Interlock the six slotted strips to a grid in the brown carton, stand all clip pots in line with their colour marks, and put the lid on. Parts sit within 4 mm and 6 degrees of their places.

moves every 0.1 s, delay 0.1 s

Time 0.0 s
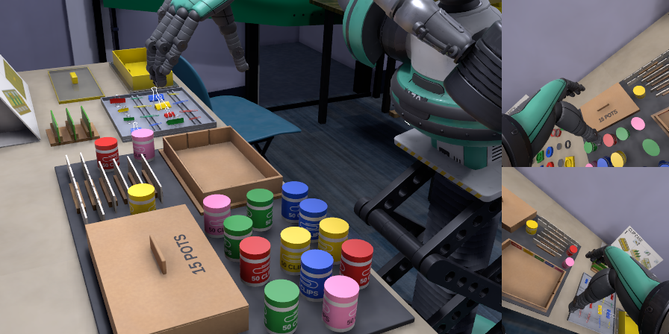C527 R471562523501600500408501461096t515488623i521606624m504606625r487607622l472604602e537527605 L481549425499600500592500539096t515512623i521394624m504394625r487393622l472396602e566541391

hold
R500504500 L500504500e495512500
R499512499e496513499 L498513500500500499500e486530502
R498522499500500499500e494524499 L497524500e479547502
R497528499e493532500 L497529499e477554503
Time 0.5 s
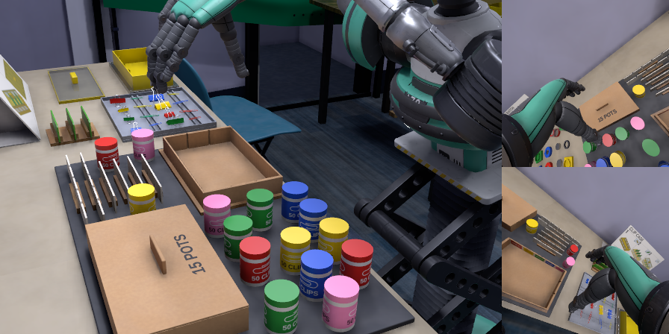C527 R471565523501600500408501461096t515488623i521606624m504606625r487607622l472604602e537530605 L481552425500600500592500539096t515512623i521394624m504394625r487393622l472396602e564547392

R498528500e493535501 L498528499e478553503
R501522500e493534501 L501522500500500500500e479547505
R503515501e494532501 L503514502e480539506
R504505502500500501500e497525500 L504504502e485523504
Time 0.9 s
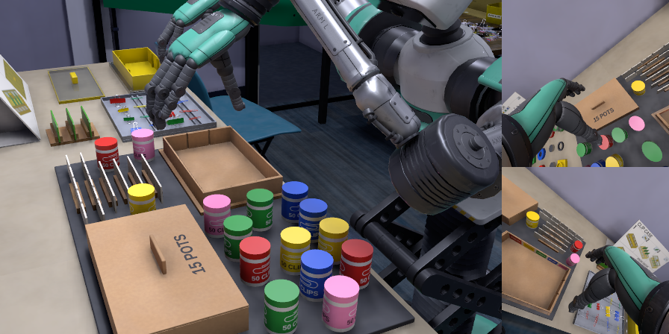C527 R470576522501600500408501461096t515488623i521606624m504606625r487607622l472604602e534544605 L480564424500600501592500539096t515512623i521394624m504394625r487393622l472396602e555568393

L503498502499500501500
R502496500 L502496501
hold
R501501500
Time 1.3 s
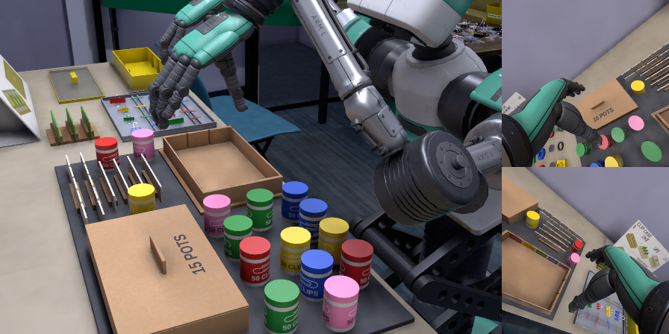C527 R471576523500600500408500461096t515488623i521606624m504606625r487607622l472604602e533550605 L481563425499600500592501539096t515512623i521394624m504394625r487393622l472396602e551574394

hold
B500496500
B499484501
R500500502 B498470502
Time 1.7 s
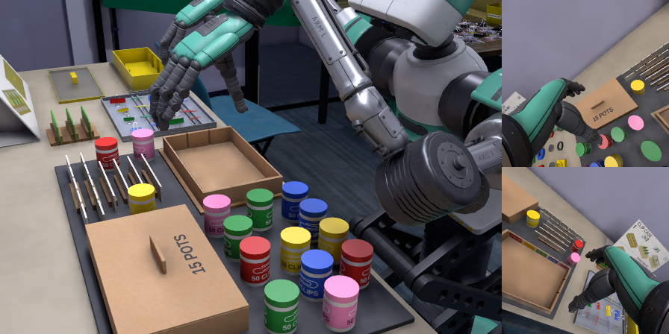C527 R470576523501600500408501461096t515488623i521606624m504606625r487607622l472604602e533550606 L481564425499600500592501539096t515512623i521394624m504394625r487393622l472396602e551574394

B497460502
B496456502
B497459502
B498469502
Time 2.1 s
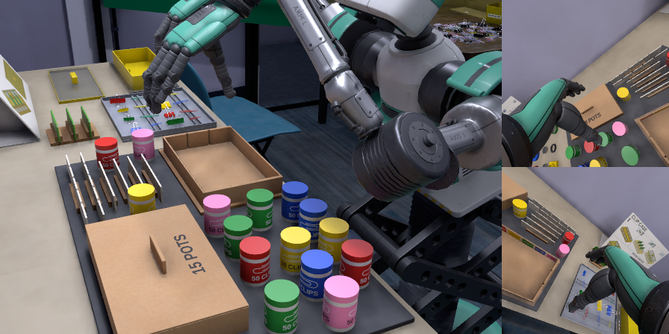C527 R465577539501600500408501461096t515488623i521606624m504606625r487607622l472604602e528550619 L476564442499600500592501539096t515512623i521394624m504394625r487393622l472396602e547574408

B499483501
hold
L502500496501500500500
hold
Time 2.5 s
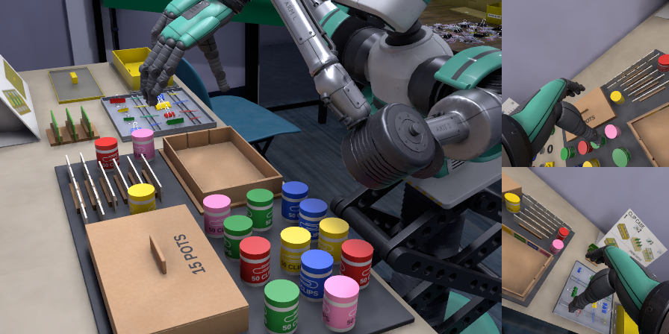C527 R463577544501600500408501460096t515488623i521606624m504606625r487607622l472604602e524550627 L474564447499600500592501540096t515512623i521394624m504394625r487393622l472396602e544574416

hold
hold
hold
hold
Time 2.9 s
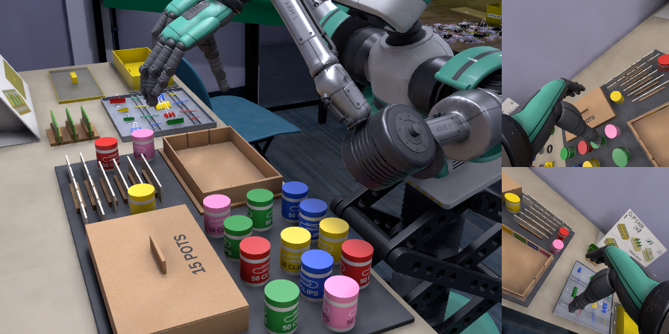C527 R463577545501600500408501460096t515488623i521606624m504606625r487607622l472604602e524550627 L474564447499600500592501540096t515512623i521394624m504394625r487393622l472396602e544574416

hold
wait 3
Rr500497501
Ri501500500m501500500r500476499l501488505
Ri502500500m502500500r501442481l505457504
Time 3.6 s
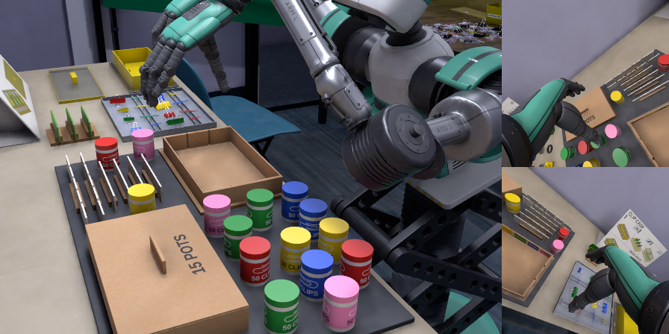C527 R463577544501600500408501460096t515488623i521606624m504606625r487606622l472604602e524550627 L474564446499600500592501540096t515512623i521394624m504394625r487393622l472396602e544574416

Rr502439455l507437481
Ri502500500r503460449l506449455
Rl502476457
Rr501499487l500498476
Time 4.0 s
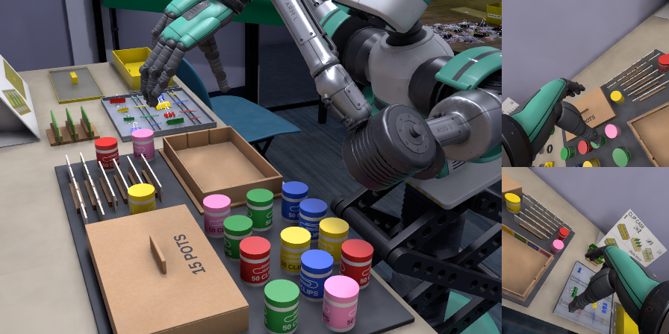C527 R463577544501600500408501460096t515488623i523605624m506606625r489541583l478541587e524550627 L474564446499600500592501540096t515512623i521394624m504394625r487393622l472396602e544574416

Rl501500494
Rr500500496l501500496
Lr500504501
Rr500500498 Li501500500m501500500r500524499l501512505
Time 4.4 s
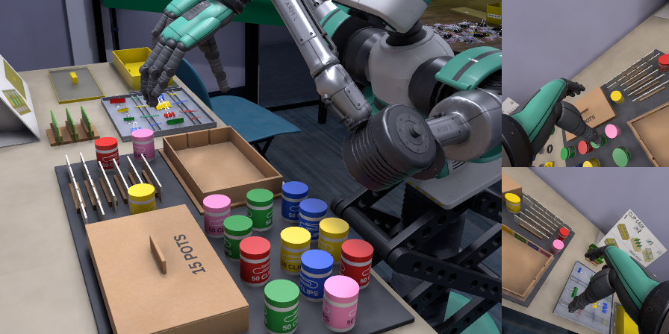C527 R463577544501600500408501460096t515488623i524605624m506606625r490540569l479538562e524550627 L474564446499600500592501540096t515512623i521394624m504394625r487393622l472396602e544574416

Rr500500499 Li502500500m502500500r501558481l504543504
Li503500500r502561455l507563481
Lr503540449l506551455
Ll503524457
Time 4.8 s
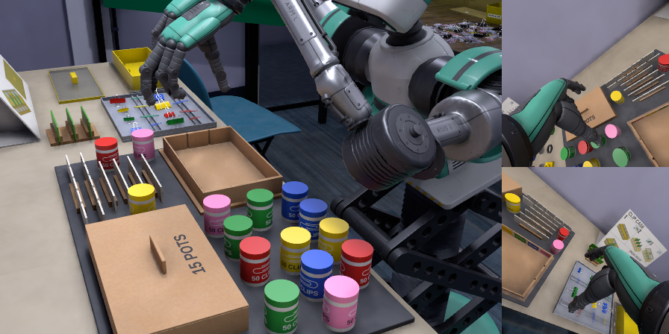C527 R463577544501600500408501460096t515488623i524605624m506606625r490540566l479539560e524550627 L474564446499600500592501540096t515512623i523395624m506394625r488448605l476437606e544574416

hold
Ll500500494
L503499498t500497501i500507501m500504500r500500496l500500496
L511499491t500491501i500513501m500509500e510500490
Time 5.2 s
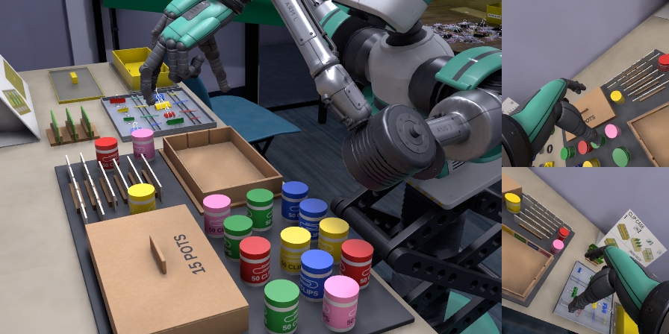C527 R463577544501600500408501460096t515488623i524605624m506606625r490540566l479539560e524550627 L474564446499600500592501540096t515512623i524394624m506394625r490460569l478461563e544574416

L520500481t500489501i500514501m500512500e520499480
L531499471t500489500i500512500m500512500e535495470
L538499464t500489500i500512500m500512500e549491464
L543498461t500487500i500504500m500512500e559485465
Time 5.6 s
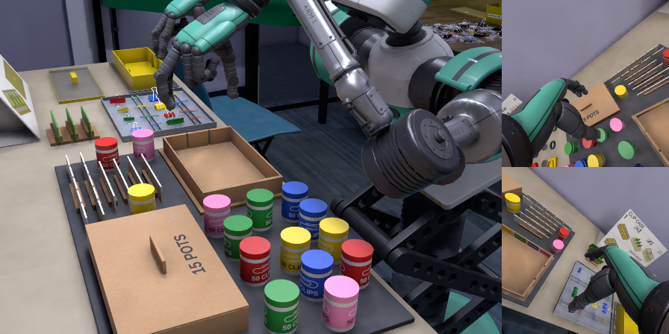C527 R463577544501600500408501460096t515488623i524605624m506606625r490540566l479539560e524550627 L482564440499600500592501540079t515501624i524410626m506406625r490460566l478461560e552573408

L545500459t500493500i500505500m500505500e566487469
L546499459t500495500i500503500m500505500e563493477
L545499459t500499500i500501500m500501500e556502484
L545499459t500488499i499505499m500507499r500499499l501499498e553508489
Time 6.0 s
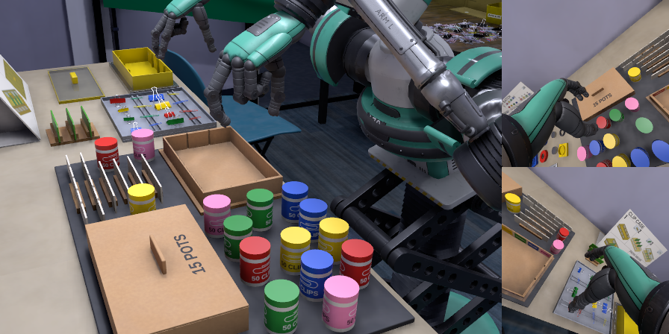C527 R463576544501600500408501460096t515488623i524605624m506606625r490540566l479539560e524550627 L500564423499600500592501540060t515491624i524417626m506415625r490460566l478461560e578569396

L544499459t500497500i500501500m500502500r500499500l501500500e551509493
L541498462500500499500t500491499i499506499m500505499r500500499l500500499e546504498
L536499468t500504500i500499500m500499500r500500501l500500501
L527499476
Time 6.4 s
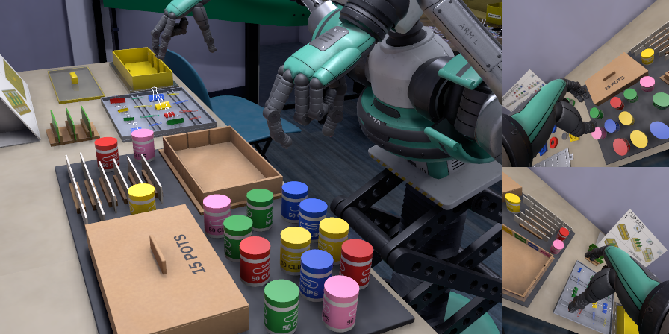C527 R463577544501600500408501460096t515488623i524605624m506606625r490540566l479539560e524550627 L518564406499600500592501540049t515484624i524420625m506420625r490460566l479461559e599572392

L518501484
L508500492
hold
L500500500
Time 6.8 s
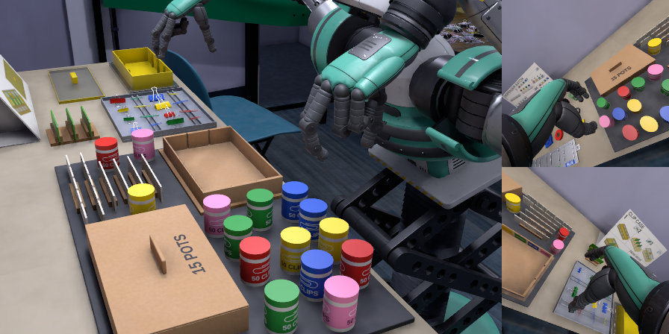C527 R463577544501600500408501460096t515488623i524605624m506606625r490540566l479539560e525550627 L526564399500600500592500540053t515487624i523419625m506419625r490460566l479461560e609573393

hold
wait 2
R500500501
R500499503499501500500
R500499506498502500500
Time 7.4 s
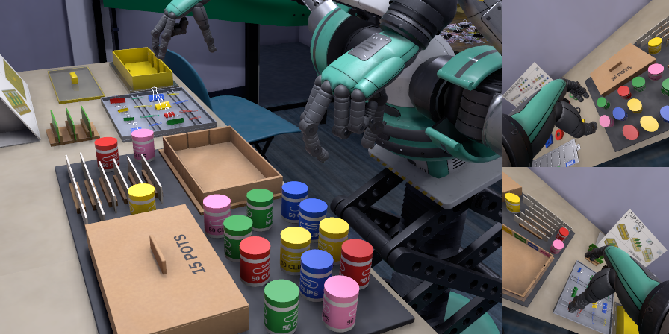C527 R463577544501600500408501460096t515488623i524605624m506606625r490540566l479539560e525550627 L526564399500600500592500540053t515487624i523419625m506419625r490460566l479461560e609573393

R499499508497503499500e503507504
R499500510497504498500e504508505
R499500512496505498500e504510505 L500500500
R499501512495505498500e504514507
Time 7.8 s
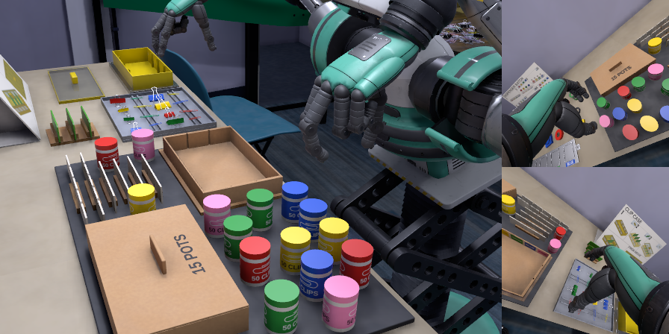C527 R462576548502600496406500465096t515488623i524605624m506606625r490540566l479539560e525553629 L526564399500600500592500540053t515487624i523419625m506419625r490460566l479461560e609573393

R500501512495505498500e503516507
R500502510495505498500e500519506
R501503508494504497500e498521505
R501504505494503497500e497522504
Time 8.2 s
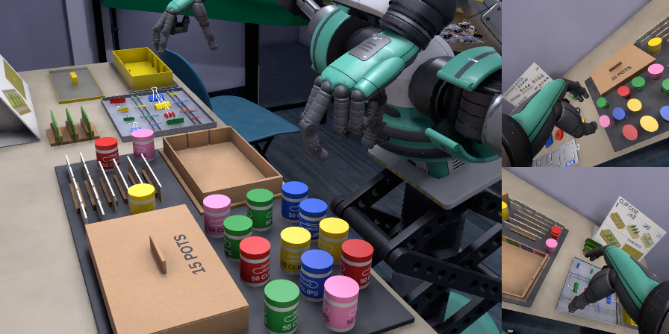C527 R462577552504599487404501472096t515488623i524605624m506606625r490540566l479539560e526560632 L526564399500600500592500540053t515487624i523419625m506419625r490460566l479461560e609573393

R502504501494502497500e494522502
R503505497494502496500e491522500
R503503492495500496500e487520497
R505503488496499497500e483518494
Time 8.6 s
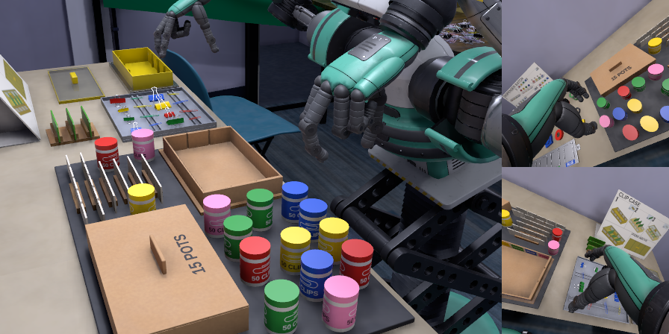C527 R463579552509597478403503475096t515488623i524605624m506606625r490540566l479539560e524570633 L526564399500600500592500540053t515487624i523419625m506419625r490460566l479461560e608573393

R505503484497498497500
R506500481498497498500e475519487
R507499478499495499500e482502489
R510496477501495500500e485492490
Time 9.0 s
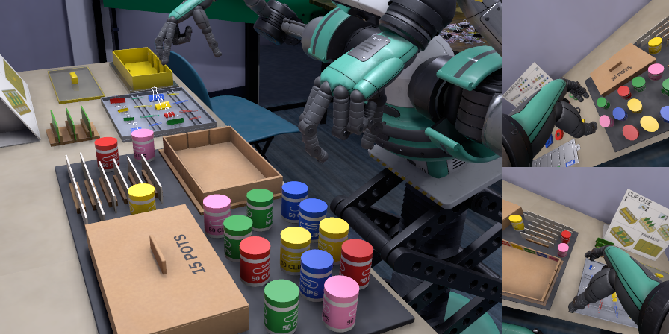C527 R465579545513596474404505471096t515488623i524605624m506606625r490540566l479539560e514580628 L526564399500600500592500540053t515487624i523419625m506419625r490460566l479461560e609573393

R511497475502495500500e479497485
R510494475503495501500e479495484
R510494476504495502500e480492483
R511493478505496504500e483488484
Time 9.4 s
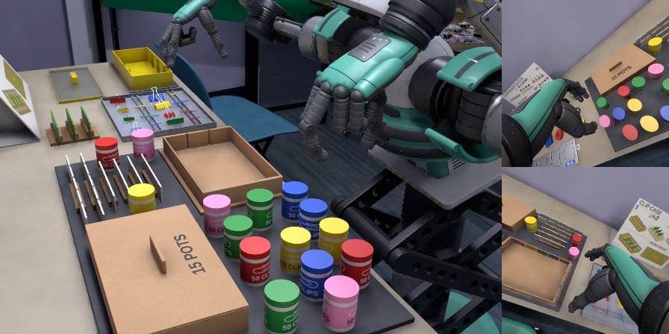C527 R470577533514597480407506464096t515488623i524605624m506606625r490540566l479539560e505576621 L526564399500600500592500540053t515487624i523419625m506419625r490460566l479461560e608573393

R511493481506497504500e485485484
R510494483507498504500e487483485
R509494486507498505500e490482487
R508494488506498505500e492483489
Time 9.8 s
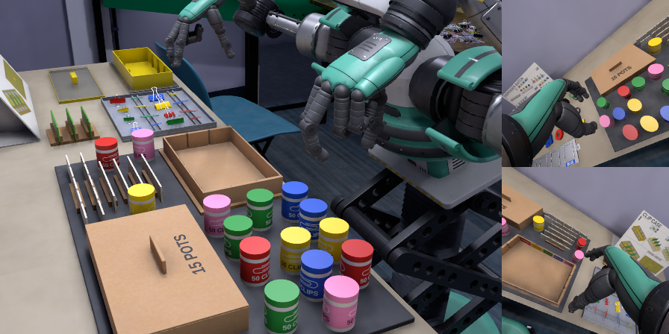C527 R473575527509599488408504461096t515488623i524605624m506606625r490540566l479539560e500571616 L526564399500600500592500540053t515487624i523419625m506419625r490460566l479461560e609573393

R507495491506499505500e496486490
R505495493505500504500e497485491
R505496494505500504500e497487492
R504497496504500503500e498491495
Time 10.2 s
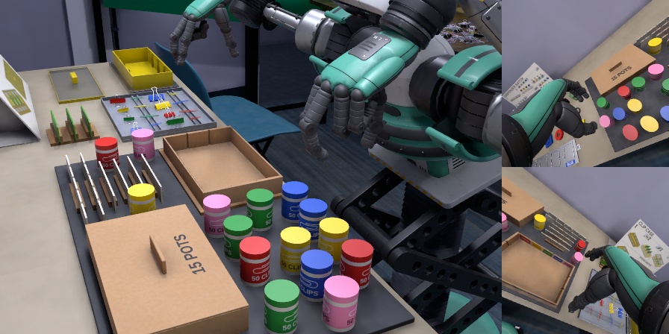C527 R476573524502600497408501460096t515488623i524605624m506606625r490540566l479539560e498563611 L526564399500600500592500540053t515487624i523419625m506419625r490460566l479461560e609573393

R502498497503500502500e499492495
R501498499
hold
hold
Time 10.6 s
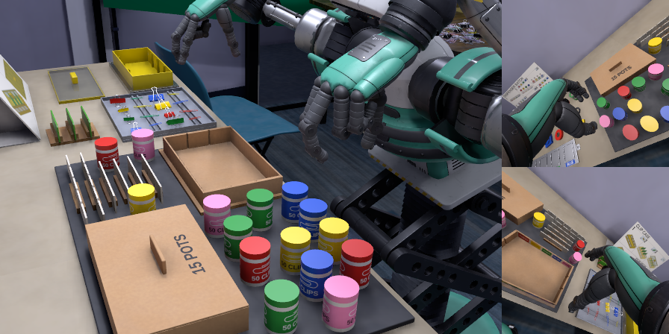C527 R476573523501600500408501460096t515488623i524605624m506606625r490540566l479539560e498561610 L526564399500600500592500540053t515487624i523419625m506419625r490460566l479461560e608573393

hold
R492504492t500502501i500495501m500498500
R482509482t500507501i500489501m500492500
R470516471t500511501i500486501m500488500
R463519465500500501500t500512501i500488500m500488500
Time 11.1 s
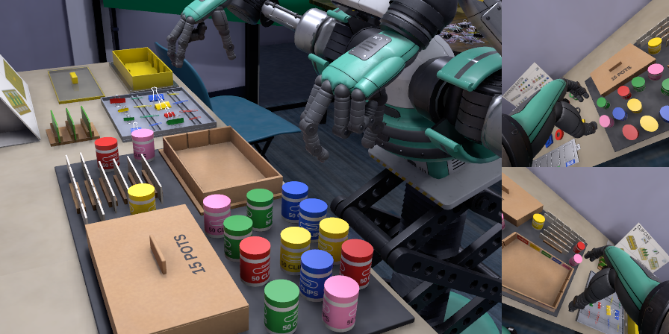C527 R473574520501600500408501460096t515490624i524600625m506604625r490540566l479539560e496561607 L526564399500600500592500540053t515487624i523419625m506419625r490460566l479461560e608573393

R458522461t500513500i500489500m500488500e483502469
R457523459t500512500i500489500m500488500e484501467
R457523458t500512500i500489500m500488500
R456523458t500513500i500489500m500488500
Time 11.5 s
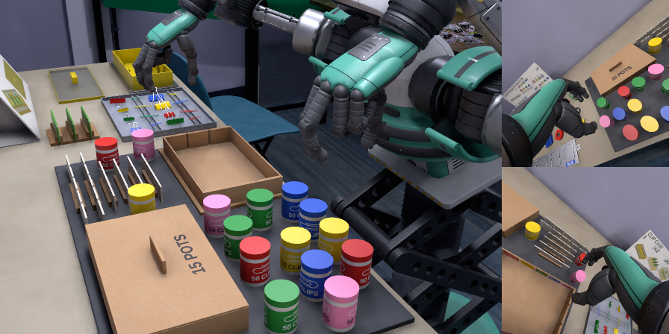C527 R456583504501600501408501460066t515506624i524585626m506588625r490540566l479539560e488562594 L526564399500600500592500540053t515487624i523419625m506419625r490460566l479461560e609573393

R455522457t500511500i500488500m500488500
R456523458t500510500i500487500m500488500
R457523458t500509500i500487500m501488500e494506455
R457523459t500510500i500494500m501488500
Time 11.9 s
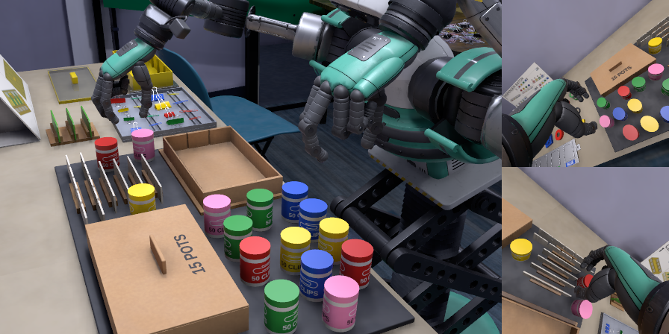C527 R438593487501600501408501460038t515519624i524570626m506573625r490540566l479539560e483565576 L526564399500600500592500540053t515487624i523419625m506419625r490460566l479461560e608573393

R459524461t500510500i500495500m500495500
R464528466t500504500m500495500
R475528477t500504500
R487526488t500503499i500497499m500497499
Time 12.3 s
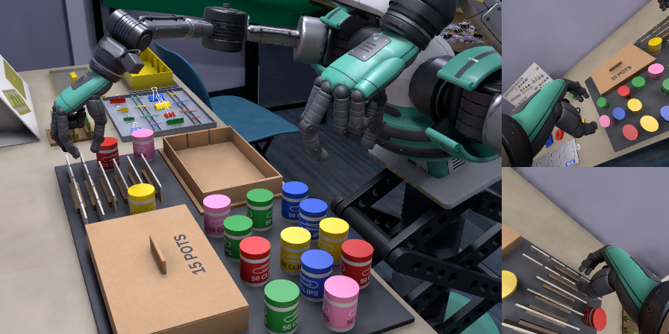C527 R421603471501600501408501460018t515530625i524562626m506563626r490540566l479539560e482569555 L526564399500600500592500540053t515487624i523419625m506419625r490460566l479461560e609573393

R496518497t501510497i499495498m500494498r500501498l500501498
R499510500t500502500i500499500m500499500r500501500l500500499
R500503500i500502501m500501501
R500502500i500503501m500503501r500500501l500500501
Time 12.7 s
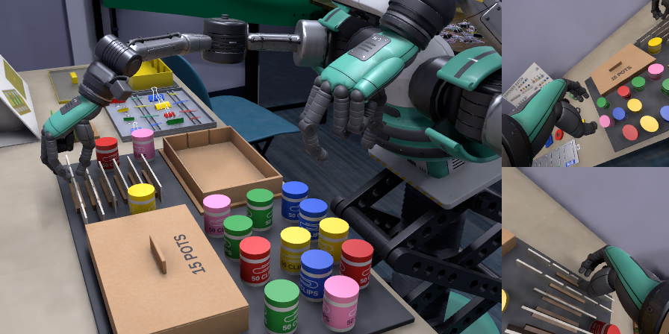C527 R418611468499600500408500460009t516535623i524559625m507559625r490541565l479539559e483573551 L526564399500600500592500540053t515487624i523419625m506419625r490460566l479461560e609573393

hold
hold
hold
hold
R500506500
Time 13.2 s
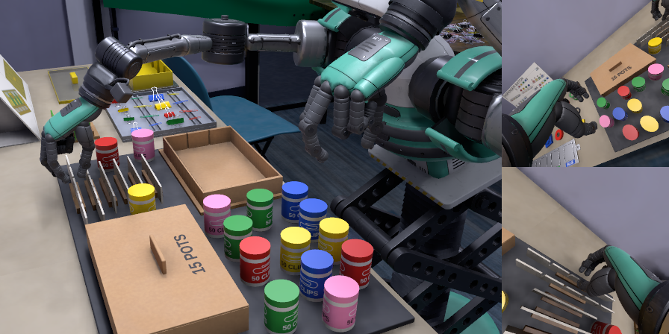C527 R418612468499600500408499460013t515533625i523561625m507561625r490540566l479539560e483573552 L526564399500600500592500540053t515487624i523419625m506419625r490460566l479461560e609573393

R499514500500501499500
R499518500e500505500
R499515500
R499508501
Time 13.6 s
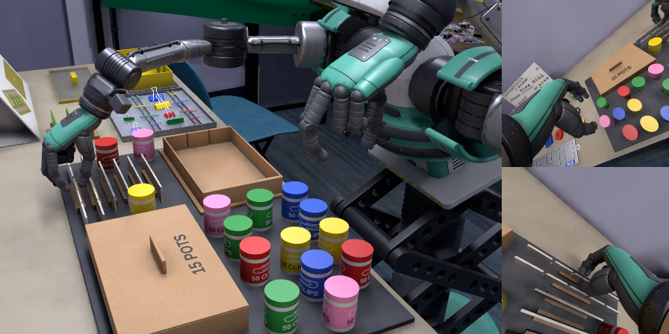C527 R417618468500600500408500461013t515533625i523561625m507561625r490540566l479539560e482575551 L526564399500600500592500540053t515487624i523419625m506419625r490460566l479461560e609573393

hold
hold
hold
Rt500504500i500497500m500497500
Rt500506500i500495500m500495500
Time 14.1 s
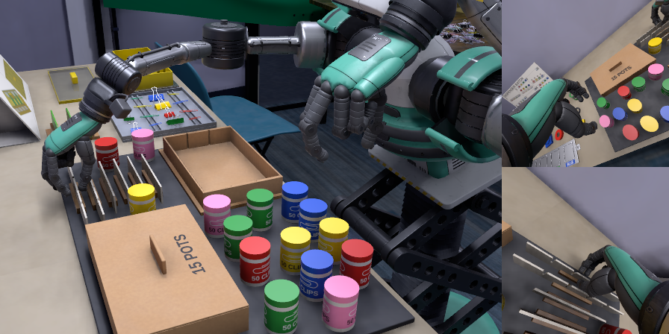C527 R417619468500600500408500461013t515533625i523561625m507561625r490540566l479539560e482575552 L526564399500600500592500540053t515487624i523419625m506419625r490460566l479461560e609573393

Ri500495500m500495500
Rt500505500i500494500m500495500
Rt499500500i500494500m500495500
R500500500i500495500m500495500
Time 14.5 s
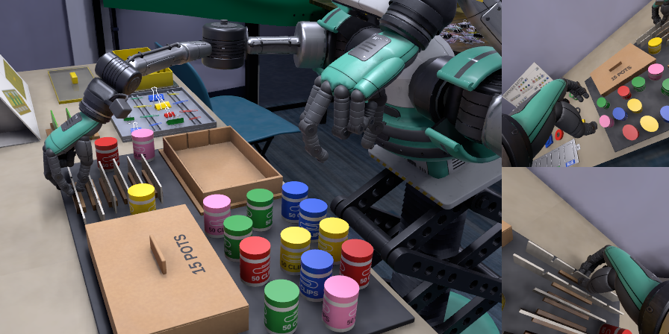C527 R417619468500600500408500461002t515538625i524555626m507555625r490540566l479539560e482575552 L526564399500600500592500540053t515487624i523419625m506419625r490460566l479461560e609573393

R500498500t500506498i500498499m500499499
R500487500t501513496i499497498m499498498r500500497l500500498
R501473500t502519493i498495497m499496497
R501461500t502516494i498494497m499494497l501500497
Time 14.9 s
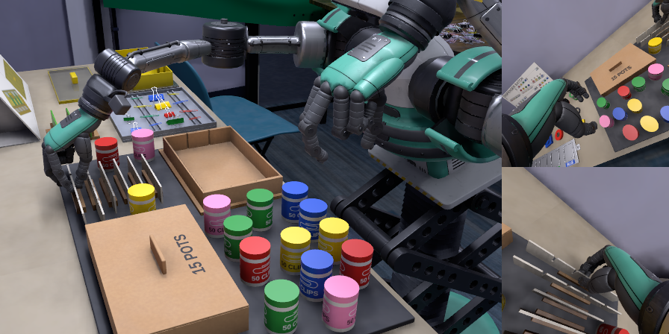C527 R417615468500600500408500461000t515539624i524553626m506554625r490540565l479539559e482575551 L526564399500600500592500540053t515487624i523419625m506419625r490460566l479461560e609573393

R504457502i498492496m500492496r500500497
R519462508l501501498e500481516
R537473516500500501500r500500497l500500498e496485534
R551486523501500502500r499500497l500500498e496492545
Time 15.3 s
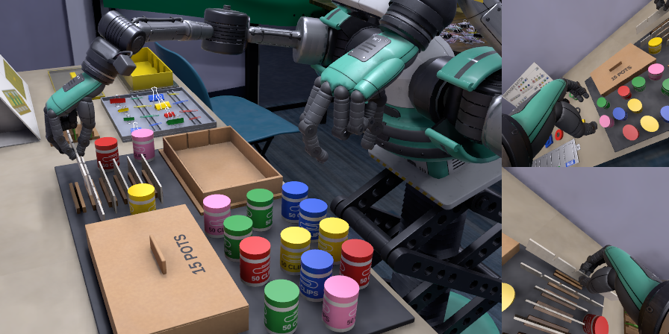C527 R422600470500600500408500461000t515540624i523553625m507554625r491540562l479540556e483568553 L526564398500600500592500540053t515487624i523419625m506419625r490460566l479461560e609573393

R558494525501500502500e499495546
R561499526501500502500r500501497l500501498e501496541
R562500526501500501500e503496536
R561501526501499501500
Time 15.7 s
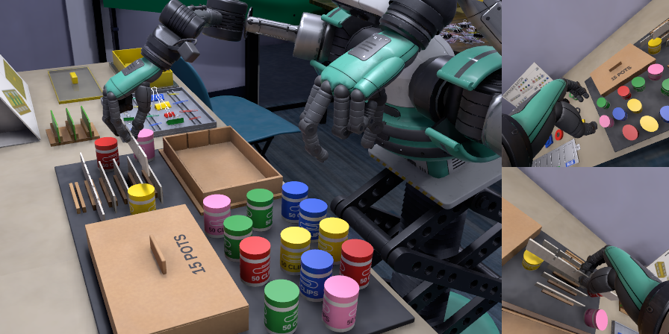C527 R446597480495600500408496461000t515540624i523553625m507554625r490541559l479540554e482565571 L526564399500600500592500540053t515487624i523419625m506419625r490460566l479461560e609573393

R560500526501499501500i498492497r500501498l500501498
R557504525502500501500
R551507521e504496513
R533514513501500500500i499492497r499501499
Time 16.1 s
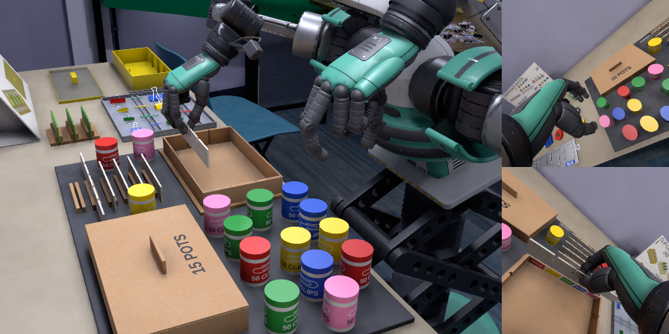C527 R470598490492600501408494460000t515540624i523553625m507554625r490542556l478541551e484564583 L526564399500600500592500540053t515487624i523419625m506419625r490460566l479461560e609573393

R515519506
R504516502
R501508500
hold
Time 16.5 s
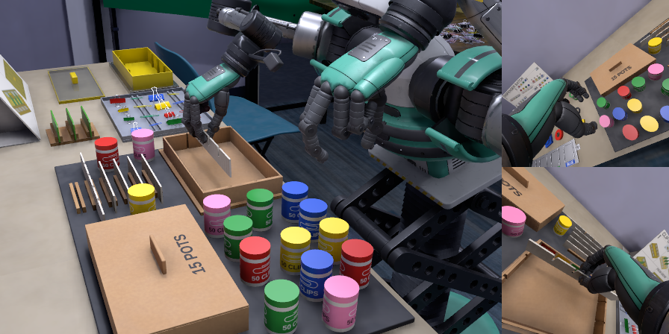C527 R476604493493600502408494460000t515540624i524553625m507554625r490542556l478541551e484565585 L526564399500600500592500540053t515487624i523419625m506419625r490460566l479461560e609573393

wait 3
Rr500501500l501499501
hold
hold
Rl501499501
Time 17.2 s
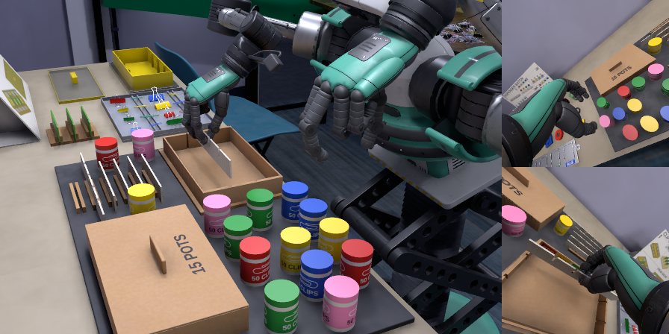C527 R476604493493600502408494460000t515540624i524553625m507554625r490543556l479540552e484566585 L526564399500600500592500540053t515487624i523419625m506419625r490460566l479461560e609573393

hold
Rl501499501
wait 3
R501501501501501502500
R502503502501501503500
R502505503501501504500
R501505503501501504500
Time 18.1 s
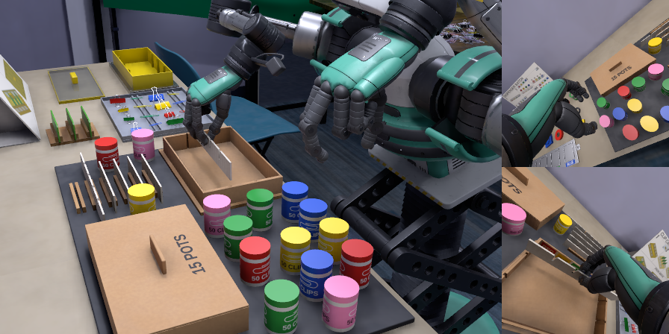C527 R476605493490599503408492461000t515540624i524553625m507554625r490543556l479539553e484566584 L526564399500600500592500540053t515487624i523419625m506419625r490460566l479461560e609573393

R500505501
R500504500
R501503500
R503501501
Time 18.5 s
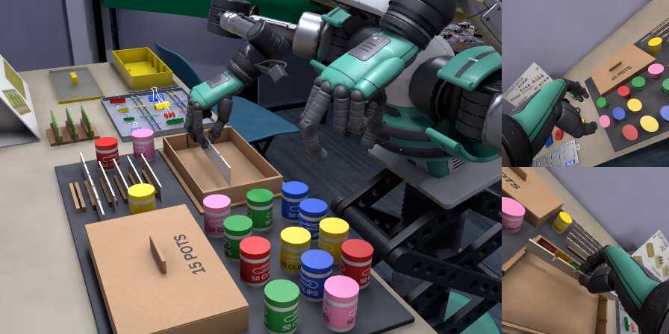C527 R476607494487599504408490462000t515540624i524553625m507554625r490543556l479539553e484566584 L526564399500600500592500540053t515487624i523419625m506419625r490460566l479461560e609573393

R501501501
R498500500
R499501500
R502501501
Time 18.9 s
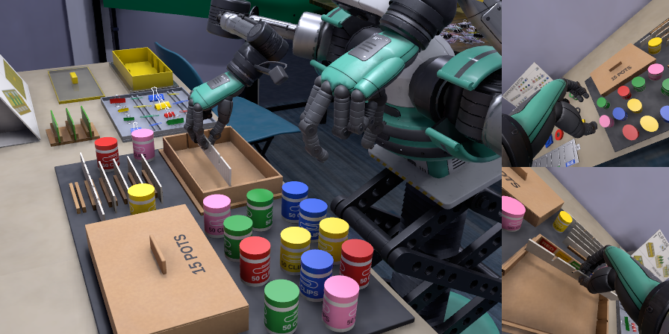C527 R476608494487599504408490462000t515540624i524553625m507554625r490543556l479539553e484567584 L526564399500600500592500540053t515487624i523419625m506419625r490460566l479461560e609573393

R501501500
R498501499
R500503499
R502505501499500500500
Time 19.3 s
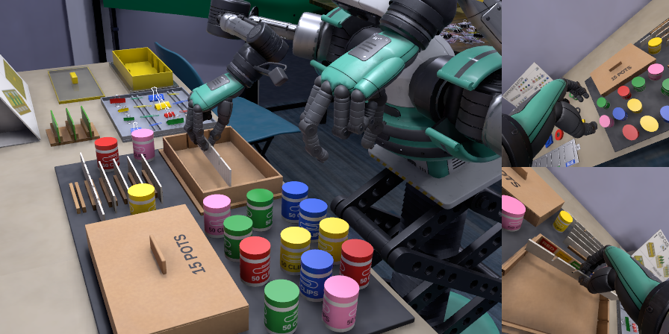C527 R476609494487599504408490462000t515540624i524553625m507554625r490543556l479540553e484567584 L526564399500600500592500540053t515487624i523419625m506419625r490460566l479461560e609573393

R501505500
R499503500
R500501500
R502500501
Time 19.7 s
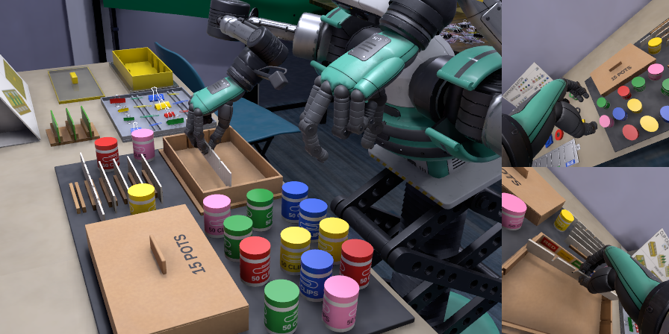C527 R477610494487599503408489462000t515540624i524553625m507554625r490543556l479539553e484568585 L526564399500600500592500540053t515487624i523419625m506419625r490460566l479461560e609573393

R501500501
R499500500499500499500
R499501500
R501501501
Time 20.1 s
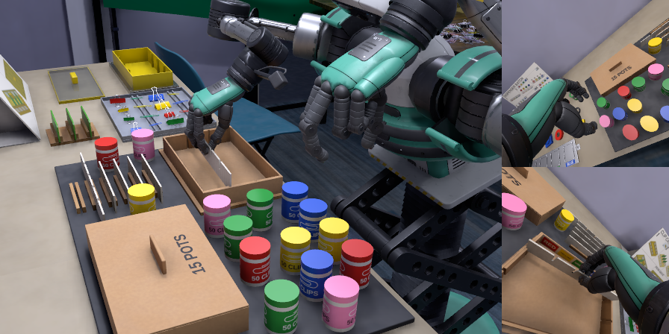C527 R477610494488599502408490462000t515540624i524553625m507554625r490543556l479540553e484568585 L526564399500600500592500540053t515487624i523419625m506419625r490460566l479461560e609573393

R501502501499500500500
R500502501498500499500
R499502501
R499501501
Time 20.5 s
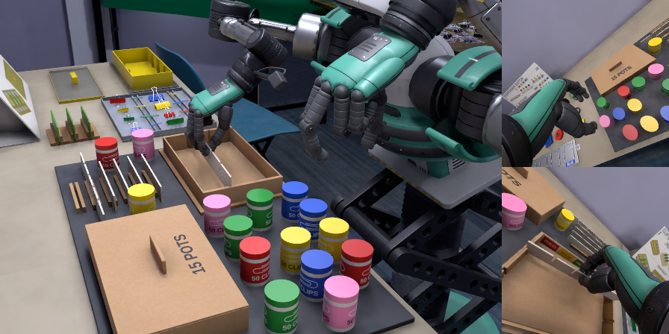C527 R477611494489599500408490462000t515540624i524553625m507553625r490543556l479539553e484569586 L526564399500600500592500540053t515487624i523419625m506419625r490460566l479461560e609573393

R500501500499500500500
R500500500
hold
hold
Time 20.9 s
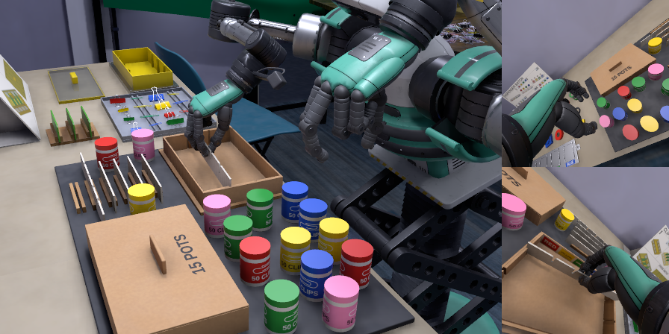C527 R477612494489599500408490462000t515540624i524553625m507553625r490543556l479539553e484569587 L526564399500600500592500540053t515487624i523419625m506419625r490460566l479461560e609573393

hold
R500494500
R500488500e501492500
R501485500
R501487500
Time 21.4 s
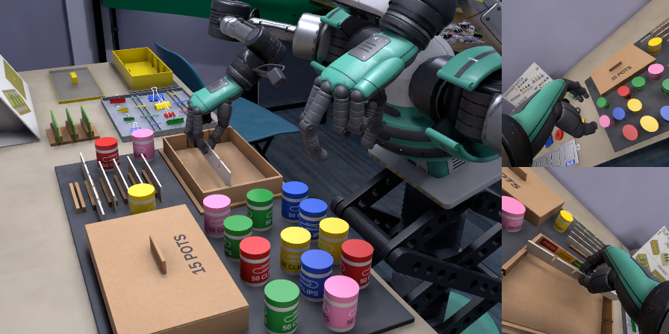C527 R476609494489599500408490462000t515540624i524553625m507553625r490543556l479539553e484568587 L526564399500600500592500540053t515487624i523419625m506419625r490460566l479461560e609573393

R500491500
R500495500
hold
hold
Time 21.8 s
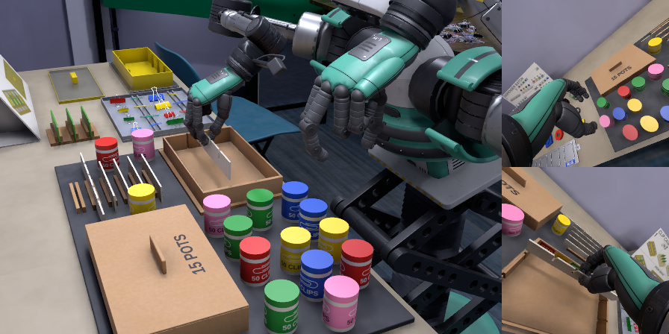C527 R476606494489599500408490462000t515540624i524553625m507553625r490543556l479539553e485566587 L526564399500600500592500540053t515487624i523419625m506419625r490460566l479461560e609573393

hold
R500500500501500500500
R500501500502500501500
R501501500503500501500
R500501500503500501500
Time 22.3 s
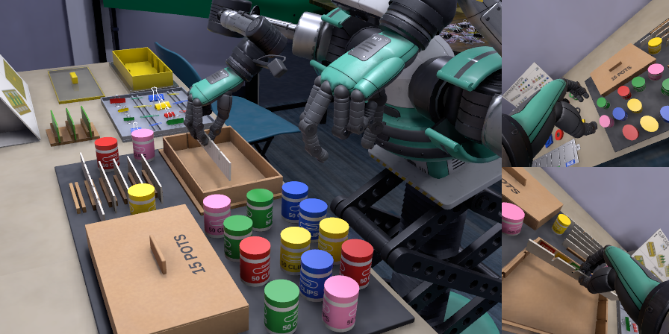C527 R477606494488599501408490462000t515540624i524553625m507553625r490543556l479539553e484566586 L526564399500600500592500540053t515487624i523419625m506419625r490460566l479461560e609573393

R499502499
R498503499
R501503500
R504501501
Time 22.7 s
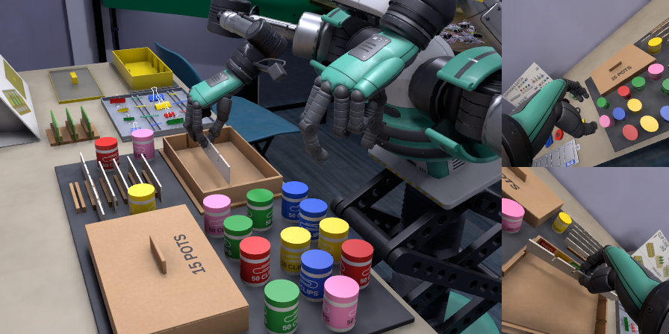C527 R476607494488599504408490462000t515540624i524553625m507553625r490543556l479539553e484566584 L526564399500600500592500540053t515487624i523419625m506419625r490460566l479461560e609573393

R502501501
R498500499
R499501500
R502501501
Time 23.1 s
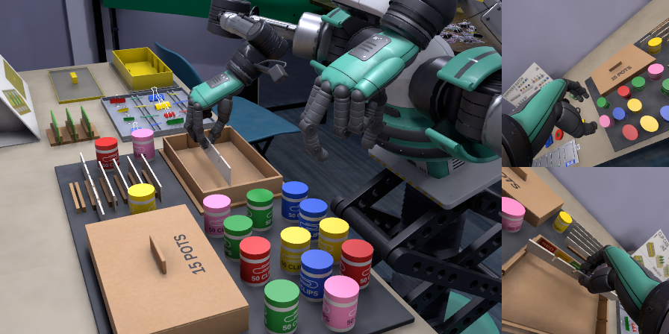C527 R476607494488599503408490462000t515540624i524553625m507553625r490543556l479539553e484566585 L526564399500600500592500540053t515487624i523419625m506419625r490460566l479461560e609573393

R501501501
R498501499
R499503499
R502505500499499500500
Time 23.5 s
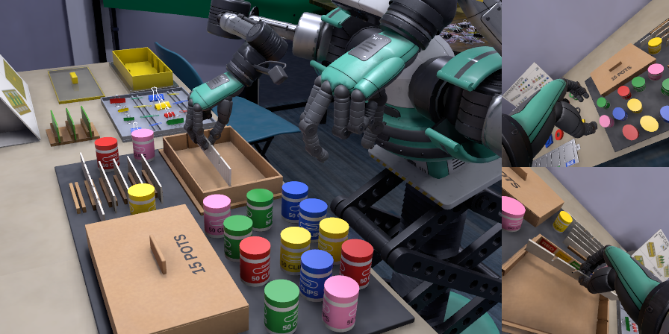C527 R476608494488599503408490462000t515540624i524553625m507554625r490543556l479539553e484567585 L526564399500600500592500540053t515487624i523419625m506419625r490460566l479461560e609573393

R501505500
R499503500
R500501500
R502500501
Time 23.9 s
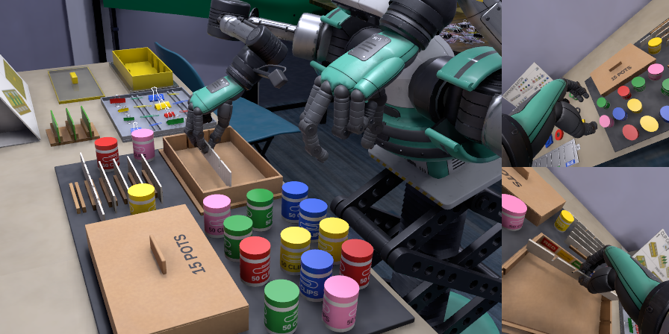C527 R476610494488599502408490461000t515540624i524553625m507553625r490543556l479539553e484568585 L526564399500600500592500540053t515487624i523419625m506419625r490460566l479461560e609573393

R501500501
R499500500499501499500
R499501500
R501501501
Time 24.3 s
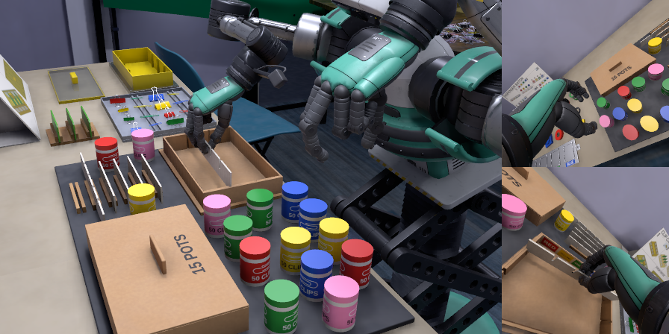C527 R477610494489599502408490462000t515540624i524553625m507553625r490543556l479539553e484568585 L526564399500600500592500540053t515487624i523419625m506419625r490460566l479461560e609573393

R501501502499499500500
R500502501498500499500
R499502501498500499500
hold
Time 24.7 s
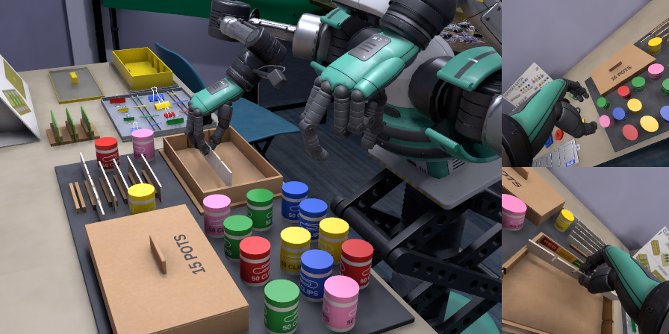C527 R477611494489599500408490462000t515540624i524553625m507553625r490543556l479539553e484569586 L526564399500600500592500540053t515487624i523419625m506419625r490460566l479461560e609573393

R500501500
hold
hold
hold
R500506501
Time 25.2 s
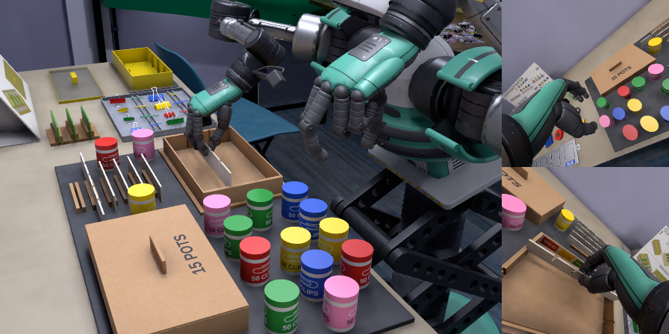C527 R476611494490599500408490462000t515540624i524553625m507553625r490543556l479539553e484569587 L526564399500600500592500540053t515487624i523419625m506419625r490460566l479461560e609573393

R500512500e500501500
R500515500
R500512500
R501509501
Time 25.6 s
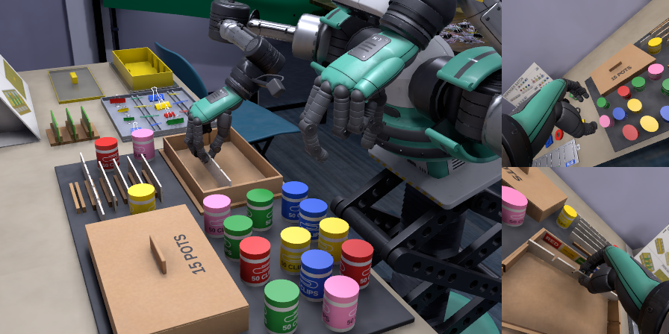C527 R476616494490599500408490462000t515540624i524553625m507553625r490543556l479539553e484570587 L526564399500600500592500540053t515487624i523419625m506419625r490460566l479461560e609573393

hold
R500501500
hold
hold
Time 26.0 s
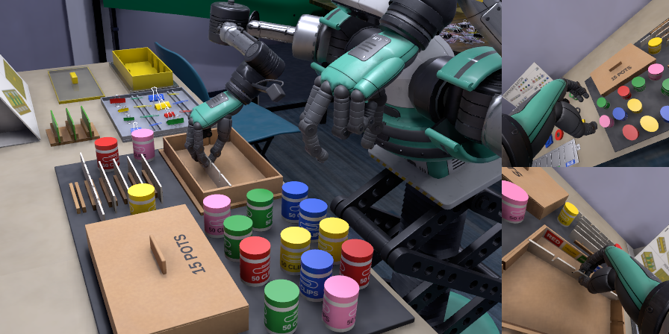C527 R476618494490599500408490462000t515540624i524553625m507553625r490543556l479539553e484571587 L526564399500600500592500540053t515487624i523419625m506419625r490460566l479461560e609573393

hold
Rt501507497i499496498m499496498l500499501
Rt499500500i500499500m500499500l500500501
Rt500499500i500501500m500501500l500501500
Rt500499500i500502500m500502500l500501500
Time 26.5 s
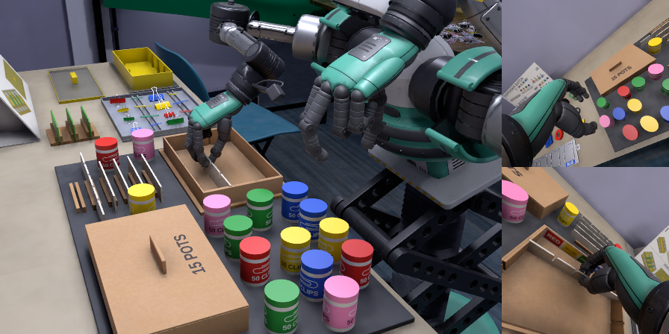C527 R476618494490599500408490462000t515539624i524553625m507554625r490543556l479539553e484571587 L526564399500600500592500540053t515487624i523419625m506419625r490460566l479461560e609573393

Rt500499500i500503500m500503500
Rt500498500i500503500m500503500
Rt500495500i500505500m500505500r500498503l501499502
Rr500499503l501498503
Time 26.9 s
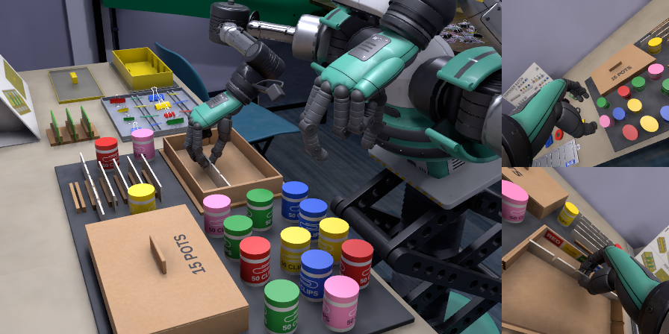C527 R476618494490599500408490462004t515537624i524556625m507557625r490543556l478540553e484571587 L526564399500600500592500540053t515487624i523419625m506419625r490460566l479461560e609573393

Ri500504500r500498507l501499505
Rr500500504
R500492500m499501500r500500504l500501503
R499480499r500500502
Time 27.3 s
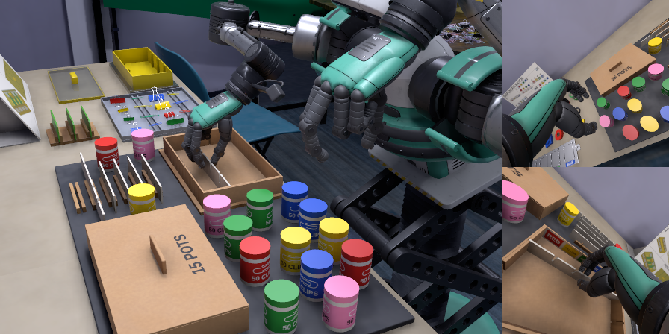C527 R476618494490599500408490462013t515533624i524561625m507561625r490541562l479538558e484571587 L526564399500600500592500540053t515487624i523419625m506419625r490460566l479461560e609573393

R487474494500500499500r500500502l500500501
R468478486500500498500
R451487479500500497500r500499501e497496486
R442494475500499497500r500499501e496497481
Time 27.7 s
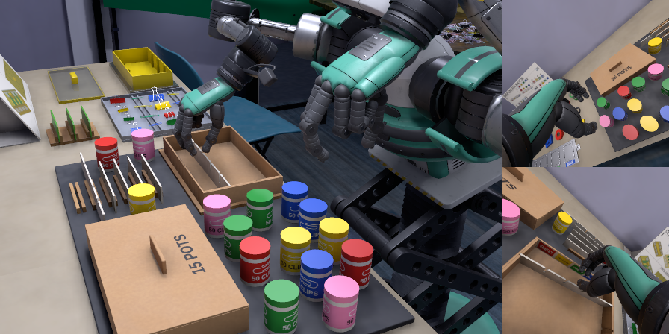C527 R470609491491600500408491462013t515533624i524561625m506561625r490542564l478539559e484569585 L526564399500600500592500540053t515487624i523419625m506419625r490460566l479461560e609573393

R439498473500499497500i499500500
R438500473500500497500r500499501
R439500473499500498500
R441500474499500498500r500500501e498502461
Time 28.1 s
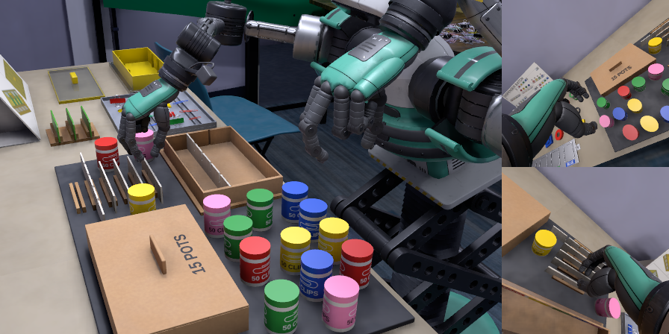C527 R446608481497600500408497461013t515533624i524561625m506561625r490540565l478539559e482569575 L526564399500600500592500540053t515487624i523419625m506419625r490460566l479461560e609573393

R450503479e500501463
R464507485500500500500
R480509492499500500500
R492509497
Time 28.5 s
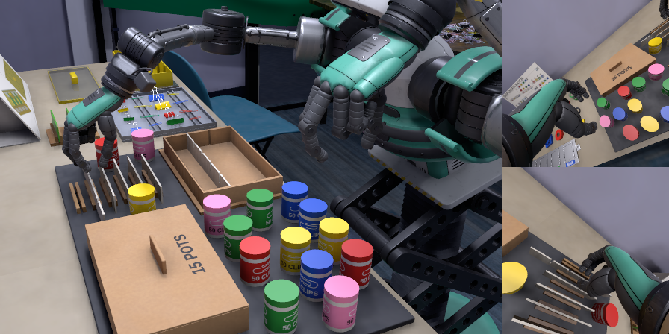C527 R425609472500600500408500461013t515533624i523561625m506561625r490540566l478539559e482570560 L526564399500600500592500540053t515487624i523419625m506419625r490460566l479461560e609573393

R498506499
R500503500500500501500
R500501500
hold
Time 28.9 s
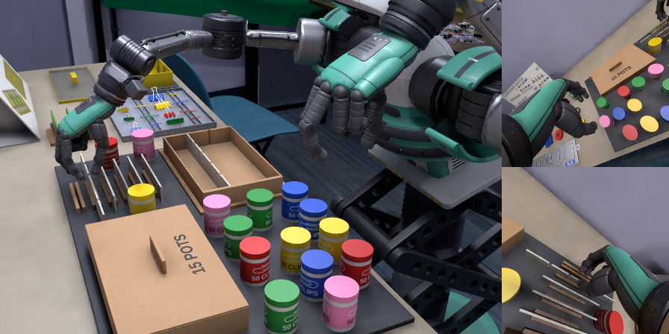C527 R423612471500600500408500461013t515533624i523561625m506561625r490540566l478539559e482572558 L526564399500600500592500540053t515487624i523419625m506419625r490460566l479461560e609573393

hold
R500507500
R500514501
R501517501
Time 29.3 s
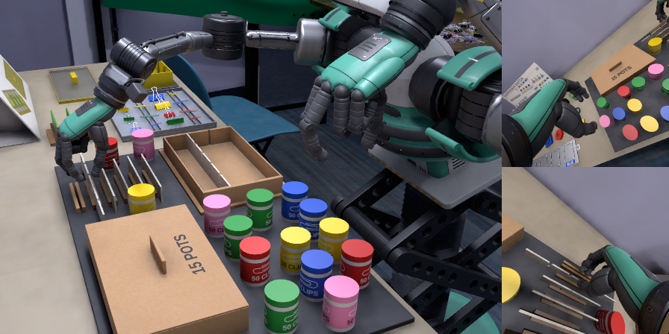C527 R423614471499600500408499461013t515533624i523561625m506561625r490540566l478539559e482572558 L526564399500600500592500540053t515487624i523419625m506419625r490460566l479461560e609573393

R501515501
R500510500
R500503500
hold
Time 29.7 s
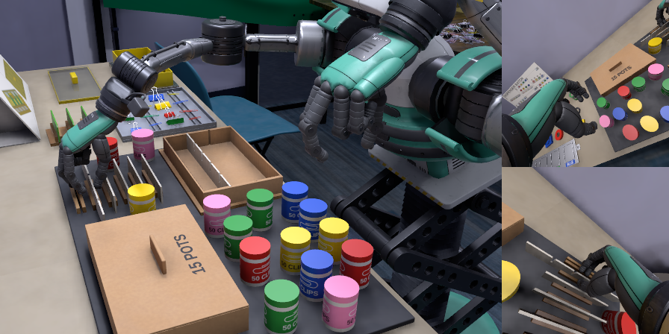C527 R423619471499600500408499461013t515533624i523561625m506561625r490540566l478539559e481575559 L526564399500600500592500540053t515487624i523419625m506419625r490460566l479461560e609573393

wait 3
Rt500504500i500496500m500495500
hold
Rt500504500i500496500m500495500
Rt500504500i500495500m500495500
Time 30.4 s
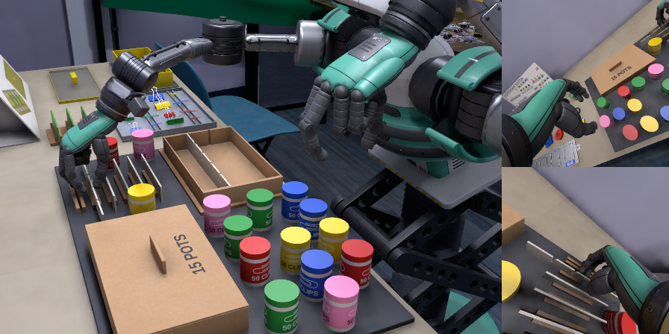C527 R423619471499600500408499461008t515535624i523559625m506558625r490540566l478539559e481575559 L526564399500600500592500540053t515487624i523419625m506419625r490460566l479461560e609573393

Rt500504500m500495500
Rt500499500i500495500m500495500
Rt500501500i500499500m500500499
Rt501508497i500498499m500498498r500500499
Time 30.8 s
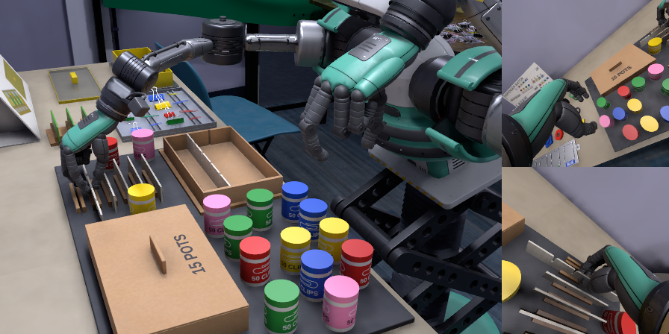C527 R424619471499600500408499461001t515537625i523554625m506553626r490540566l478539559e481575559 L526564399500600500592500540053t515487624i523419625m506419625r490460566l479461560e609573393

Rt501515495i499496498m500496497r500500497l501501498
Rt501517494i499494497m500494497
R500493500t501515494r500500497l501501497
R500482500m499493497r500500497
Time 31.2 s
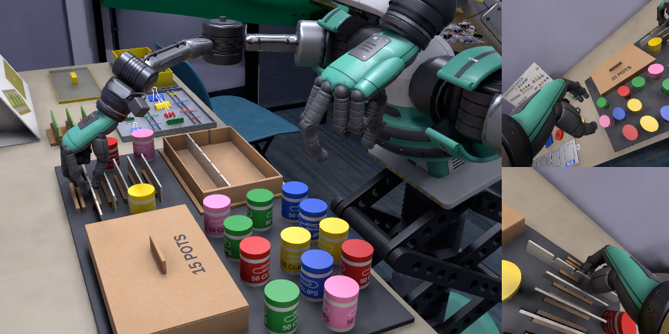C527 R424619471500600500408499461000t515539624i523553625m506553625r490540564l479539558e481575559 L526564399500600500592500540053t515487624i523419625m506419625r490460566l479461560e609573393

R500469500t501514495l500500498
R500461500i498494498r500500497l500500498e502481495
R508460503r500500497l500500498e502480501
R521464509501500500500e502482514
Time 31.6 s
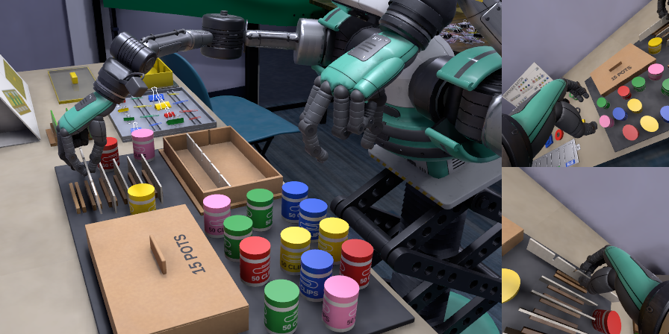C527 R423608471499600500408499461000t515539624i524553625m506553625r490540561l479540555e482570558 L526564399500600500592500540053t515487624i523419625m506419625r490460566l479461560e609573393

R535474516501500501500r500501497l500501498
R547487522
R554497524501500501500
R557500525501500501500i499493497r500501498l500501498e503496535
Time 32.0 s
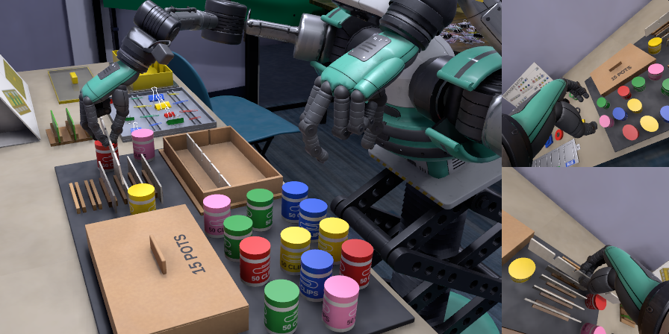C527 R436597476498600500408498461000t515539624i523553625m506552625r490541558l479541553e482565567 L526564399500600500592500540053t515487624i523419625m506419625r490460566l479461560e609573393

R558500525501500501500e504496531
R558500525501500501500e505496527
R558501524501500501500r499502499e505497522
R558500524501500501500e505495519
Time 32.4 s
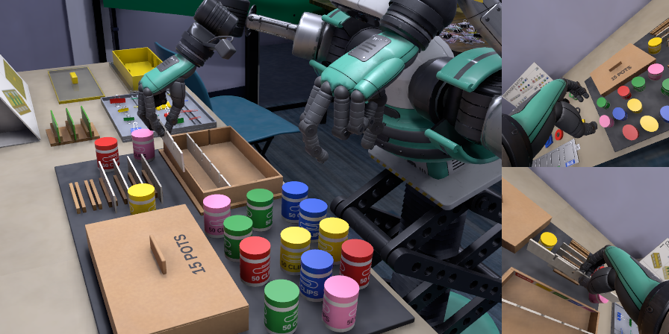C527 R460597487495600501408496461000t515539624i524552625m506552625r490542556l478542551e484564581 L526564399500600500592500540053t515487624i523419625m506419625r490460566l479461560e608573393

R555503524e505495515
R549506522501500500500
R536510516501500501500
R520518508
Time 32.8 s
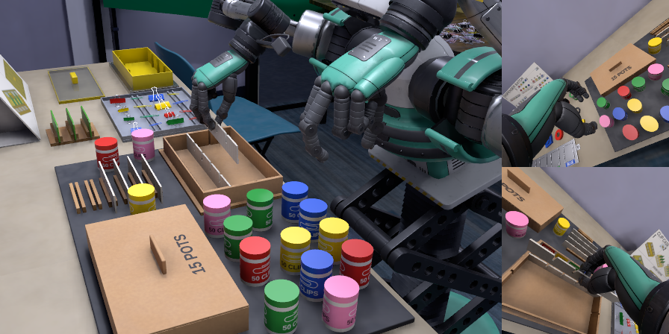C527 R484599497492600501408493461000t515539624i524552625m506552625r490543556l478542551e486562588 L526564399500600500592500540053t515487624i523419625m506419625r490460566l479461560e609573393

R507518502
R502511500
hold
hold
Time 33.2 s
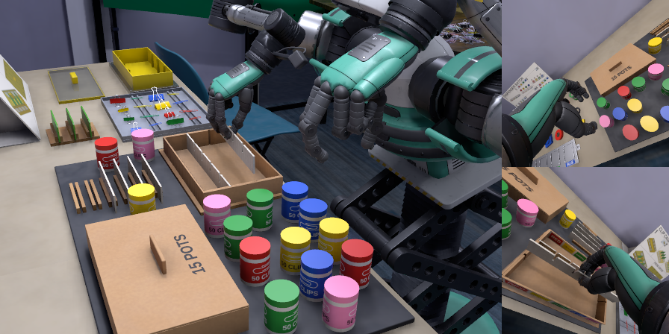C527 R487604498492600502408494461000t515539624i524552625m506552625r490543556l478542551e485564588 L526564399500600500592500540053t515487624i523419625m506419625r490460566l479461560e609573393

hold
hold
hold
Rm500494497l501499502
hold
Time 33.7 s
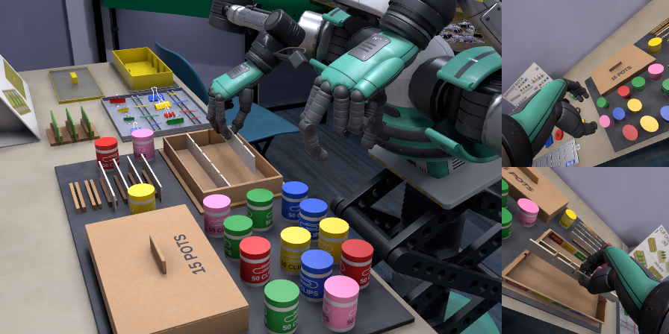C527 R487604498493600502408494461000t515539624i524552625m506552625r490543556l478541551e485564588 L526564399500600500592500540053t515487624i523419625m506419625r490460566l479461560e609573393

hold
Rl501499501
Rl501499501
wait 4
R501502501500499501500
R502504501500499502500
R502505502500499503500
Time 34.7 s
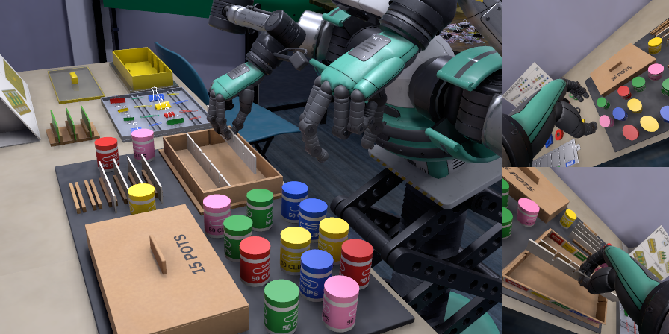C527 R487605498492600502409493460000t515539624i524552625m507552625r490543556l479540553e485564588 L526564399500600500592500540053t515487624i523419625m506419625r490460566l479461560e609573393

R501505501500500503500
R500505501500500502500
R499504500
R501503501
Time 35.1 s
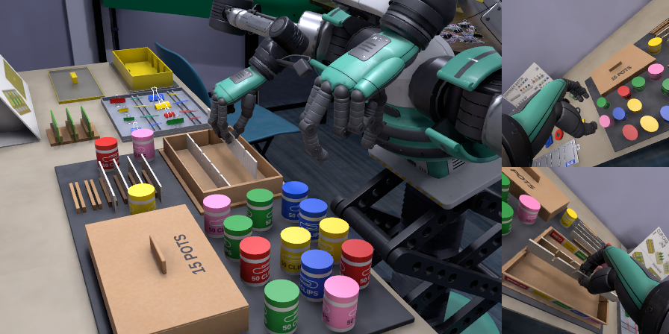C527 R487607499488599502409490460000t515539624i524552625m507552625r490543556l479540553e485565588 L526564399500600500592500540053t515487624i523419625m506419625r490460566l479461560e609573393

R503502501
R501501500
R498501499
R499501500
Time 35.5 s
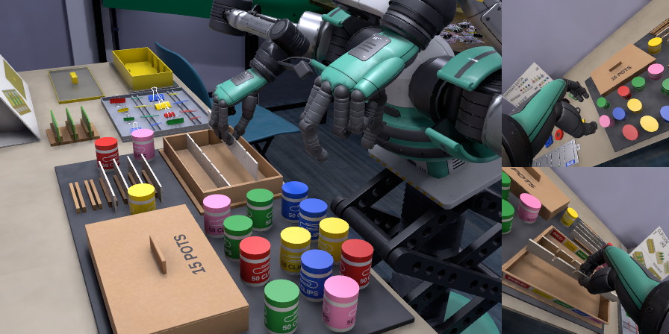C527 R488608499488599502409490460000t515539624i524552625m507553625r490543556l479540553e485566588 L526564399500600500592500540053t515487624i523419625m506419625r490460566l479461560e609573393

R502501501
R501500501
R499501499
R499503499
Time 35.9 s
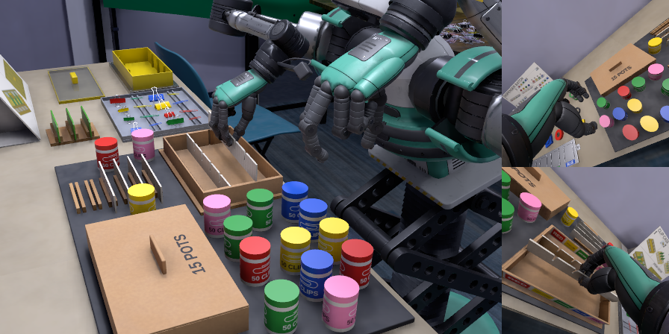C527 R488608499488599502409490460000t515539624i524552625m507553625r490543556l479540553e485566588 L526564399500600500592500540053t515487624i523419625m506419625r490460566l479461560e609573393

R502505500499500500500
R501504501
R499503500
R500501500
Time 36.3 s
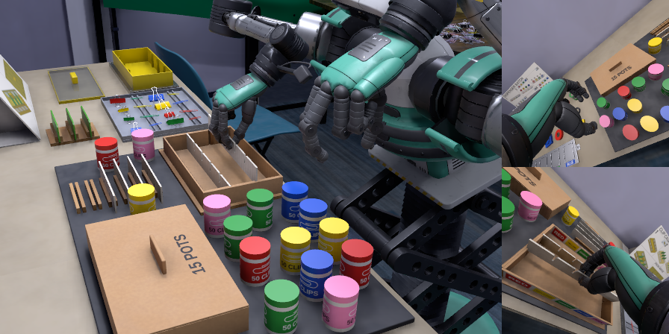C527 R488610499488599501409490460000t515539624i524552625m507553625r490543556l479540553e485567588 L526564399500600500592500540053t515487624i523419625m506419625r490460566l479461560e609573393

R502501501
R501500500499500500500
R498500500e501498503
R499500500499500499500
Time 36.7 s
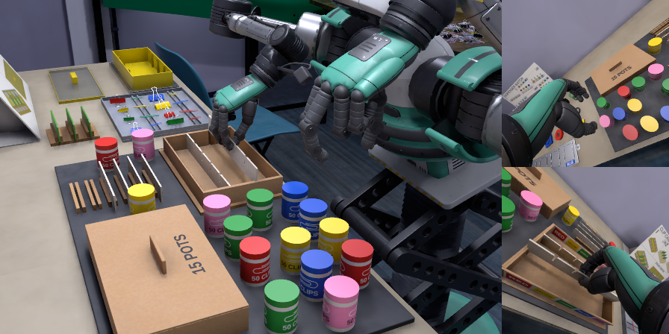C527 R488611499489599500409490460000t515539624i524552625m507552625r490543556l479540553e485567588 L526564399500600500592500540053t515487624i523419625m506419625r490460566l479461560e609573393

R501500501
R501502501499500499500
R500503501
R499502501498500500500
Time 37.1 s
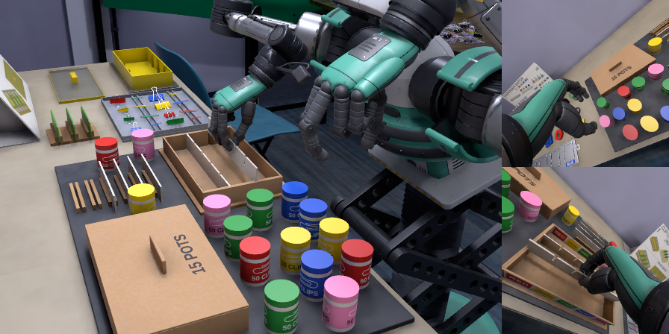C527 R488611499490599499409490460000t515539624i524552625m507553625r490543556l479540553e485567589 L526564399500600500592500540053t515487624i523419625m506419625r490460566l479461560e609573393

R500501501
hold
R500500500500500499500
R500500500
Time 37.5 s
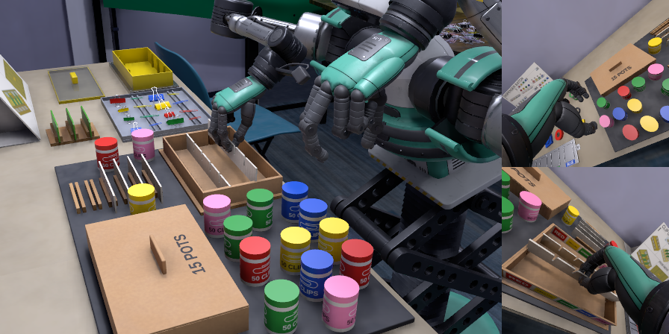C527 R488612499490599498409490460000t515539624i524552625m507552625r490543556l479540553e486568590 L526564399500600500592500540053t515487624i523419625m506419625r490460566l479461560e609573393

hold
R500499501
R500494500
R500488500
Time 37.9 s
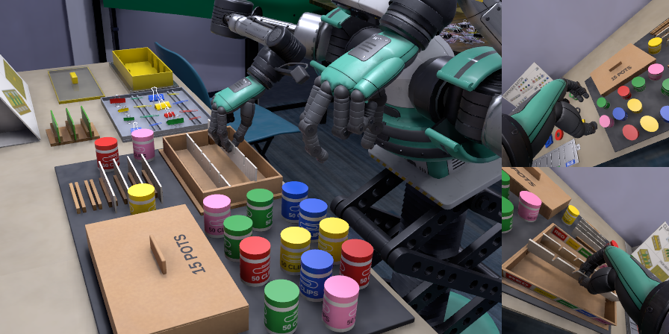C527 R488612499491600498409490460000t515539624i524552625m507552625r490543556l479540553e486568591 L526564399500600500592500540053t515487624i523419625m506419625r490460566l479461560e609573393

R501485500
R501486500
R500491500
R500496500
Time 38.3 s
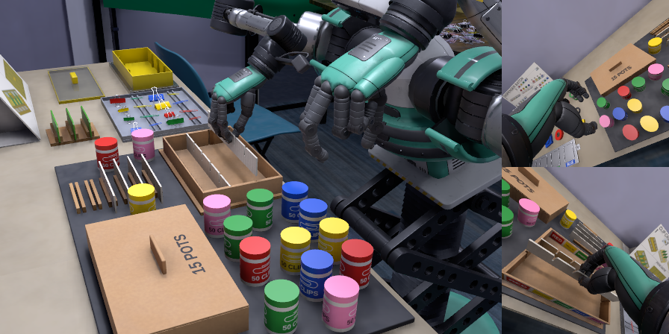C527 R488606499490600498409490460000t515539624i524552625m507552625r490543556l479540553e486566590 L526564399500600500592500540053t515487624i523419625m506419625r490460566l479461560e609573393

hold
R500499500
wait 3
R500500500502500500500
R500501499503500500500
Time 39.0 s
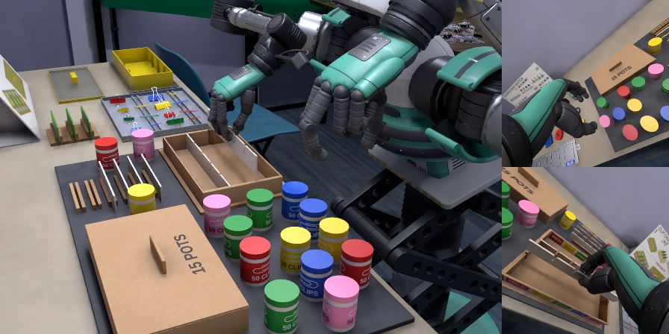C527 R488606499490600498409490460000t515539624i524552625m507552625r490543556l479540553e486566590 L526564399500600500592500540053t515487624i523419625m506419625r490460566l479461560e609573393

R500502499504500500500
R500502499504500500500
R499502499
R498503499
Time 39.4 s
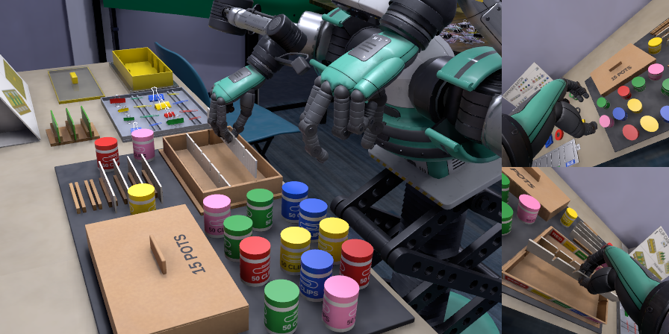C527 R487606499491599503409493460000t515539624i524552625m507552625r490543556l479540553e485565588 L526564399500600500592500540053t515487624i523419625m506419625r490460566l479461560e609573393

R501503500
R504501501
R502501501
R498501499
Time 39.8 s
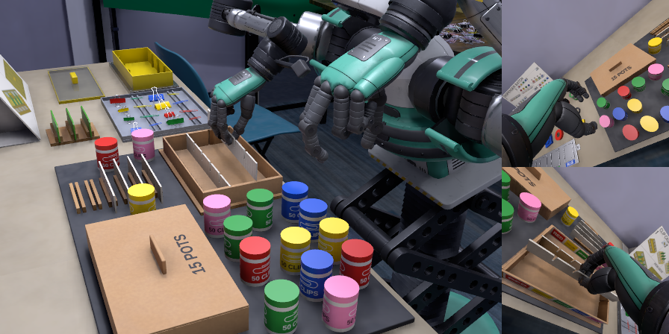C527 R488608499490599503409492460000t515539624i524552625m507552625r490543556l479540553e485565587 L526564399500600500592500540053t515487624i523419625m506419625r490460566l479461560e609573393

R499501500
R502500501e501496501
R501500501
R498501499
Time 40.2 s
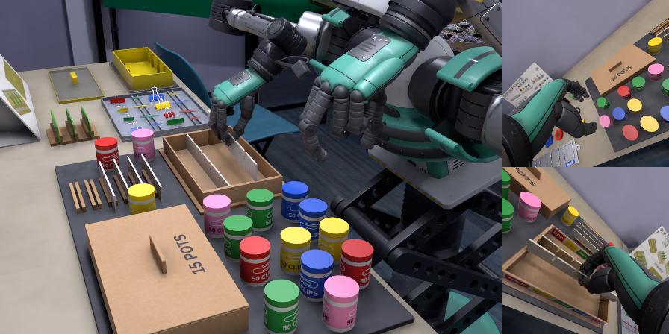C527 R488608499490599503409493460000t515539624i524552625m507552625r490543556l479540553e485565588 L526564399500600500592500540053t515487624i523419625m506419625r490460566l479461560e608573393

R499504499
R502505500499500499500
R502504500
R499502500
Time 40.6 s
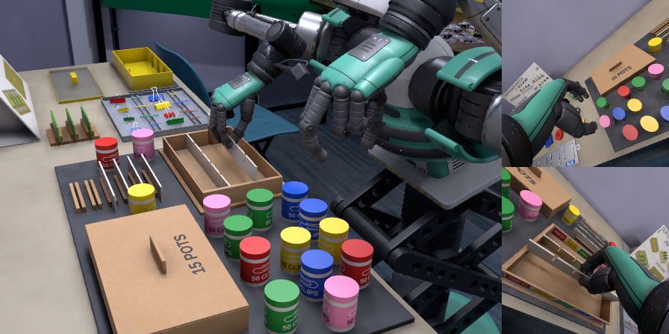C527 R488610498491600503409493460000t515539624i524552625m507552625r490543556l479540553e485566588 L526564399500600500592500540053t515487624i523419625m506419625r490460566l479461560e609573393

R499502500
R501501501
R501500501
R499500500499500500500
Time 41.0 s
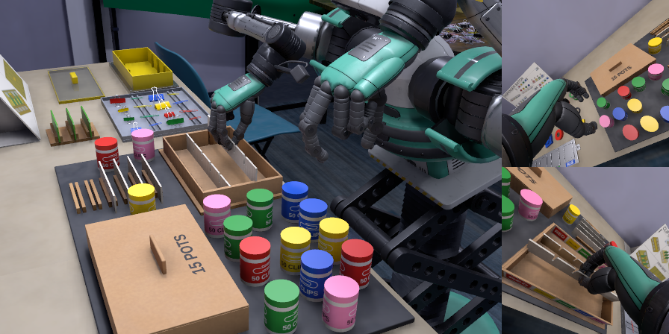C527 R488610499491600502409493460000t515539624i524552625m507552625r490543556l479540553e485566588 L526564399500600500592500540053t515487624i523419625m506419625r490460566l479461560e608573393

R499500500
R501501502499500499500
R501502502499500499500
R500503501498500499500
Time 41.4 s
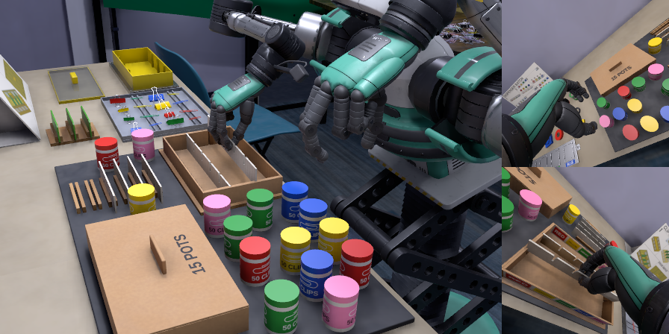C527 R488611499492600501409493460000t515539624i524552625m507552625r490543556l479540553e485567589 L526564399500600500592500540053t515487624i523419625m506419625r490460566l479461560e609573393

hold
R500501500499500500500
hold
hold
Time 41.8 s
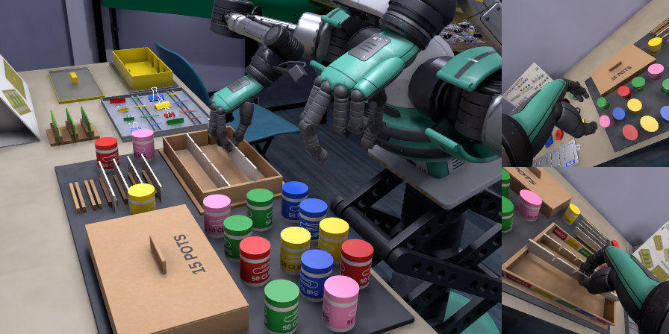C527 R488612499493600499409493460000t515539624i524552625m507552625r490543556l479540553e485568590 L526564399500600500592500540053t515487624i523419625m506419625r490460566l479461560e609573393

hold
R500506500
R500512500
R500515501
R500513501
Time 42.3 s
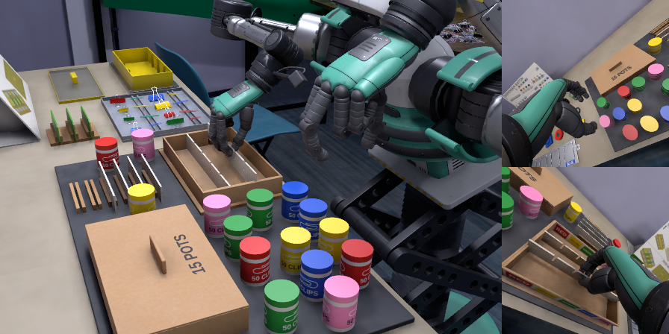C527 R488615499493600499409493460000t515539624i524552625m507552625r490543556l479540553e485569590 L526564399500600500592500540053t515487624i523419625m506419625r490460566l479461560e609573393

R501509500
hold
R500501500
hold
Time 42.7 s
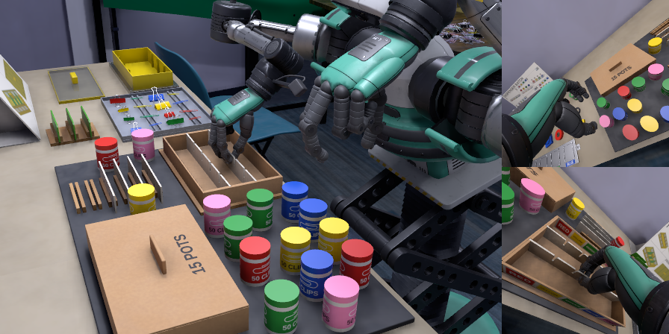C527 R488618499493600499409493460000t515539624i524552625m507552625r490543556l479540553e485571590 L526564399500600500592500540053t515487624i523419625m506419625r490460566l479461560e608573393

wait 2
Rt500507498i499497499m500497499l500499501
Rt501500500i500499500m500499500l500500501
Rt500499500i500501500m500501500l500501500
Rt500499500i500502500m500502500l500501500
Rt500498500i500503500m500503500
Rt500498500i500503500m500503500
Rt500495500i500505500m500506500r500499502l501499502
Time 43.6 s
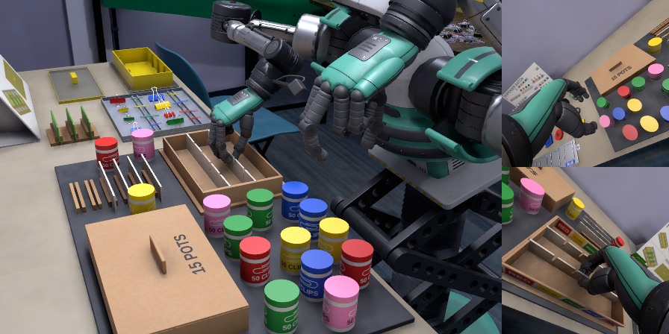C527 R488618499493600499409493460004t515537624i524555625m507555625r490544556l478540553e485571590 L526564399500600500592500540053t515487624i523419625m506419625r490460566l479461560e608573393

Rt500497500i500505500r501497504l501498503
Rr500497507
Rt500499500m499502500r500499504l501499503
R500493500r500500502
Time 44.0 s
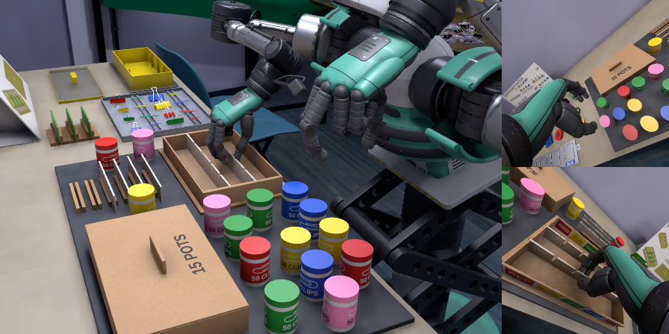C527 R488618499493600499409493460012t515533624i524560625m507561625r490540562l478538556e485571590 L526564399500600500592500540053t515487624i523419625m506419625r490460566l479461560e609573393

R500482500r500500502
R491476496l500500501e502487499
R475477489500500499500r500500502
R459484482500500498500r500500502l500501501
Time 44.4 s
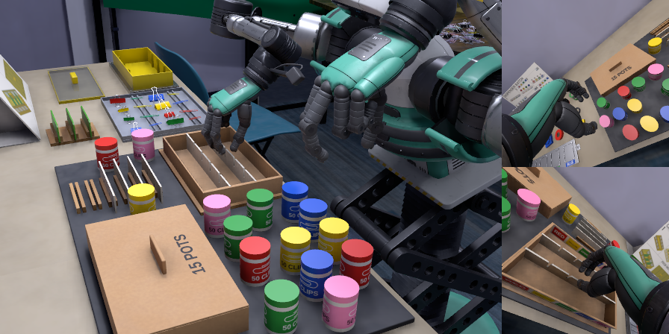C527 R485611498492600499409493460013t515533624i524561625m506561625r490540563l479538558e485568590 L526564399500600500592500540053t515487624i523419625m506419625r490460566l479461560e609573393

R449492478500500498500r500500502
R445498475500500498500r500500502l501501501e495501483
R444500475
R444499475500500499500l500500501
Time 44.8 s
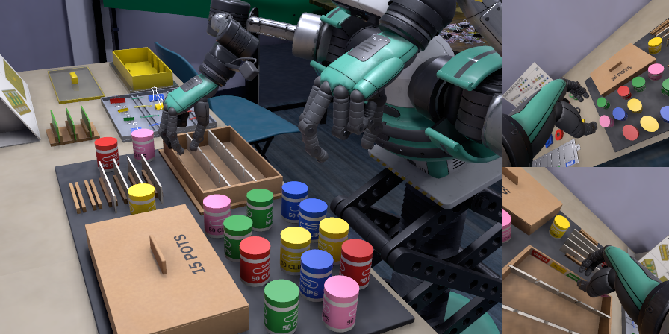C527 R464608488496600500408497460013t515533624i524561625m506561625r490541565l479539559e484568585 L526564399500600500592500540053t515487624i523419625m506419625r490460566l479461560e609573393

R444500476500500499500
R446500476499501499500e496501471
R448500477499501499500
R457502481
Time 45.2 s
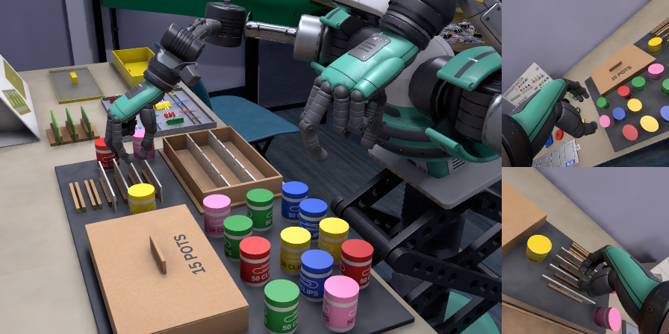C527 R441608479499600500408499461013t515533624i524561625m506561625r490541566l478539559e482569573 L526564399500600500592500540053t515487624i523419625m506419625r490460566l479461560e609573393

R471507487500500500500
R484509493
R493509497
R498506499499500501500
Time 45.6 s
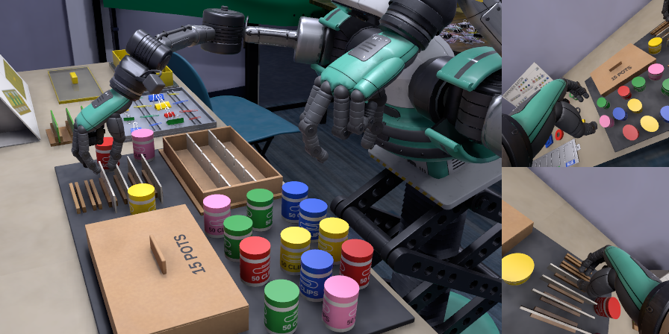C527 R430611474500600500408500461013t515533624i524561625m506561625r490541566l478539559e481570564 L526564399500600500592500540053t515487624i523419625m506419625r490460566l479461560e609573393

R501503500
R501501501
hold
hold
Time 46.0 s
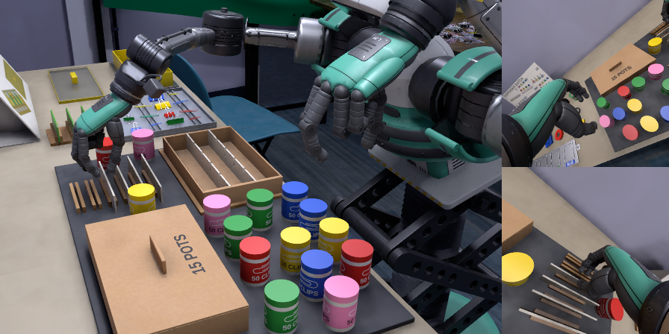C527 R430612474499600500408499461013t515533624i524561625m506561625r490541566l478539559e481571564 L526564399500600500592500540053t515487624i523419625m506419625r490460566l479461560e609573393

hold
R500507500
R501513500
R501517500
R501514500
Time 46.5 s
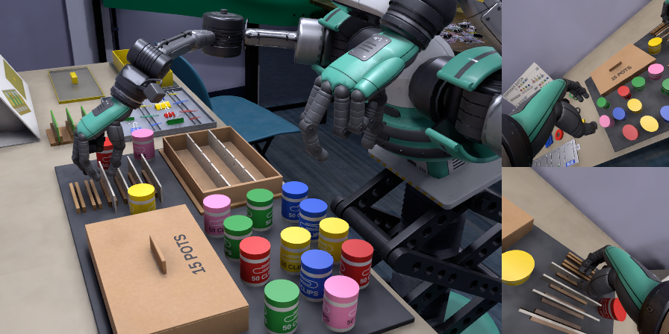C527 R430615474500600500408500461013t515533624i524561625m506561625r490541566l478539559e481573564 L526564399500600500592500540053t515487624i523419625m506419625r490460566l479461560e609573393

R501509501
hold
R500500500
hold
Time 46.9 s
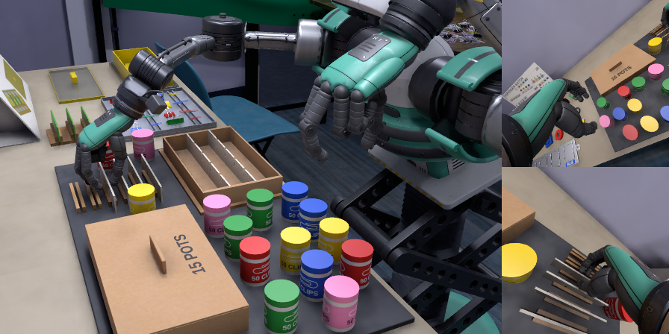C527 R430619474499600500408499461013t515533624i524561625m506561625r490541566l478539559e481575565 L526564399500600500592500540053t515487624i523419625m506419625r490460566l479461560e609573393

Rt500503500i500499500m500498500
Rt500505500i500496500m500495500
hold
Rt500505500i500496500m500495500
Rt500504500i500496500m500495500
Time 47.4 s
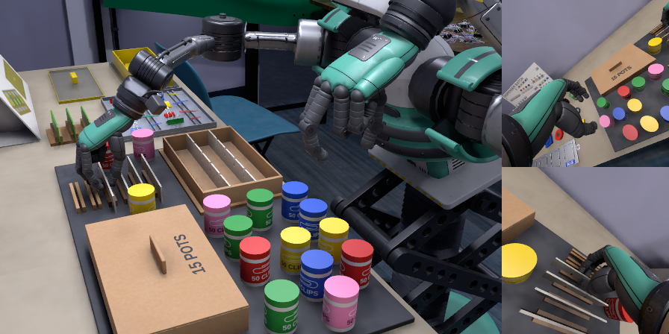C527 R430619474500600500408499461006t515536624i524558625m506557625r490541566l478539559e481575565 L526564399500600500592500540053t515487624i523419625m506419625r490460566l479461560e609573393

Rt499500500i500496500m500495500
R500497500t500499500i500496500m500495500
R500488501t500502499i500498500m500499499e500491498
R500476500t501510497i499499499m500498498r500500499l501500499
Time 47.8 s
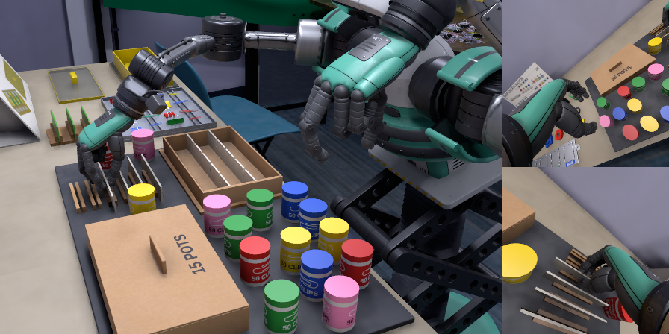C527 R430619474499600500408499461002t515537625i524553625m506553626r490541566l478539559e481574565 L526564399500600500592500540053t515487624i523419625m506419625r490460566l479461560e609573393

R501464500t501516495i498497498m500497497r500500497l501500497
R503459501501499499500t502518494i498494497m500494497
R510461501501492500500t501515495r500500497
R520469502500484500500i499492497m499493497r500500497l501501497
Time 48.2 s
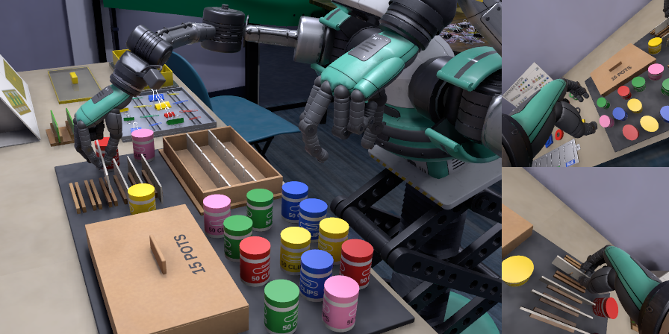C527 R430606474500600500408500460000t515540624i523554625m507553625r490541564l479539557e482569564 L526564399500600500592500540053t515487624i523419625m506419625r490460566l479461560e609573393

R529482504499478501500m499492496e501496524
R534493505499474501500r500500497e501501528
R537499504499471501500i498493497r500500497l500500498
R538501504499470501500
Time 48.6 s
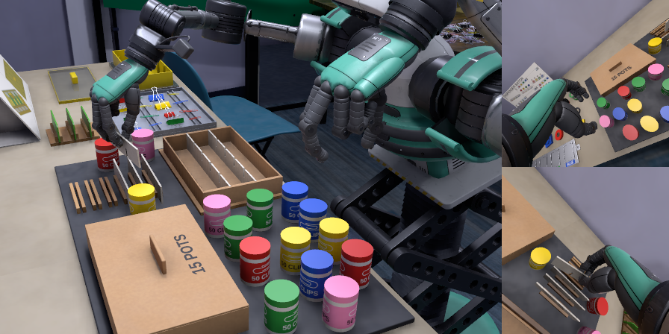C527 R441597475498600499423498436000t515540624i524553625m507553625r490541561l479540554e482566572 L526564399500600500592500540053t515487624i523419625m506419625r490460566l479461560e609573393

R538500504499470500500
R539500504500470500500r500501498l500501498
R539500504500471500500
R538501504499471501500e502505512
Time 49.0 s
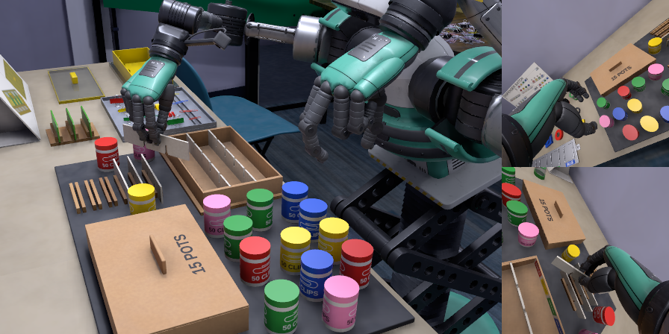C527 R459597476497600497462496408000t515540624i524554625m507553625r490541558l479540552e483571581 L526564399500600500592500540053t515487624i523419625m506419625r490460566l479461560e609573393

R538501504499470500500r499501499l500501499e501507508
R538500504499470500500e500508504
R538501504500470500500e499510500
R537501504499471501500r500501499e499509498
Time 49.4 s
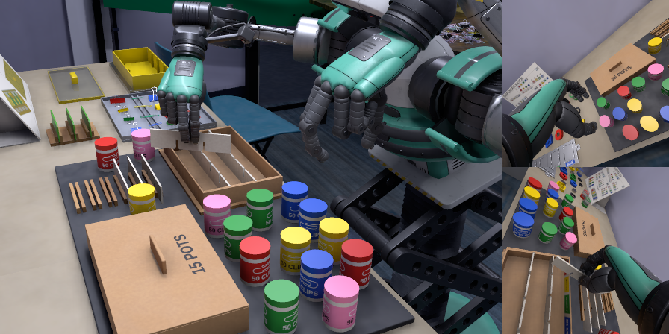C527 R475597478497600495502495400000t515540624i524554625m507553625r490542557l478541551e483574584 L526564399500600500592500540053t515487624i523419625m506419625r490460566l479461560e608573393

R535506503499473500500e499509497
R530512503500477500500
R519518502500486500500
R508520501500494500500
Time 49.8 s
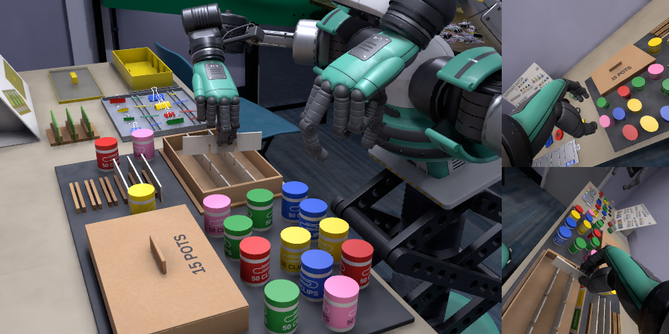C527 R487600479498600493535494406000t515540624i524554625m507553625r490543556l478541551e483577583 L526564399500600500592500540053t515487624i523419625m506419625r490460566l479461560e608573393

R501515500
hold
R500501500500500499500
hold
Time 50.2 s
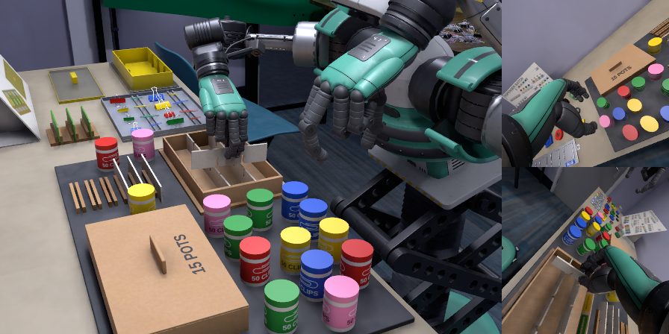C527 R489606479498600493540494408000t515540624i524554625m507553625r490543556l478541551e483580584 L526564399500600500592500540053t515487624i523419625m506419625r490460566l479461560e608573393

hold
hold
Rl501499502
hold
hold
Rl501499501
Rl501499501
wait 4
R501502500500499500500
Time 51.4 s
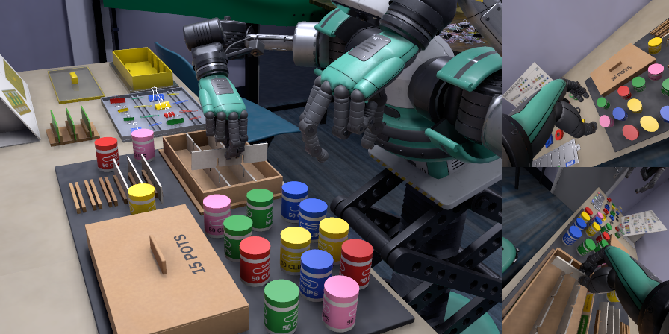C527 R489606479499600493540494408000t515540624i524554625m507553625r490543556l479540553e483580584 L526564399500600500592500540053t515487624i523419625m506419625r490460566l479461560e608573393

R502504500499498500500
R503505500499497500500
R503504501
R502504501
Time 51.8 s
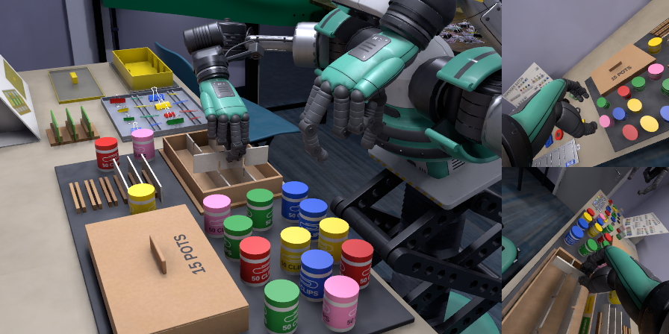C527 R490607479499600492542493410000t515540624i524554625m507553625r490543556l479540553e483581584 L526564399500600500592500540053t515487624i523419625m506419625r490460566l479461560e608573393

R501505500
R501505500
R502504501500499500500
R501503501500499499500
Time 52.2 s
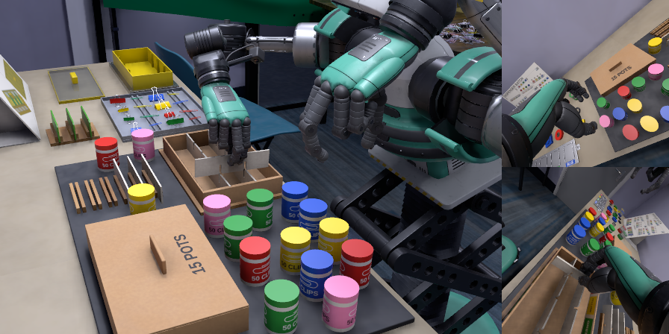C527 R490609479499600492542493410000t515540624i524554625m507553625r490543556l479540553e483582584 L526564399500600500592500540053t515487624i523419625m506419625r490460566l479461560e608573393

R500503500500500498500
R499504499501500498500
R499504499501500498500
R499503500501500498500
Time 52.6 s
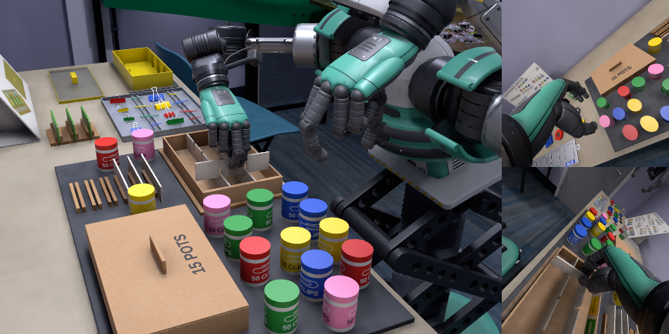C527 R490611479502600493543493410000t515540624i524554625m507553625r490543556l479540553e483583584 L526564399500600500592500540053t515487624i523419625m506419625r490460566l479461560e608573393

hold
R500501500
hold
hold
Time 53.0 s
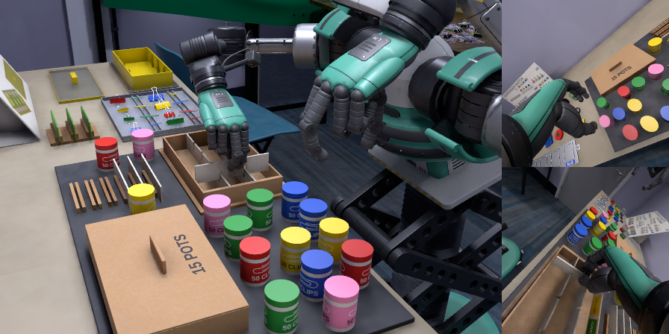C527 R490612479503600493543493410000t515540624i524554625m507553625r490543556l479540553e483584583 L526564399500600500592500540053t515487624i523419625m506419625r490460566l479461560e608573393

hold
R500506500
R500512500
R500515501
R500514501
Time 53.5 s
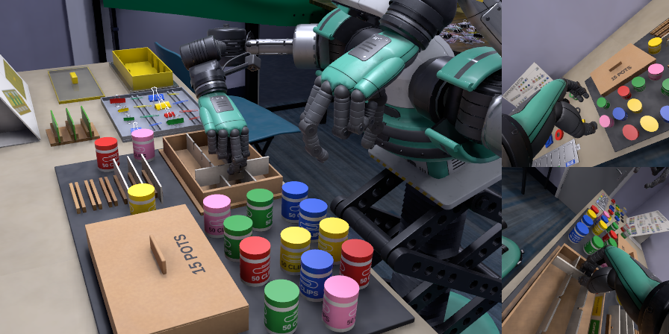C527 R490614479503600493543493410000t515540624i524553625m507553625r490543556l479540553e483585584 L526564399500600500592500540053t515487624i523419625m506419625r490460566l479461560e608573393

R500514500e501502502
R499513500l500499501
hold
hold
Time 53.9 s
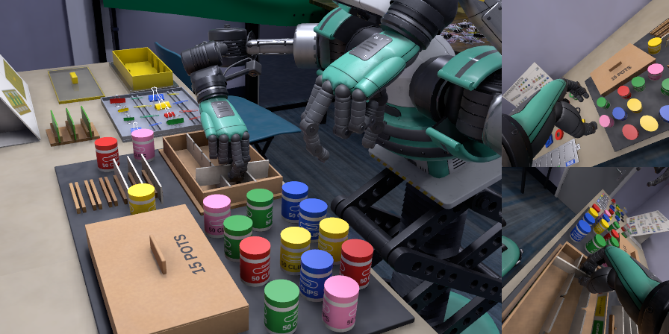C527 R490616479503600493543492410000t515540624i523553624m507553624r490543556l479539553e483585584 L526564399500600500592500540053t515487624i523419625m506419625r490460566l479461560e609573393

Rl501499501
hold
Rt501512496m499495498
R499511500
R499514500
hold
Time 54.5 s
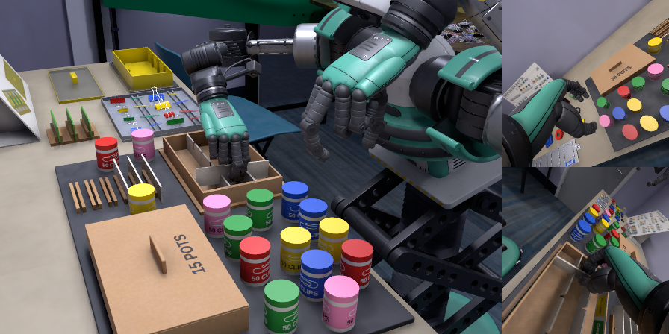C527 R490617479503600493543492410000t515540624i523553624m506553624r490543556l479538554e483586584 L526564399500600500592500540053t515487624i523419625m506419625r490460566l479461560e609573393

hold
hold
R499509500
R499512501
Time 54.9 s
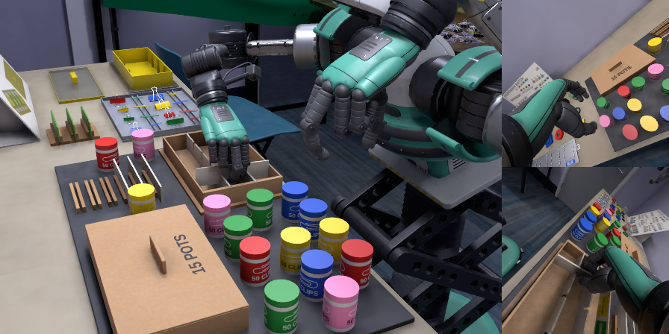C527 R490618479503600493543492410000t515540624i523553624m506553624r490543556l479538554e483586584 L526564399500600500592500540053t515487624i523419625m506419625r490460566l479461560e609573393

hold
hold
hold
R500502500
R500499500
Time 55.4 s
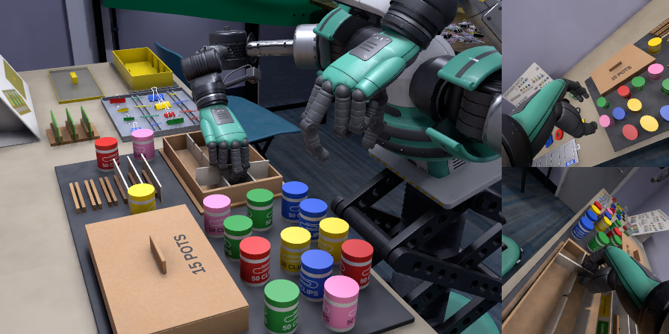C527 R490620479503600493543492410000t515540624i523553624m506553624r490543556l479538554e483587585 L526564399500600500592500540053t515487624i523419625m506419625r490460566l479461560e609573393

R500498500
R500499501
hold
hold
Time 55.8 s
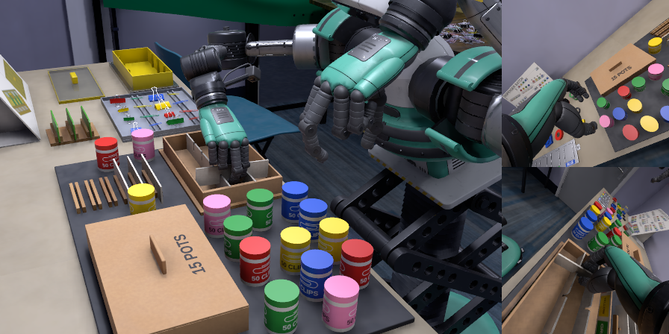C527 R490619479503600493543493410000t515540624i523553624m506553625r490543556l479538554e483587584 L526564399500600500592500540053t515487624i523419625m506419625r490460566l479461560e609573393

Rt501509497i499495498m500496498
Rt500503499i500498499m500499499
Rt500499500i500501500m500501500
Rt500499500i500502500m500501500
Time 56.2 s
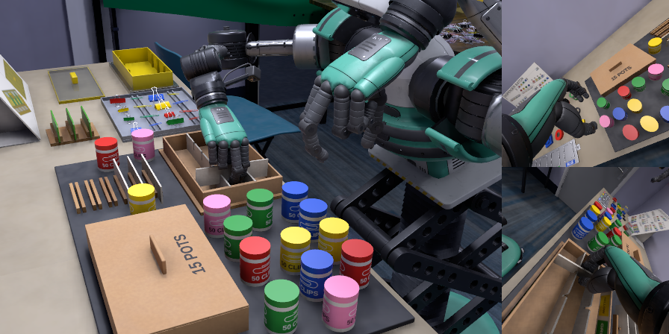C527 R490619479503600493543493410000t515539625i524553624m506554625r490543556l479538554e483587584 L526564399500600500592500540053t515487624i523419625m506419625r490460566l479461560e609573393

Rt500498500i500502500m500502500
Rt500498500i500503500m500502500
Rt500495500i500505500m500505500r500499501l500500501
Ri500505501m500505500r500497503l500500502
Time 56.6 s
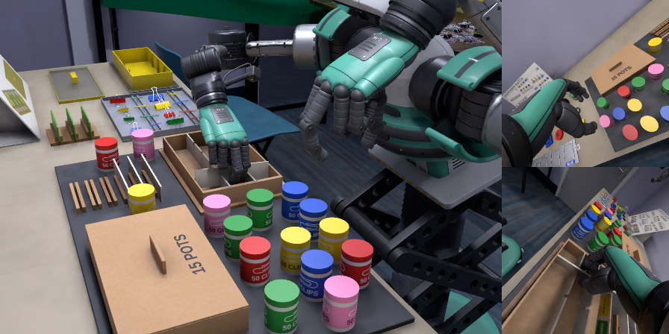C527 R490619479503600493543493410005t515537625i524556624m506556625r490543556l479538554e483587584 L526564399500600500592500540053t515487624i523419625m506419625r490460566l479461560e609573393

Rr500498506l500501504
Rr500499504
R500499500r500500503l501501503
R500495500499500502500r500500502
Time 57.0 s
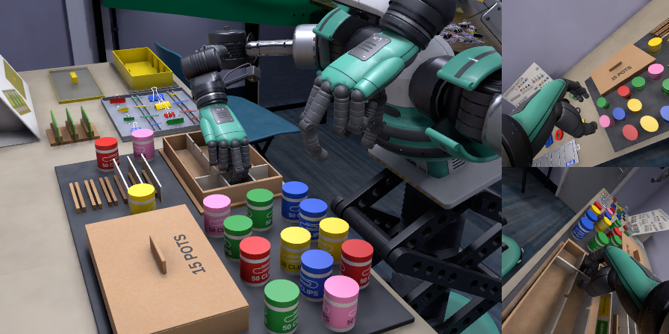C527 R490619479503600493543493410013t515533625i524560625m506560625r490540561l479539558e483587584 L526564399500600500592500540053t515487624i523419625m506419625r490460566l479461560e609573393

R501491500498500503500r500500502
R502489500498500504500r500500502l500500501
R502490501498500504500r500500502
R501494501r500500502
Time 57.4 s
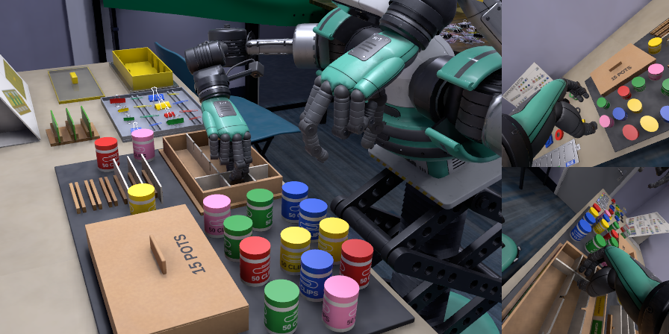C527 R490616479498600491543493410013t515533625i524561625m506561625r490540564l479539559e483585585 L526564399500600500592500540053t515487624i523419625m506419625r490460566l479461560e609573393

R500497500500500501500r500500502
hold
hold
hold
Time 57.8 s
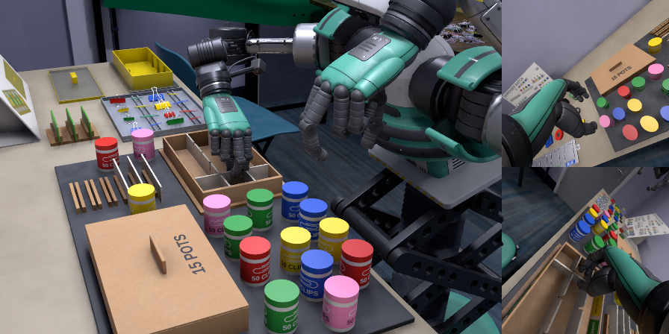C527 R490614479497600491543493410013t515533625i524561625m506561625r490540566l479539559e483585585 L526564399500600500592500540053t515487624i523419625m506419625r490460566l479461560e609573393

R498489500500502500500
R494479500500506500500
R484482500500515499500e500487504
R474493499500523498500
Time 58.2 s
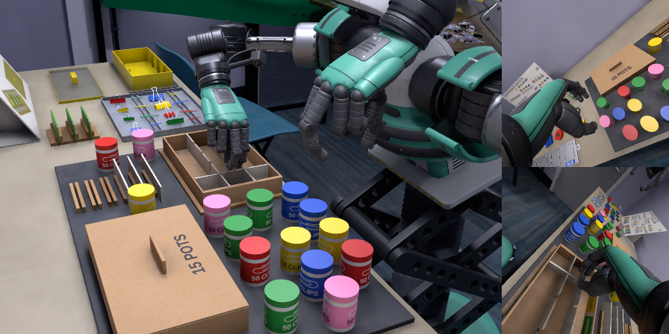C527 R487609479496600491534493406013t515533625i524561625m506561625r490540566l479539559e483581586 L526564399500600500592500540053t515487624i523419625m506419625r490460566l479461560e609573393

R467498498501528498500
R465498498501530498500
R465499498501530499500
R465499498500531499500
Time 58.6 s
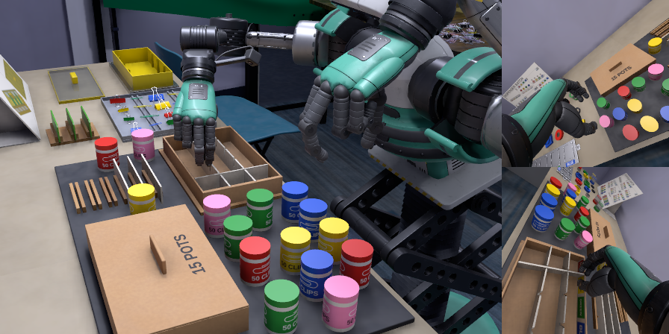C527 R475608478497600494498494400013t515533625i524561625m506561625r490540566l479539559e483579587 L526564399500600500592500540053t515487624i523419625m506419625r490460566l479461560e608573393

R465500498500531499500e499490495
R465500498501530499500
R465499498501530499500
R466499498501531499500
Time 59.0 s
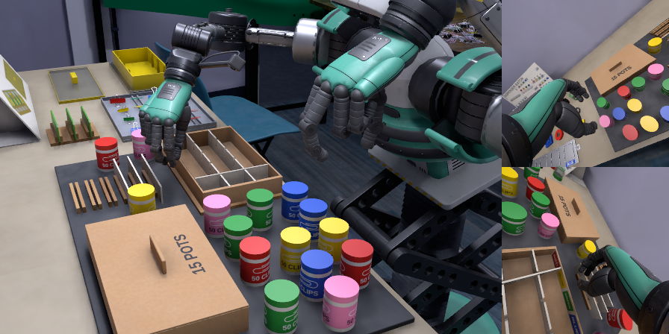C527 R460608478497600497456496410013t515533625i524561625m506561625r490540566l479539559e483576585 L526564399500600500592500540053t515487624i523419625m506419625r490460566l479461560e608573393

R466500498501531499500
R466500498501530499500
R466500498501529499500e498492477
R469500498501527499500e498493475
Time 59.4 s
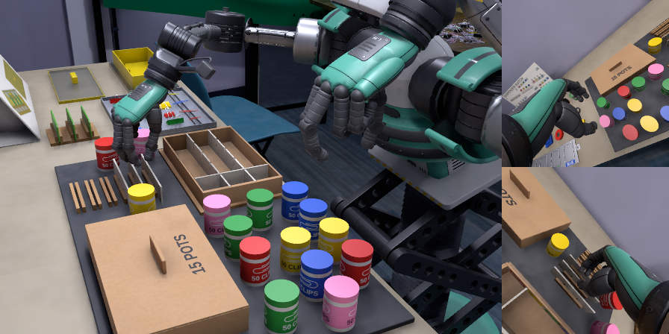C527 R446608477499600499422498437013t515533625i524561625m506561625r490540566l479539559e482574577 L526564399500600500592500540053t515487624i523419625m506419625r490460566l479461560e608573393

R477504498501521499500e499496480
R485509499500514500500
R492509500500507501500
R498508501
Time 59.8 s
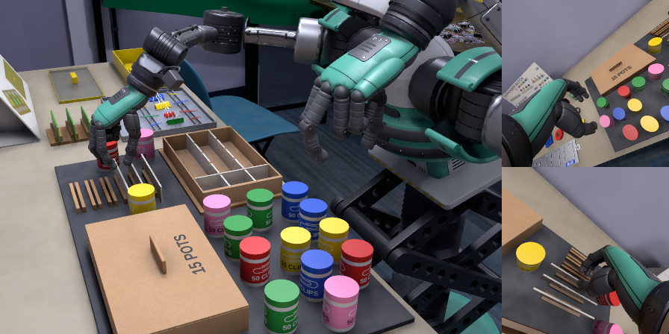C527 R437610477500600499408499460013t515533625i524561625m506561625r490540566l479539559e481572569 L526564399500600500592500540053t515487624i523419625m506419625r490460566l479461560e608573393

R501504500
R501502500500500500500
R500500500
R500500500
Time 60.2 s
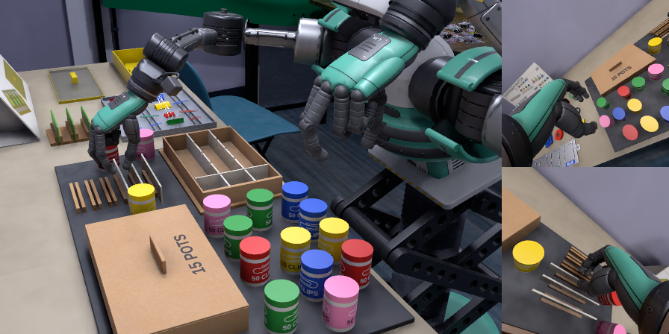C527 R436612477499600500408499461013t515533625i524560625m506561625r490540566l479539559e481573569 L526564399500600500592500540053t515487624i523419625m506419625r490460566l479461560e608573393

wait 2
R500506500
R500513500
R500517500
R500516500
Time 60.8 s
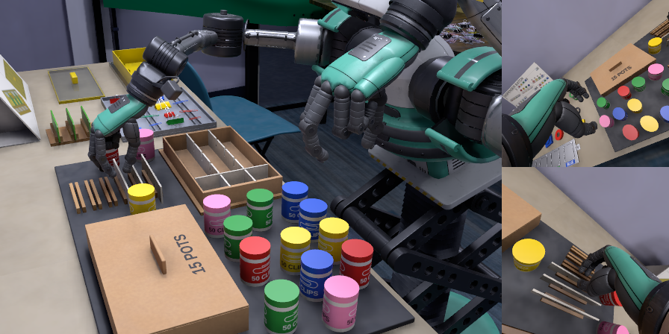C527 R436616477499600500408499461013t515533625i524560625m506561625r490540566l479539559e481575569 L526564399500600500592500540053t515487624i523419625m506419625r490460566l479461560e608573393

R500509500501500500500
R500503500
hold
hold
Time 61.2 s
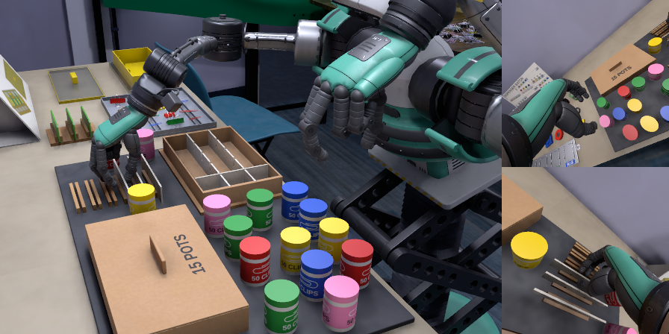C527 R436619477499600501408500461013t515533625i524560625m506561625r490540566l479539559e481576569 L526564399500600500592500540053t515487624i523419625m506419625r490460566l479461560e608573393

Rt500506500i500495500m500496500
hold
Rt500506500i500495500m500496501
Rt500501500i500494500m500496501
Ri500495500m500495500
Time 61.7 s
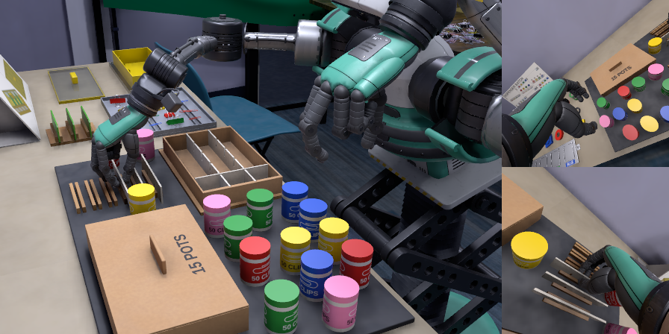C527 R436619477499600501408500461005t515537625i524556626m506557625r490540566l479539559e481576569 L526564399500600500592500540053t515487624i523419625m506419625r490460566l479461560e608573393

Rt500502499m500496499
R500493500t501508498i499498499
R500481500t501514495i498497497m499497497r500500497l500501498
R503468501500498500500t502518493i498494496m499495496l501500497e501485501
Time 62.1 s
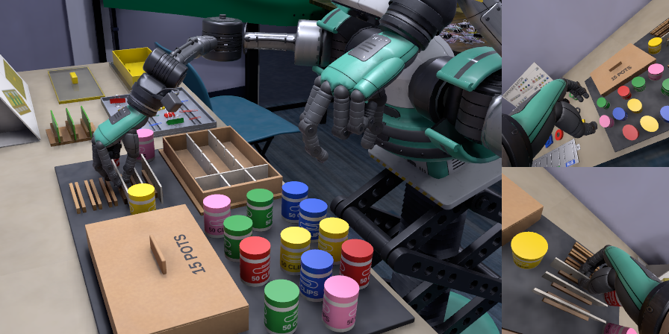C527 R436618477500600501408500461001t515537625i524552626m507553625r490540566l479539559e481576569 L526564399500600500592500540053t515487624i523419625m506419625r490460566l479461560e608573393

R506460502500495500500t502516494m499494496r500500497e502482504
R514465504500488500500t502514495i498492497r500500497l501501497e502488511
R523480507499479501500r500500497l501501497e502497523
R530494510499473501500e503503531
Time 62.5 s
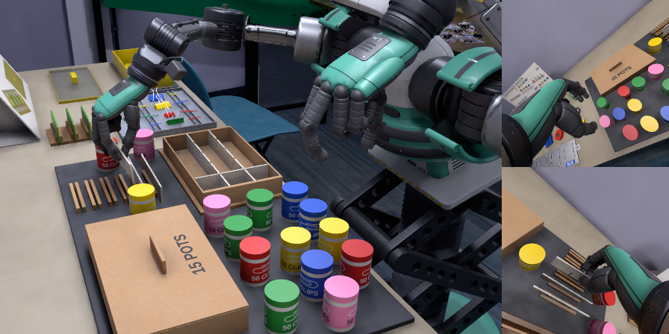C527 R439604477499600500412499453000t515540624i524553625m506554624r490540562l479539556e481570571 L526564399500600500592500540053t515487624i523419625m506419625r490460566l479461560e608573393

R532498510499470501500m500493497r500500497l500500498
R533498509499469501500
R533500509499470501500i499492497r500501497l500500498
R532500510500470500500
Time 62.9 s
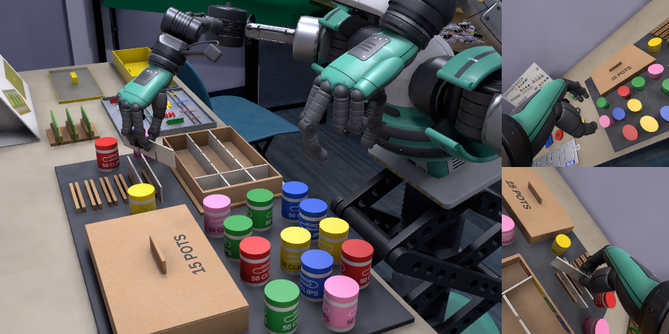C527 R452602481497600498438497422000t515540624i523553625m506554625r490540559l479540553e483572583 L526564399500600500592500540053t515487624i523419625m506419625r490460566l479461560e609573393

R532500510500470500500
R533499509499469500500t501514495r499501499l500501499
R533499509499469500500
R533500510500470500500e503505509
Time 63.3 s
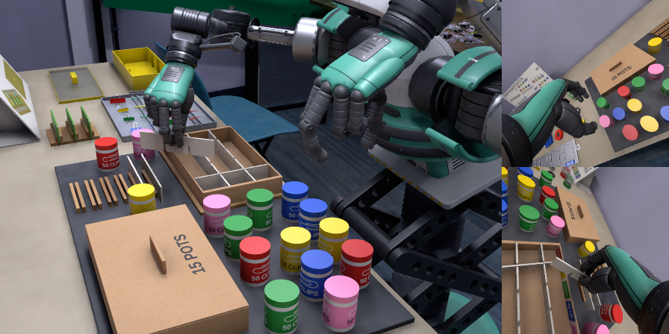C527 R465602485497600496476496403000t515540624i524553625m506554625r490541557l479540552e485576590 L526564399500600500592500540053t515487624i523419625m506419625r490460566l479461560e609573393

R533500510500470501500i498493497r500502499l500501499e502504507
R531499509499471501500e501505504
R529500508499472500500
R523504506500478500500
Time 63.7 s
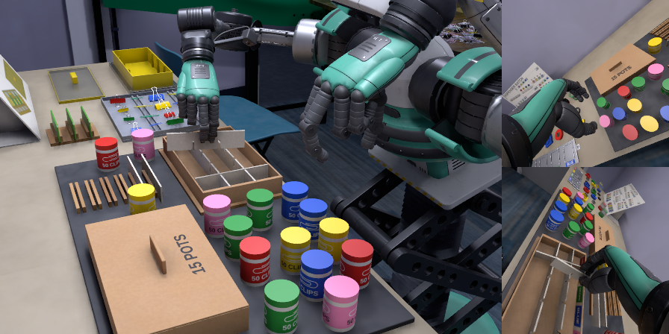C527 R479602488497600494518495402000t514540624i523553625m506553625r490543556l478542551e486578593 L526564399500600500592500540053t515487624i523419625m506419625r490460566l479461560e608573393

R515511504500486500500
R507512502500494499500
R502508501
hold
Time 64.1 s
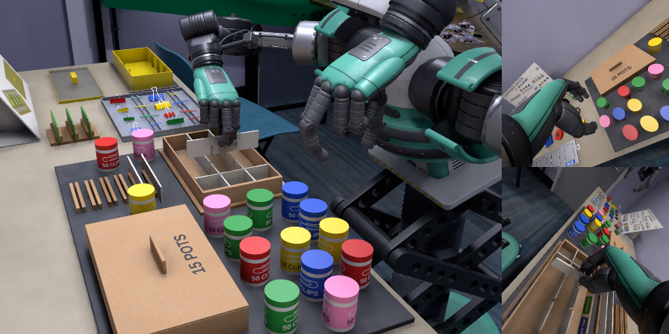C527 R485605490498600493539494408000t514540624i523553625m506553625r490543556l478542551e486581594 L526564399500600500592500540053t515487624i523419625m506419625r490460566l479461560e608573393

hold
hold
Rm499493496l501499502
hold
hold
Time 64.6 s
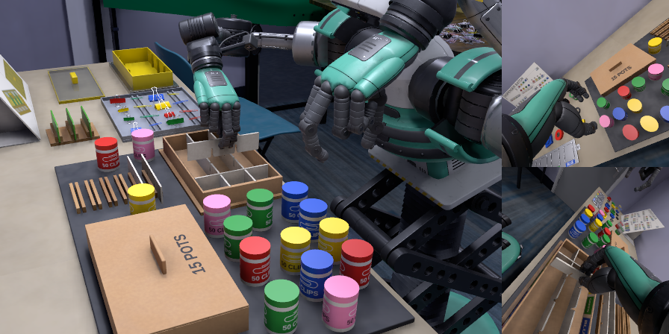C527 R485606490499600493539494408000t514540624i523553625m506553625r490543556l478541551e486581594 L526564399500600500592500540053t515487624i523419625m506419625r490460566l479461560e608573393

Rl501499501
Rl501499501
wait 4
R499504501499500500500
R498507502498500499500
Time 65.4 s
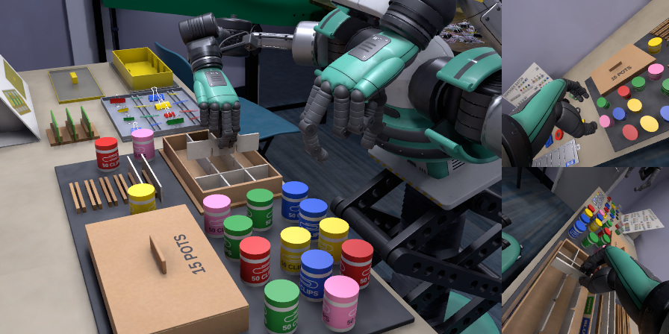C527 R485606490499600493539494408000t514540624i523553625m506553624r490543556l479540553e486581594 L526564399500600500592500540053t515487624i523419625m506419625r490460566l479461560e608573393

R499508502498500499500
R500506502
R501505501
R502503501
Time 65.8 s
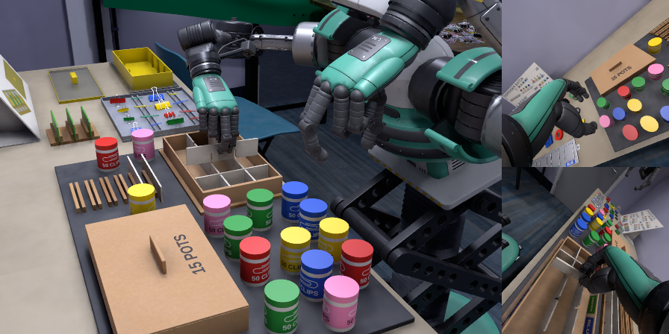C527 R485609491500600491539492408000t514540624i523553625m506553624r490543556l479540553e487583595 L526564399500600500592500540053t515487624i523419625m506419625r490460566l479461560e608573393

R501503500
R500503500500500498500
R499504500501500497500
R499504499
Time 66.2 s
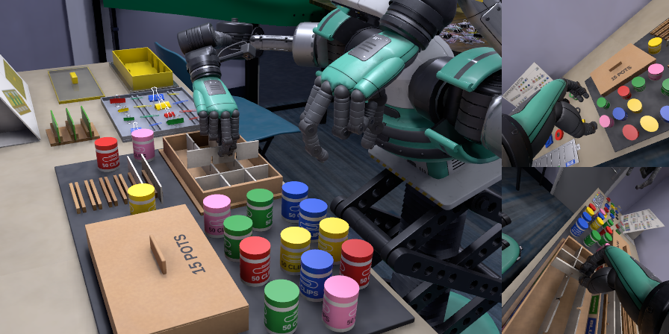C527 R485610491501600491539491408000t514540624i523553625m506553624r490543556l479540553e487584596 L526564399500600500592500540053t515487624i523419625m506419625r490460566l479461560e608573393

R499503499501500499500
R500502500501500499500
R500501500500500499500
R500500500
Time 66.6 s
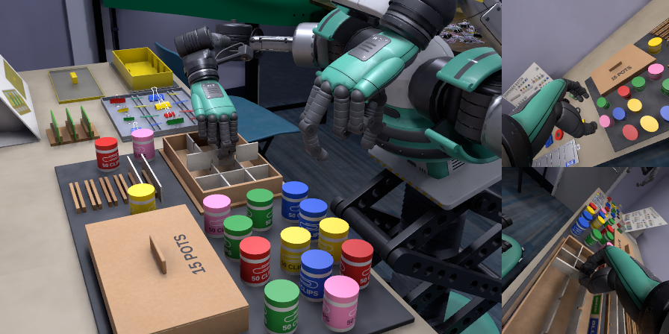C527 R485612491503600492539491408000t514540624i523553625m506553624r490543556l479540553e486585595 L526564399500600500592500540053t515487624i523419625m506419625r490460566l479461560e608573393

hold
hold
hold
R500506501
R500513500
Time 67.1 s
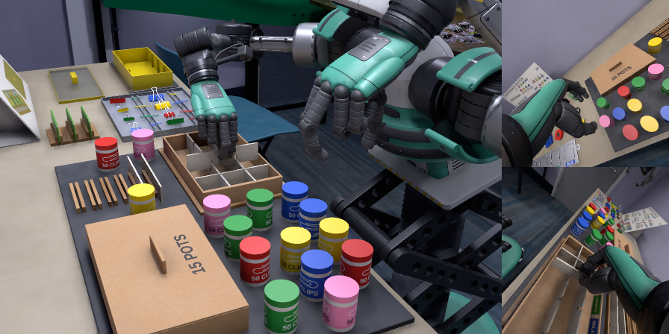C527 R485612491503600492539491408000t514540624i523553625m506553624r490543556l479540553e487585595 L526564399500600500592500540053t515487624i523419625m506419625r490460566l479461560e608573393

R500516500
R500514500e501502501
R500509500
R501503500
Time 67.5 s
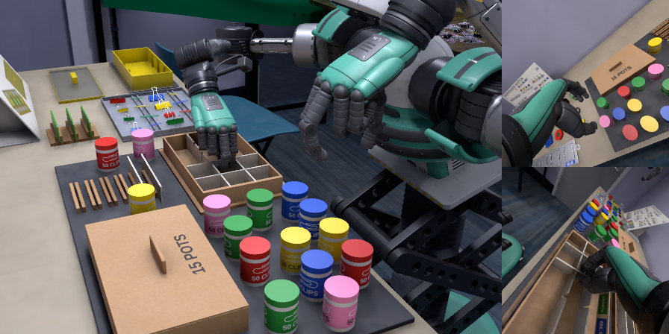C527 R485618491504600492539491408000t514540624i523553625m506553624r490543556l479540553e487587596 L526564399500600500592500540053t515487624i523419625m506419625r490460566l479461560e608573393

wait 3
Rt501507498i499496499m500497499l500499501
Rt500499500i500499500m500499500l500500501
Ri500501500m500501500l500501500
Rt500499500i500502500m500502500l500501500
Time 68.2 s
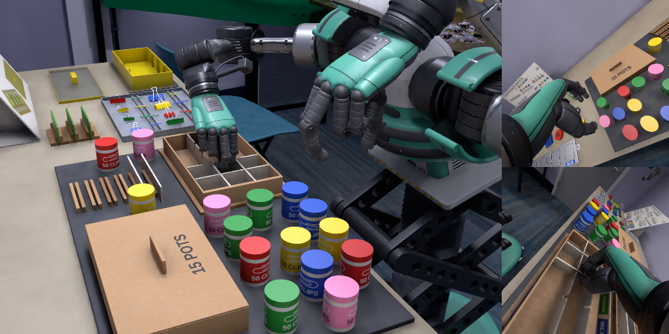C527 R485618491503600492539491408000t514539624i523553625m506554625r490543556l479539553e487587596 L526564399500600500592500540053t515487624i523419625m506419625r490460566l479461560e608573393

Rt500499500i500503500m500503500
Rt500498500i500503500m500503500
Rt501495500i500505500m500505500r500498503l501499502
Ri500505500r500499503l501498503
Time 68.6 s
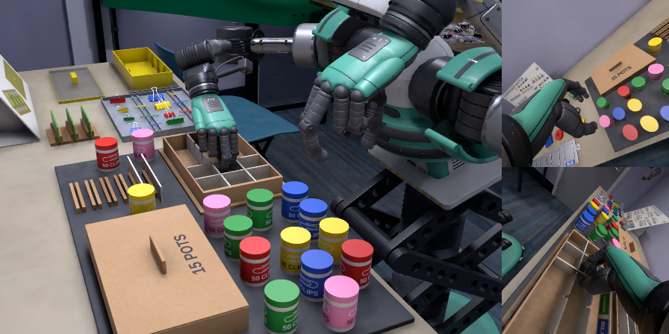C527 R485618491503600492539491408004t514537624i523556625m506556625r490543556l478540553e487587596 L526564399500600500592500540053t515487624i523419625m506419625r490460566l479461560e608573393

Rm500503501r500498507l501498503
Rm500502501r500499504l500500502
R499493500l500500502
R499481500500501500500r500500502
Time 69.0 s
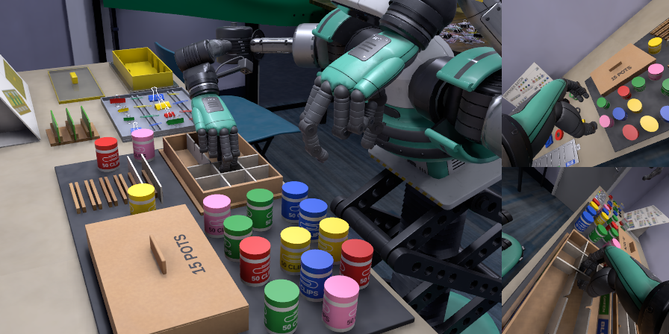C527 R485618491503600492539491408013t515533624i523561625m506561625r490541562l479538556e487587596 L526564399500600500592500540053t515487624i523419625m506419625r490460566l479461560e608573393

R495474498500506500500l501500502
R486477496501516500500r500500502
R478485494502524499500r500500502
R474493493502528499500l500501501e500488501
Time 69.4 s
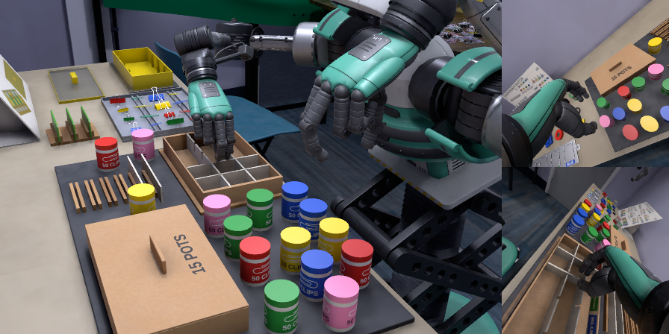C527 R482610490503600492529492405013t515533624i523561625m506561625r490541564l479538558e487583595 L526564399500600500592500540053t515487624i523419625m506419625r490460566l479461560e608573393

R473497492501530500500
R472498492501531500500r500499501
R472499492501531500500
R471500492501531500500
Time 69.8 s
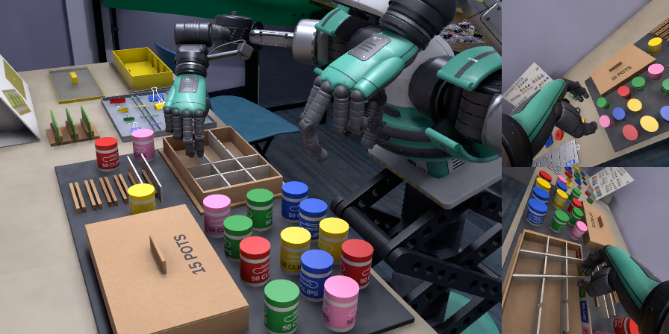C527 R471608487501600494488494401013t515533624i523561625m506561625r490541565l479539559e486579594 L526564399500600500592500540053t515487624i523419625m506419625r490460566l479461560e609573393

R472500492501531500500
R472499492502531500500e495489484
R472499492502530500500
R472499492502530500500
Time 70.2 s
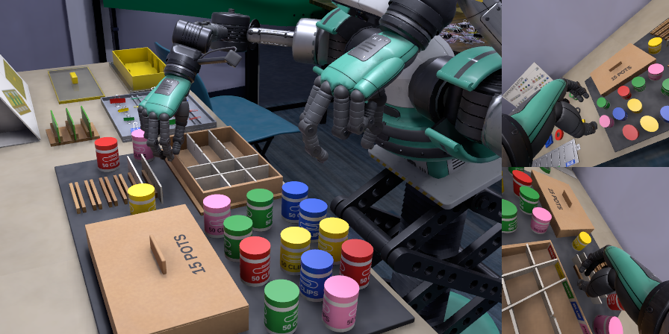C527 R459608484500600496446497416013t515533624i523561625m506561625r490540566l479539559e484576589 L526564399500600500592500540053t515487624i523419625m506419625r490460566l479461560e609573393

R473500492502530500500
R474500492502529500500
R478502494501525501500
R484507496501518501500
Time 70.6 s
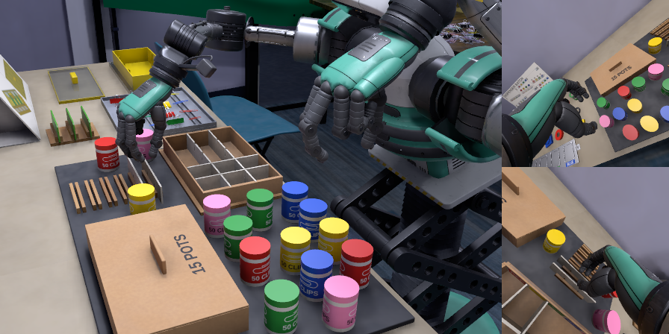C527 R447608480500600499416499445013t515533624i523561625m506561625r490540566l479539559e482573578 L526564399500600500592500540053t515487624i523419625m506419625r490460566l479461560e609573393

R491510498501510500500
R497509499
R500505500
R501503500500500501500
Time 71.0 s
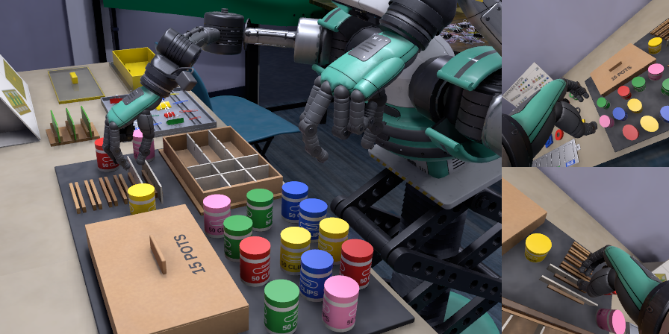C527 R443611479500600500408500461013t515533624i523561625m506561625r490540566l479539559e481574573 L526564399500600500592500540053t515487624i523419625m506419625r490460566l479461560e609573393

hold
hold
hold
R500506500e500499501
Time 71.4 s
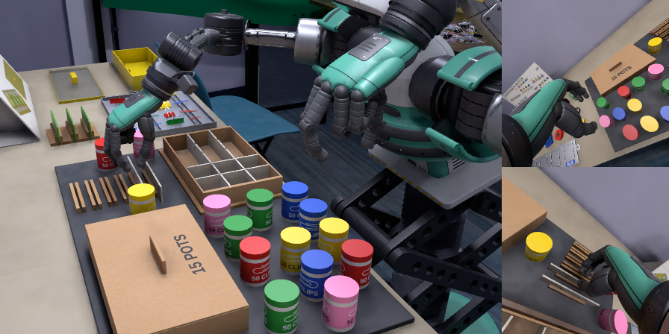C527 R443612479499600500408499461013t515533624i523561625m506561625r490540566l479539559e481574573 L526564399500600500592500540053t515487624i523419625m506419625r490460566l479461560e609573393

R501513500
R501517501
R501515501
R500509500
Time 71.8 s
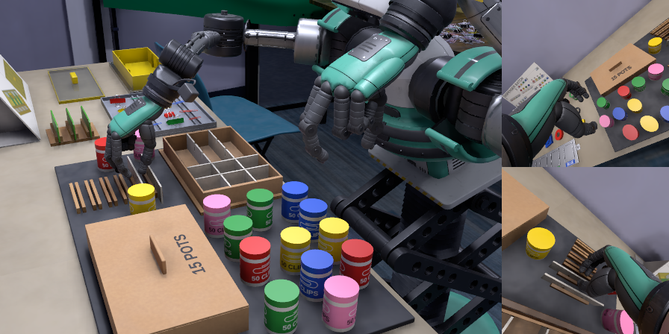C527 R443617479499600500408499461013t515533624i523561625m506561625r490540566l479539559e481575573 L526564399500600500592500540053t515487624i523419625m506419625r490460566l479461560e609573393

R501503500
hold
hold
hold
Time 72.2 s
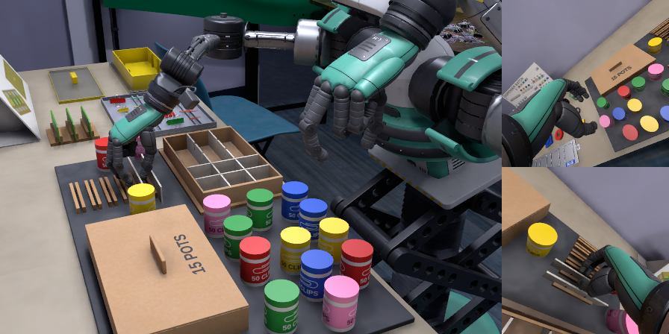C527 R443619479499600500408499461013t515533624i523561625m506561625r490540566l479539559e481576573 L526564399500600500592500540053t515487624i523419625m506419625r490460566l479461560e609573393

hold
Rt500505500i500496500m500495500
hold
Ri500496500m500495500
Rt500504500i500495500m500494500
Rt500504500m500495500
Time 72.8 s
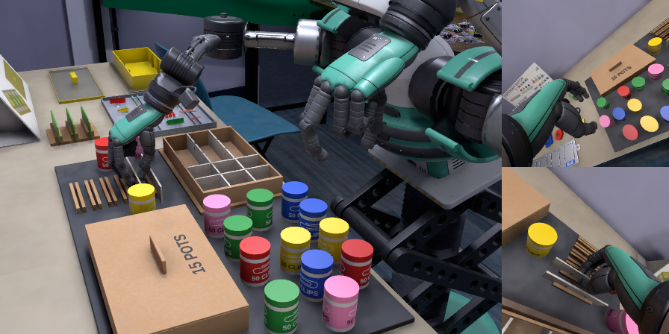C527 R443619479499600500408499461004t515537624i523557625m506556626r490540566l479539559e481576574 L526564399500600500592500540053t515487624i523419625m506419625r490460566l479461560e609573393

Rt500501500i500495500m500495500
R500493500t500503499i500499500m500498499
R500482500t501509496i499497498m500496497r500500498l500500499
R502469501500498500500t502516494i499495497m500494496r500500497l500500497
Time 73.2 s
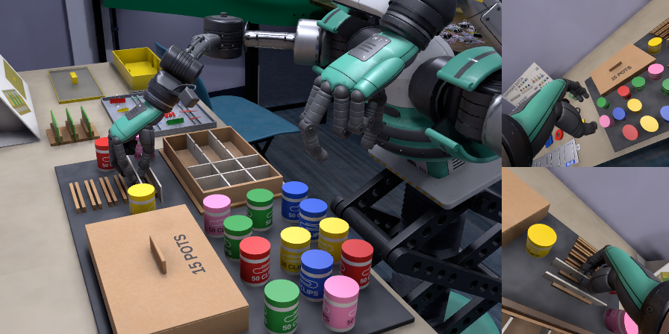C527 R443617479499600500408499461001t515537625i524553626m506553626r490540566l479539559e481576573 L526564399500600500592500540053t515487624i523419625m506419625r490460566l479461560e609573393

R505460503500495500500t502516494i499494497m499493496l501500497
R510464507500488500500r500500497e503485513
R517480511500479501500t501514495r500500497l501501498
R523494514500472501500l500500498
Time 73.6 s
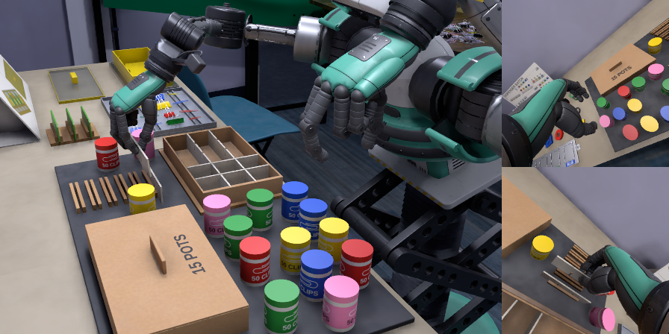C527 R446603481499600500414499450000t515540624i524553625m506553625r490540562l479539556e482571575 L526564399500600500592500540053t515487624i523419625m506419625r490460566l479461560e609573393

R525499515499470501500r500500497l500500498
R525499515499470501500r500500497l500500498
R525499515499470501500
R525499515500470500500r500501498l500501498
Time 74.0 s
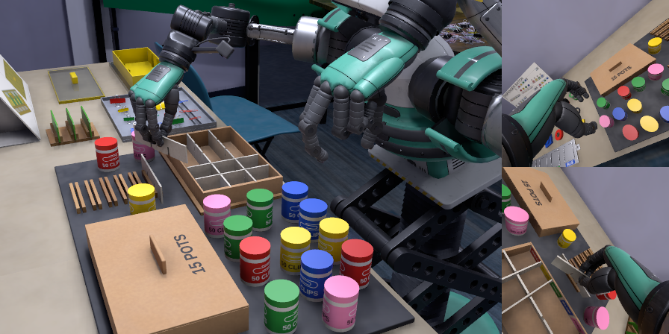C527 R458602488497600498446496416000t515540624i524553625m506553625r491540559l479540553e485574591 L526564399500600500592500540053t515487624i523419625m506419625r490460566l479461560e609573393

R524499516500470500500
R524500515499470500500e508505519
R524500515499469500500r499501499l500501499
R525500515500469500500
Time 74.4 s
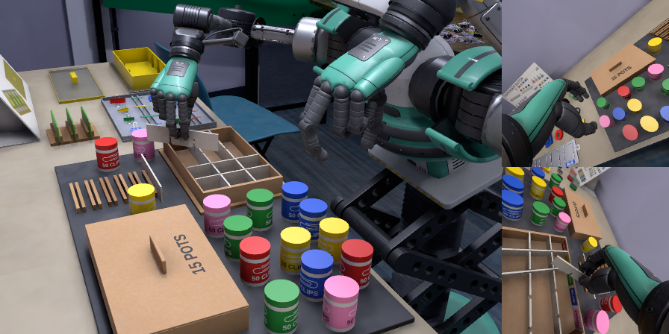C527 R466602493497600496481495402000t515540624i524553625m506553625r491541558l479541552e487576597 L526564399500600500592500540053t515487624i523419625m506419625r490460566l479461560e609573393

R525500515500470501500
R524500514499471500500r500501499
R522499514499473500500
R517503511500478500500
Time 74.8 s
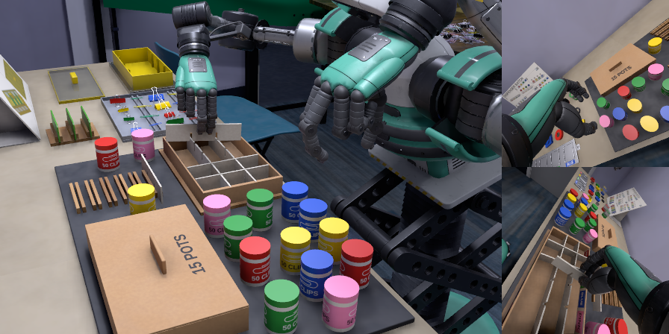C527 R476602499498600493523494403000t515540624i524553625m506553625r490542557l478541551e490579601 L526564399500600500592500540053t515487624i523419625m506419625r490460566l479461560e609573393

R511511507500486500500
R505513503
R502508501501498499500
hold
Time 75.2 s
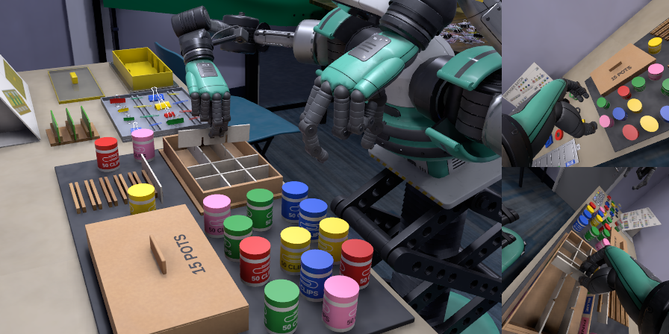C527 R480605501498600493539494408000t515540624i524553625m506553625r490542556l478541551e490582603 L526564399500600500592500540053t515487624i523419625m506419625r490460566l479461560e609573393

hold
R500500500
hold
hold
Ri498493497r500501499l501499501
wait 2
Rl501499501
hold
Rl501499501
hold
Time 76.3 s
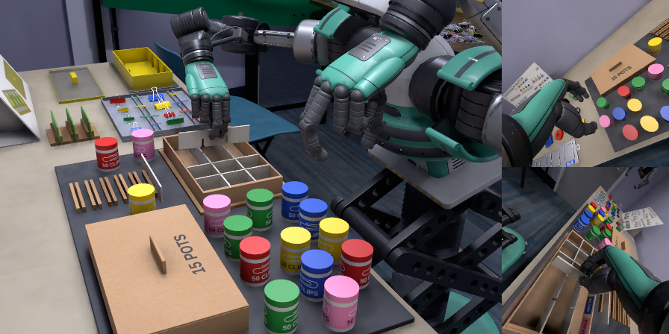C527 R480606501499600494539495408000t515540624i523553625m506553625r490543556l479539553e490582602 L526564399500600500592500540053t515487624i523419625m506419625r490460566l479461560e609573393

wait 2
R500501501498499500500
R499503501497497499500
R498504502497497499500
R498504502497497499500e502500504
R499504502
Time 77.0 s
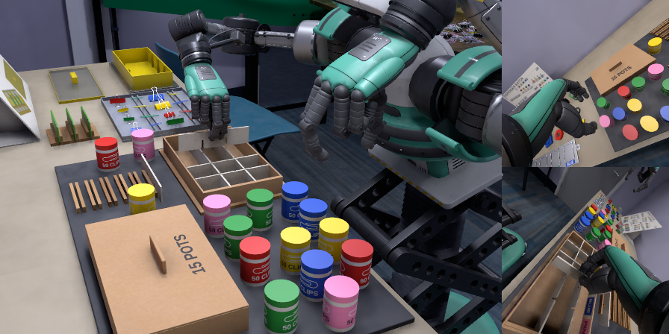C527 R480607502500600490542491410000t515540624i523553625m506553625r490543556l479539553e491583603 L526564399500600500592500540053t515487624i523419625m506419625r490460566l479461560e609573393

R500504501
R502504500
R502504501
R501504501500500499500
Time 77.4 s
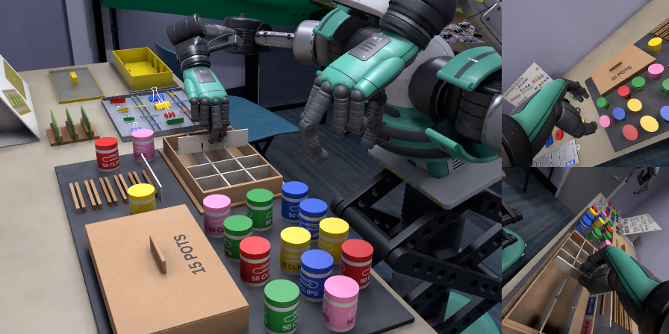C527 R480609502500599489543490411000t515540624i523553625m506553625r490543556l479539553e491583604 L526564399500600500592500540053t515487624i523419625m506419625r490460566l479461560e609573393

R500504500501500498500
R499504499501500498500
R499503499501500498500
R499502500
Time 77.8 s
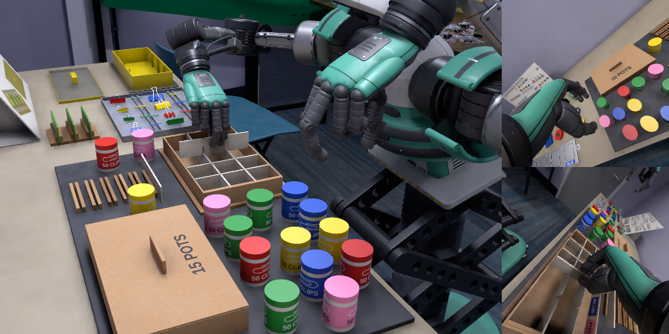C527 R480610502502599489543489410000t515540624i523553625m506553625r490543556l479539553e491584604 L526564399500600500592500540053t515487624i523419625m506419625r490460566l479461560e609573393

R500502500500500499500
R500501500500500499500
hold
hold
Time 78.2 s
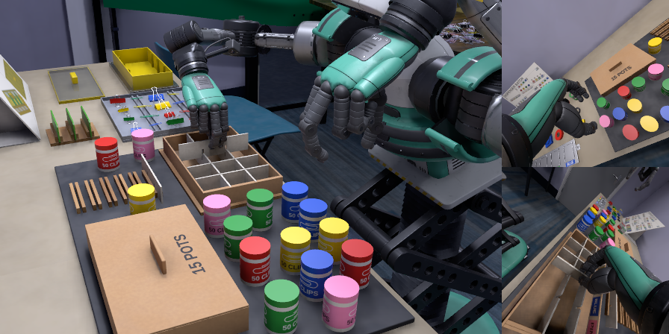C527 R480611502504599490543489410000t515540624i523553625m506553625r490543556l479539553e491584604 L526564399500600500592500540053t515487624i523419625m506419625r490460566l479461560e609573393

R500506500
R501513500
R501516501
R500514500
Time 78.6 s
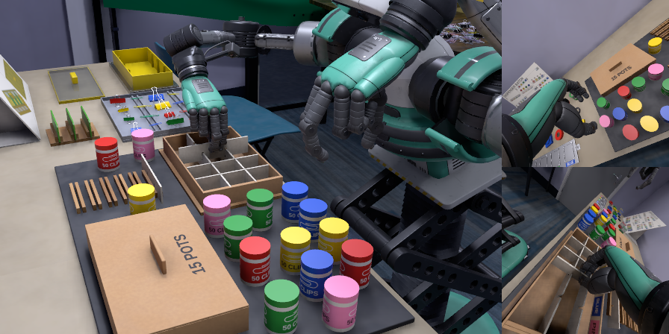C527 R480614502504599490543489410000t515540624i523553625m506553625r490543556l479539553e491585604 L526564399500600500592500540053t515487624i523419625m506419625r490460566l479461560e609573393

R500509500
hold
hold
R500500500t501511497i499495498m500495498l500499501
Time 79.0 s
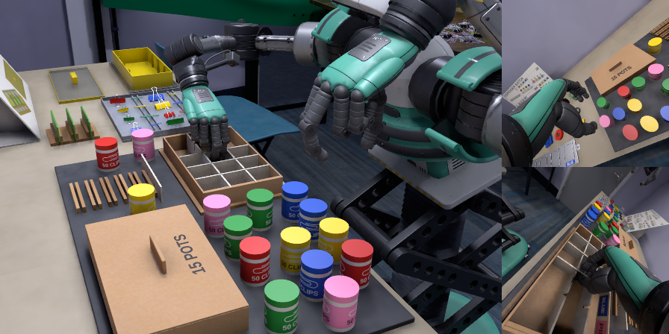C527 R480618502504599490543489410000t515540624i523553625m506553625r490543556l479539553e492586604 L526564399500600500592500540053t515487624i523419625m506419625r490460566l479461560e609573393

Rt500504499i500498499m500498499
Rt500499500i500501500m500501500l500501500
Rt500499500i500501500m500501500l500501500
Rt500498500i500502500m500502500
Rt500498500i500502500m500502500
Rt500495500i500505500m500506500r500499502l501500501
Rm500506500l500500502
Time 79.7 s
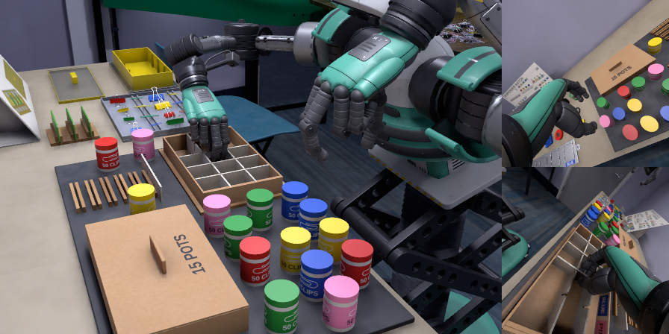C527 R480618502504599490543489410004t515537624i524556625m506556625r490543556l478540553e491587604 L526564399500600500592500540053t515487624i523419625m506419625r490460566l479461560e609573393

Rr500498506
Ri500502501r500499504l500500504
R500498500
R500487500r500498503
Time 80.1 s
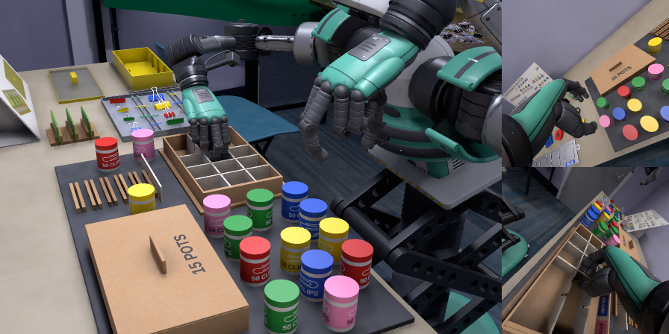C527 R480618502504599490543489410013t515533624i524561625m506561625r490541561l478539556e491587604 L526564399500600500592500540053t515487624i523419625m506419625r490460566l479461560e609573393

R499476499500502500500r500498503l500500502
R493474495501512500500r500499503
R487481491502522499500e499487500
R482490488502528499500r500501502l501500501
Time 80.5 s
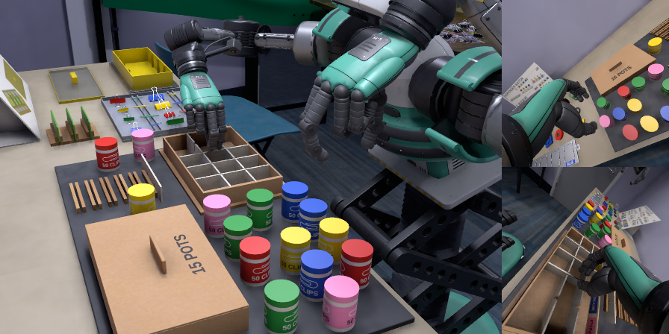C527 R477609500503600491528490405013t515533624i524561626m506561625r490539564l478539559e491583603 L526564399500600500592500540053t515487624i523419625m506419625r490460566l479461560e609573393

R481496487502530500500
R480499487502531500500
R480499487501532500500
R480500486501532500500
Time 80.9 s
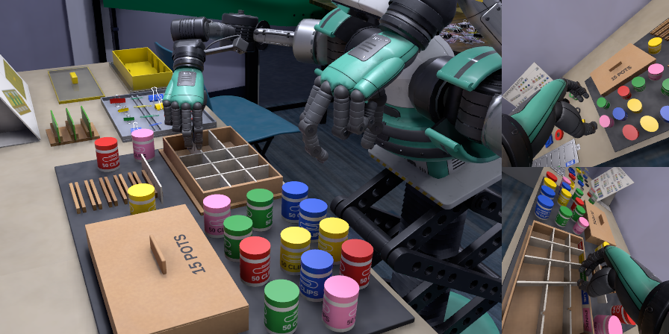C527 R470608495501600493490493401013t515533624i524561626m506561625r490540566l479539559e490580602 L526564399500600500592500540053t515487624i523419625m506419625r490460566l479461560e609573393

R481499486501531500500
R480500486502531500500e492489483
R480500486502532500500
R480499486502532500500
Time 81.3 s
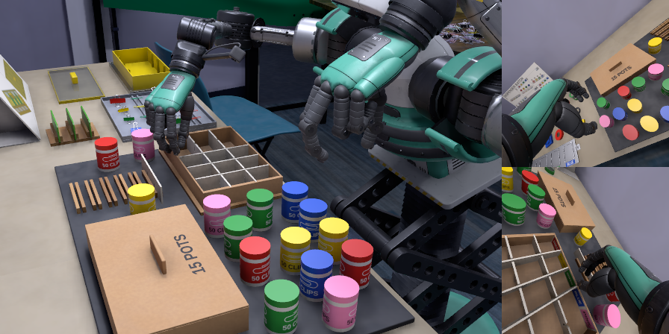C527 R461608490500600495448496414013t515533624i524561626m506561625r490540566l479539559e487577597 L526564399500600500592500540053t515487624i523419625m506419625r490460566l479461560e609573393

R480499486502531500500
R480500487502530500500
R482501488502528500500
R487505491502522500500
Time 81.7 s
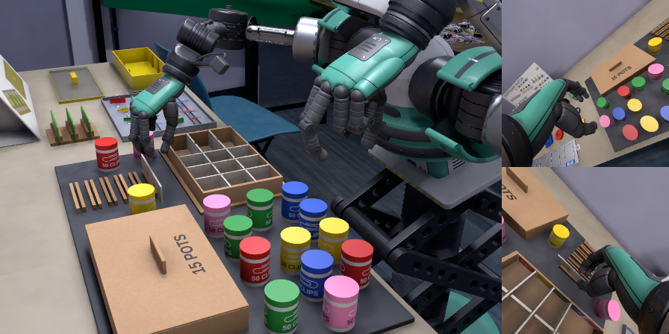C527 R453608484499600498417498444013t515533624i524561626m506561625r490540566l479539559e483574585 L526564399500600500592500540053t515487624i523419625m506419625r490460566l479461560e609573393

R491509494501515500500
R496510497501508500500
R499507499
R500504500
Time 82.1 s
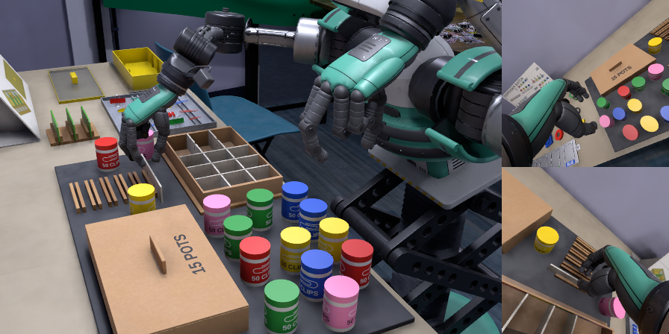C527 R450611482500600500408500461013t515533624i524561626m506561625r490540566l479539559e482574577 L526564399500600500592500540053t515487624i523419625m506419625r490460566l479461560e609573393

R500502501
hold
hold
hold
R500506500e500499502
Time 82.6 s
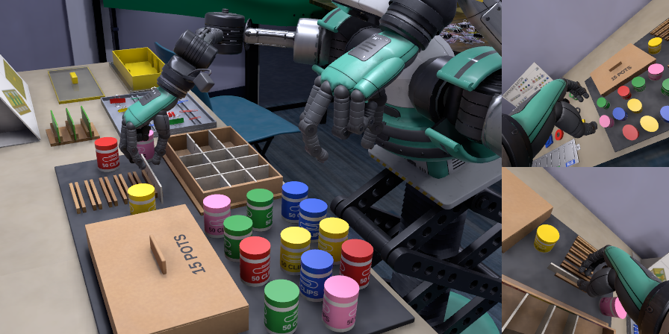C527 R450612482499600500408500461013t515533624i524561626m506561625r490540566l479539559e482574576 L526564399500600500592500540053t515487624i523419625m506419625r490460566l479461560e609573393

R500513500
R500517500
R500515501
R501509501
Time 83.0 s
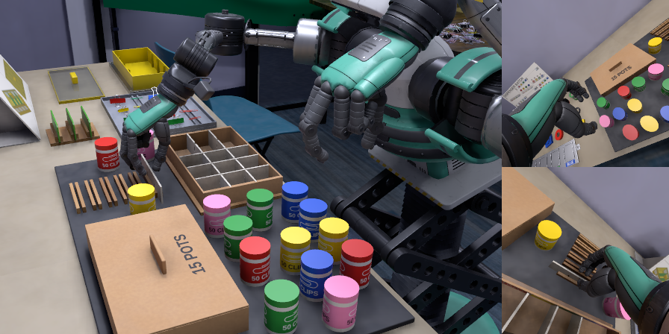C527 R449617482499600500408500461013t515533624i524561626m506561625r490540566l479539559e481575577 L526564399500600500592500540053t515487624i523419625m506419625r490460566l479461560e608573393

hold
hold
hold
Rt500505500i500494500m501495500
hold
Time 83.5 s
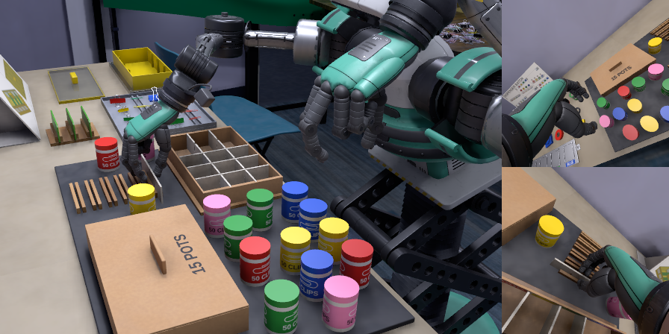C527 R450619482499600500408500461013t515533624i524561626m506561626r490540566l479539559e481577577 L526564399500600500592500540053t515487624i523419625m506419625r490460566l479461560e608573393

Ri500493500m500495500
Rt500504500i500493499m500494500
Rt500504500m500494500
Rt500501500i500498500m500497500
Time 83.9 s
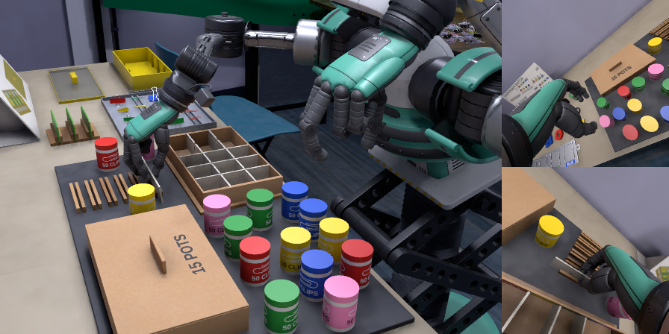C527 R450619482499600500408500461000t515538625i524553626m507553626r490540566l479539559e481577577 L526564399500600500592500540053t515487624i523419625m506419625r490460566l479461560e608573393

Rt501506497i499496498m499499498
R500500500t501513495i498494498m499497497r500500497l500500497
Rt502517494i498492497m499494496
Rt502515495i498492497
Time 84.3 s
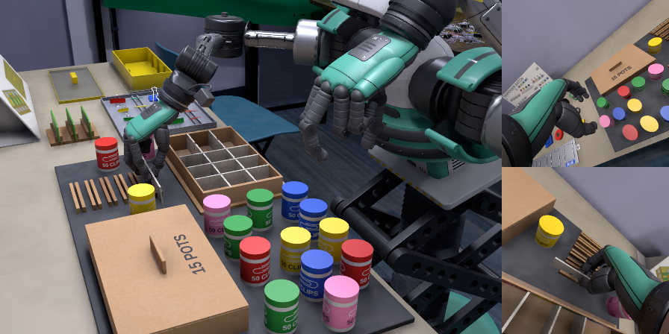C527 R450619482499600500408500461000t515539624i524552626m506553625r490540564l479539558e481577577 L526564399500600500592500540053t515487624i523419625m506419625r490460566l479461560e608573393

R500493500r500500497l501500498
R500482500i497491496l501501498
R500470500r500500497l501501498
R501461501r500500497l500500498e501484497
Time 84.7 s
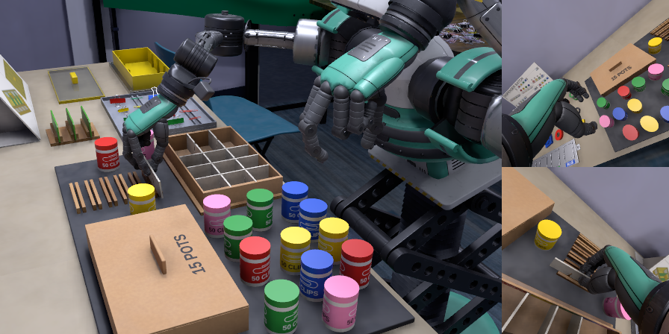C527 R449613482499600500408500461000t515539624i524552626m506553625r491540561l479540555e481574577 L526564399500600500592500540053t515487624i523419625m506419625r490460566l479461560e608573393

R503459503500495500500e502483502
R507464508500488500500r499501497l500500498e504486514
R511475514500481501500
R514488518499475501500
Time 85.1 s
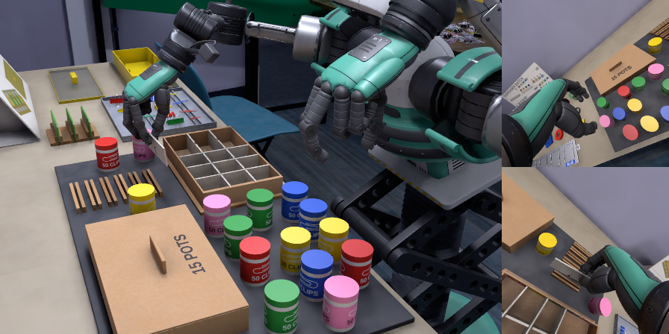C527 R451599484499600500413499451000t515539624i523552626m506553625r490540558l479540553e482569579 L526564399500600500592500540053t515487624i523419625m506419625r490460566l479461560e608573393

R516497520499472501500r500501499l500501499
R516500521499471501500
R516500520500471501500
R517501520500471500500t502515494r500501499l500501499
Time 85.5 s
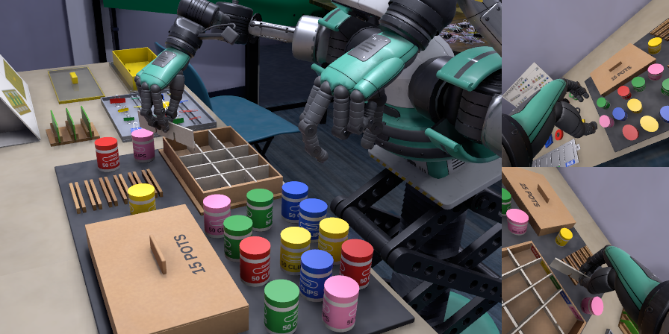C527 R458597492497600498439497421000t515539624i523552626m506553625r490541557l478541552e486572592 L526564399500600500592500540053t515487624i523419625m506419625r490460566l479461560e609573393

R517500520499471500500
R517501521499470500500e511506522
R516501521500470500500e510504519
R516500520500471501500
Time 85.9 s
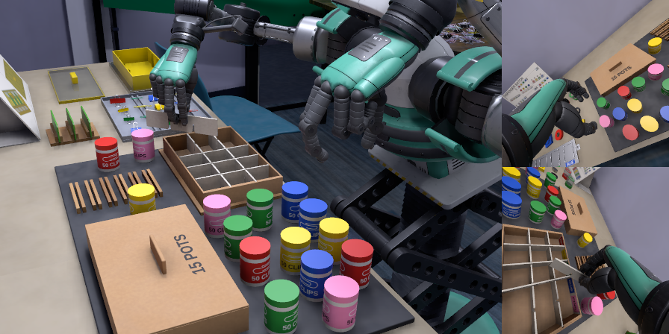C527 R465598501497600496477495403000t515540624i523552626m506553625r490542556l478542551e490576602 L526564399500600500592500540053t515487624i523419625m506419625r490460566l479461560e609573393

R517500520500471500500
R517500520500470500500
R516503520500472500500
R514509518500475500500
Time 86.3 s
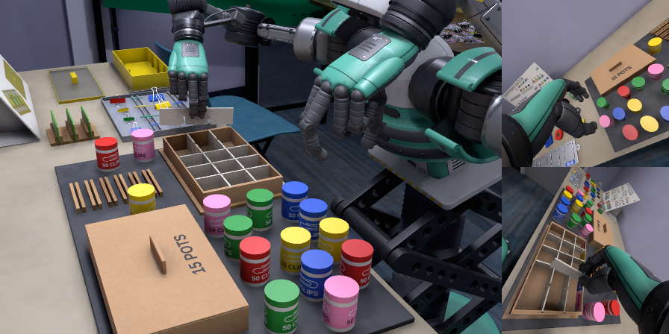C527 R472597509497600494518495402000t515540624i523552626m506553625r490542556l478542551e493578608 L526564399500600500592500540053t515487624i523419625m506419625r490460566l479461560e608573393

R511516513500481500500
R505520507500489499500
R502518502
R500510500
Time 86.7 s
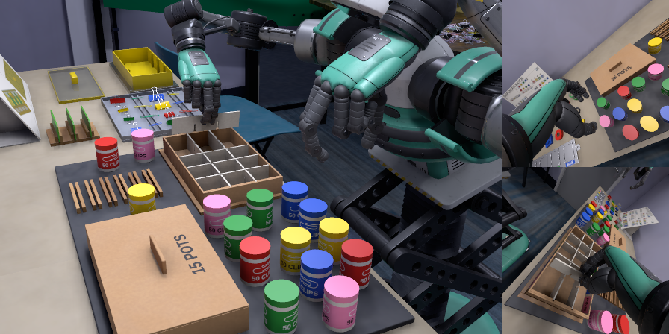C527 R475604513499600493540494408000t515540624i523552626m506553625r490542556l478542551e495581610 L526564399500600500592500540053t515487624i523419625m506419625r490460566l479461560e608573393

R500503500
hold
hold
Rt501514495r499501500l501499501
hold
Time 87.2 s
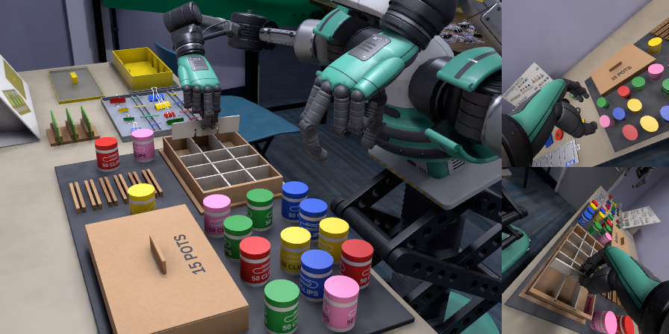C527 R475605513499600493540494408000t515540624i523552626m506553625r490542556l478542551e495582610 L526564399500600500592500540053t515487624i523419625m506419625r490460566l479461560e608573393

hold
Rl501499501
hold
Rl501499501
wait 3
R500501501499501500500
R500502501498502499500
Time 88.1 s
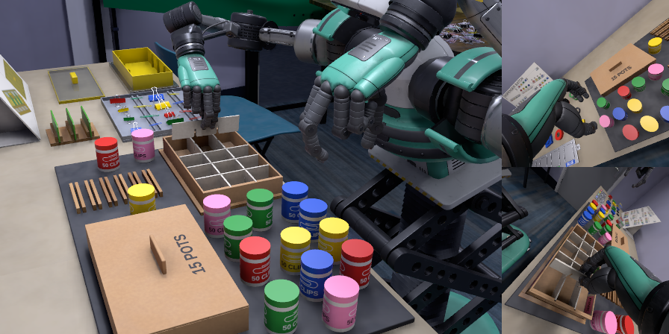C527 R475605513499600493540494408000t514539624i523552625m506553625r489543556l479540552e495582610 L526564399500600500592500540053t515487624i523419625m506419625r490460566l479461560e608573393

R499503501498502498500
R499502501498502498500
R499503501498502499500
R499503501498501499500
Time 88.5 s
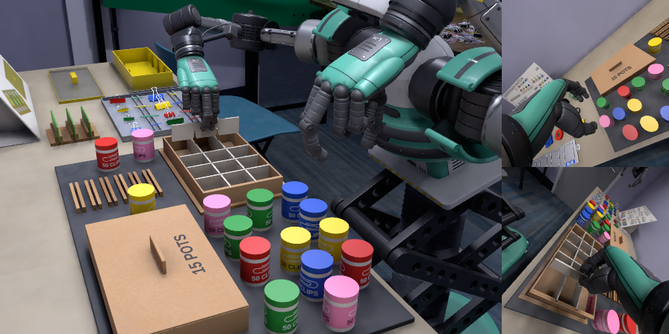C527 R475606513501600491537491408000t514539624i523552625m506553625r489543556l479540552e496582612 L526564399500600500592500540053t515487624i523419625m506419625r490460566l479461560e608573393

R499504501498501499500
R500504501
R502504501
R502504500
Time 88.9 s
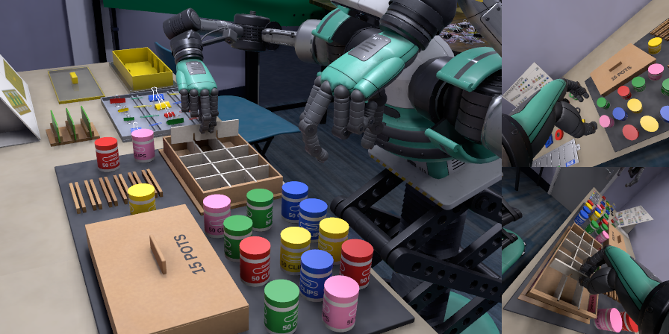C527 R475608514502599488535488407000t514539624i523552625m506553625r489543556l479540552e497583613 L526564399500600500592500540053t515487624i523419625m506419625r490460566l479461560e608573393

R501504500
R500504500501500499500
R499504500501500498500
R499503499501500497500
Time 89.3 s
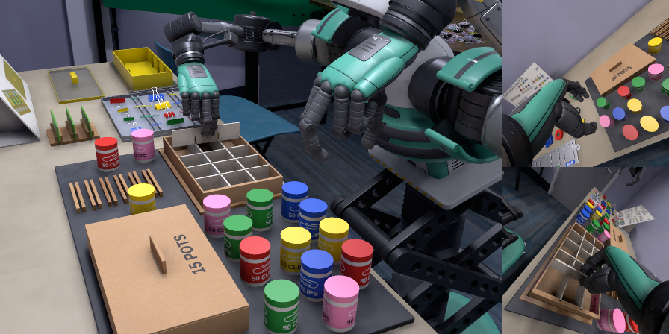C527 R475610514502599489535488407000t514539624i523552625m506553625r489543556l479540552e497583613 L526564399500600500592500540053t515487624i523419625m506419625r490460566l479461560e608573393

R499502499
R499502500501500499500e499497499
hold
hold
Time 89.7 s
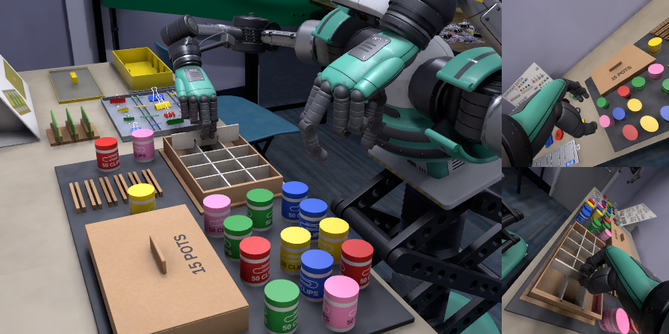C527 R475611513505599490535489407000t514539624i523552625m506553625r489543556l479540552e497584612 L526564399500600500592500540053t515487624i523419625m506419625r490460566l479461560e608573393

hold
R501506500
R501512500
R500515500
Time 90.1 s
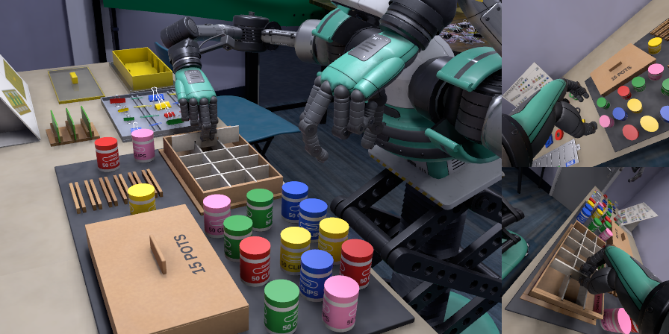C527 R475613513505599490535489407000t514539624i523552625m506553625r489543556l479540552e497583612 L526564399500600500592500540053t515487624i523419625m506419625r490460566l479461560e608573393

R500514500
R500510500
hold
hold
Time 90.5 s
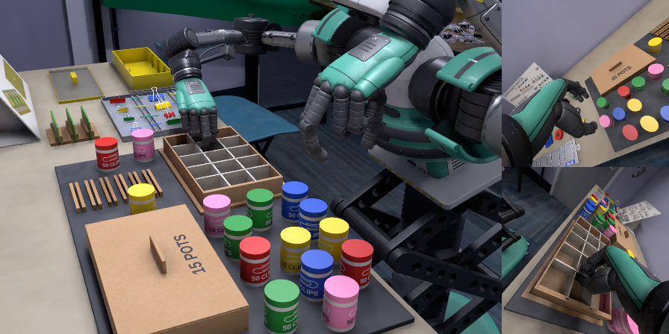C527 R475618513505599490535489407000t514539624i523552625m506553625r489543556l479540552e497585613 L526564399500600500592500540053t515487624i523419625m506419625r490460566l479461560e608573393

hold
R500503500
R501505500
hold
hold
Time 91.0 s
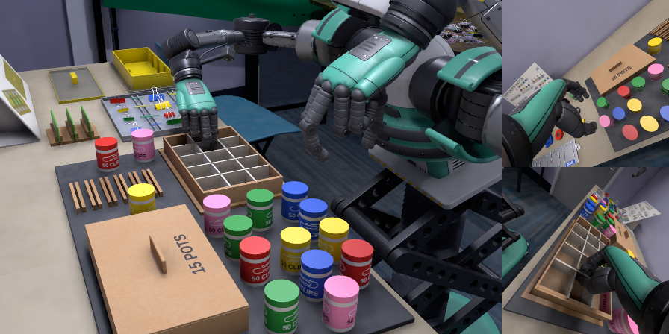C527 R475618513505599490535489407000t514539624i523552625m506553625r489543556l479540552e497585613 L526564399500600500592500540053t515487624i523419625m506419625r490460566l479461560e608573393

hold
Rt501507498i499496499m500497499l500499501
Rt499500500i500499500m500499500l500500501
Rt500499500i500501500m500501500l500501500
Rt500498500i500502500m500502500l500501500
Rt501498500i500503500m500503500
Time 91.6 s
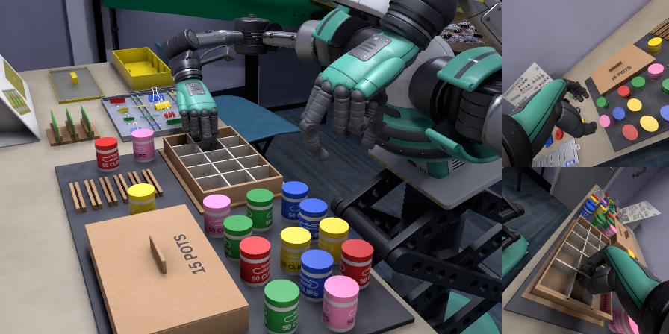C527 R475619513505599490535489407000t513538624i524552626m506554625r489543556l478540553e497585613 L526564399500600500592500540053t515487624i523419625m506419625r490460566l479461560e608573393

Rt500498500i500503500m500503500
Rt501492500i500511500m500508500r500498503l501499502
Rt501487500i500516500m500513500r500499503l501499504
Rt501482500i500516499m500518500r501498507
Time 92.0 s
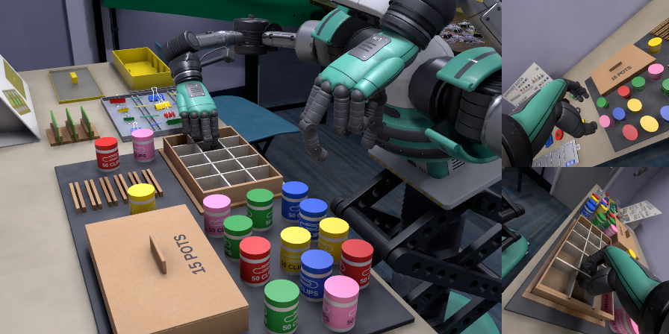C527 R475619513505599490535489407008t514535624i523557626m506558625r489542557l478540553e498585613 L526564399500600500592500540053t515487624i523419625m506419625r490460566l479461560e608573393

Rt500483500i500517499m500517500l500500503
Rt500489500i500511500r500500504
Rr500500502l500500502
R500500500m501505500r500500502
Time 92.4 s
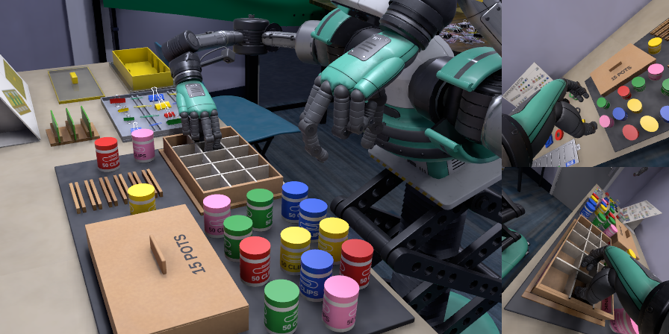C527 R475619513505599490535489407046t515516624i523577625m506576625r490541563l478540557e498585613 L526564399500600500592500540053t515487624i523419625m506419625r490460566l479461560e608573393

Rm501505501
Rl501500501
Rm500506501r500500501
R501494500m500506501
R501483500t500498500m500507501
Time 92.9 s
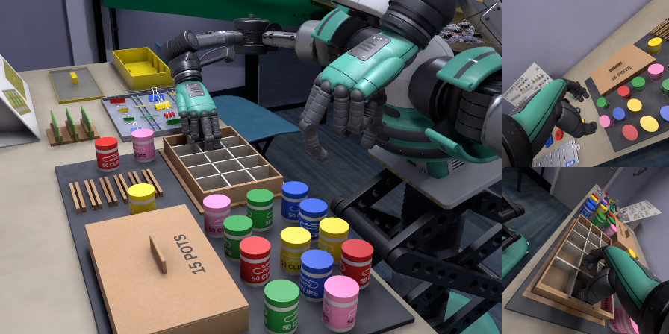C527 R475619514505599490535489407048t515516624i523579626m506577625r490541565l479539559e498585613 L526564399500600500592500540053t515487624i523419625m506419625r490460566l479461560e608573393

R496470499500502500500
R488460499501507500500t500496500
R477463499502515500500m500502500
R467477498503522500500t500499500m500497499e494488492
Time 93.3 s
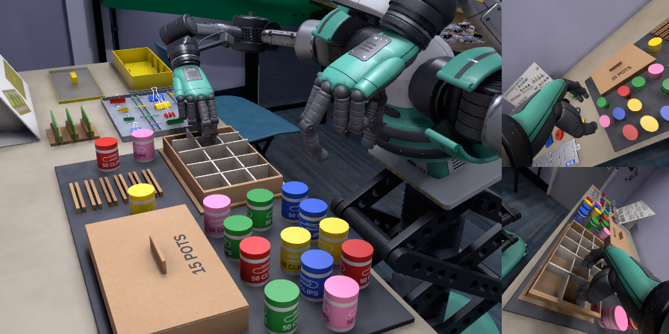C527 R473608513505599490531489405052t515514624i523579626m506583626r490541566l479539559e496583612 L526564399500600500592500540053t515487624i523419625m506419625r490460566l479461560e608573393

R459489496504527501500t500501500e494490492
R456495496504528501500e493492490
R458497496504528501500
R460497497504526501500m500499500
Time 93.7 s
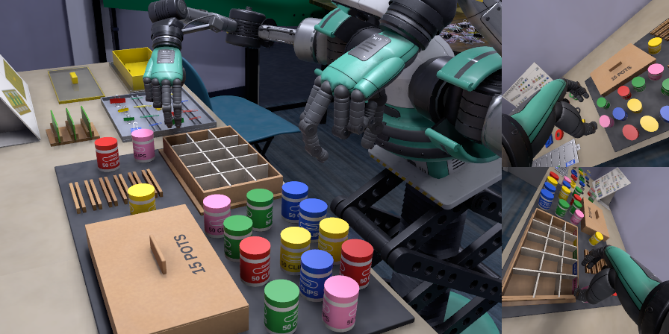C527 R455602512502600495491495400051t515514624i523579626m506580625r490541566l479539559e493578607 L526564399500600500592500540053t515487624i523419625m506419625r490460566l479461560e609573393

R467500498503522501500
R477506498502516501500
R487510499502509502500
R494509500
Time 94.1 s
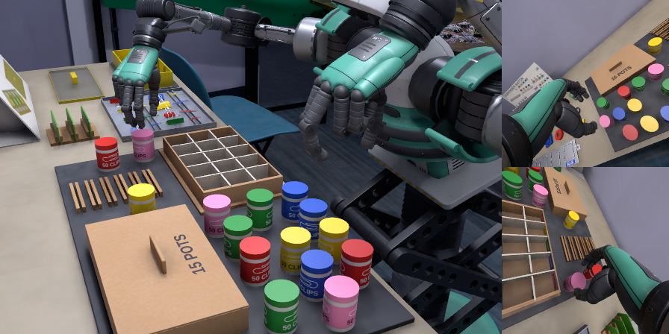C527 R443602511501600499466499406050t515514624i523579626m506580625r490541566l479539559e491578604 L526564399500600500592500540053t515487624i523419625m506419625r490460566l479461560e609573393

R499506500500501501500
R500503500
hold
hold
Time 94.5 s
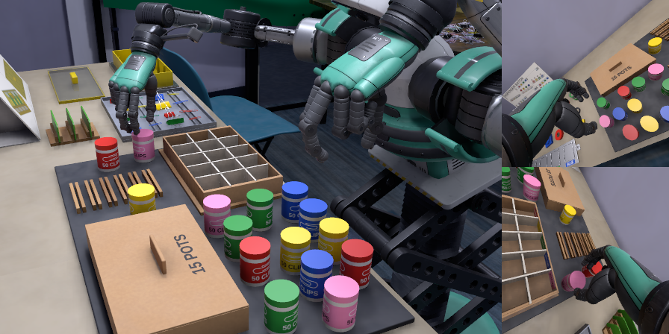C527 R442605511500600499463499407050t515514624i523579626m506579625r490541566l479539559e491578604 L526564399500600500592500540053t515487624i523419625m506419625r490460566l479461560e609573393

hold
R500508501t500498500i500502500m500502500
R499515503
R499519502
R500516501
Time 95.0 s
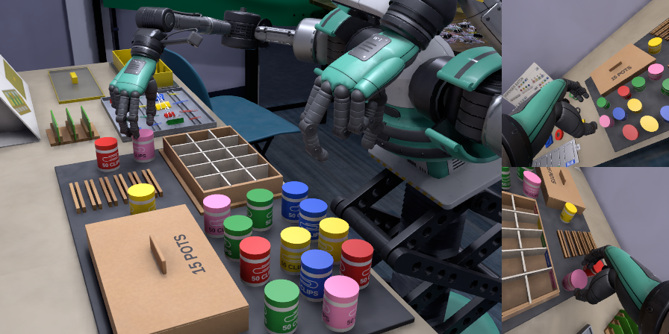C527 R441608512499600499463499407053t515513624i523581626m506581625r490541566l479539559e491579604 L526564399500600500592500540053t515487624i523419625m506419625r490460566l479461560e609573393

R501510500
hold
hold
hold
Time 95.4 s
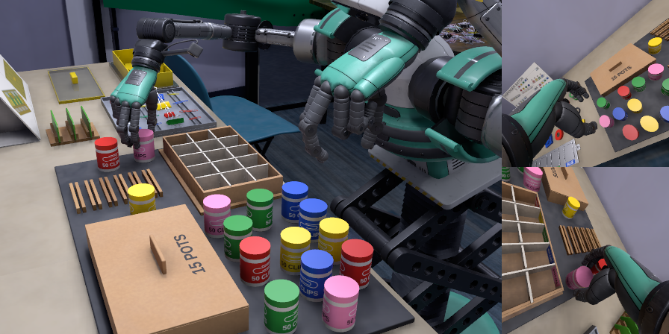C527 R441613512500600499463499407054t515513624i523581626m506581625r490541566l479539559e492581605 L526564399500600500592500540053t515487624i523419625m506419625r490460566l479461560e609573393

hold
Rt500503500i500497500m500497500
Rt500506500i500495500m500495500
hold
Rt500505500i500495500m500495500
Rt500504500i500495500m500495500
Ri500495500m500495500
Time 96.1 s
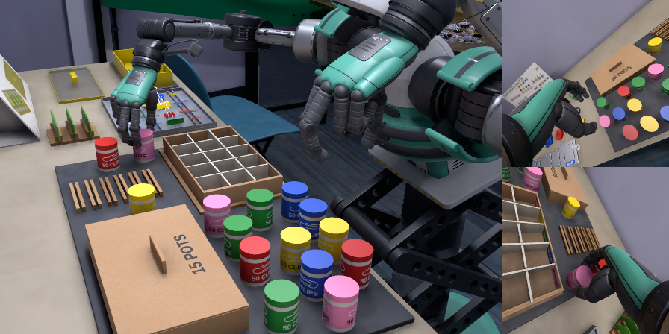C527 R441613512500600499463499407042t515518624i523575626m506575625r490541566l479539559e492581605 L526564399500600500592500540053t515487624i523419625m506419625r490460566l479461560e609573393

Rt500499500i500494500m500495500
Rt500504500i500498500m500499500
Rt501510498i500497499m500498499r500500498l500500498
Rt501517497i499496499m500496499r500500497
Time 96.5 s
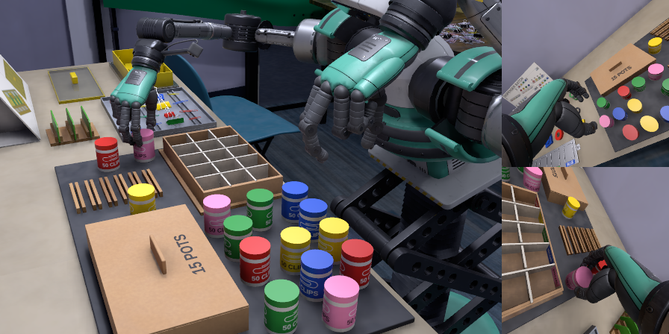C527 R441613512499600499463499407040t515517625i524572626m506573625r490541566l479539559e492581605 L526564399500600500592500540053t515487624i523419625m506419625r490460566l479461560e609573393

R500498500i499494498m500495498l501500497
R500488500t501514497i499492498m500492498r500500497
R501476501r500500497l501501498e498490497
R508464503i499492499l500500498e500486500
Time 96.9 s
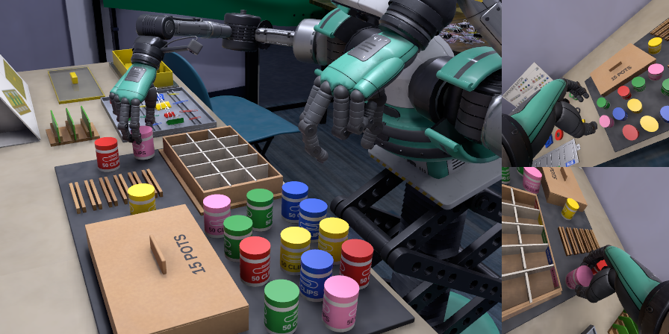C527 R441608512500600499463499407037t515520624i524572625m506573625r490541562l479540556e491579605 L526564399500600500592500540053t515487624i523419625m506419625r490460566l479461560e608573393

R519459505r500500497l500500498e503486504
R536468510e511490516
R549481514501501500500r500500497l500501498
R556490516
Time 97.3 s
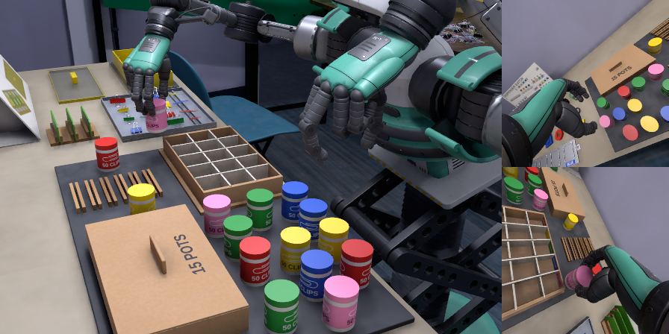C527 R452596515499600499462499407037t515520624i524572625m506572625r491540559l479540554e493575608 L526564399500600500592500540053t515487624i523419625m506419625r490460566l479461560e609573393

R558491516500501499500
R556493515r499501498l500501498
R551494514500501499500
R539499511
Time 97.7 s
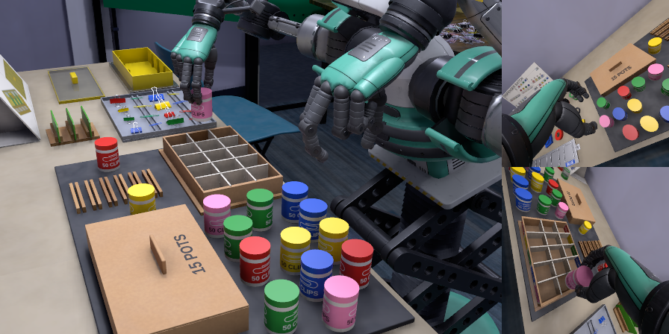C527 R475593521499600499461499408037t515520624i524572625m506572625r490541557l479541552e502575619 L526564399500600500592500540053t515487624i523419625m506419625r490460566l479461560e609573393

R526504507r500502499
R513506503
R505505501
R501504500
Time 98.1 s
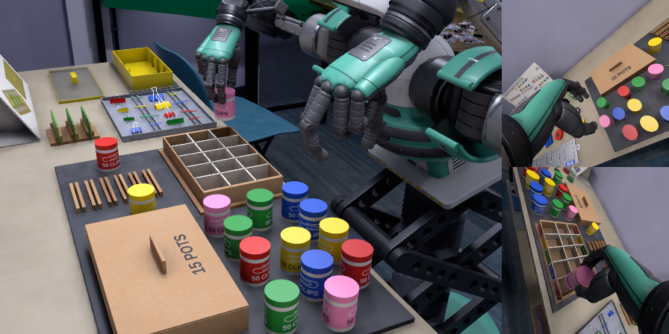C527 R484594523500600499460499408037t515520624i524572625m506572625r490543556l478542551e508575624 L526564399500600500592500540053t515487624i523419625m506419625r490460566l479461560e609573393

hold
hold
hold
R497505503498500501500
R496510505497500502500
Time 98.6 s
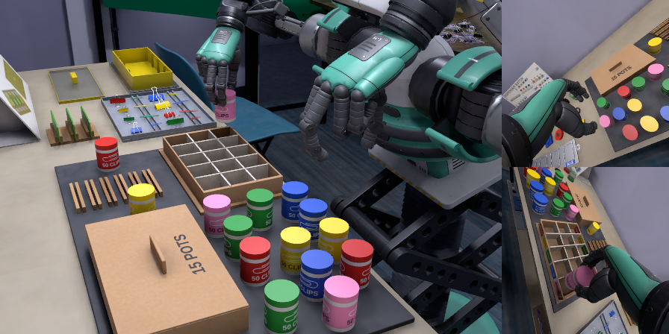C527 R484595523500600499461499408037t515520624i524572625m506572625r490543556l478542551e509575625 L526564399500600500592500540053t515487624i523419625m506419625r490460566l479461560e609573393

R497515504497500501500
R499517502
R500516500
R501512499
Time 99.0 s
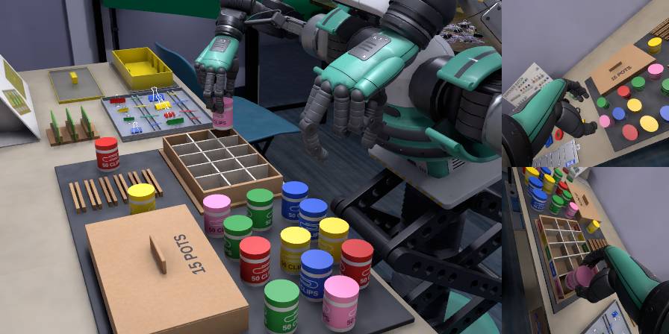C527 R483600525498600496461496408037t515520624i524572625m506572625r490543556l478542551e513576627 L526564399500600500592500540053t515487624i523419625m506419625r490460566l479461560e609573393

R500511500
R500512500
R501516500
R501519500500500501500
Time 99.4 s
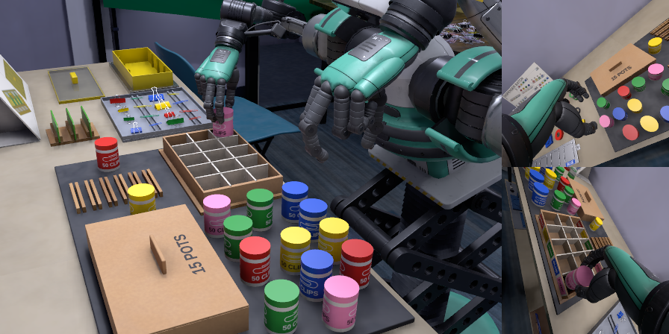C527 R483606525499600496461496408037t515520624i524572625m506572625r490543556l478542551e514577628 L526564399500600500592500540053t515487624i523419625m506419625r490460566l479461560e609573393

R501517500
R500512500t502515498
R500506500
hold
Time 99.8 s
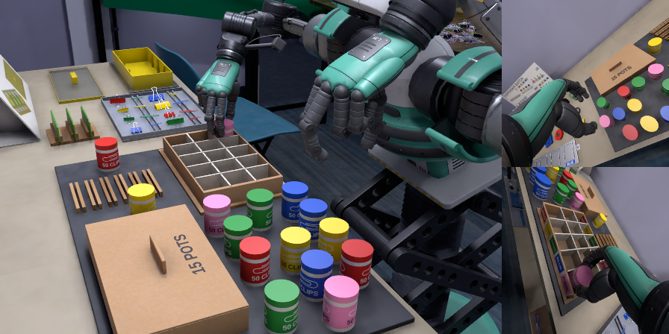C527 R483612524498600496461495408037t515520624i524572625m506572625r490543556l478542551e515578629 L526564399500600500592500540053t515487624i523419625m506419625r490460566l479461560e609573393

hold
Rt502511498i499494499m500495499
Rt500504500i500498500m500498500
Rt500499500i500501500m500501500
Rt500499500i500502500
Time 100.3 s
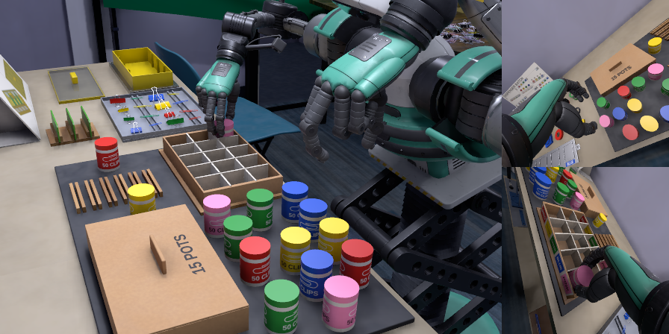C527 R483612524498600496461495408038t515520624i524572626m506573625r490543556l478542551e515578629 L526564399500600500592500540053t515487624i523419625m506419625r490460566l479461560e609573393

R500502501t500498500i500502500m500502500
Rt500498500i500502500m500503500
Rt500494500i500505500m500506500r500499501l500499501
Rt500493500r500499502l501498503
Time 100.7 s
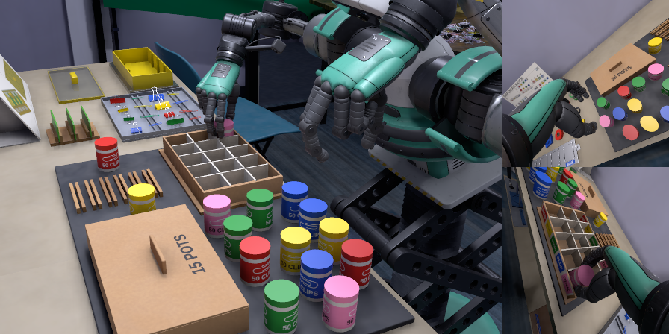C527 R483613524498600496461496408041t515519624i524575626m506575625r490543556l478542551e516578629 L526564399500600500592500540053t515487624i523419625m506419625r490460566l479461560e609573393

Rt500492500m500503500r500498506l500498505
Rt500491500r500499504
R500499501t500491501r500497504
R500489501t500490501r500498503l501500502
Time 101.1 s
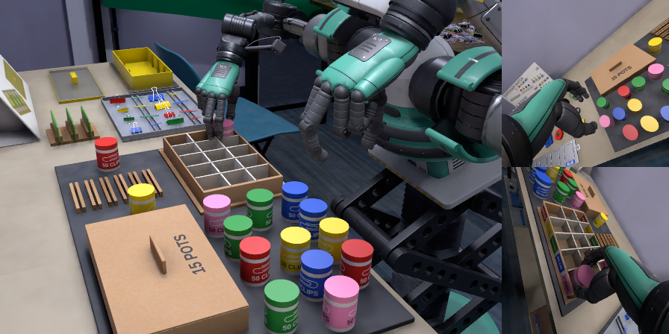C527 R483613524498600496461496408046t515518624i524579626m506580625r490541561l478539555e515578629 L526564399500600500592500540053t515487624i523419625m506419625r490460566l479461560e609573393

R498478500t500490501r500499503
R485473494t499496500r500500502l501500502
R469476487t500503500l500500502e472497479
R454485480501499499500t500505500r500501502e465497472
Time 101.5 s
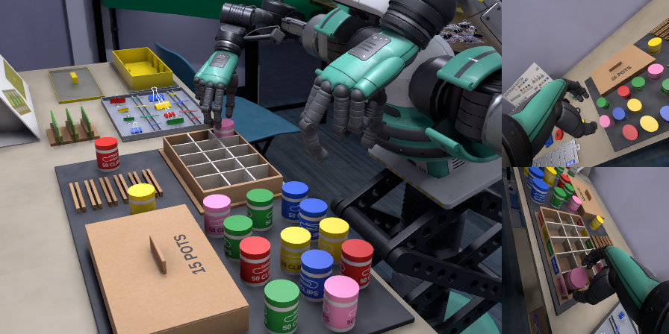C527 R481606524498600496460495408056t515509625i524579626m506580625r490539564l479539557e513577627 L526564399500600500592500540053t515487624i523419625m506419625r490460566l479461560e609573393

R446493477l500500502
R444498476501499499500t500503500
R444499477501499500500
R444499477501499500500
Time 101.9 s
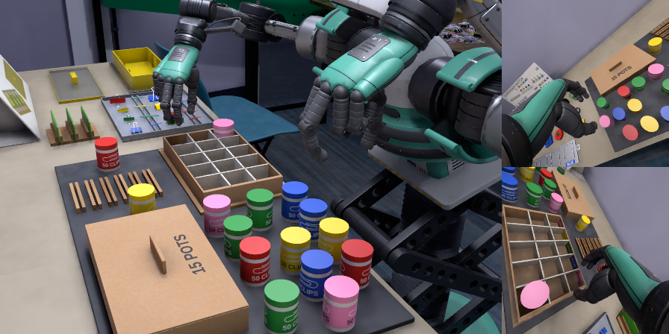C527 R457602514500600498462498408051t515514625i524579626m506580625r490540566l479539560e495577610 L526564399500600500592500540053t515487624i523419625m506419625r490460566l479461560e608573393

R443498476e475498458
R445498477e478496457
R451499479501499501500e483496459
R464505485
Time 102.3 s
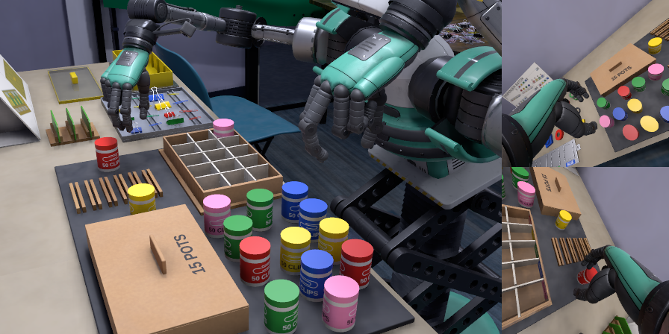C527 R437601505501600499463499407050t515514625i524579626m506580625r490540566l479539560e487576596 L526564399500600500592500540053t515487624i523419625m506419625r490460566l479461560e609573393

R476508490
R488509496
R496507499
hold
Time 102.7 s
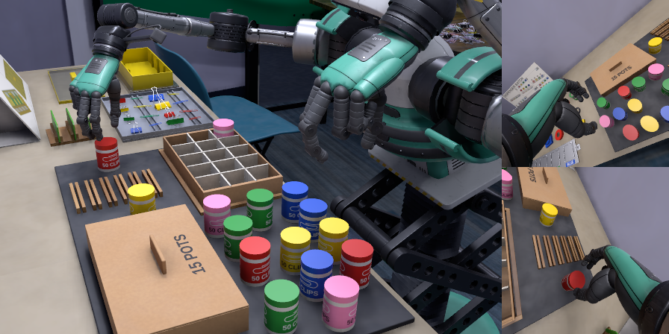C527 R425604501500600500464500407050t515514625i524579626m506580625r490540566l479539560e483577586 L526564399500600500592500540053t515487624i523419625m506419625r490460566l479461560e608573393

R500502501
hold
hold
hold
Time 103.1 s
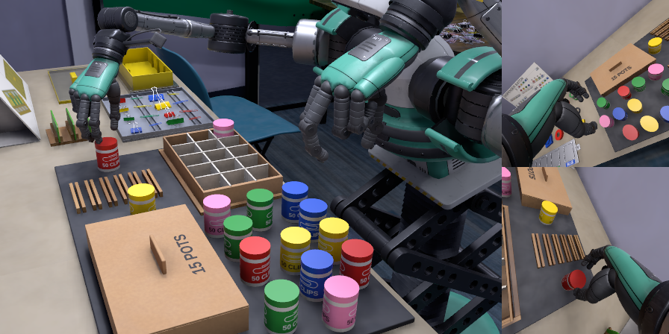C527 R425605501500600500464500407050t515514625i524579626m506580625r490540566l479539560e483577587 L526564399500600500592500540053t515487624i523419625m506419625r490460566l479461560e609573393

R499507500t500498500i500502500m500502500
R498515501
R498519501
R499517500
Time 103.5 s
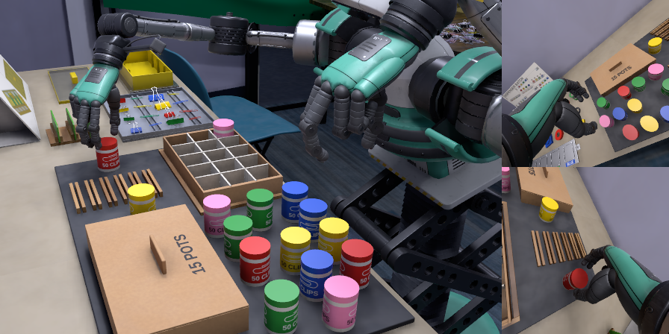C527 R424609501500600500464499407053t515513625i524581626m507581625r490540566l479539560e484579587 L526564399500600500592500540053t515487624i523419625m506419625r490460566l479461560e609573393

R500510500
hold
hold
hold
hold
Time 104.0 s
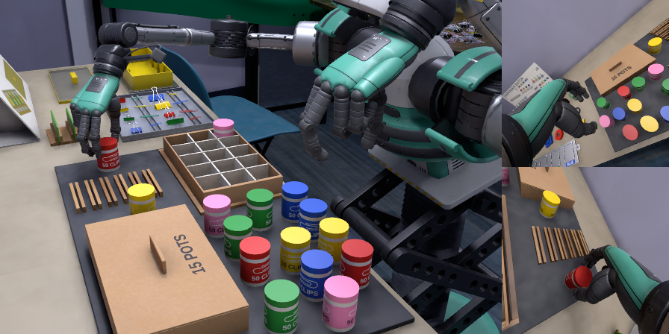C527 R424613501500600500464499407053t515513625i524581626m507581625r490540566l479539560e484581587 L526564399500600500592500540053t515487624i523419625m506419625r490460566l479461560e609573393

R500500500t500503500i500497500m500497500
Rt500505500i500495500m500495500
hold
Rt500505500i500495500m500495500
Rt500505500i500495500m500495500
Ri500494500m500495500
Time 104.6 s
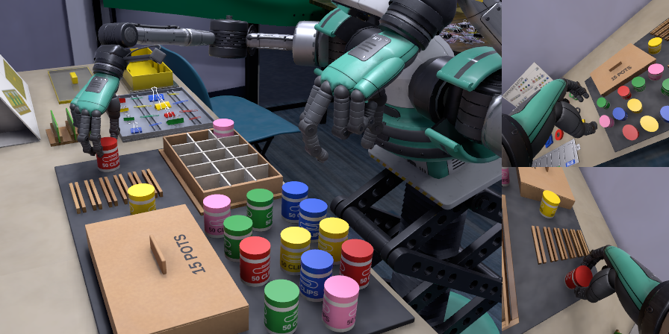C527 R424613501500600500464499407043t515518625i524575626m506575625r490540566l479539560e484581587 L526564399500600500592500540053t515487624i523419625m506419625r490460566l479461560e609573393

Rt500500499i500494500m500495500
Ri500500499m500495500
Rt500501500i500498500m500499500
Rt501509499i499497499m500499499l500500499
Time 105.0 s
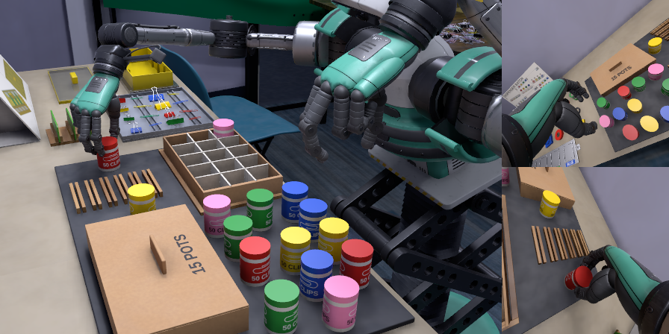C527 R424613501500600500464499407040t515517624i524572625m506570626r490540566l479539560e484581587 L526564399500600500592500540053t515487624i523419625m506419625r490460566l479461560e609573393

Rt501515498i499493499m500497498r500500497l500500497
Rt501513498i499494499l501500497
R500497500r500500497
R500488500i499493499r500500497l501501498
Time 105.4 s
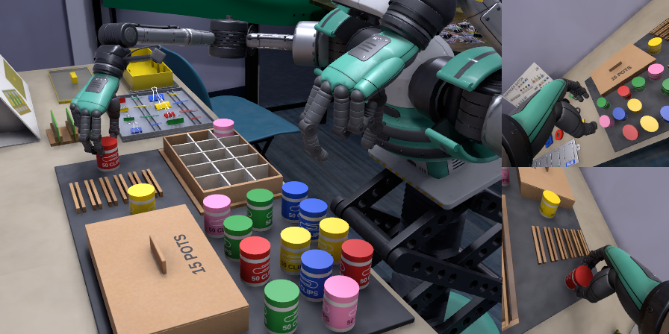C527 R424613501500600500464499407037t515519624i524572626m507571625r490540563l479539557e484581587 L526564399500600500592500540053t515487624i523419625m506419625r490460566l479461560e609573393

R502476500r500500497l501500498
R510466498l500500498e500484499
R520461495r500500497l500500498
R536471490
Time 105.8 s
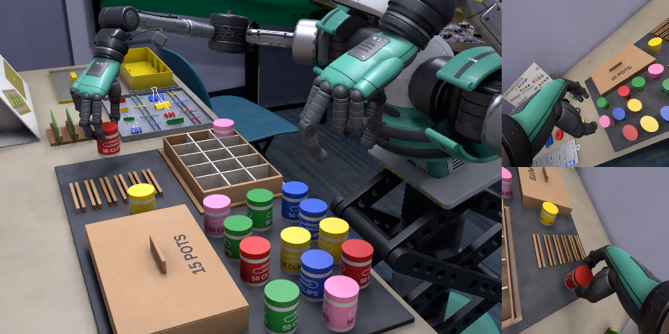C527 R427603500500600499464499407037t515519624i524572626m507571625r490540560l479540555e484577587 L526564399500600500592500540053t515487624i523419625m506419625r490460566l479461560e609573393

R550486486t500511498r500501497l500501498
R556494484501501500500t500512498m500496499l500501498
R558495484t501514498i500492498m500495499e503494508
R558495484500501499500t501515497i499491498m499494499r499501499l500501498e502494505
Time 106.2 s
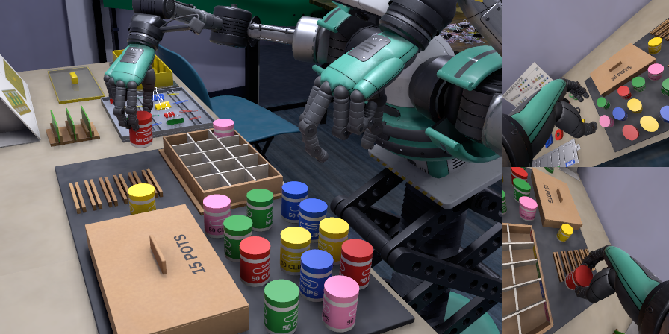C527 R447596495499600500463500407037t514519624i524572626m507571625r491541557l479541552e485574591 L526564399500600500592500540053t515487624i523419625m506419625r490460566l479461560e609573393

R558495484t502515497e501493501
R558495484r499501499e500491498
R558495484r500501499e498492492
R558495483500501500500e496493487
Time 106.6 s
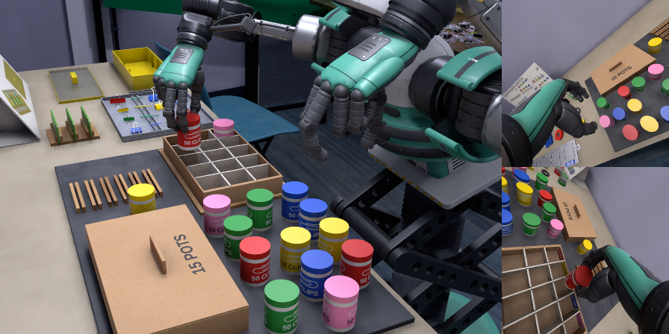C527 R471595488499600500462500407037t515519624i523571625m506570625r490542556l478541551e486571592 L526564399500600500592500540053t515487624i523419625m506419625r490460566l479461560e609573393

R557495483e496490483
R555495485e497486480
R550496486
R538501489500500499500
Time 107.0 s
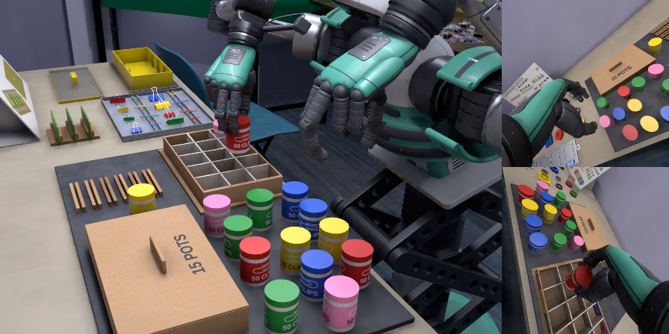C527 R494593481499600500461500408037t515519624i523571625m506570625r490542556l478542551e484567585 L526564399500600500592500540053t515487624i523419625m506419625r490460566l479461560e609573393

R525505493
R512507497
R504506499
R501504500
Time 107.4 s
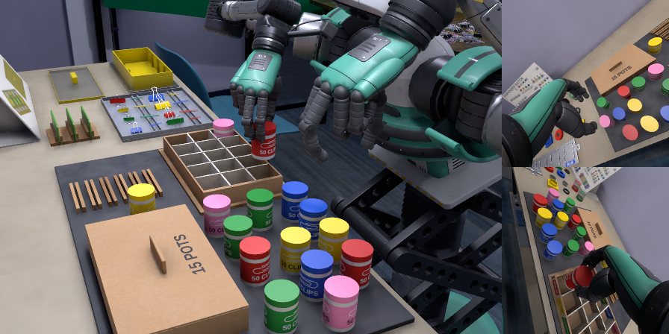C527 R503595478500600500461500408037t515519624i523571625m506570625r490542556l478542551e483565579 L526564399500600500592500540053t515487624i523419625m506419625r490460566l479461560e609573393

hold
hold
hold
R499510502498500500500
R498519503497500500500
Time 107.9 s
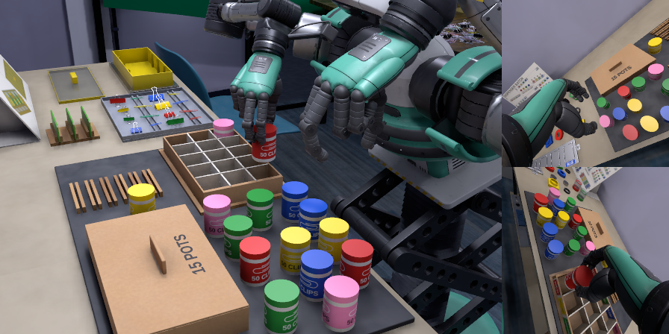C527 R503596478500600500461500408037t515519624i523571625m506570625r490542556l478542551e483565579 L526564399500600500592500540053t515487624i523419625m506419625r490460566l479461560e609573393

R499519503
R500513501499500500500
R500511500
R501513500
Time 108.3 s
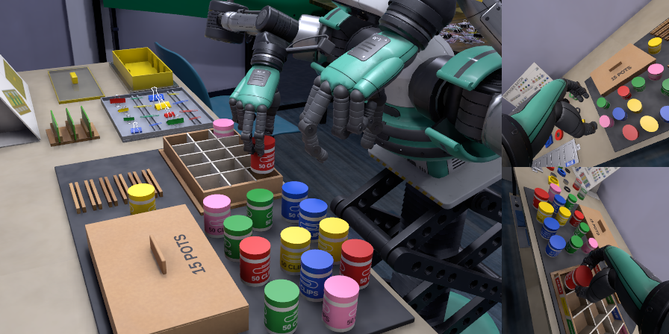C527 R503603479500600497461497408037t515519624i523571625m506570625r490542556l478542551e483570582 L526564399500600500592500540053t515487624i523419625m506419625r490460566l479461560e609573393

R501516500t500515497r500501500e500503501
R500519500
R500517500
R501512500
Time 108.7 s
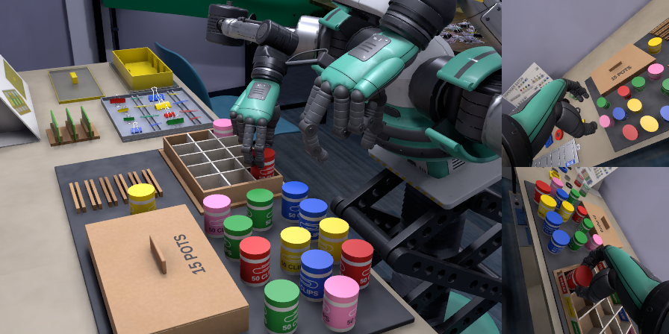C527 R503609479500600497461497408036t514520624i523571625m506571625r490543556l478542551e483572583 L526564399500600500592500540053t515487624i523419625m506419625r490460566l479461560e609573393

R501506501t501510499i500493499m501497499
hold
Rt502512498m500496498
Rt502513498i499492498m500494498
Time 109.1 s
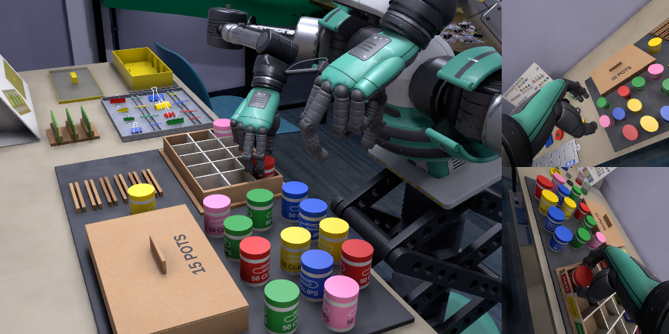C527 R503612479500600497461497408037t514519624i524572626m506571625r490543556l478542551e483573583 L526564399500600500592500540053t515487624i523419625m506419625r490460566l479461560e609573393

R500501500t502511499i499493499m500496499 L499501502500501500500t500498500i500501500m500501500
Rt500503500i500498500m500499500 L495507510500505500500t500495500i500502500r500500499l500500499
Rt500499500i500501500m500501500 L490515521500509500500t500498500i500501500r499500500l500500499
Rt500499500i500502500m500502500 L484524533500515500500t500495500i500502500m500502500r500500499
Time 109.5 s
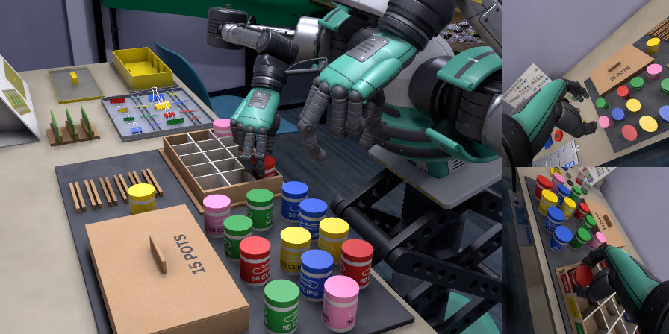C527 R503612479500600497461497408038t514519625i524572626m506571625r490543556l478542551e483573583 L525566401500600500594500535050t515485624i523421625m506420625r490460566l479461559e609574393

Rt500498500i500502500m500502500 L479531542500520500500t500501500i500500501m500501500r500500501l500500501
Rt500498500i500503500m500503500 L476535548501522500500
Rt500494500i500507500m500506500r500499501l500499501 L475536550501523500500e486506498
Rt501494500i500506500r500498504 L475537551501524500500
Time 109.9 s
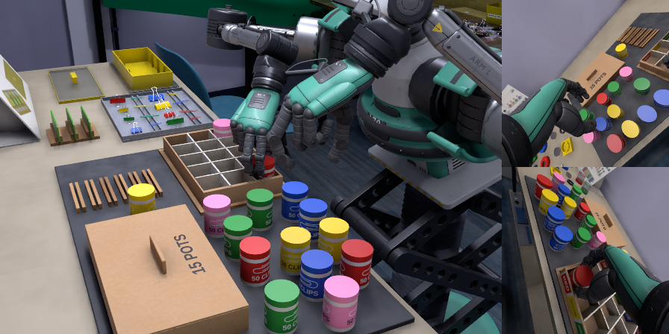C527 R503613479500600497461497408043t513517625i524575626m506574625r490543556l478542551e483573583 L516579419500600500600500509049t515485624i523421626m506421625r490460566l478461560e604576392

R500498500t502495500m500504500r500499504l500499504 L475537550501524501500i500500499
R500487500t502498500i499501500r500499507l500499503 L475536549501523501500r500500499
R499474501t501502500r500499505l501499506 L477534545500521501500
R497461507500501500500r500499505 L483530535500516501500
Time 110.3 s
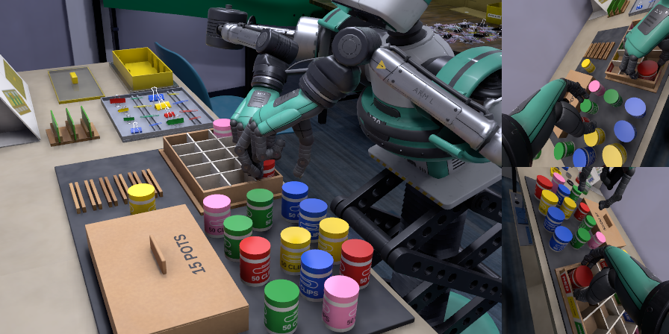C527 R503611479500600497461497408053t515512625i524580626m507579625r490541561l478540554e483573583 L507592437501600500598499479049t515485624i523421625m506421625r490460567l478461560e596580392

R494454516500503500500r500500502l501499504 L490524522500510501500
R487460532500507500500r500500502l500500502e511485530 L495516510
R480473547501510500500e517492546 L499509504
R476483557501512500500l500500501 L500504501
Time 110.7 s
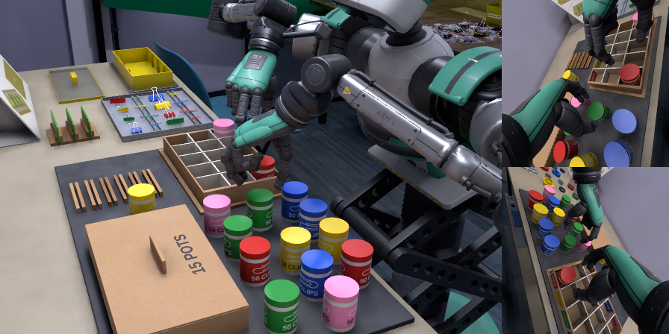C527 R500594486500600497457497410051t515514625i523580626m507579625r490540565l479539559e485567589 L502603447500600500593500463049t515485624i523421625m506421625r490460566l478461560e589584393

R475486559501513500500 L500502500
R475488559501513499500
R474488559501512499500 L500500500
R474489560501512500500
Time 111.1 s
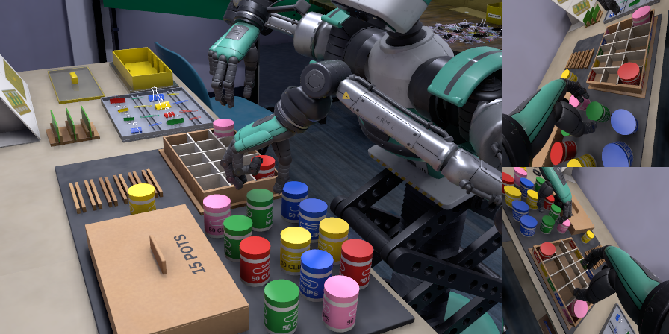C527 R490588509500600497441497419051t515514625i523580626m507579625r490540566l479539560e496569611 L502604447500600500593500464049t515485624i523421625m506421625r490460566l478461560e589585393

R474488560502513500500
R475488560502513500500
R475488559501513500500
R474489559501513500500
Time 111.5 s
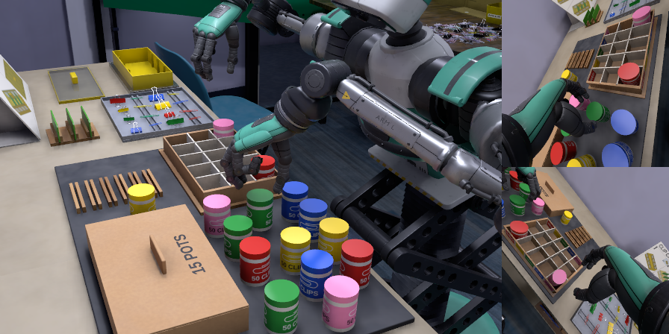C527 R480583534499600498428498431051t515514625i523580626m507579625r490540566l479539560e512573626 L502604447500600500593500464049t515485624i523421625m506421625r490460566l478461560e589585393

R474488559501513500500
R475488559501513499500
R475488558501512499500
R476488555501511500500e513505506
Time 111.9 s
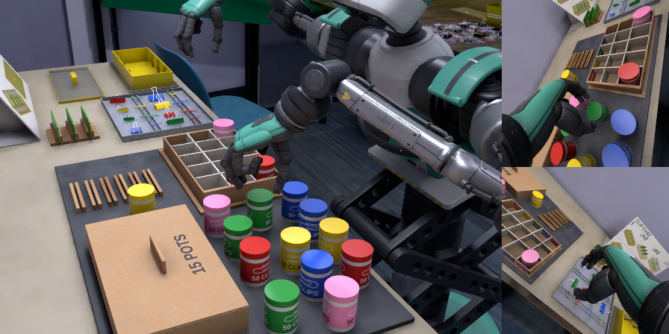C527 R469578558499600498416499445051t515514625i523580626m506579625r490540566l479539560e525576634 L502604447500600500593500464049t515485624i523421625m506421625r490460566l478461560e589585393

R478489550501511500500e508505503 Le501496500
R483492539501509500500
R489494527501506500500 L500499500500501500500
R494497514
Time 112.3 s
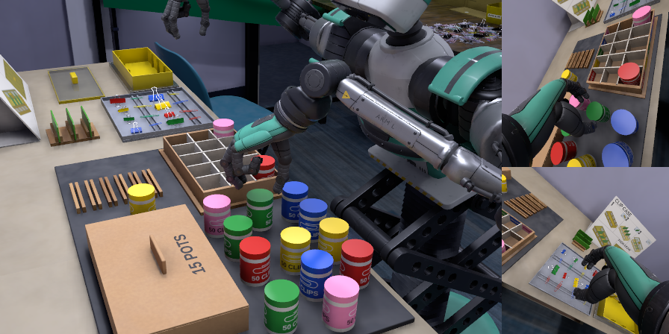C527 R460574580500600499409499459051t515514625i523580626m506579625r490540566l479539560e530577636 L502604447500600500593500464049t515485624i523421625m506421625r490460566l478461560e589584393

hold
hold
hold
L500508502t500503500i500498500m500498500
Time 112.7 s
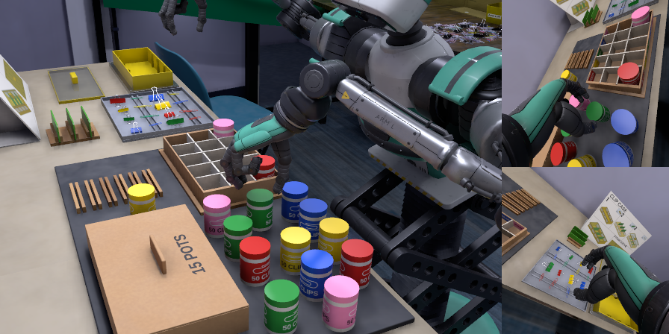C527 R459573582500600499408500460051t515514625i523580626m506579625r490540566l479539560e530577636 L502604447500600500593500463049t515485624i523421625m506421625r490460566l478461560e589584393

L499516504501499500500
L499520504
L500518501
L501511500
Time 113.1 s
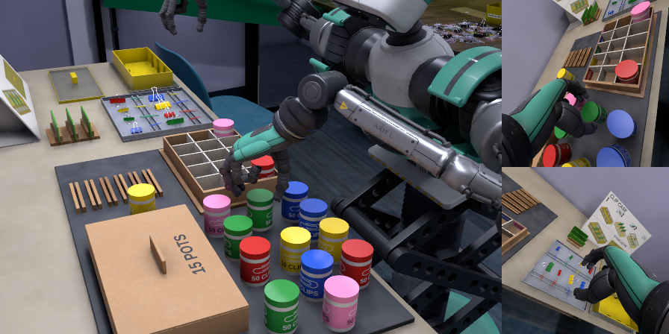C527 R459573582500600499408500460051t515514625i523580626m506579625r490540566l479539560e530577636 L501609448500600501593500464054t515488624i524419625m506419625r490460566l478461560e590586393

hold
hold
R500500500500501500500 Lt500496500i500503500m500502500
Lt500494500i500505500m500504500
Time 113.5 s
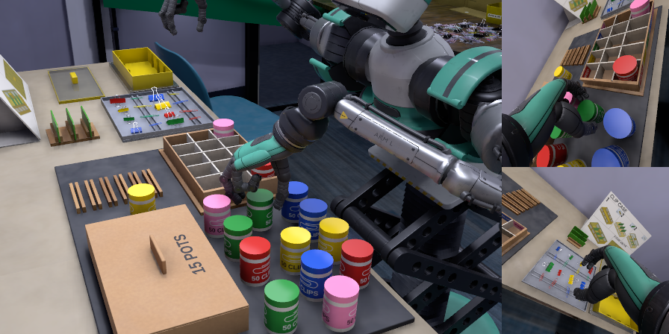C527 R459573582500600499408499460051t515514625i523580626m506579625r490540566l479539560e530577636 L501612448500600501593500464054t515488624i524419625m506419625r490460566l478461560e591586393

hold
Lt500496500i500505500m500504500
Lt500496500i500504500m500504500
Li500504500m501504500
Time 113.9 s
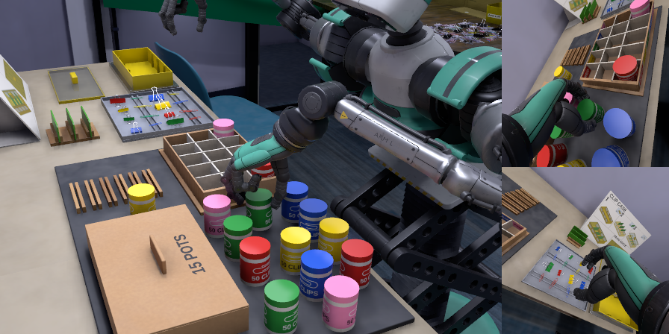C527 R459573582500600499408500461051t515514625i523580626m506579625r490540566l479539560e530577636 L501612448500600501593500464043t515482624i524425625m506424625r490460566l478461560e591586393

Lt500497500i500504500m501504500
Lt500501500i500504500m500504500
Lt500498500i500500501m499500500l500500499
Lt500492499i500501500m500502500r500500499l501500498
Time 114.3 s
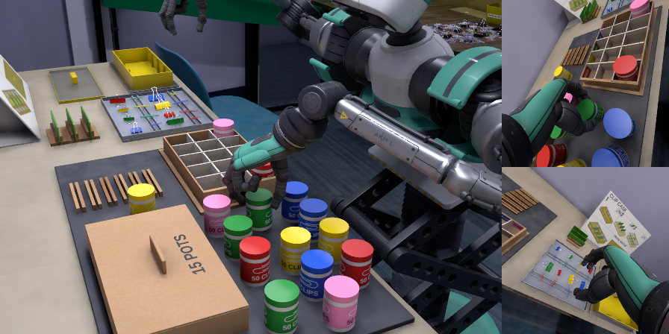C527 R459573582500600499408500461051t515514625i523580626m506579625r490540566l479539560e530577636 L501612448500600501593500464040t515483624i524428625m506428625r490460566l478461560e591586393

Lt501485498i499503499m500503499r500500497l501500497
Lt501485497i499506498m500505498
L500498500t501486497i499508498m500508498r500500497l501500497
L500488500r500500497
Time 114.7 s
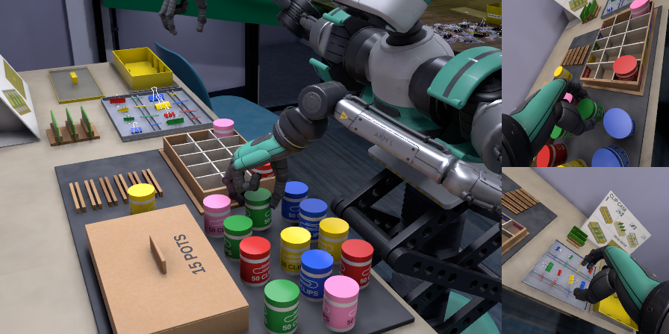C527 R459573582500600499408500461051t515514625i523580626m506579625r490540566l479539560e530577636 L501612448500600501593500464037t515479624i523427625m506427625r490460563l479461557e591586393

L500475501t501487498l500500498
L499461502r500500497l500500498
L498453507
L496461525t501486497r500500497l500499498e469486505
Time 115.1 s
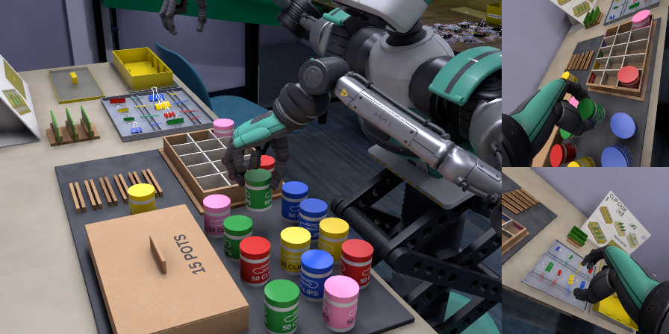C527 R459573582500600499408500461051t515514625i523580626m506579625r490540566l479539560e530577636 L501598450500600501593501464037t515480624i524428625m506428625r490460560l479461554e585583393

L494475544
R500500501 L492488556499499500500
L491494560r499499498l500499498
L491498560
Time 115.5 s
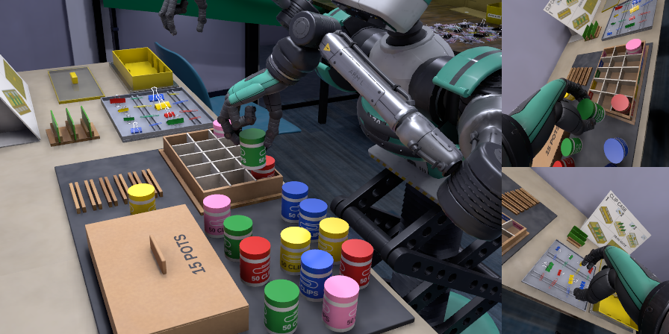C527 R459573582500600500408500461051t515514625i523580626m506579625r490540566l479539560e530577636 L498591467500600500593500464037t515480624i524428625m506428625r491460558l479460553e572579397

L491498559500499500500e453486529
L492498557r500498499l500499499e458486530
L493498553e463487532
L495502540
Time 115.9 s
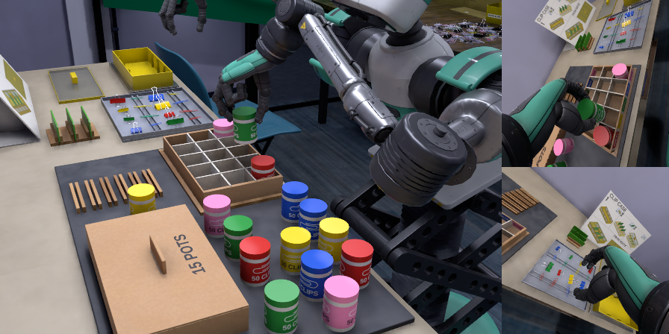C527 R459573582500600500408500461051t515514625i523580626m506579625r490540566l479539560e530577636 L495591491501600500594499465037t515480624i524428625m506428625r490458556l478458551e552574409

L497506526
L499508512
L499506504
L500504500
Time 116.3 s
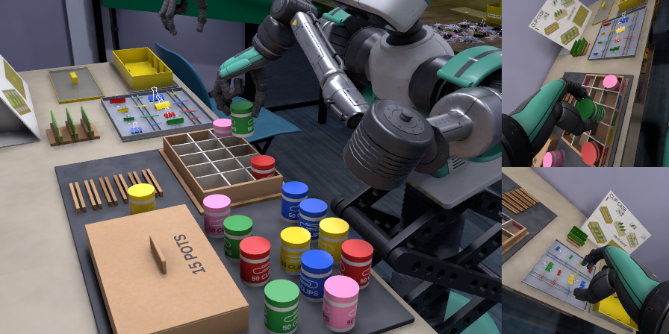C527 R459573582500600499408500461051t515514625i523580626m506579625r490540566l479539560e530577636 L493593501500600500594500465037t515480624i524428625m506428625r490458556l478458551e544573416

hold
hold
hold
L501513502500500503500
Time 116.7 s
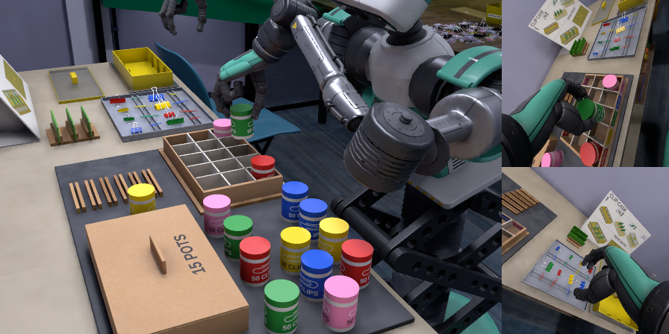C527 R459573582500600499408500461051t515514625i523580626m506579625r490540566l479539560e530577636 L494594501500600500594500465037t515480624i524428625m506428625r490458556l478458551e544574416

L501525503500500505500
L502524502500500504500
L501515501
L500511501
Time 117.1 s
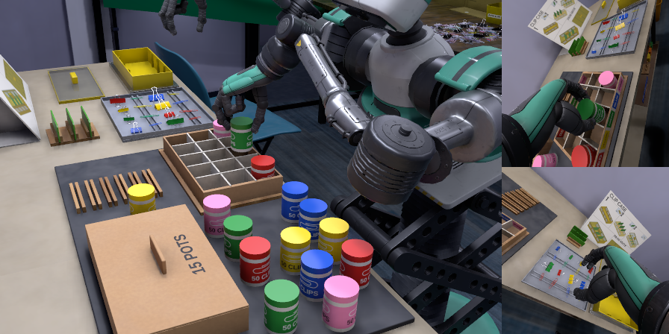C527 R459573582500600499408500461051t515514625i523580626m506579625r490540566l479539560e530577636 L494602502495600500594505465037t515480624i524428625m506428625r490457556l478458551e545578415

L500512500
L500516500
L500520500e502506498
L500517500
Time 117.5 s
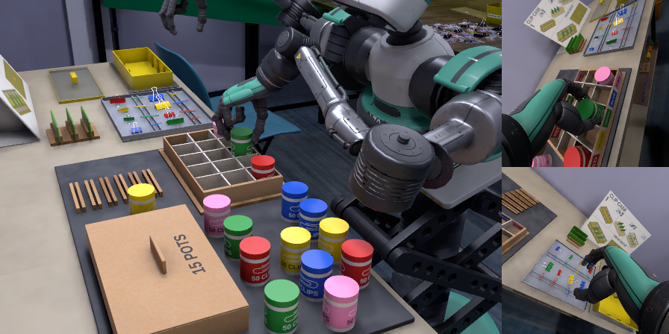C527 R459573582500600499408500461051t515514625i523580626m506579625r490540566l479539560e530577636 L494608502495600500594504465037t515480624i524428625m506428625r490457556l478458551e545581414

L501512500
L501506500
hold
hold
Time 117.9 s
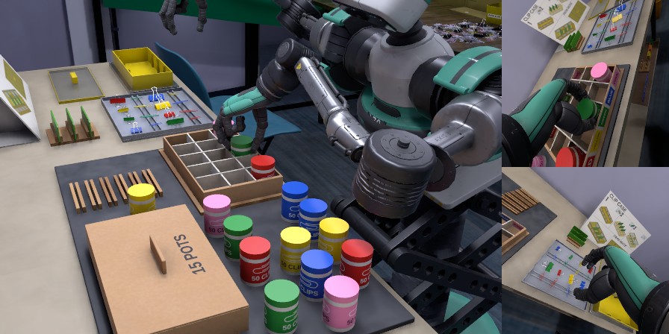C527 R459573582500600499408499461051t515514625i523580626m506579625r490540566l479539560e530577636 L494612502495600500594505465037t515480624i524428625m506427625r490457556l478458551e546582414

hold
Lt500493499i500503500m500504499
Lt500499500i500500501m500500501
Lt500501500i500499500m500499500
Lt500502500i500499500m500498500
Lt500503500i500498499m500498499
Lt500504500i500497500m500497500
Lt500506500i500496500m500496500
Lt501507500m500497500
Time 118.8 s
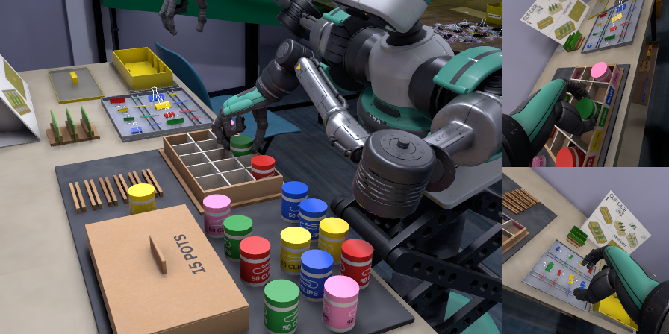C527 R459573582500600499408500461051t515514625i523580626m506579625r490540566l479539560e530577636 L493612502495600500594505465041t515481624i524425625m506424625r490457556l478458551e546582414

Lt501507501
Lt501508501
L501495500t501508501
L501484499t501509501
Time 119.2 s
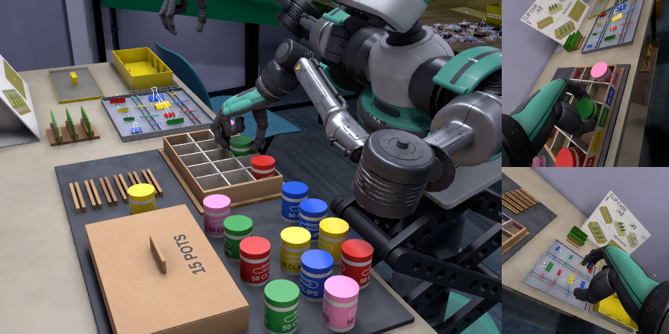C527 R459573582500600499408500461051t515514625i523580626m506579625r490540566l479539560e530577636 L493612502495600500594505465046t515482624i524422625m506421625r490457556l478458551e546582414

L494476492t501505500r500501502l500501501
L482475479t500498500i500499500r500503503
L470482465500500499500t500496500r500502506l501502505
L463491456r500501504l501501503
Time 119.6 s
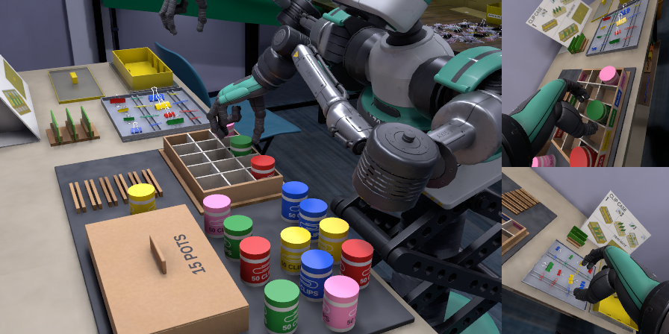C527 R459573582500600499408499461051t515514625i523580626m506579625r490540566l479539560e530577636 L490604498495600500594505465053t516489624i524422625m506421625r490459557l478459552e547579413

L460497452500501498500r500500503l501501506e511501490
L459498452r500500502
L459497452r500500502l500501504
L459498452500500499500r500500502l500500502
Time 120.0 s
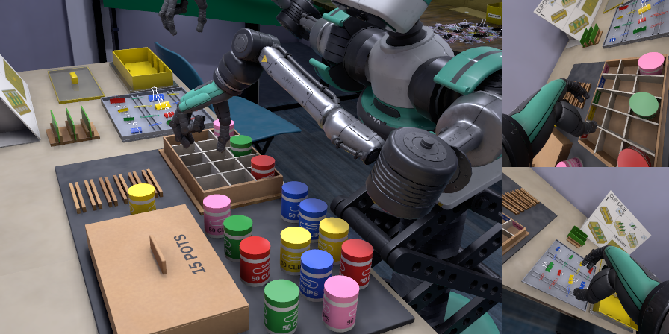C527 R459573582500600499408500461051t515514625i523580626m506579625r490540566l479539560e530577636 L472601477498600500593502464050t516486624i524421625m506421625r490460562l479460558e551580409

L460499452r500500502l500500501
L462498455500501499500r500500502
L469501463r500500502e492496507
L478505475
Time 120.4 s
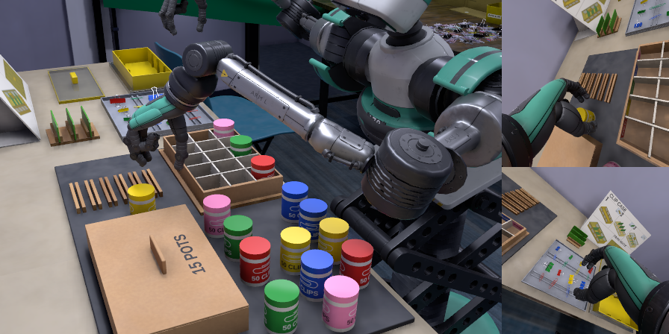C527 R459573582500600499408499461051t515514625i523580626m506579625r490540566l479539560e530577636 L456601458500600501593500463050t516486624i524421625m506421625r490460565l478461559e548580412

L488508486
L495509495
L499506499
hold
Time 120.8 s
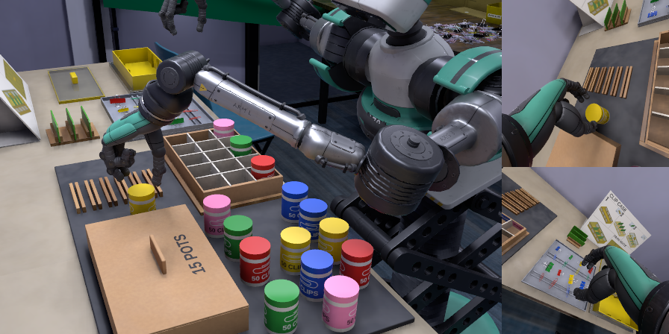C527 R459573582500600499408500461051t515514625i523580626m506579625r490540566l479539560e530577636 L451604452500600500593500463050t516486624i524421625m506421625r490460566l478461559e547581412

hold
hold
L500500500
L500501500t499502500i500497500m500497500
L500508498
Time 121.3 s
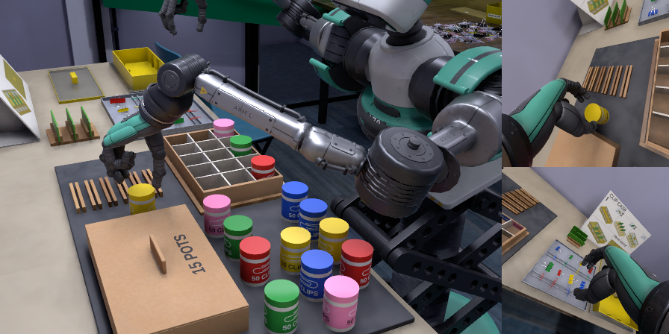C527 R459573582500600499408500461051t515514625i523580626m506579625r490540566l479539560e530577636 L451604452500600500593500463050t516486624i524421625m506421625r490460566l478461559e548581412

L501515497
L501518497
L500516500
L500510501
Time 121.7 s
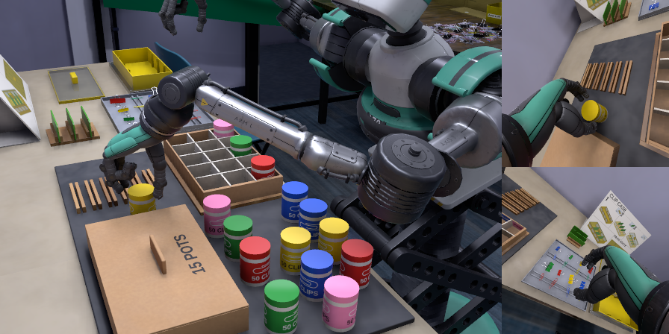C527 R459573582500600499408500461051t515514625i523580626m506579625r490540566l479539560e530577636 L451610451500600500593500463055t515488624i524419625m506418625r490460566l478461559e548584411

hold
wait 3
Lt500497500i500503500m500502500
Lt500494500i500505500m500505500
Li500505500
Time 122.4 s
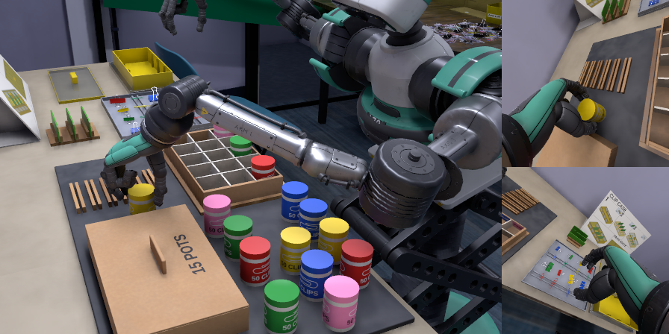C527 R459573582500600499408500461051t515514625i523580626m506579625r490540566l479539560e530577636 L451612452500600500593500463053t515487624i524420625m506419625r490460566l478461559e549585411

Lt500495500i500505500m500505500
Lt500496500i500505500m500505500
Lt500496500i500505500
Lt500501500i500505500m500504500
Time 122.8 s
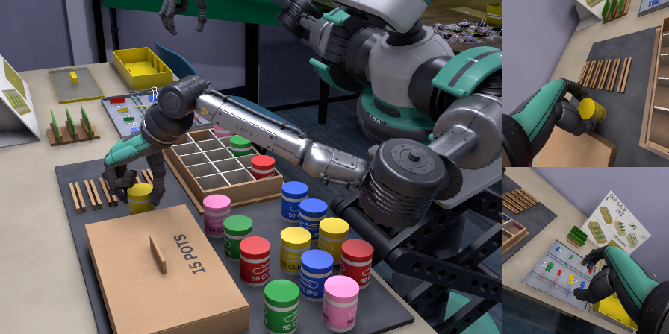C527 R459573582500600499408500461051t515514625i523580626m506579625r490540566l479539560e530577636 L451612452500600500593500463042t515482625i524425625m506425625r490460566l478461559e549585411

Lt500502500i499500500m500504500
Li500499500m500504500
Lm500504500
Lt500496500i500502500m500501500
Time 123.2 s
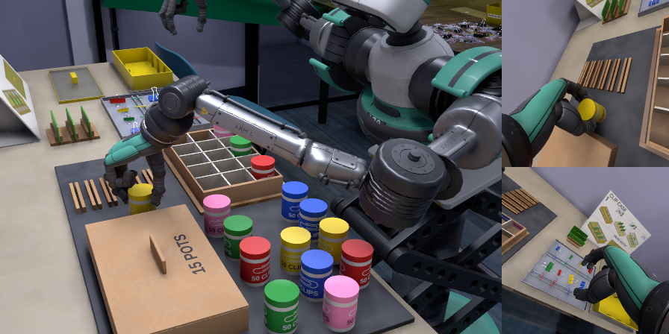C527 R459573582500600499408500461051t515514625i523580626m506579625r490540566l479539560e530577636 L451612452500600500593500463041t515484625i524427625m506429625r490460566l478461559e549585411

Lt501491499i499504500m500501500r500500499l501500499
L500497500m500501499r500500497l501500497
L500486500t500491499i500504499m500503499
L501472500t500491499i500506499m500505499r500500497
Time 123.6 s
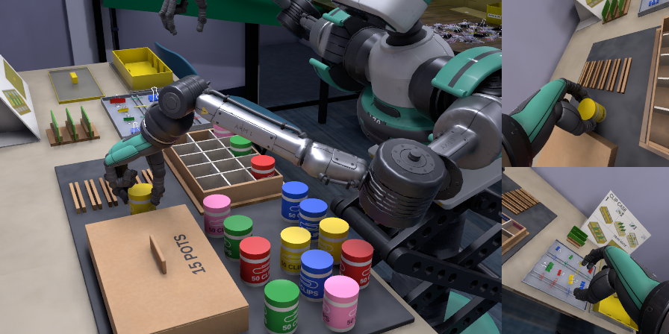C527 R459573582500600499408500461051t515514625i523580626m506579625r490540566l479539560e530577636 L451612452500600500593500463038t515482625i523428626m506429626r490460565l479461558e549585411

L504457503500499500500t500490499m500506499r500500497l500500498
L509450508t501489498i499506499m500506498l500500498e497475503
L524462521500497500500r500500497l500500498e504480496
L539480534500494499500r500500497l500499498e513490489
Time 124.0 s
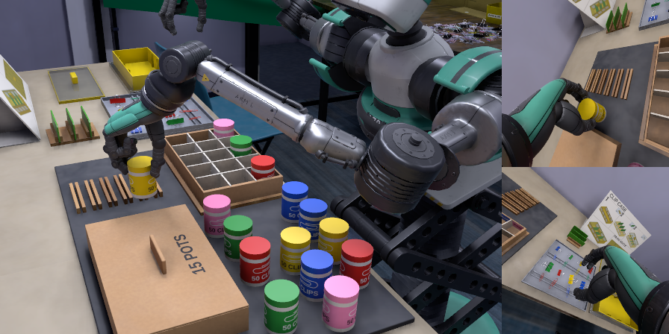C527 R459573582500600499408500461051t515514625i523580626m506579625r490540566l479539560e530577636 L452597453500600500593501464037t515481625i524429626m506430625r490460561l479460555e547578412

L548494541500493499500l500499498e514497488
L550497542500492500500t501487498i499507499r500499498l500499498e511496491
L552500543500492499500t501485497m500507498l500499498e507495495
L551500544500493499500i499508498r500499499e502493499
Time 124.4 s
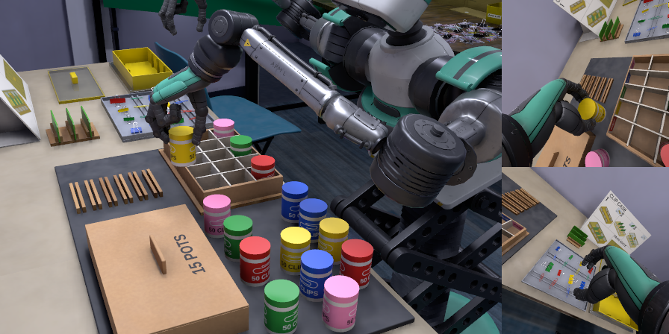C527 R459573582500600499408500461051t515514625i523580626m506579625r490540566l479539560e530577636 L470591468499600500596501473037t515481624i524429626m506430625r490460558l479459553e552575408

L549499543500493499500r499499499
L546501540500494499500
L536504530500495499500r499499499
L524507520500497499500
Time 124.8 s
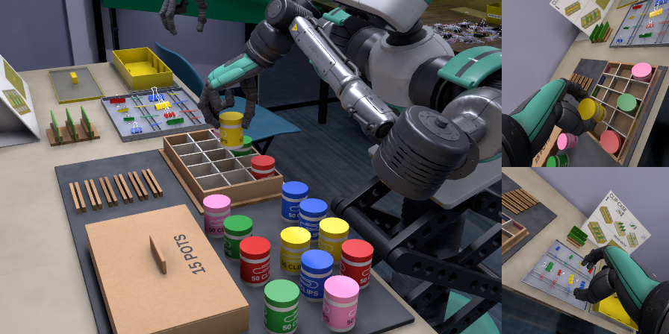C527 R459573582500600499408500461051t515514625i523580626m506579625r490540566l479539560e530577636 L491592485499600500599501483037t515481624i524429625m507430625r490459557l478459551e552572409

L512508510
L504507504r500498499
L501504501
hold
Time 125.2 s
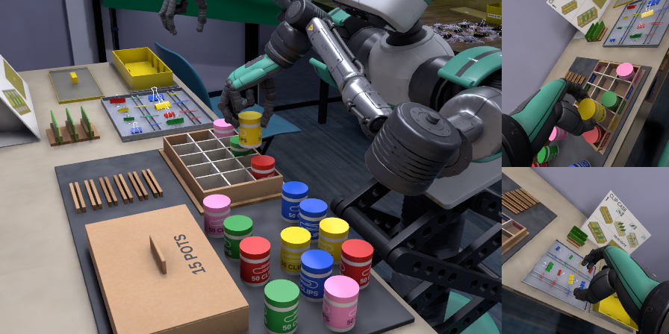C527 R459573582500600499408500461051t515514625i523580626m506579625r490540566l479539560e530577636 L497594491500600500599500486037t515481624i524429625m507430625r490458556l478459551e550572410

L500500500
L500500500
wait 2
L502509498501500501500
L504518496501500503500
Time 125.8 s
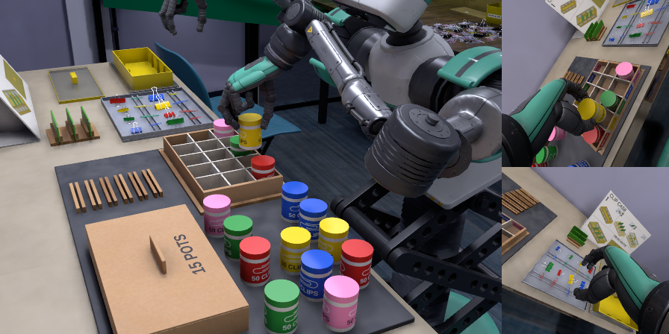C527 R459573582500600499408500461051t515514625i523580626m506579625r490540566l479539560e530577636 L497595491500600500599500486037t515481624i524429625m507430625r490457556l478459551e550572410

L504518496e508508493
L502513499e504503496
L500511500
L500512500
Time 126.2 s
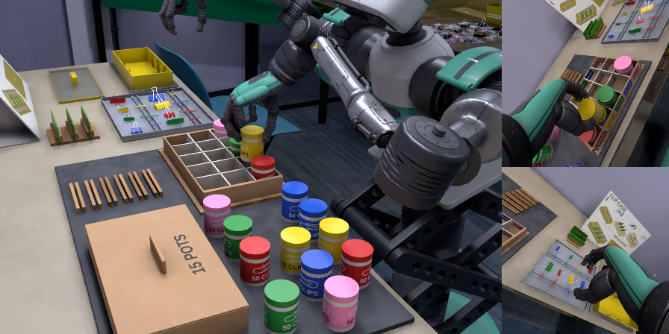C527 R459573582500600499408500461051t515514625i523580626m506579625r490540566l479539560e530577636 L498602490498600501599502486037t515481624i524429625m507430625r490457556l478459551e553575408

L500516500
L500519500
L500517500
L500512500
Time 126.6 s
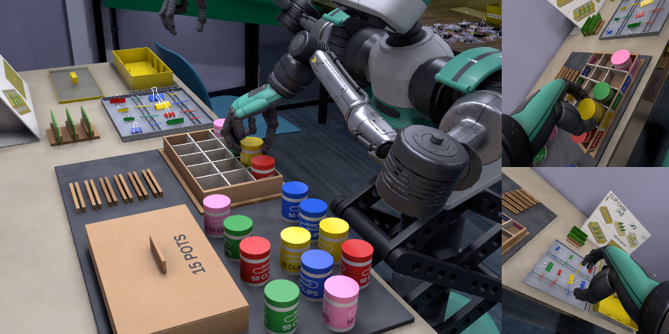C527 R459573582500600499408500461051t515514625i523580626m506579625r490540566l479539560e530577636 L498608490498600501599502486037t515481624i524429625m507430625r490457556l478459551e553578407

L501506500
L501502500
hold
hold
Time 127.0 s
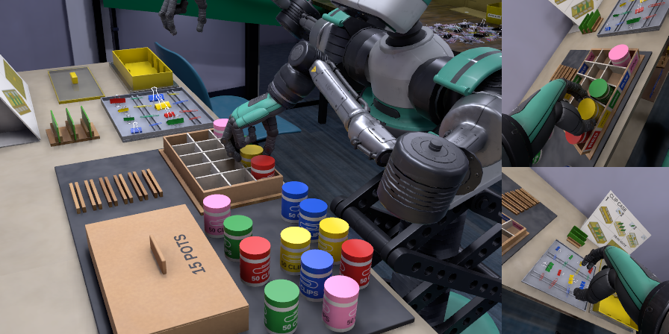C527 R459573582500600499408500461051t515514625i523580626m506579625r490540566l479539560e530577636 L498612490498600501599502486037t515481624i524429625m507430625r490457556l478459551e554580407

Lt500492499i500504499m500504499
Lt501500500i500500501m500501500
Lt500501500i500499500m500499500
Lt500502500i500498500m500498500
Lt500502500i500498500m500497500
Lt500502500i500497500m500497500
Lt500504500i500494500m500493500r500502503l500501502
L500500500t500502500r500503504l501502505
Lm500495500r500502507l500501504
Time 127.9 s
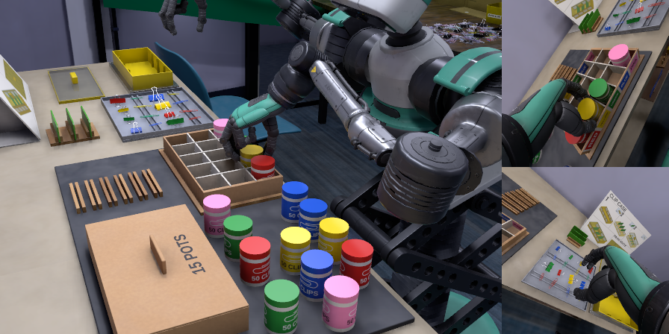C527 R459573582500600499408500461051t515514625i523580626m506579625r490540566l479539560e530577636 L498612490498600501599502486045t515485624i524424626m507426625r490457556l478459551e554580407

hold
L500493500r500501503l500500502
L501482499r500500502
L505475491500503500500r500500502
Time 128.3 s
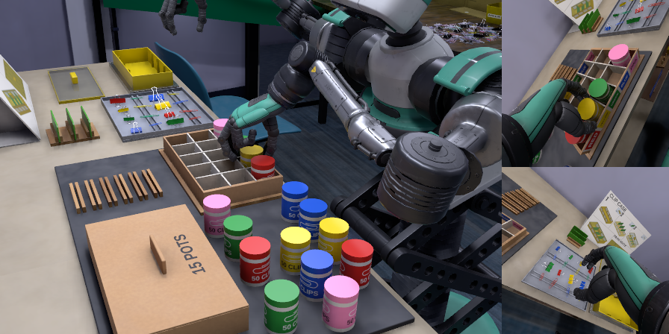C527 R459573582500600499408500461051t515514625i523580626m506579625r490540566l479539560e530577636 L498611490498600501599502486051t515486624i524421626m507421625r490460563l478460556e554580407

L513475476500508500500r500500502l500500502
L522481461500513499500r500500502e549499471
L528490451500517499500e566504469
L530496447500519499500l501500501e574506474
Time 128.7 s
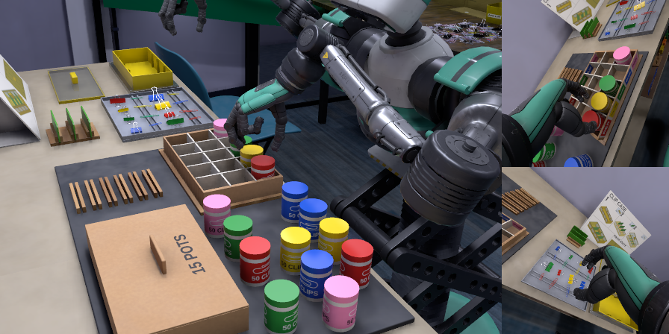C527 R459573582500600499408500461051t515514625i523580626m506579625r490540566l479539560e530577636 L504601478498600500596502473051t515486624i524421626m507421625r490460566l478460558e571578397

L529499448500518499500
L524501457500515499500
L517506470500511499500
L509509483500507499500
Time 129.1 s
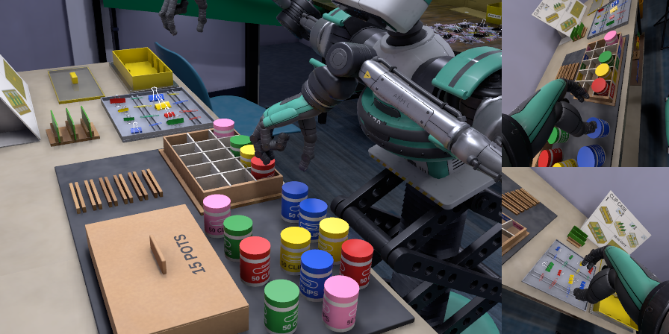C527 R459573582500600499408500461051t515514625i523580626m506579625r490540566l479539560e530577636 L514601461499600500588501453051t515486624i524421626m507421625r490460566l479460559e593580392

L504508493
L501505498
L500503500
hold
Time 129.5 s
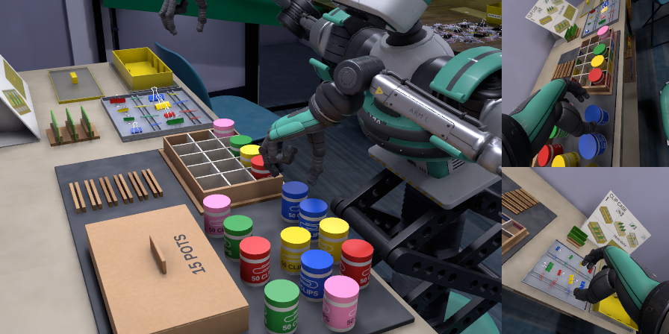C527 R459573582500600499408500461051t515514625i523580626m506579625r490540566l479539560e530577636 L517604456499600500585501447051t515486624i524421626m507421625r490460566l479460559e600581392

hold
hold
L500508497t500502500i500498500m500498500
L500516494
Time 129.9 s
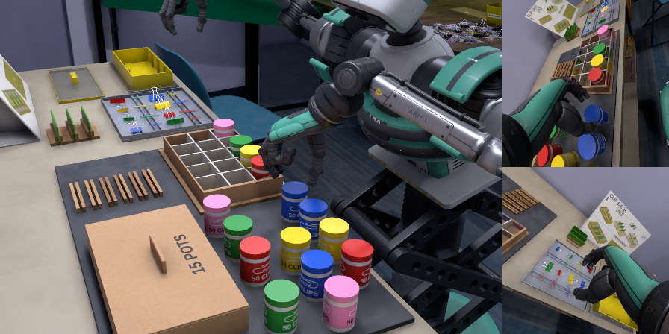C527 R459573582500600499408500461051t515514625i523580626m506579625r490540566l479539560e530577636 L517605456500600500585501448051t515486624i524421626m507421625r490460566l479460559e600581392

L500519495
L501517499
L500511500
L500504500
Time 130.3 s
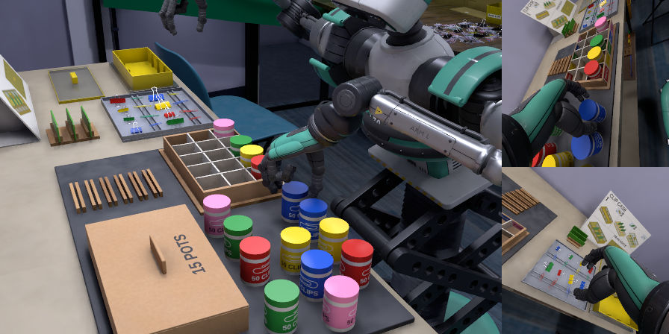C527 R459573582500600499408500461051t515514625i523580626m506579625r490540566l479539560e530577636 L517612455500600500585500448054t515488624i524419626m507419625r490460566l479460559e603582392

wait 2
Lt500495500i500505500m500505500
hold
Lt500495500i500505500m500505500
Lt500496500i500506500m500505500
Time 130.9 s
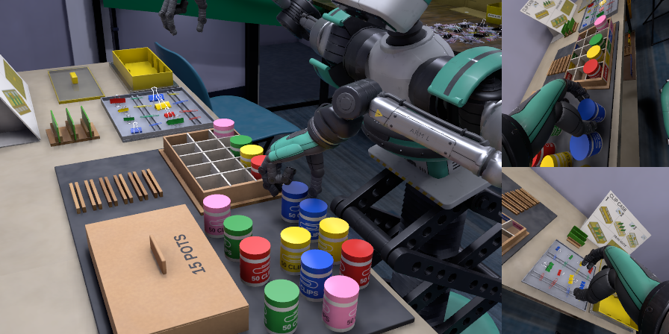C527 R459573582500600499408500461051t515514625i523580626m506579625r490540566l479539560e530577636 L516612455500600500585501448048t515485624i524422626m507422625r490460566l479460559e603582392

Lt500496500i500506500m500505500
Lt500496500i500506500m500505500
Lt500501500i500501500m500505500
Lm500505500
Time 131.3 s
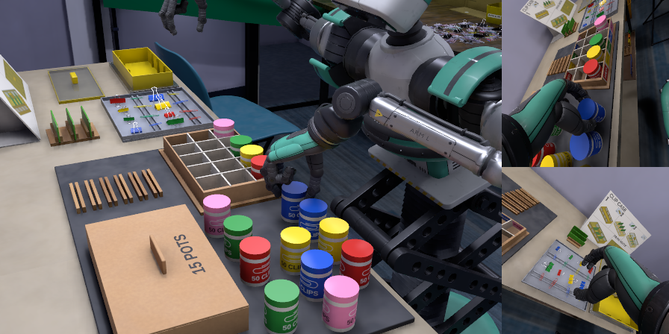C527 R459573582500600499408500461051t515514625i523580626m506579625r490540566l479539560e530577636 L516612455500600500585501448040t515482625i524428626m507428625r490460566l479460559e603582392

Lt501495499i499503499m500501499
Lt501488498i499506499m500502499r500500498l500500499
Lr500500497l500500497
Lm499503499
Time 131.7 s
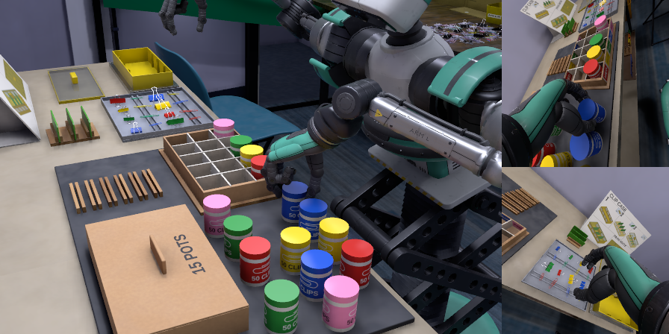C527 R459573582500600499408500461051t515514625i523580626m506579625r490540566l479539560e530577636 L516612455500600500585501448039t515482624i524429625m507429625r490460566l479460559e603582392

L500493500t501489499i499506499m499504499r500500497
L500482500i499507499r500500497l501499498
L500468501l501499498
L500455501499499499500r500500497l501499498
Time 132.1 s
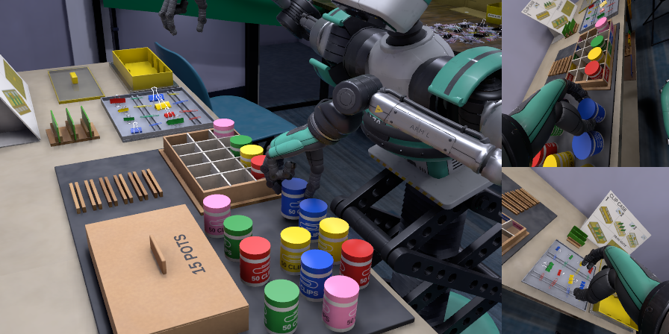C527 R459573582500600499408500461051t515514625i523580626m506579625r490540566l479539560e530577636 L516609455500600500585500448038t515481624i524428626m506429625r490460562l479460556e602582392

L494454512499497499500t500490498l500500498e468486500
L485465529500494500500t500489498r500499497l500500498
L478480545500492500500t500488498m500504499l500500498
L474492552500490500500i499508498m500505498r500499498l500499498
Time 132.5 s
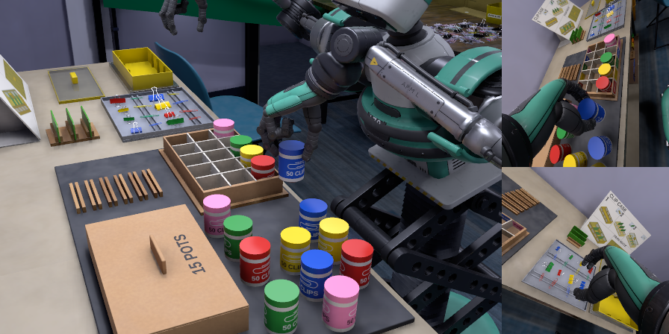C527 R459573582500600500408499461051t515514625i523580626m506579625r490540566l479539560e530577636 L514593460500600500587500451037t514481624i524428626m506429625r490460559l479459553e590577392

L473498555500489500500t501487498r500499498
L473500555500489500500t502485497i499509498m500506498
L474500555500489501500r500499499e443481536
L473500555500489501500r499499499e448479542
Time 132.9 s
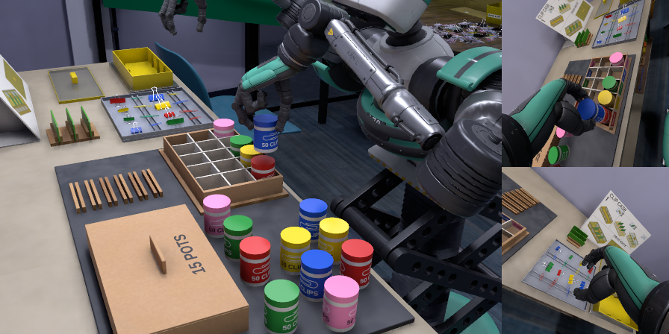C527 R459573582500600500408500461051t515514625i523580626m506579625r490540566l479539560e530577636 L503591482501600500594499465037t514481624i524429626m506430625r490458557l478458551e562572402

L474500554500489501500e454480545
L475500551500489501500
L479502542500491501500
L485506530500494501500
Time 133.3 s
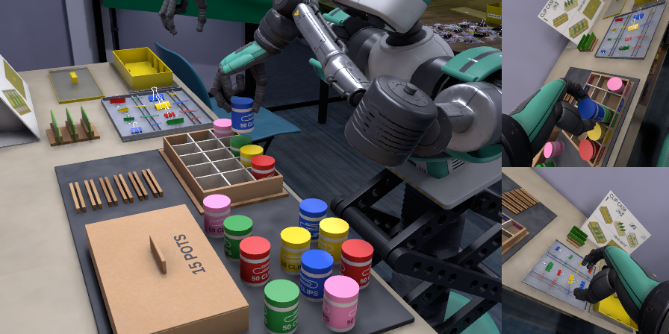C527 R459573582500600500408500461051t515514625i523580626m506579625r490540566l479539560e530577636 L491591507501600500598499482037t514481624i524429626m506430625r489458556l478458551e539563425

L491508517500497501500
L497507507
L499505501
hold
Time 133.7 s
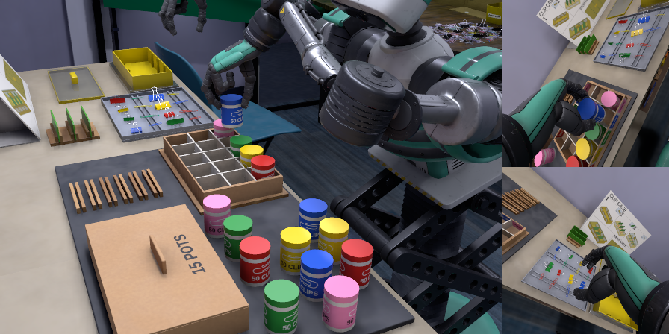C527 R459573582500600499408500461051t515514625i523580626m506579625r490540566l479539560e530577636 L488593513501600500599499486037t514481624i524429626m506430625r489458556l478458551e536563429

hold
L501500500500500501500
hold
hold
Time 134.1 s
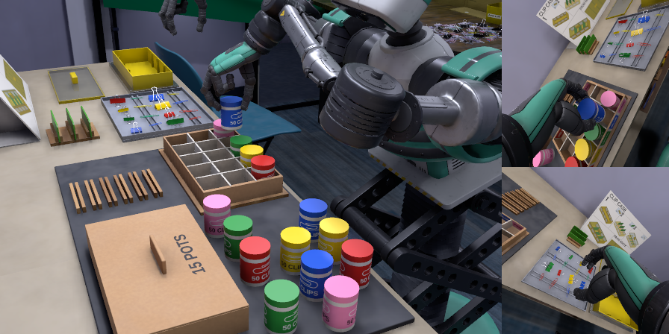C527 R459573582500600499408500461051t515514625i523580626m506579625r490540566l479539560e530577636 L488594513500600500599500486037t514481624i524429626m506430625r489458556l478458551e536564429

hold
L501511499502500501500
L502521498504500502500
L502521499504500501500
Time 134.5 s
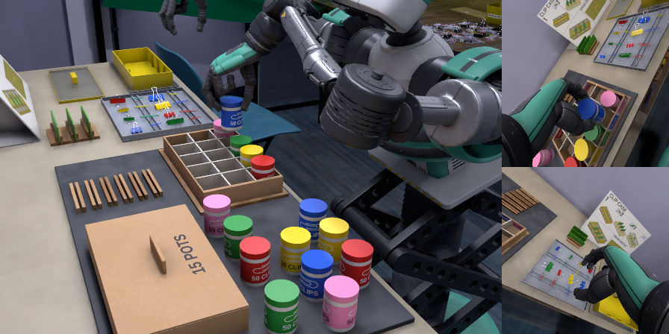C527 R459573582500600499408499461051t515514625i523580626m506579625r490540566l479539560e530577636 L488596513499600501599501486037t514481624i524429626m506430625r489458556l478458551e537565428

L501514499
L500511500
L500512500
L500516500e501504497
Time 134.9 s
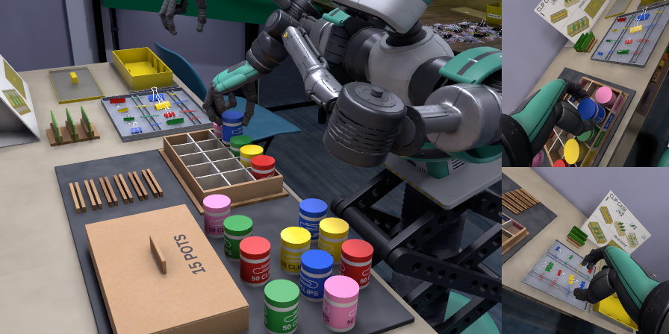C527 R459573582500600499408500461051t515514625i523580626m506579625r490540566l479539560e530577636 L488603513498600504599502486037t514481624i524429626m506430625r489458556l478458551e537570425

L500519500
L500517500
L500512500
L501506500
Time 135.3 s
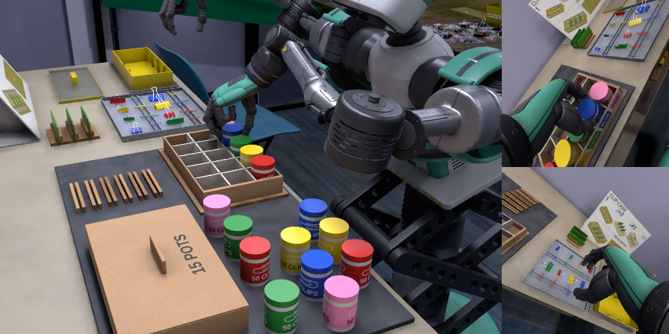C527 R459573582500600499408500461051t515514625i523580626m506579625r490540566l479539560e530577636 L488610513498600504599502486037t514481624i524429626m506430625r489458556l478458551e537572425

hold
Lt501486498r500499500
hold
Lt500489498i499507498m500504499
Lt500496500i500502500m500501500r500501500
Lt500501500i500499500m500499500r500501500
Li500499500m500499500
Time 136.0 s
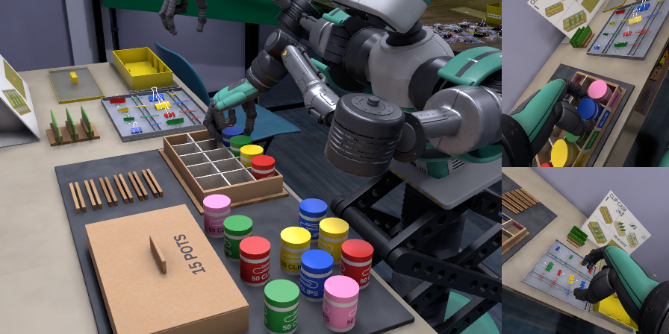C527 R459573582500600499408500461051t515514625i523580626m506579625r490540566l479539560e530577636 L488611513498600504599502486038t514481624i524428626m506429625r490458556l478458551e537573425

Lt500502500i500498500m500498500
Lt500502500i500498500m500498500
Lt501506500i500493500m500493500r500500501l500501501
Li500494500r500501504l500501504
Lt501506500i500496500l500501503
L500500500t501504500r500501507l501502505
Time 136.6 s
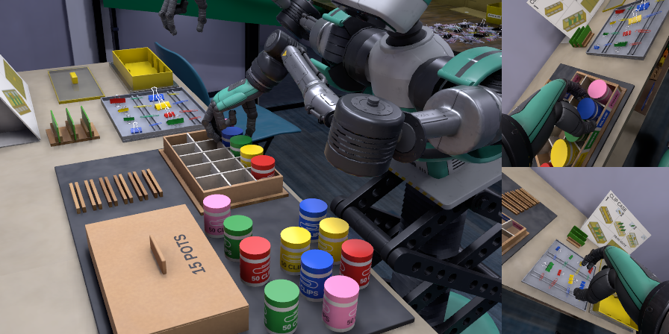C527 R459573582500600499408500461051t515514625i523580626m506579625r490540566l479539560e530577636 L488612513498600504599502486049t515486624i524421626m506423625r490458558l478459552e537573425

L500498500l500500503
L500488500r500501505l500500503
L500478497t500499500r500500502l500500502
L502474482t500497500r500500502
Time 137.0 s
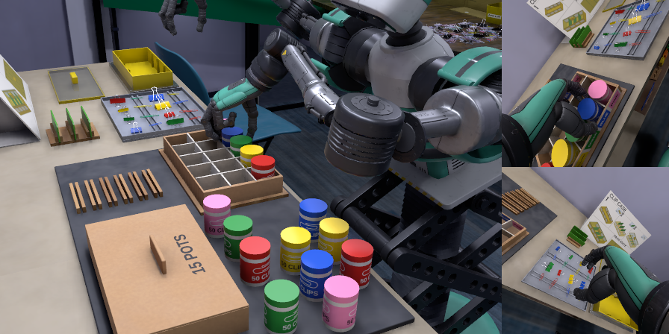C527 R459573582500600499408500461051t515514625i523580626m506579625r490540566l479539560e530577636 L488610513498600504599502486054t515490624i524421626m506421625r490460564l478460557e537572425

L504477464500501500500t500496500r500500501
L506486450500502500500l501500501e532500463
L506495442499503499500e540504459
L507499438499503499500
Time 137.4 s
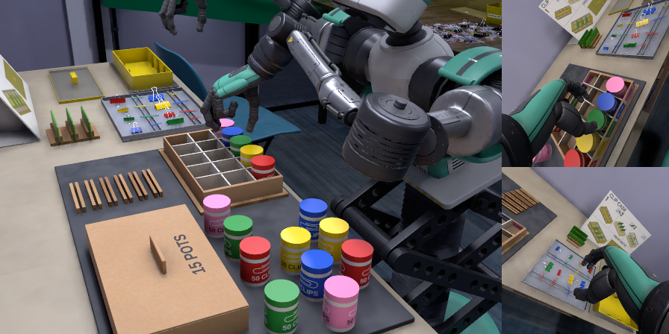C527 R459573582500600499408499461051t515514625i523580626m506579625r490540566l479539560e530577636 L489602500498600504599503484051t515486624i524421626m506421625r490460566l478461559e545571415

L507499438499503499500
L507499439
L506499439499502500500
L507500439499503500500e549505480
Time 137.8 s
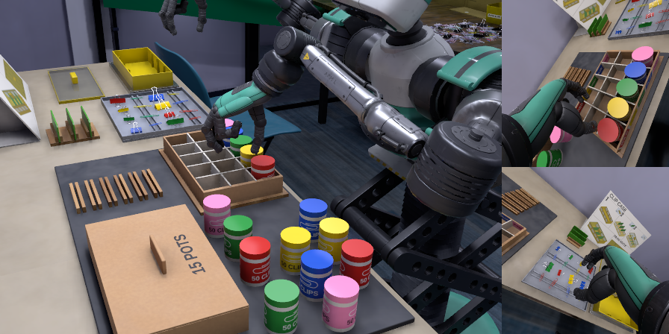C527 R459573582500600499408500461051t515514625i523580626m506579625r490540566l479539560e530577636 L492601474499600503598502481050t515486624i524421626m506421625r490460566l479461559e565575400

L507499438499503499500
L507499438499502499500
L507499438499502499500
L507499438499503500500
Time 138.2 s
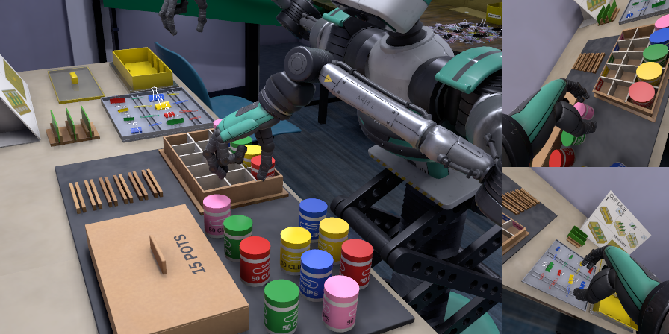C527 R459573582500600499408500461051t515514625i523580626m506579625r490540566l479539560e530577636 L495601449499600502597501477050t515486624i524421626m506421625r490460566l479461559e584577393

L507499439499503500500
L506500441499502499500
L506500446499502499500
L505505460e513499500
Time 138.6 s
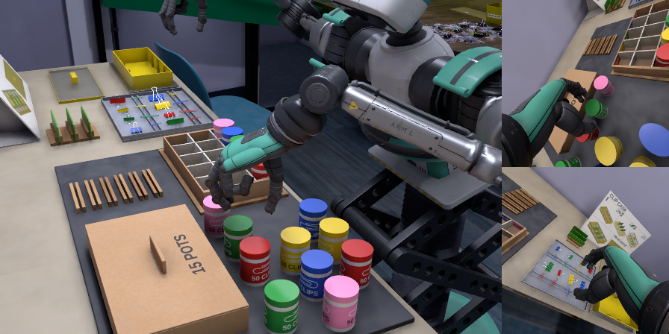C527 R459573582500600499408499461051t515514625i523580626m506579625r490540566l479539560e530577636 L497601423500600501596501473050t515486624i524421626m506421625r490460566l479461559e597579392

L503509475499501500500e511499500
L501509488
L500507496
L500503500
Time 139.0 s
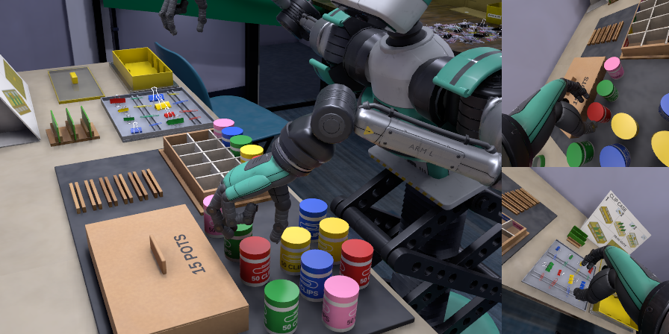C527 R459573582500600499408500461051t515514625i523580626m506579625r490540566l479539560e530577636 L499604411500600500596500472050t515486624i524421626m506421625r490460566l479461559e601579392

L500502501
hold
hold
hold
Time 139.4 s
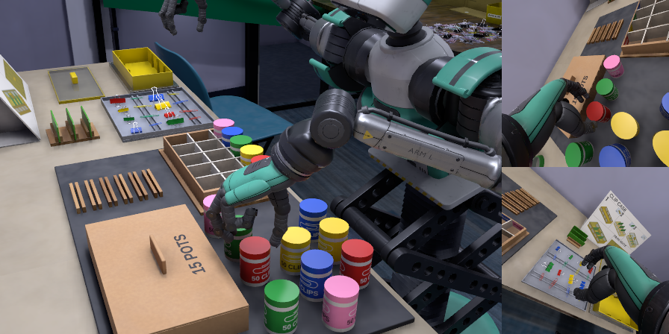C527 R459573582500600499408500461051t515514625i523580626m506579625r490540566l479539560e530577636 L499605411500600500596500472050t515486624i524421626m506421625r490460566l479461559e601579392

L502507502t500502500i500498500m500498500
L503514504
L502517503
L501515501
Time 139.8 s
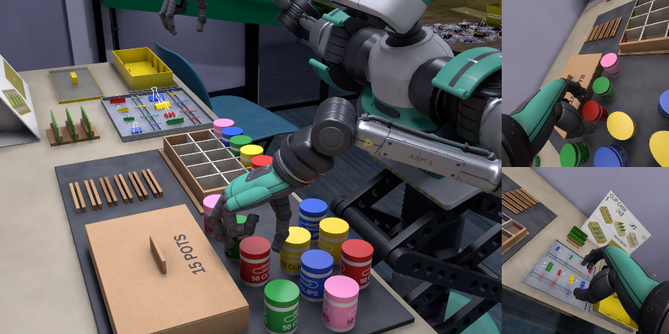C527 R459573582500600499408500461051t515514625i523580626m506579625r490540566l479539560e530577636 L499609412500600500596500472053t515487624i524419626m506419625r490460566l479461559e602580392

L500510500
hold
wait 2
Lt500495500i500505500m500505500
hold
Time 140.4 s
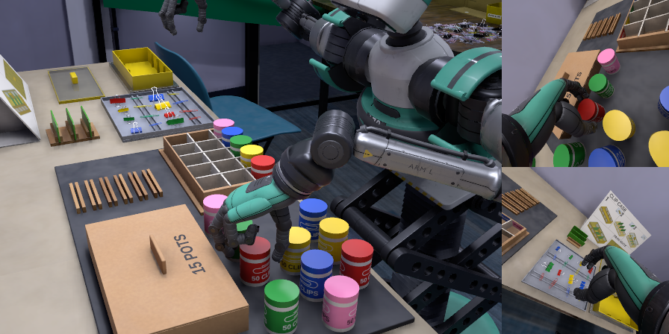C527 R459573582500600499408500461051t515514625i523580626m506579625r490540566l479539560e530577636 L499612412500600500596500472053t515487624i524419626m506420625r490460566l479461559e603580392

Lt500495500i500505500
Lt500496500i500506500m500505500
Lt500496500i500506500m500505500
Lt500496500i500506500
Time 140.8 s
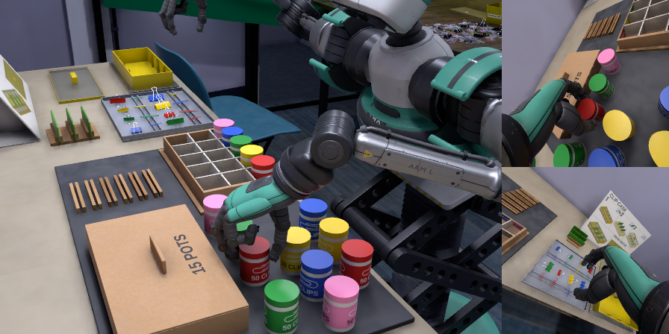C527 R459573582500600499408500461051t515514625i523580626m506579625r490540566l479539560e530577636 L499612412500600500596500472041t515482624i524427626m506427625r490460566l479461559e603580392

Lt500501500i500501500m500505500
Lt500499500i500502500m501500500
Lt500493499i499504499m500502499r500500499
Lt501486498i499507499m500503499r500500497l500500498
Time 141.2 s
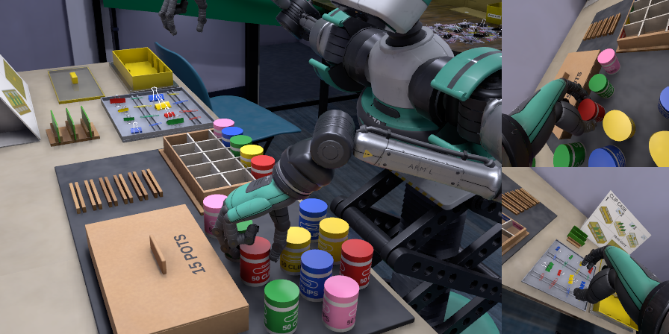C527 R459573582500600499408500461051t515514625i523580626m506579625r490540566l479539560e530577636 L499612412500600500596500472040t515483625i524428626m506429625r490460566l479461559e603580392

Lt501483497i499508498m500506498
Lt501485497r500500497l501500497
L500493500t501485497i499510498m500507498r500500497
L500483500l501499498
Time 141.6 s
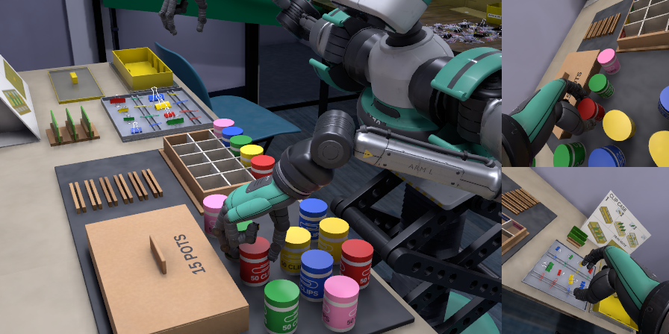C527 R459573582500600499408500461051t515514625i523580626m506579625r490540566l479539560e530577636 L499612412500600500596500472037t515480624i524428626m506429625r490460563l479460557e603580392

L500470501r500500497l500500498
L500460501r500500497l500500498
L499459512500501500500
L496466530t502485497r500499497l500499498
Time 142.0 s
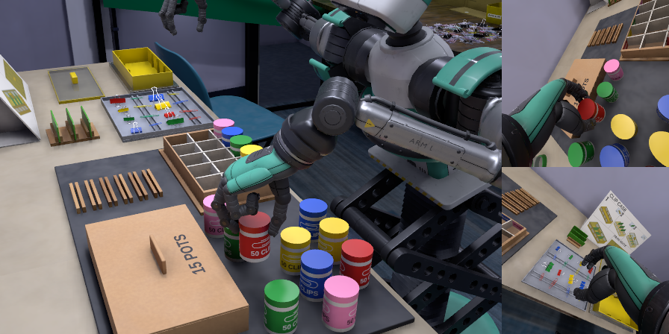C527 R459573582500600499408500461051t515514625i523580626m506579625r490540566l479539560e530577636 L499599412500600500596500472037t515480624i524429626m506429625r490460560l479460554e601579392

L494479546500502500500e478491501
L492490554500502500500e476492502
L492496558500503500500r500499499l500499498e473494503
L492499559500503500500e470495504
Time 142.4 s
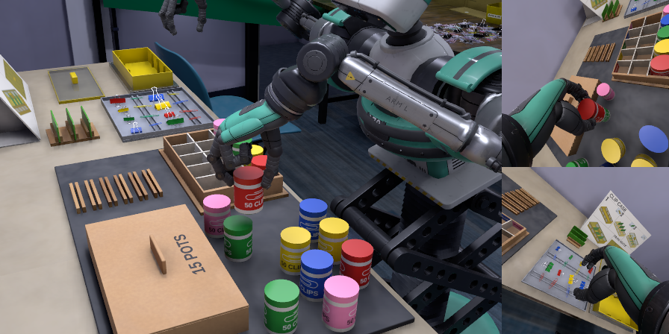C527 R459573582500600499408499461051t515514625i523580626m506579625r490540566l479539560e530577636 L497591432500600500595500469037t515480624i524429626m506429625r490459558l478459552e592575392

L493499559
L493499559501502500500r499499499
L493498557501503500500
L493499554500503500500
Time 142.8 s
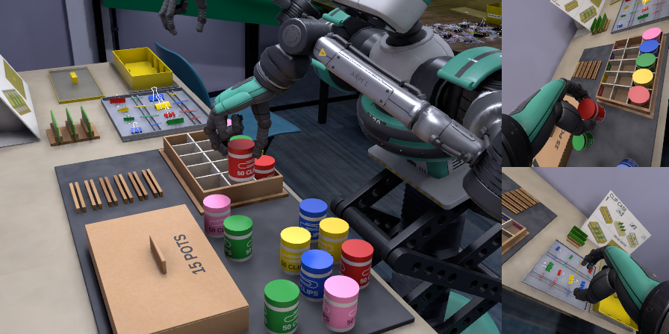C527 R459573582500600499408500461051t515514625i523580626m506579625r490540566l479539560e530577636 L494591456500600500594500466037t515480624i524429626m506429625r490458557l478458551e578573395

L494501545
L496505532e480494510
L498507517
L500506507501501501500
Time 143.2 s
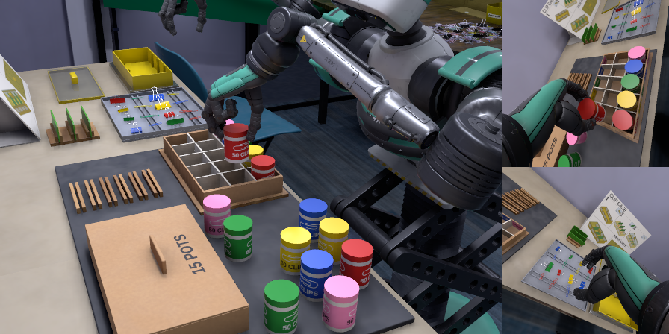C527 R459573582500600499408500461051t515514625i523580626m506579625r490540566l479539560e530577636 L491592473500600500593499464037t515480624i524429626m506429625r490458556l478458551e565571400

L500505501
L500503499
hold
hold
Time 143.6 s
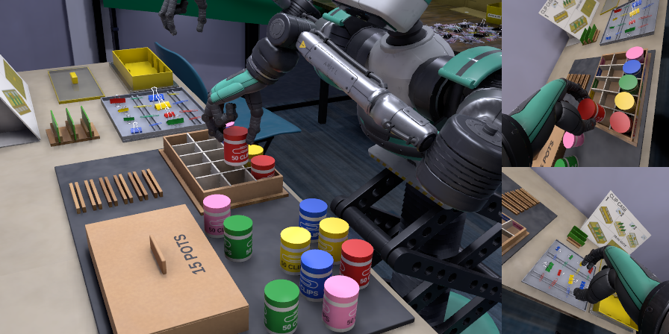C527 R459573582500600499408500461051t515514625i523580626m506579625r490540566l479539560e530577636 L491594473500600500593500463037t515480624i524429626m506429625r490458556l478458551e565571401

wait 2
L502509501501500500500
L503518501502500501500
L503519500
L502514500
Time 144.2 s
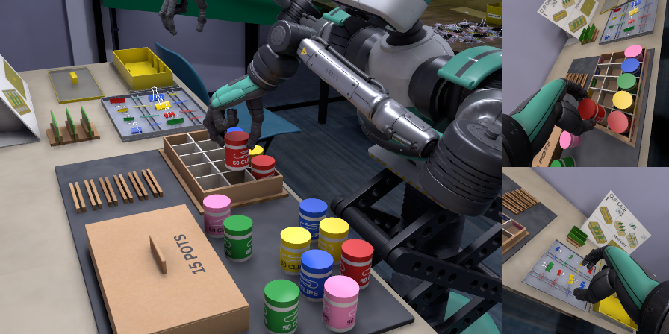C527 R459573582500600499408500461051t515514625i523580626m506579625r490540566l479539560e530577636 L492598474499600502593501463037t515480624i524429626m506429625r490458556l478458551e566574400

L501511500
L500512500
L500516500
L500520500t503485497r500499499
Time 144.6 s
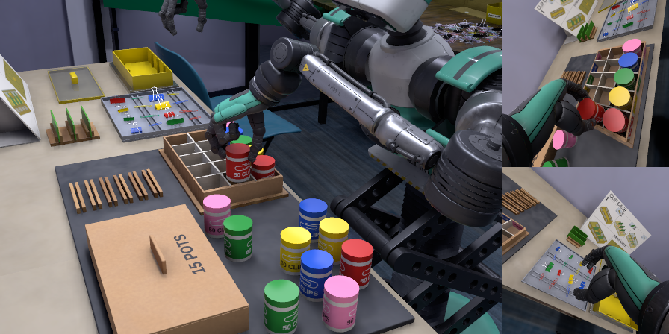C527 R459573582500600499408500461051t515514625i523580626m506579625r490540566l479539560e530577636 L492603474499600502593502463037t515480624i524429626m506429625r490458556l478458551e567576399

L500517500
L500512500
L500506500
L501502500
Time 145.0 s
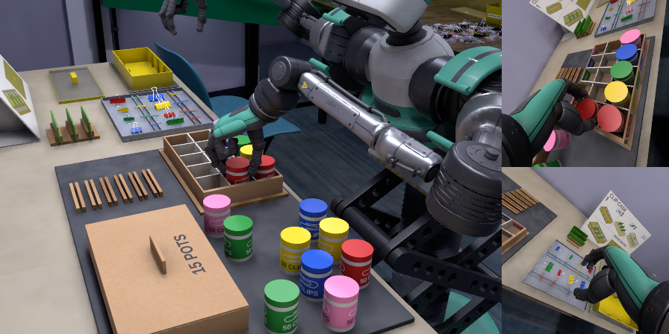C527 R459573582500600499408500461051t515514625i523580626m506579625r490540566l479539560e530577636 L492610474499600502593502463037t516481624i524429626m506429625r490457556l478458551e568580399

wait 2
Lt501488498i499507499m500505499
Lt500496500i500502500m500502500
Lt500501500i500499500m500499500
Lt500501500i500499500m500499500
Lt500502500i500498500m500498500
Lt500502500i500498500m500498500
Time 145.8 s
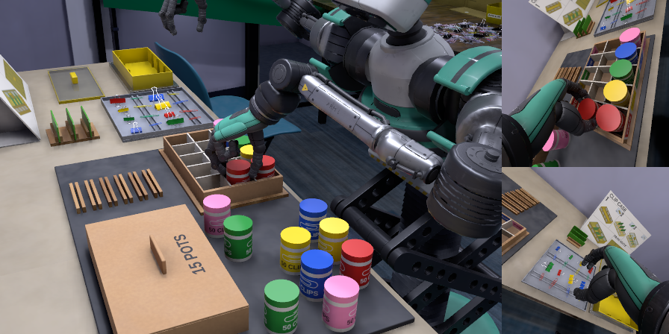C527 R459573582500600499408500461051t515514625i523580626m506579625r490540566l479539560e530577636 L492611474499600502593502463042t516483625i524426626m506427625r490457556l478458551e568580398

Lt500505500i500493500m500494500r500501501l500501501
Lt499504500m500494500r500501502
Lt499502500i499496500r500502506l500501504
Lr500501505l501501504
L500498500t499499500l501501506
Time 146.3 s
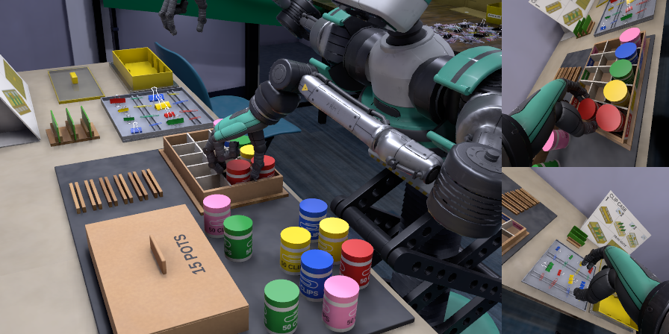C527 R459573582500600499408500461051t515514625i523580626m506579625r490540566l479539560e530577636 L492611474499600502593502463051t516487625i524420626m506421625r490459559l478460553e568580398

L500489500r500502503
L501479497r500501503l501501504
L506476485r500501503l500500502e512488495
L511479470
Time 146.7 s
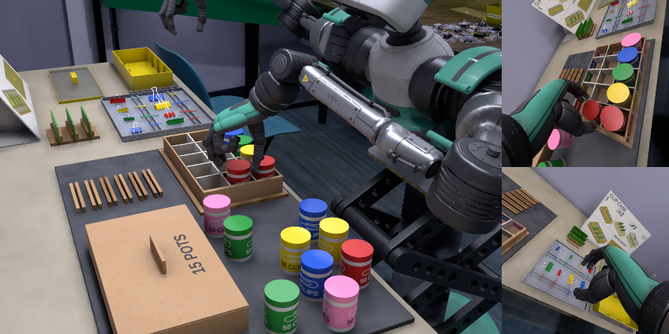C527 R459573582500600499408500461051t515514625i523580626m506579625r490540566l479539560e530577636 L492606473499600502593502463051t515486625i523420626m506421625r490461564l479461558e568578399

L516487457r500499502l500500501
L520494449499500499500
L521499445
L521499444
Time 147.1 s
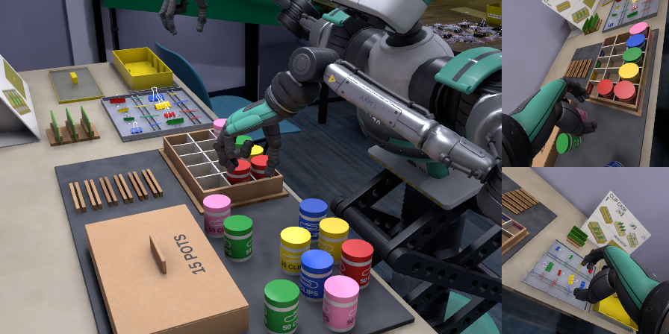C527 R459573582500600499408500461051t515514625i523580626m506579625r490540566l479539560e530577636 L499601454499600501593501463050t515486625i523420626m506421625r490460566l478461560e583577394

L520499445
L520498446
L520499448499500499500
L518500453
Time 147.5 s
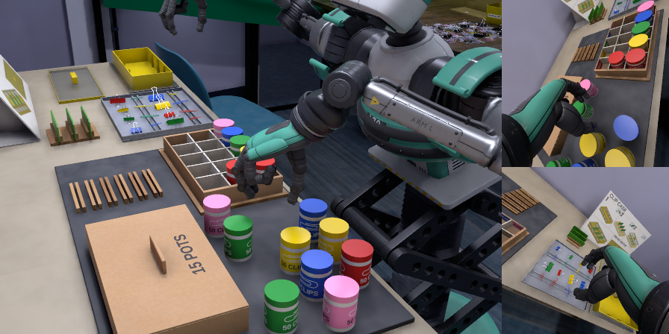C527 R459573582500600499408500461051t515514625i523580626m506579625r490540566l479539560e530577636 L507601431499600501593501463050t515486625i523420626m506421625r490460566l478461560e602578392

L513504465
L508508478
L504509490
L501507497
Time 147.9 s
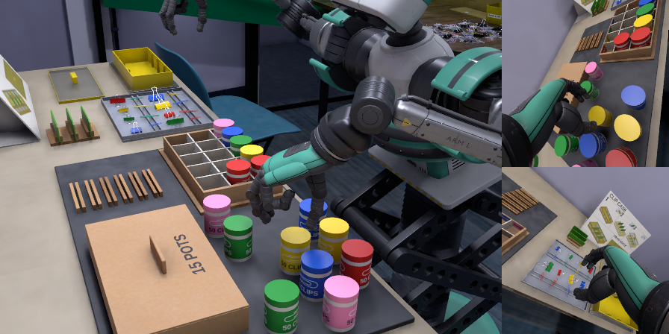C527 R459573582500600499408500461051t515514625i523580626m506579625r490540566l479539560e530577636 L512603418500600500593500463050t515486625i523420626m506421625r490460566l478461560e613578393

L500504500
L500502500
hold
hold
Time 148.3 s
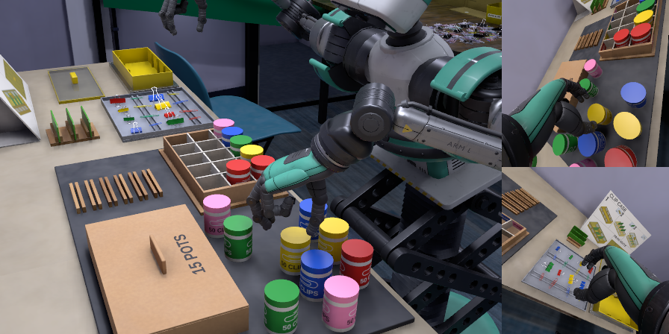C527 R459573582500600499408500461051t515514625i523580626m506579625r490540566l479539560e530577636 L512605418500600500593500463050t515486625i523420626m506421625r490460566l478461560e614578394

hold
L504507501t500502500i500498500m500498500
L507514502
L506518502i500499499m500498500
L503517501
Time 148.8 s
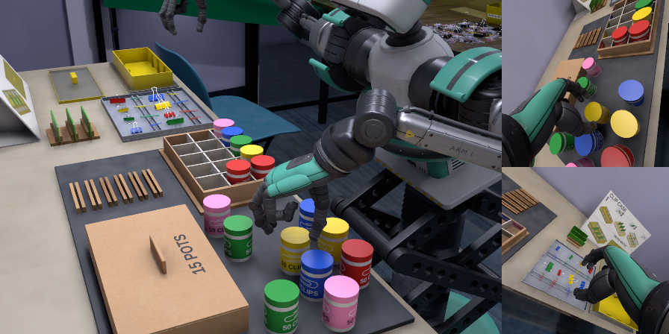C527 R459573582500600499408500461051t515514625i523580626m506579625r490540566l479539560e530577636 L514608418500600500593500463053t515487625i523419626m506420625r490460566l478461560e616578394

L501511500
hold
hold
hold
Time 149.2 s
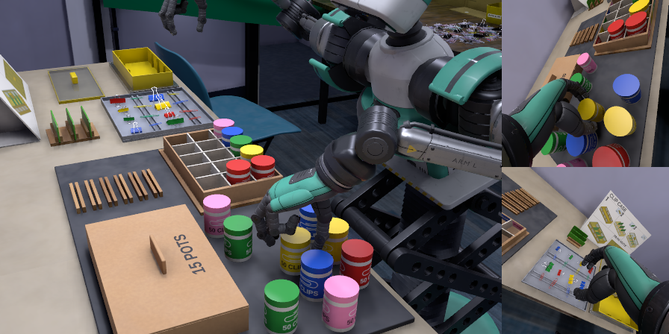C527 R459573582500600499408500461051t515514625i523580626m506579625r490540566l479539560e530577636 L514612419500600500593500463054t515488625i523419625m506419625r490460566l478461560e617579395

Lt500495500i500505500m500505500
hold
Lt500495500m500505500
Lt500496500i500504500m500505500
Lt500496500i500504500m500505500
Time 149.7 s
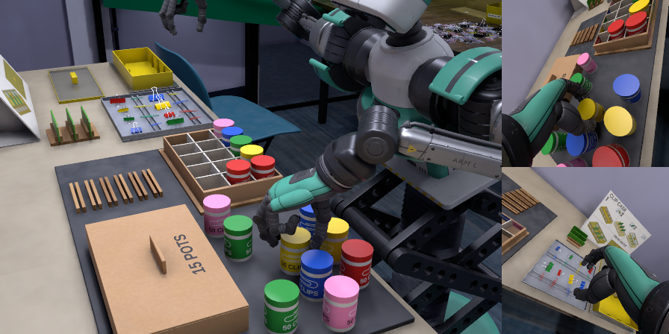C527 R459573582500600499408500461051t515514625i523580626m506579625r490540566l479539560e530577636 L514612419500600500593500463044t515483625i523424625m506424625r490460566l478461560e618579395

Lt500496500i500504500m500505500
Lt500500499i500504500m500505500
Lt500499500i500499500m500501500
Lt501493499i500501500m500502499r500500499l500500499
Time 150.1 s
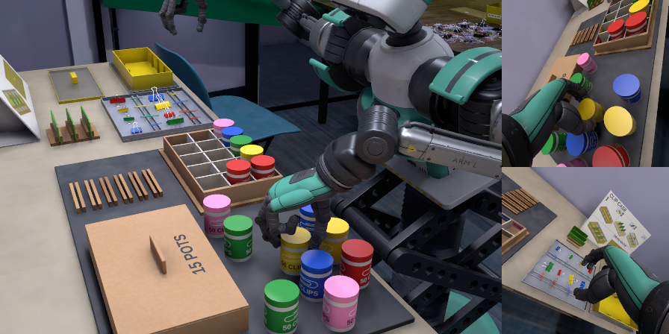C527 R459573582500600499408500461051t515514625i523580626m506579625r490540566l479539560e530577636 L514612419500600500593500463040t515483625i524427625m506429626r490460566l478461560e618579395

Lt501486498i500503499m500503498r500500497l501500497
Lt501483497i499507499m500506498
Lt501486497m500507498r500500497
L500492500t501486497i499508499m500508498r500500497l501499497
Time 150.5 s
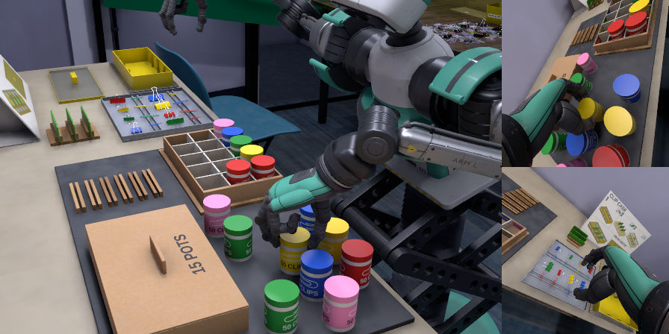C527 R459573582500600499408500461051t515514625i523580626m506579625r490540566l479539560e530577636 L514612419500600500593500463037t515479624i524427625m506428625r490460563l479461557e618579395

L500480500
L499464502r500500497
L498451504r500500497l500500498e484493495
L493453516
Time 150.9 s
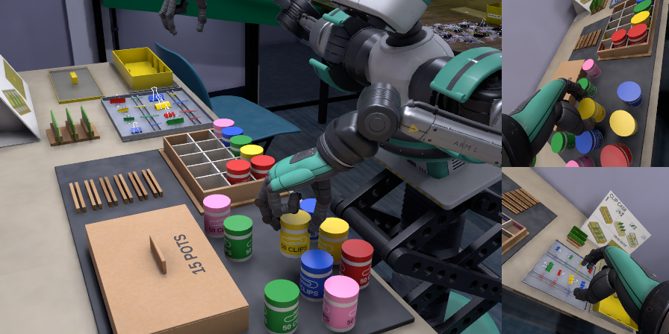C527 R459573582500600499408500461051t515514625i523580626m506579625r490540566l479539560e530577636 L514602419500600500593500463037t515480624i524427625m506429625r490460560l479460555e616578394

L484468537r500499497l500500498
L477486553500499499500
L475495560
L475499561r500499499l500499499e450493502
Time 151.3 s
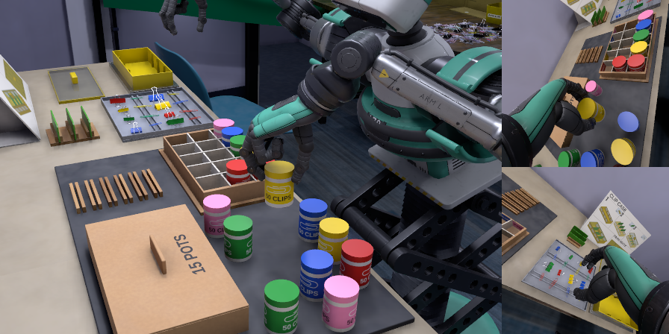C527 R459573582500600500408500461051t515514625i523580626m506579625r490540566l479539560e530577636 L506591438501600500593499464037t515480624i524427625m506429625r490459557l479460552e596575392

L475500561
L475499560500499501500
L475500560r499499499l500499499
L475500559500499501500e446489522
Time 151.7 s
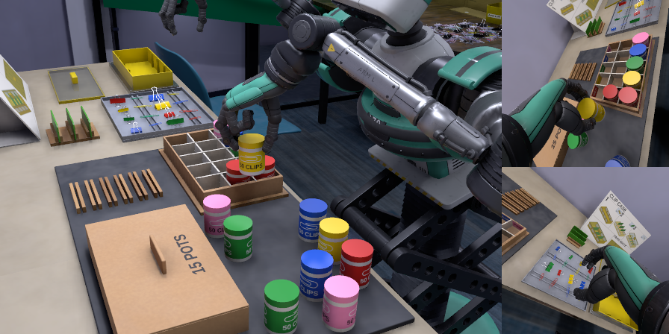C527 R459573582500600500408500461051t515514625i523580626m506579625r490540566l479539560e530577636 L497591460501600500594499465037t515480624i524427625m506429625r490458557l478459552e579573395

L476500557e449488526
L480501548e459490525
L485506535e472495519
L491508520e485499511
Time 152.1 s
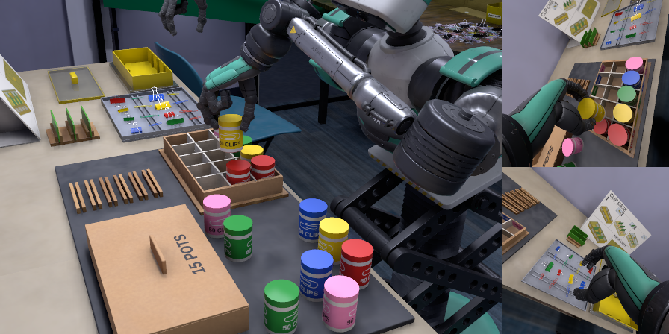C527 R459573582500600499408500461051t515514625i523580626m506579625r490540566l479539560e530577636 L487592483501600500594499465037t515480624i524427625m506429625r490458556l478458551e556568407

L497508508
L500505501
L500502499
L500501499
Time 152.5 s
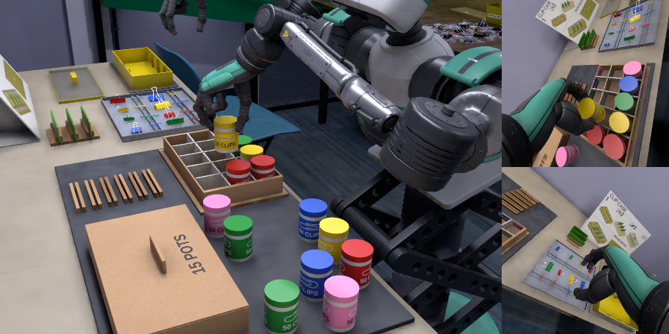C527 R459573582500600499408500461051t515514625i523580626m506579625r490540566l479539560e530577636 L486594485500600500594500465037t515480624i524427625m506429625r490458556l478458551e554568408

hold
hold
hold
L502510500501500501500
L503520499502500502500
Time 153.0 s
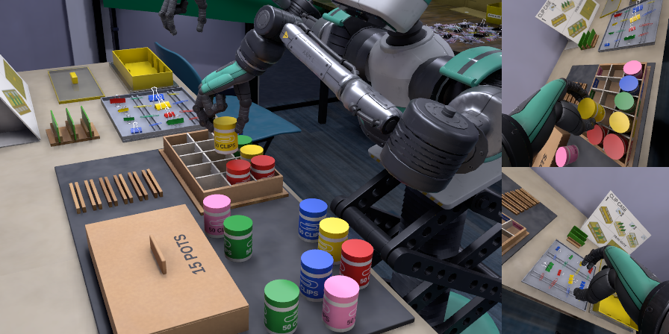C527 R459573582500600499408500461051t515514625i523580626m506579625r490540566l479539560e530577636 L486594485500600500594500465037t515480624i524427625m506429625r490458556l478458551e554569407

L503521498
L501514499
L500511500
L500512500
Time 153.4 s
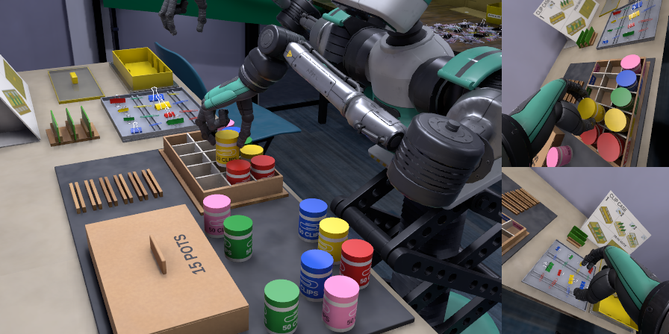C527 R459573582500600499408500461051t515514625i523580626m506579625r490540566l479539560e530577636 L487602485498600502594502465037t515480624i524427625m506429625r490458556l478458551e556573405

L500516500
L500520500
L501518500
L501512500
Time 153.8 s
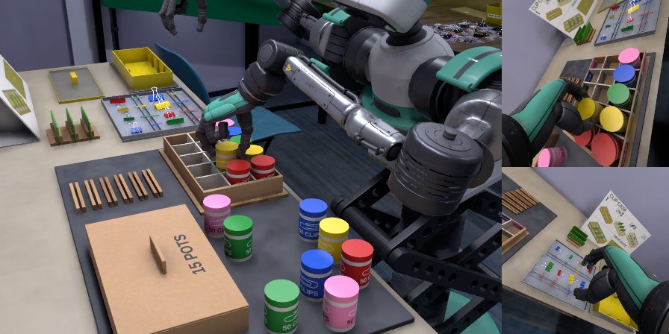C527 R459573582500600499408500461051t515514625i523580626m506579625r490540566l479539560e530577636 L487608485498600502594502465037t515480624i524427625m506429625r490458556l478458551e557576405

L501505500
L500501500
L500501500
hold
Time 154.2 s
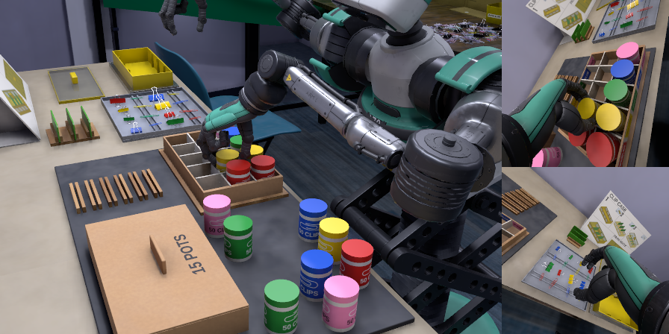C527 R459573582500600499408500461051t515514625i523580626m506579625r490540566l479539560e530577636 L487611485498600502594503465037t515480625i524427625m506429625r490457556l478458551e557578405

Lt501489499i499506499m500505499r500499500
Lt500496500i500502500m500502500
Lt500501500i500499500m500499500r500501500
Lt500501500i500498500m500499500r500501500
Lt500502500i500498500m500498500
Lt500502500i500497500m500497500
Lt500505500i500495500m500493500r500500501l500501501
Lt500506500i500496500m500494500r500502503
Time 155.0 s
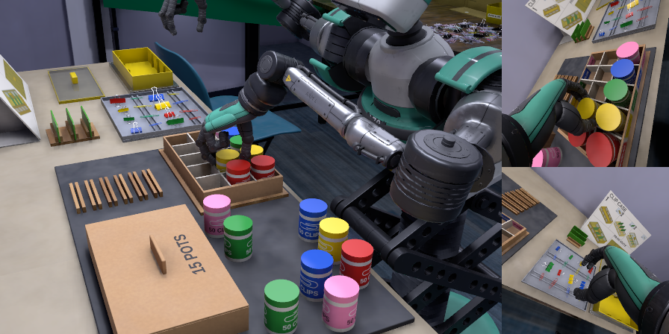C527 R459573582500600499408500461051t515514625i523580626m506579625r490540566l479539560e530577636 L487612485498600502594502465042t515482625i524425625m506426625r490458556l478458551e557578405

Lr500501506l501502505
Lt501504500r500501504l501501503
L500498500r500500503l501501506
L500489500r500500502
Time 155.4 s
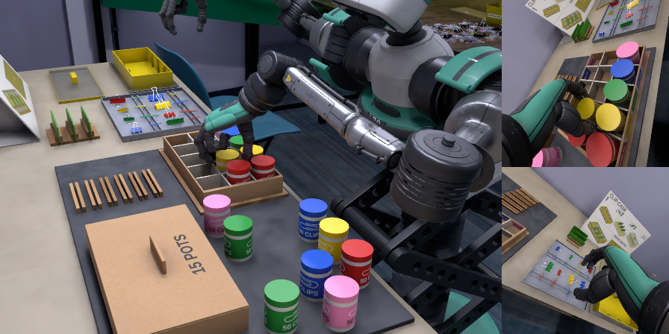C527 R459573582500600499408500461051t515514625i523580626m506579625r490540566l479539560e530577636 L487612485498600502594502465052t515487624i524421625m506421625r490460561l478460555e557578405

L500479497t500499500r500500502l500501504e501488500
L502474485t500497500r500500502l500500502
L504477469r500500502
L505486454500500499500r500500502
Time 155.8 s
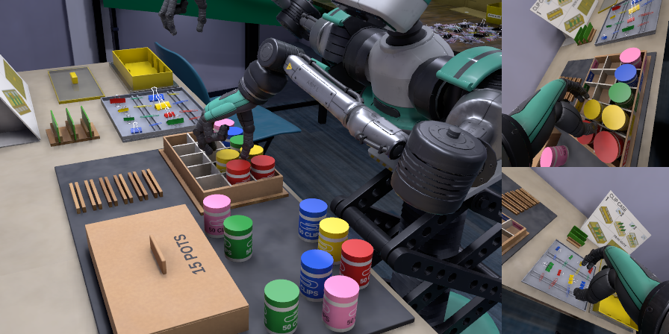C527 R459573582500600499408500461051t515514625i523580626m506579625r490540566l479539560e530577636 L487605483498600502594502465052t515488625i524421625m506420625r490460563l478461559e558575404

L506494445r500500502
L506498441499501499500
L507499441e539503486
L507499442499501499500e537501489
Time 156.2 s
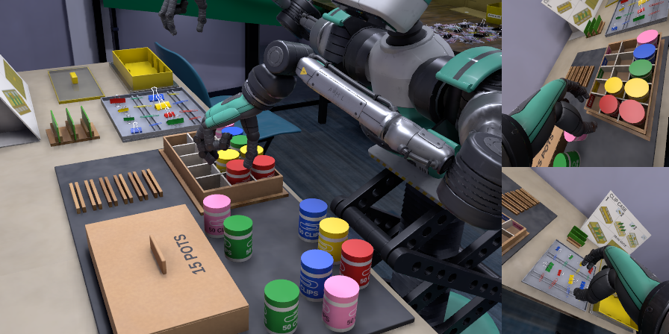C527 R459573582500600499408500461051t515514625i523580626m506579625r490540566l479539560e530577636 L489601461499600501594502465050t516486625i524421625m506420625r490460566l478461559e573576396

L506499442e533502492
L506499444e527503495
L506500450499501499500e524503496
L504504463
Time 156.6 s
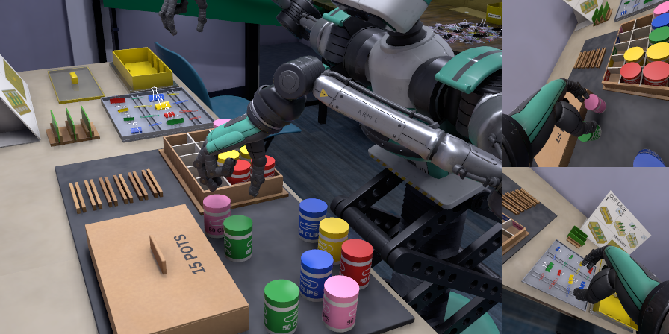C527 R459573582500600499408500461051t515514625i523580626m506579625r490540566l479539560e530577636 L492601437499600501593501464050t516486625i524421625m506420625r490460566l478461559e587577393

L502509477
L501509489
L501507497
L501504500
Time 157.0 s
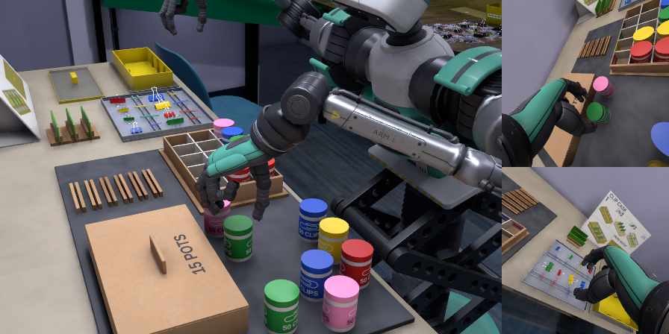C527 R459573582500600499408500461051t515514625i523580626m506579625r490540566l479539560e530577636 L493604426500600500593500463050t516486625i524421625m506420625r490460566l478461559e592579392

hold
L500500500
hold
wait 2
L499507502t499502500i500498500m500498500
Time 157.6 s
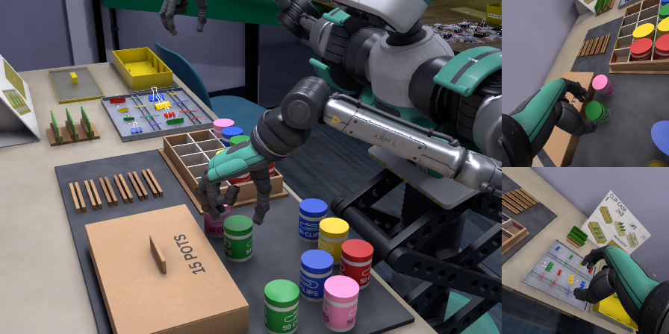C527 R459573582500600499408500461051t515514625i523580626m506579625r490540566l479539560e530577636 L493605426500600500593500463050t516486625i524421625m506420625r490460566l478461559e592579392

L499514503
L499518502
L500516500t500501500
L501509500
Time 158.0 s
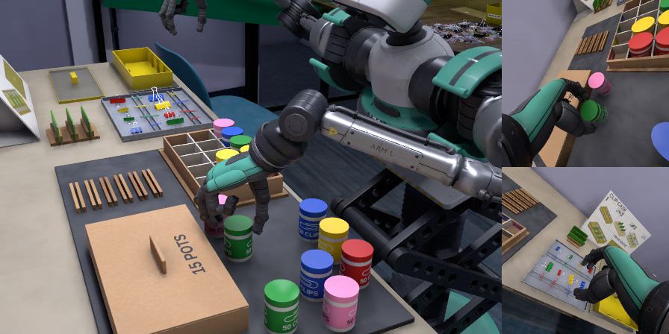C527 R459573582500600499408500461051t515514625i523580626m506579625r490540566l479539560e530577636 L493610427500600500593500463054t515487625i524419625m507419625r490460566l478461559e592580392

L501503500
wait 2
Lt500495500i500505500m500505500
hold
Lt500495500i500505500m500505500
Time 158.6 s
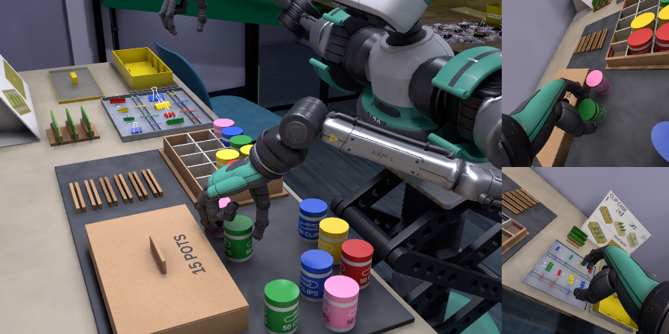C527 R459573582500600499408500461051t515514625i523580626m506579625r490540566l479539560e530577636 L493612427500600500593500463050t515486625i524421625m506421625r490460566l478461559e593581392

Lt500496500i500505500m500505500
Lt500496500i500505500m500505500
Lt500496500i500505500m500505500
Lt500501500i500501500m500505500
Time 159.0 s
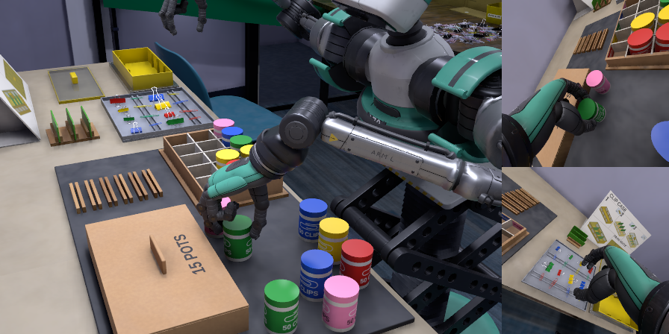C527 R459573582500600499408500461051t515514625i523580626m506579625r490540566l479539560e530577636 L493612427500600500593500463041t515482625i524426626m506426625r490460566l478461559e593581392

Lm500505500
Lt500495499i499503499m500501499
Lt501487498i499505499m500502499r500500498l501500498
Lt501483497i499507499m500503498r500500497
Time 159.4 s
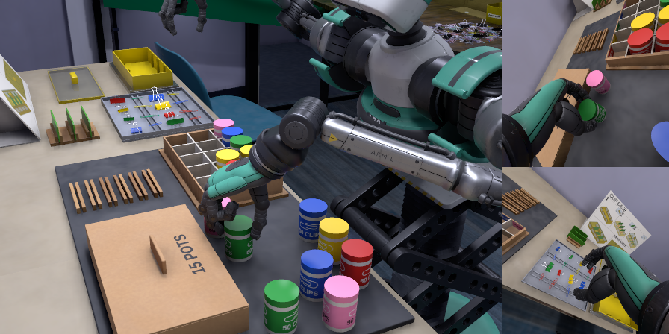C527 R459573582500600499408500461051t515514625i523580626m506579625r490540566l479539560e530577636 L493612427500600500593500463040t515483625i524428625m506430626r490460566l478461559e593581392

Lt501486498m500505499l501500497
L500493500i499508499m500506498r500500497
L500480500t501487498r500500497l501500498
L500466501m499507498l500500498
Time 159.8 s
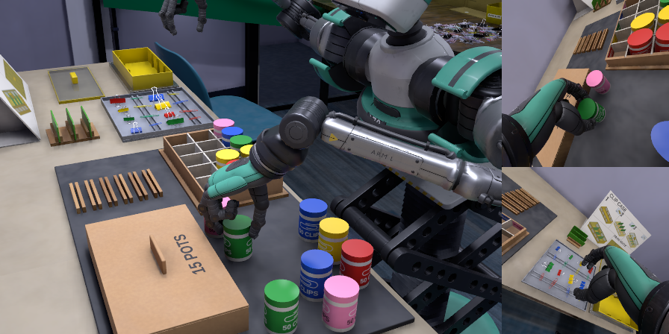C527 R459573582500600499408500461051t515514625i523580626m506579625r490540566l479539560e530577636 L493611427500600500593500463037t515480624i524428626m507429625r490460563l479461557e593581392

L500454503t501486497r500500497l500500498
L497456515l500500498e484485502
L494467537t501485497i499509498r500499497l500499498e476485504
L491483554500499500500l500499498e468488507
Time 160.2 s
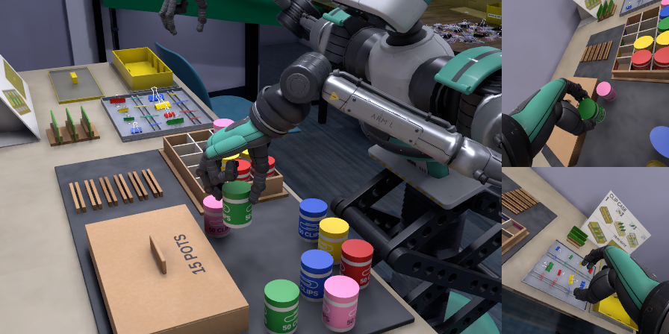C527 R459573582500600499408500461051t515514625i523580626m506579625r490540566l479539560e530577636 L492595429500600500593500463037t515480624i523428626m506429625r490460560l479460554e588576393

L489493562e465491509
L489498564500499500500e462491512
L490499565r500499499l500499499e459491516
L490500565e458489520
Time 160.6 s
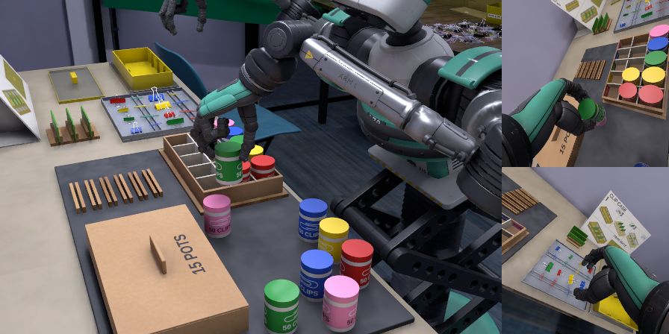C527 R459573582500600499408500461051t515514625i523580626m506579625r490540566l479539560e530577636 L488591453500600500593500464037t515480624i523428626m506429625r490459558l478459552e574572396

L490500565
L490500563500499501500r499499499
L490499560
L492502551
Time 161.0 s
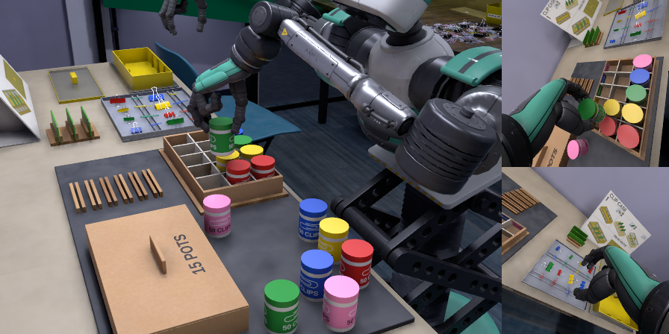C527 R459573582500600500408500461051t515514625i523580626m506579625r490540566l479539560e530577636 L484591480500600500594500465037t515480624i523428626m506429625r490458557l478458551e556567406

L494506537e478494522
L497508521
L499507508
L500505501
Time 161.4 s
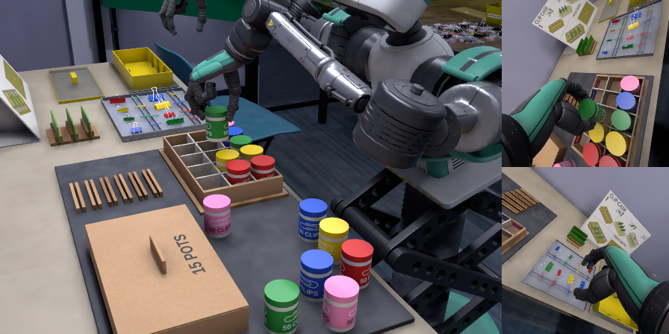C527 R459573582500600499408499461051t515514625i523580626m506579625r490540566l479539560e530577636 L481593496500600499594500465037t515480624i523428626m506429625r490458556l478458551e546565416

L500503499
hold
hold
hold
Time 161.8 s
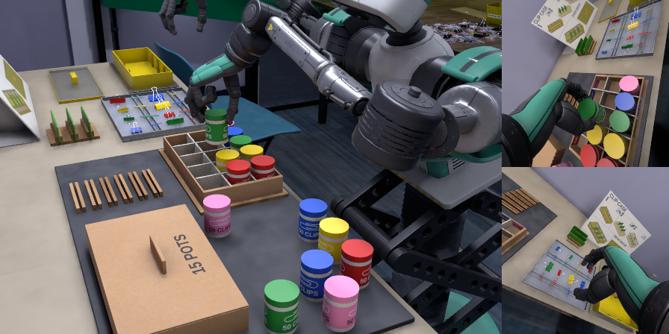C527 R459573582500600499408500461051t515514625i523580626m506579625r490540566l479539560e530577636 L481594496500600500594500465037t515480624i523428626m506429625r490458556l478458551e546566416

L502510499503500501500
L503520498505500502500
L503520498504500501500t500485497r500499499
L501514499
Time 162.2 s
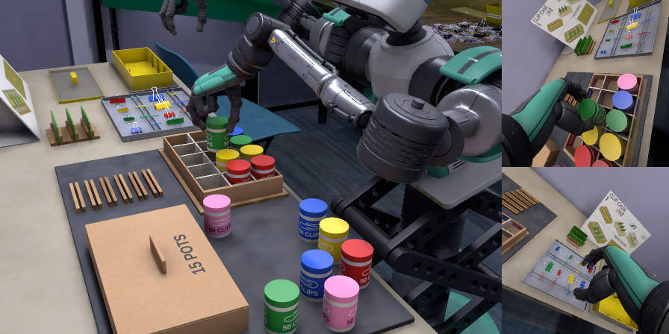C527 R459573582500600499408500461051t515514625i523580626m506579625r490540566l479539560e530577636 L482600496498600504594503465037t515480624i523428626m506429625r490458556l478458551e547569413

L500511500
L500512500
L501516500
L501520500
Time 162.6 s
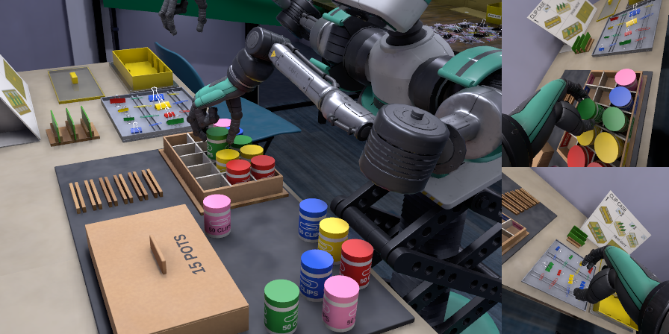C527 R459573582500600499408500461051t515514625i523580626m506579625r490540566l479539560e530577636 L482605496498600505594503465037t514480624i523428626m506429625r490457556l478458551e548572412

L500517500e501505498
L500512500
hold
hold
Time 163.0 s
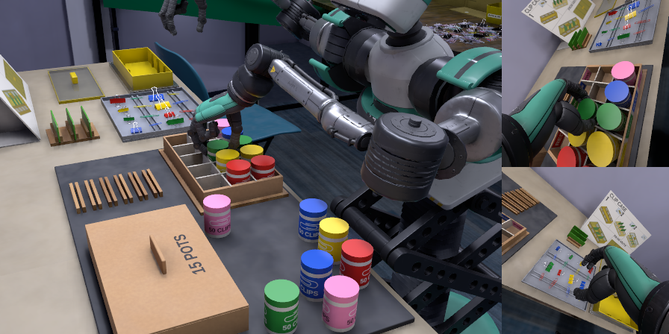C527 R459573582500600499408500461051t515514625i523580626m506579625r490540566l479539560e530577636 L482611496498600505594503465037t514480624i523429626m506429625r490457556l478458551e548575412

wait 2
L500502500t501493499i500504499m500503499
Lt500499500i500500501m500501500
Lt500501500i500499500m500499500
Lt500501500i500498500m500498500
Lt500502500i500498499m500497500
Lt500503500i500497500m500497500
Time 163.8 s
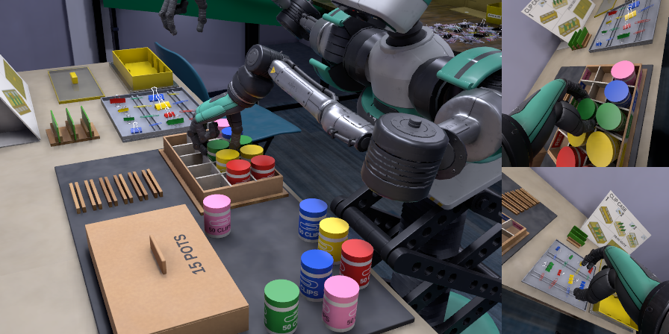C527 R459573582500600499408500461051t515514625i523580626m506579625r490540566l479539560e530577636 L482612496498600505594503465040t514482624i524427626m506428625r490457556l478458551e548575412

Lt501506500i500494500m500494500r500501504l500501502
Lt501506500i500495500l501503503
Lt502506500r500502507l501502505
Ll500501503
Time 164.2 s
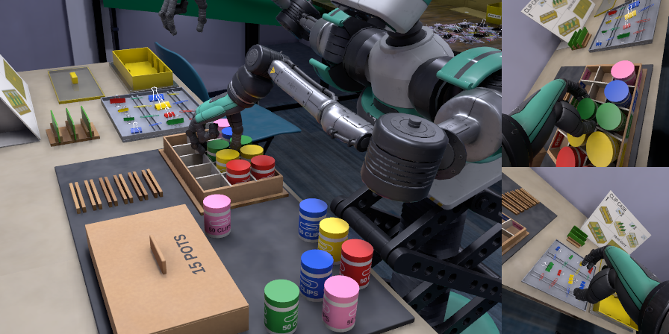C527 R459573582500600499408500461051t515514625i523580626m506579625r490540566l479539560e530577636 L482612496498600505594503465049t514486624i524422626m506422625r490458559l478460553e548575412

L501493500t502503500r500500504l500500502
L501481499r500500502l500500502
L507473490t500499500r500500502
L519475475t499497500r500500502l501500502
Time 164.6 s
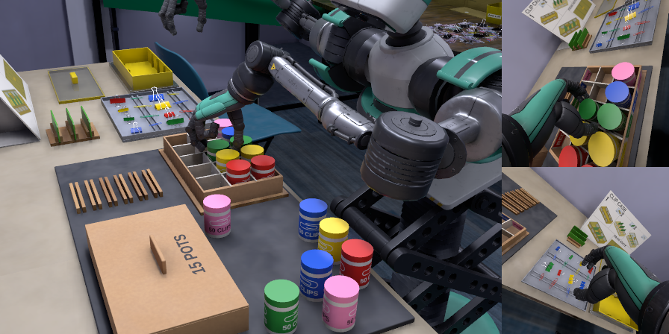C527 R459573582500600499408500461051t515514625i523580626m506579625r490540566l479539560e530577636 L482609496499600505594503465054t516489624i524421625m506421625r490459564l478461557e548574412

L530483460499500500500r500500502l501500502e539496471
L537491451e551500468
L539497447499501499500t500498500r500501501e560504469
L540499447499501498500t500499500
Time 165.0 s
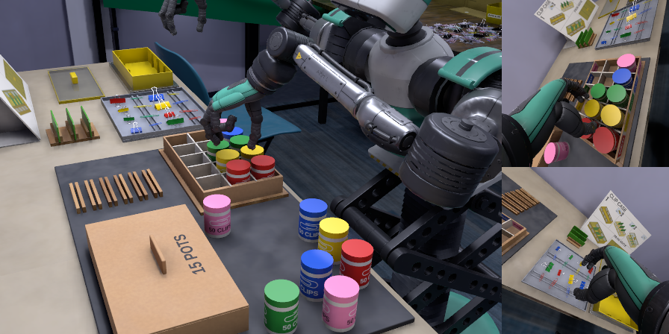C527 R459573582500600499408500461051t515514625i523580626m506579625r490540566l479539560e530577636 L492601482498600504594504465051t515487624i524420625m506421625r490459566l479461559e563572401

L541499447498501498500
L541499446
L539499447499501499500
L538499449499501499500
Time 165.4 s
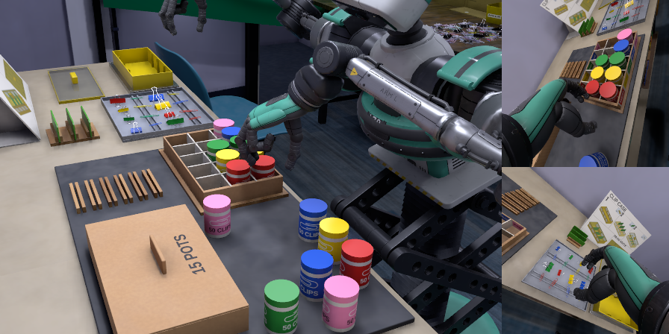C527 R459573582500600499408500461051t515514625i523580626m506579625r490540566l479539560e530577636 L511601457499600502593502464050t515486624i524420625m506421625r490460566l479461559e599576392

L532502458498501499500
L523506470
L513509482
L505508492
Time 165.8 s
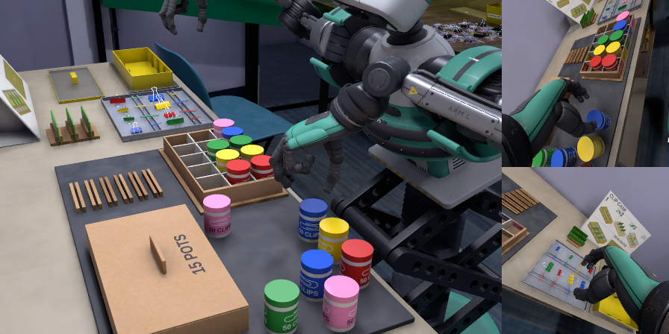C527 R459573582500600499408499461051t515514625i523580626m506579625r490540566l479539560e530577636 L522602442499600500593501463050t515486624i524420625m506421625r490460566l479461559e616576394

L501506498500500499500
hold
L500501500
hold
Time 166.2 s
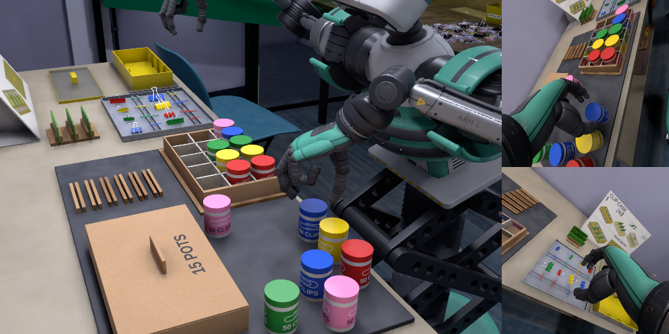C527 R459573582500600499408500461051t515514625i523580626m506579625r490540566l479539560e530577636 L523604440500600500593500463050t515486624i524420625m506421625r490460566l479461559e619576395

hold
L500508500t500502500i500498500m500498500
L500516500
L500520499
L500517499
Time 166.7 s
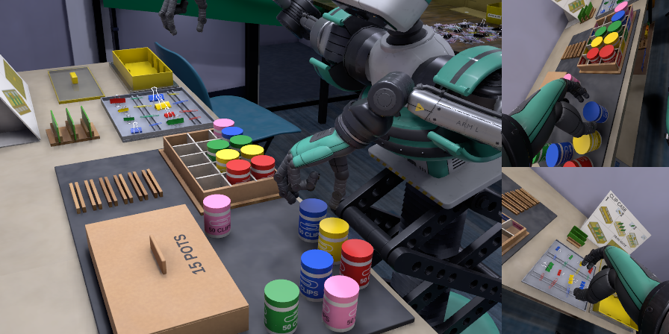C527 R459573582500600499408500461051t515514625i523580626m506579625r490540566l479539560e530577636 L523608440500600500593500463053t515487624i524419625m506420625r490460566l479461559e620577395

L500511499
L501504500
hold
hold
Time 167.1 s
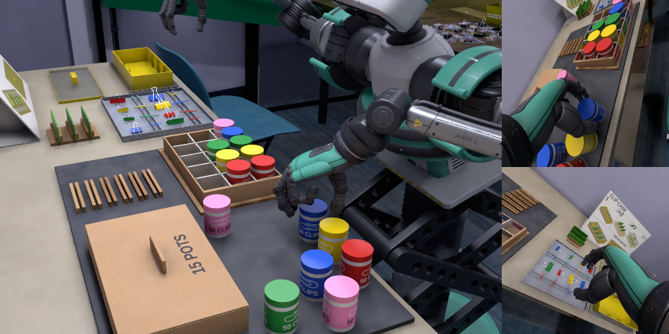C527 R459573582500600499408500461051t515514625i523580626m506579625r490540566l479539560e530577636 L523613440500600500593500463054t515488624i524419625m506419625r490460566l479461559e621577396

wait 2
Lt500494500i500505500m500505500
hold
Li500505500m500505500
Lt500496500i500505500m500505500
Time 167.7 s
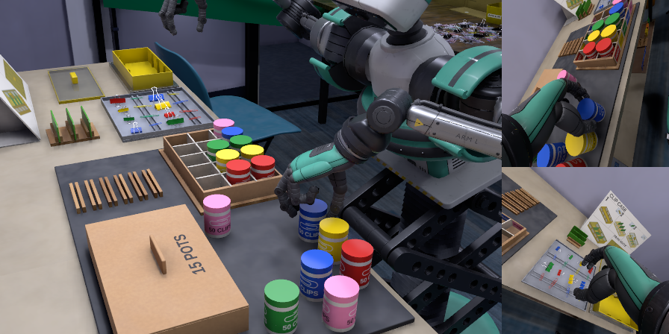C527 R459573582500600499408500461051t515514625i523580626m506579625r490540566l479539560e530577636 L523613440500600500593500463045t515483624i524423625m506424625r490460566l479461559e621577396

Lt500497500i500505500m500505500
Lt500497500i500505500m500505500
Lt500501500i500501500m501505500
Lt500498500i500502500m500501500
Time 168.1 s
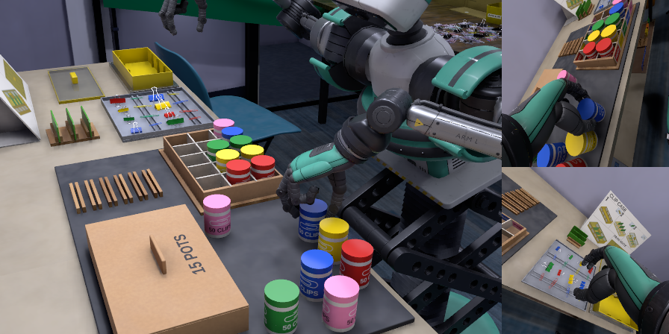C527 R459573582500600499408500461051t515514625i523580626m506579625r490540566l479539560e530577636 L523613440500600500593500463039t515482624i524427626m506428626r490460566l479461559e621577396

Lt501492499i500504499m500503499r500500498l500500499
Lt501485498i499506499m500504498r500500497l500500497
L500493500t501489498i499505499m500503498l501500497
L500481500t501489498i499506499m500505498r500500497
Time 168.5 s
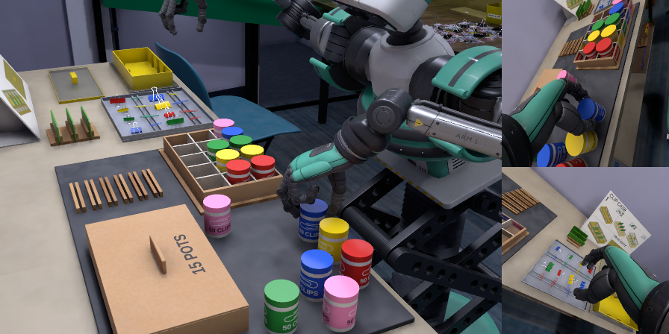C527 R459573582500600499408500461051t515514625i523580626m506579625r490540566l479539560e530577636 L523613440500600500593500463037t515480624i524428625m506429625r490460564l479461557e621577396

L499465501m500505499r500500497l501499498
L498452502l500500498
L491453513r500500497l500500498
L479467530t500488498i499507499m500506498r500500497l500500498e448490491
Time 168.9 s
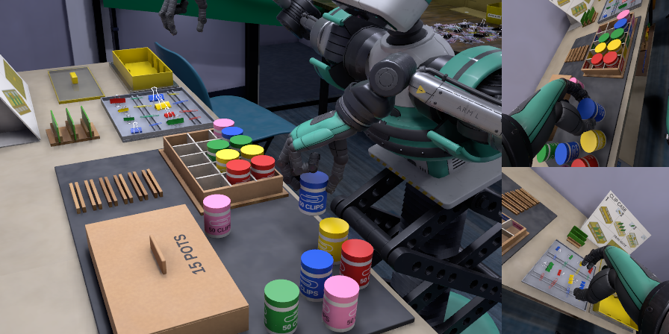C527 R459573582500600499408499461051t515514625i523580626m506579625r490540566l479539560e530577636 L523597440499600500593500463037t515480624i524428625m506429625r490460561l479461555e617576395

L469483544t501486498i499508499m500507498l500499498e435489494
L464493551r500499497l500499498e429487501
L464498553500499500500t501485497l500499498e429489508
L464499553e432486516
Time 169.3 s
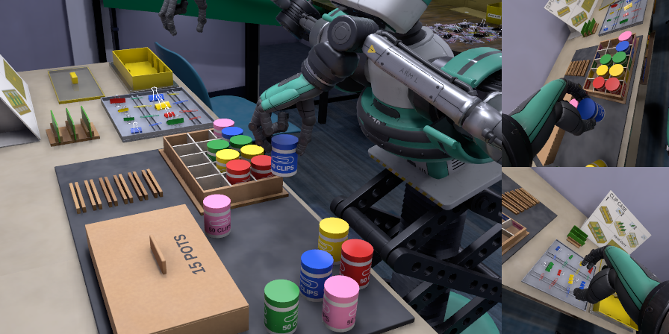C527 R459573582500600500408500461051t515514625i523580626m506579625r490540566l479539560e530577636 L510591459501600500593499463037t515480624i524428626m506429625r490460558l479460552e592572392

L464500553500499501500r500499499l500499499
L464501553i499508498
L463501553
L463500553500499501500r500499499e448489537
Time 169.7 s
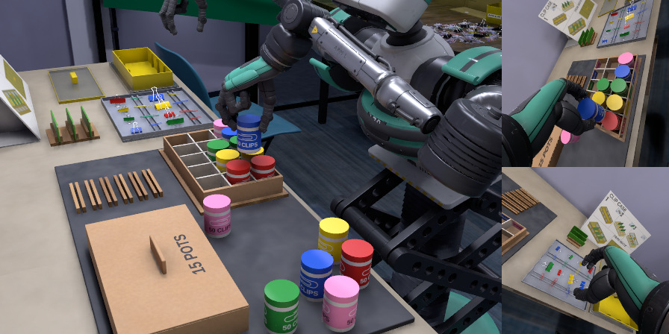C527 R459573582500600500408500461051t515514625i523580626m506579625r490540566l479539560e530577636 L495591481501600499593499464037t515480624i524428626m506429625r490459557l478459551e565567401

L464500551e454489540
L466500549e461490541
L472503541e470493536
L480506529
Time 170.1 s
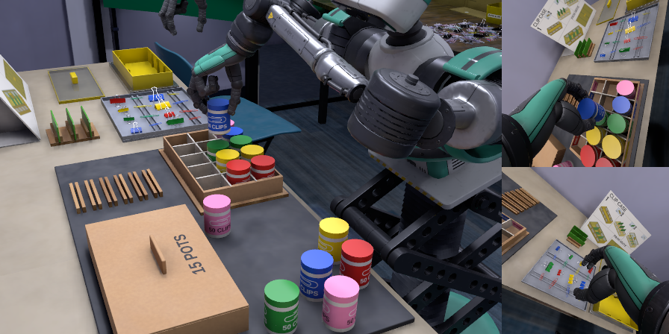C527 R459573582500600499408500461051t515514625i523580626m506579625r490540566l479539560e530577636 L481591502501600499594499465037t515480624i524428625m506429625r490458556l478459551e545562418

L488510516501499501500
L494508506
L499506500
hold
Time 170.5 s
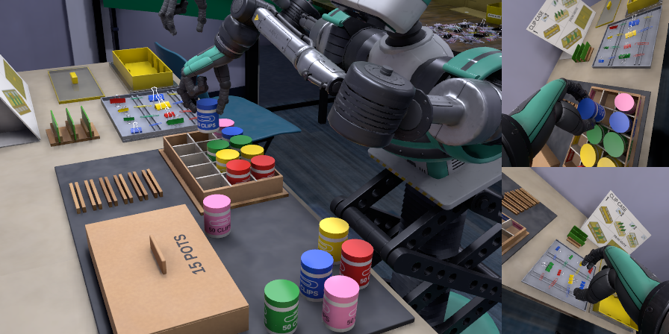C527 R459573582500600499408500461051t515514625i523580626m506579625r490540566l479539560e530577636 L476594508500600500594499466037t515480624i524428625m506429625r490458556l478459551e539562426

hold
L500500500
hold
hold
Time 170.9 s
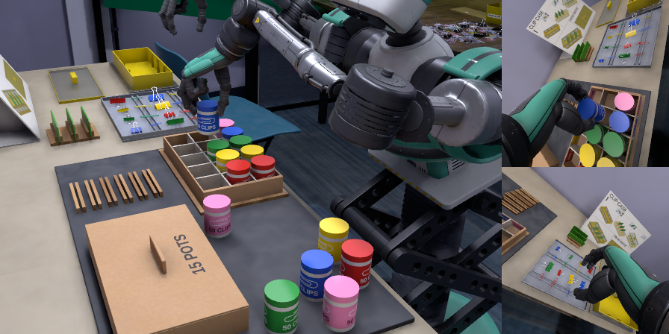C527 R459573582500600499408500461051t515514625i523580626m506579625r490540566l479539560e530577636 L476595508500600500594500466037t515480624i524428625m506429625r490458556l478459551e539562425

hold
L501510501
L501520501501500500500
L501521501
L501514499
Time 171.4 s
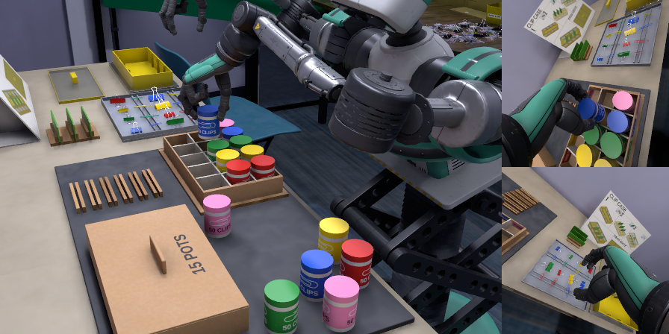C527 R459573582500600499408500461051t515514625i523580626m506579625r490540566l479539560e530577636 L476600508500600501594500466037t515480624i524428625m506429625r490458556l478459551e539566424

L501511500
L501512500
L500516500
L500519499
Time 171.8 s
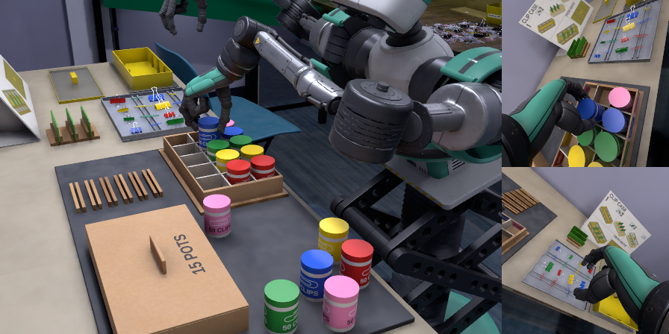C527 R459573582500600499408500461051t515514625i523580626m506579625r490540566l479539560e530577636 L477605508500600501594500466037t515480624i524428625m506429625r490458556l478459551e539568424

L500517500
L500512500
L501506500e500499501
L501502500
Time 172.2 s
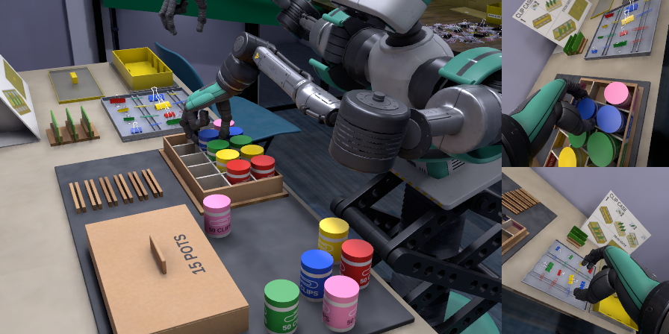C527 R459573582500600499408500461051t515514625i523580626m506579625r490540566l479539560e530577636 L476611508500600501594500466037t515480624i524428625m506429625r490458556l478459551e539571423

hold
hold
Lt501489498i500506499m499505498r500499500
Lt500496500i500502500m500502500
Lt500501500i500499500m500499500r500501500
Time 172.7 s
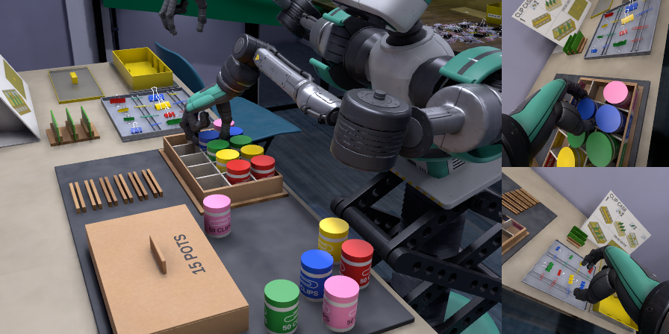C527 R459573582500600499408500461051t515514625i523580626m506579625r490540566l479539560e530577636 L477612508500600501594500466038t515481624i524427626m506429625r490457556l478459551e539570423

Lt500501500i500498500m501498500r500501500
Lt500502500i500498500m500498500
Lt500502500i500498500m500498500
Lt500505500i500494500m500493500r500500501l500501501
Li500493500m500492500r500502503l501502503
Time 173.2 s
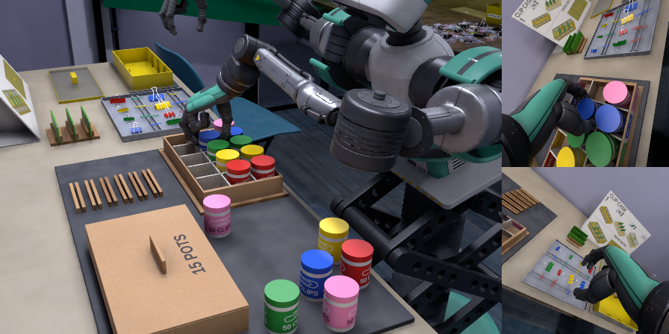C527 R459573582500600499408500461051t515514625i523580626m506579625r490540566l479539560e530577636 L477612508500600501594500466042t515483624i524425625m506427625r490458556l478459551e539570423

Lt500502500m500492500r500501506l501502505
Li499496500m500495500l500501503
L500498500m500499500r500500503l500500502
L500488500i500501500m500502500r500500502l500500502
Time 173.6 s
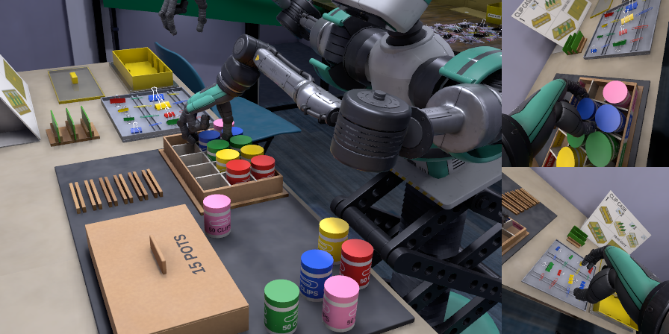C527 R459573582500600499408500461051t515514625i523580626m506579625r490540566l479539560e530577636 L477612508500600501594500466053t515486624i523419625m506418625r491460562l478461555e539570423

L500477496r500500502
L502473481
L505478463i500501500r499500502l500500502
L506487448500501499500r499500502e530501466
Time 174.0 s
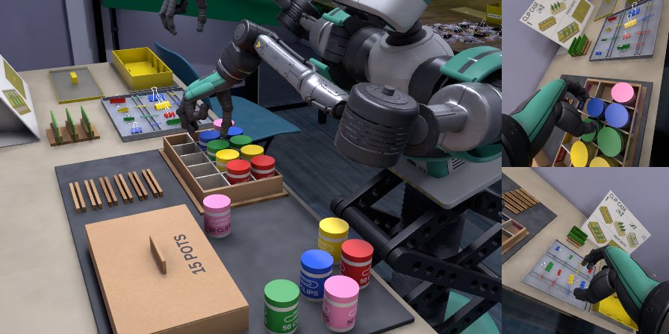C527 R459573583500600499408499461051t515514625i523580626m506579625r490540566l479539560e530577636 L477603503500600501594500466051t515486624i524420625m506420625r491460564l479461557e541568421

L507494440e536504464
L507498437500501500500r500500501l501500501e540507465
L507499437
L507500437499501500500
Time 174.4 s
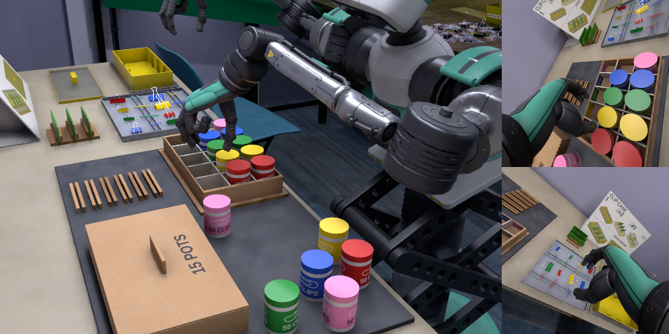C527 R459573582500600499408499461051t515514625i523580626m506579625r490540566l479539560e530577636 L480601478500600501594501465051t515486624i524420625m506420625r490460566l479461559e555569407

L507499437
L507499439
L507500444
L505504458500501499500e524503491
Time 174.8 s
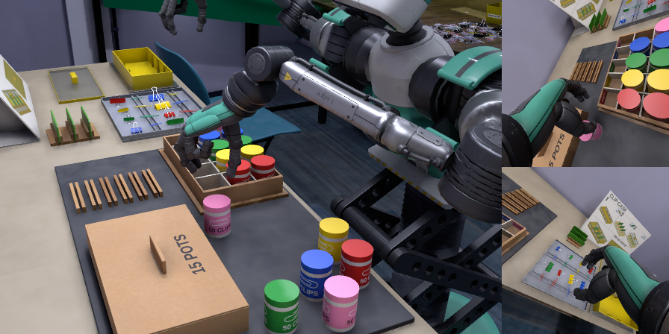C527 R459573582500600499408500461051t515514625i523580626m506579625r490540566l479539560e530577636 L483601453500600500593500464051t515486624i524420625m506420625r490460566l479461559e571574397

L503508473
L501509488
L500507496
L500504500
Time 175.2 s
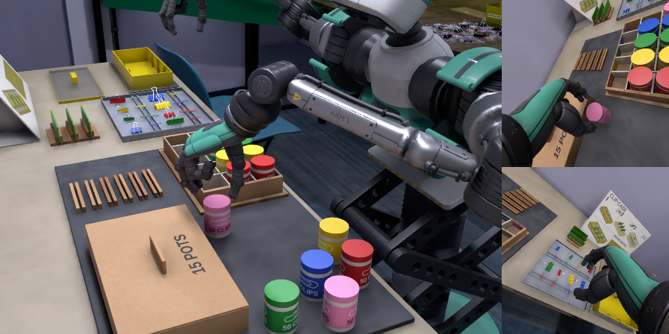C527 R459573582500600499408500461051t515514625i523580626m506579625r490540566l479539560e530577636 L484604443500600500593500463051t515486624i524420625m506420625r490460566l479461559e578575395

hold
L501501500
hold
L500500500
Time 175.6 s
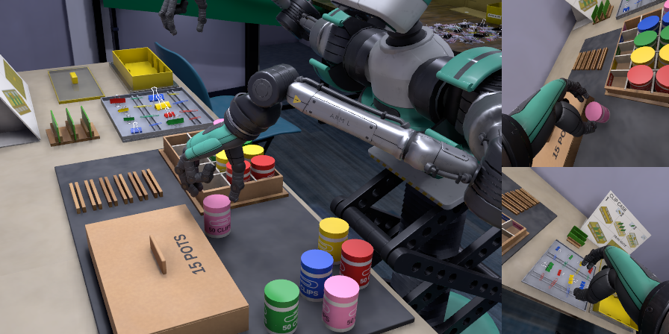C527 R459573582500600499408500461051t515514625i523580626m506579625r490540566l479539560e530577636 L484605442500600500593500463051t515486624i524420625m506420625r490460566l479461559e578576395

hold
L500500501t500502500i500498500m500498500
L501507501
L501514501
L501517500
L501515500
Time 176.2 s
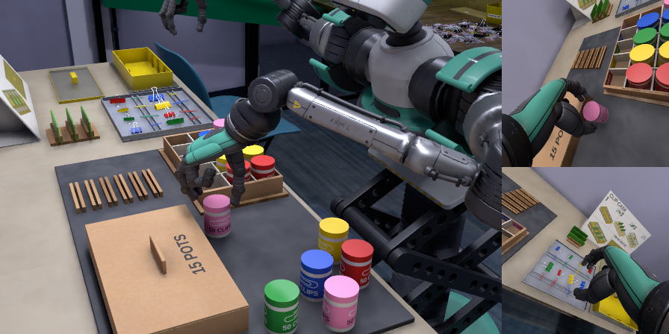C527 R459573582500600499408500461051t515514625i523580626m506579625r490540566l479539560e530577636 L484609443500600500593500463054t515487624i524419625m506418625r490460566l479461559e579578394

L501509500500500501500
hold
L500500500
hold
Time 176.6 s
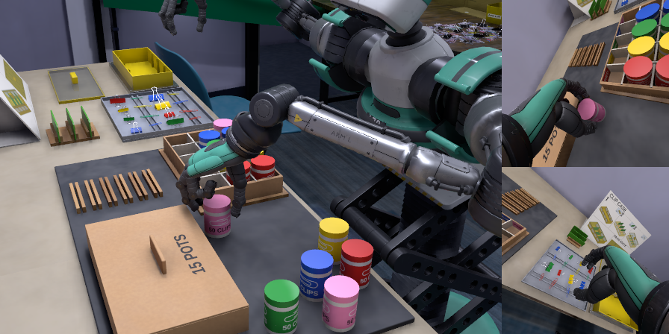C527 R459573582500600499408500461051t515514625i523580626m506579625r490540566l479539560e530577636 L484612443500600500593500463054t515488624i524418625m506418625r490460566l479461559e580579394

Lt500497500i500503500m500503500
Lt500495500i500505500m500505500
hold
Lt500495500i500505500m500505500
Lt500496500i500505500m500505500
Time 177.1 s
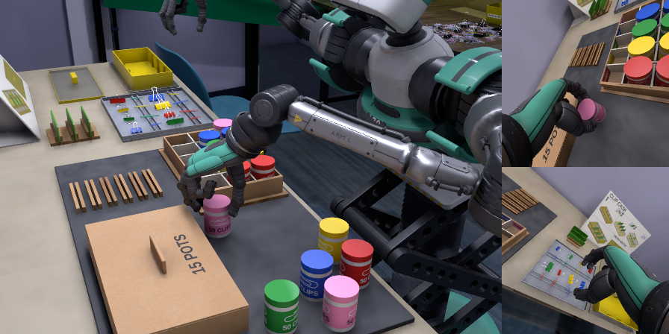C527 R459573582500600499408500461051t515514625i523580626m506579625r490540566l479539560e530577636 L484612443500600500593500463045t515483624i524423625m506423625r490460566l479461559e580579394

Lt500496500i500505500m500505500
Lt500496500i500505500m500505500
Lt500501500i500501500m500505500
Lt501497500i500502500m500501500
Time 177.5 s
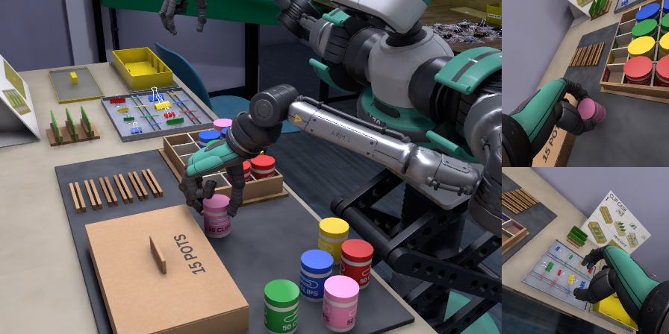C527 R459573582500600499408500461051t515514625i523580626m506579625r490540566l479539560e530577636 L484612443500600500593500463039t515482625i524427626m506428625r490460566l479461559e580579394

Lt501490498i500504499m500502499r500500498l500500499
Lt501484497i499506498m500504498r500500497l500500497
Lt501484497i499507498m500506498
L500498500t501485497i499509498m500507498r500500497
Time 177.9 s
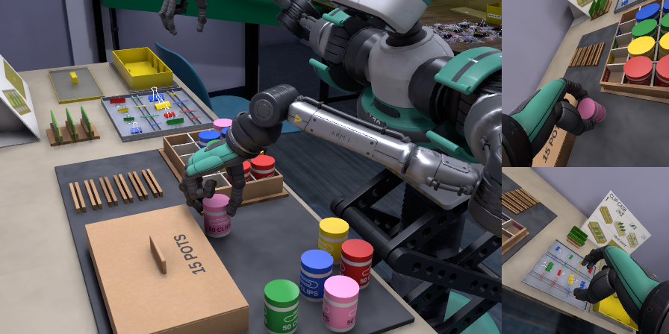C527 R459573582500600499408500461051t515514625i523580626m506579625r490540566l479539560e530577636 L484612443500600500593500463037t515480624i524427625m506428625r490460564l479461557e580579394

L500488500r500500497l501499498
L500475501l501499498
L500460501r500500497l501499498
L500453505l500500498e491480504
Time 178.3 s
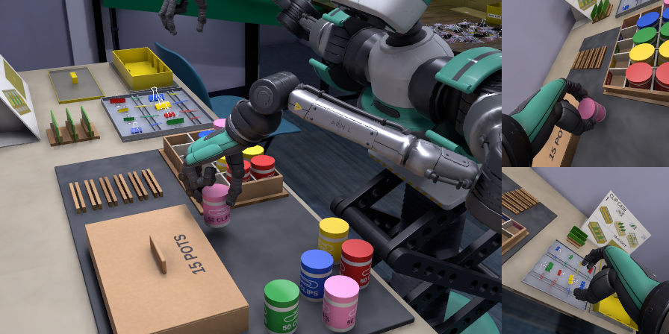C527 R459573582500600499408500461051t515514625i523580626m506579625r490540566l479539560e530577636 L484605443500600500593500463037t515480624i524428625m506429625r490460561l479460555e579577395

L497460523r500499497l500500498
L493473542
L490488555r500499498l500499498
L489495559500499500500
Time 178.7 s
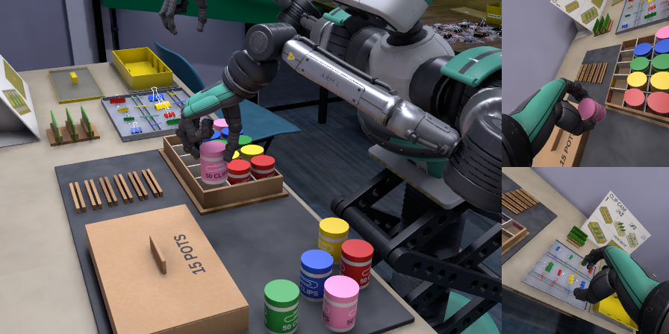C527 R459573582500600499408500461051t515514625i523580626m506579625r490540566l479539560e530577636 L481591458500600500593500463037t515480624i524428625m506429625r490459558l479460552e568569399

L490499560e463487523
L491499560500499500500r500499499l500499499e464486526
L491499560e464487530
L490500560e465489533
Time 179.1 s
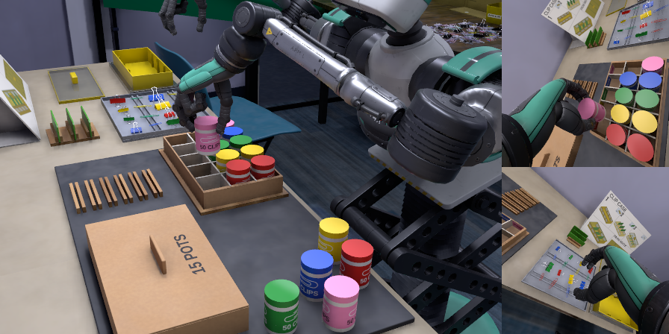C527 R459573582500600500408500461051t515514625i523580626m506579625r490540566l479539560e530577636 L477591483501600500593499464037t515480624i524428625m506429625r490458556l478458551e552564410

L490500560500499501500r499499499e466489537
L491500560e469490539
L491500557e472491541
L492499552e477492540
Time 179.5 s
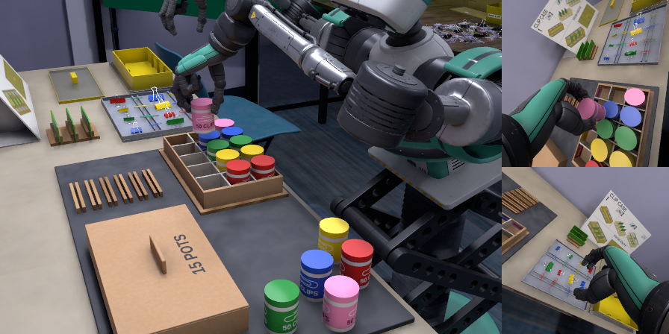C527 R459573582500600499408500461051t515514625i523580626m506579625r490540566l479539560e530577636 L473591507501600500594499465037t515480624i524428625m506429625r490457556l478458551e539559427

L494504539e483496532
L496507526
L498509511
L499506503
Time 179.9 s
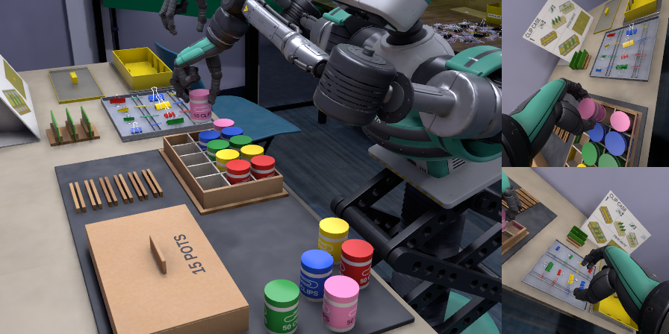C527 R459573582500600499408500461051t515514625i523580626m506579625r490540566l479539560e530577636 L471593519500600500594500465037t515480624i524428625m507429625r490457556l478458551e534559436

L500503499
hold
L501500500
hold
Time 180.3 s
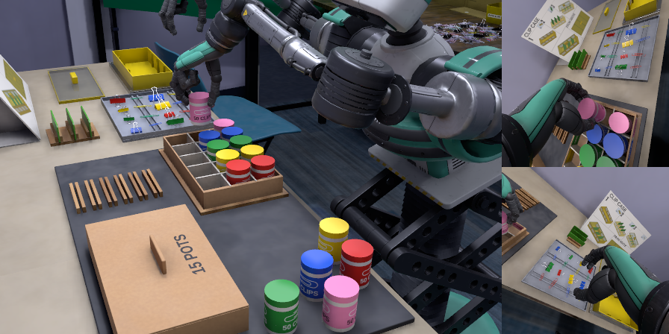C527 R459573582500600499408500461051t515514625i523580626m506579625r490540566l479539560e530577636 L471594519500600500594500465037t515480624i524428625m507429625r490457556l478458551e534559436

L500500500
hold
L500501500
L502510500500500501500
L503519500500500502500
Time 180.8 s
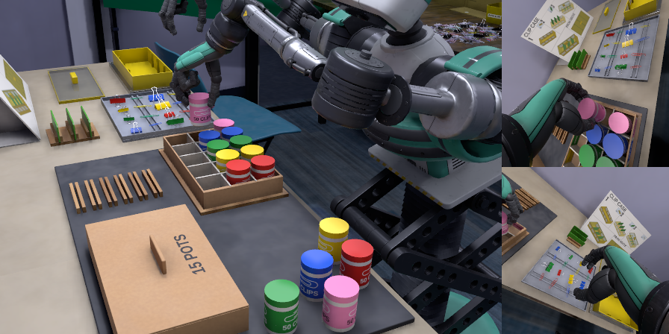C527 R459573582500600499408500461051t515514625i523580626m506579625r490540566l479539560e530577636 L471595519500600500594500465037t515480624i524428625m507429625r490457556l478458551e534560436

L502520499
L501514499
L500511500
L501512500
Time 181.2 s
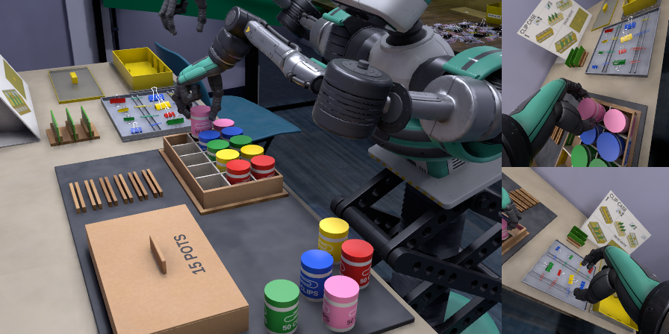C527 R459573582500600499408500461051t515514625i523580626m506579625r490540566l479539560e530577636 L472602519498600500594502465037t515480624i524428625m507429625r490457556l478458551e534563434

L501517500
L500519500
L500517500e499504500
L500512500
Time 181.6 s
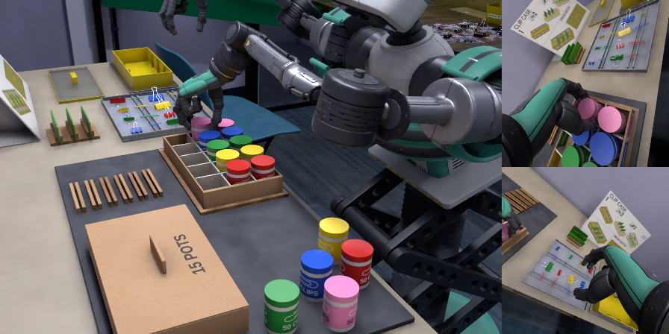C527 R459573582500600499408500461051t515514625i523580626m506579625r490540566l479539560e530577636 L472609519498600500594502465037t515480624i524428625m507429625r490457556l478458551e533566434

L500505500
L501502500
hold
hold
Lt501489498i499506499m500505498
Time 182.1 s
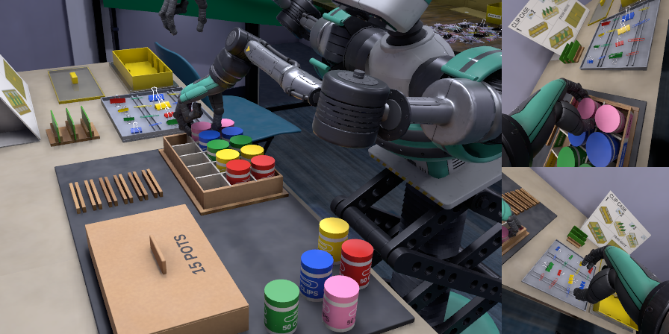C527 R459573582500600499408499461051t515514625i523580626m506579625r490540566l479539560e530577636 L472611519498600500594502465037t515480624i524428625m506429625r490457556l478458551e533567433

Lt500496500i500502500m500502500
Lt500501500i500499500m500499500
Lt500501500i500499500m500499500
Lt500502500i500498500m500498500
Lt500502500i500498500m500498500
L500500500t500505500i500495500m500494500r500501501l500501501
Lt501506500r501503503
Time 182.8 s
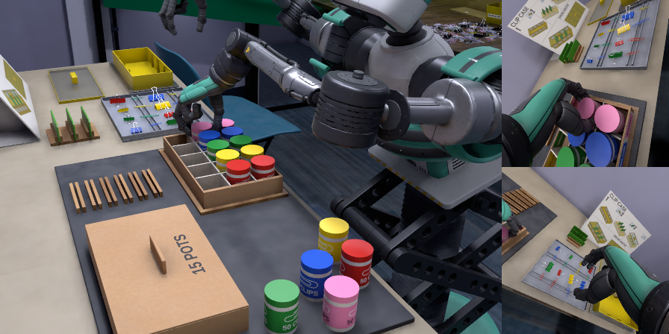C527 R459573582500600499408500461051t515514625i523580626m506579625r490540566l479539560e530577636 L472612519498600500594502465041t514482624i524425625m507426625r490457556l478458551e533567433

Lr500502506l501502505
Lt501504500l501501504
L501498500t501503500r500500503l501501506
L501487499t501503500r500500502
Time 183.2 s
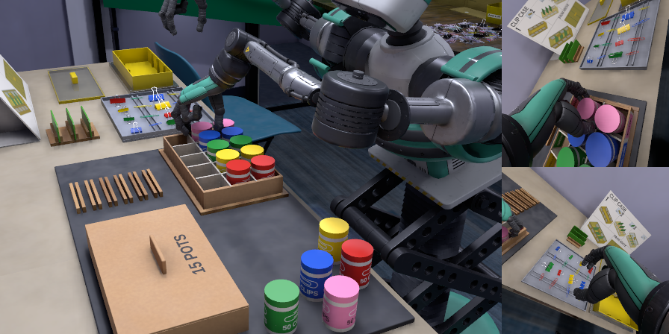C527 R459573582500600499408500461051t515514625i523580626m506579625r490540566l479539560e530577636 L472612519498600500594502465050t515486624i524421625m507421625r490460561l478460555e533567433

L502475496t501500500r500500502l500501504
L511473481t500498500r500500502l500500502
L521479464i499500500r500500502e521492468
L529488450t499498500r500500502e532498454
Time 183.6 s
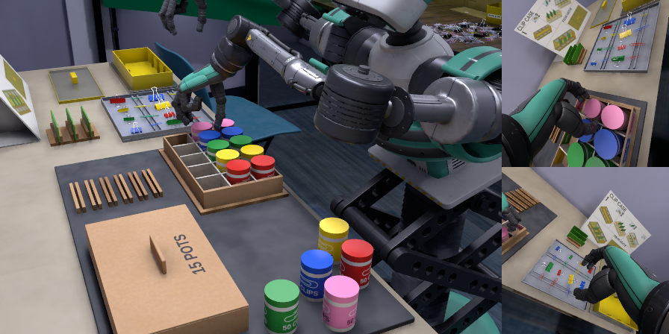C527 R459573583500600499408500461051t515514625i523580626m506579625r490540566l479539560e530577636 L473604516498600500594502465052t516488624i524421625m507421625r490460564l478461559e535564431

L533495444r500500502e540503450
L535499442500501499500e546506452
L535500443
L535500442
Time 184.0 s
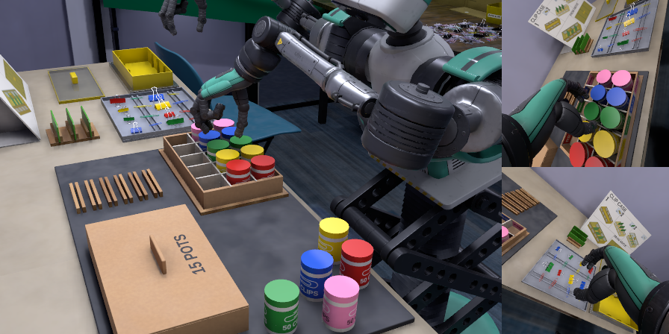C527 R459573582500600499408500461051t515514625i523580626m506579625r490540566l479539560e530577636 L486601494497600500594503465050t515486624i523421625m507421625r490460566l478461559e551565411

L534500442
L534499442
L535500442500501498500e570510478
L535500441
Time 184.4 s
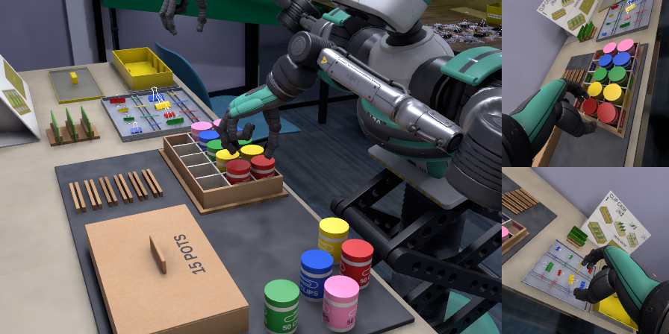C527 R459573582500600499408500461051t515514625i523580626m506579625r490540566l479539560e530577636 L500601471497600500593503465050t515486624i523421625m507421625r490460566l478461559e576570396

L535499442
L535499442
L534499441
L534500441
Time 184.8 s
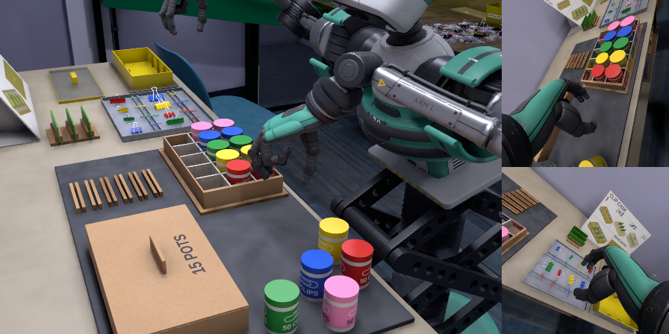C527 R459573582500600499408500461051t515514625i523580626m506579625r490540566l479539560e530577636 L514601447498600500593502464050t515486624i523421625m507421625r490460566l478461559e606575392

L535500442500501498500
L534499444
L531500448e535508515
L524505459e525507513
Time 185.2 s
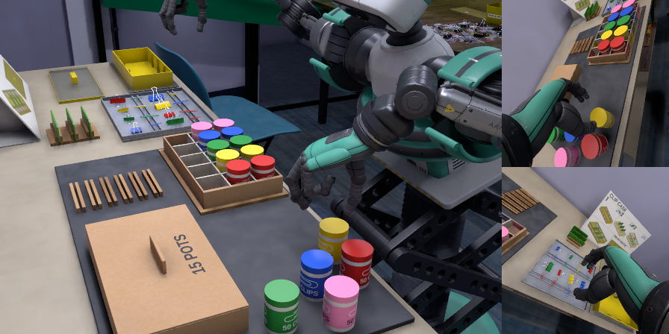C527 R459573582500600499408500461051t515514625i523580626m506579625r490540566l479539560e530577636 L528601423499600500593501463050t515486624i523421625m507421625r490460566l478461559e629577399

L515509473
L507510487
L502507496
hold
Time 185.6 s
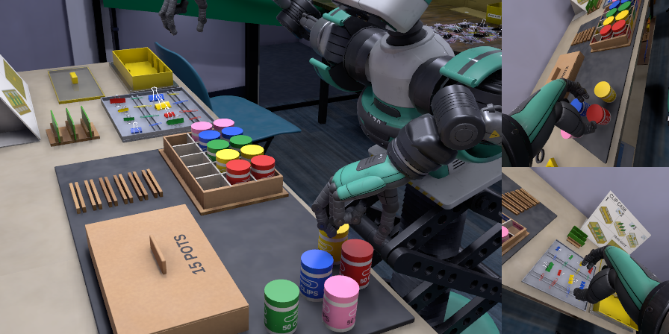C527 R459573582500600499408499461051t515514625i523580626m506579625r490540566l479539560e530577636 L535604411500600501593500463050t515486624i523421625m507421625r490460566l478461559e637579403

L500502500
hold
hold
hold
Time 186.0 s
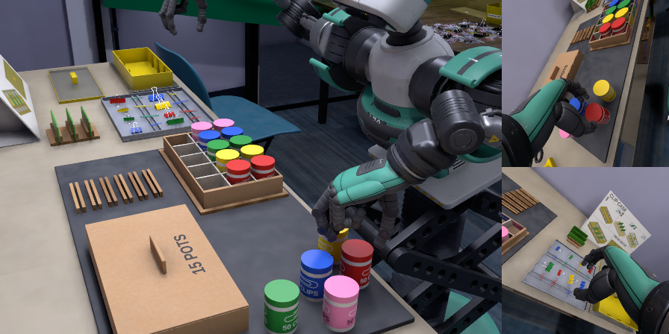C527 R459573582500600499408500461051t515514625i523580626m506579625r490540566l479539560e530577636 L535605411500600500593500463050t515486624i523421625m507421625r490460566l478461559e637579403

L501507500t500502500i500498500m500498500
L502514500
L502518499
L501516500
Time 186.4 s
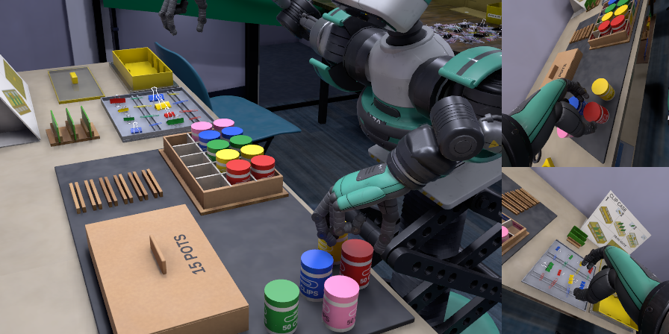C527 R459573582500600499408500461051t515514625i523580626m506579625r490540566l479539560e530577636 L536608411500600500593500463053t515487624i523420625m507420625r490460566l478461559e638579404

L501509500
L501503500
hold
hold
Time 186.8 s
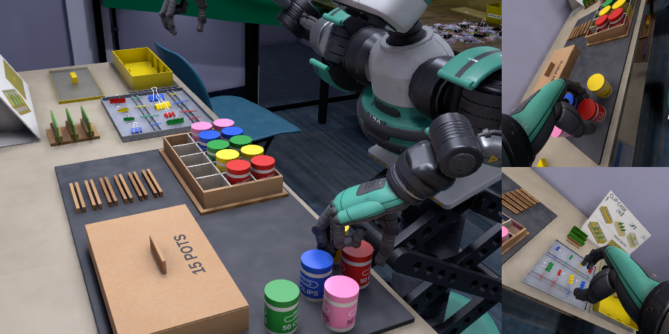C527 R459573582500600499408500461051t515514625i523580626m506579625r490540566l479539560e530577636 L536612411500600500593500463054t515488624i523419625m507419625r490460566l478461559e639579404

Lt500494500i500505500m500505500
hold
Li500505500m500505500
Lt500496500i500505500m500505500
Lt500496500i500505500m500505500
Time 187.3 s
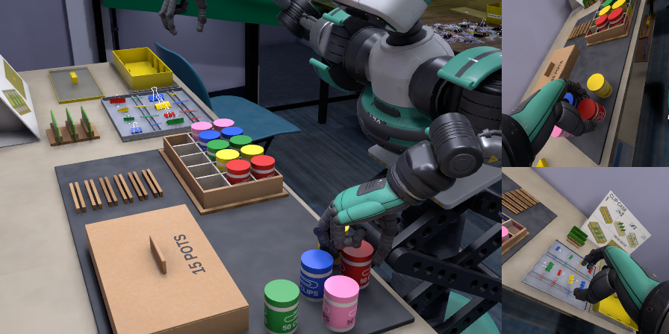C527 R459573582500600499408500461051t515514625i523580626m506579625r490540566l479539560e530577636 L536612411500600500593500463044t515483624i523424625m507424625r490460566l478461559e639579405

Lm500505500
Lt500501500i500499500m500505500
Lt500496500i500501500m500501500
Lt501490498i500504499m500503499r500500498l501500498
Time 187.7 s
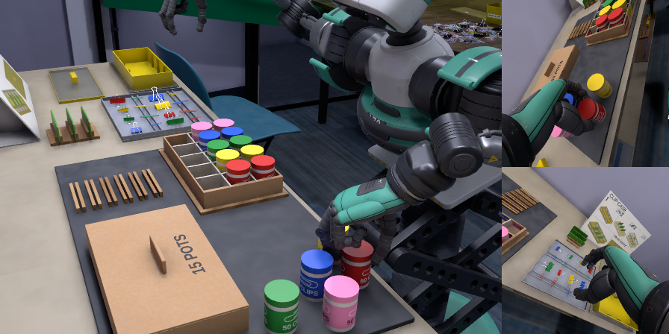C527 R459573582500600499408500461051t515514625i523580626m506579625r490540566l479539560e530577636 L536612411500600500593500463040t515482625i523427625m507428625r490460566l478461559e639579405

Lt501484497i500507499m500504498r500500497
L500493500m499506498l501500497
L500481500t501486498i499508499m499508498r500500497
L499467501r500500497l500500498
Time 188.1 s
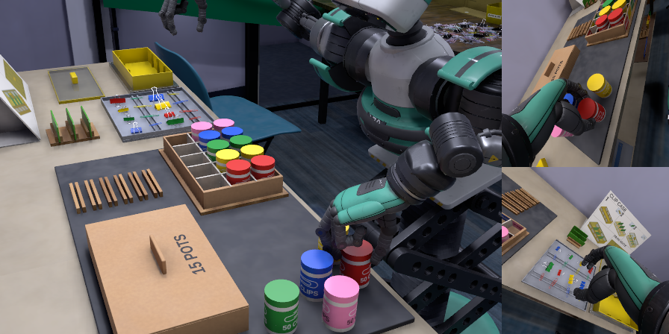C527 R459573582500600499408500461051t515514625i523580626m506579625r490540566l479539560e530577636 L536610411500600500593500463037t515479624i524427625m506428625r490460563l479460557e639579404

L499456501l500500498
L490457510m500507498r500500497l500500498
L476467524
L464481537t501485497m500506498r500499497l500499498
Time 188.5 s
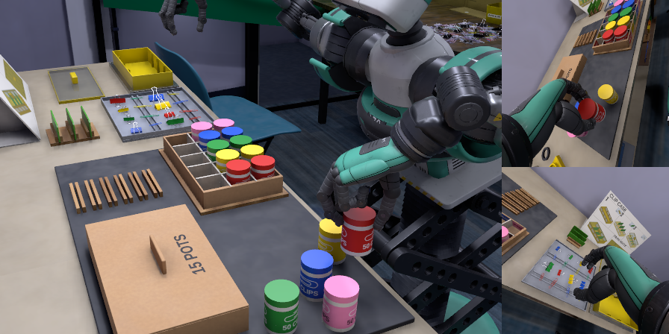C527 R459573582500600499408499461051t515514625i523580626m506579625r490540566l479539560e530577636 L533594413500600500593500463037t515480625i524428625m506429625r490460560l479460555e630577399

L458492543
L456498545
L456500545r500499498l500499498e444490489
L456500546e442487495
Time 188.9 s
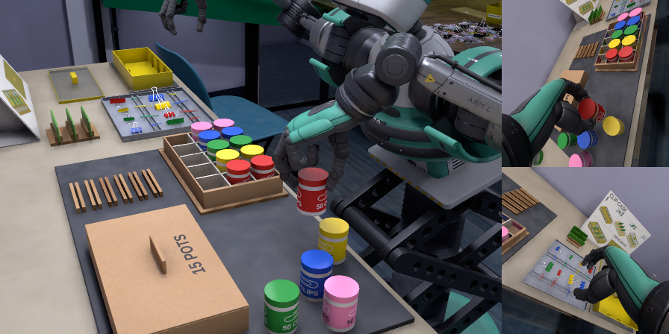C527 R459573582500600500408500461051t515514625i523580626m506579625r490540566l479539560e530577636 L518591429501600500593499463037t515480624i524428626m506429625r490459558l478459553e613575394

L456500546499500501500
L455500546r499498499
L455500546
L457500544
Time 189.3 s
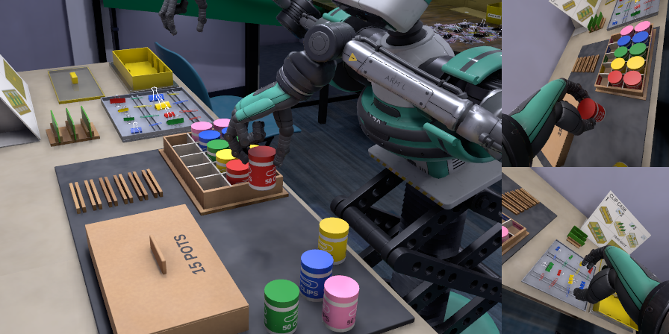C527 R459573582500600500408500461051t515514625i523580626m506579625r490540566l479539560e530577636 L498591450501600500593499463037t515480624i524428626m506429625r490458556l478459551e581569395

L459501542e449489519
L465503535
L475506525
L486509514
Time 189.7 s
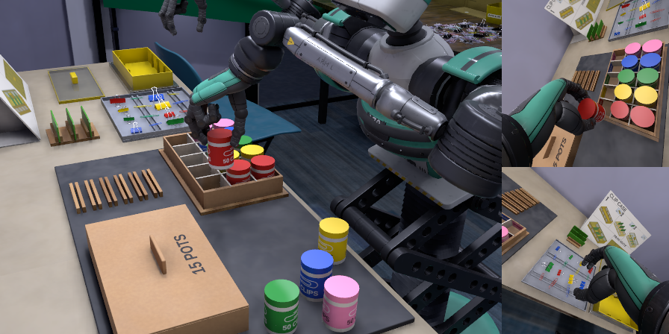C527 R459573582500600500408500461051t515514625i523580626m506579625r490540566l479539560e530577636 L482591466501600500593499463037t515480624i524428626m506429625r490457556l478459551e563566402

L495508505
L499505500
L500503499
hold
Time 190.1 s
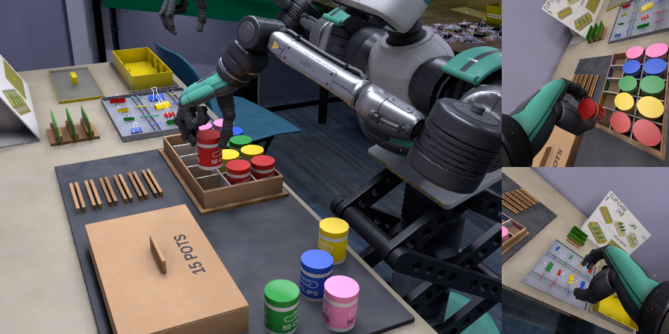C527 R459573582500600499408500461051t515514625i523580626m506579625r490540566l479539560e530577636 L480594469500600500593500463037t515480624i524428626m506429625r490457556l478459551e562567403

hold
hold
L502510498502500500500
L503519497504500501500
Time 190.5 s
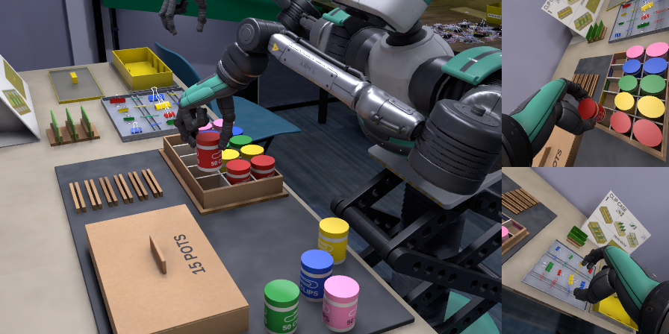C527 R459573582500600499408500461051t515514625i523580626m506579625r490540566l479539560e530577636 L480595469500600500593500463037t515480624i524428626m506429625r490457556l478459551e562567403

L503520497504500500500
L502513498502500500500
L501511500
L500512501
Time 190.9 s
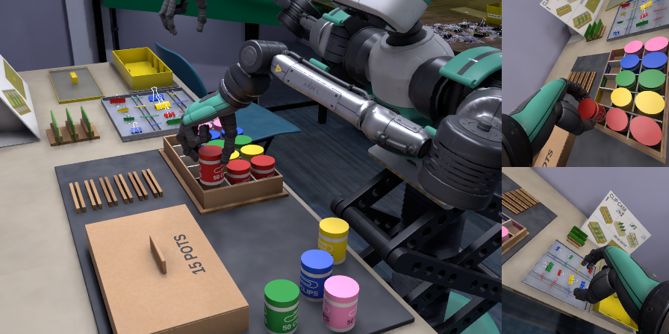C527 R459573582500600499408500461051t515514625i523580626m506579625r490540566l479539560e530577636 L480602468500600504593502463037t515480624i524428626m506429625r490457556l478459551e565571401

L500516500e503503498
L500519500
L501517500
L501513500
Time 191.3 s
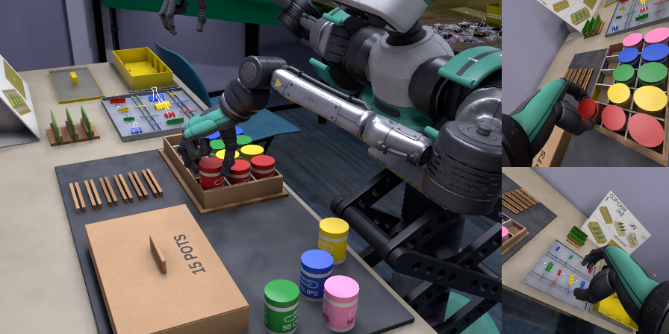C527 R459573582500600499408499461051t515514625i523580626m506579625r490540566l479539560e530577636 L480608468500600504593502463037t515480624i524428626m506429625r490457556l478459551e565573400

hold
L500502500
Lt500486497i499508498m501506498
L500501500
Lt500489498i499506499m500505499
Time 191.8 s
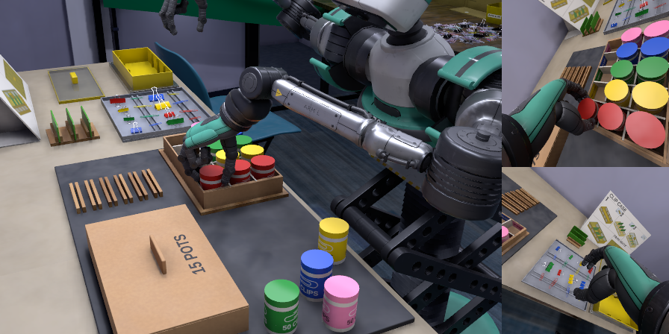C527 R459573582500600499408499461051t515514625i523580626m506579625r490540566l479539560e530577636 L480611468499600504593502463037t515480624i524428625m506429625r490457556l478459551e566575400

Lt500496500i500502500m499502500
Lt500501500i500499500m499500500
Lt500501500i500499500m500499500
Lt500501500i500498500m500498500
Lt500502500i500497500m500497500
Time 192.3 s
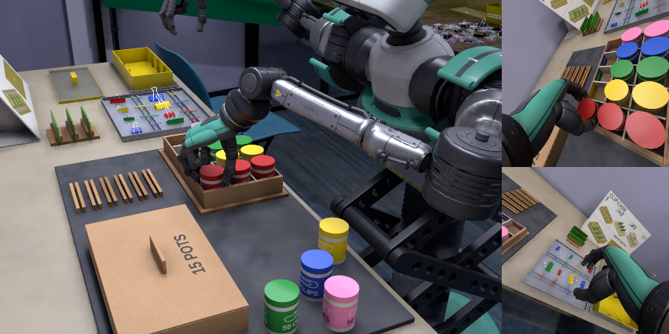C527 R459573582500600499408500461051t515514625i523580626m506579625r490540566l479539560e530577636 L480611468500600504593502463040t515482624i524426625m506428625r490457556l478459551e565575400

Lt500505500i500494500m500494500r500501501l500501501
Li500495500r500501502l500501504
Lt500503500i500497500m500496500r500502506l500501503
Lr500501504l501501506
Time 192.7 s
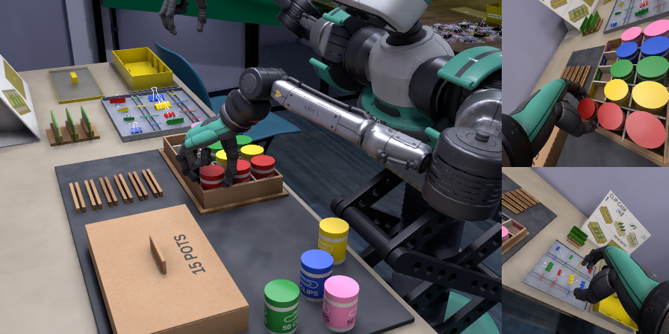C527 R459573582500600499408500461051t515514625i523580626m506579625r490540566l479539560e530577636 L480612468500600504593502463050t514486624i524421625m506422625r490459558l478460554e565575400

L500498500r501503504l501501504
L501488500t501499500r501502503l501501504
L503477498r500501503
L514474487
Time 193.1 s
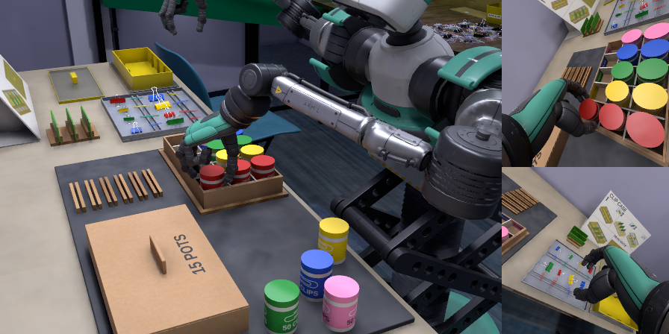C527 R459573582500600499408500461051t515514625i523580626m506579625r490540566l479539560e530577636 L481608468500600504593502463051t515486624i524421625m506421625r491461563l479461558e565574400

L528479476499500500500l500500501
L540487466r500499502
L546494461e558502484
L548499459499500499500e563503488
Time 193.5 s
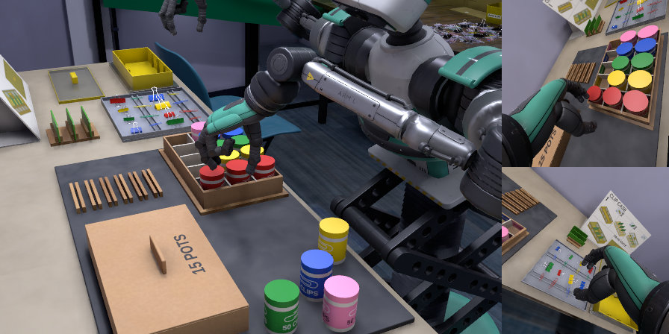C527 R459573582500600499408500461051t515514625i523580626m506579625r490540566l479539560e530577636 L493601457499600503593502463050t515486624i524421625m506421625r490460565l478461559e577573395

L548499459
L548499459499500499500
L548499459499500499500
L547499460
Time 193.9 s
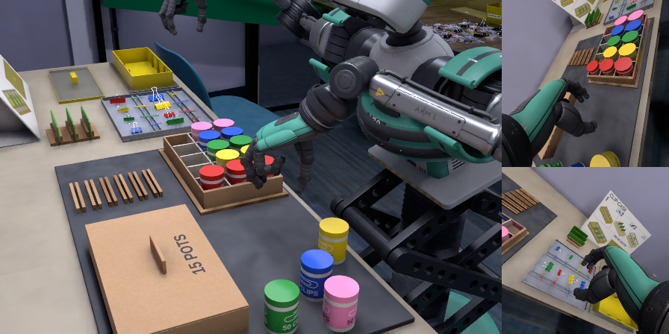C527 R459573582500600499408500461051t515514625i523580626m506579625r490540566l479539560e530577636 L512601440499600502593502463050t515486624i524421625m506421625r490460566l478461560e604575392

L543500463499500499500
L532505472
L521509482
L510510492
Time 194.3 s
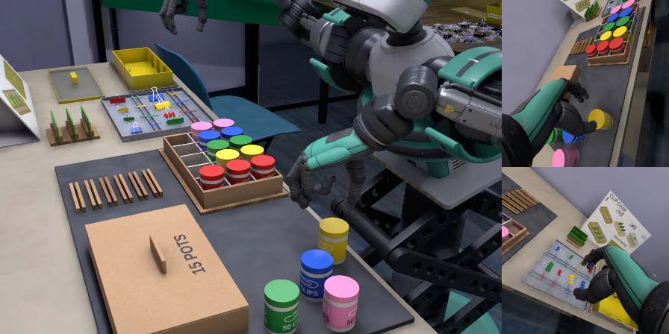C527 R459573582500600499408499461051t515514625i523580626m506579625r490540566l479539560e530577636 L528602427499600501593501464050t515486624i524421625m506421625r490460566l478461560e627577398

L503507497
L500504499499500499500
L500502500
hold
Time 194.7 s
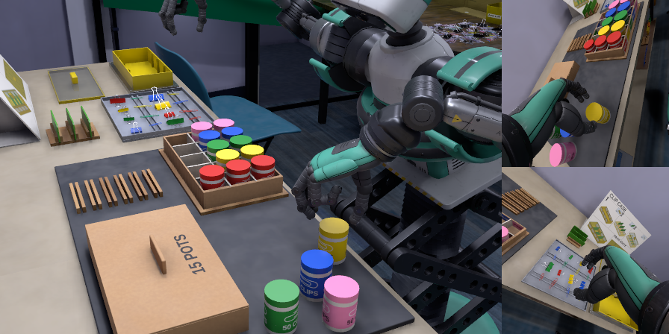C527 R459573582500600499408500461051t515514625i523580626m506579625r490540566l479539560e530577636 L529605425500600500593500463050t515486624i524421625m506421625r490460566l478461560e631577400

hold
hold
L501508500t500502500i500498500m500498500
L501516500
L501519500
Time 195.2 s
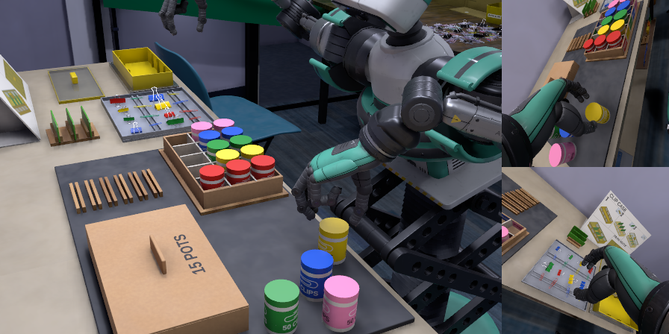C527 R459573582500600499408500461051t515514625i523580626m506579625r490540566l479539560e530577636 L529606425500600500593500463050t515486624i524420625m506421625r490460566l478461560e631577400

L501516500
L501510500
hold
hold
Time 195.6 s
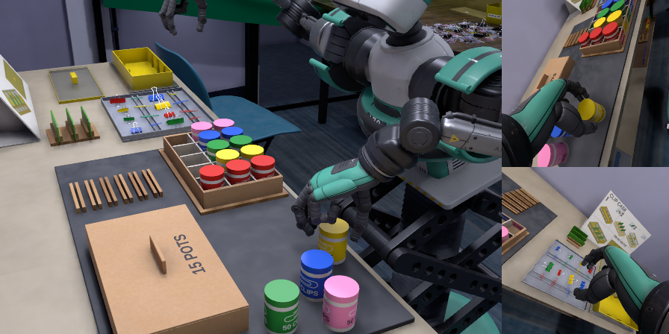C527 R459573582500600499408500461051t515514625i523580626m506579625r490540566l479539560e530577636 L530612425500600500593500463054t515487624i524419625m506419625r490460566l478461560e633577401

hold
Lt500495500i500505500m500505500
hold
Lt500495500i500505500m500505500
Lt500496500i500505500m500505500
Lt500496500i500505500m500505500
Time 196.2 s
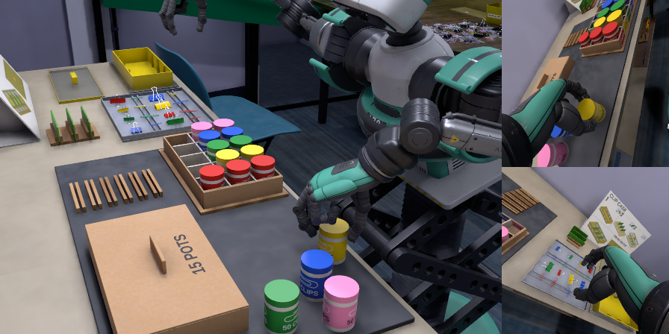C527 R459573582500600499408500461051t515514625i523580626m506579625r490540566l479539560e530577636 L530612425500600500593500463044t515483624i524424625m506424625r490460566l478461560e633577401

Lt500496500i500505500m500505500
Lt500501500i500501500m500505500
Lt500497500i500502500m500501500
Lt500491498i499504499m500503499r500500499l501500499
Lt501484497i499506499m500504498r500500497l501500497
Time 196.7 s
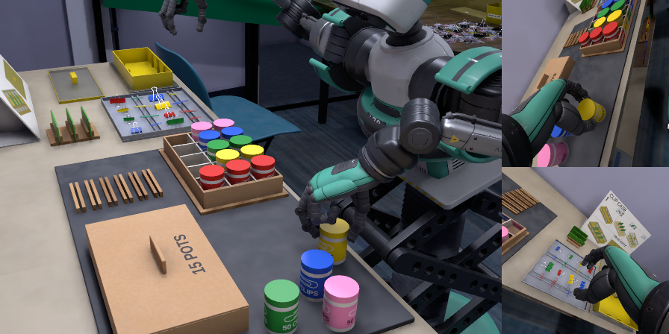C527 R459573582500600499408500461051t515514625i523580626m506579625r490540566l479539560e530577636 L530612425500600500593500463040t515483625i524427626m506429626r490460566l478461560e633577401

L500494500t501484497i499507499m500506498
L500482500t501485497i499509498m500507498r500500497
L499467500r500500497l501500497
L499455501
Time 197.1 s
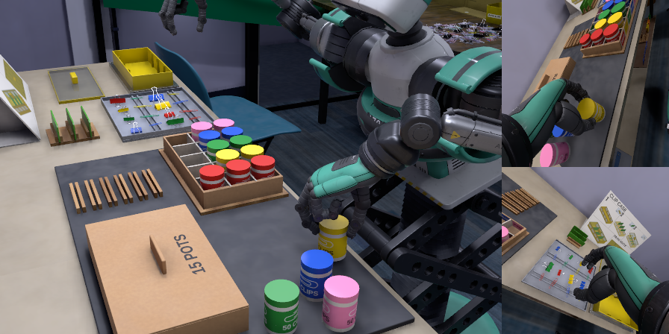C527 R459573582500600499408500461051t515514625i523580626m506579625r490540566l479539560e530577636 L530608425500600500593500464037t515480624i523428626m506429625r490460562l479461557e631577400

L491455509r500500497
L477466523r500500497l500500498
L464480535e445492482
L458492541e440489487
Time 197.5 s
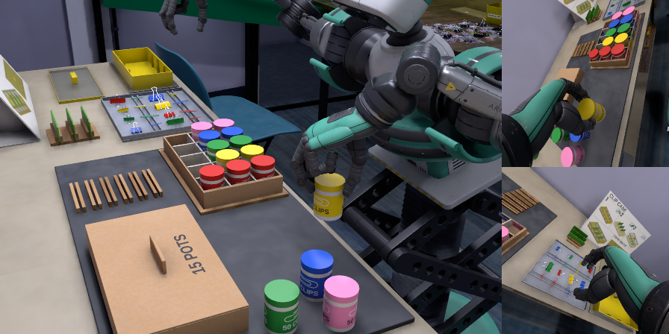C527 R459573582500600499408499461051t515514625i523580626m506579625r490540566l479539560e530577636 L526593429500600500593500464037t515480624i523428625m506429625r490460560l479461554e621576396

L457498543r500499498l500499498e439487493
L457501543500499501500
L457501543
L456500543500499501500m500507498r499499499l500499499
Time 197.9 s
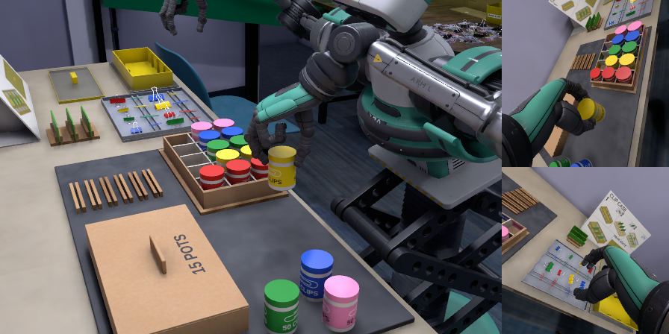C527 R459573582500600500408500461051t515514625i523580626m506579625r490540566l479539560e530577636 L508591447501600500593499464037t515480624i523428625m506429625r491460557l479460552e596571392

L457500543e442488515
L457500544500499501500e444486521
L458500542r500498500l500499500
L460501539
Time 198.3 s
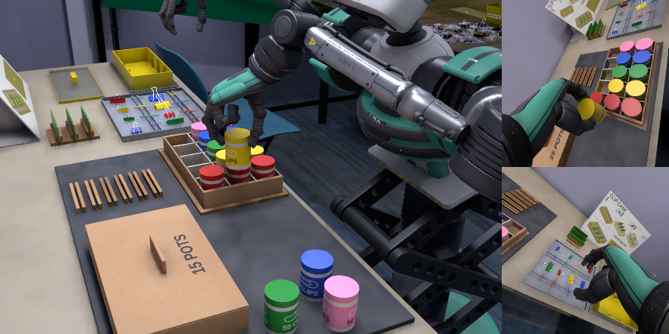C527 R459573582500600500408499461051t515514625i523580626m506579625r490540566l479539560e530577636 L490590464501600500594499465037t515480624i523428625m506429625r490459556l478459551e571566399

L466503532
L476507523500499501500
L487510513
L495509505
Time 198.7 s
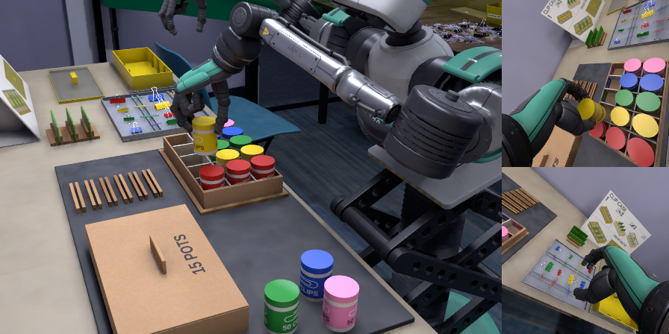C527 R459573582500600499408500461051t515514625i523580626m506579625r490540566l479539560e530577636 L476592478501600500594499465037t515480624i523428625m506429625r490457556l478458551e554564408

L499505500
L500503499
hold
hold
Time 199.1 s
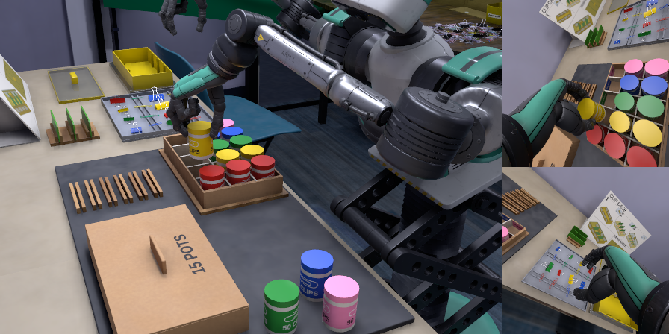C527 R459573582500600499408500461051t515514625i523580626m506579625r490540566l479539560e530577636 L475594480500600500594500466037t515480624i523428625m506429625r490457556l478458551e553565409

hold
L502510500
L502520500501500501500e504508495
L502521500e503508496
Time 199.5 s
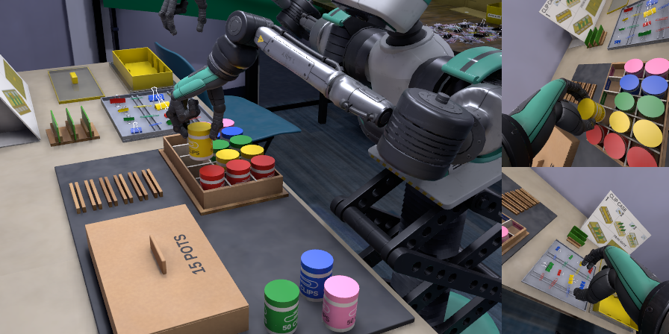C527 R459573582500600499408499461051t515514625i523580626m506579625r490540566l479539560e530577636 L475596480500600500594500466037t515480624i523428625m506429625r490457556l478458551e553566409

L501514499e502504498
L501511500
L501512500
L500516500
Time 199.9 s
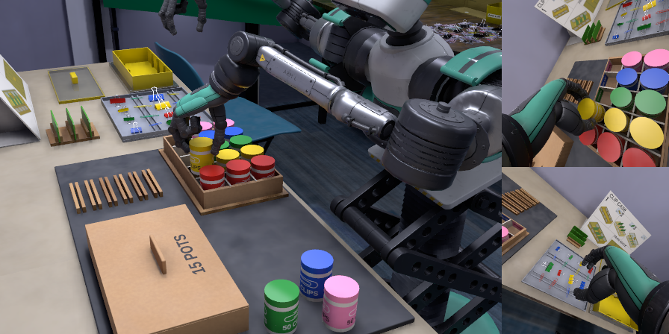C527 R459573582500600499408499461051t515514625i523580626m506579625r490540566l479539560e530577636 L475603479499600501594501466037t515480624i523428625m506429625r490457556l478458551e554568407

L500519500
L500517500
L501512500
L501506500
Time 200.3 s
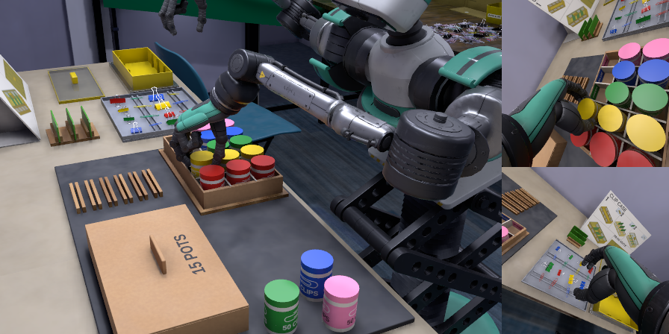C527 R459573582500600499408500461051t515514625i523580626m506579625r490540566l479539560e530577636 L475610480499600501594501466037t515480624i523428625m506429625r490457556l478458551e554572407

hold
L500502500
hold
Lt501489498i500506499m500505498
Lt500496500i500502500m500502500
Lt500501500i500499500m500499500
Lt500501500i500498500m500498500
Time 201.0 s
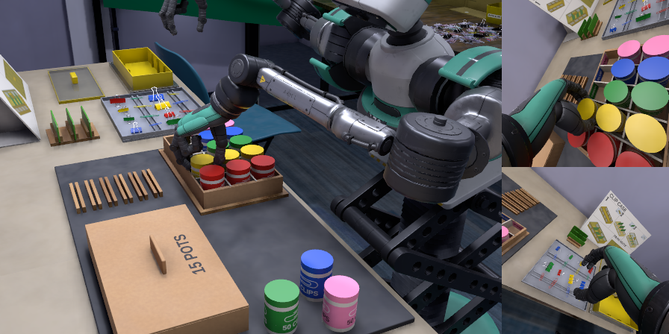C527 R459573582500600499408500461051t515514625i523580626m506579625r490540566l479539560e530577636 L475611480499600501594501466037t515481624i524428625m506429625r490457556l478458551e555573407

Lt500501500i500498500m500498500
Lt500502500i500497500m500497500
Lt500505500i500495500m500494500r500501501l500501501
Lt500506500m500494500r500502504l500500503
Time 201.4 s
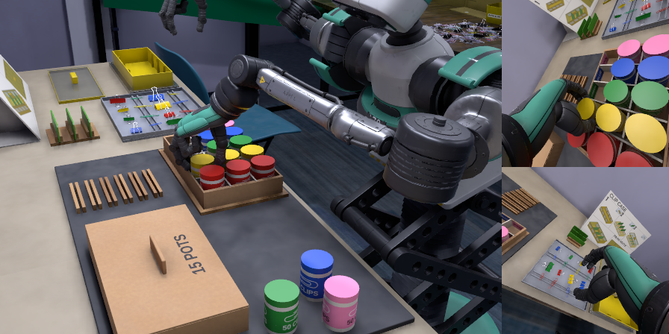C527 R459573582500600499408500461051t515514625i523580626m506579625r490540566l479539560e530577636 L475612480499600501594501466041t515482624i524426625m506427625r490457556l478458551e554573407

Lt501506500r500501504l500501504
Lt501505500r500502504l501503504
L501498500t501504500r500501505l501502505
L501487499r500501505
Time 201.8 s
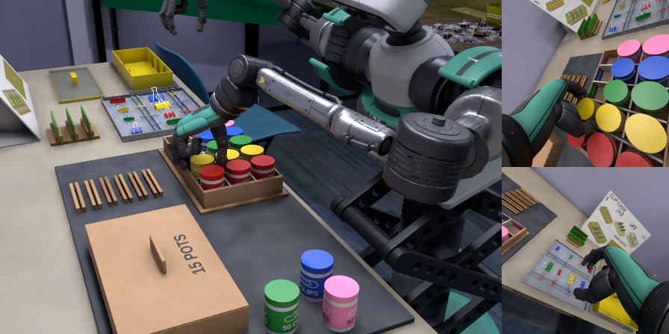C527 R459573582500600499408500461051t515514625i523580626m506579625r490540566l479539560e530577636 L475612480499600501594501466051t515486624i524421625m506421625r490459561l478460555e554573407

L501476496t500500501r500499503
L507473480t500497500r500500502l500500502e515489491
L514479461e529494482
L519487446500501500500e541502476
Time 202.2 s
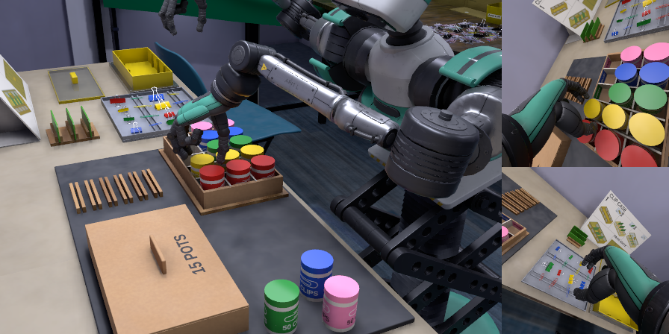C527 R459573583500600499408500461051t515514625i523580626m506579625r490540566l479539560e530577636 L476605476499600501594501466052t515488625i524421625m506421625r490459565l479461559e557570405

L521495439e546507477
L523499437e548510480
L523500437e547507485
L523500438500501499500
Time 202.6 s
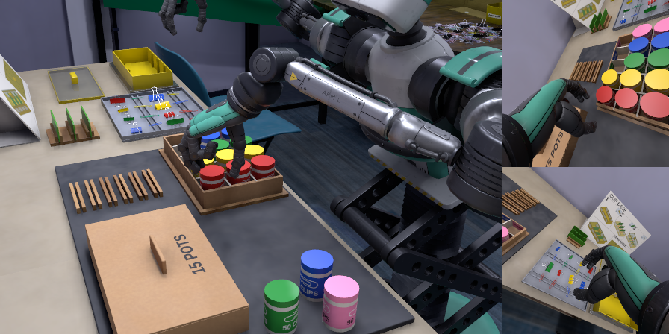C527 R459573582500600499408499461051t515514625i523580626m506579625r490540566l479539560e530577636 L486601449499600501594501465050t516486624i524421625m506421625r490460566l478461560e581573394

L522499437
L522500437
L522499437
L523499438499501499500
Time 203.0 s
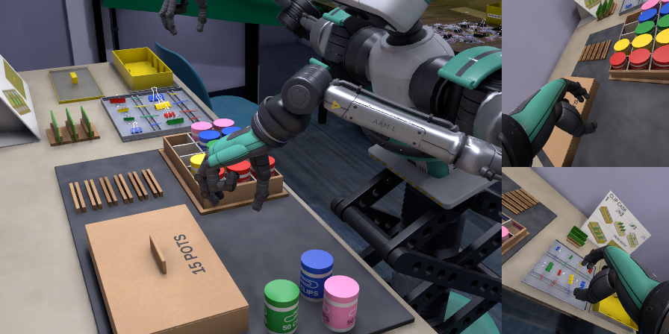C527 R459573582500600499408500461051t515514625i523580626m506579625r490540566l479539560e530577636 L495601423499600501593501464050t516486624i524421625m506421625r490460566l478461560e597576392

L522499438
L521499439
L520501444
L516505457
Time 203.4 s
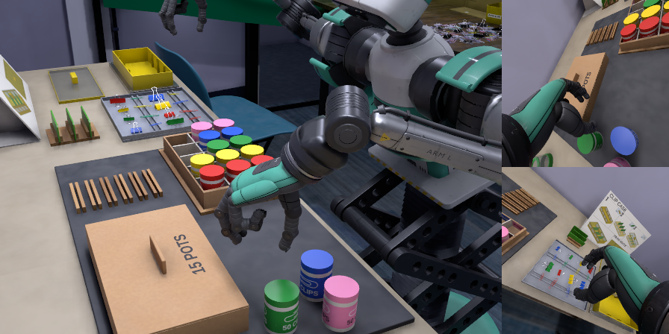C527 R459573582500600499408499461051t515514625i523580626m506579625r490540566l479539560e530577636 L503601401499600500593501463050t516486624i524421625m506421625r490460566l478461560e604577392

L510509472
L505509487
L501506496
L500504500
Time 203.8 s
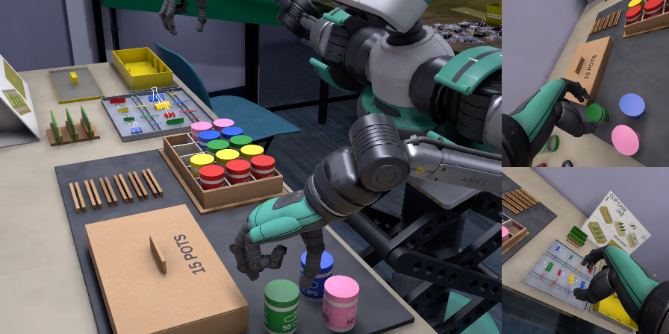C527 R459573582500600499408500461051t515514625i523580626m506579625r490540566l479539560e530577636 L508604387500600500593500463050t516486624i524421625m506421625r490460566l478461560e608578393

hold
hold
hold
L500508500t499502500i500498500m500498500
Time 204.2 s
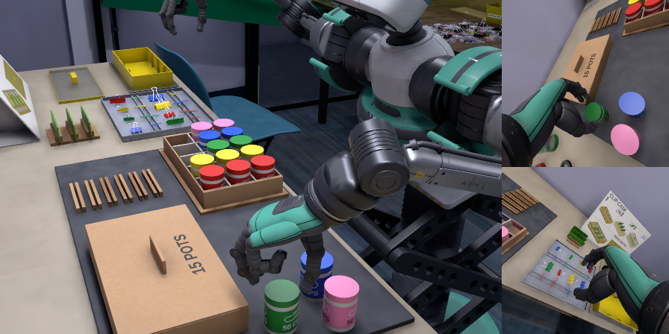C527 R459573582500600499408500461051t515514625i523580626m506579625r490540566l479539560e530577636 L508605387500600500593500463050t516486624i524421625m506421625r490460566l478461560e608578393

L500515500
L501519500i500498500
L501516499500501500500t500501500
L500510500
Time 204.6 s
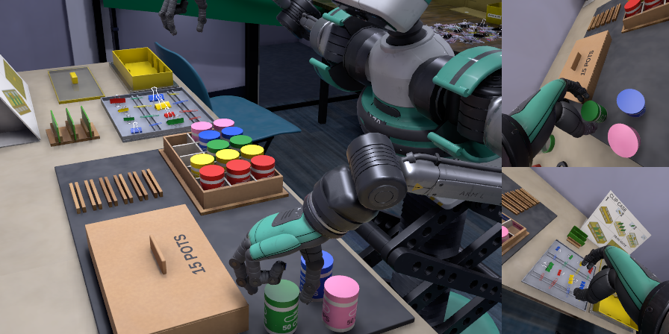C527 R459573582500600499408500461051t515514625i523580626m506579625r490540566l479539560e530577636 L508610387500600500593500463053t515487624i524420625m506419625r490460566l478461560e609579393

L500503500
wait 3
L500500500t500497500i500503500m500503500
Lt500494500i500505500m500505500
Li500505500
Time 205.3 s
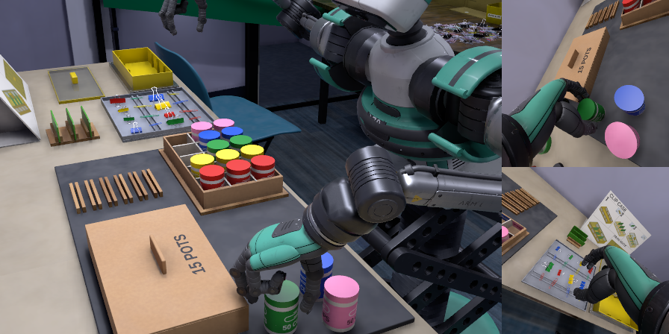C527 R459573582500600499408500461051t515514625i523580626m506579625r490540566l479539560e530577636 L508613387500600500593500463052t515487624i524420625m506420625r490460566l478461560e609579393

Lt500495500i500505500m500505500
Lt500496500i500505500m500505500
Li500505500m500505500
Lt500502500i500505500m500505500
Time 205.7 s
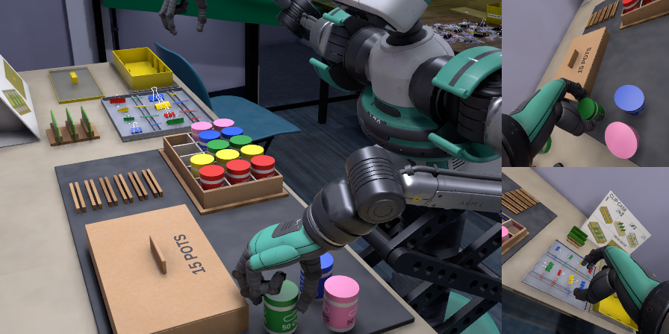C527 R459573582500600499408500461051t515514625i523580626m506579625r490540566l479539560e530577636 L508613387500600500593500463041t515482624i524426625m506426625r490460566l478461560e609579393

Li499500500m500505500
Li500499500m500502500
Lt501492499i500502499l500500499
Lt501486498i500506499m500502499r500500497l501500497
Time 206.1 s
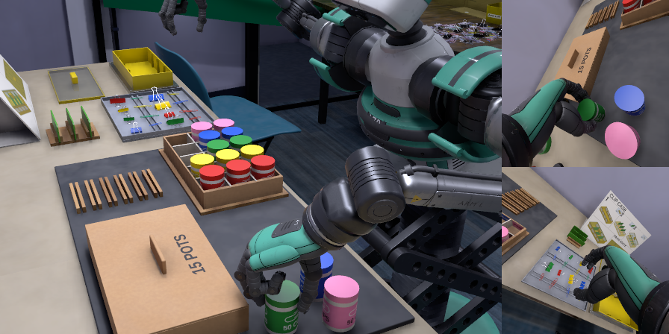C527 R459573582500600499408500461051t515514625i523580626m506579625r490540566l479539560e530577636 L507613387500600500593500463041t515485624i523427626m506430625r490460566l478461560e609579393

Lt501489499i499505499m500501499
L500498500t500490499m500503499r500500497
L500487500i499506499m500504499r500500497l501500497
L500473500t500490498r500500497e496492499
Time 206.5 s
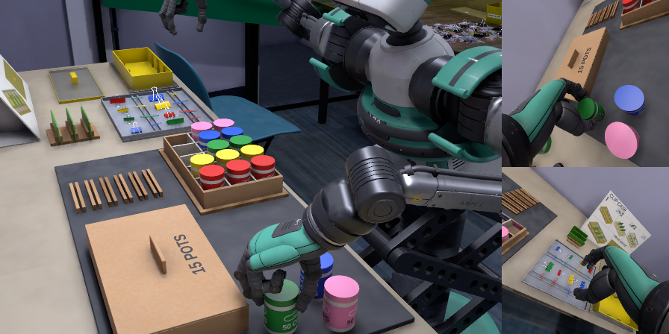C527 R459573582500600499408500461051t515514625i523580626m506579625r490540566l479539560e530577636 L508612387500600500593500463038t515481624i524428625m506429625r490460563l479461557e609579393

L500457502
L498449507t501489498m500505498r500500497l500500498
L490460526i499507499l500500498
L483476545t501488498r500499497
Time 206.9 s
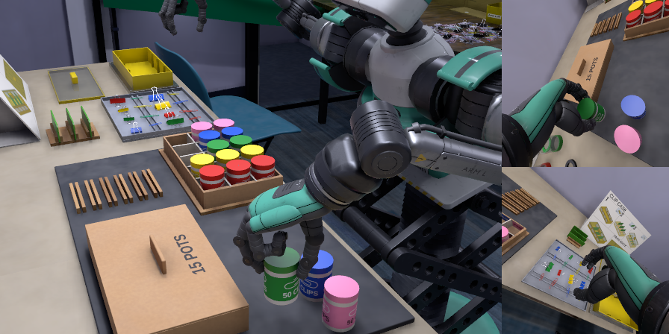C527 R459573582500600499408499461051t515514625i523580626m506579625r490540566l479539560e530577636 L507597388500600500593500463038t514481624i524428625m506429625r491460560l479461554e606576392

L479490557500499499500l500499498
L478496560t502487498e480493500
L478499561t502486498i499508499m500506499r499499499
L478499561i499508498m500506498l500499499
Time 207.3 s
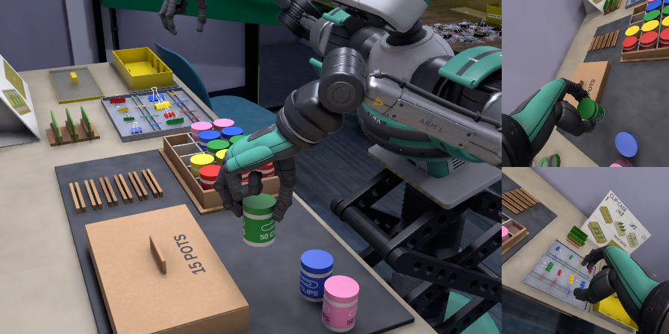C527 R459573582500600499408500461051t515514625i523580626m506579625r490540566l479539560e530577636 L499591409501600500593499464037t515481624i524428625m506429625r491459557l479460552e598573392

L478500561r499499499
L478500560500499501500r500498499e467493505
L478500560e464490508
L478500560e459490512
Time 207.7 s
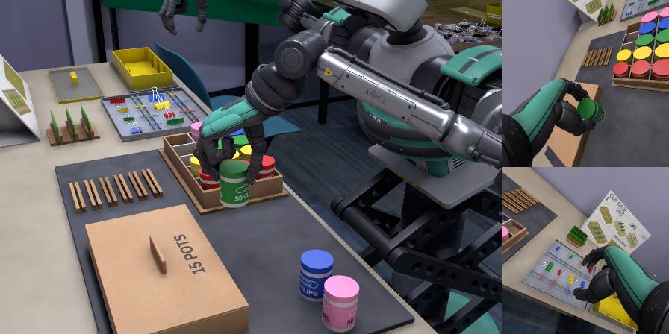C527 R459573582500600500408500461051t515514625i523580626m506579625r490540566l479539560e530577636 L490591435500600500593499464037t515481624i524429625m506430625r490458556l478459551e585571394

L478499561e458490515
L478499561e456489520
L478499560e456489524
L479500560500499500500e457488528
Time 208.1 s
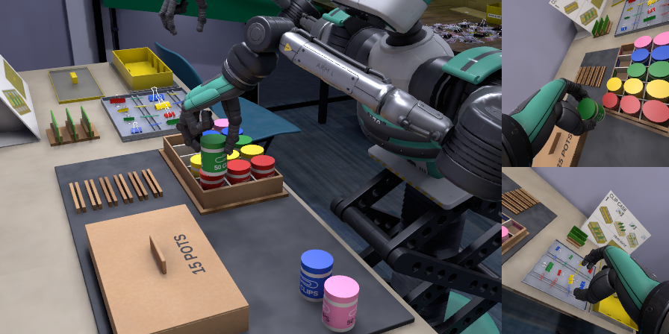C527 R459573582500600500408500461051t515514625i523580626m506579625r490540566l479539560e530577636 L481591460500600500593500464037t515481624i524429625m506430625r490457556l478459551e567566400

L480500558e460490530
L481500554500499501500e464490532
L485503541
L490507527
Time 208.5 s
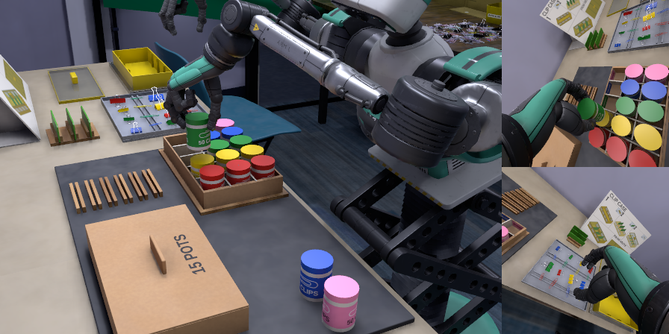C527 R459573582500600499408500461051t515514625i523580626m506579625r490540566l479539560e530577636 L472591486501600500594499465037t515481624i524429625m506430625r490457556l478459551e547561416

L495508512
L499507503
L500504499
hold
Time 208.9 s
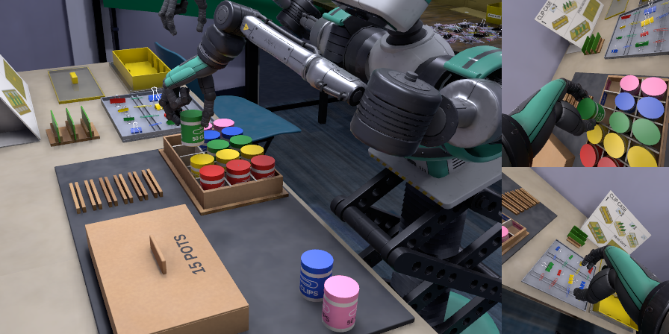C527 R459573582500600499408500461051t515514625i523580626m506579625r490540566l479539560e530577636 L470594491500600500594500466037t515481624i524429625m506430625r490457556l478459551e545562418

hold
L501500500
hold
hold
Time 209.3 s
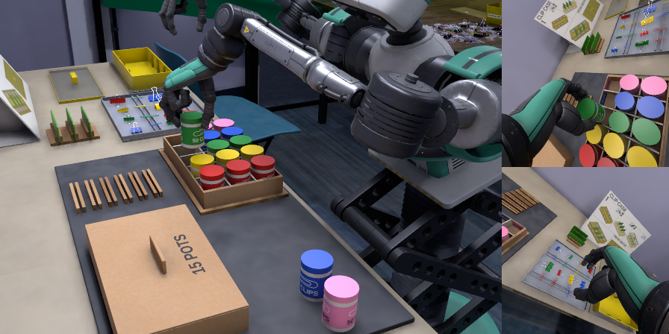C527 R459573582500600499408500461051t515514625i523580626m506579625r490540566l479539560e530577636 L470595491500600500594500466037t515481624i524429625m506430625r490457556l478459551e545562417

L501510500503500500500
L502520500505500500500
L501521499
L500514500t500486497m500505499l500499500
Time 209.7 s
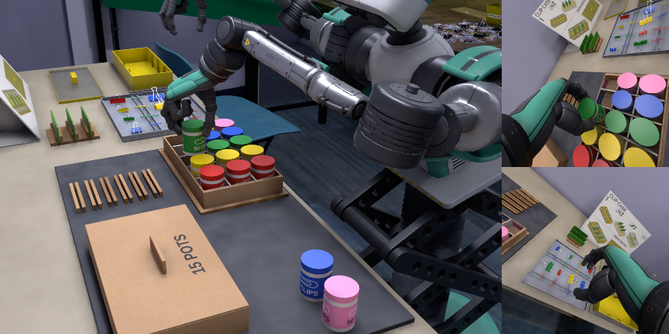C527 R459573582500600499408500461051t515514625i523580626m506579625r490540566l479539560e530577636 L470600491500600504594501466037t515481624i524429625m506430625r490457556l478459551e546565416

L500511500
L501512500
L501516500e501504498
L500520500e501504498
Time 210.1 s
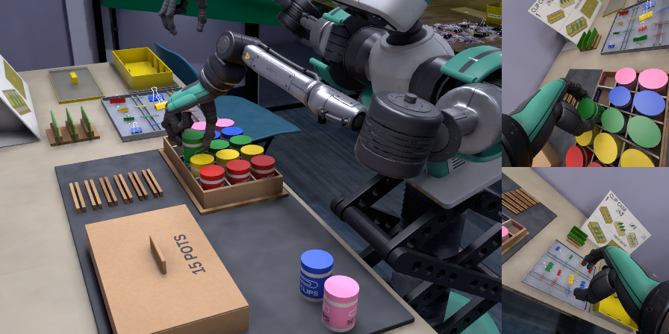C527 R459573582500600499408500461051t515514625i523580626m506579625r490540566l479539560e530577636 L470605491500600504594501466037t514481624i524428625m506429625r490457556l478458551e546568415

L500517500e500507498
L501512500e500506499
L500506500
L500501500
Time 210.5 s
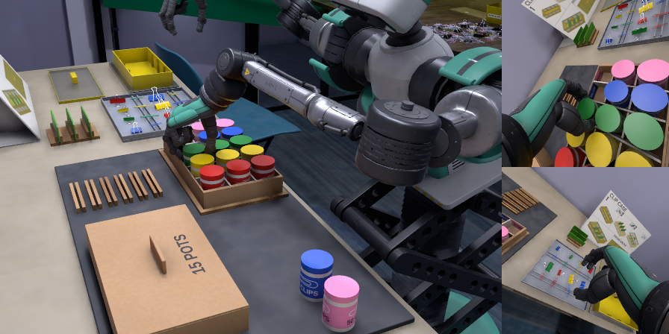C527 R459573582500600499408499461051t515514625i523580626m506579625r490540566l479539560e530577636 L470612491500600504594502466037t514481624i524429625m506430625r490457556l478458551e546570414

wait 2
Lt502489499i499506499m500504499
Lt501496500i500502500m500501500
Lt500501500i500499500m500499500
Lt500501500i500499500m500499500
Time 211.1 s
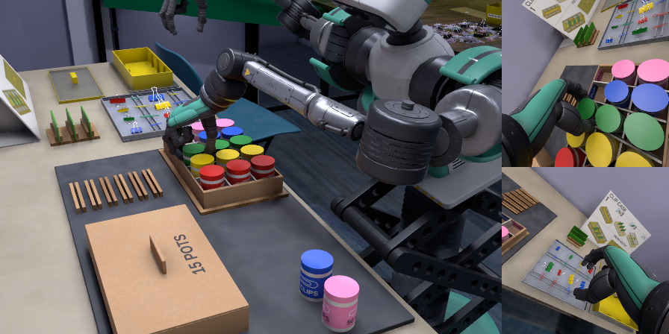C527 R459573582500600499408500461051t515514625i523580626m506579625r490540566l479539560e530577636 L470612491500600504594502466038t514481624i524428625m506429625r490457556l478458551e546571414

Lt500502500i500498500m500498500
Lt500502500i500498500m500497500
Lt500505500i500494500m500492500r500501501l500501501
Lt501506500m500491500r500503503
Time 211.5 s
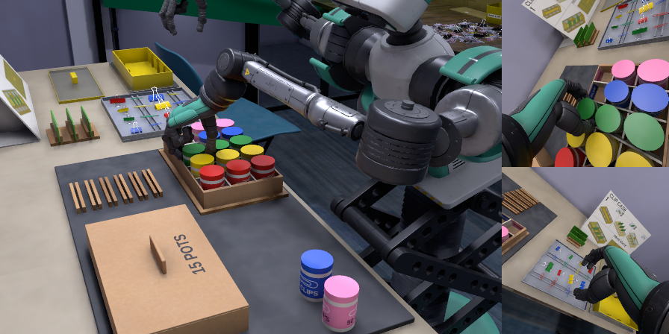C527 R459573582500600499408500461051t515514625i523580626m506579625r490540566l479539560e530577636 L470612491500600504594502466041t514483624i524426625m506427625r490457556l478458551e546571414

Lt501506500r500502506l501502505
Lt501506500m500498500l501501503
L501499500t501505500m500501500r500500503l501501506
L501489500t501504500r500500502
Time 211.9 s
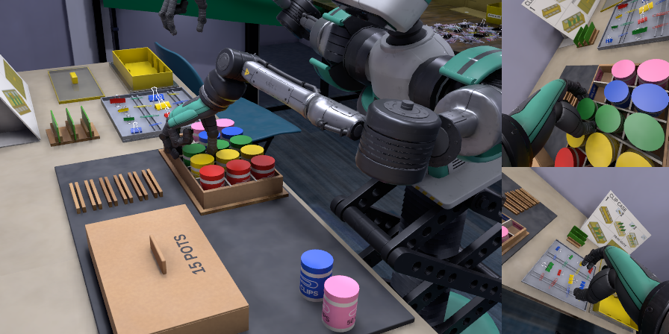C527 R459573582500600499408500461051t515514625i523580626m506579625r490540566l479539560e530577636 L470612491500600504594501466052t514487624i524421625m506419625r490460561l479460555e546571414

L502478497r500500502l500501504
L508473485t500497500r500500502l500500502
L517477471t500496500r500500502
L524486458500501500500r500500502e535498472
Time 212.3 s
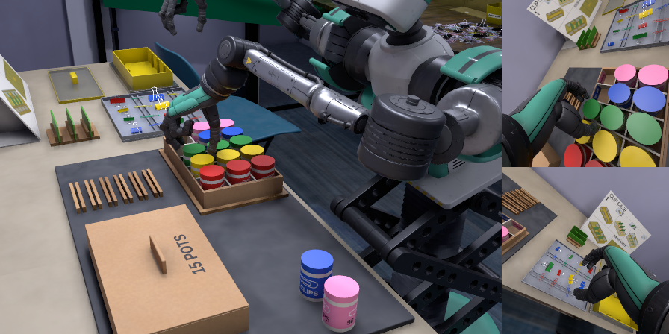C527 R459573582500600499408500461051t515514625i523580626m506579625r490540566l479539560e530577636 L471605489500600504594501466055t515490624i524421625m506420625r490460564l478461559e548568413

L529494450r500500502e544501469
L531498447
L531499446499500499500
L531500446499501499500
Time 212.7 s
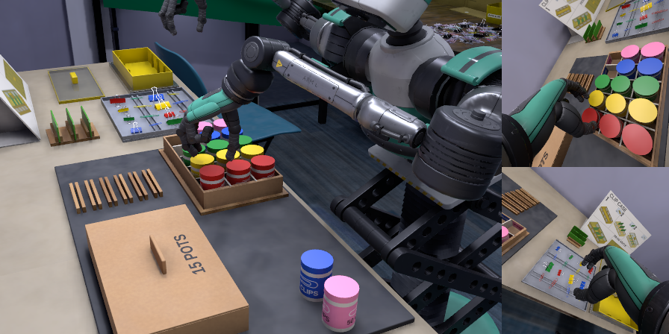C527 R459573582500600499408500461051t515514625i523580626m506579625r490540566l479539560e530577636 L482601470499600504594502465051t515486624i524421625m506420625r490460566l479461559e565569400

L531500447499501499500
L531500447
L531499447499501499500e552506492
L531500446e552505496
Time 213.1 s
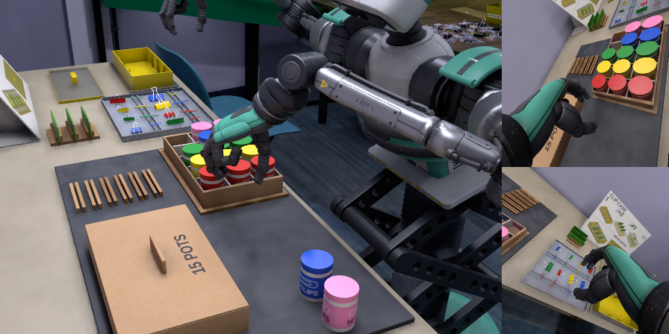C527 R459573582500600499408500461051t515514625i523580626m506579625r490540566l479539560e530577636 L497601445500600503593501464051t515486624i524421625m506420625r490460566l479461559e592574392

L531500446e549504500
L531499446499500500500
L530499447
L529500449499501499500
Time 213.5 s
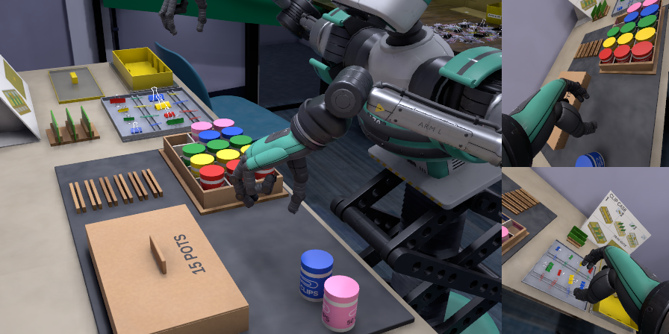C527 R459573582500600499408499461051t515514625i523580626m506579625r490540566l479539560e530577636 L508601425499600502593501464051t515486624i524421625m506420625r490460566l479461559e608575393

L527501454499501499500
L520504466
L513508478
L506509490
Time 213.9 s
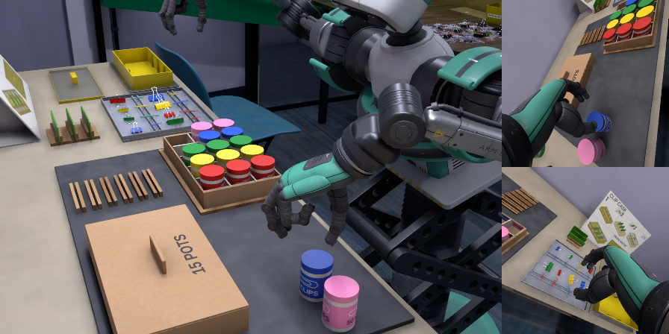C527 R459573582500600499408500461051t515514625i523580626m506579625r490540566l479539560e530577636 L518602407499600501593501463051t515486624i524421625m506420625r490460566l479461559e620577395

L502507497
L500504500
L500502500
hold
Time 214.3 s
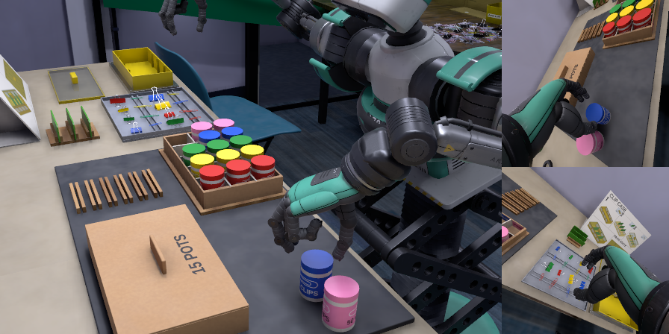C527 R459573582500600499408500461051t515514625i523580626m506579625r490540566l479539560e530577636 L520605404500600500593500463051t515486624i524421625m506420625r490460566l479461559e622577396

hold
hold
L502507500t500501500i500498500m500498500
L503514500
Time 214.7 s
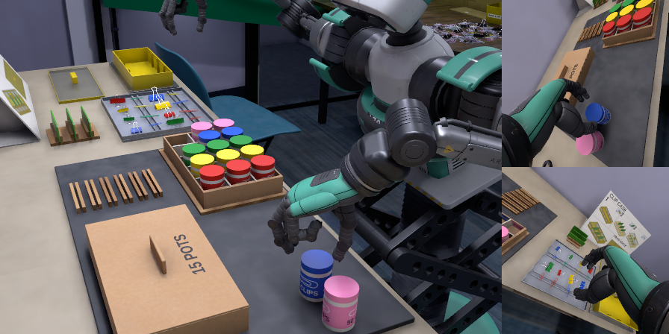C527 R459573582500600499408500461051t515514625i523580626m506579625r490540566l479539560e530577636 L520605404500600500593500463051t515486624i524421625m506420625r490460566l479461559e622577396

L502518500
L501516500
L500510500
L500503500499500500500
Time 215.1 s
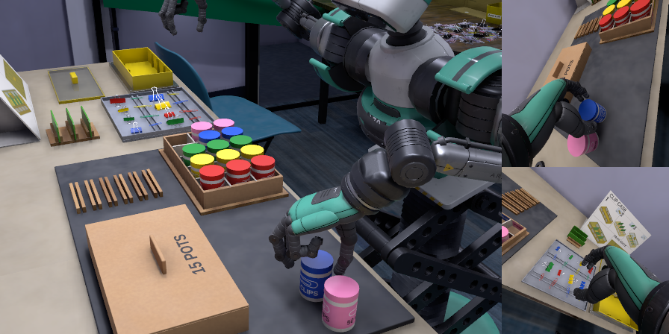C527 R459573582500600499408500461051t515514625i523580626m506579625r490540566l479539560e530577636 L521612404500600501593500463054t515487624i524419625m506418625r490460566l479461559e624578397

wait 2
Lt500497500i500503500m500502500
Lt500495500i500505500m500505500
Li500505500
Lt500496500i500505500m500505500
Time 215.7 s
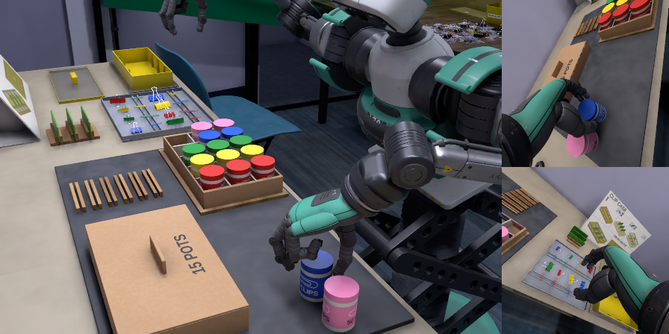C527 R459573582500600499408500461051t515514625i523580626m506579625r490540566l479539560e530577636 L520612404500600500593500463050t515485624i524421625m506420625r490460566l479461559e624578397

Lt500496500i500505500m500505500
Li500505500
Lt500501500i500505500m500505500
Li499500500m500504500
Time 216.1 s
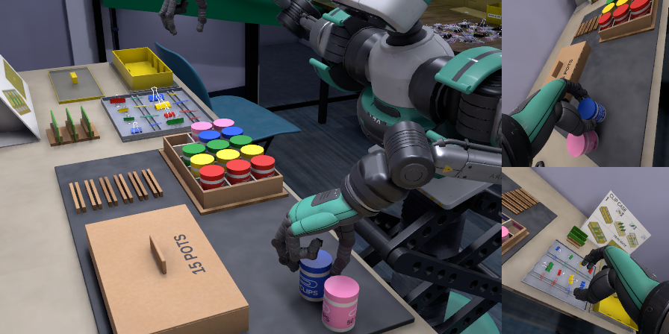C527 R459573582500600499408500461051t515514625i523580626m506579625r490540566l479539560e530577636 L521612404500600500593500463040t515482624i524427625m506427625r490460566l479461559e624578397

Li500499500m500504500
Lm500505500
Lt500497500i500502500m500501500
Lt500491499i499505499m500502499r500500498l500500499
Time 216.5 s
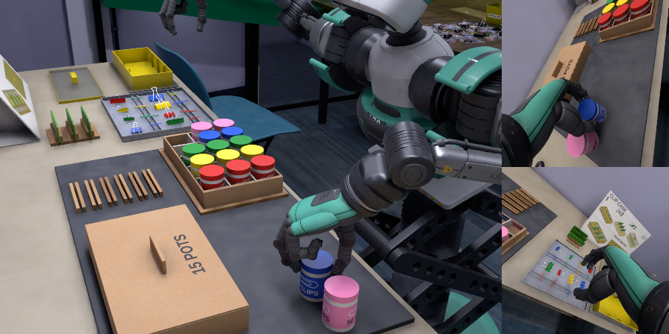C527 R459573582500600499408500461051t515514625i523580626m506579625r490540566l479539560e530577636 L520612404500600500593500463041t515484624i524427626m506430625r490460566l479461559e624578397

L501498500t500490499i499505499r500500497l501500497
L501487500i500504499m500503499
L500472500t500490499i500505499m500504499r500500497
L498456502r500500497l500500498
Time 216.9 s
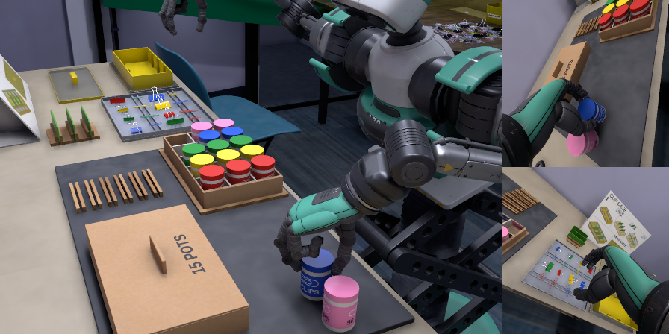C527 R459573582500600499408500461051t515514625i523580626m506579625r490540566l479539560e530577636 L521609404500600500593500463038t515482624i524428625m506430625r490460563l479461557e623577396

L495449508i499506499m500506498l500500498
L485460526r500500497l500500498
L475478544t501490498r500500497l500499498
L469492555t501489498l500499498e462491492
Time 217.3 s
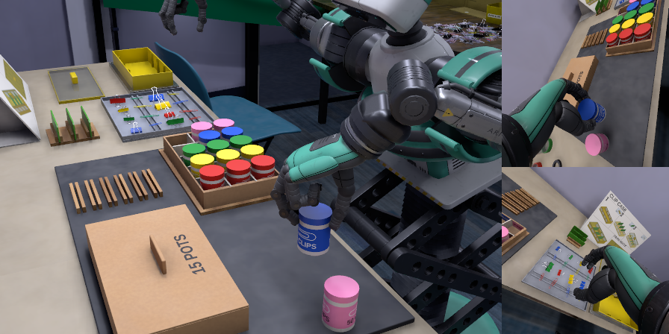C527 R459573582500600499408499461051t515514625i523580626m506579625r490540566l479539560e530577636 L518593408500600500593500463037t515482624i524429625m506431625r490460560l479460555e617576394

L468497557500499500500r500499498l500499498e460489495
L468499557r500499498l500499498
L468500558t502487498i499507499
L468500558t502486498m499507498r499499499
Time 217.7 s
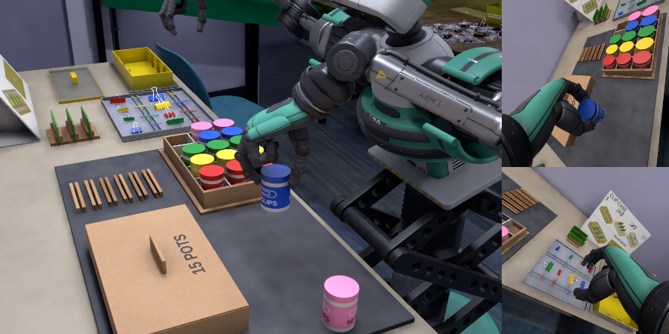C527 R459573582500600500408500461051t515514625i523580626m506579625r490540566l479539560e530578636 L505591431501600499593499464037t515482624i524429625m506431625r490459558l478459552e600572392

L468500557t502485498i499508499l500499499e448488509
L468500557r499499499e447487514
L468499557500499501500r500498499e447487519
L468500557e447486525
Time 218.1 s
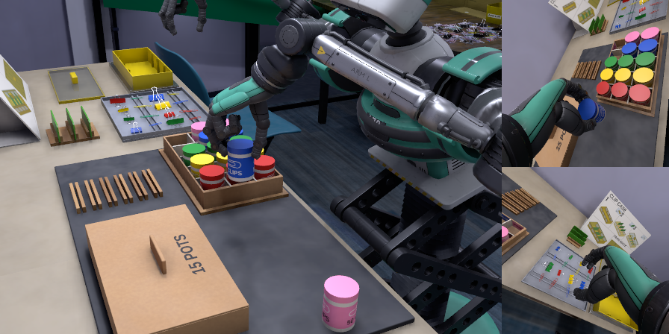C527 R459573582500600500408500461051t515514625i523580626m506579625r490540566l479539560e530577636 L490591458501600500593499464037t516481624i524429626m506431625r490458556l478458551e572566398

L467499557
L467500557
L468500556500499501500
L469500554e459490541
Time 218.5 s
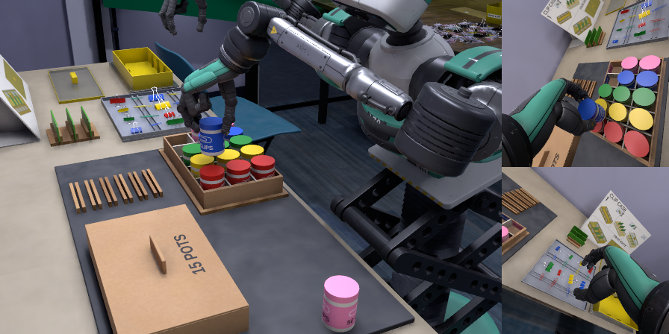C527 R459573582500600500408500461051t515514625i523580626m506579625r490540566l479539560e530577636 L478591479501600500593499464037t516481624i524429626m506431625r490457556l478458551e555562408

L471500551e465490542
L478503539t500485497i499508498e475495533
L486507525
L493508511
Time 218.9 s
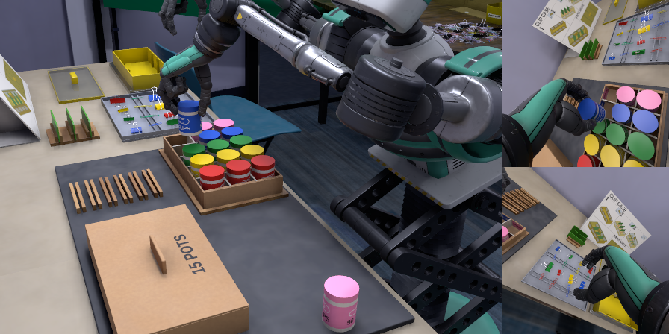C527 R459573583500600499408500461051t515514625i523580626m506579625r490540566l479539560e530577636 L467591500501600499594499465037t515481624i524429626m506431625r490457556l478458551e540559425

L497506503t500488498i499507499m501505499
L500504500t500490498i500505499m501504499
L500502499
hold
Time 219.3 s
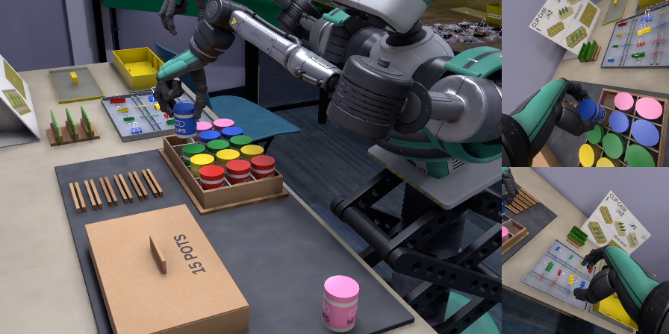C527 R459573582500600499408500461051t515514625i523580626m506579625r490540566l479539560e530577636 L465594503500600500594500465037t515481624i524429626m506430625r490457556l478458551e538560427

hold
hold
L500510499501500501500
L500519499502500502500
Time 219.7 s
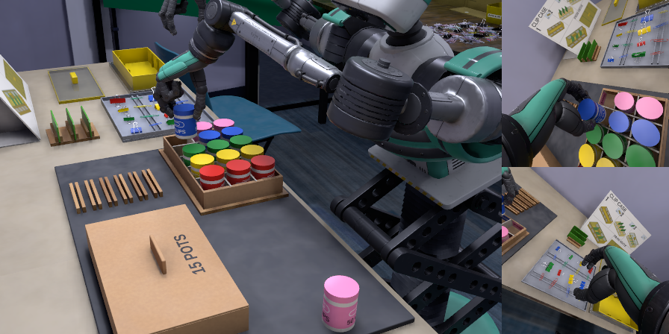C527 R459573582500600499408499461051t515514625i523580626m506579625r490540566l479539560e530577636 L465596503500600500594501465037t514482624i524429626m507430625r490457556l478458551e539561427

L500520499502500501500
L500514499t502490499
L500511500
L501512500
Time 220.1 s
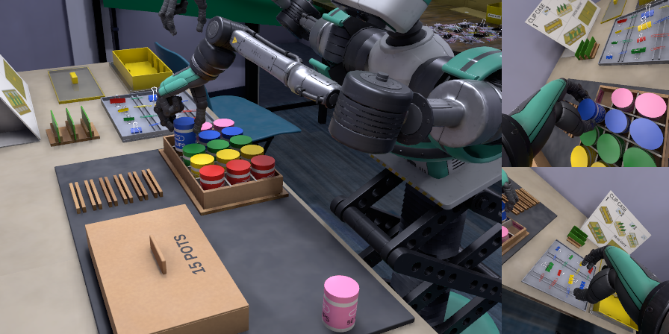C527 R459573582500600499408500461051t515514625i523580626m506579625r490540566l479539560e530577636 L465602503499600502594502465037t515482624i524429626m507430625r490457556l478458551e539564425

L501516500e500504499
L500519500e500504499
L500517500
L501513500
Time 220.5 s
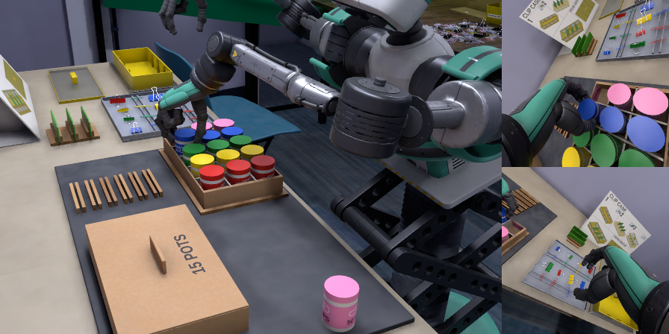C527 R459573582500600499408499461051t515514625i523580626m506579625r490540566l479539560e530577636 L465609503499600502594502465037t515482624i524429626m507430625r490457556l478458551e539566424

L500506500
hold
Lt501488498i499506499m499505498
Lt501486497i499507498m499506498
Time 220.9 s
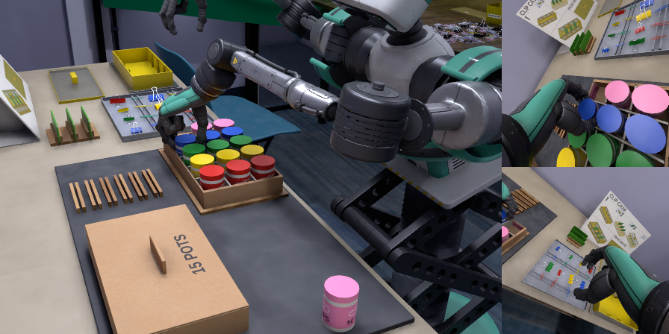C527 R459573582500600499408499461051t515514625i523580626m506579625r490540566l479539560e530577636 L465611503499600502594502465037t515482624i524429626m507431625r490457556l478458551e539568424

Lt501489499i499506499m500505499
Lt500496500i500502500m500501500
Lt500501500i500499500m501499500
Lt500501500i500498500m500498500
Lt500502500i500498500m500498500
Lt500502500i500497500m500497500
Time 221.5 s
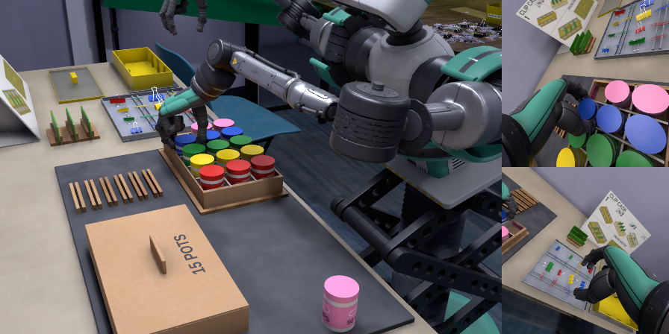C527 R459573582500600499408500461051t515514625i523580626m506579625r490540566l479539560e530577636 L465612503499600502594502465040t515484624i524427626m507429625r490457556l478458551e539568424

Lt500506500i500493500m500493500r500501501l500501501
Lm500493500r500501502l501503503
Lt500504500m500494500r500502506l501503504
Lt500501500i499499500r500501504l501502505
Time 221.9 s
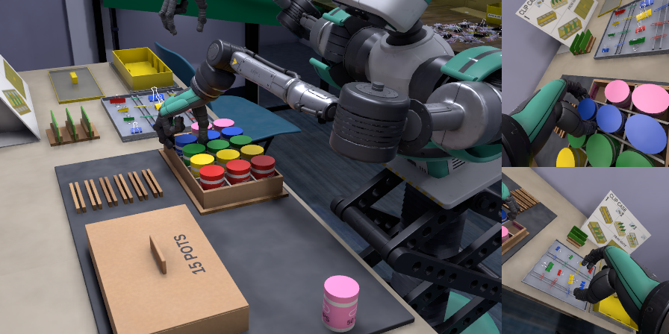C527 R459573582500600499408500461051t515514625i523580626m506579625r490540566l479539560e530577636 L465612503499600502594502465052t515488624i524421626m507422625r490458557l478460552e539568424

L501498500t500499500r500503504
L501488500r500501505
L502477497t500498500l500500502
L509474484t500498500
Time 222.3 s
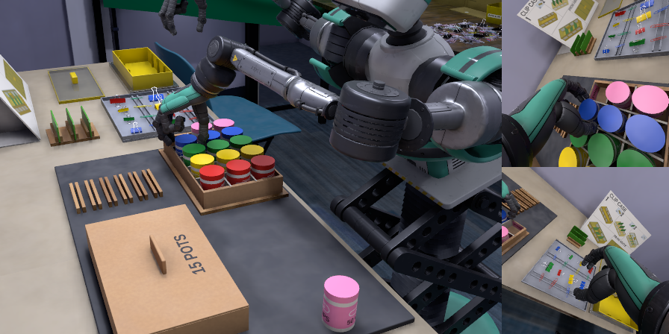C527 R459573582500600499408500461051t515514625i523580626m506579625r490540566l479539560e530577636 L465609503499600502594502465053t515488624i523421626m507420625r490460564l479461557e539567424

L518479468t500498500l500500502
L525487454r500500501e532499464
L529495447l500500502e540501461
L531499445e545505462
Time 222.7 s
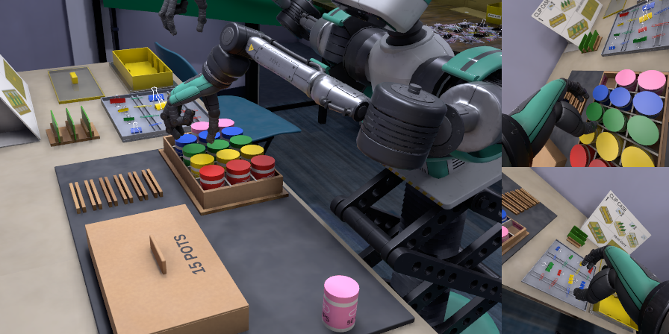C527 R459573582500600499408500461051t515514625i523580626m506579625r490540566l479539560e530577636 L472601488498600502594503465051t515486624i523421626m507420625r490460566l478461559e547565415

L531499446499501499500e548509465
L531500445e550509470
L531500445e551510475
L531500445e554509479
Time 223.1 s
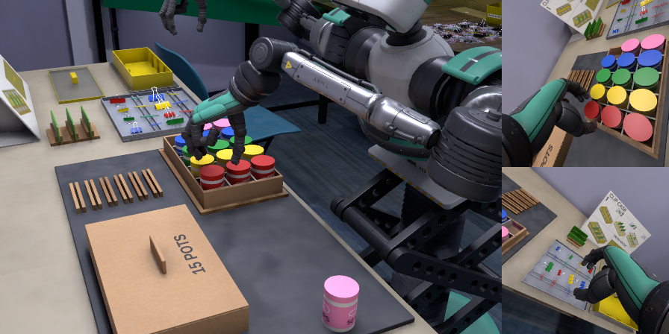C527 R459573582500600499408499461051t515514625i523580626m506579625r490540566l479539560e530577636 L485601466498600501594502465051t515486624i523421626m507420625r490460566l478461560e567568400

L531501445e554510484
L531500444500501498500e553509489
L531499445e553509493
L531499445e549507498
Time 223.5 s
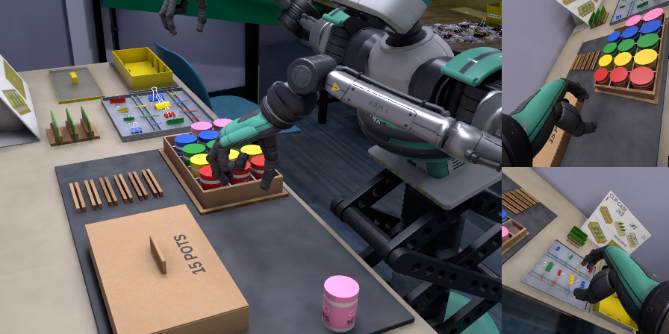C527 R459573582500600499408500461051t515514625i523580626m506579625r490540566l479539560e530577636 L498601443499600501593501464051t515486624i523421626m507420625r490460566l478461560e589572393

L531500445
L530500444
L530500445
L530500445
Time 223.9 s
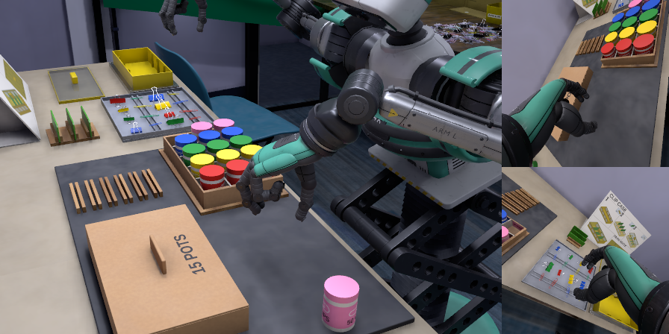C527 R459573582500600499408499461051t515514625i523580626m506579625r490540566l479539560e530577636 L510601420499600501593501464051t515486624i523421626m507420625r490460566l478461560e609575393

L530500446499501499500
L530500448
L527500452
L520504464
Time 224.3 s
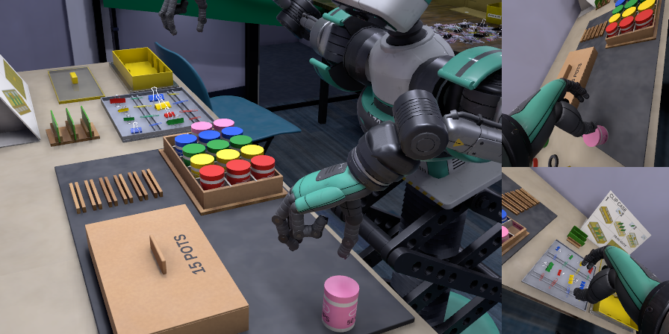C527 R459573582500600499408500461051t515514625i523580626m506579625r490540566l479539560e530577636 L522601398500600500593500463051t515486624i523421626m507420625r490460566l478461560e622577396

L513508477
L506509489
L502507496
L500504500
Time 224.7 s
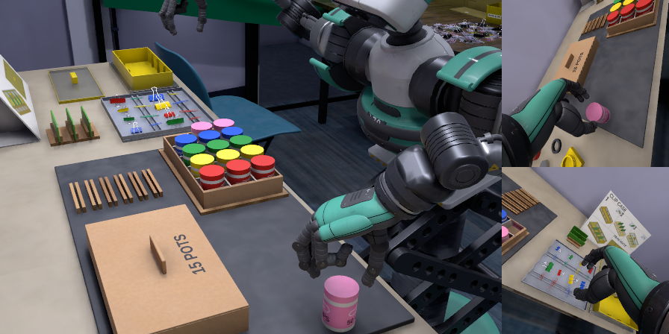C527 R459573582500600499408500461051t515514625i523580626m506579625r490540566l479539560e530577636 L527604389500600500593500463051t515486624i523421626m507420625r490460566l478461560e626577397

L500502501
hold
hold
hold
L500507500t500502500i500498500m500498500
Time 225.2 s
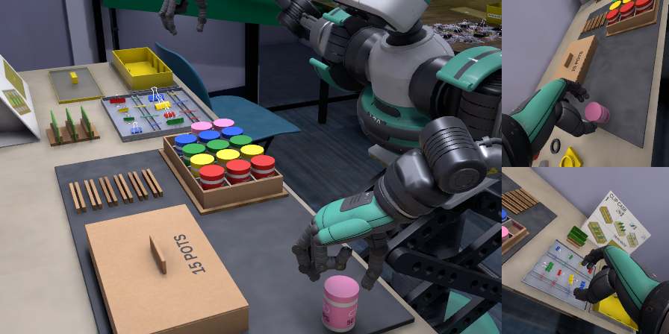C527 R459573582500600499408500461051t515514625i523580626m506579625r490540566l479539560e530577636 L527605389500600500593500463051t515486624i523421626m507420625r490460566l478461560e626577398

L500514500
L500517500
L500515501
L500509501
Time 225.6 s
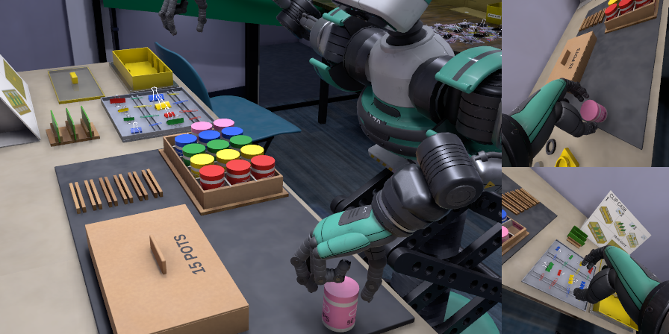C527 R459573582500600499408500461051t515514625i523580626m506579625r490540566l479539560e530577636 L527610389500600500593500463054t515488624i523419626m507419625r490460566l478461560e627577398

hold
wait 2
L500500500t500495500i500505500m500505500
hold
Lt500495500i500505500m500505500
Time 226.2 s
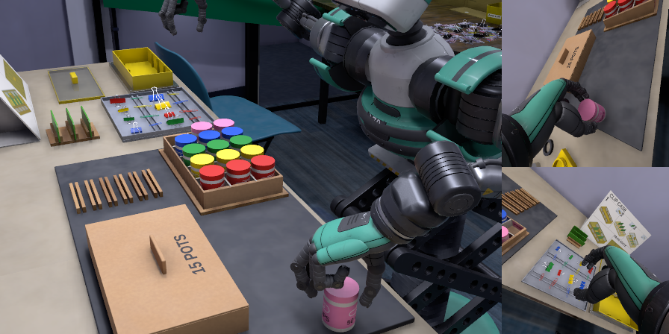C527 R459573582500600499408500461051t515514625i523580626m506579625r490540566l479539560e530577636 L527612389500600500593500463050t515486625i523421626m507421625r490460566l478461560e628578398

Lt500496500i500505500m500505500
Lt500496500i500505500m500505500
Lt500496500i500505500m500505500
Lt500501500i500503500m500505500
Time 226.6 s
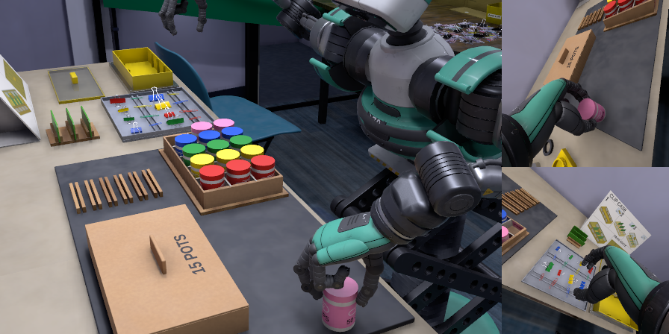C527 R459573582500600499408500461051t515514625i523580626m506579625r490540566l479539560e530577636 L527612389500600500593500463040t515482625i524427626m507427625r490460566l478461560e628578398

Li500501500m500505500
Lt500496499i500502499m500501499
Lt500489498i500504499m500501499r500500498l501500498
Lt501484497i499507498m500503498r500500497
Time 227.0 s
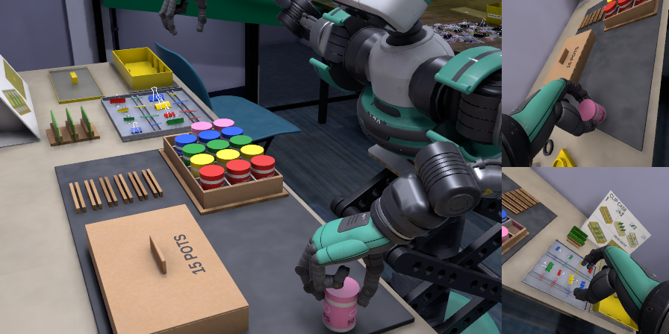C527 R459573582500600499408500461051t515514625i523580626m506579625r490540566l479539560e530577636 L527612389500600500593500463039t515483624i524428625m507430625r490460566l478461560e628578398

Lt501486498i499507499l501499497
L501492500i499508499m499506499r500500497l501500497
L500480500t501487498r500500497
L499464502r500500497l500500498
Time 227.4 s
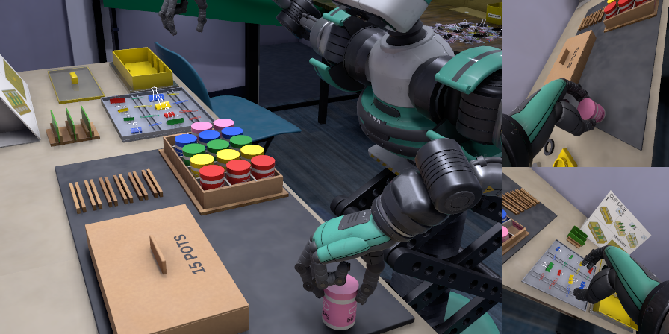C527 R459573582500600499408500461051t515514625i523580626m506579625r490540566l479539560e530577636 L527610389500600500593500463037t515481624i524428626m506429625r490460563l479461556e628578398

L497451504t501486498i499508498m500506498r500500497l500500498
L491453516l500500498
L480469536r500499497l500499498
L472486552t501485497l500499498
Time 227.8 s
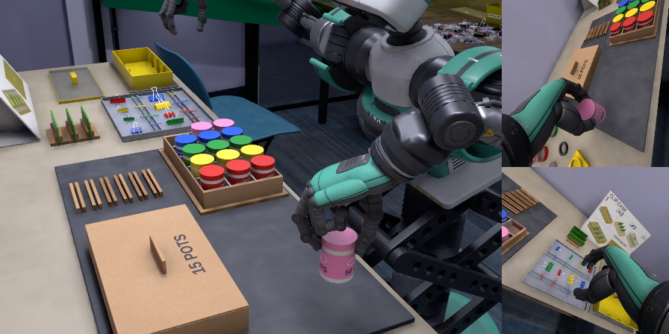C527 R459573582500600499408499461051t515514625i523580626m506579625r490540566l479539560e530577636 L524593394500600500593500463037t515481624i524429625m506430625r490460559l479461554e623576396

L469495558e474496492
L469499558r499499498l500499498e471494493
L469500558500499501500e466490494
L469501558
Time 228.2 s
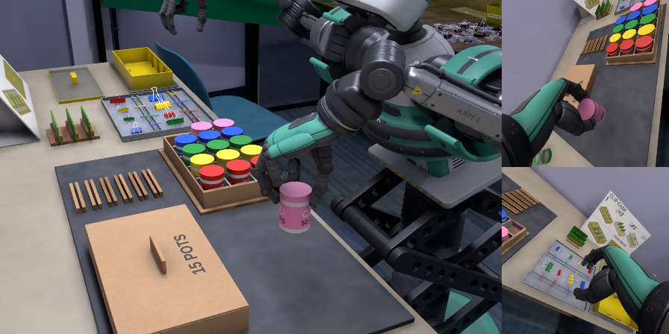C527 R459573582500600499408499461051t515514625i523580626m506579625r490540566l479539560e530577636 L512591418501600500593499463037t515481624i524429625m506430625r490459557l478459552e611574393

L468500558r500498499l500499499
L468499559
L469499559
L469499558e448485511
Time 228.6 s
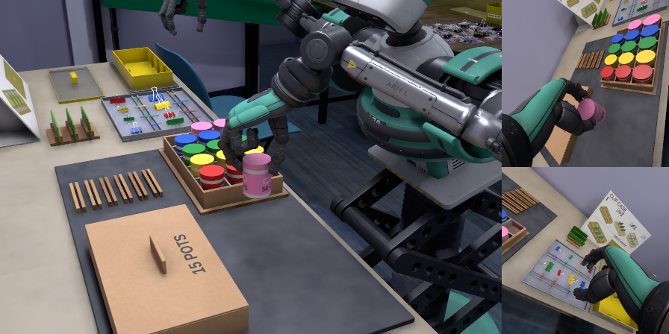C527 R459573582500600500408500461051t515514625i523580626m506579625r490540566l479539560e530577636 L499591442500600500593500464037t515481624i524428625m506430625r490457556l478458551e593571393

L469500557
L469500558500499501500
L469501558
L468500557e449487531
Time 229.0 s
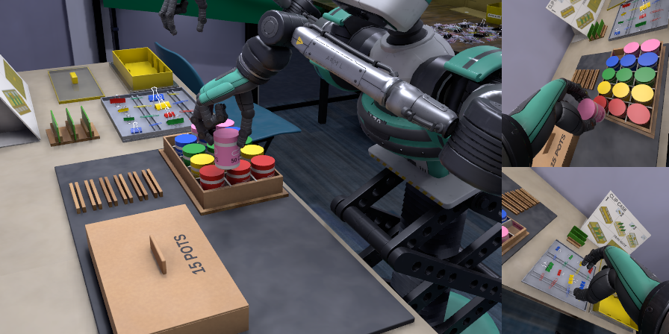C527 R459573582500600500408500461051t515514625i523580626m506579625r490540566l479539560e530577636 L486591466500600500594500465037t515481624i524428625m506430625r490457556l478458550e570565399

L468499557e452486536
L468499557e454488541
L468499558500499501500e457489546
L469500556e462491548
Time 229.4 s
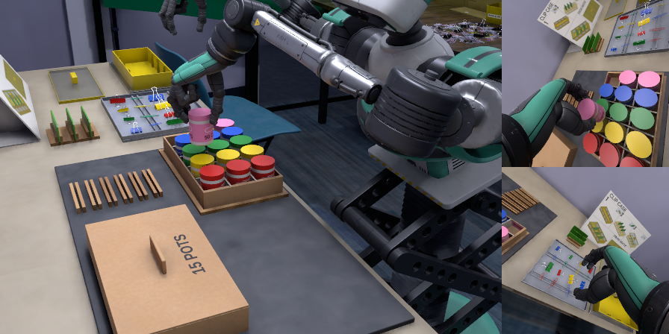C527 R459573582500600500408500461051t515514625i523580626m506579625r490540566l479539560e530577636 L473591490501600500594499465037t515481624i524428625m506430625r490457556l478458550e550560414

L470499554e468494548
L475502545e474499543
L482506532e484499531
L489508518e491501518
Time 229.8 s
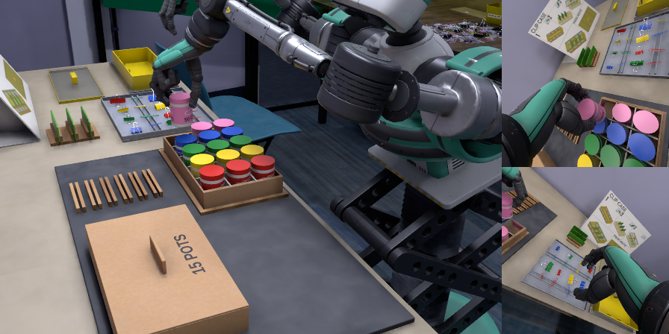C527 R459573582500600499408500461051t515514625i523580626m506579625r490540566l479539560e530577636 L462592511501600500594499465037t515481624i524428625m506430625r490457556l478458550e536557434

L495506506
L499505500
hold
L500501499
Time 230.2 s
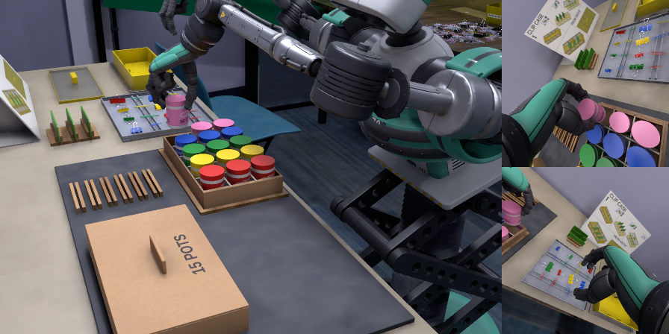C527 R459573582500600499408500461051t515514625i523580626m506579625r490540566l479539560e530577636 L460594514500600500594500466037t515481624i524428625m506430625r490457556l478458550e533558438

hold
hold
hold
L501510500501500501500
L502520500502500501500
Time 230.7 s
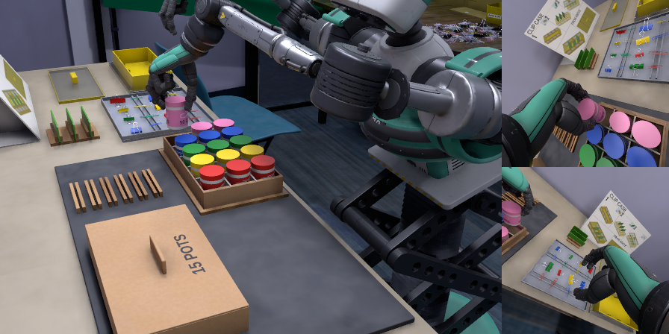C527 R459573582500600499408500461051t515514625i523580626m506579625r490540566l479539560e530577636 L460595514500600500594500466037t515481624i524428625m506430625r490457556l478458550e533558438

L502521500
L501514500
L500511500
L500512500
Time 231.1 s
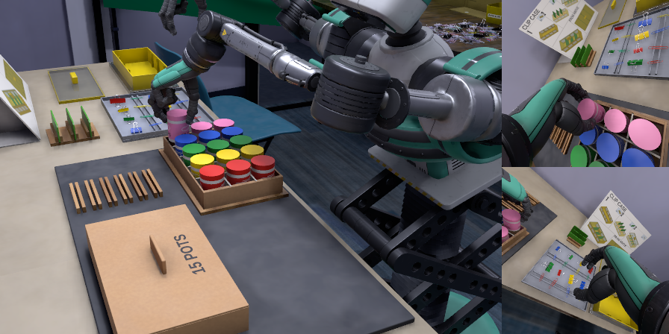C527 R459573582500600499408500461051t515514625i523580626m506579625r490540566l479539560e530577636 L460602514499600502594502466037t515481624i524428625m506430625r490457556l478458550e533562436

L500516500
L500519500
L501517500
L501512500
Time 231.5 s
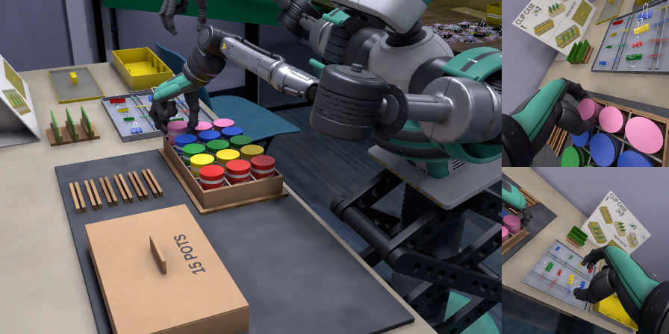C527 R459573582500600499408500461051t515514625i523580626m506579625r490540566l479539560e530577636 L460609514499600502594501466037t515481624i524428625m506430625r490457556l478458550e533565435

L501506500
hold
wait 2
Lt501493499i499504499m500503499
Lt500499500i500500501m500500501
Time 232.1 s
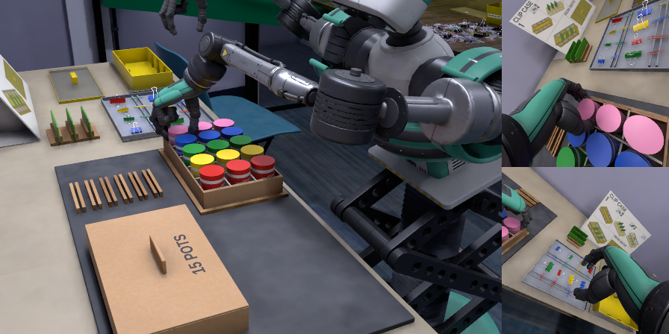C527 R459573582500600499408500461051t515514625i523580626m506579625r490540566l479539560e530577636 L460611514499600502594502466039t515481624i524427626m506429625r490457556l478458550e533566435

Lt500501500i500499500m500499500
Lt500502500i500498500m500498500
Lt500502500m500498500
Lt500503500i500497500m500497500
Lt500505500i500495500m500494500r500501504l500501503
L500500500t500506500m500494500
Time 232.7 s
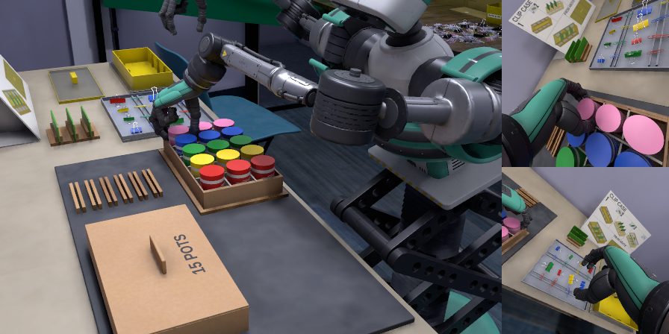C527 R459573582500600499408500461051t515514625i523580626m506579625r490540566l479539560e530577636 L460612514499600502594502466042t515483624i524426625m506427625r490457556l478458550e533567435

Lt501506500r500502507l501502506
Lt501505500l501501503
L501493500r500500504l501502504e501493501
L500482499r500500502l501501503
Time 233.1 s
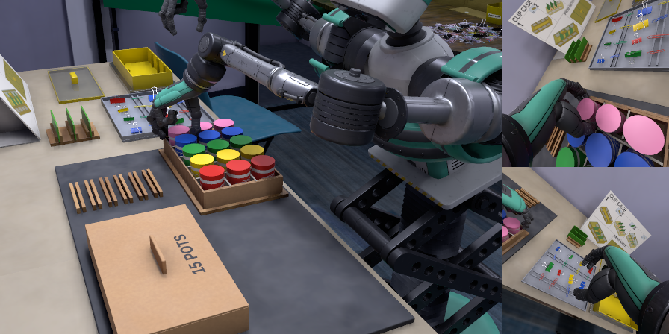C527 R459573582500600499408500461051t515514625i523580626m506579625r490540566l479539560e530577636 L460612514499600502594501466053t515488624i524421625m506421625r490459563l478460556e533566435

L500473489500498500500t500498500r500500502
L502474472500494500500t500497500l500500502
L503480455500491500500r500500502
L503490442500488500500t500498500r500501501e522494467
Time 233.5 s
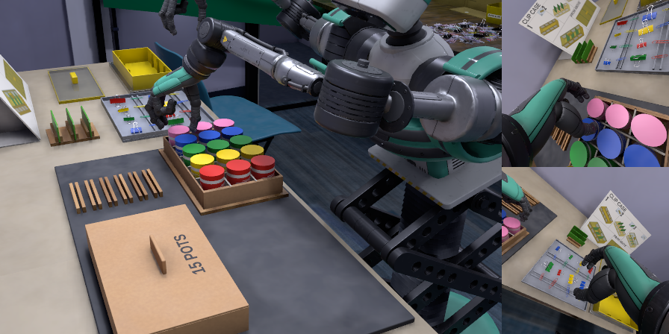C527 R459573583500600499408499461051t515514625i523580626m506579625r490540566l479539560e530577636 L460603509499600502595501469052t515488624i524421625m506421625r490459565l479461559e535562432

L503497437500487499500e525497466
L503499435499487499500e526499468
L503498436499487499500
L504499436499487499500
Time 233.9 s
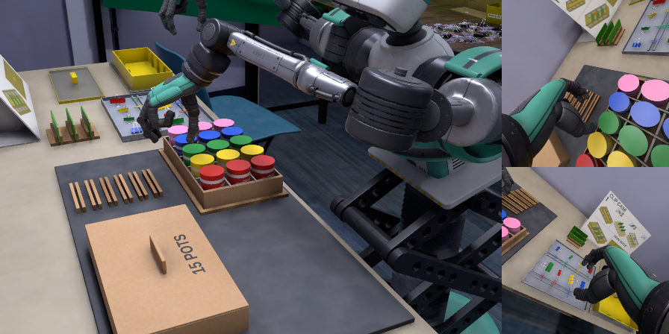C527 R459573582500600499408499461051t515514625i523580626m506579625r490540566l479539560e530577636 L461600484499600502599501486051t515486624i524421625m506421625r490460566l479461559e545561418

L503498436499487499500
L503498436500487500500e525503479
L503499436500487500500e524501482
L504499436499487500500e524500484
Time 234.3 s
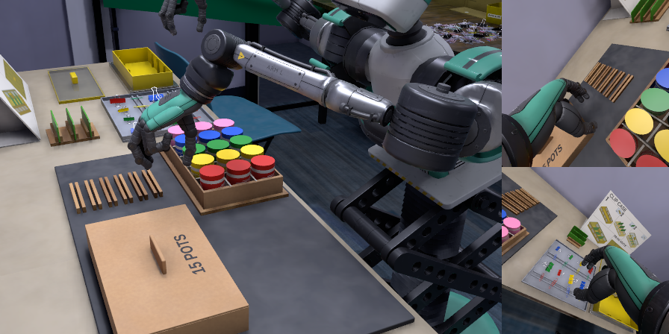C527 R459573582500600499408500461051t515514625i523580626m506579625r490540566l479539560e530577636 L462600458499600501600501505051t515486624i524421625m506421625r490460566l479461559e556563408

L504499436499487499500
L503498436499487499500
L503498438499487499500
L503499440499487500500
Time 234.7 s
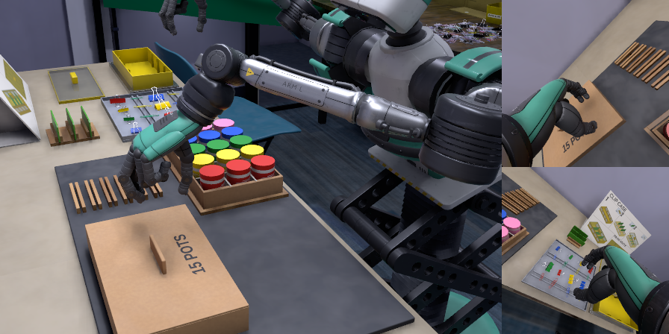C527 R459573582500600499408500461051t515514625i523580626m506579625r490540566l479539560e530577636 L464600431500600501597500524051t515486624i524421625m506421625r490460566l479461559e565564402

L503502450499489500500e510501495
L502507465500493500500
L501508481500496500500
L501508492
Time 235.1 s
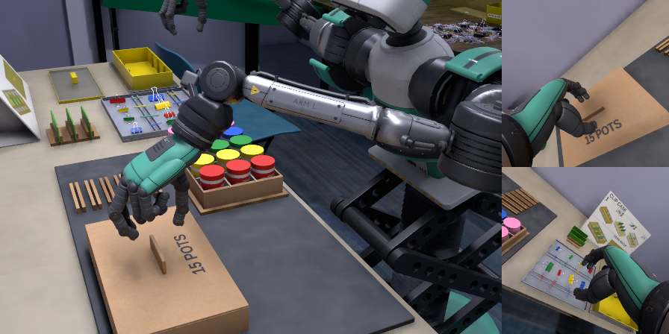C527 R459573582500600499408499461051t515514625i523580626m506579625r490540566l479539560e530577636 L465601410500600500592500538050t515486624i524421625m506421625r490460566l479461559e569565399

L500505498
hold
hold
hold
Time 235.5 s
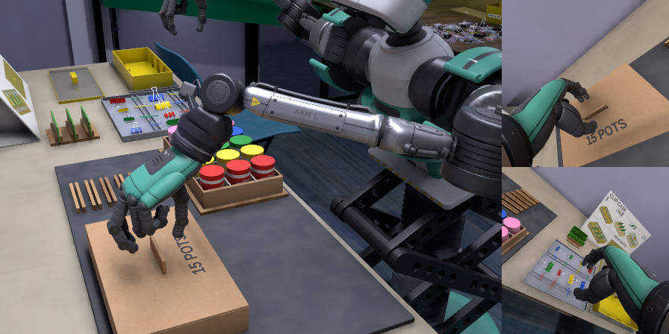C527 R459573582500600499408500461051t515514625i523580626m506579625r490540566l479539560e530577636 L465603408500600500592500540050t515486624i524421625m506421625r490460566l479461559e570567399

hold
L501508500t500497500i500503500m500503500
L501516500t500492500i500508500m500508500
L502520500t500488500i500511500m500511500
L501517501t500497500i500501500m500501500
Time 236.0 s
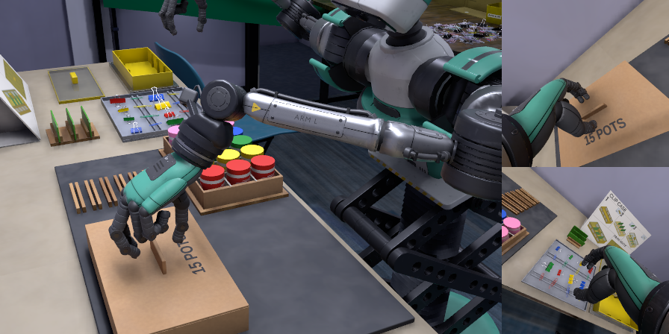C527 R459573582500600499408500461051t515514625i523580626m506579625r490540566l479539560e530577636 L465606408500600500592500540045t515484624i524424625m506424625r490460566l479461559e570568398

L501510500t500493499i500503499m500503499r500499498l500500499
Lt500499500i500503500m500503500r500500501l501500500
Lt500497500r500500501
Lt500501500i500499500m500499500r500500501l500500501
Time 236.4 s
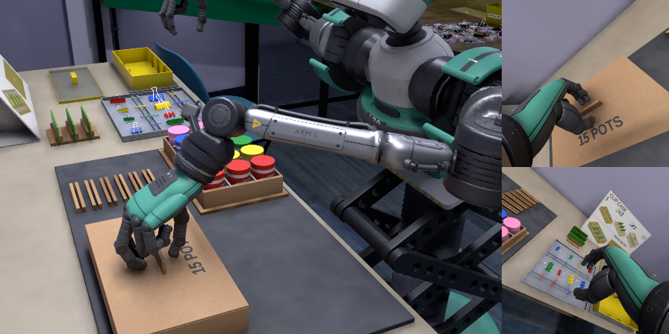C527 R459573582500600499408500461051t515514625i523580626m506579625r490540566l479539560e530577636 L465611408500600500592500539031t515476624i524430625m506430625r490460565l479461559e571570398

Lt500494499i500502499m500502499r500500499l500500499
Lt500489498i499505499m500504498r500500497l500500497
Lt500489498m500506499
Lm500504499r500500497
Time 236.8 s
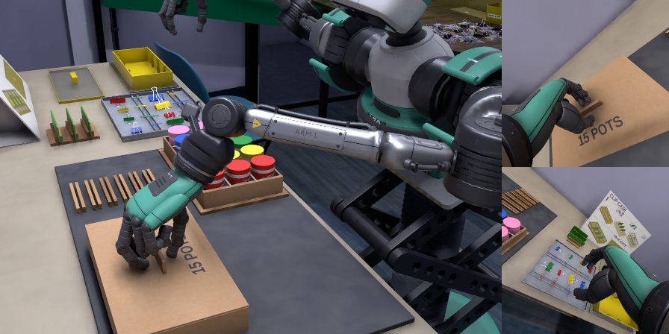C527 R459573582500600499408500461051t515514625i523580626m506579625r490540566l479539560e530577636 L465611408500600500592500540024t515471623i524433625m506433624r490460565l479461558e571570398

Lt500495499i500503500m500503500r500500497l501499497
Li500503500m500503500r500500497
Lt499506503i501499501m500499502r500500504l500500504
Lt499509503i501502501m500502502
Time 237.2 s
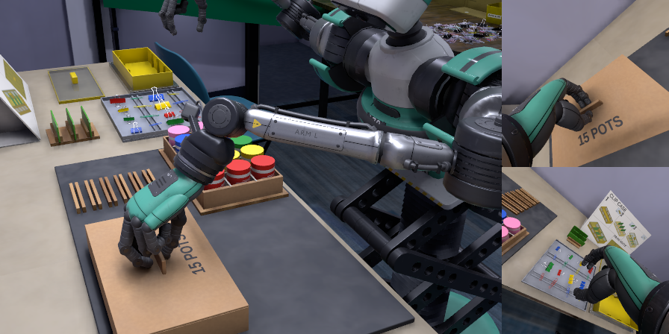C527 R459573582500600499408500461051t515514625i523580626m506579625r490540566l479539560e530577636 L465611408500600500592500540011t516463622i523438625m506438624r490460561l479460555e571570398

Li501503501m500503501
Lt500504500i500504500m500505500l500500501
Li500506500m500506500
Li500506500m500505500
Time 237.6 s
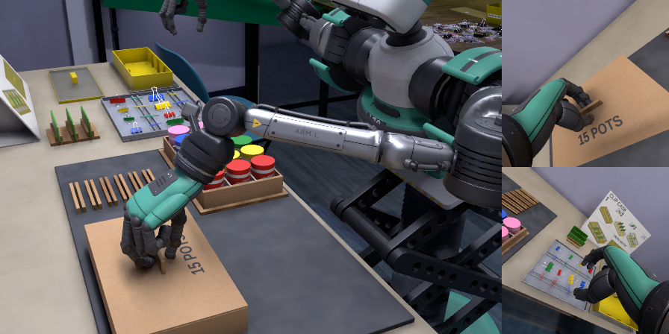C527 R459573582500600499408500461051t515514625i523580626m506579625r490540566l479539560e530577636 L465611408500600500592500540016t515472624i524441626m506441625r490460566l479461560e571570398

Li500506500m500505500
Li500507499
Lt501496500i499502499m500502499
Lt501491498i499502498m500502498r500500498l500500498
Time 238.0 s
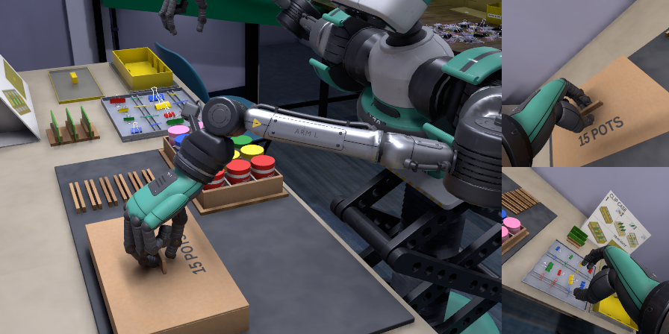C527 R459573582500600499408500461051t515514625i523580626m506579625r490540566l479539560e530577636 L465611408500600500592500540010t515472624i524447626m506446626r490460566l479461560e571570398

Lt501488497i498503498m500504497r500500497l501500497
Lm500503498
L500497500t501492498i499505499m500504499r500500497l501499497
L500487500r500500497
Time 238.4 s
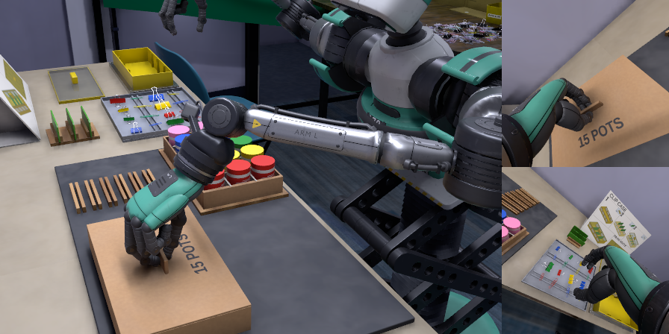C527 R459573582500600499408500461051t515514625i523580626m506579625r490540566l479539560e530577636 L465611408500600500592500540003t515466623i523448624m506448624r490460564l479461557e571570398

L500476500l500500498
L500467500t501492498i499505498m499504498r500500497l500500498e499487503
L501463503i499505498l500500498e498484504
L503463516m500505498r500500497l500499498e497483505
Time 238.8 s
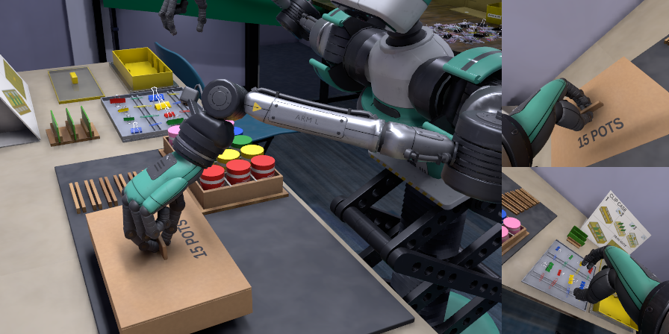C527 R459573582500600499408500461051t515514625i523580626m506579625r490540566l479539560e530577636 L465603408500600500592500540002t515466623i523449625m506448624r491460561l479460555e570567399

L506468531
L509479547
L512491557t500491497m499504498r499499499l500499498
L513499562
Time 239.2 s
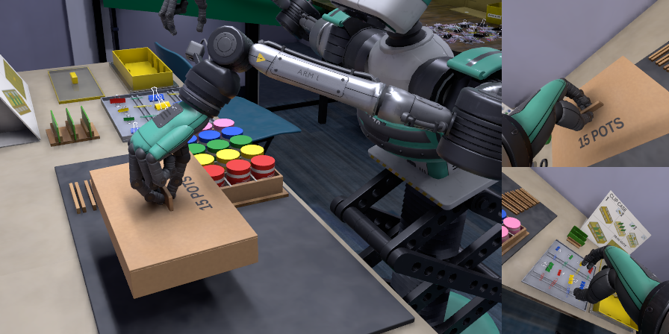C527 R459573582500600499408500461051t515514625i523580626m506579625r490540566l479539560e530577636 L467590419500600500592500540002t516466623i523449625m507449624r491460558l479460553e569561401

L513499562e487490509
L513500562r500499499e483487514
L513500562e480486517
L513501563e477489519
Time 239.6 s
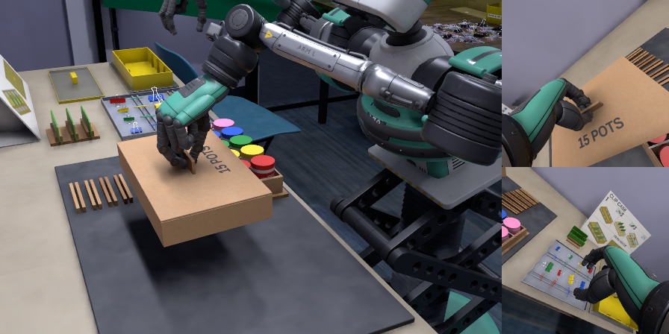C527 R459573582500600499408499461051t515514625i523580626m506579625r490540566l479539560e530577636 L473590445499600500592501540002t515466623i523449625m506449624r490459557l478459551e564557404

L513499562t501491498r500498499e476488522
L512499558e477487524
L511499552
L508503539
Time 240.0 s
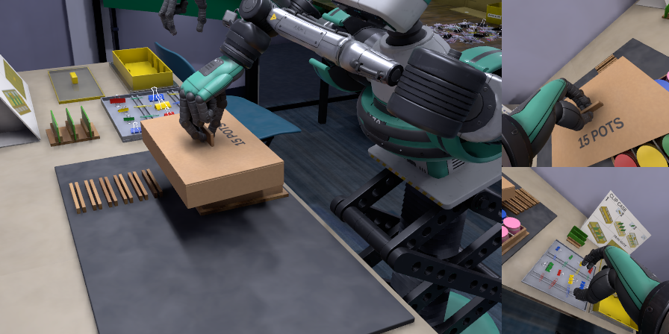C527 R459573582500600499408500461051t515514625i523580626m506579625r490540566l479539560e530577636 L478590470500600500592500540002t515466624i523449625m506449624r490457556l478459551e554552413

L505506524
L503505511
L501502503
hold
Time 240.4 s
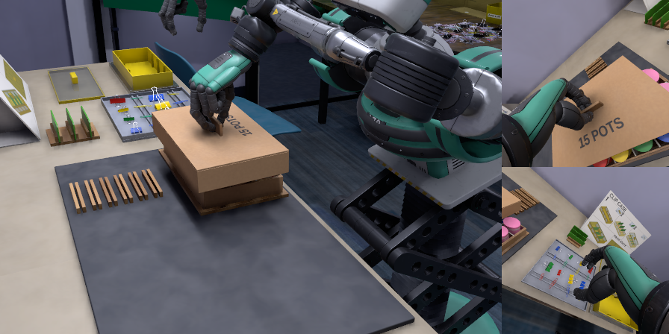C527 R459573582500600499408500461051t515514625i523580626m506579625r490540566l479539560e530577636 L481592482500600500592500540002t515466624i523449625m506449624r490457556l478459551e549550419

hold
hold
Ll501501502
hold
hold
Ll501501501
hold
Ll501501501
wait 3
L501500511
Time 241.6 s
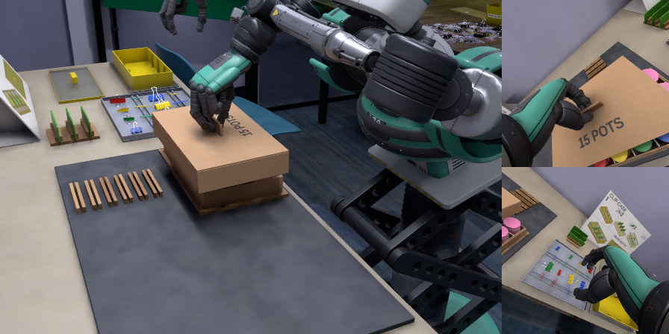C527 R459573582500600499408500461051t515514625i523580626m506579625r490540566l479539560e530577636 L481592482500600500592500539002t515466624i523449625m506449624r490457556l479461553e549551419

L501500523
L500501531501501500500
L500503530502501499500e487497519
L500510519503501498500e492501510
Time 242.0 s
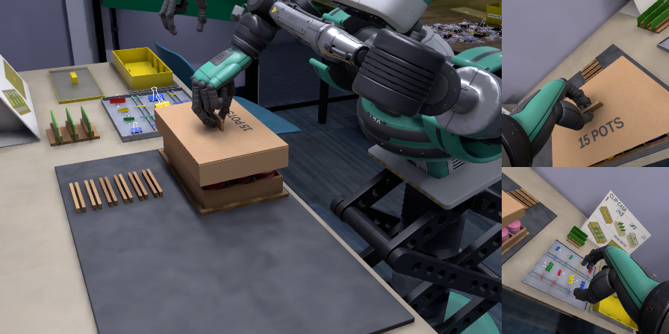C527 R459573582500600499408500461051t515514625i523580626m506579625r490540566l479539560e530577636 L481592490500600501592500539002t515466624i523449625m506449624r490457556l479461553e545550424

L499516506503500498500
L499516499
L500512499501500500500
L501508501
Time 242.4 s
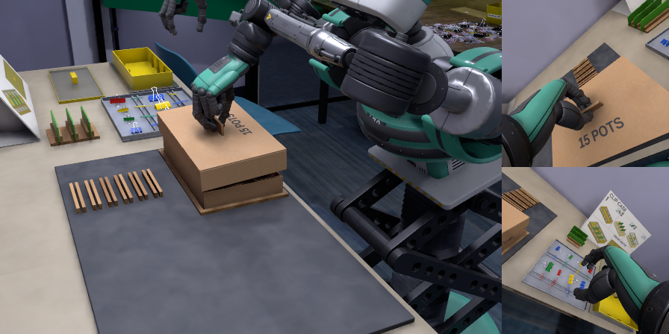C527 R459573582500600499408500461051t515514625i523580626m506579625r490540566l479539560e530577636 L480598494503600504592496539002t515466624i523449625m506449624r490457556l479461553e542552426

L502505503
L502503504
L502502504499500501500
L502503504498500501500
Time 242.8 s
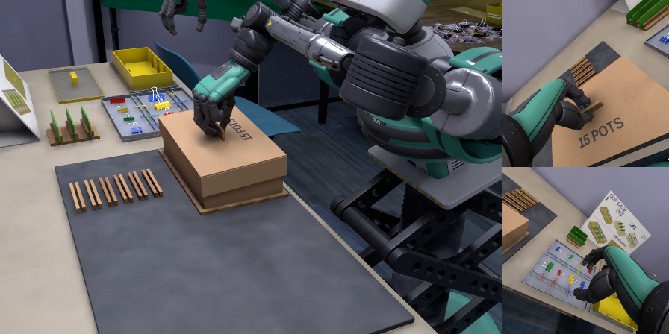C527 R459573582500600499408500461051t515514625i523580626m506579625r490540566l479539560e530577636 L481601495503600505592496538002t515466624i523449625m506449624r490457556l479461553e542553426

L502504503497500502500
L501505502497500502500
L501505501498500502500
L501506500498500502500
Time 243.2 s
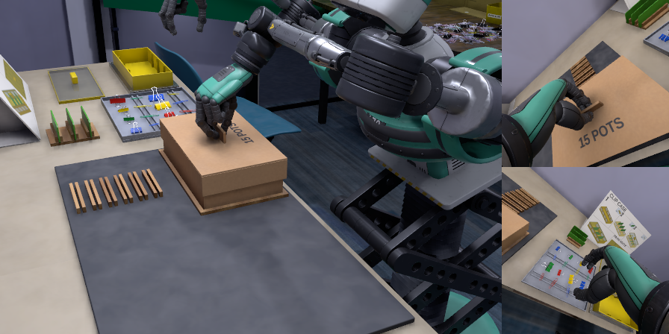C527 R459573582500600499408500461051t515514625i523580626m506579625r490540566l479539560e530577636 L481603497500600501592500538002t515466624i523449625m506449624r490457556l479461553e541552428

L501507499
L500506499
L500504499
hold
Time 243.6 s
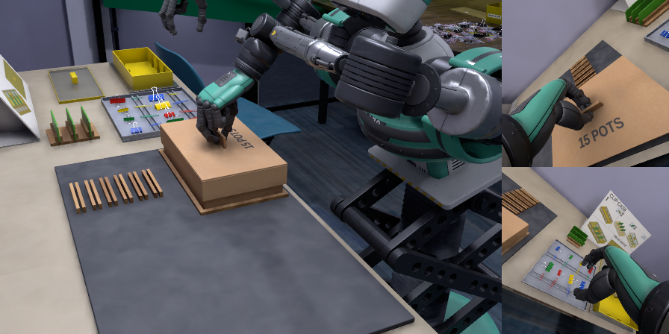C527 R459573582500600499408500461051t515514625i523580626m506579625r490540566l479539560e530577636 L481605496499600499592502539002t515466624i523449625m506449624r490457556l479461553e541553428

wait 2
L500501500499500500500t500495499i499502499m500502499l500501501
Lt500499500i500499500m500501500l500500501
Lt500501500m500499500l500499500
Lt500502500i500498500m500498500l500499500
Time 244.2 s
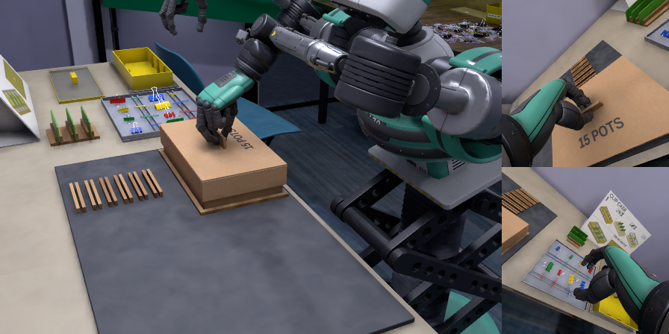C527 R459573582500600499408500461051t515514625i523580626m506579625r490540566l479539560e530577636 L481605496498600499592502539003t515466624i523448625m506449625r490457556l479461553e541553428

Lt500503500i500498500m500497500
Lt500503500i500497500m500497500
Lt500510500i500488500m500488500r500502504l500500502
Lt500513500i501487500m500487500r500501503l501501503
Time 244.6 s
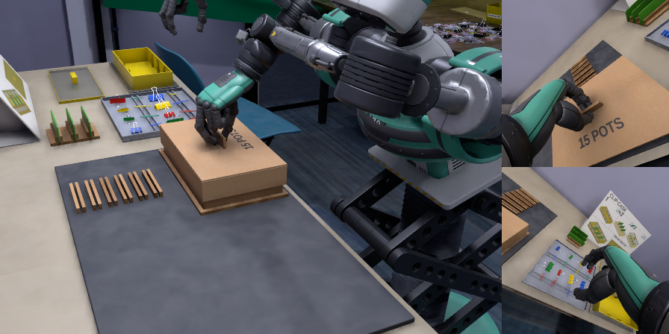C527 R459573582500600499408500461051t515514625i523580626m506579625r490540566l479539560e530577636 L481605496498600499592502539008t515468624i523445625m506445625r490457556l478460553e541553428

Lt500514501r500502507l501502503
L501501500t500512501l501501503
L501495500t499509501r500500504
L501483500r500500502
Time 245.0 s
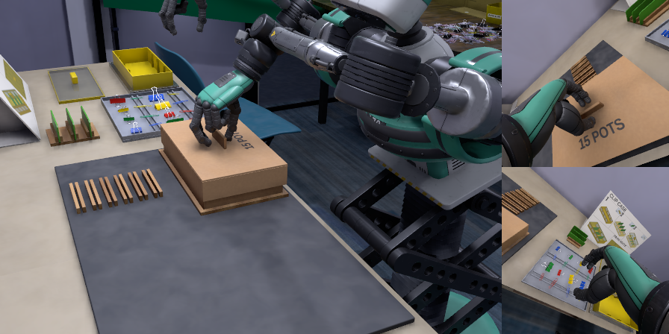C527 R459573582500600499408500461051t515514625i523580626m506579625r490540566l479539560e530577636 L481605496498600499592502539031t516479624i524433625m506433625r490459563l479462557e541553428

L501470498t500499500r500500502l500500501e507486500
L503462495t500493500e510483498
L506461487t500490500r500500502l500499501e514486491
L511464476r500501501l500499501e520489482
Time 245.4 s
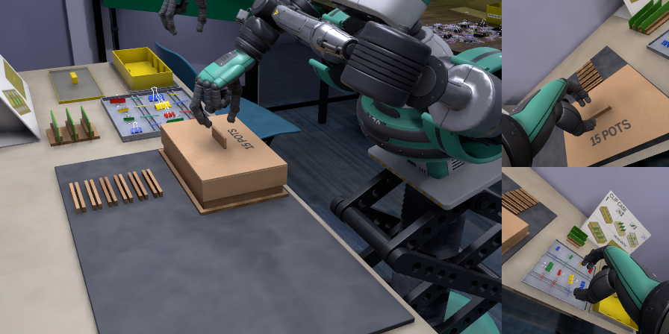C527 R459573582500600499408499461051t515514625i523580626m506579625r490540566l479539560e530577636 L482593495498600498592502538032t515480624i524433625m506433625r490459565l479462558e543549428

L514469468
L515470464
L515475466
L512480473
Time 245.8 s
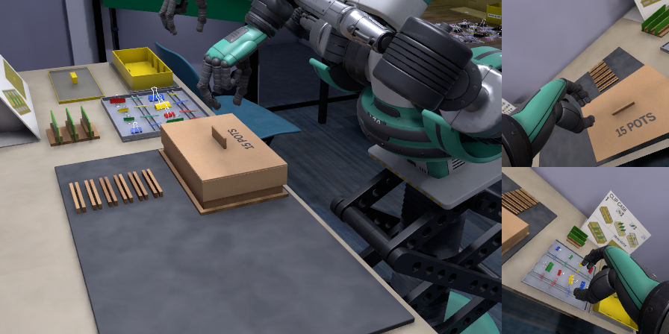C527 R459573582500600499408500461051t515514625i523580626m506579625r490540566l479539560e530577636 L488580481498600499592502538026t515474624i524433625m506433625r490460566l479461559e552546419

L508487484500500499500
hold
L500499499
hold
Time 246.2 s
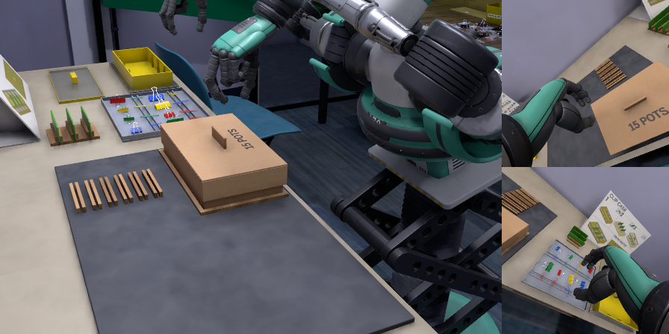C527 R459573582500600499408500461051t515514625i523580626m506579625r490540566l479539560e530577636 L490576476499600499592502538026t515474624i524433625m506433625r490460566l479461559e558546414

hold
hold
hold
hold
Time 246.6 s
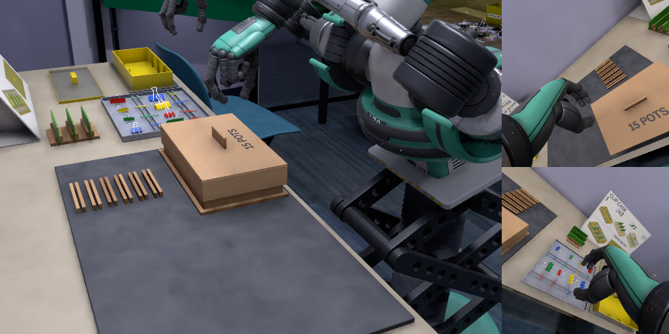C527 R459573582500600499408500461051t515514625i523580626m506579625r490540566l479539560e530577636 L490576476499600499592502539026t515474624i524433625m506433625r490460566l479461559e558546414

hold
hold
hold
hold
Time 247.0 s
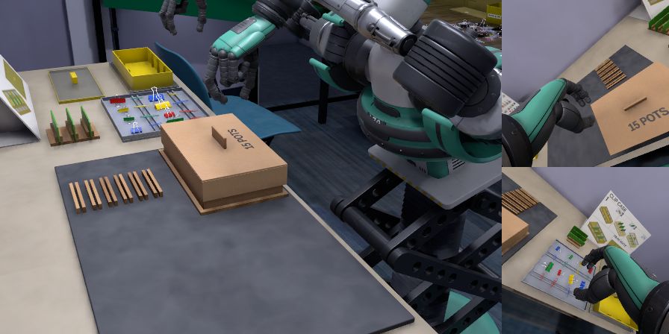C527 R459573582500600499408500461051t515514625i523580626m506579625r490540566l479539560e530577636 L490576476499600499592502539026t515474624i524433625m506433625r490460566l479461559e558546414

done
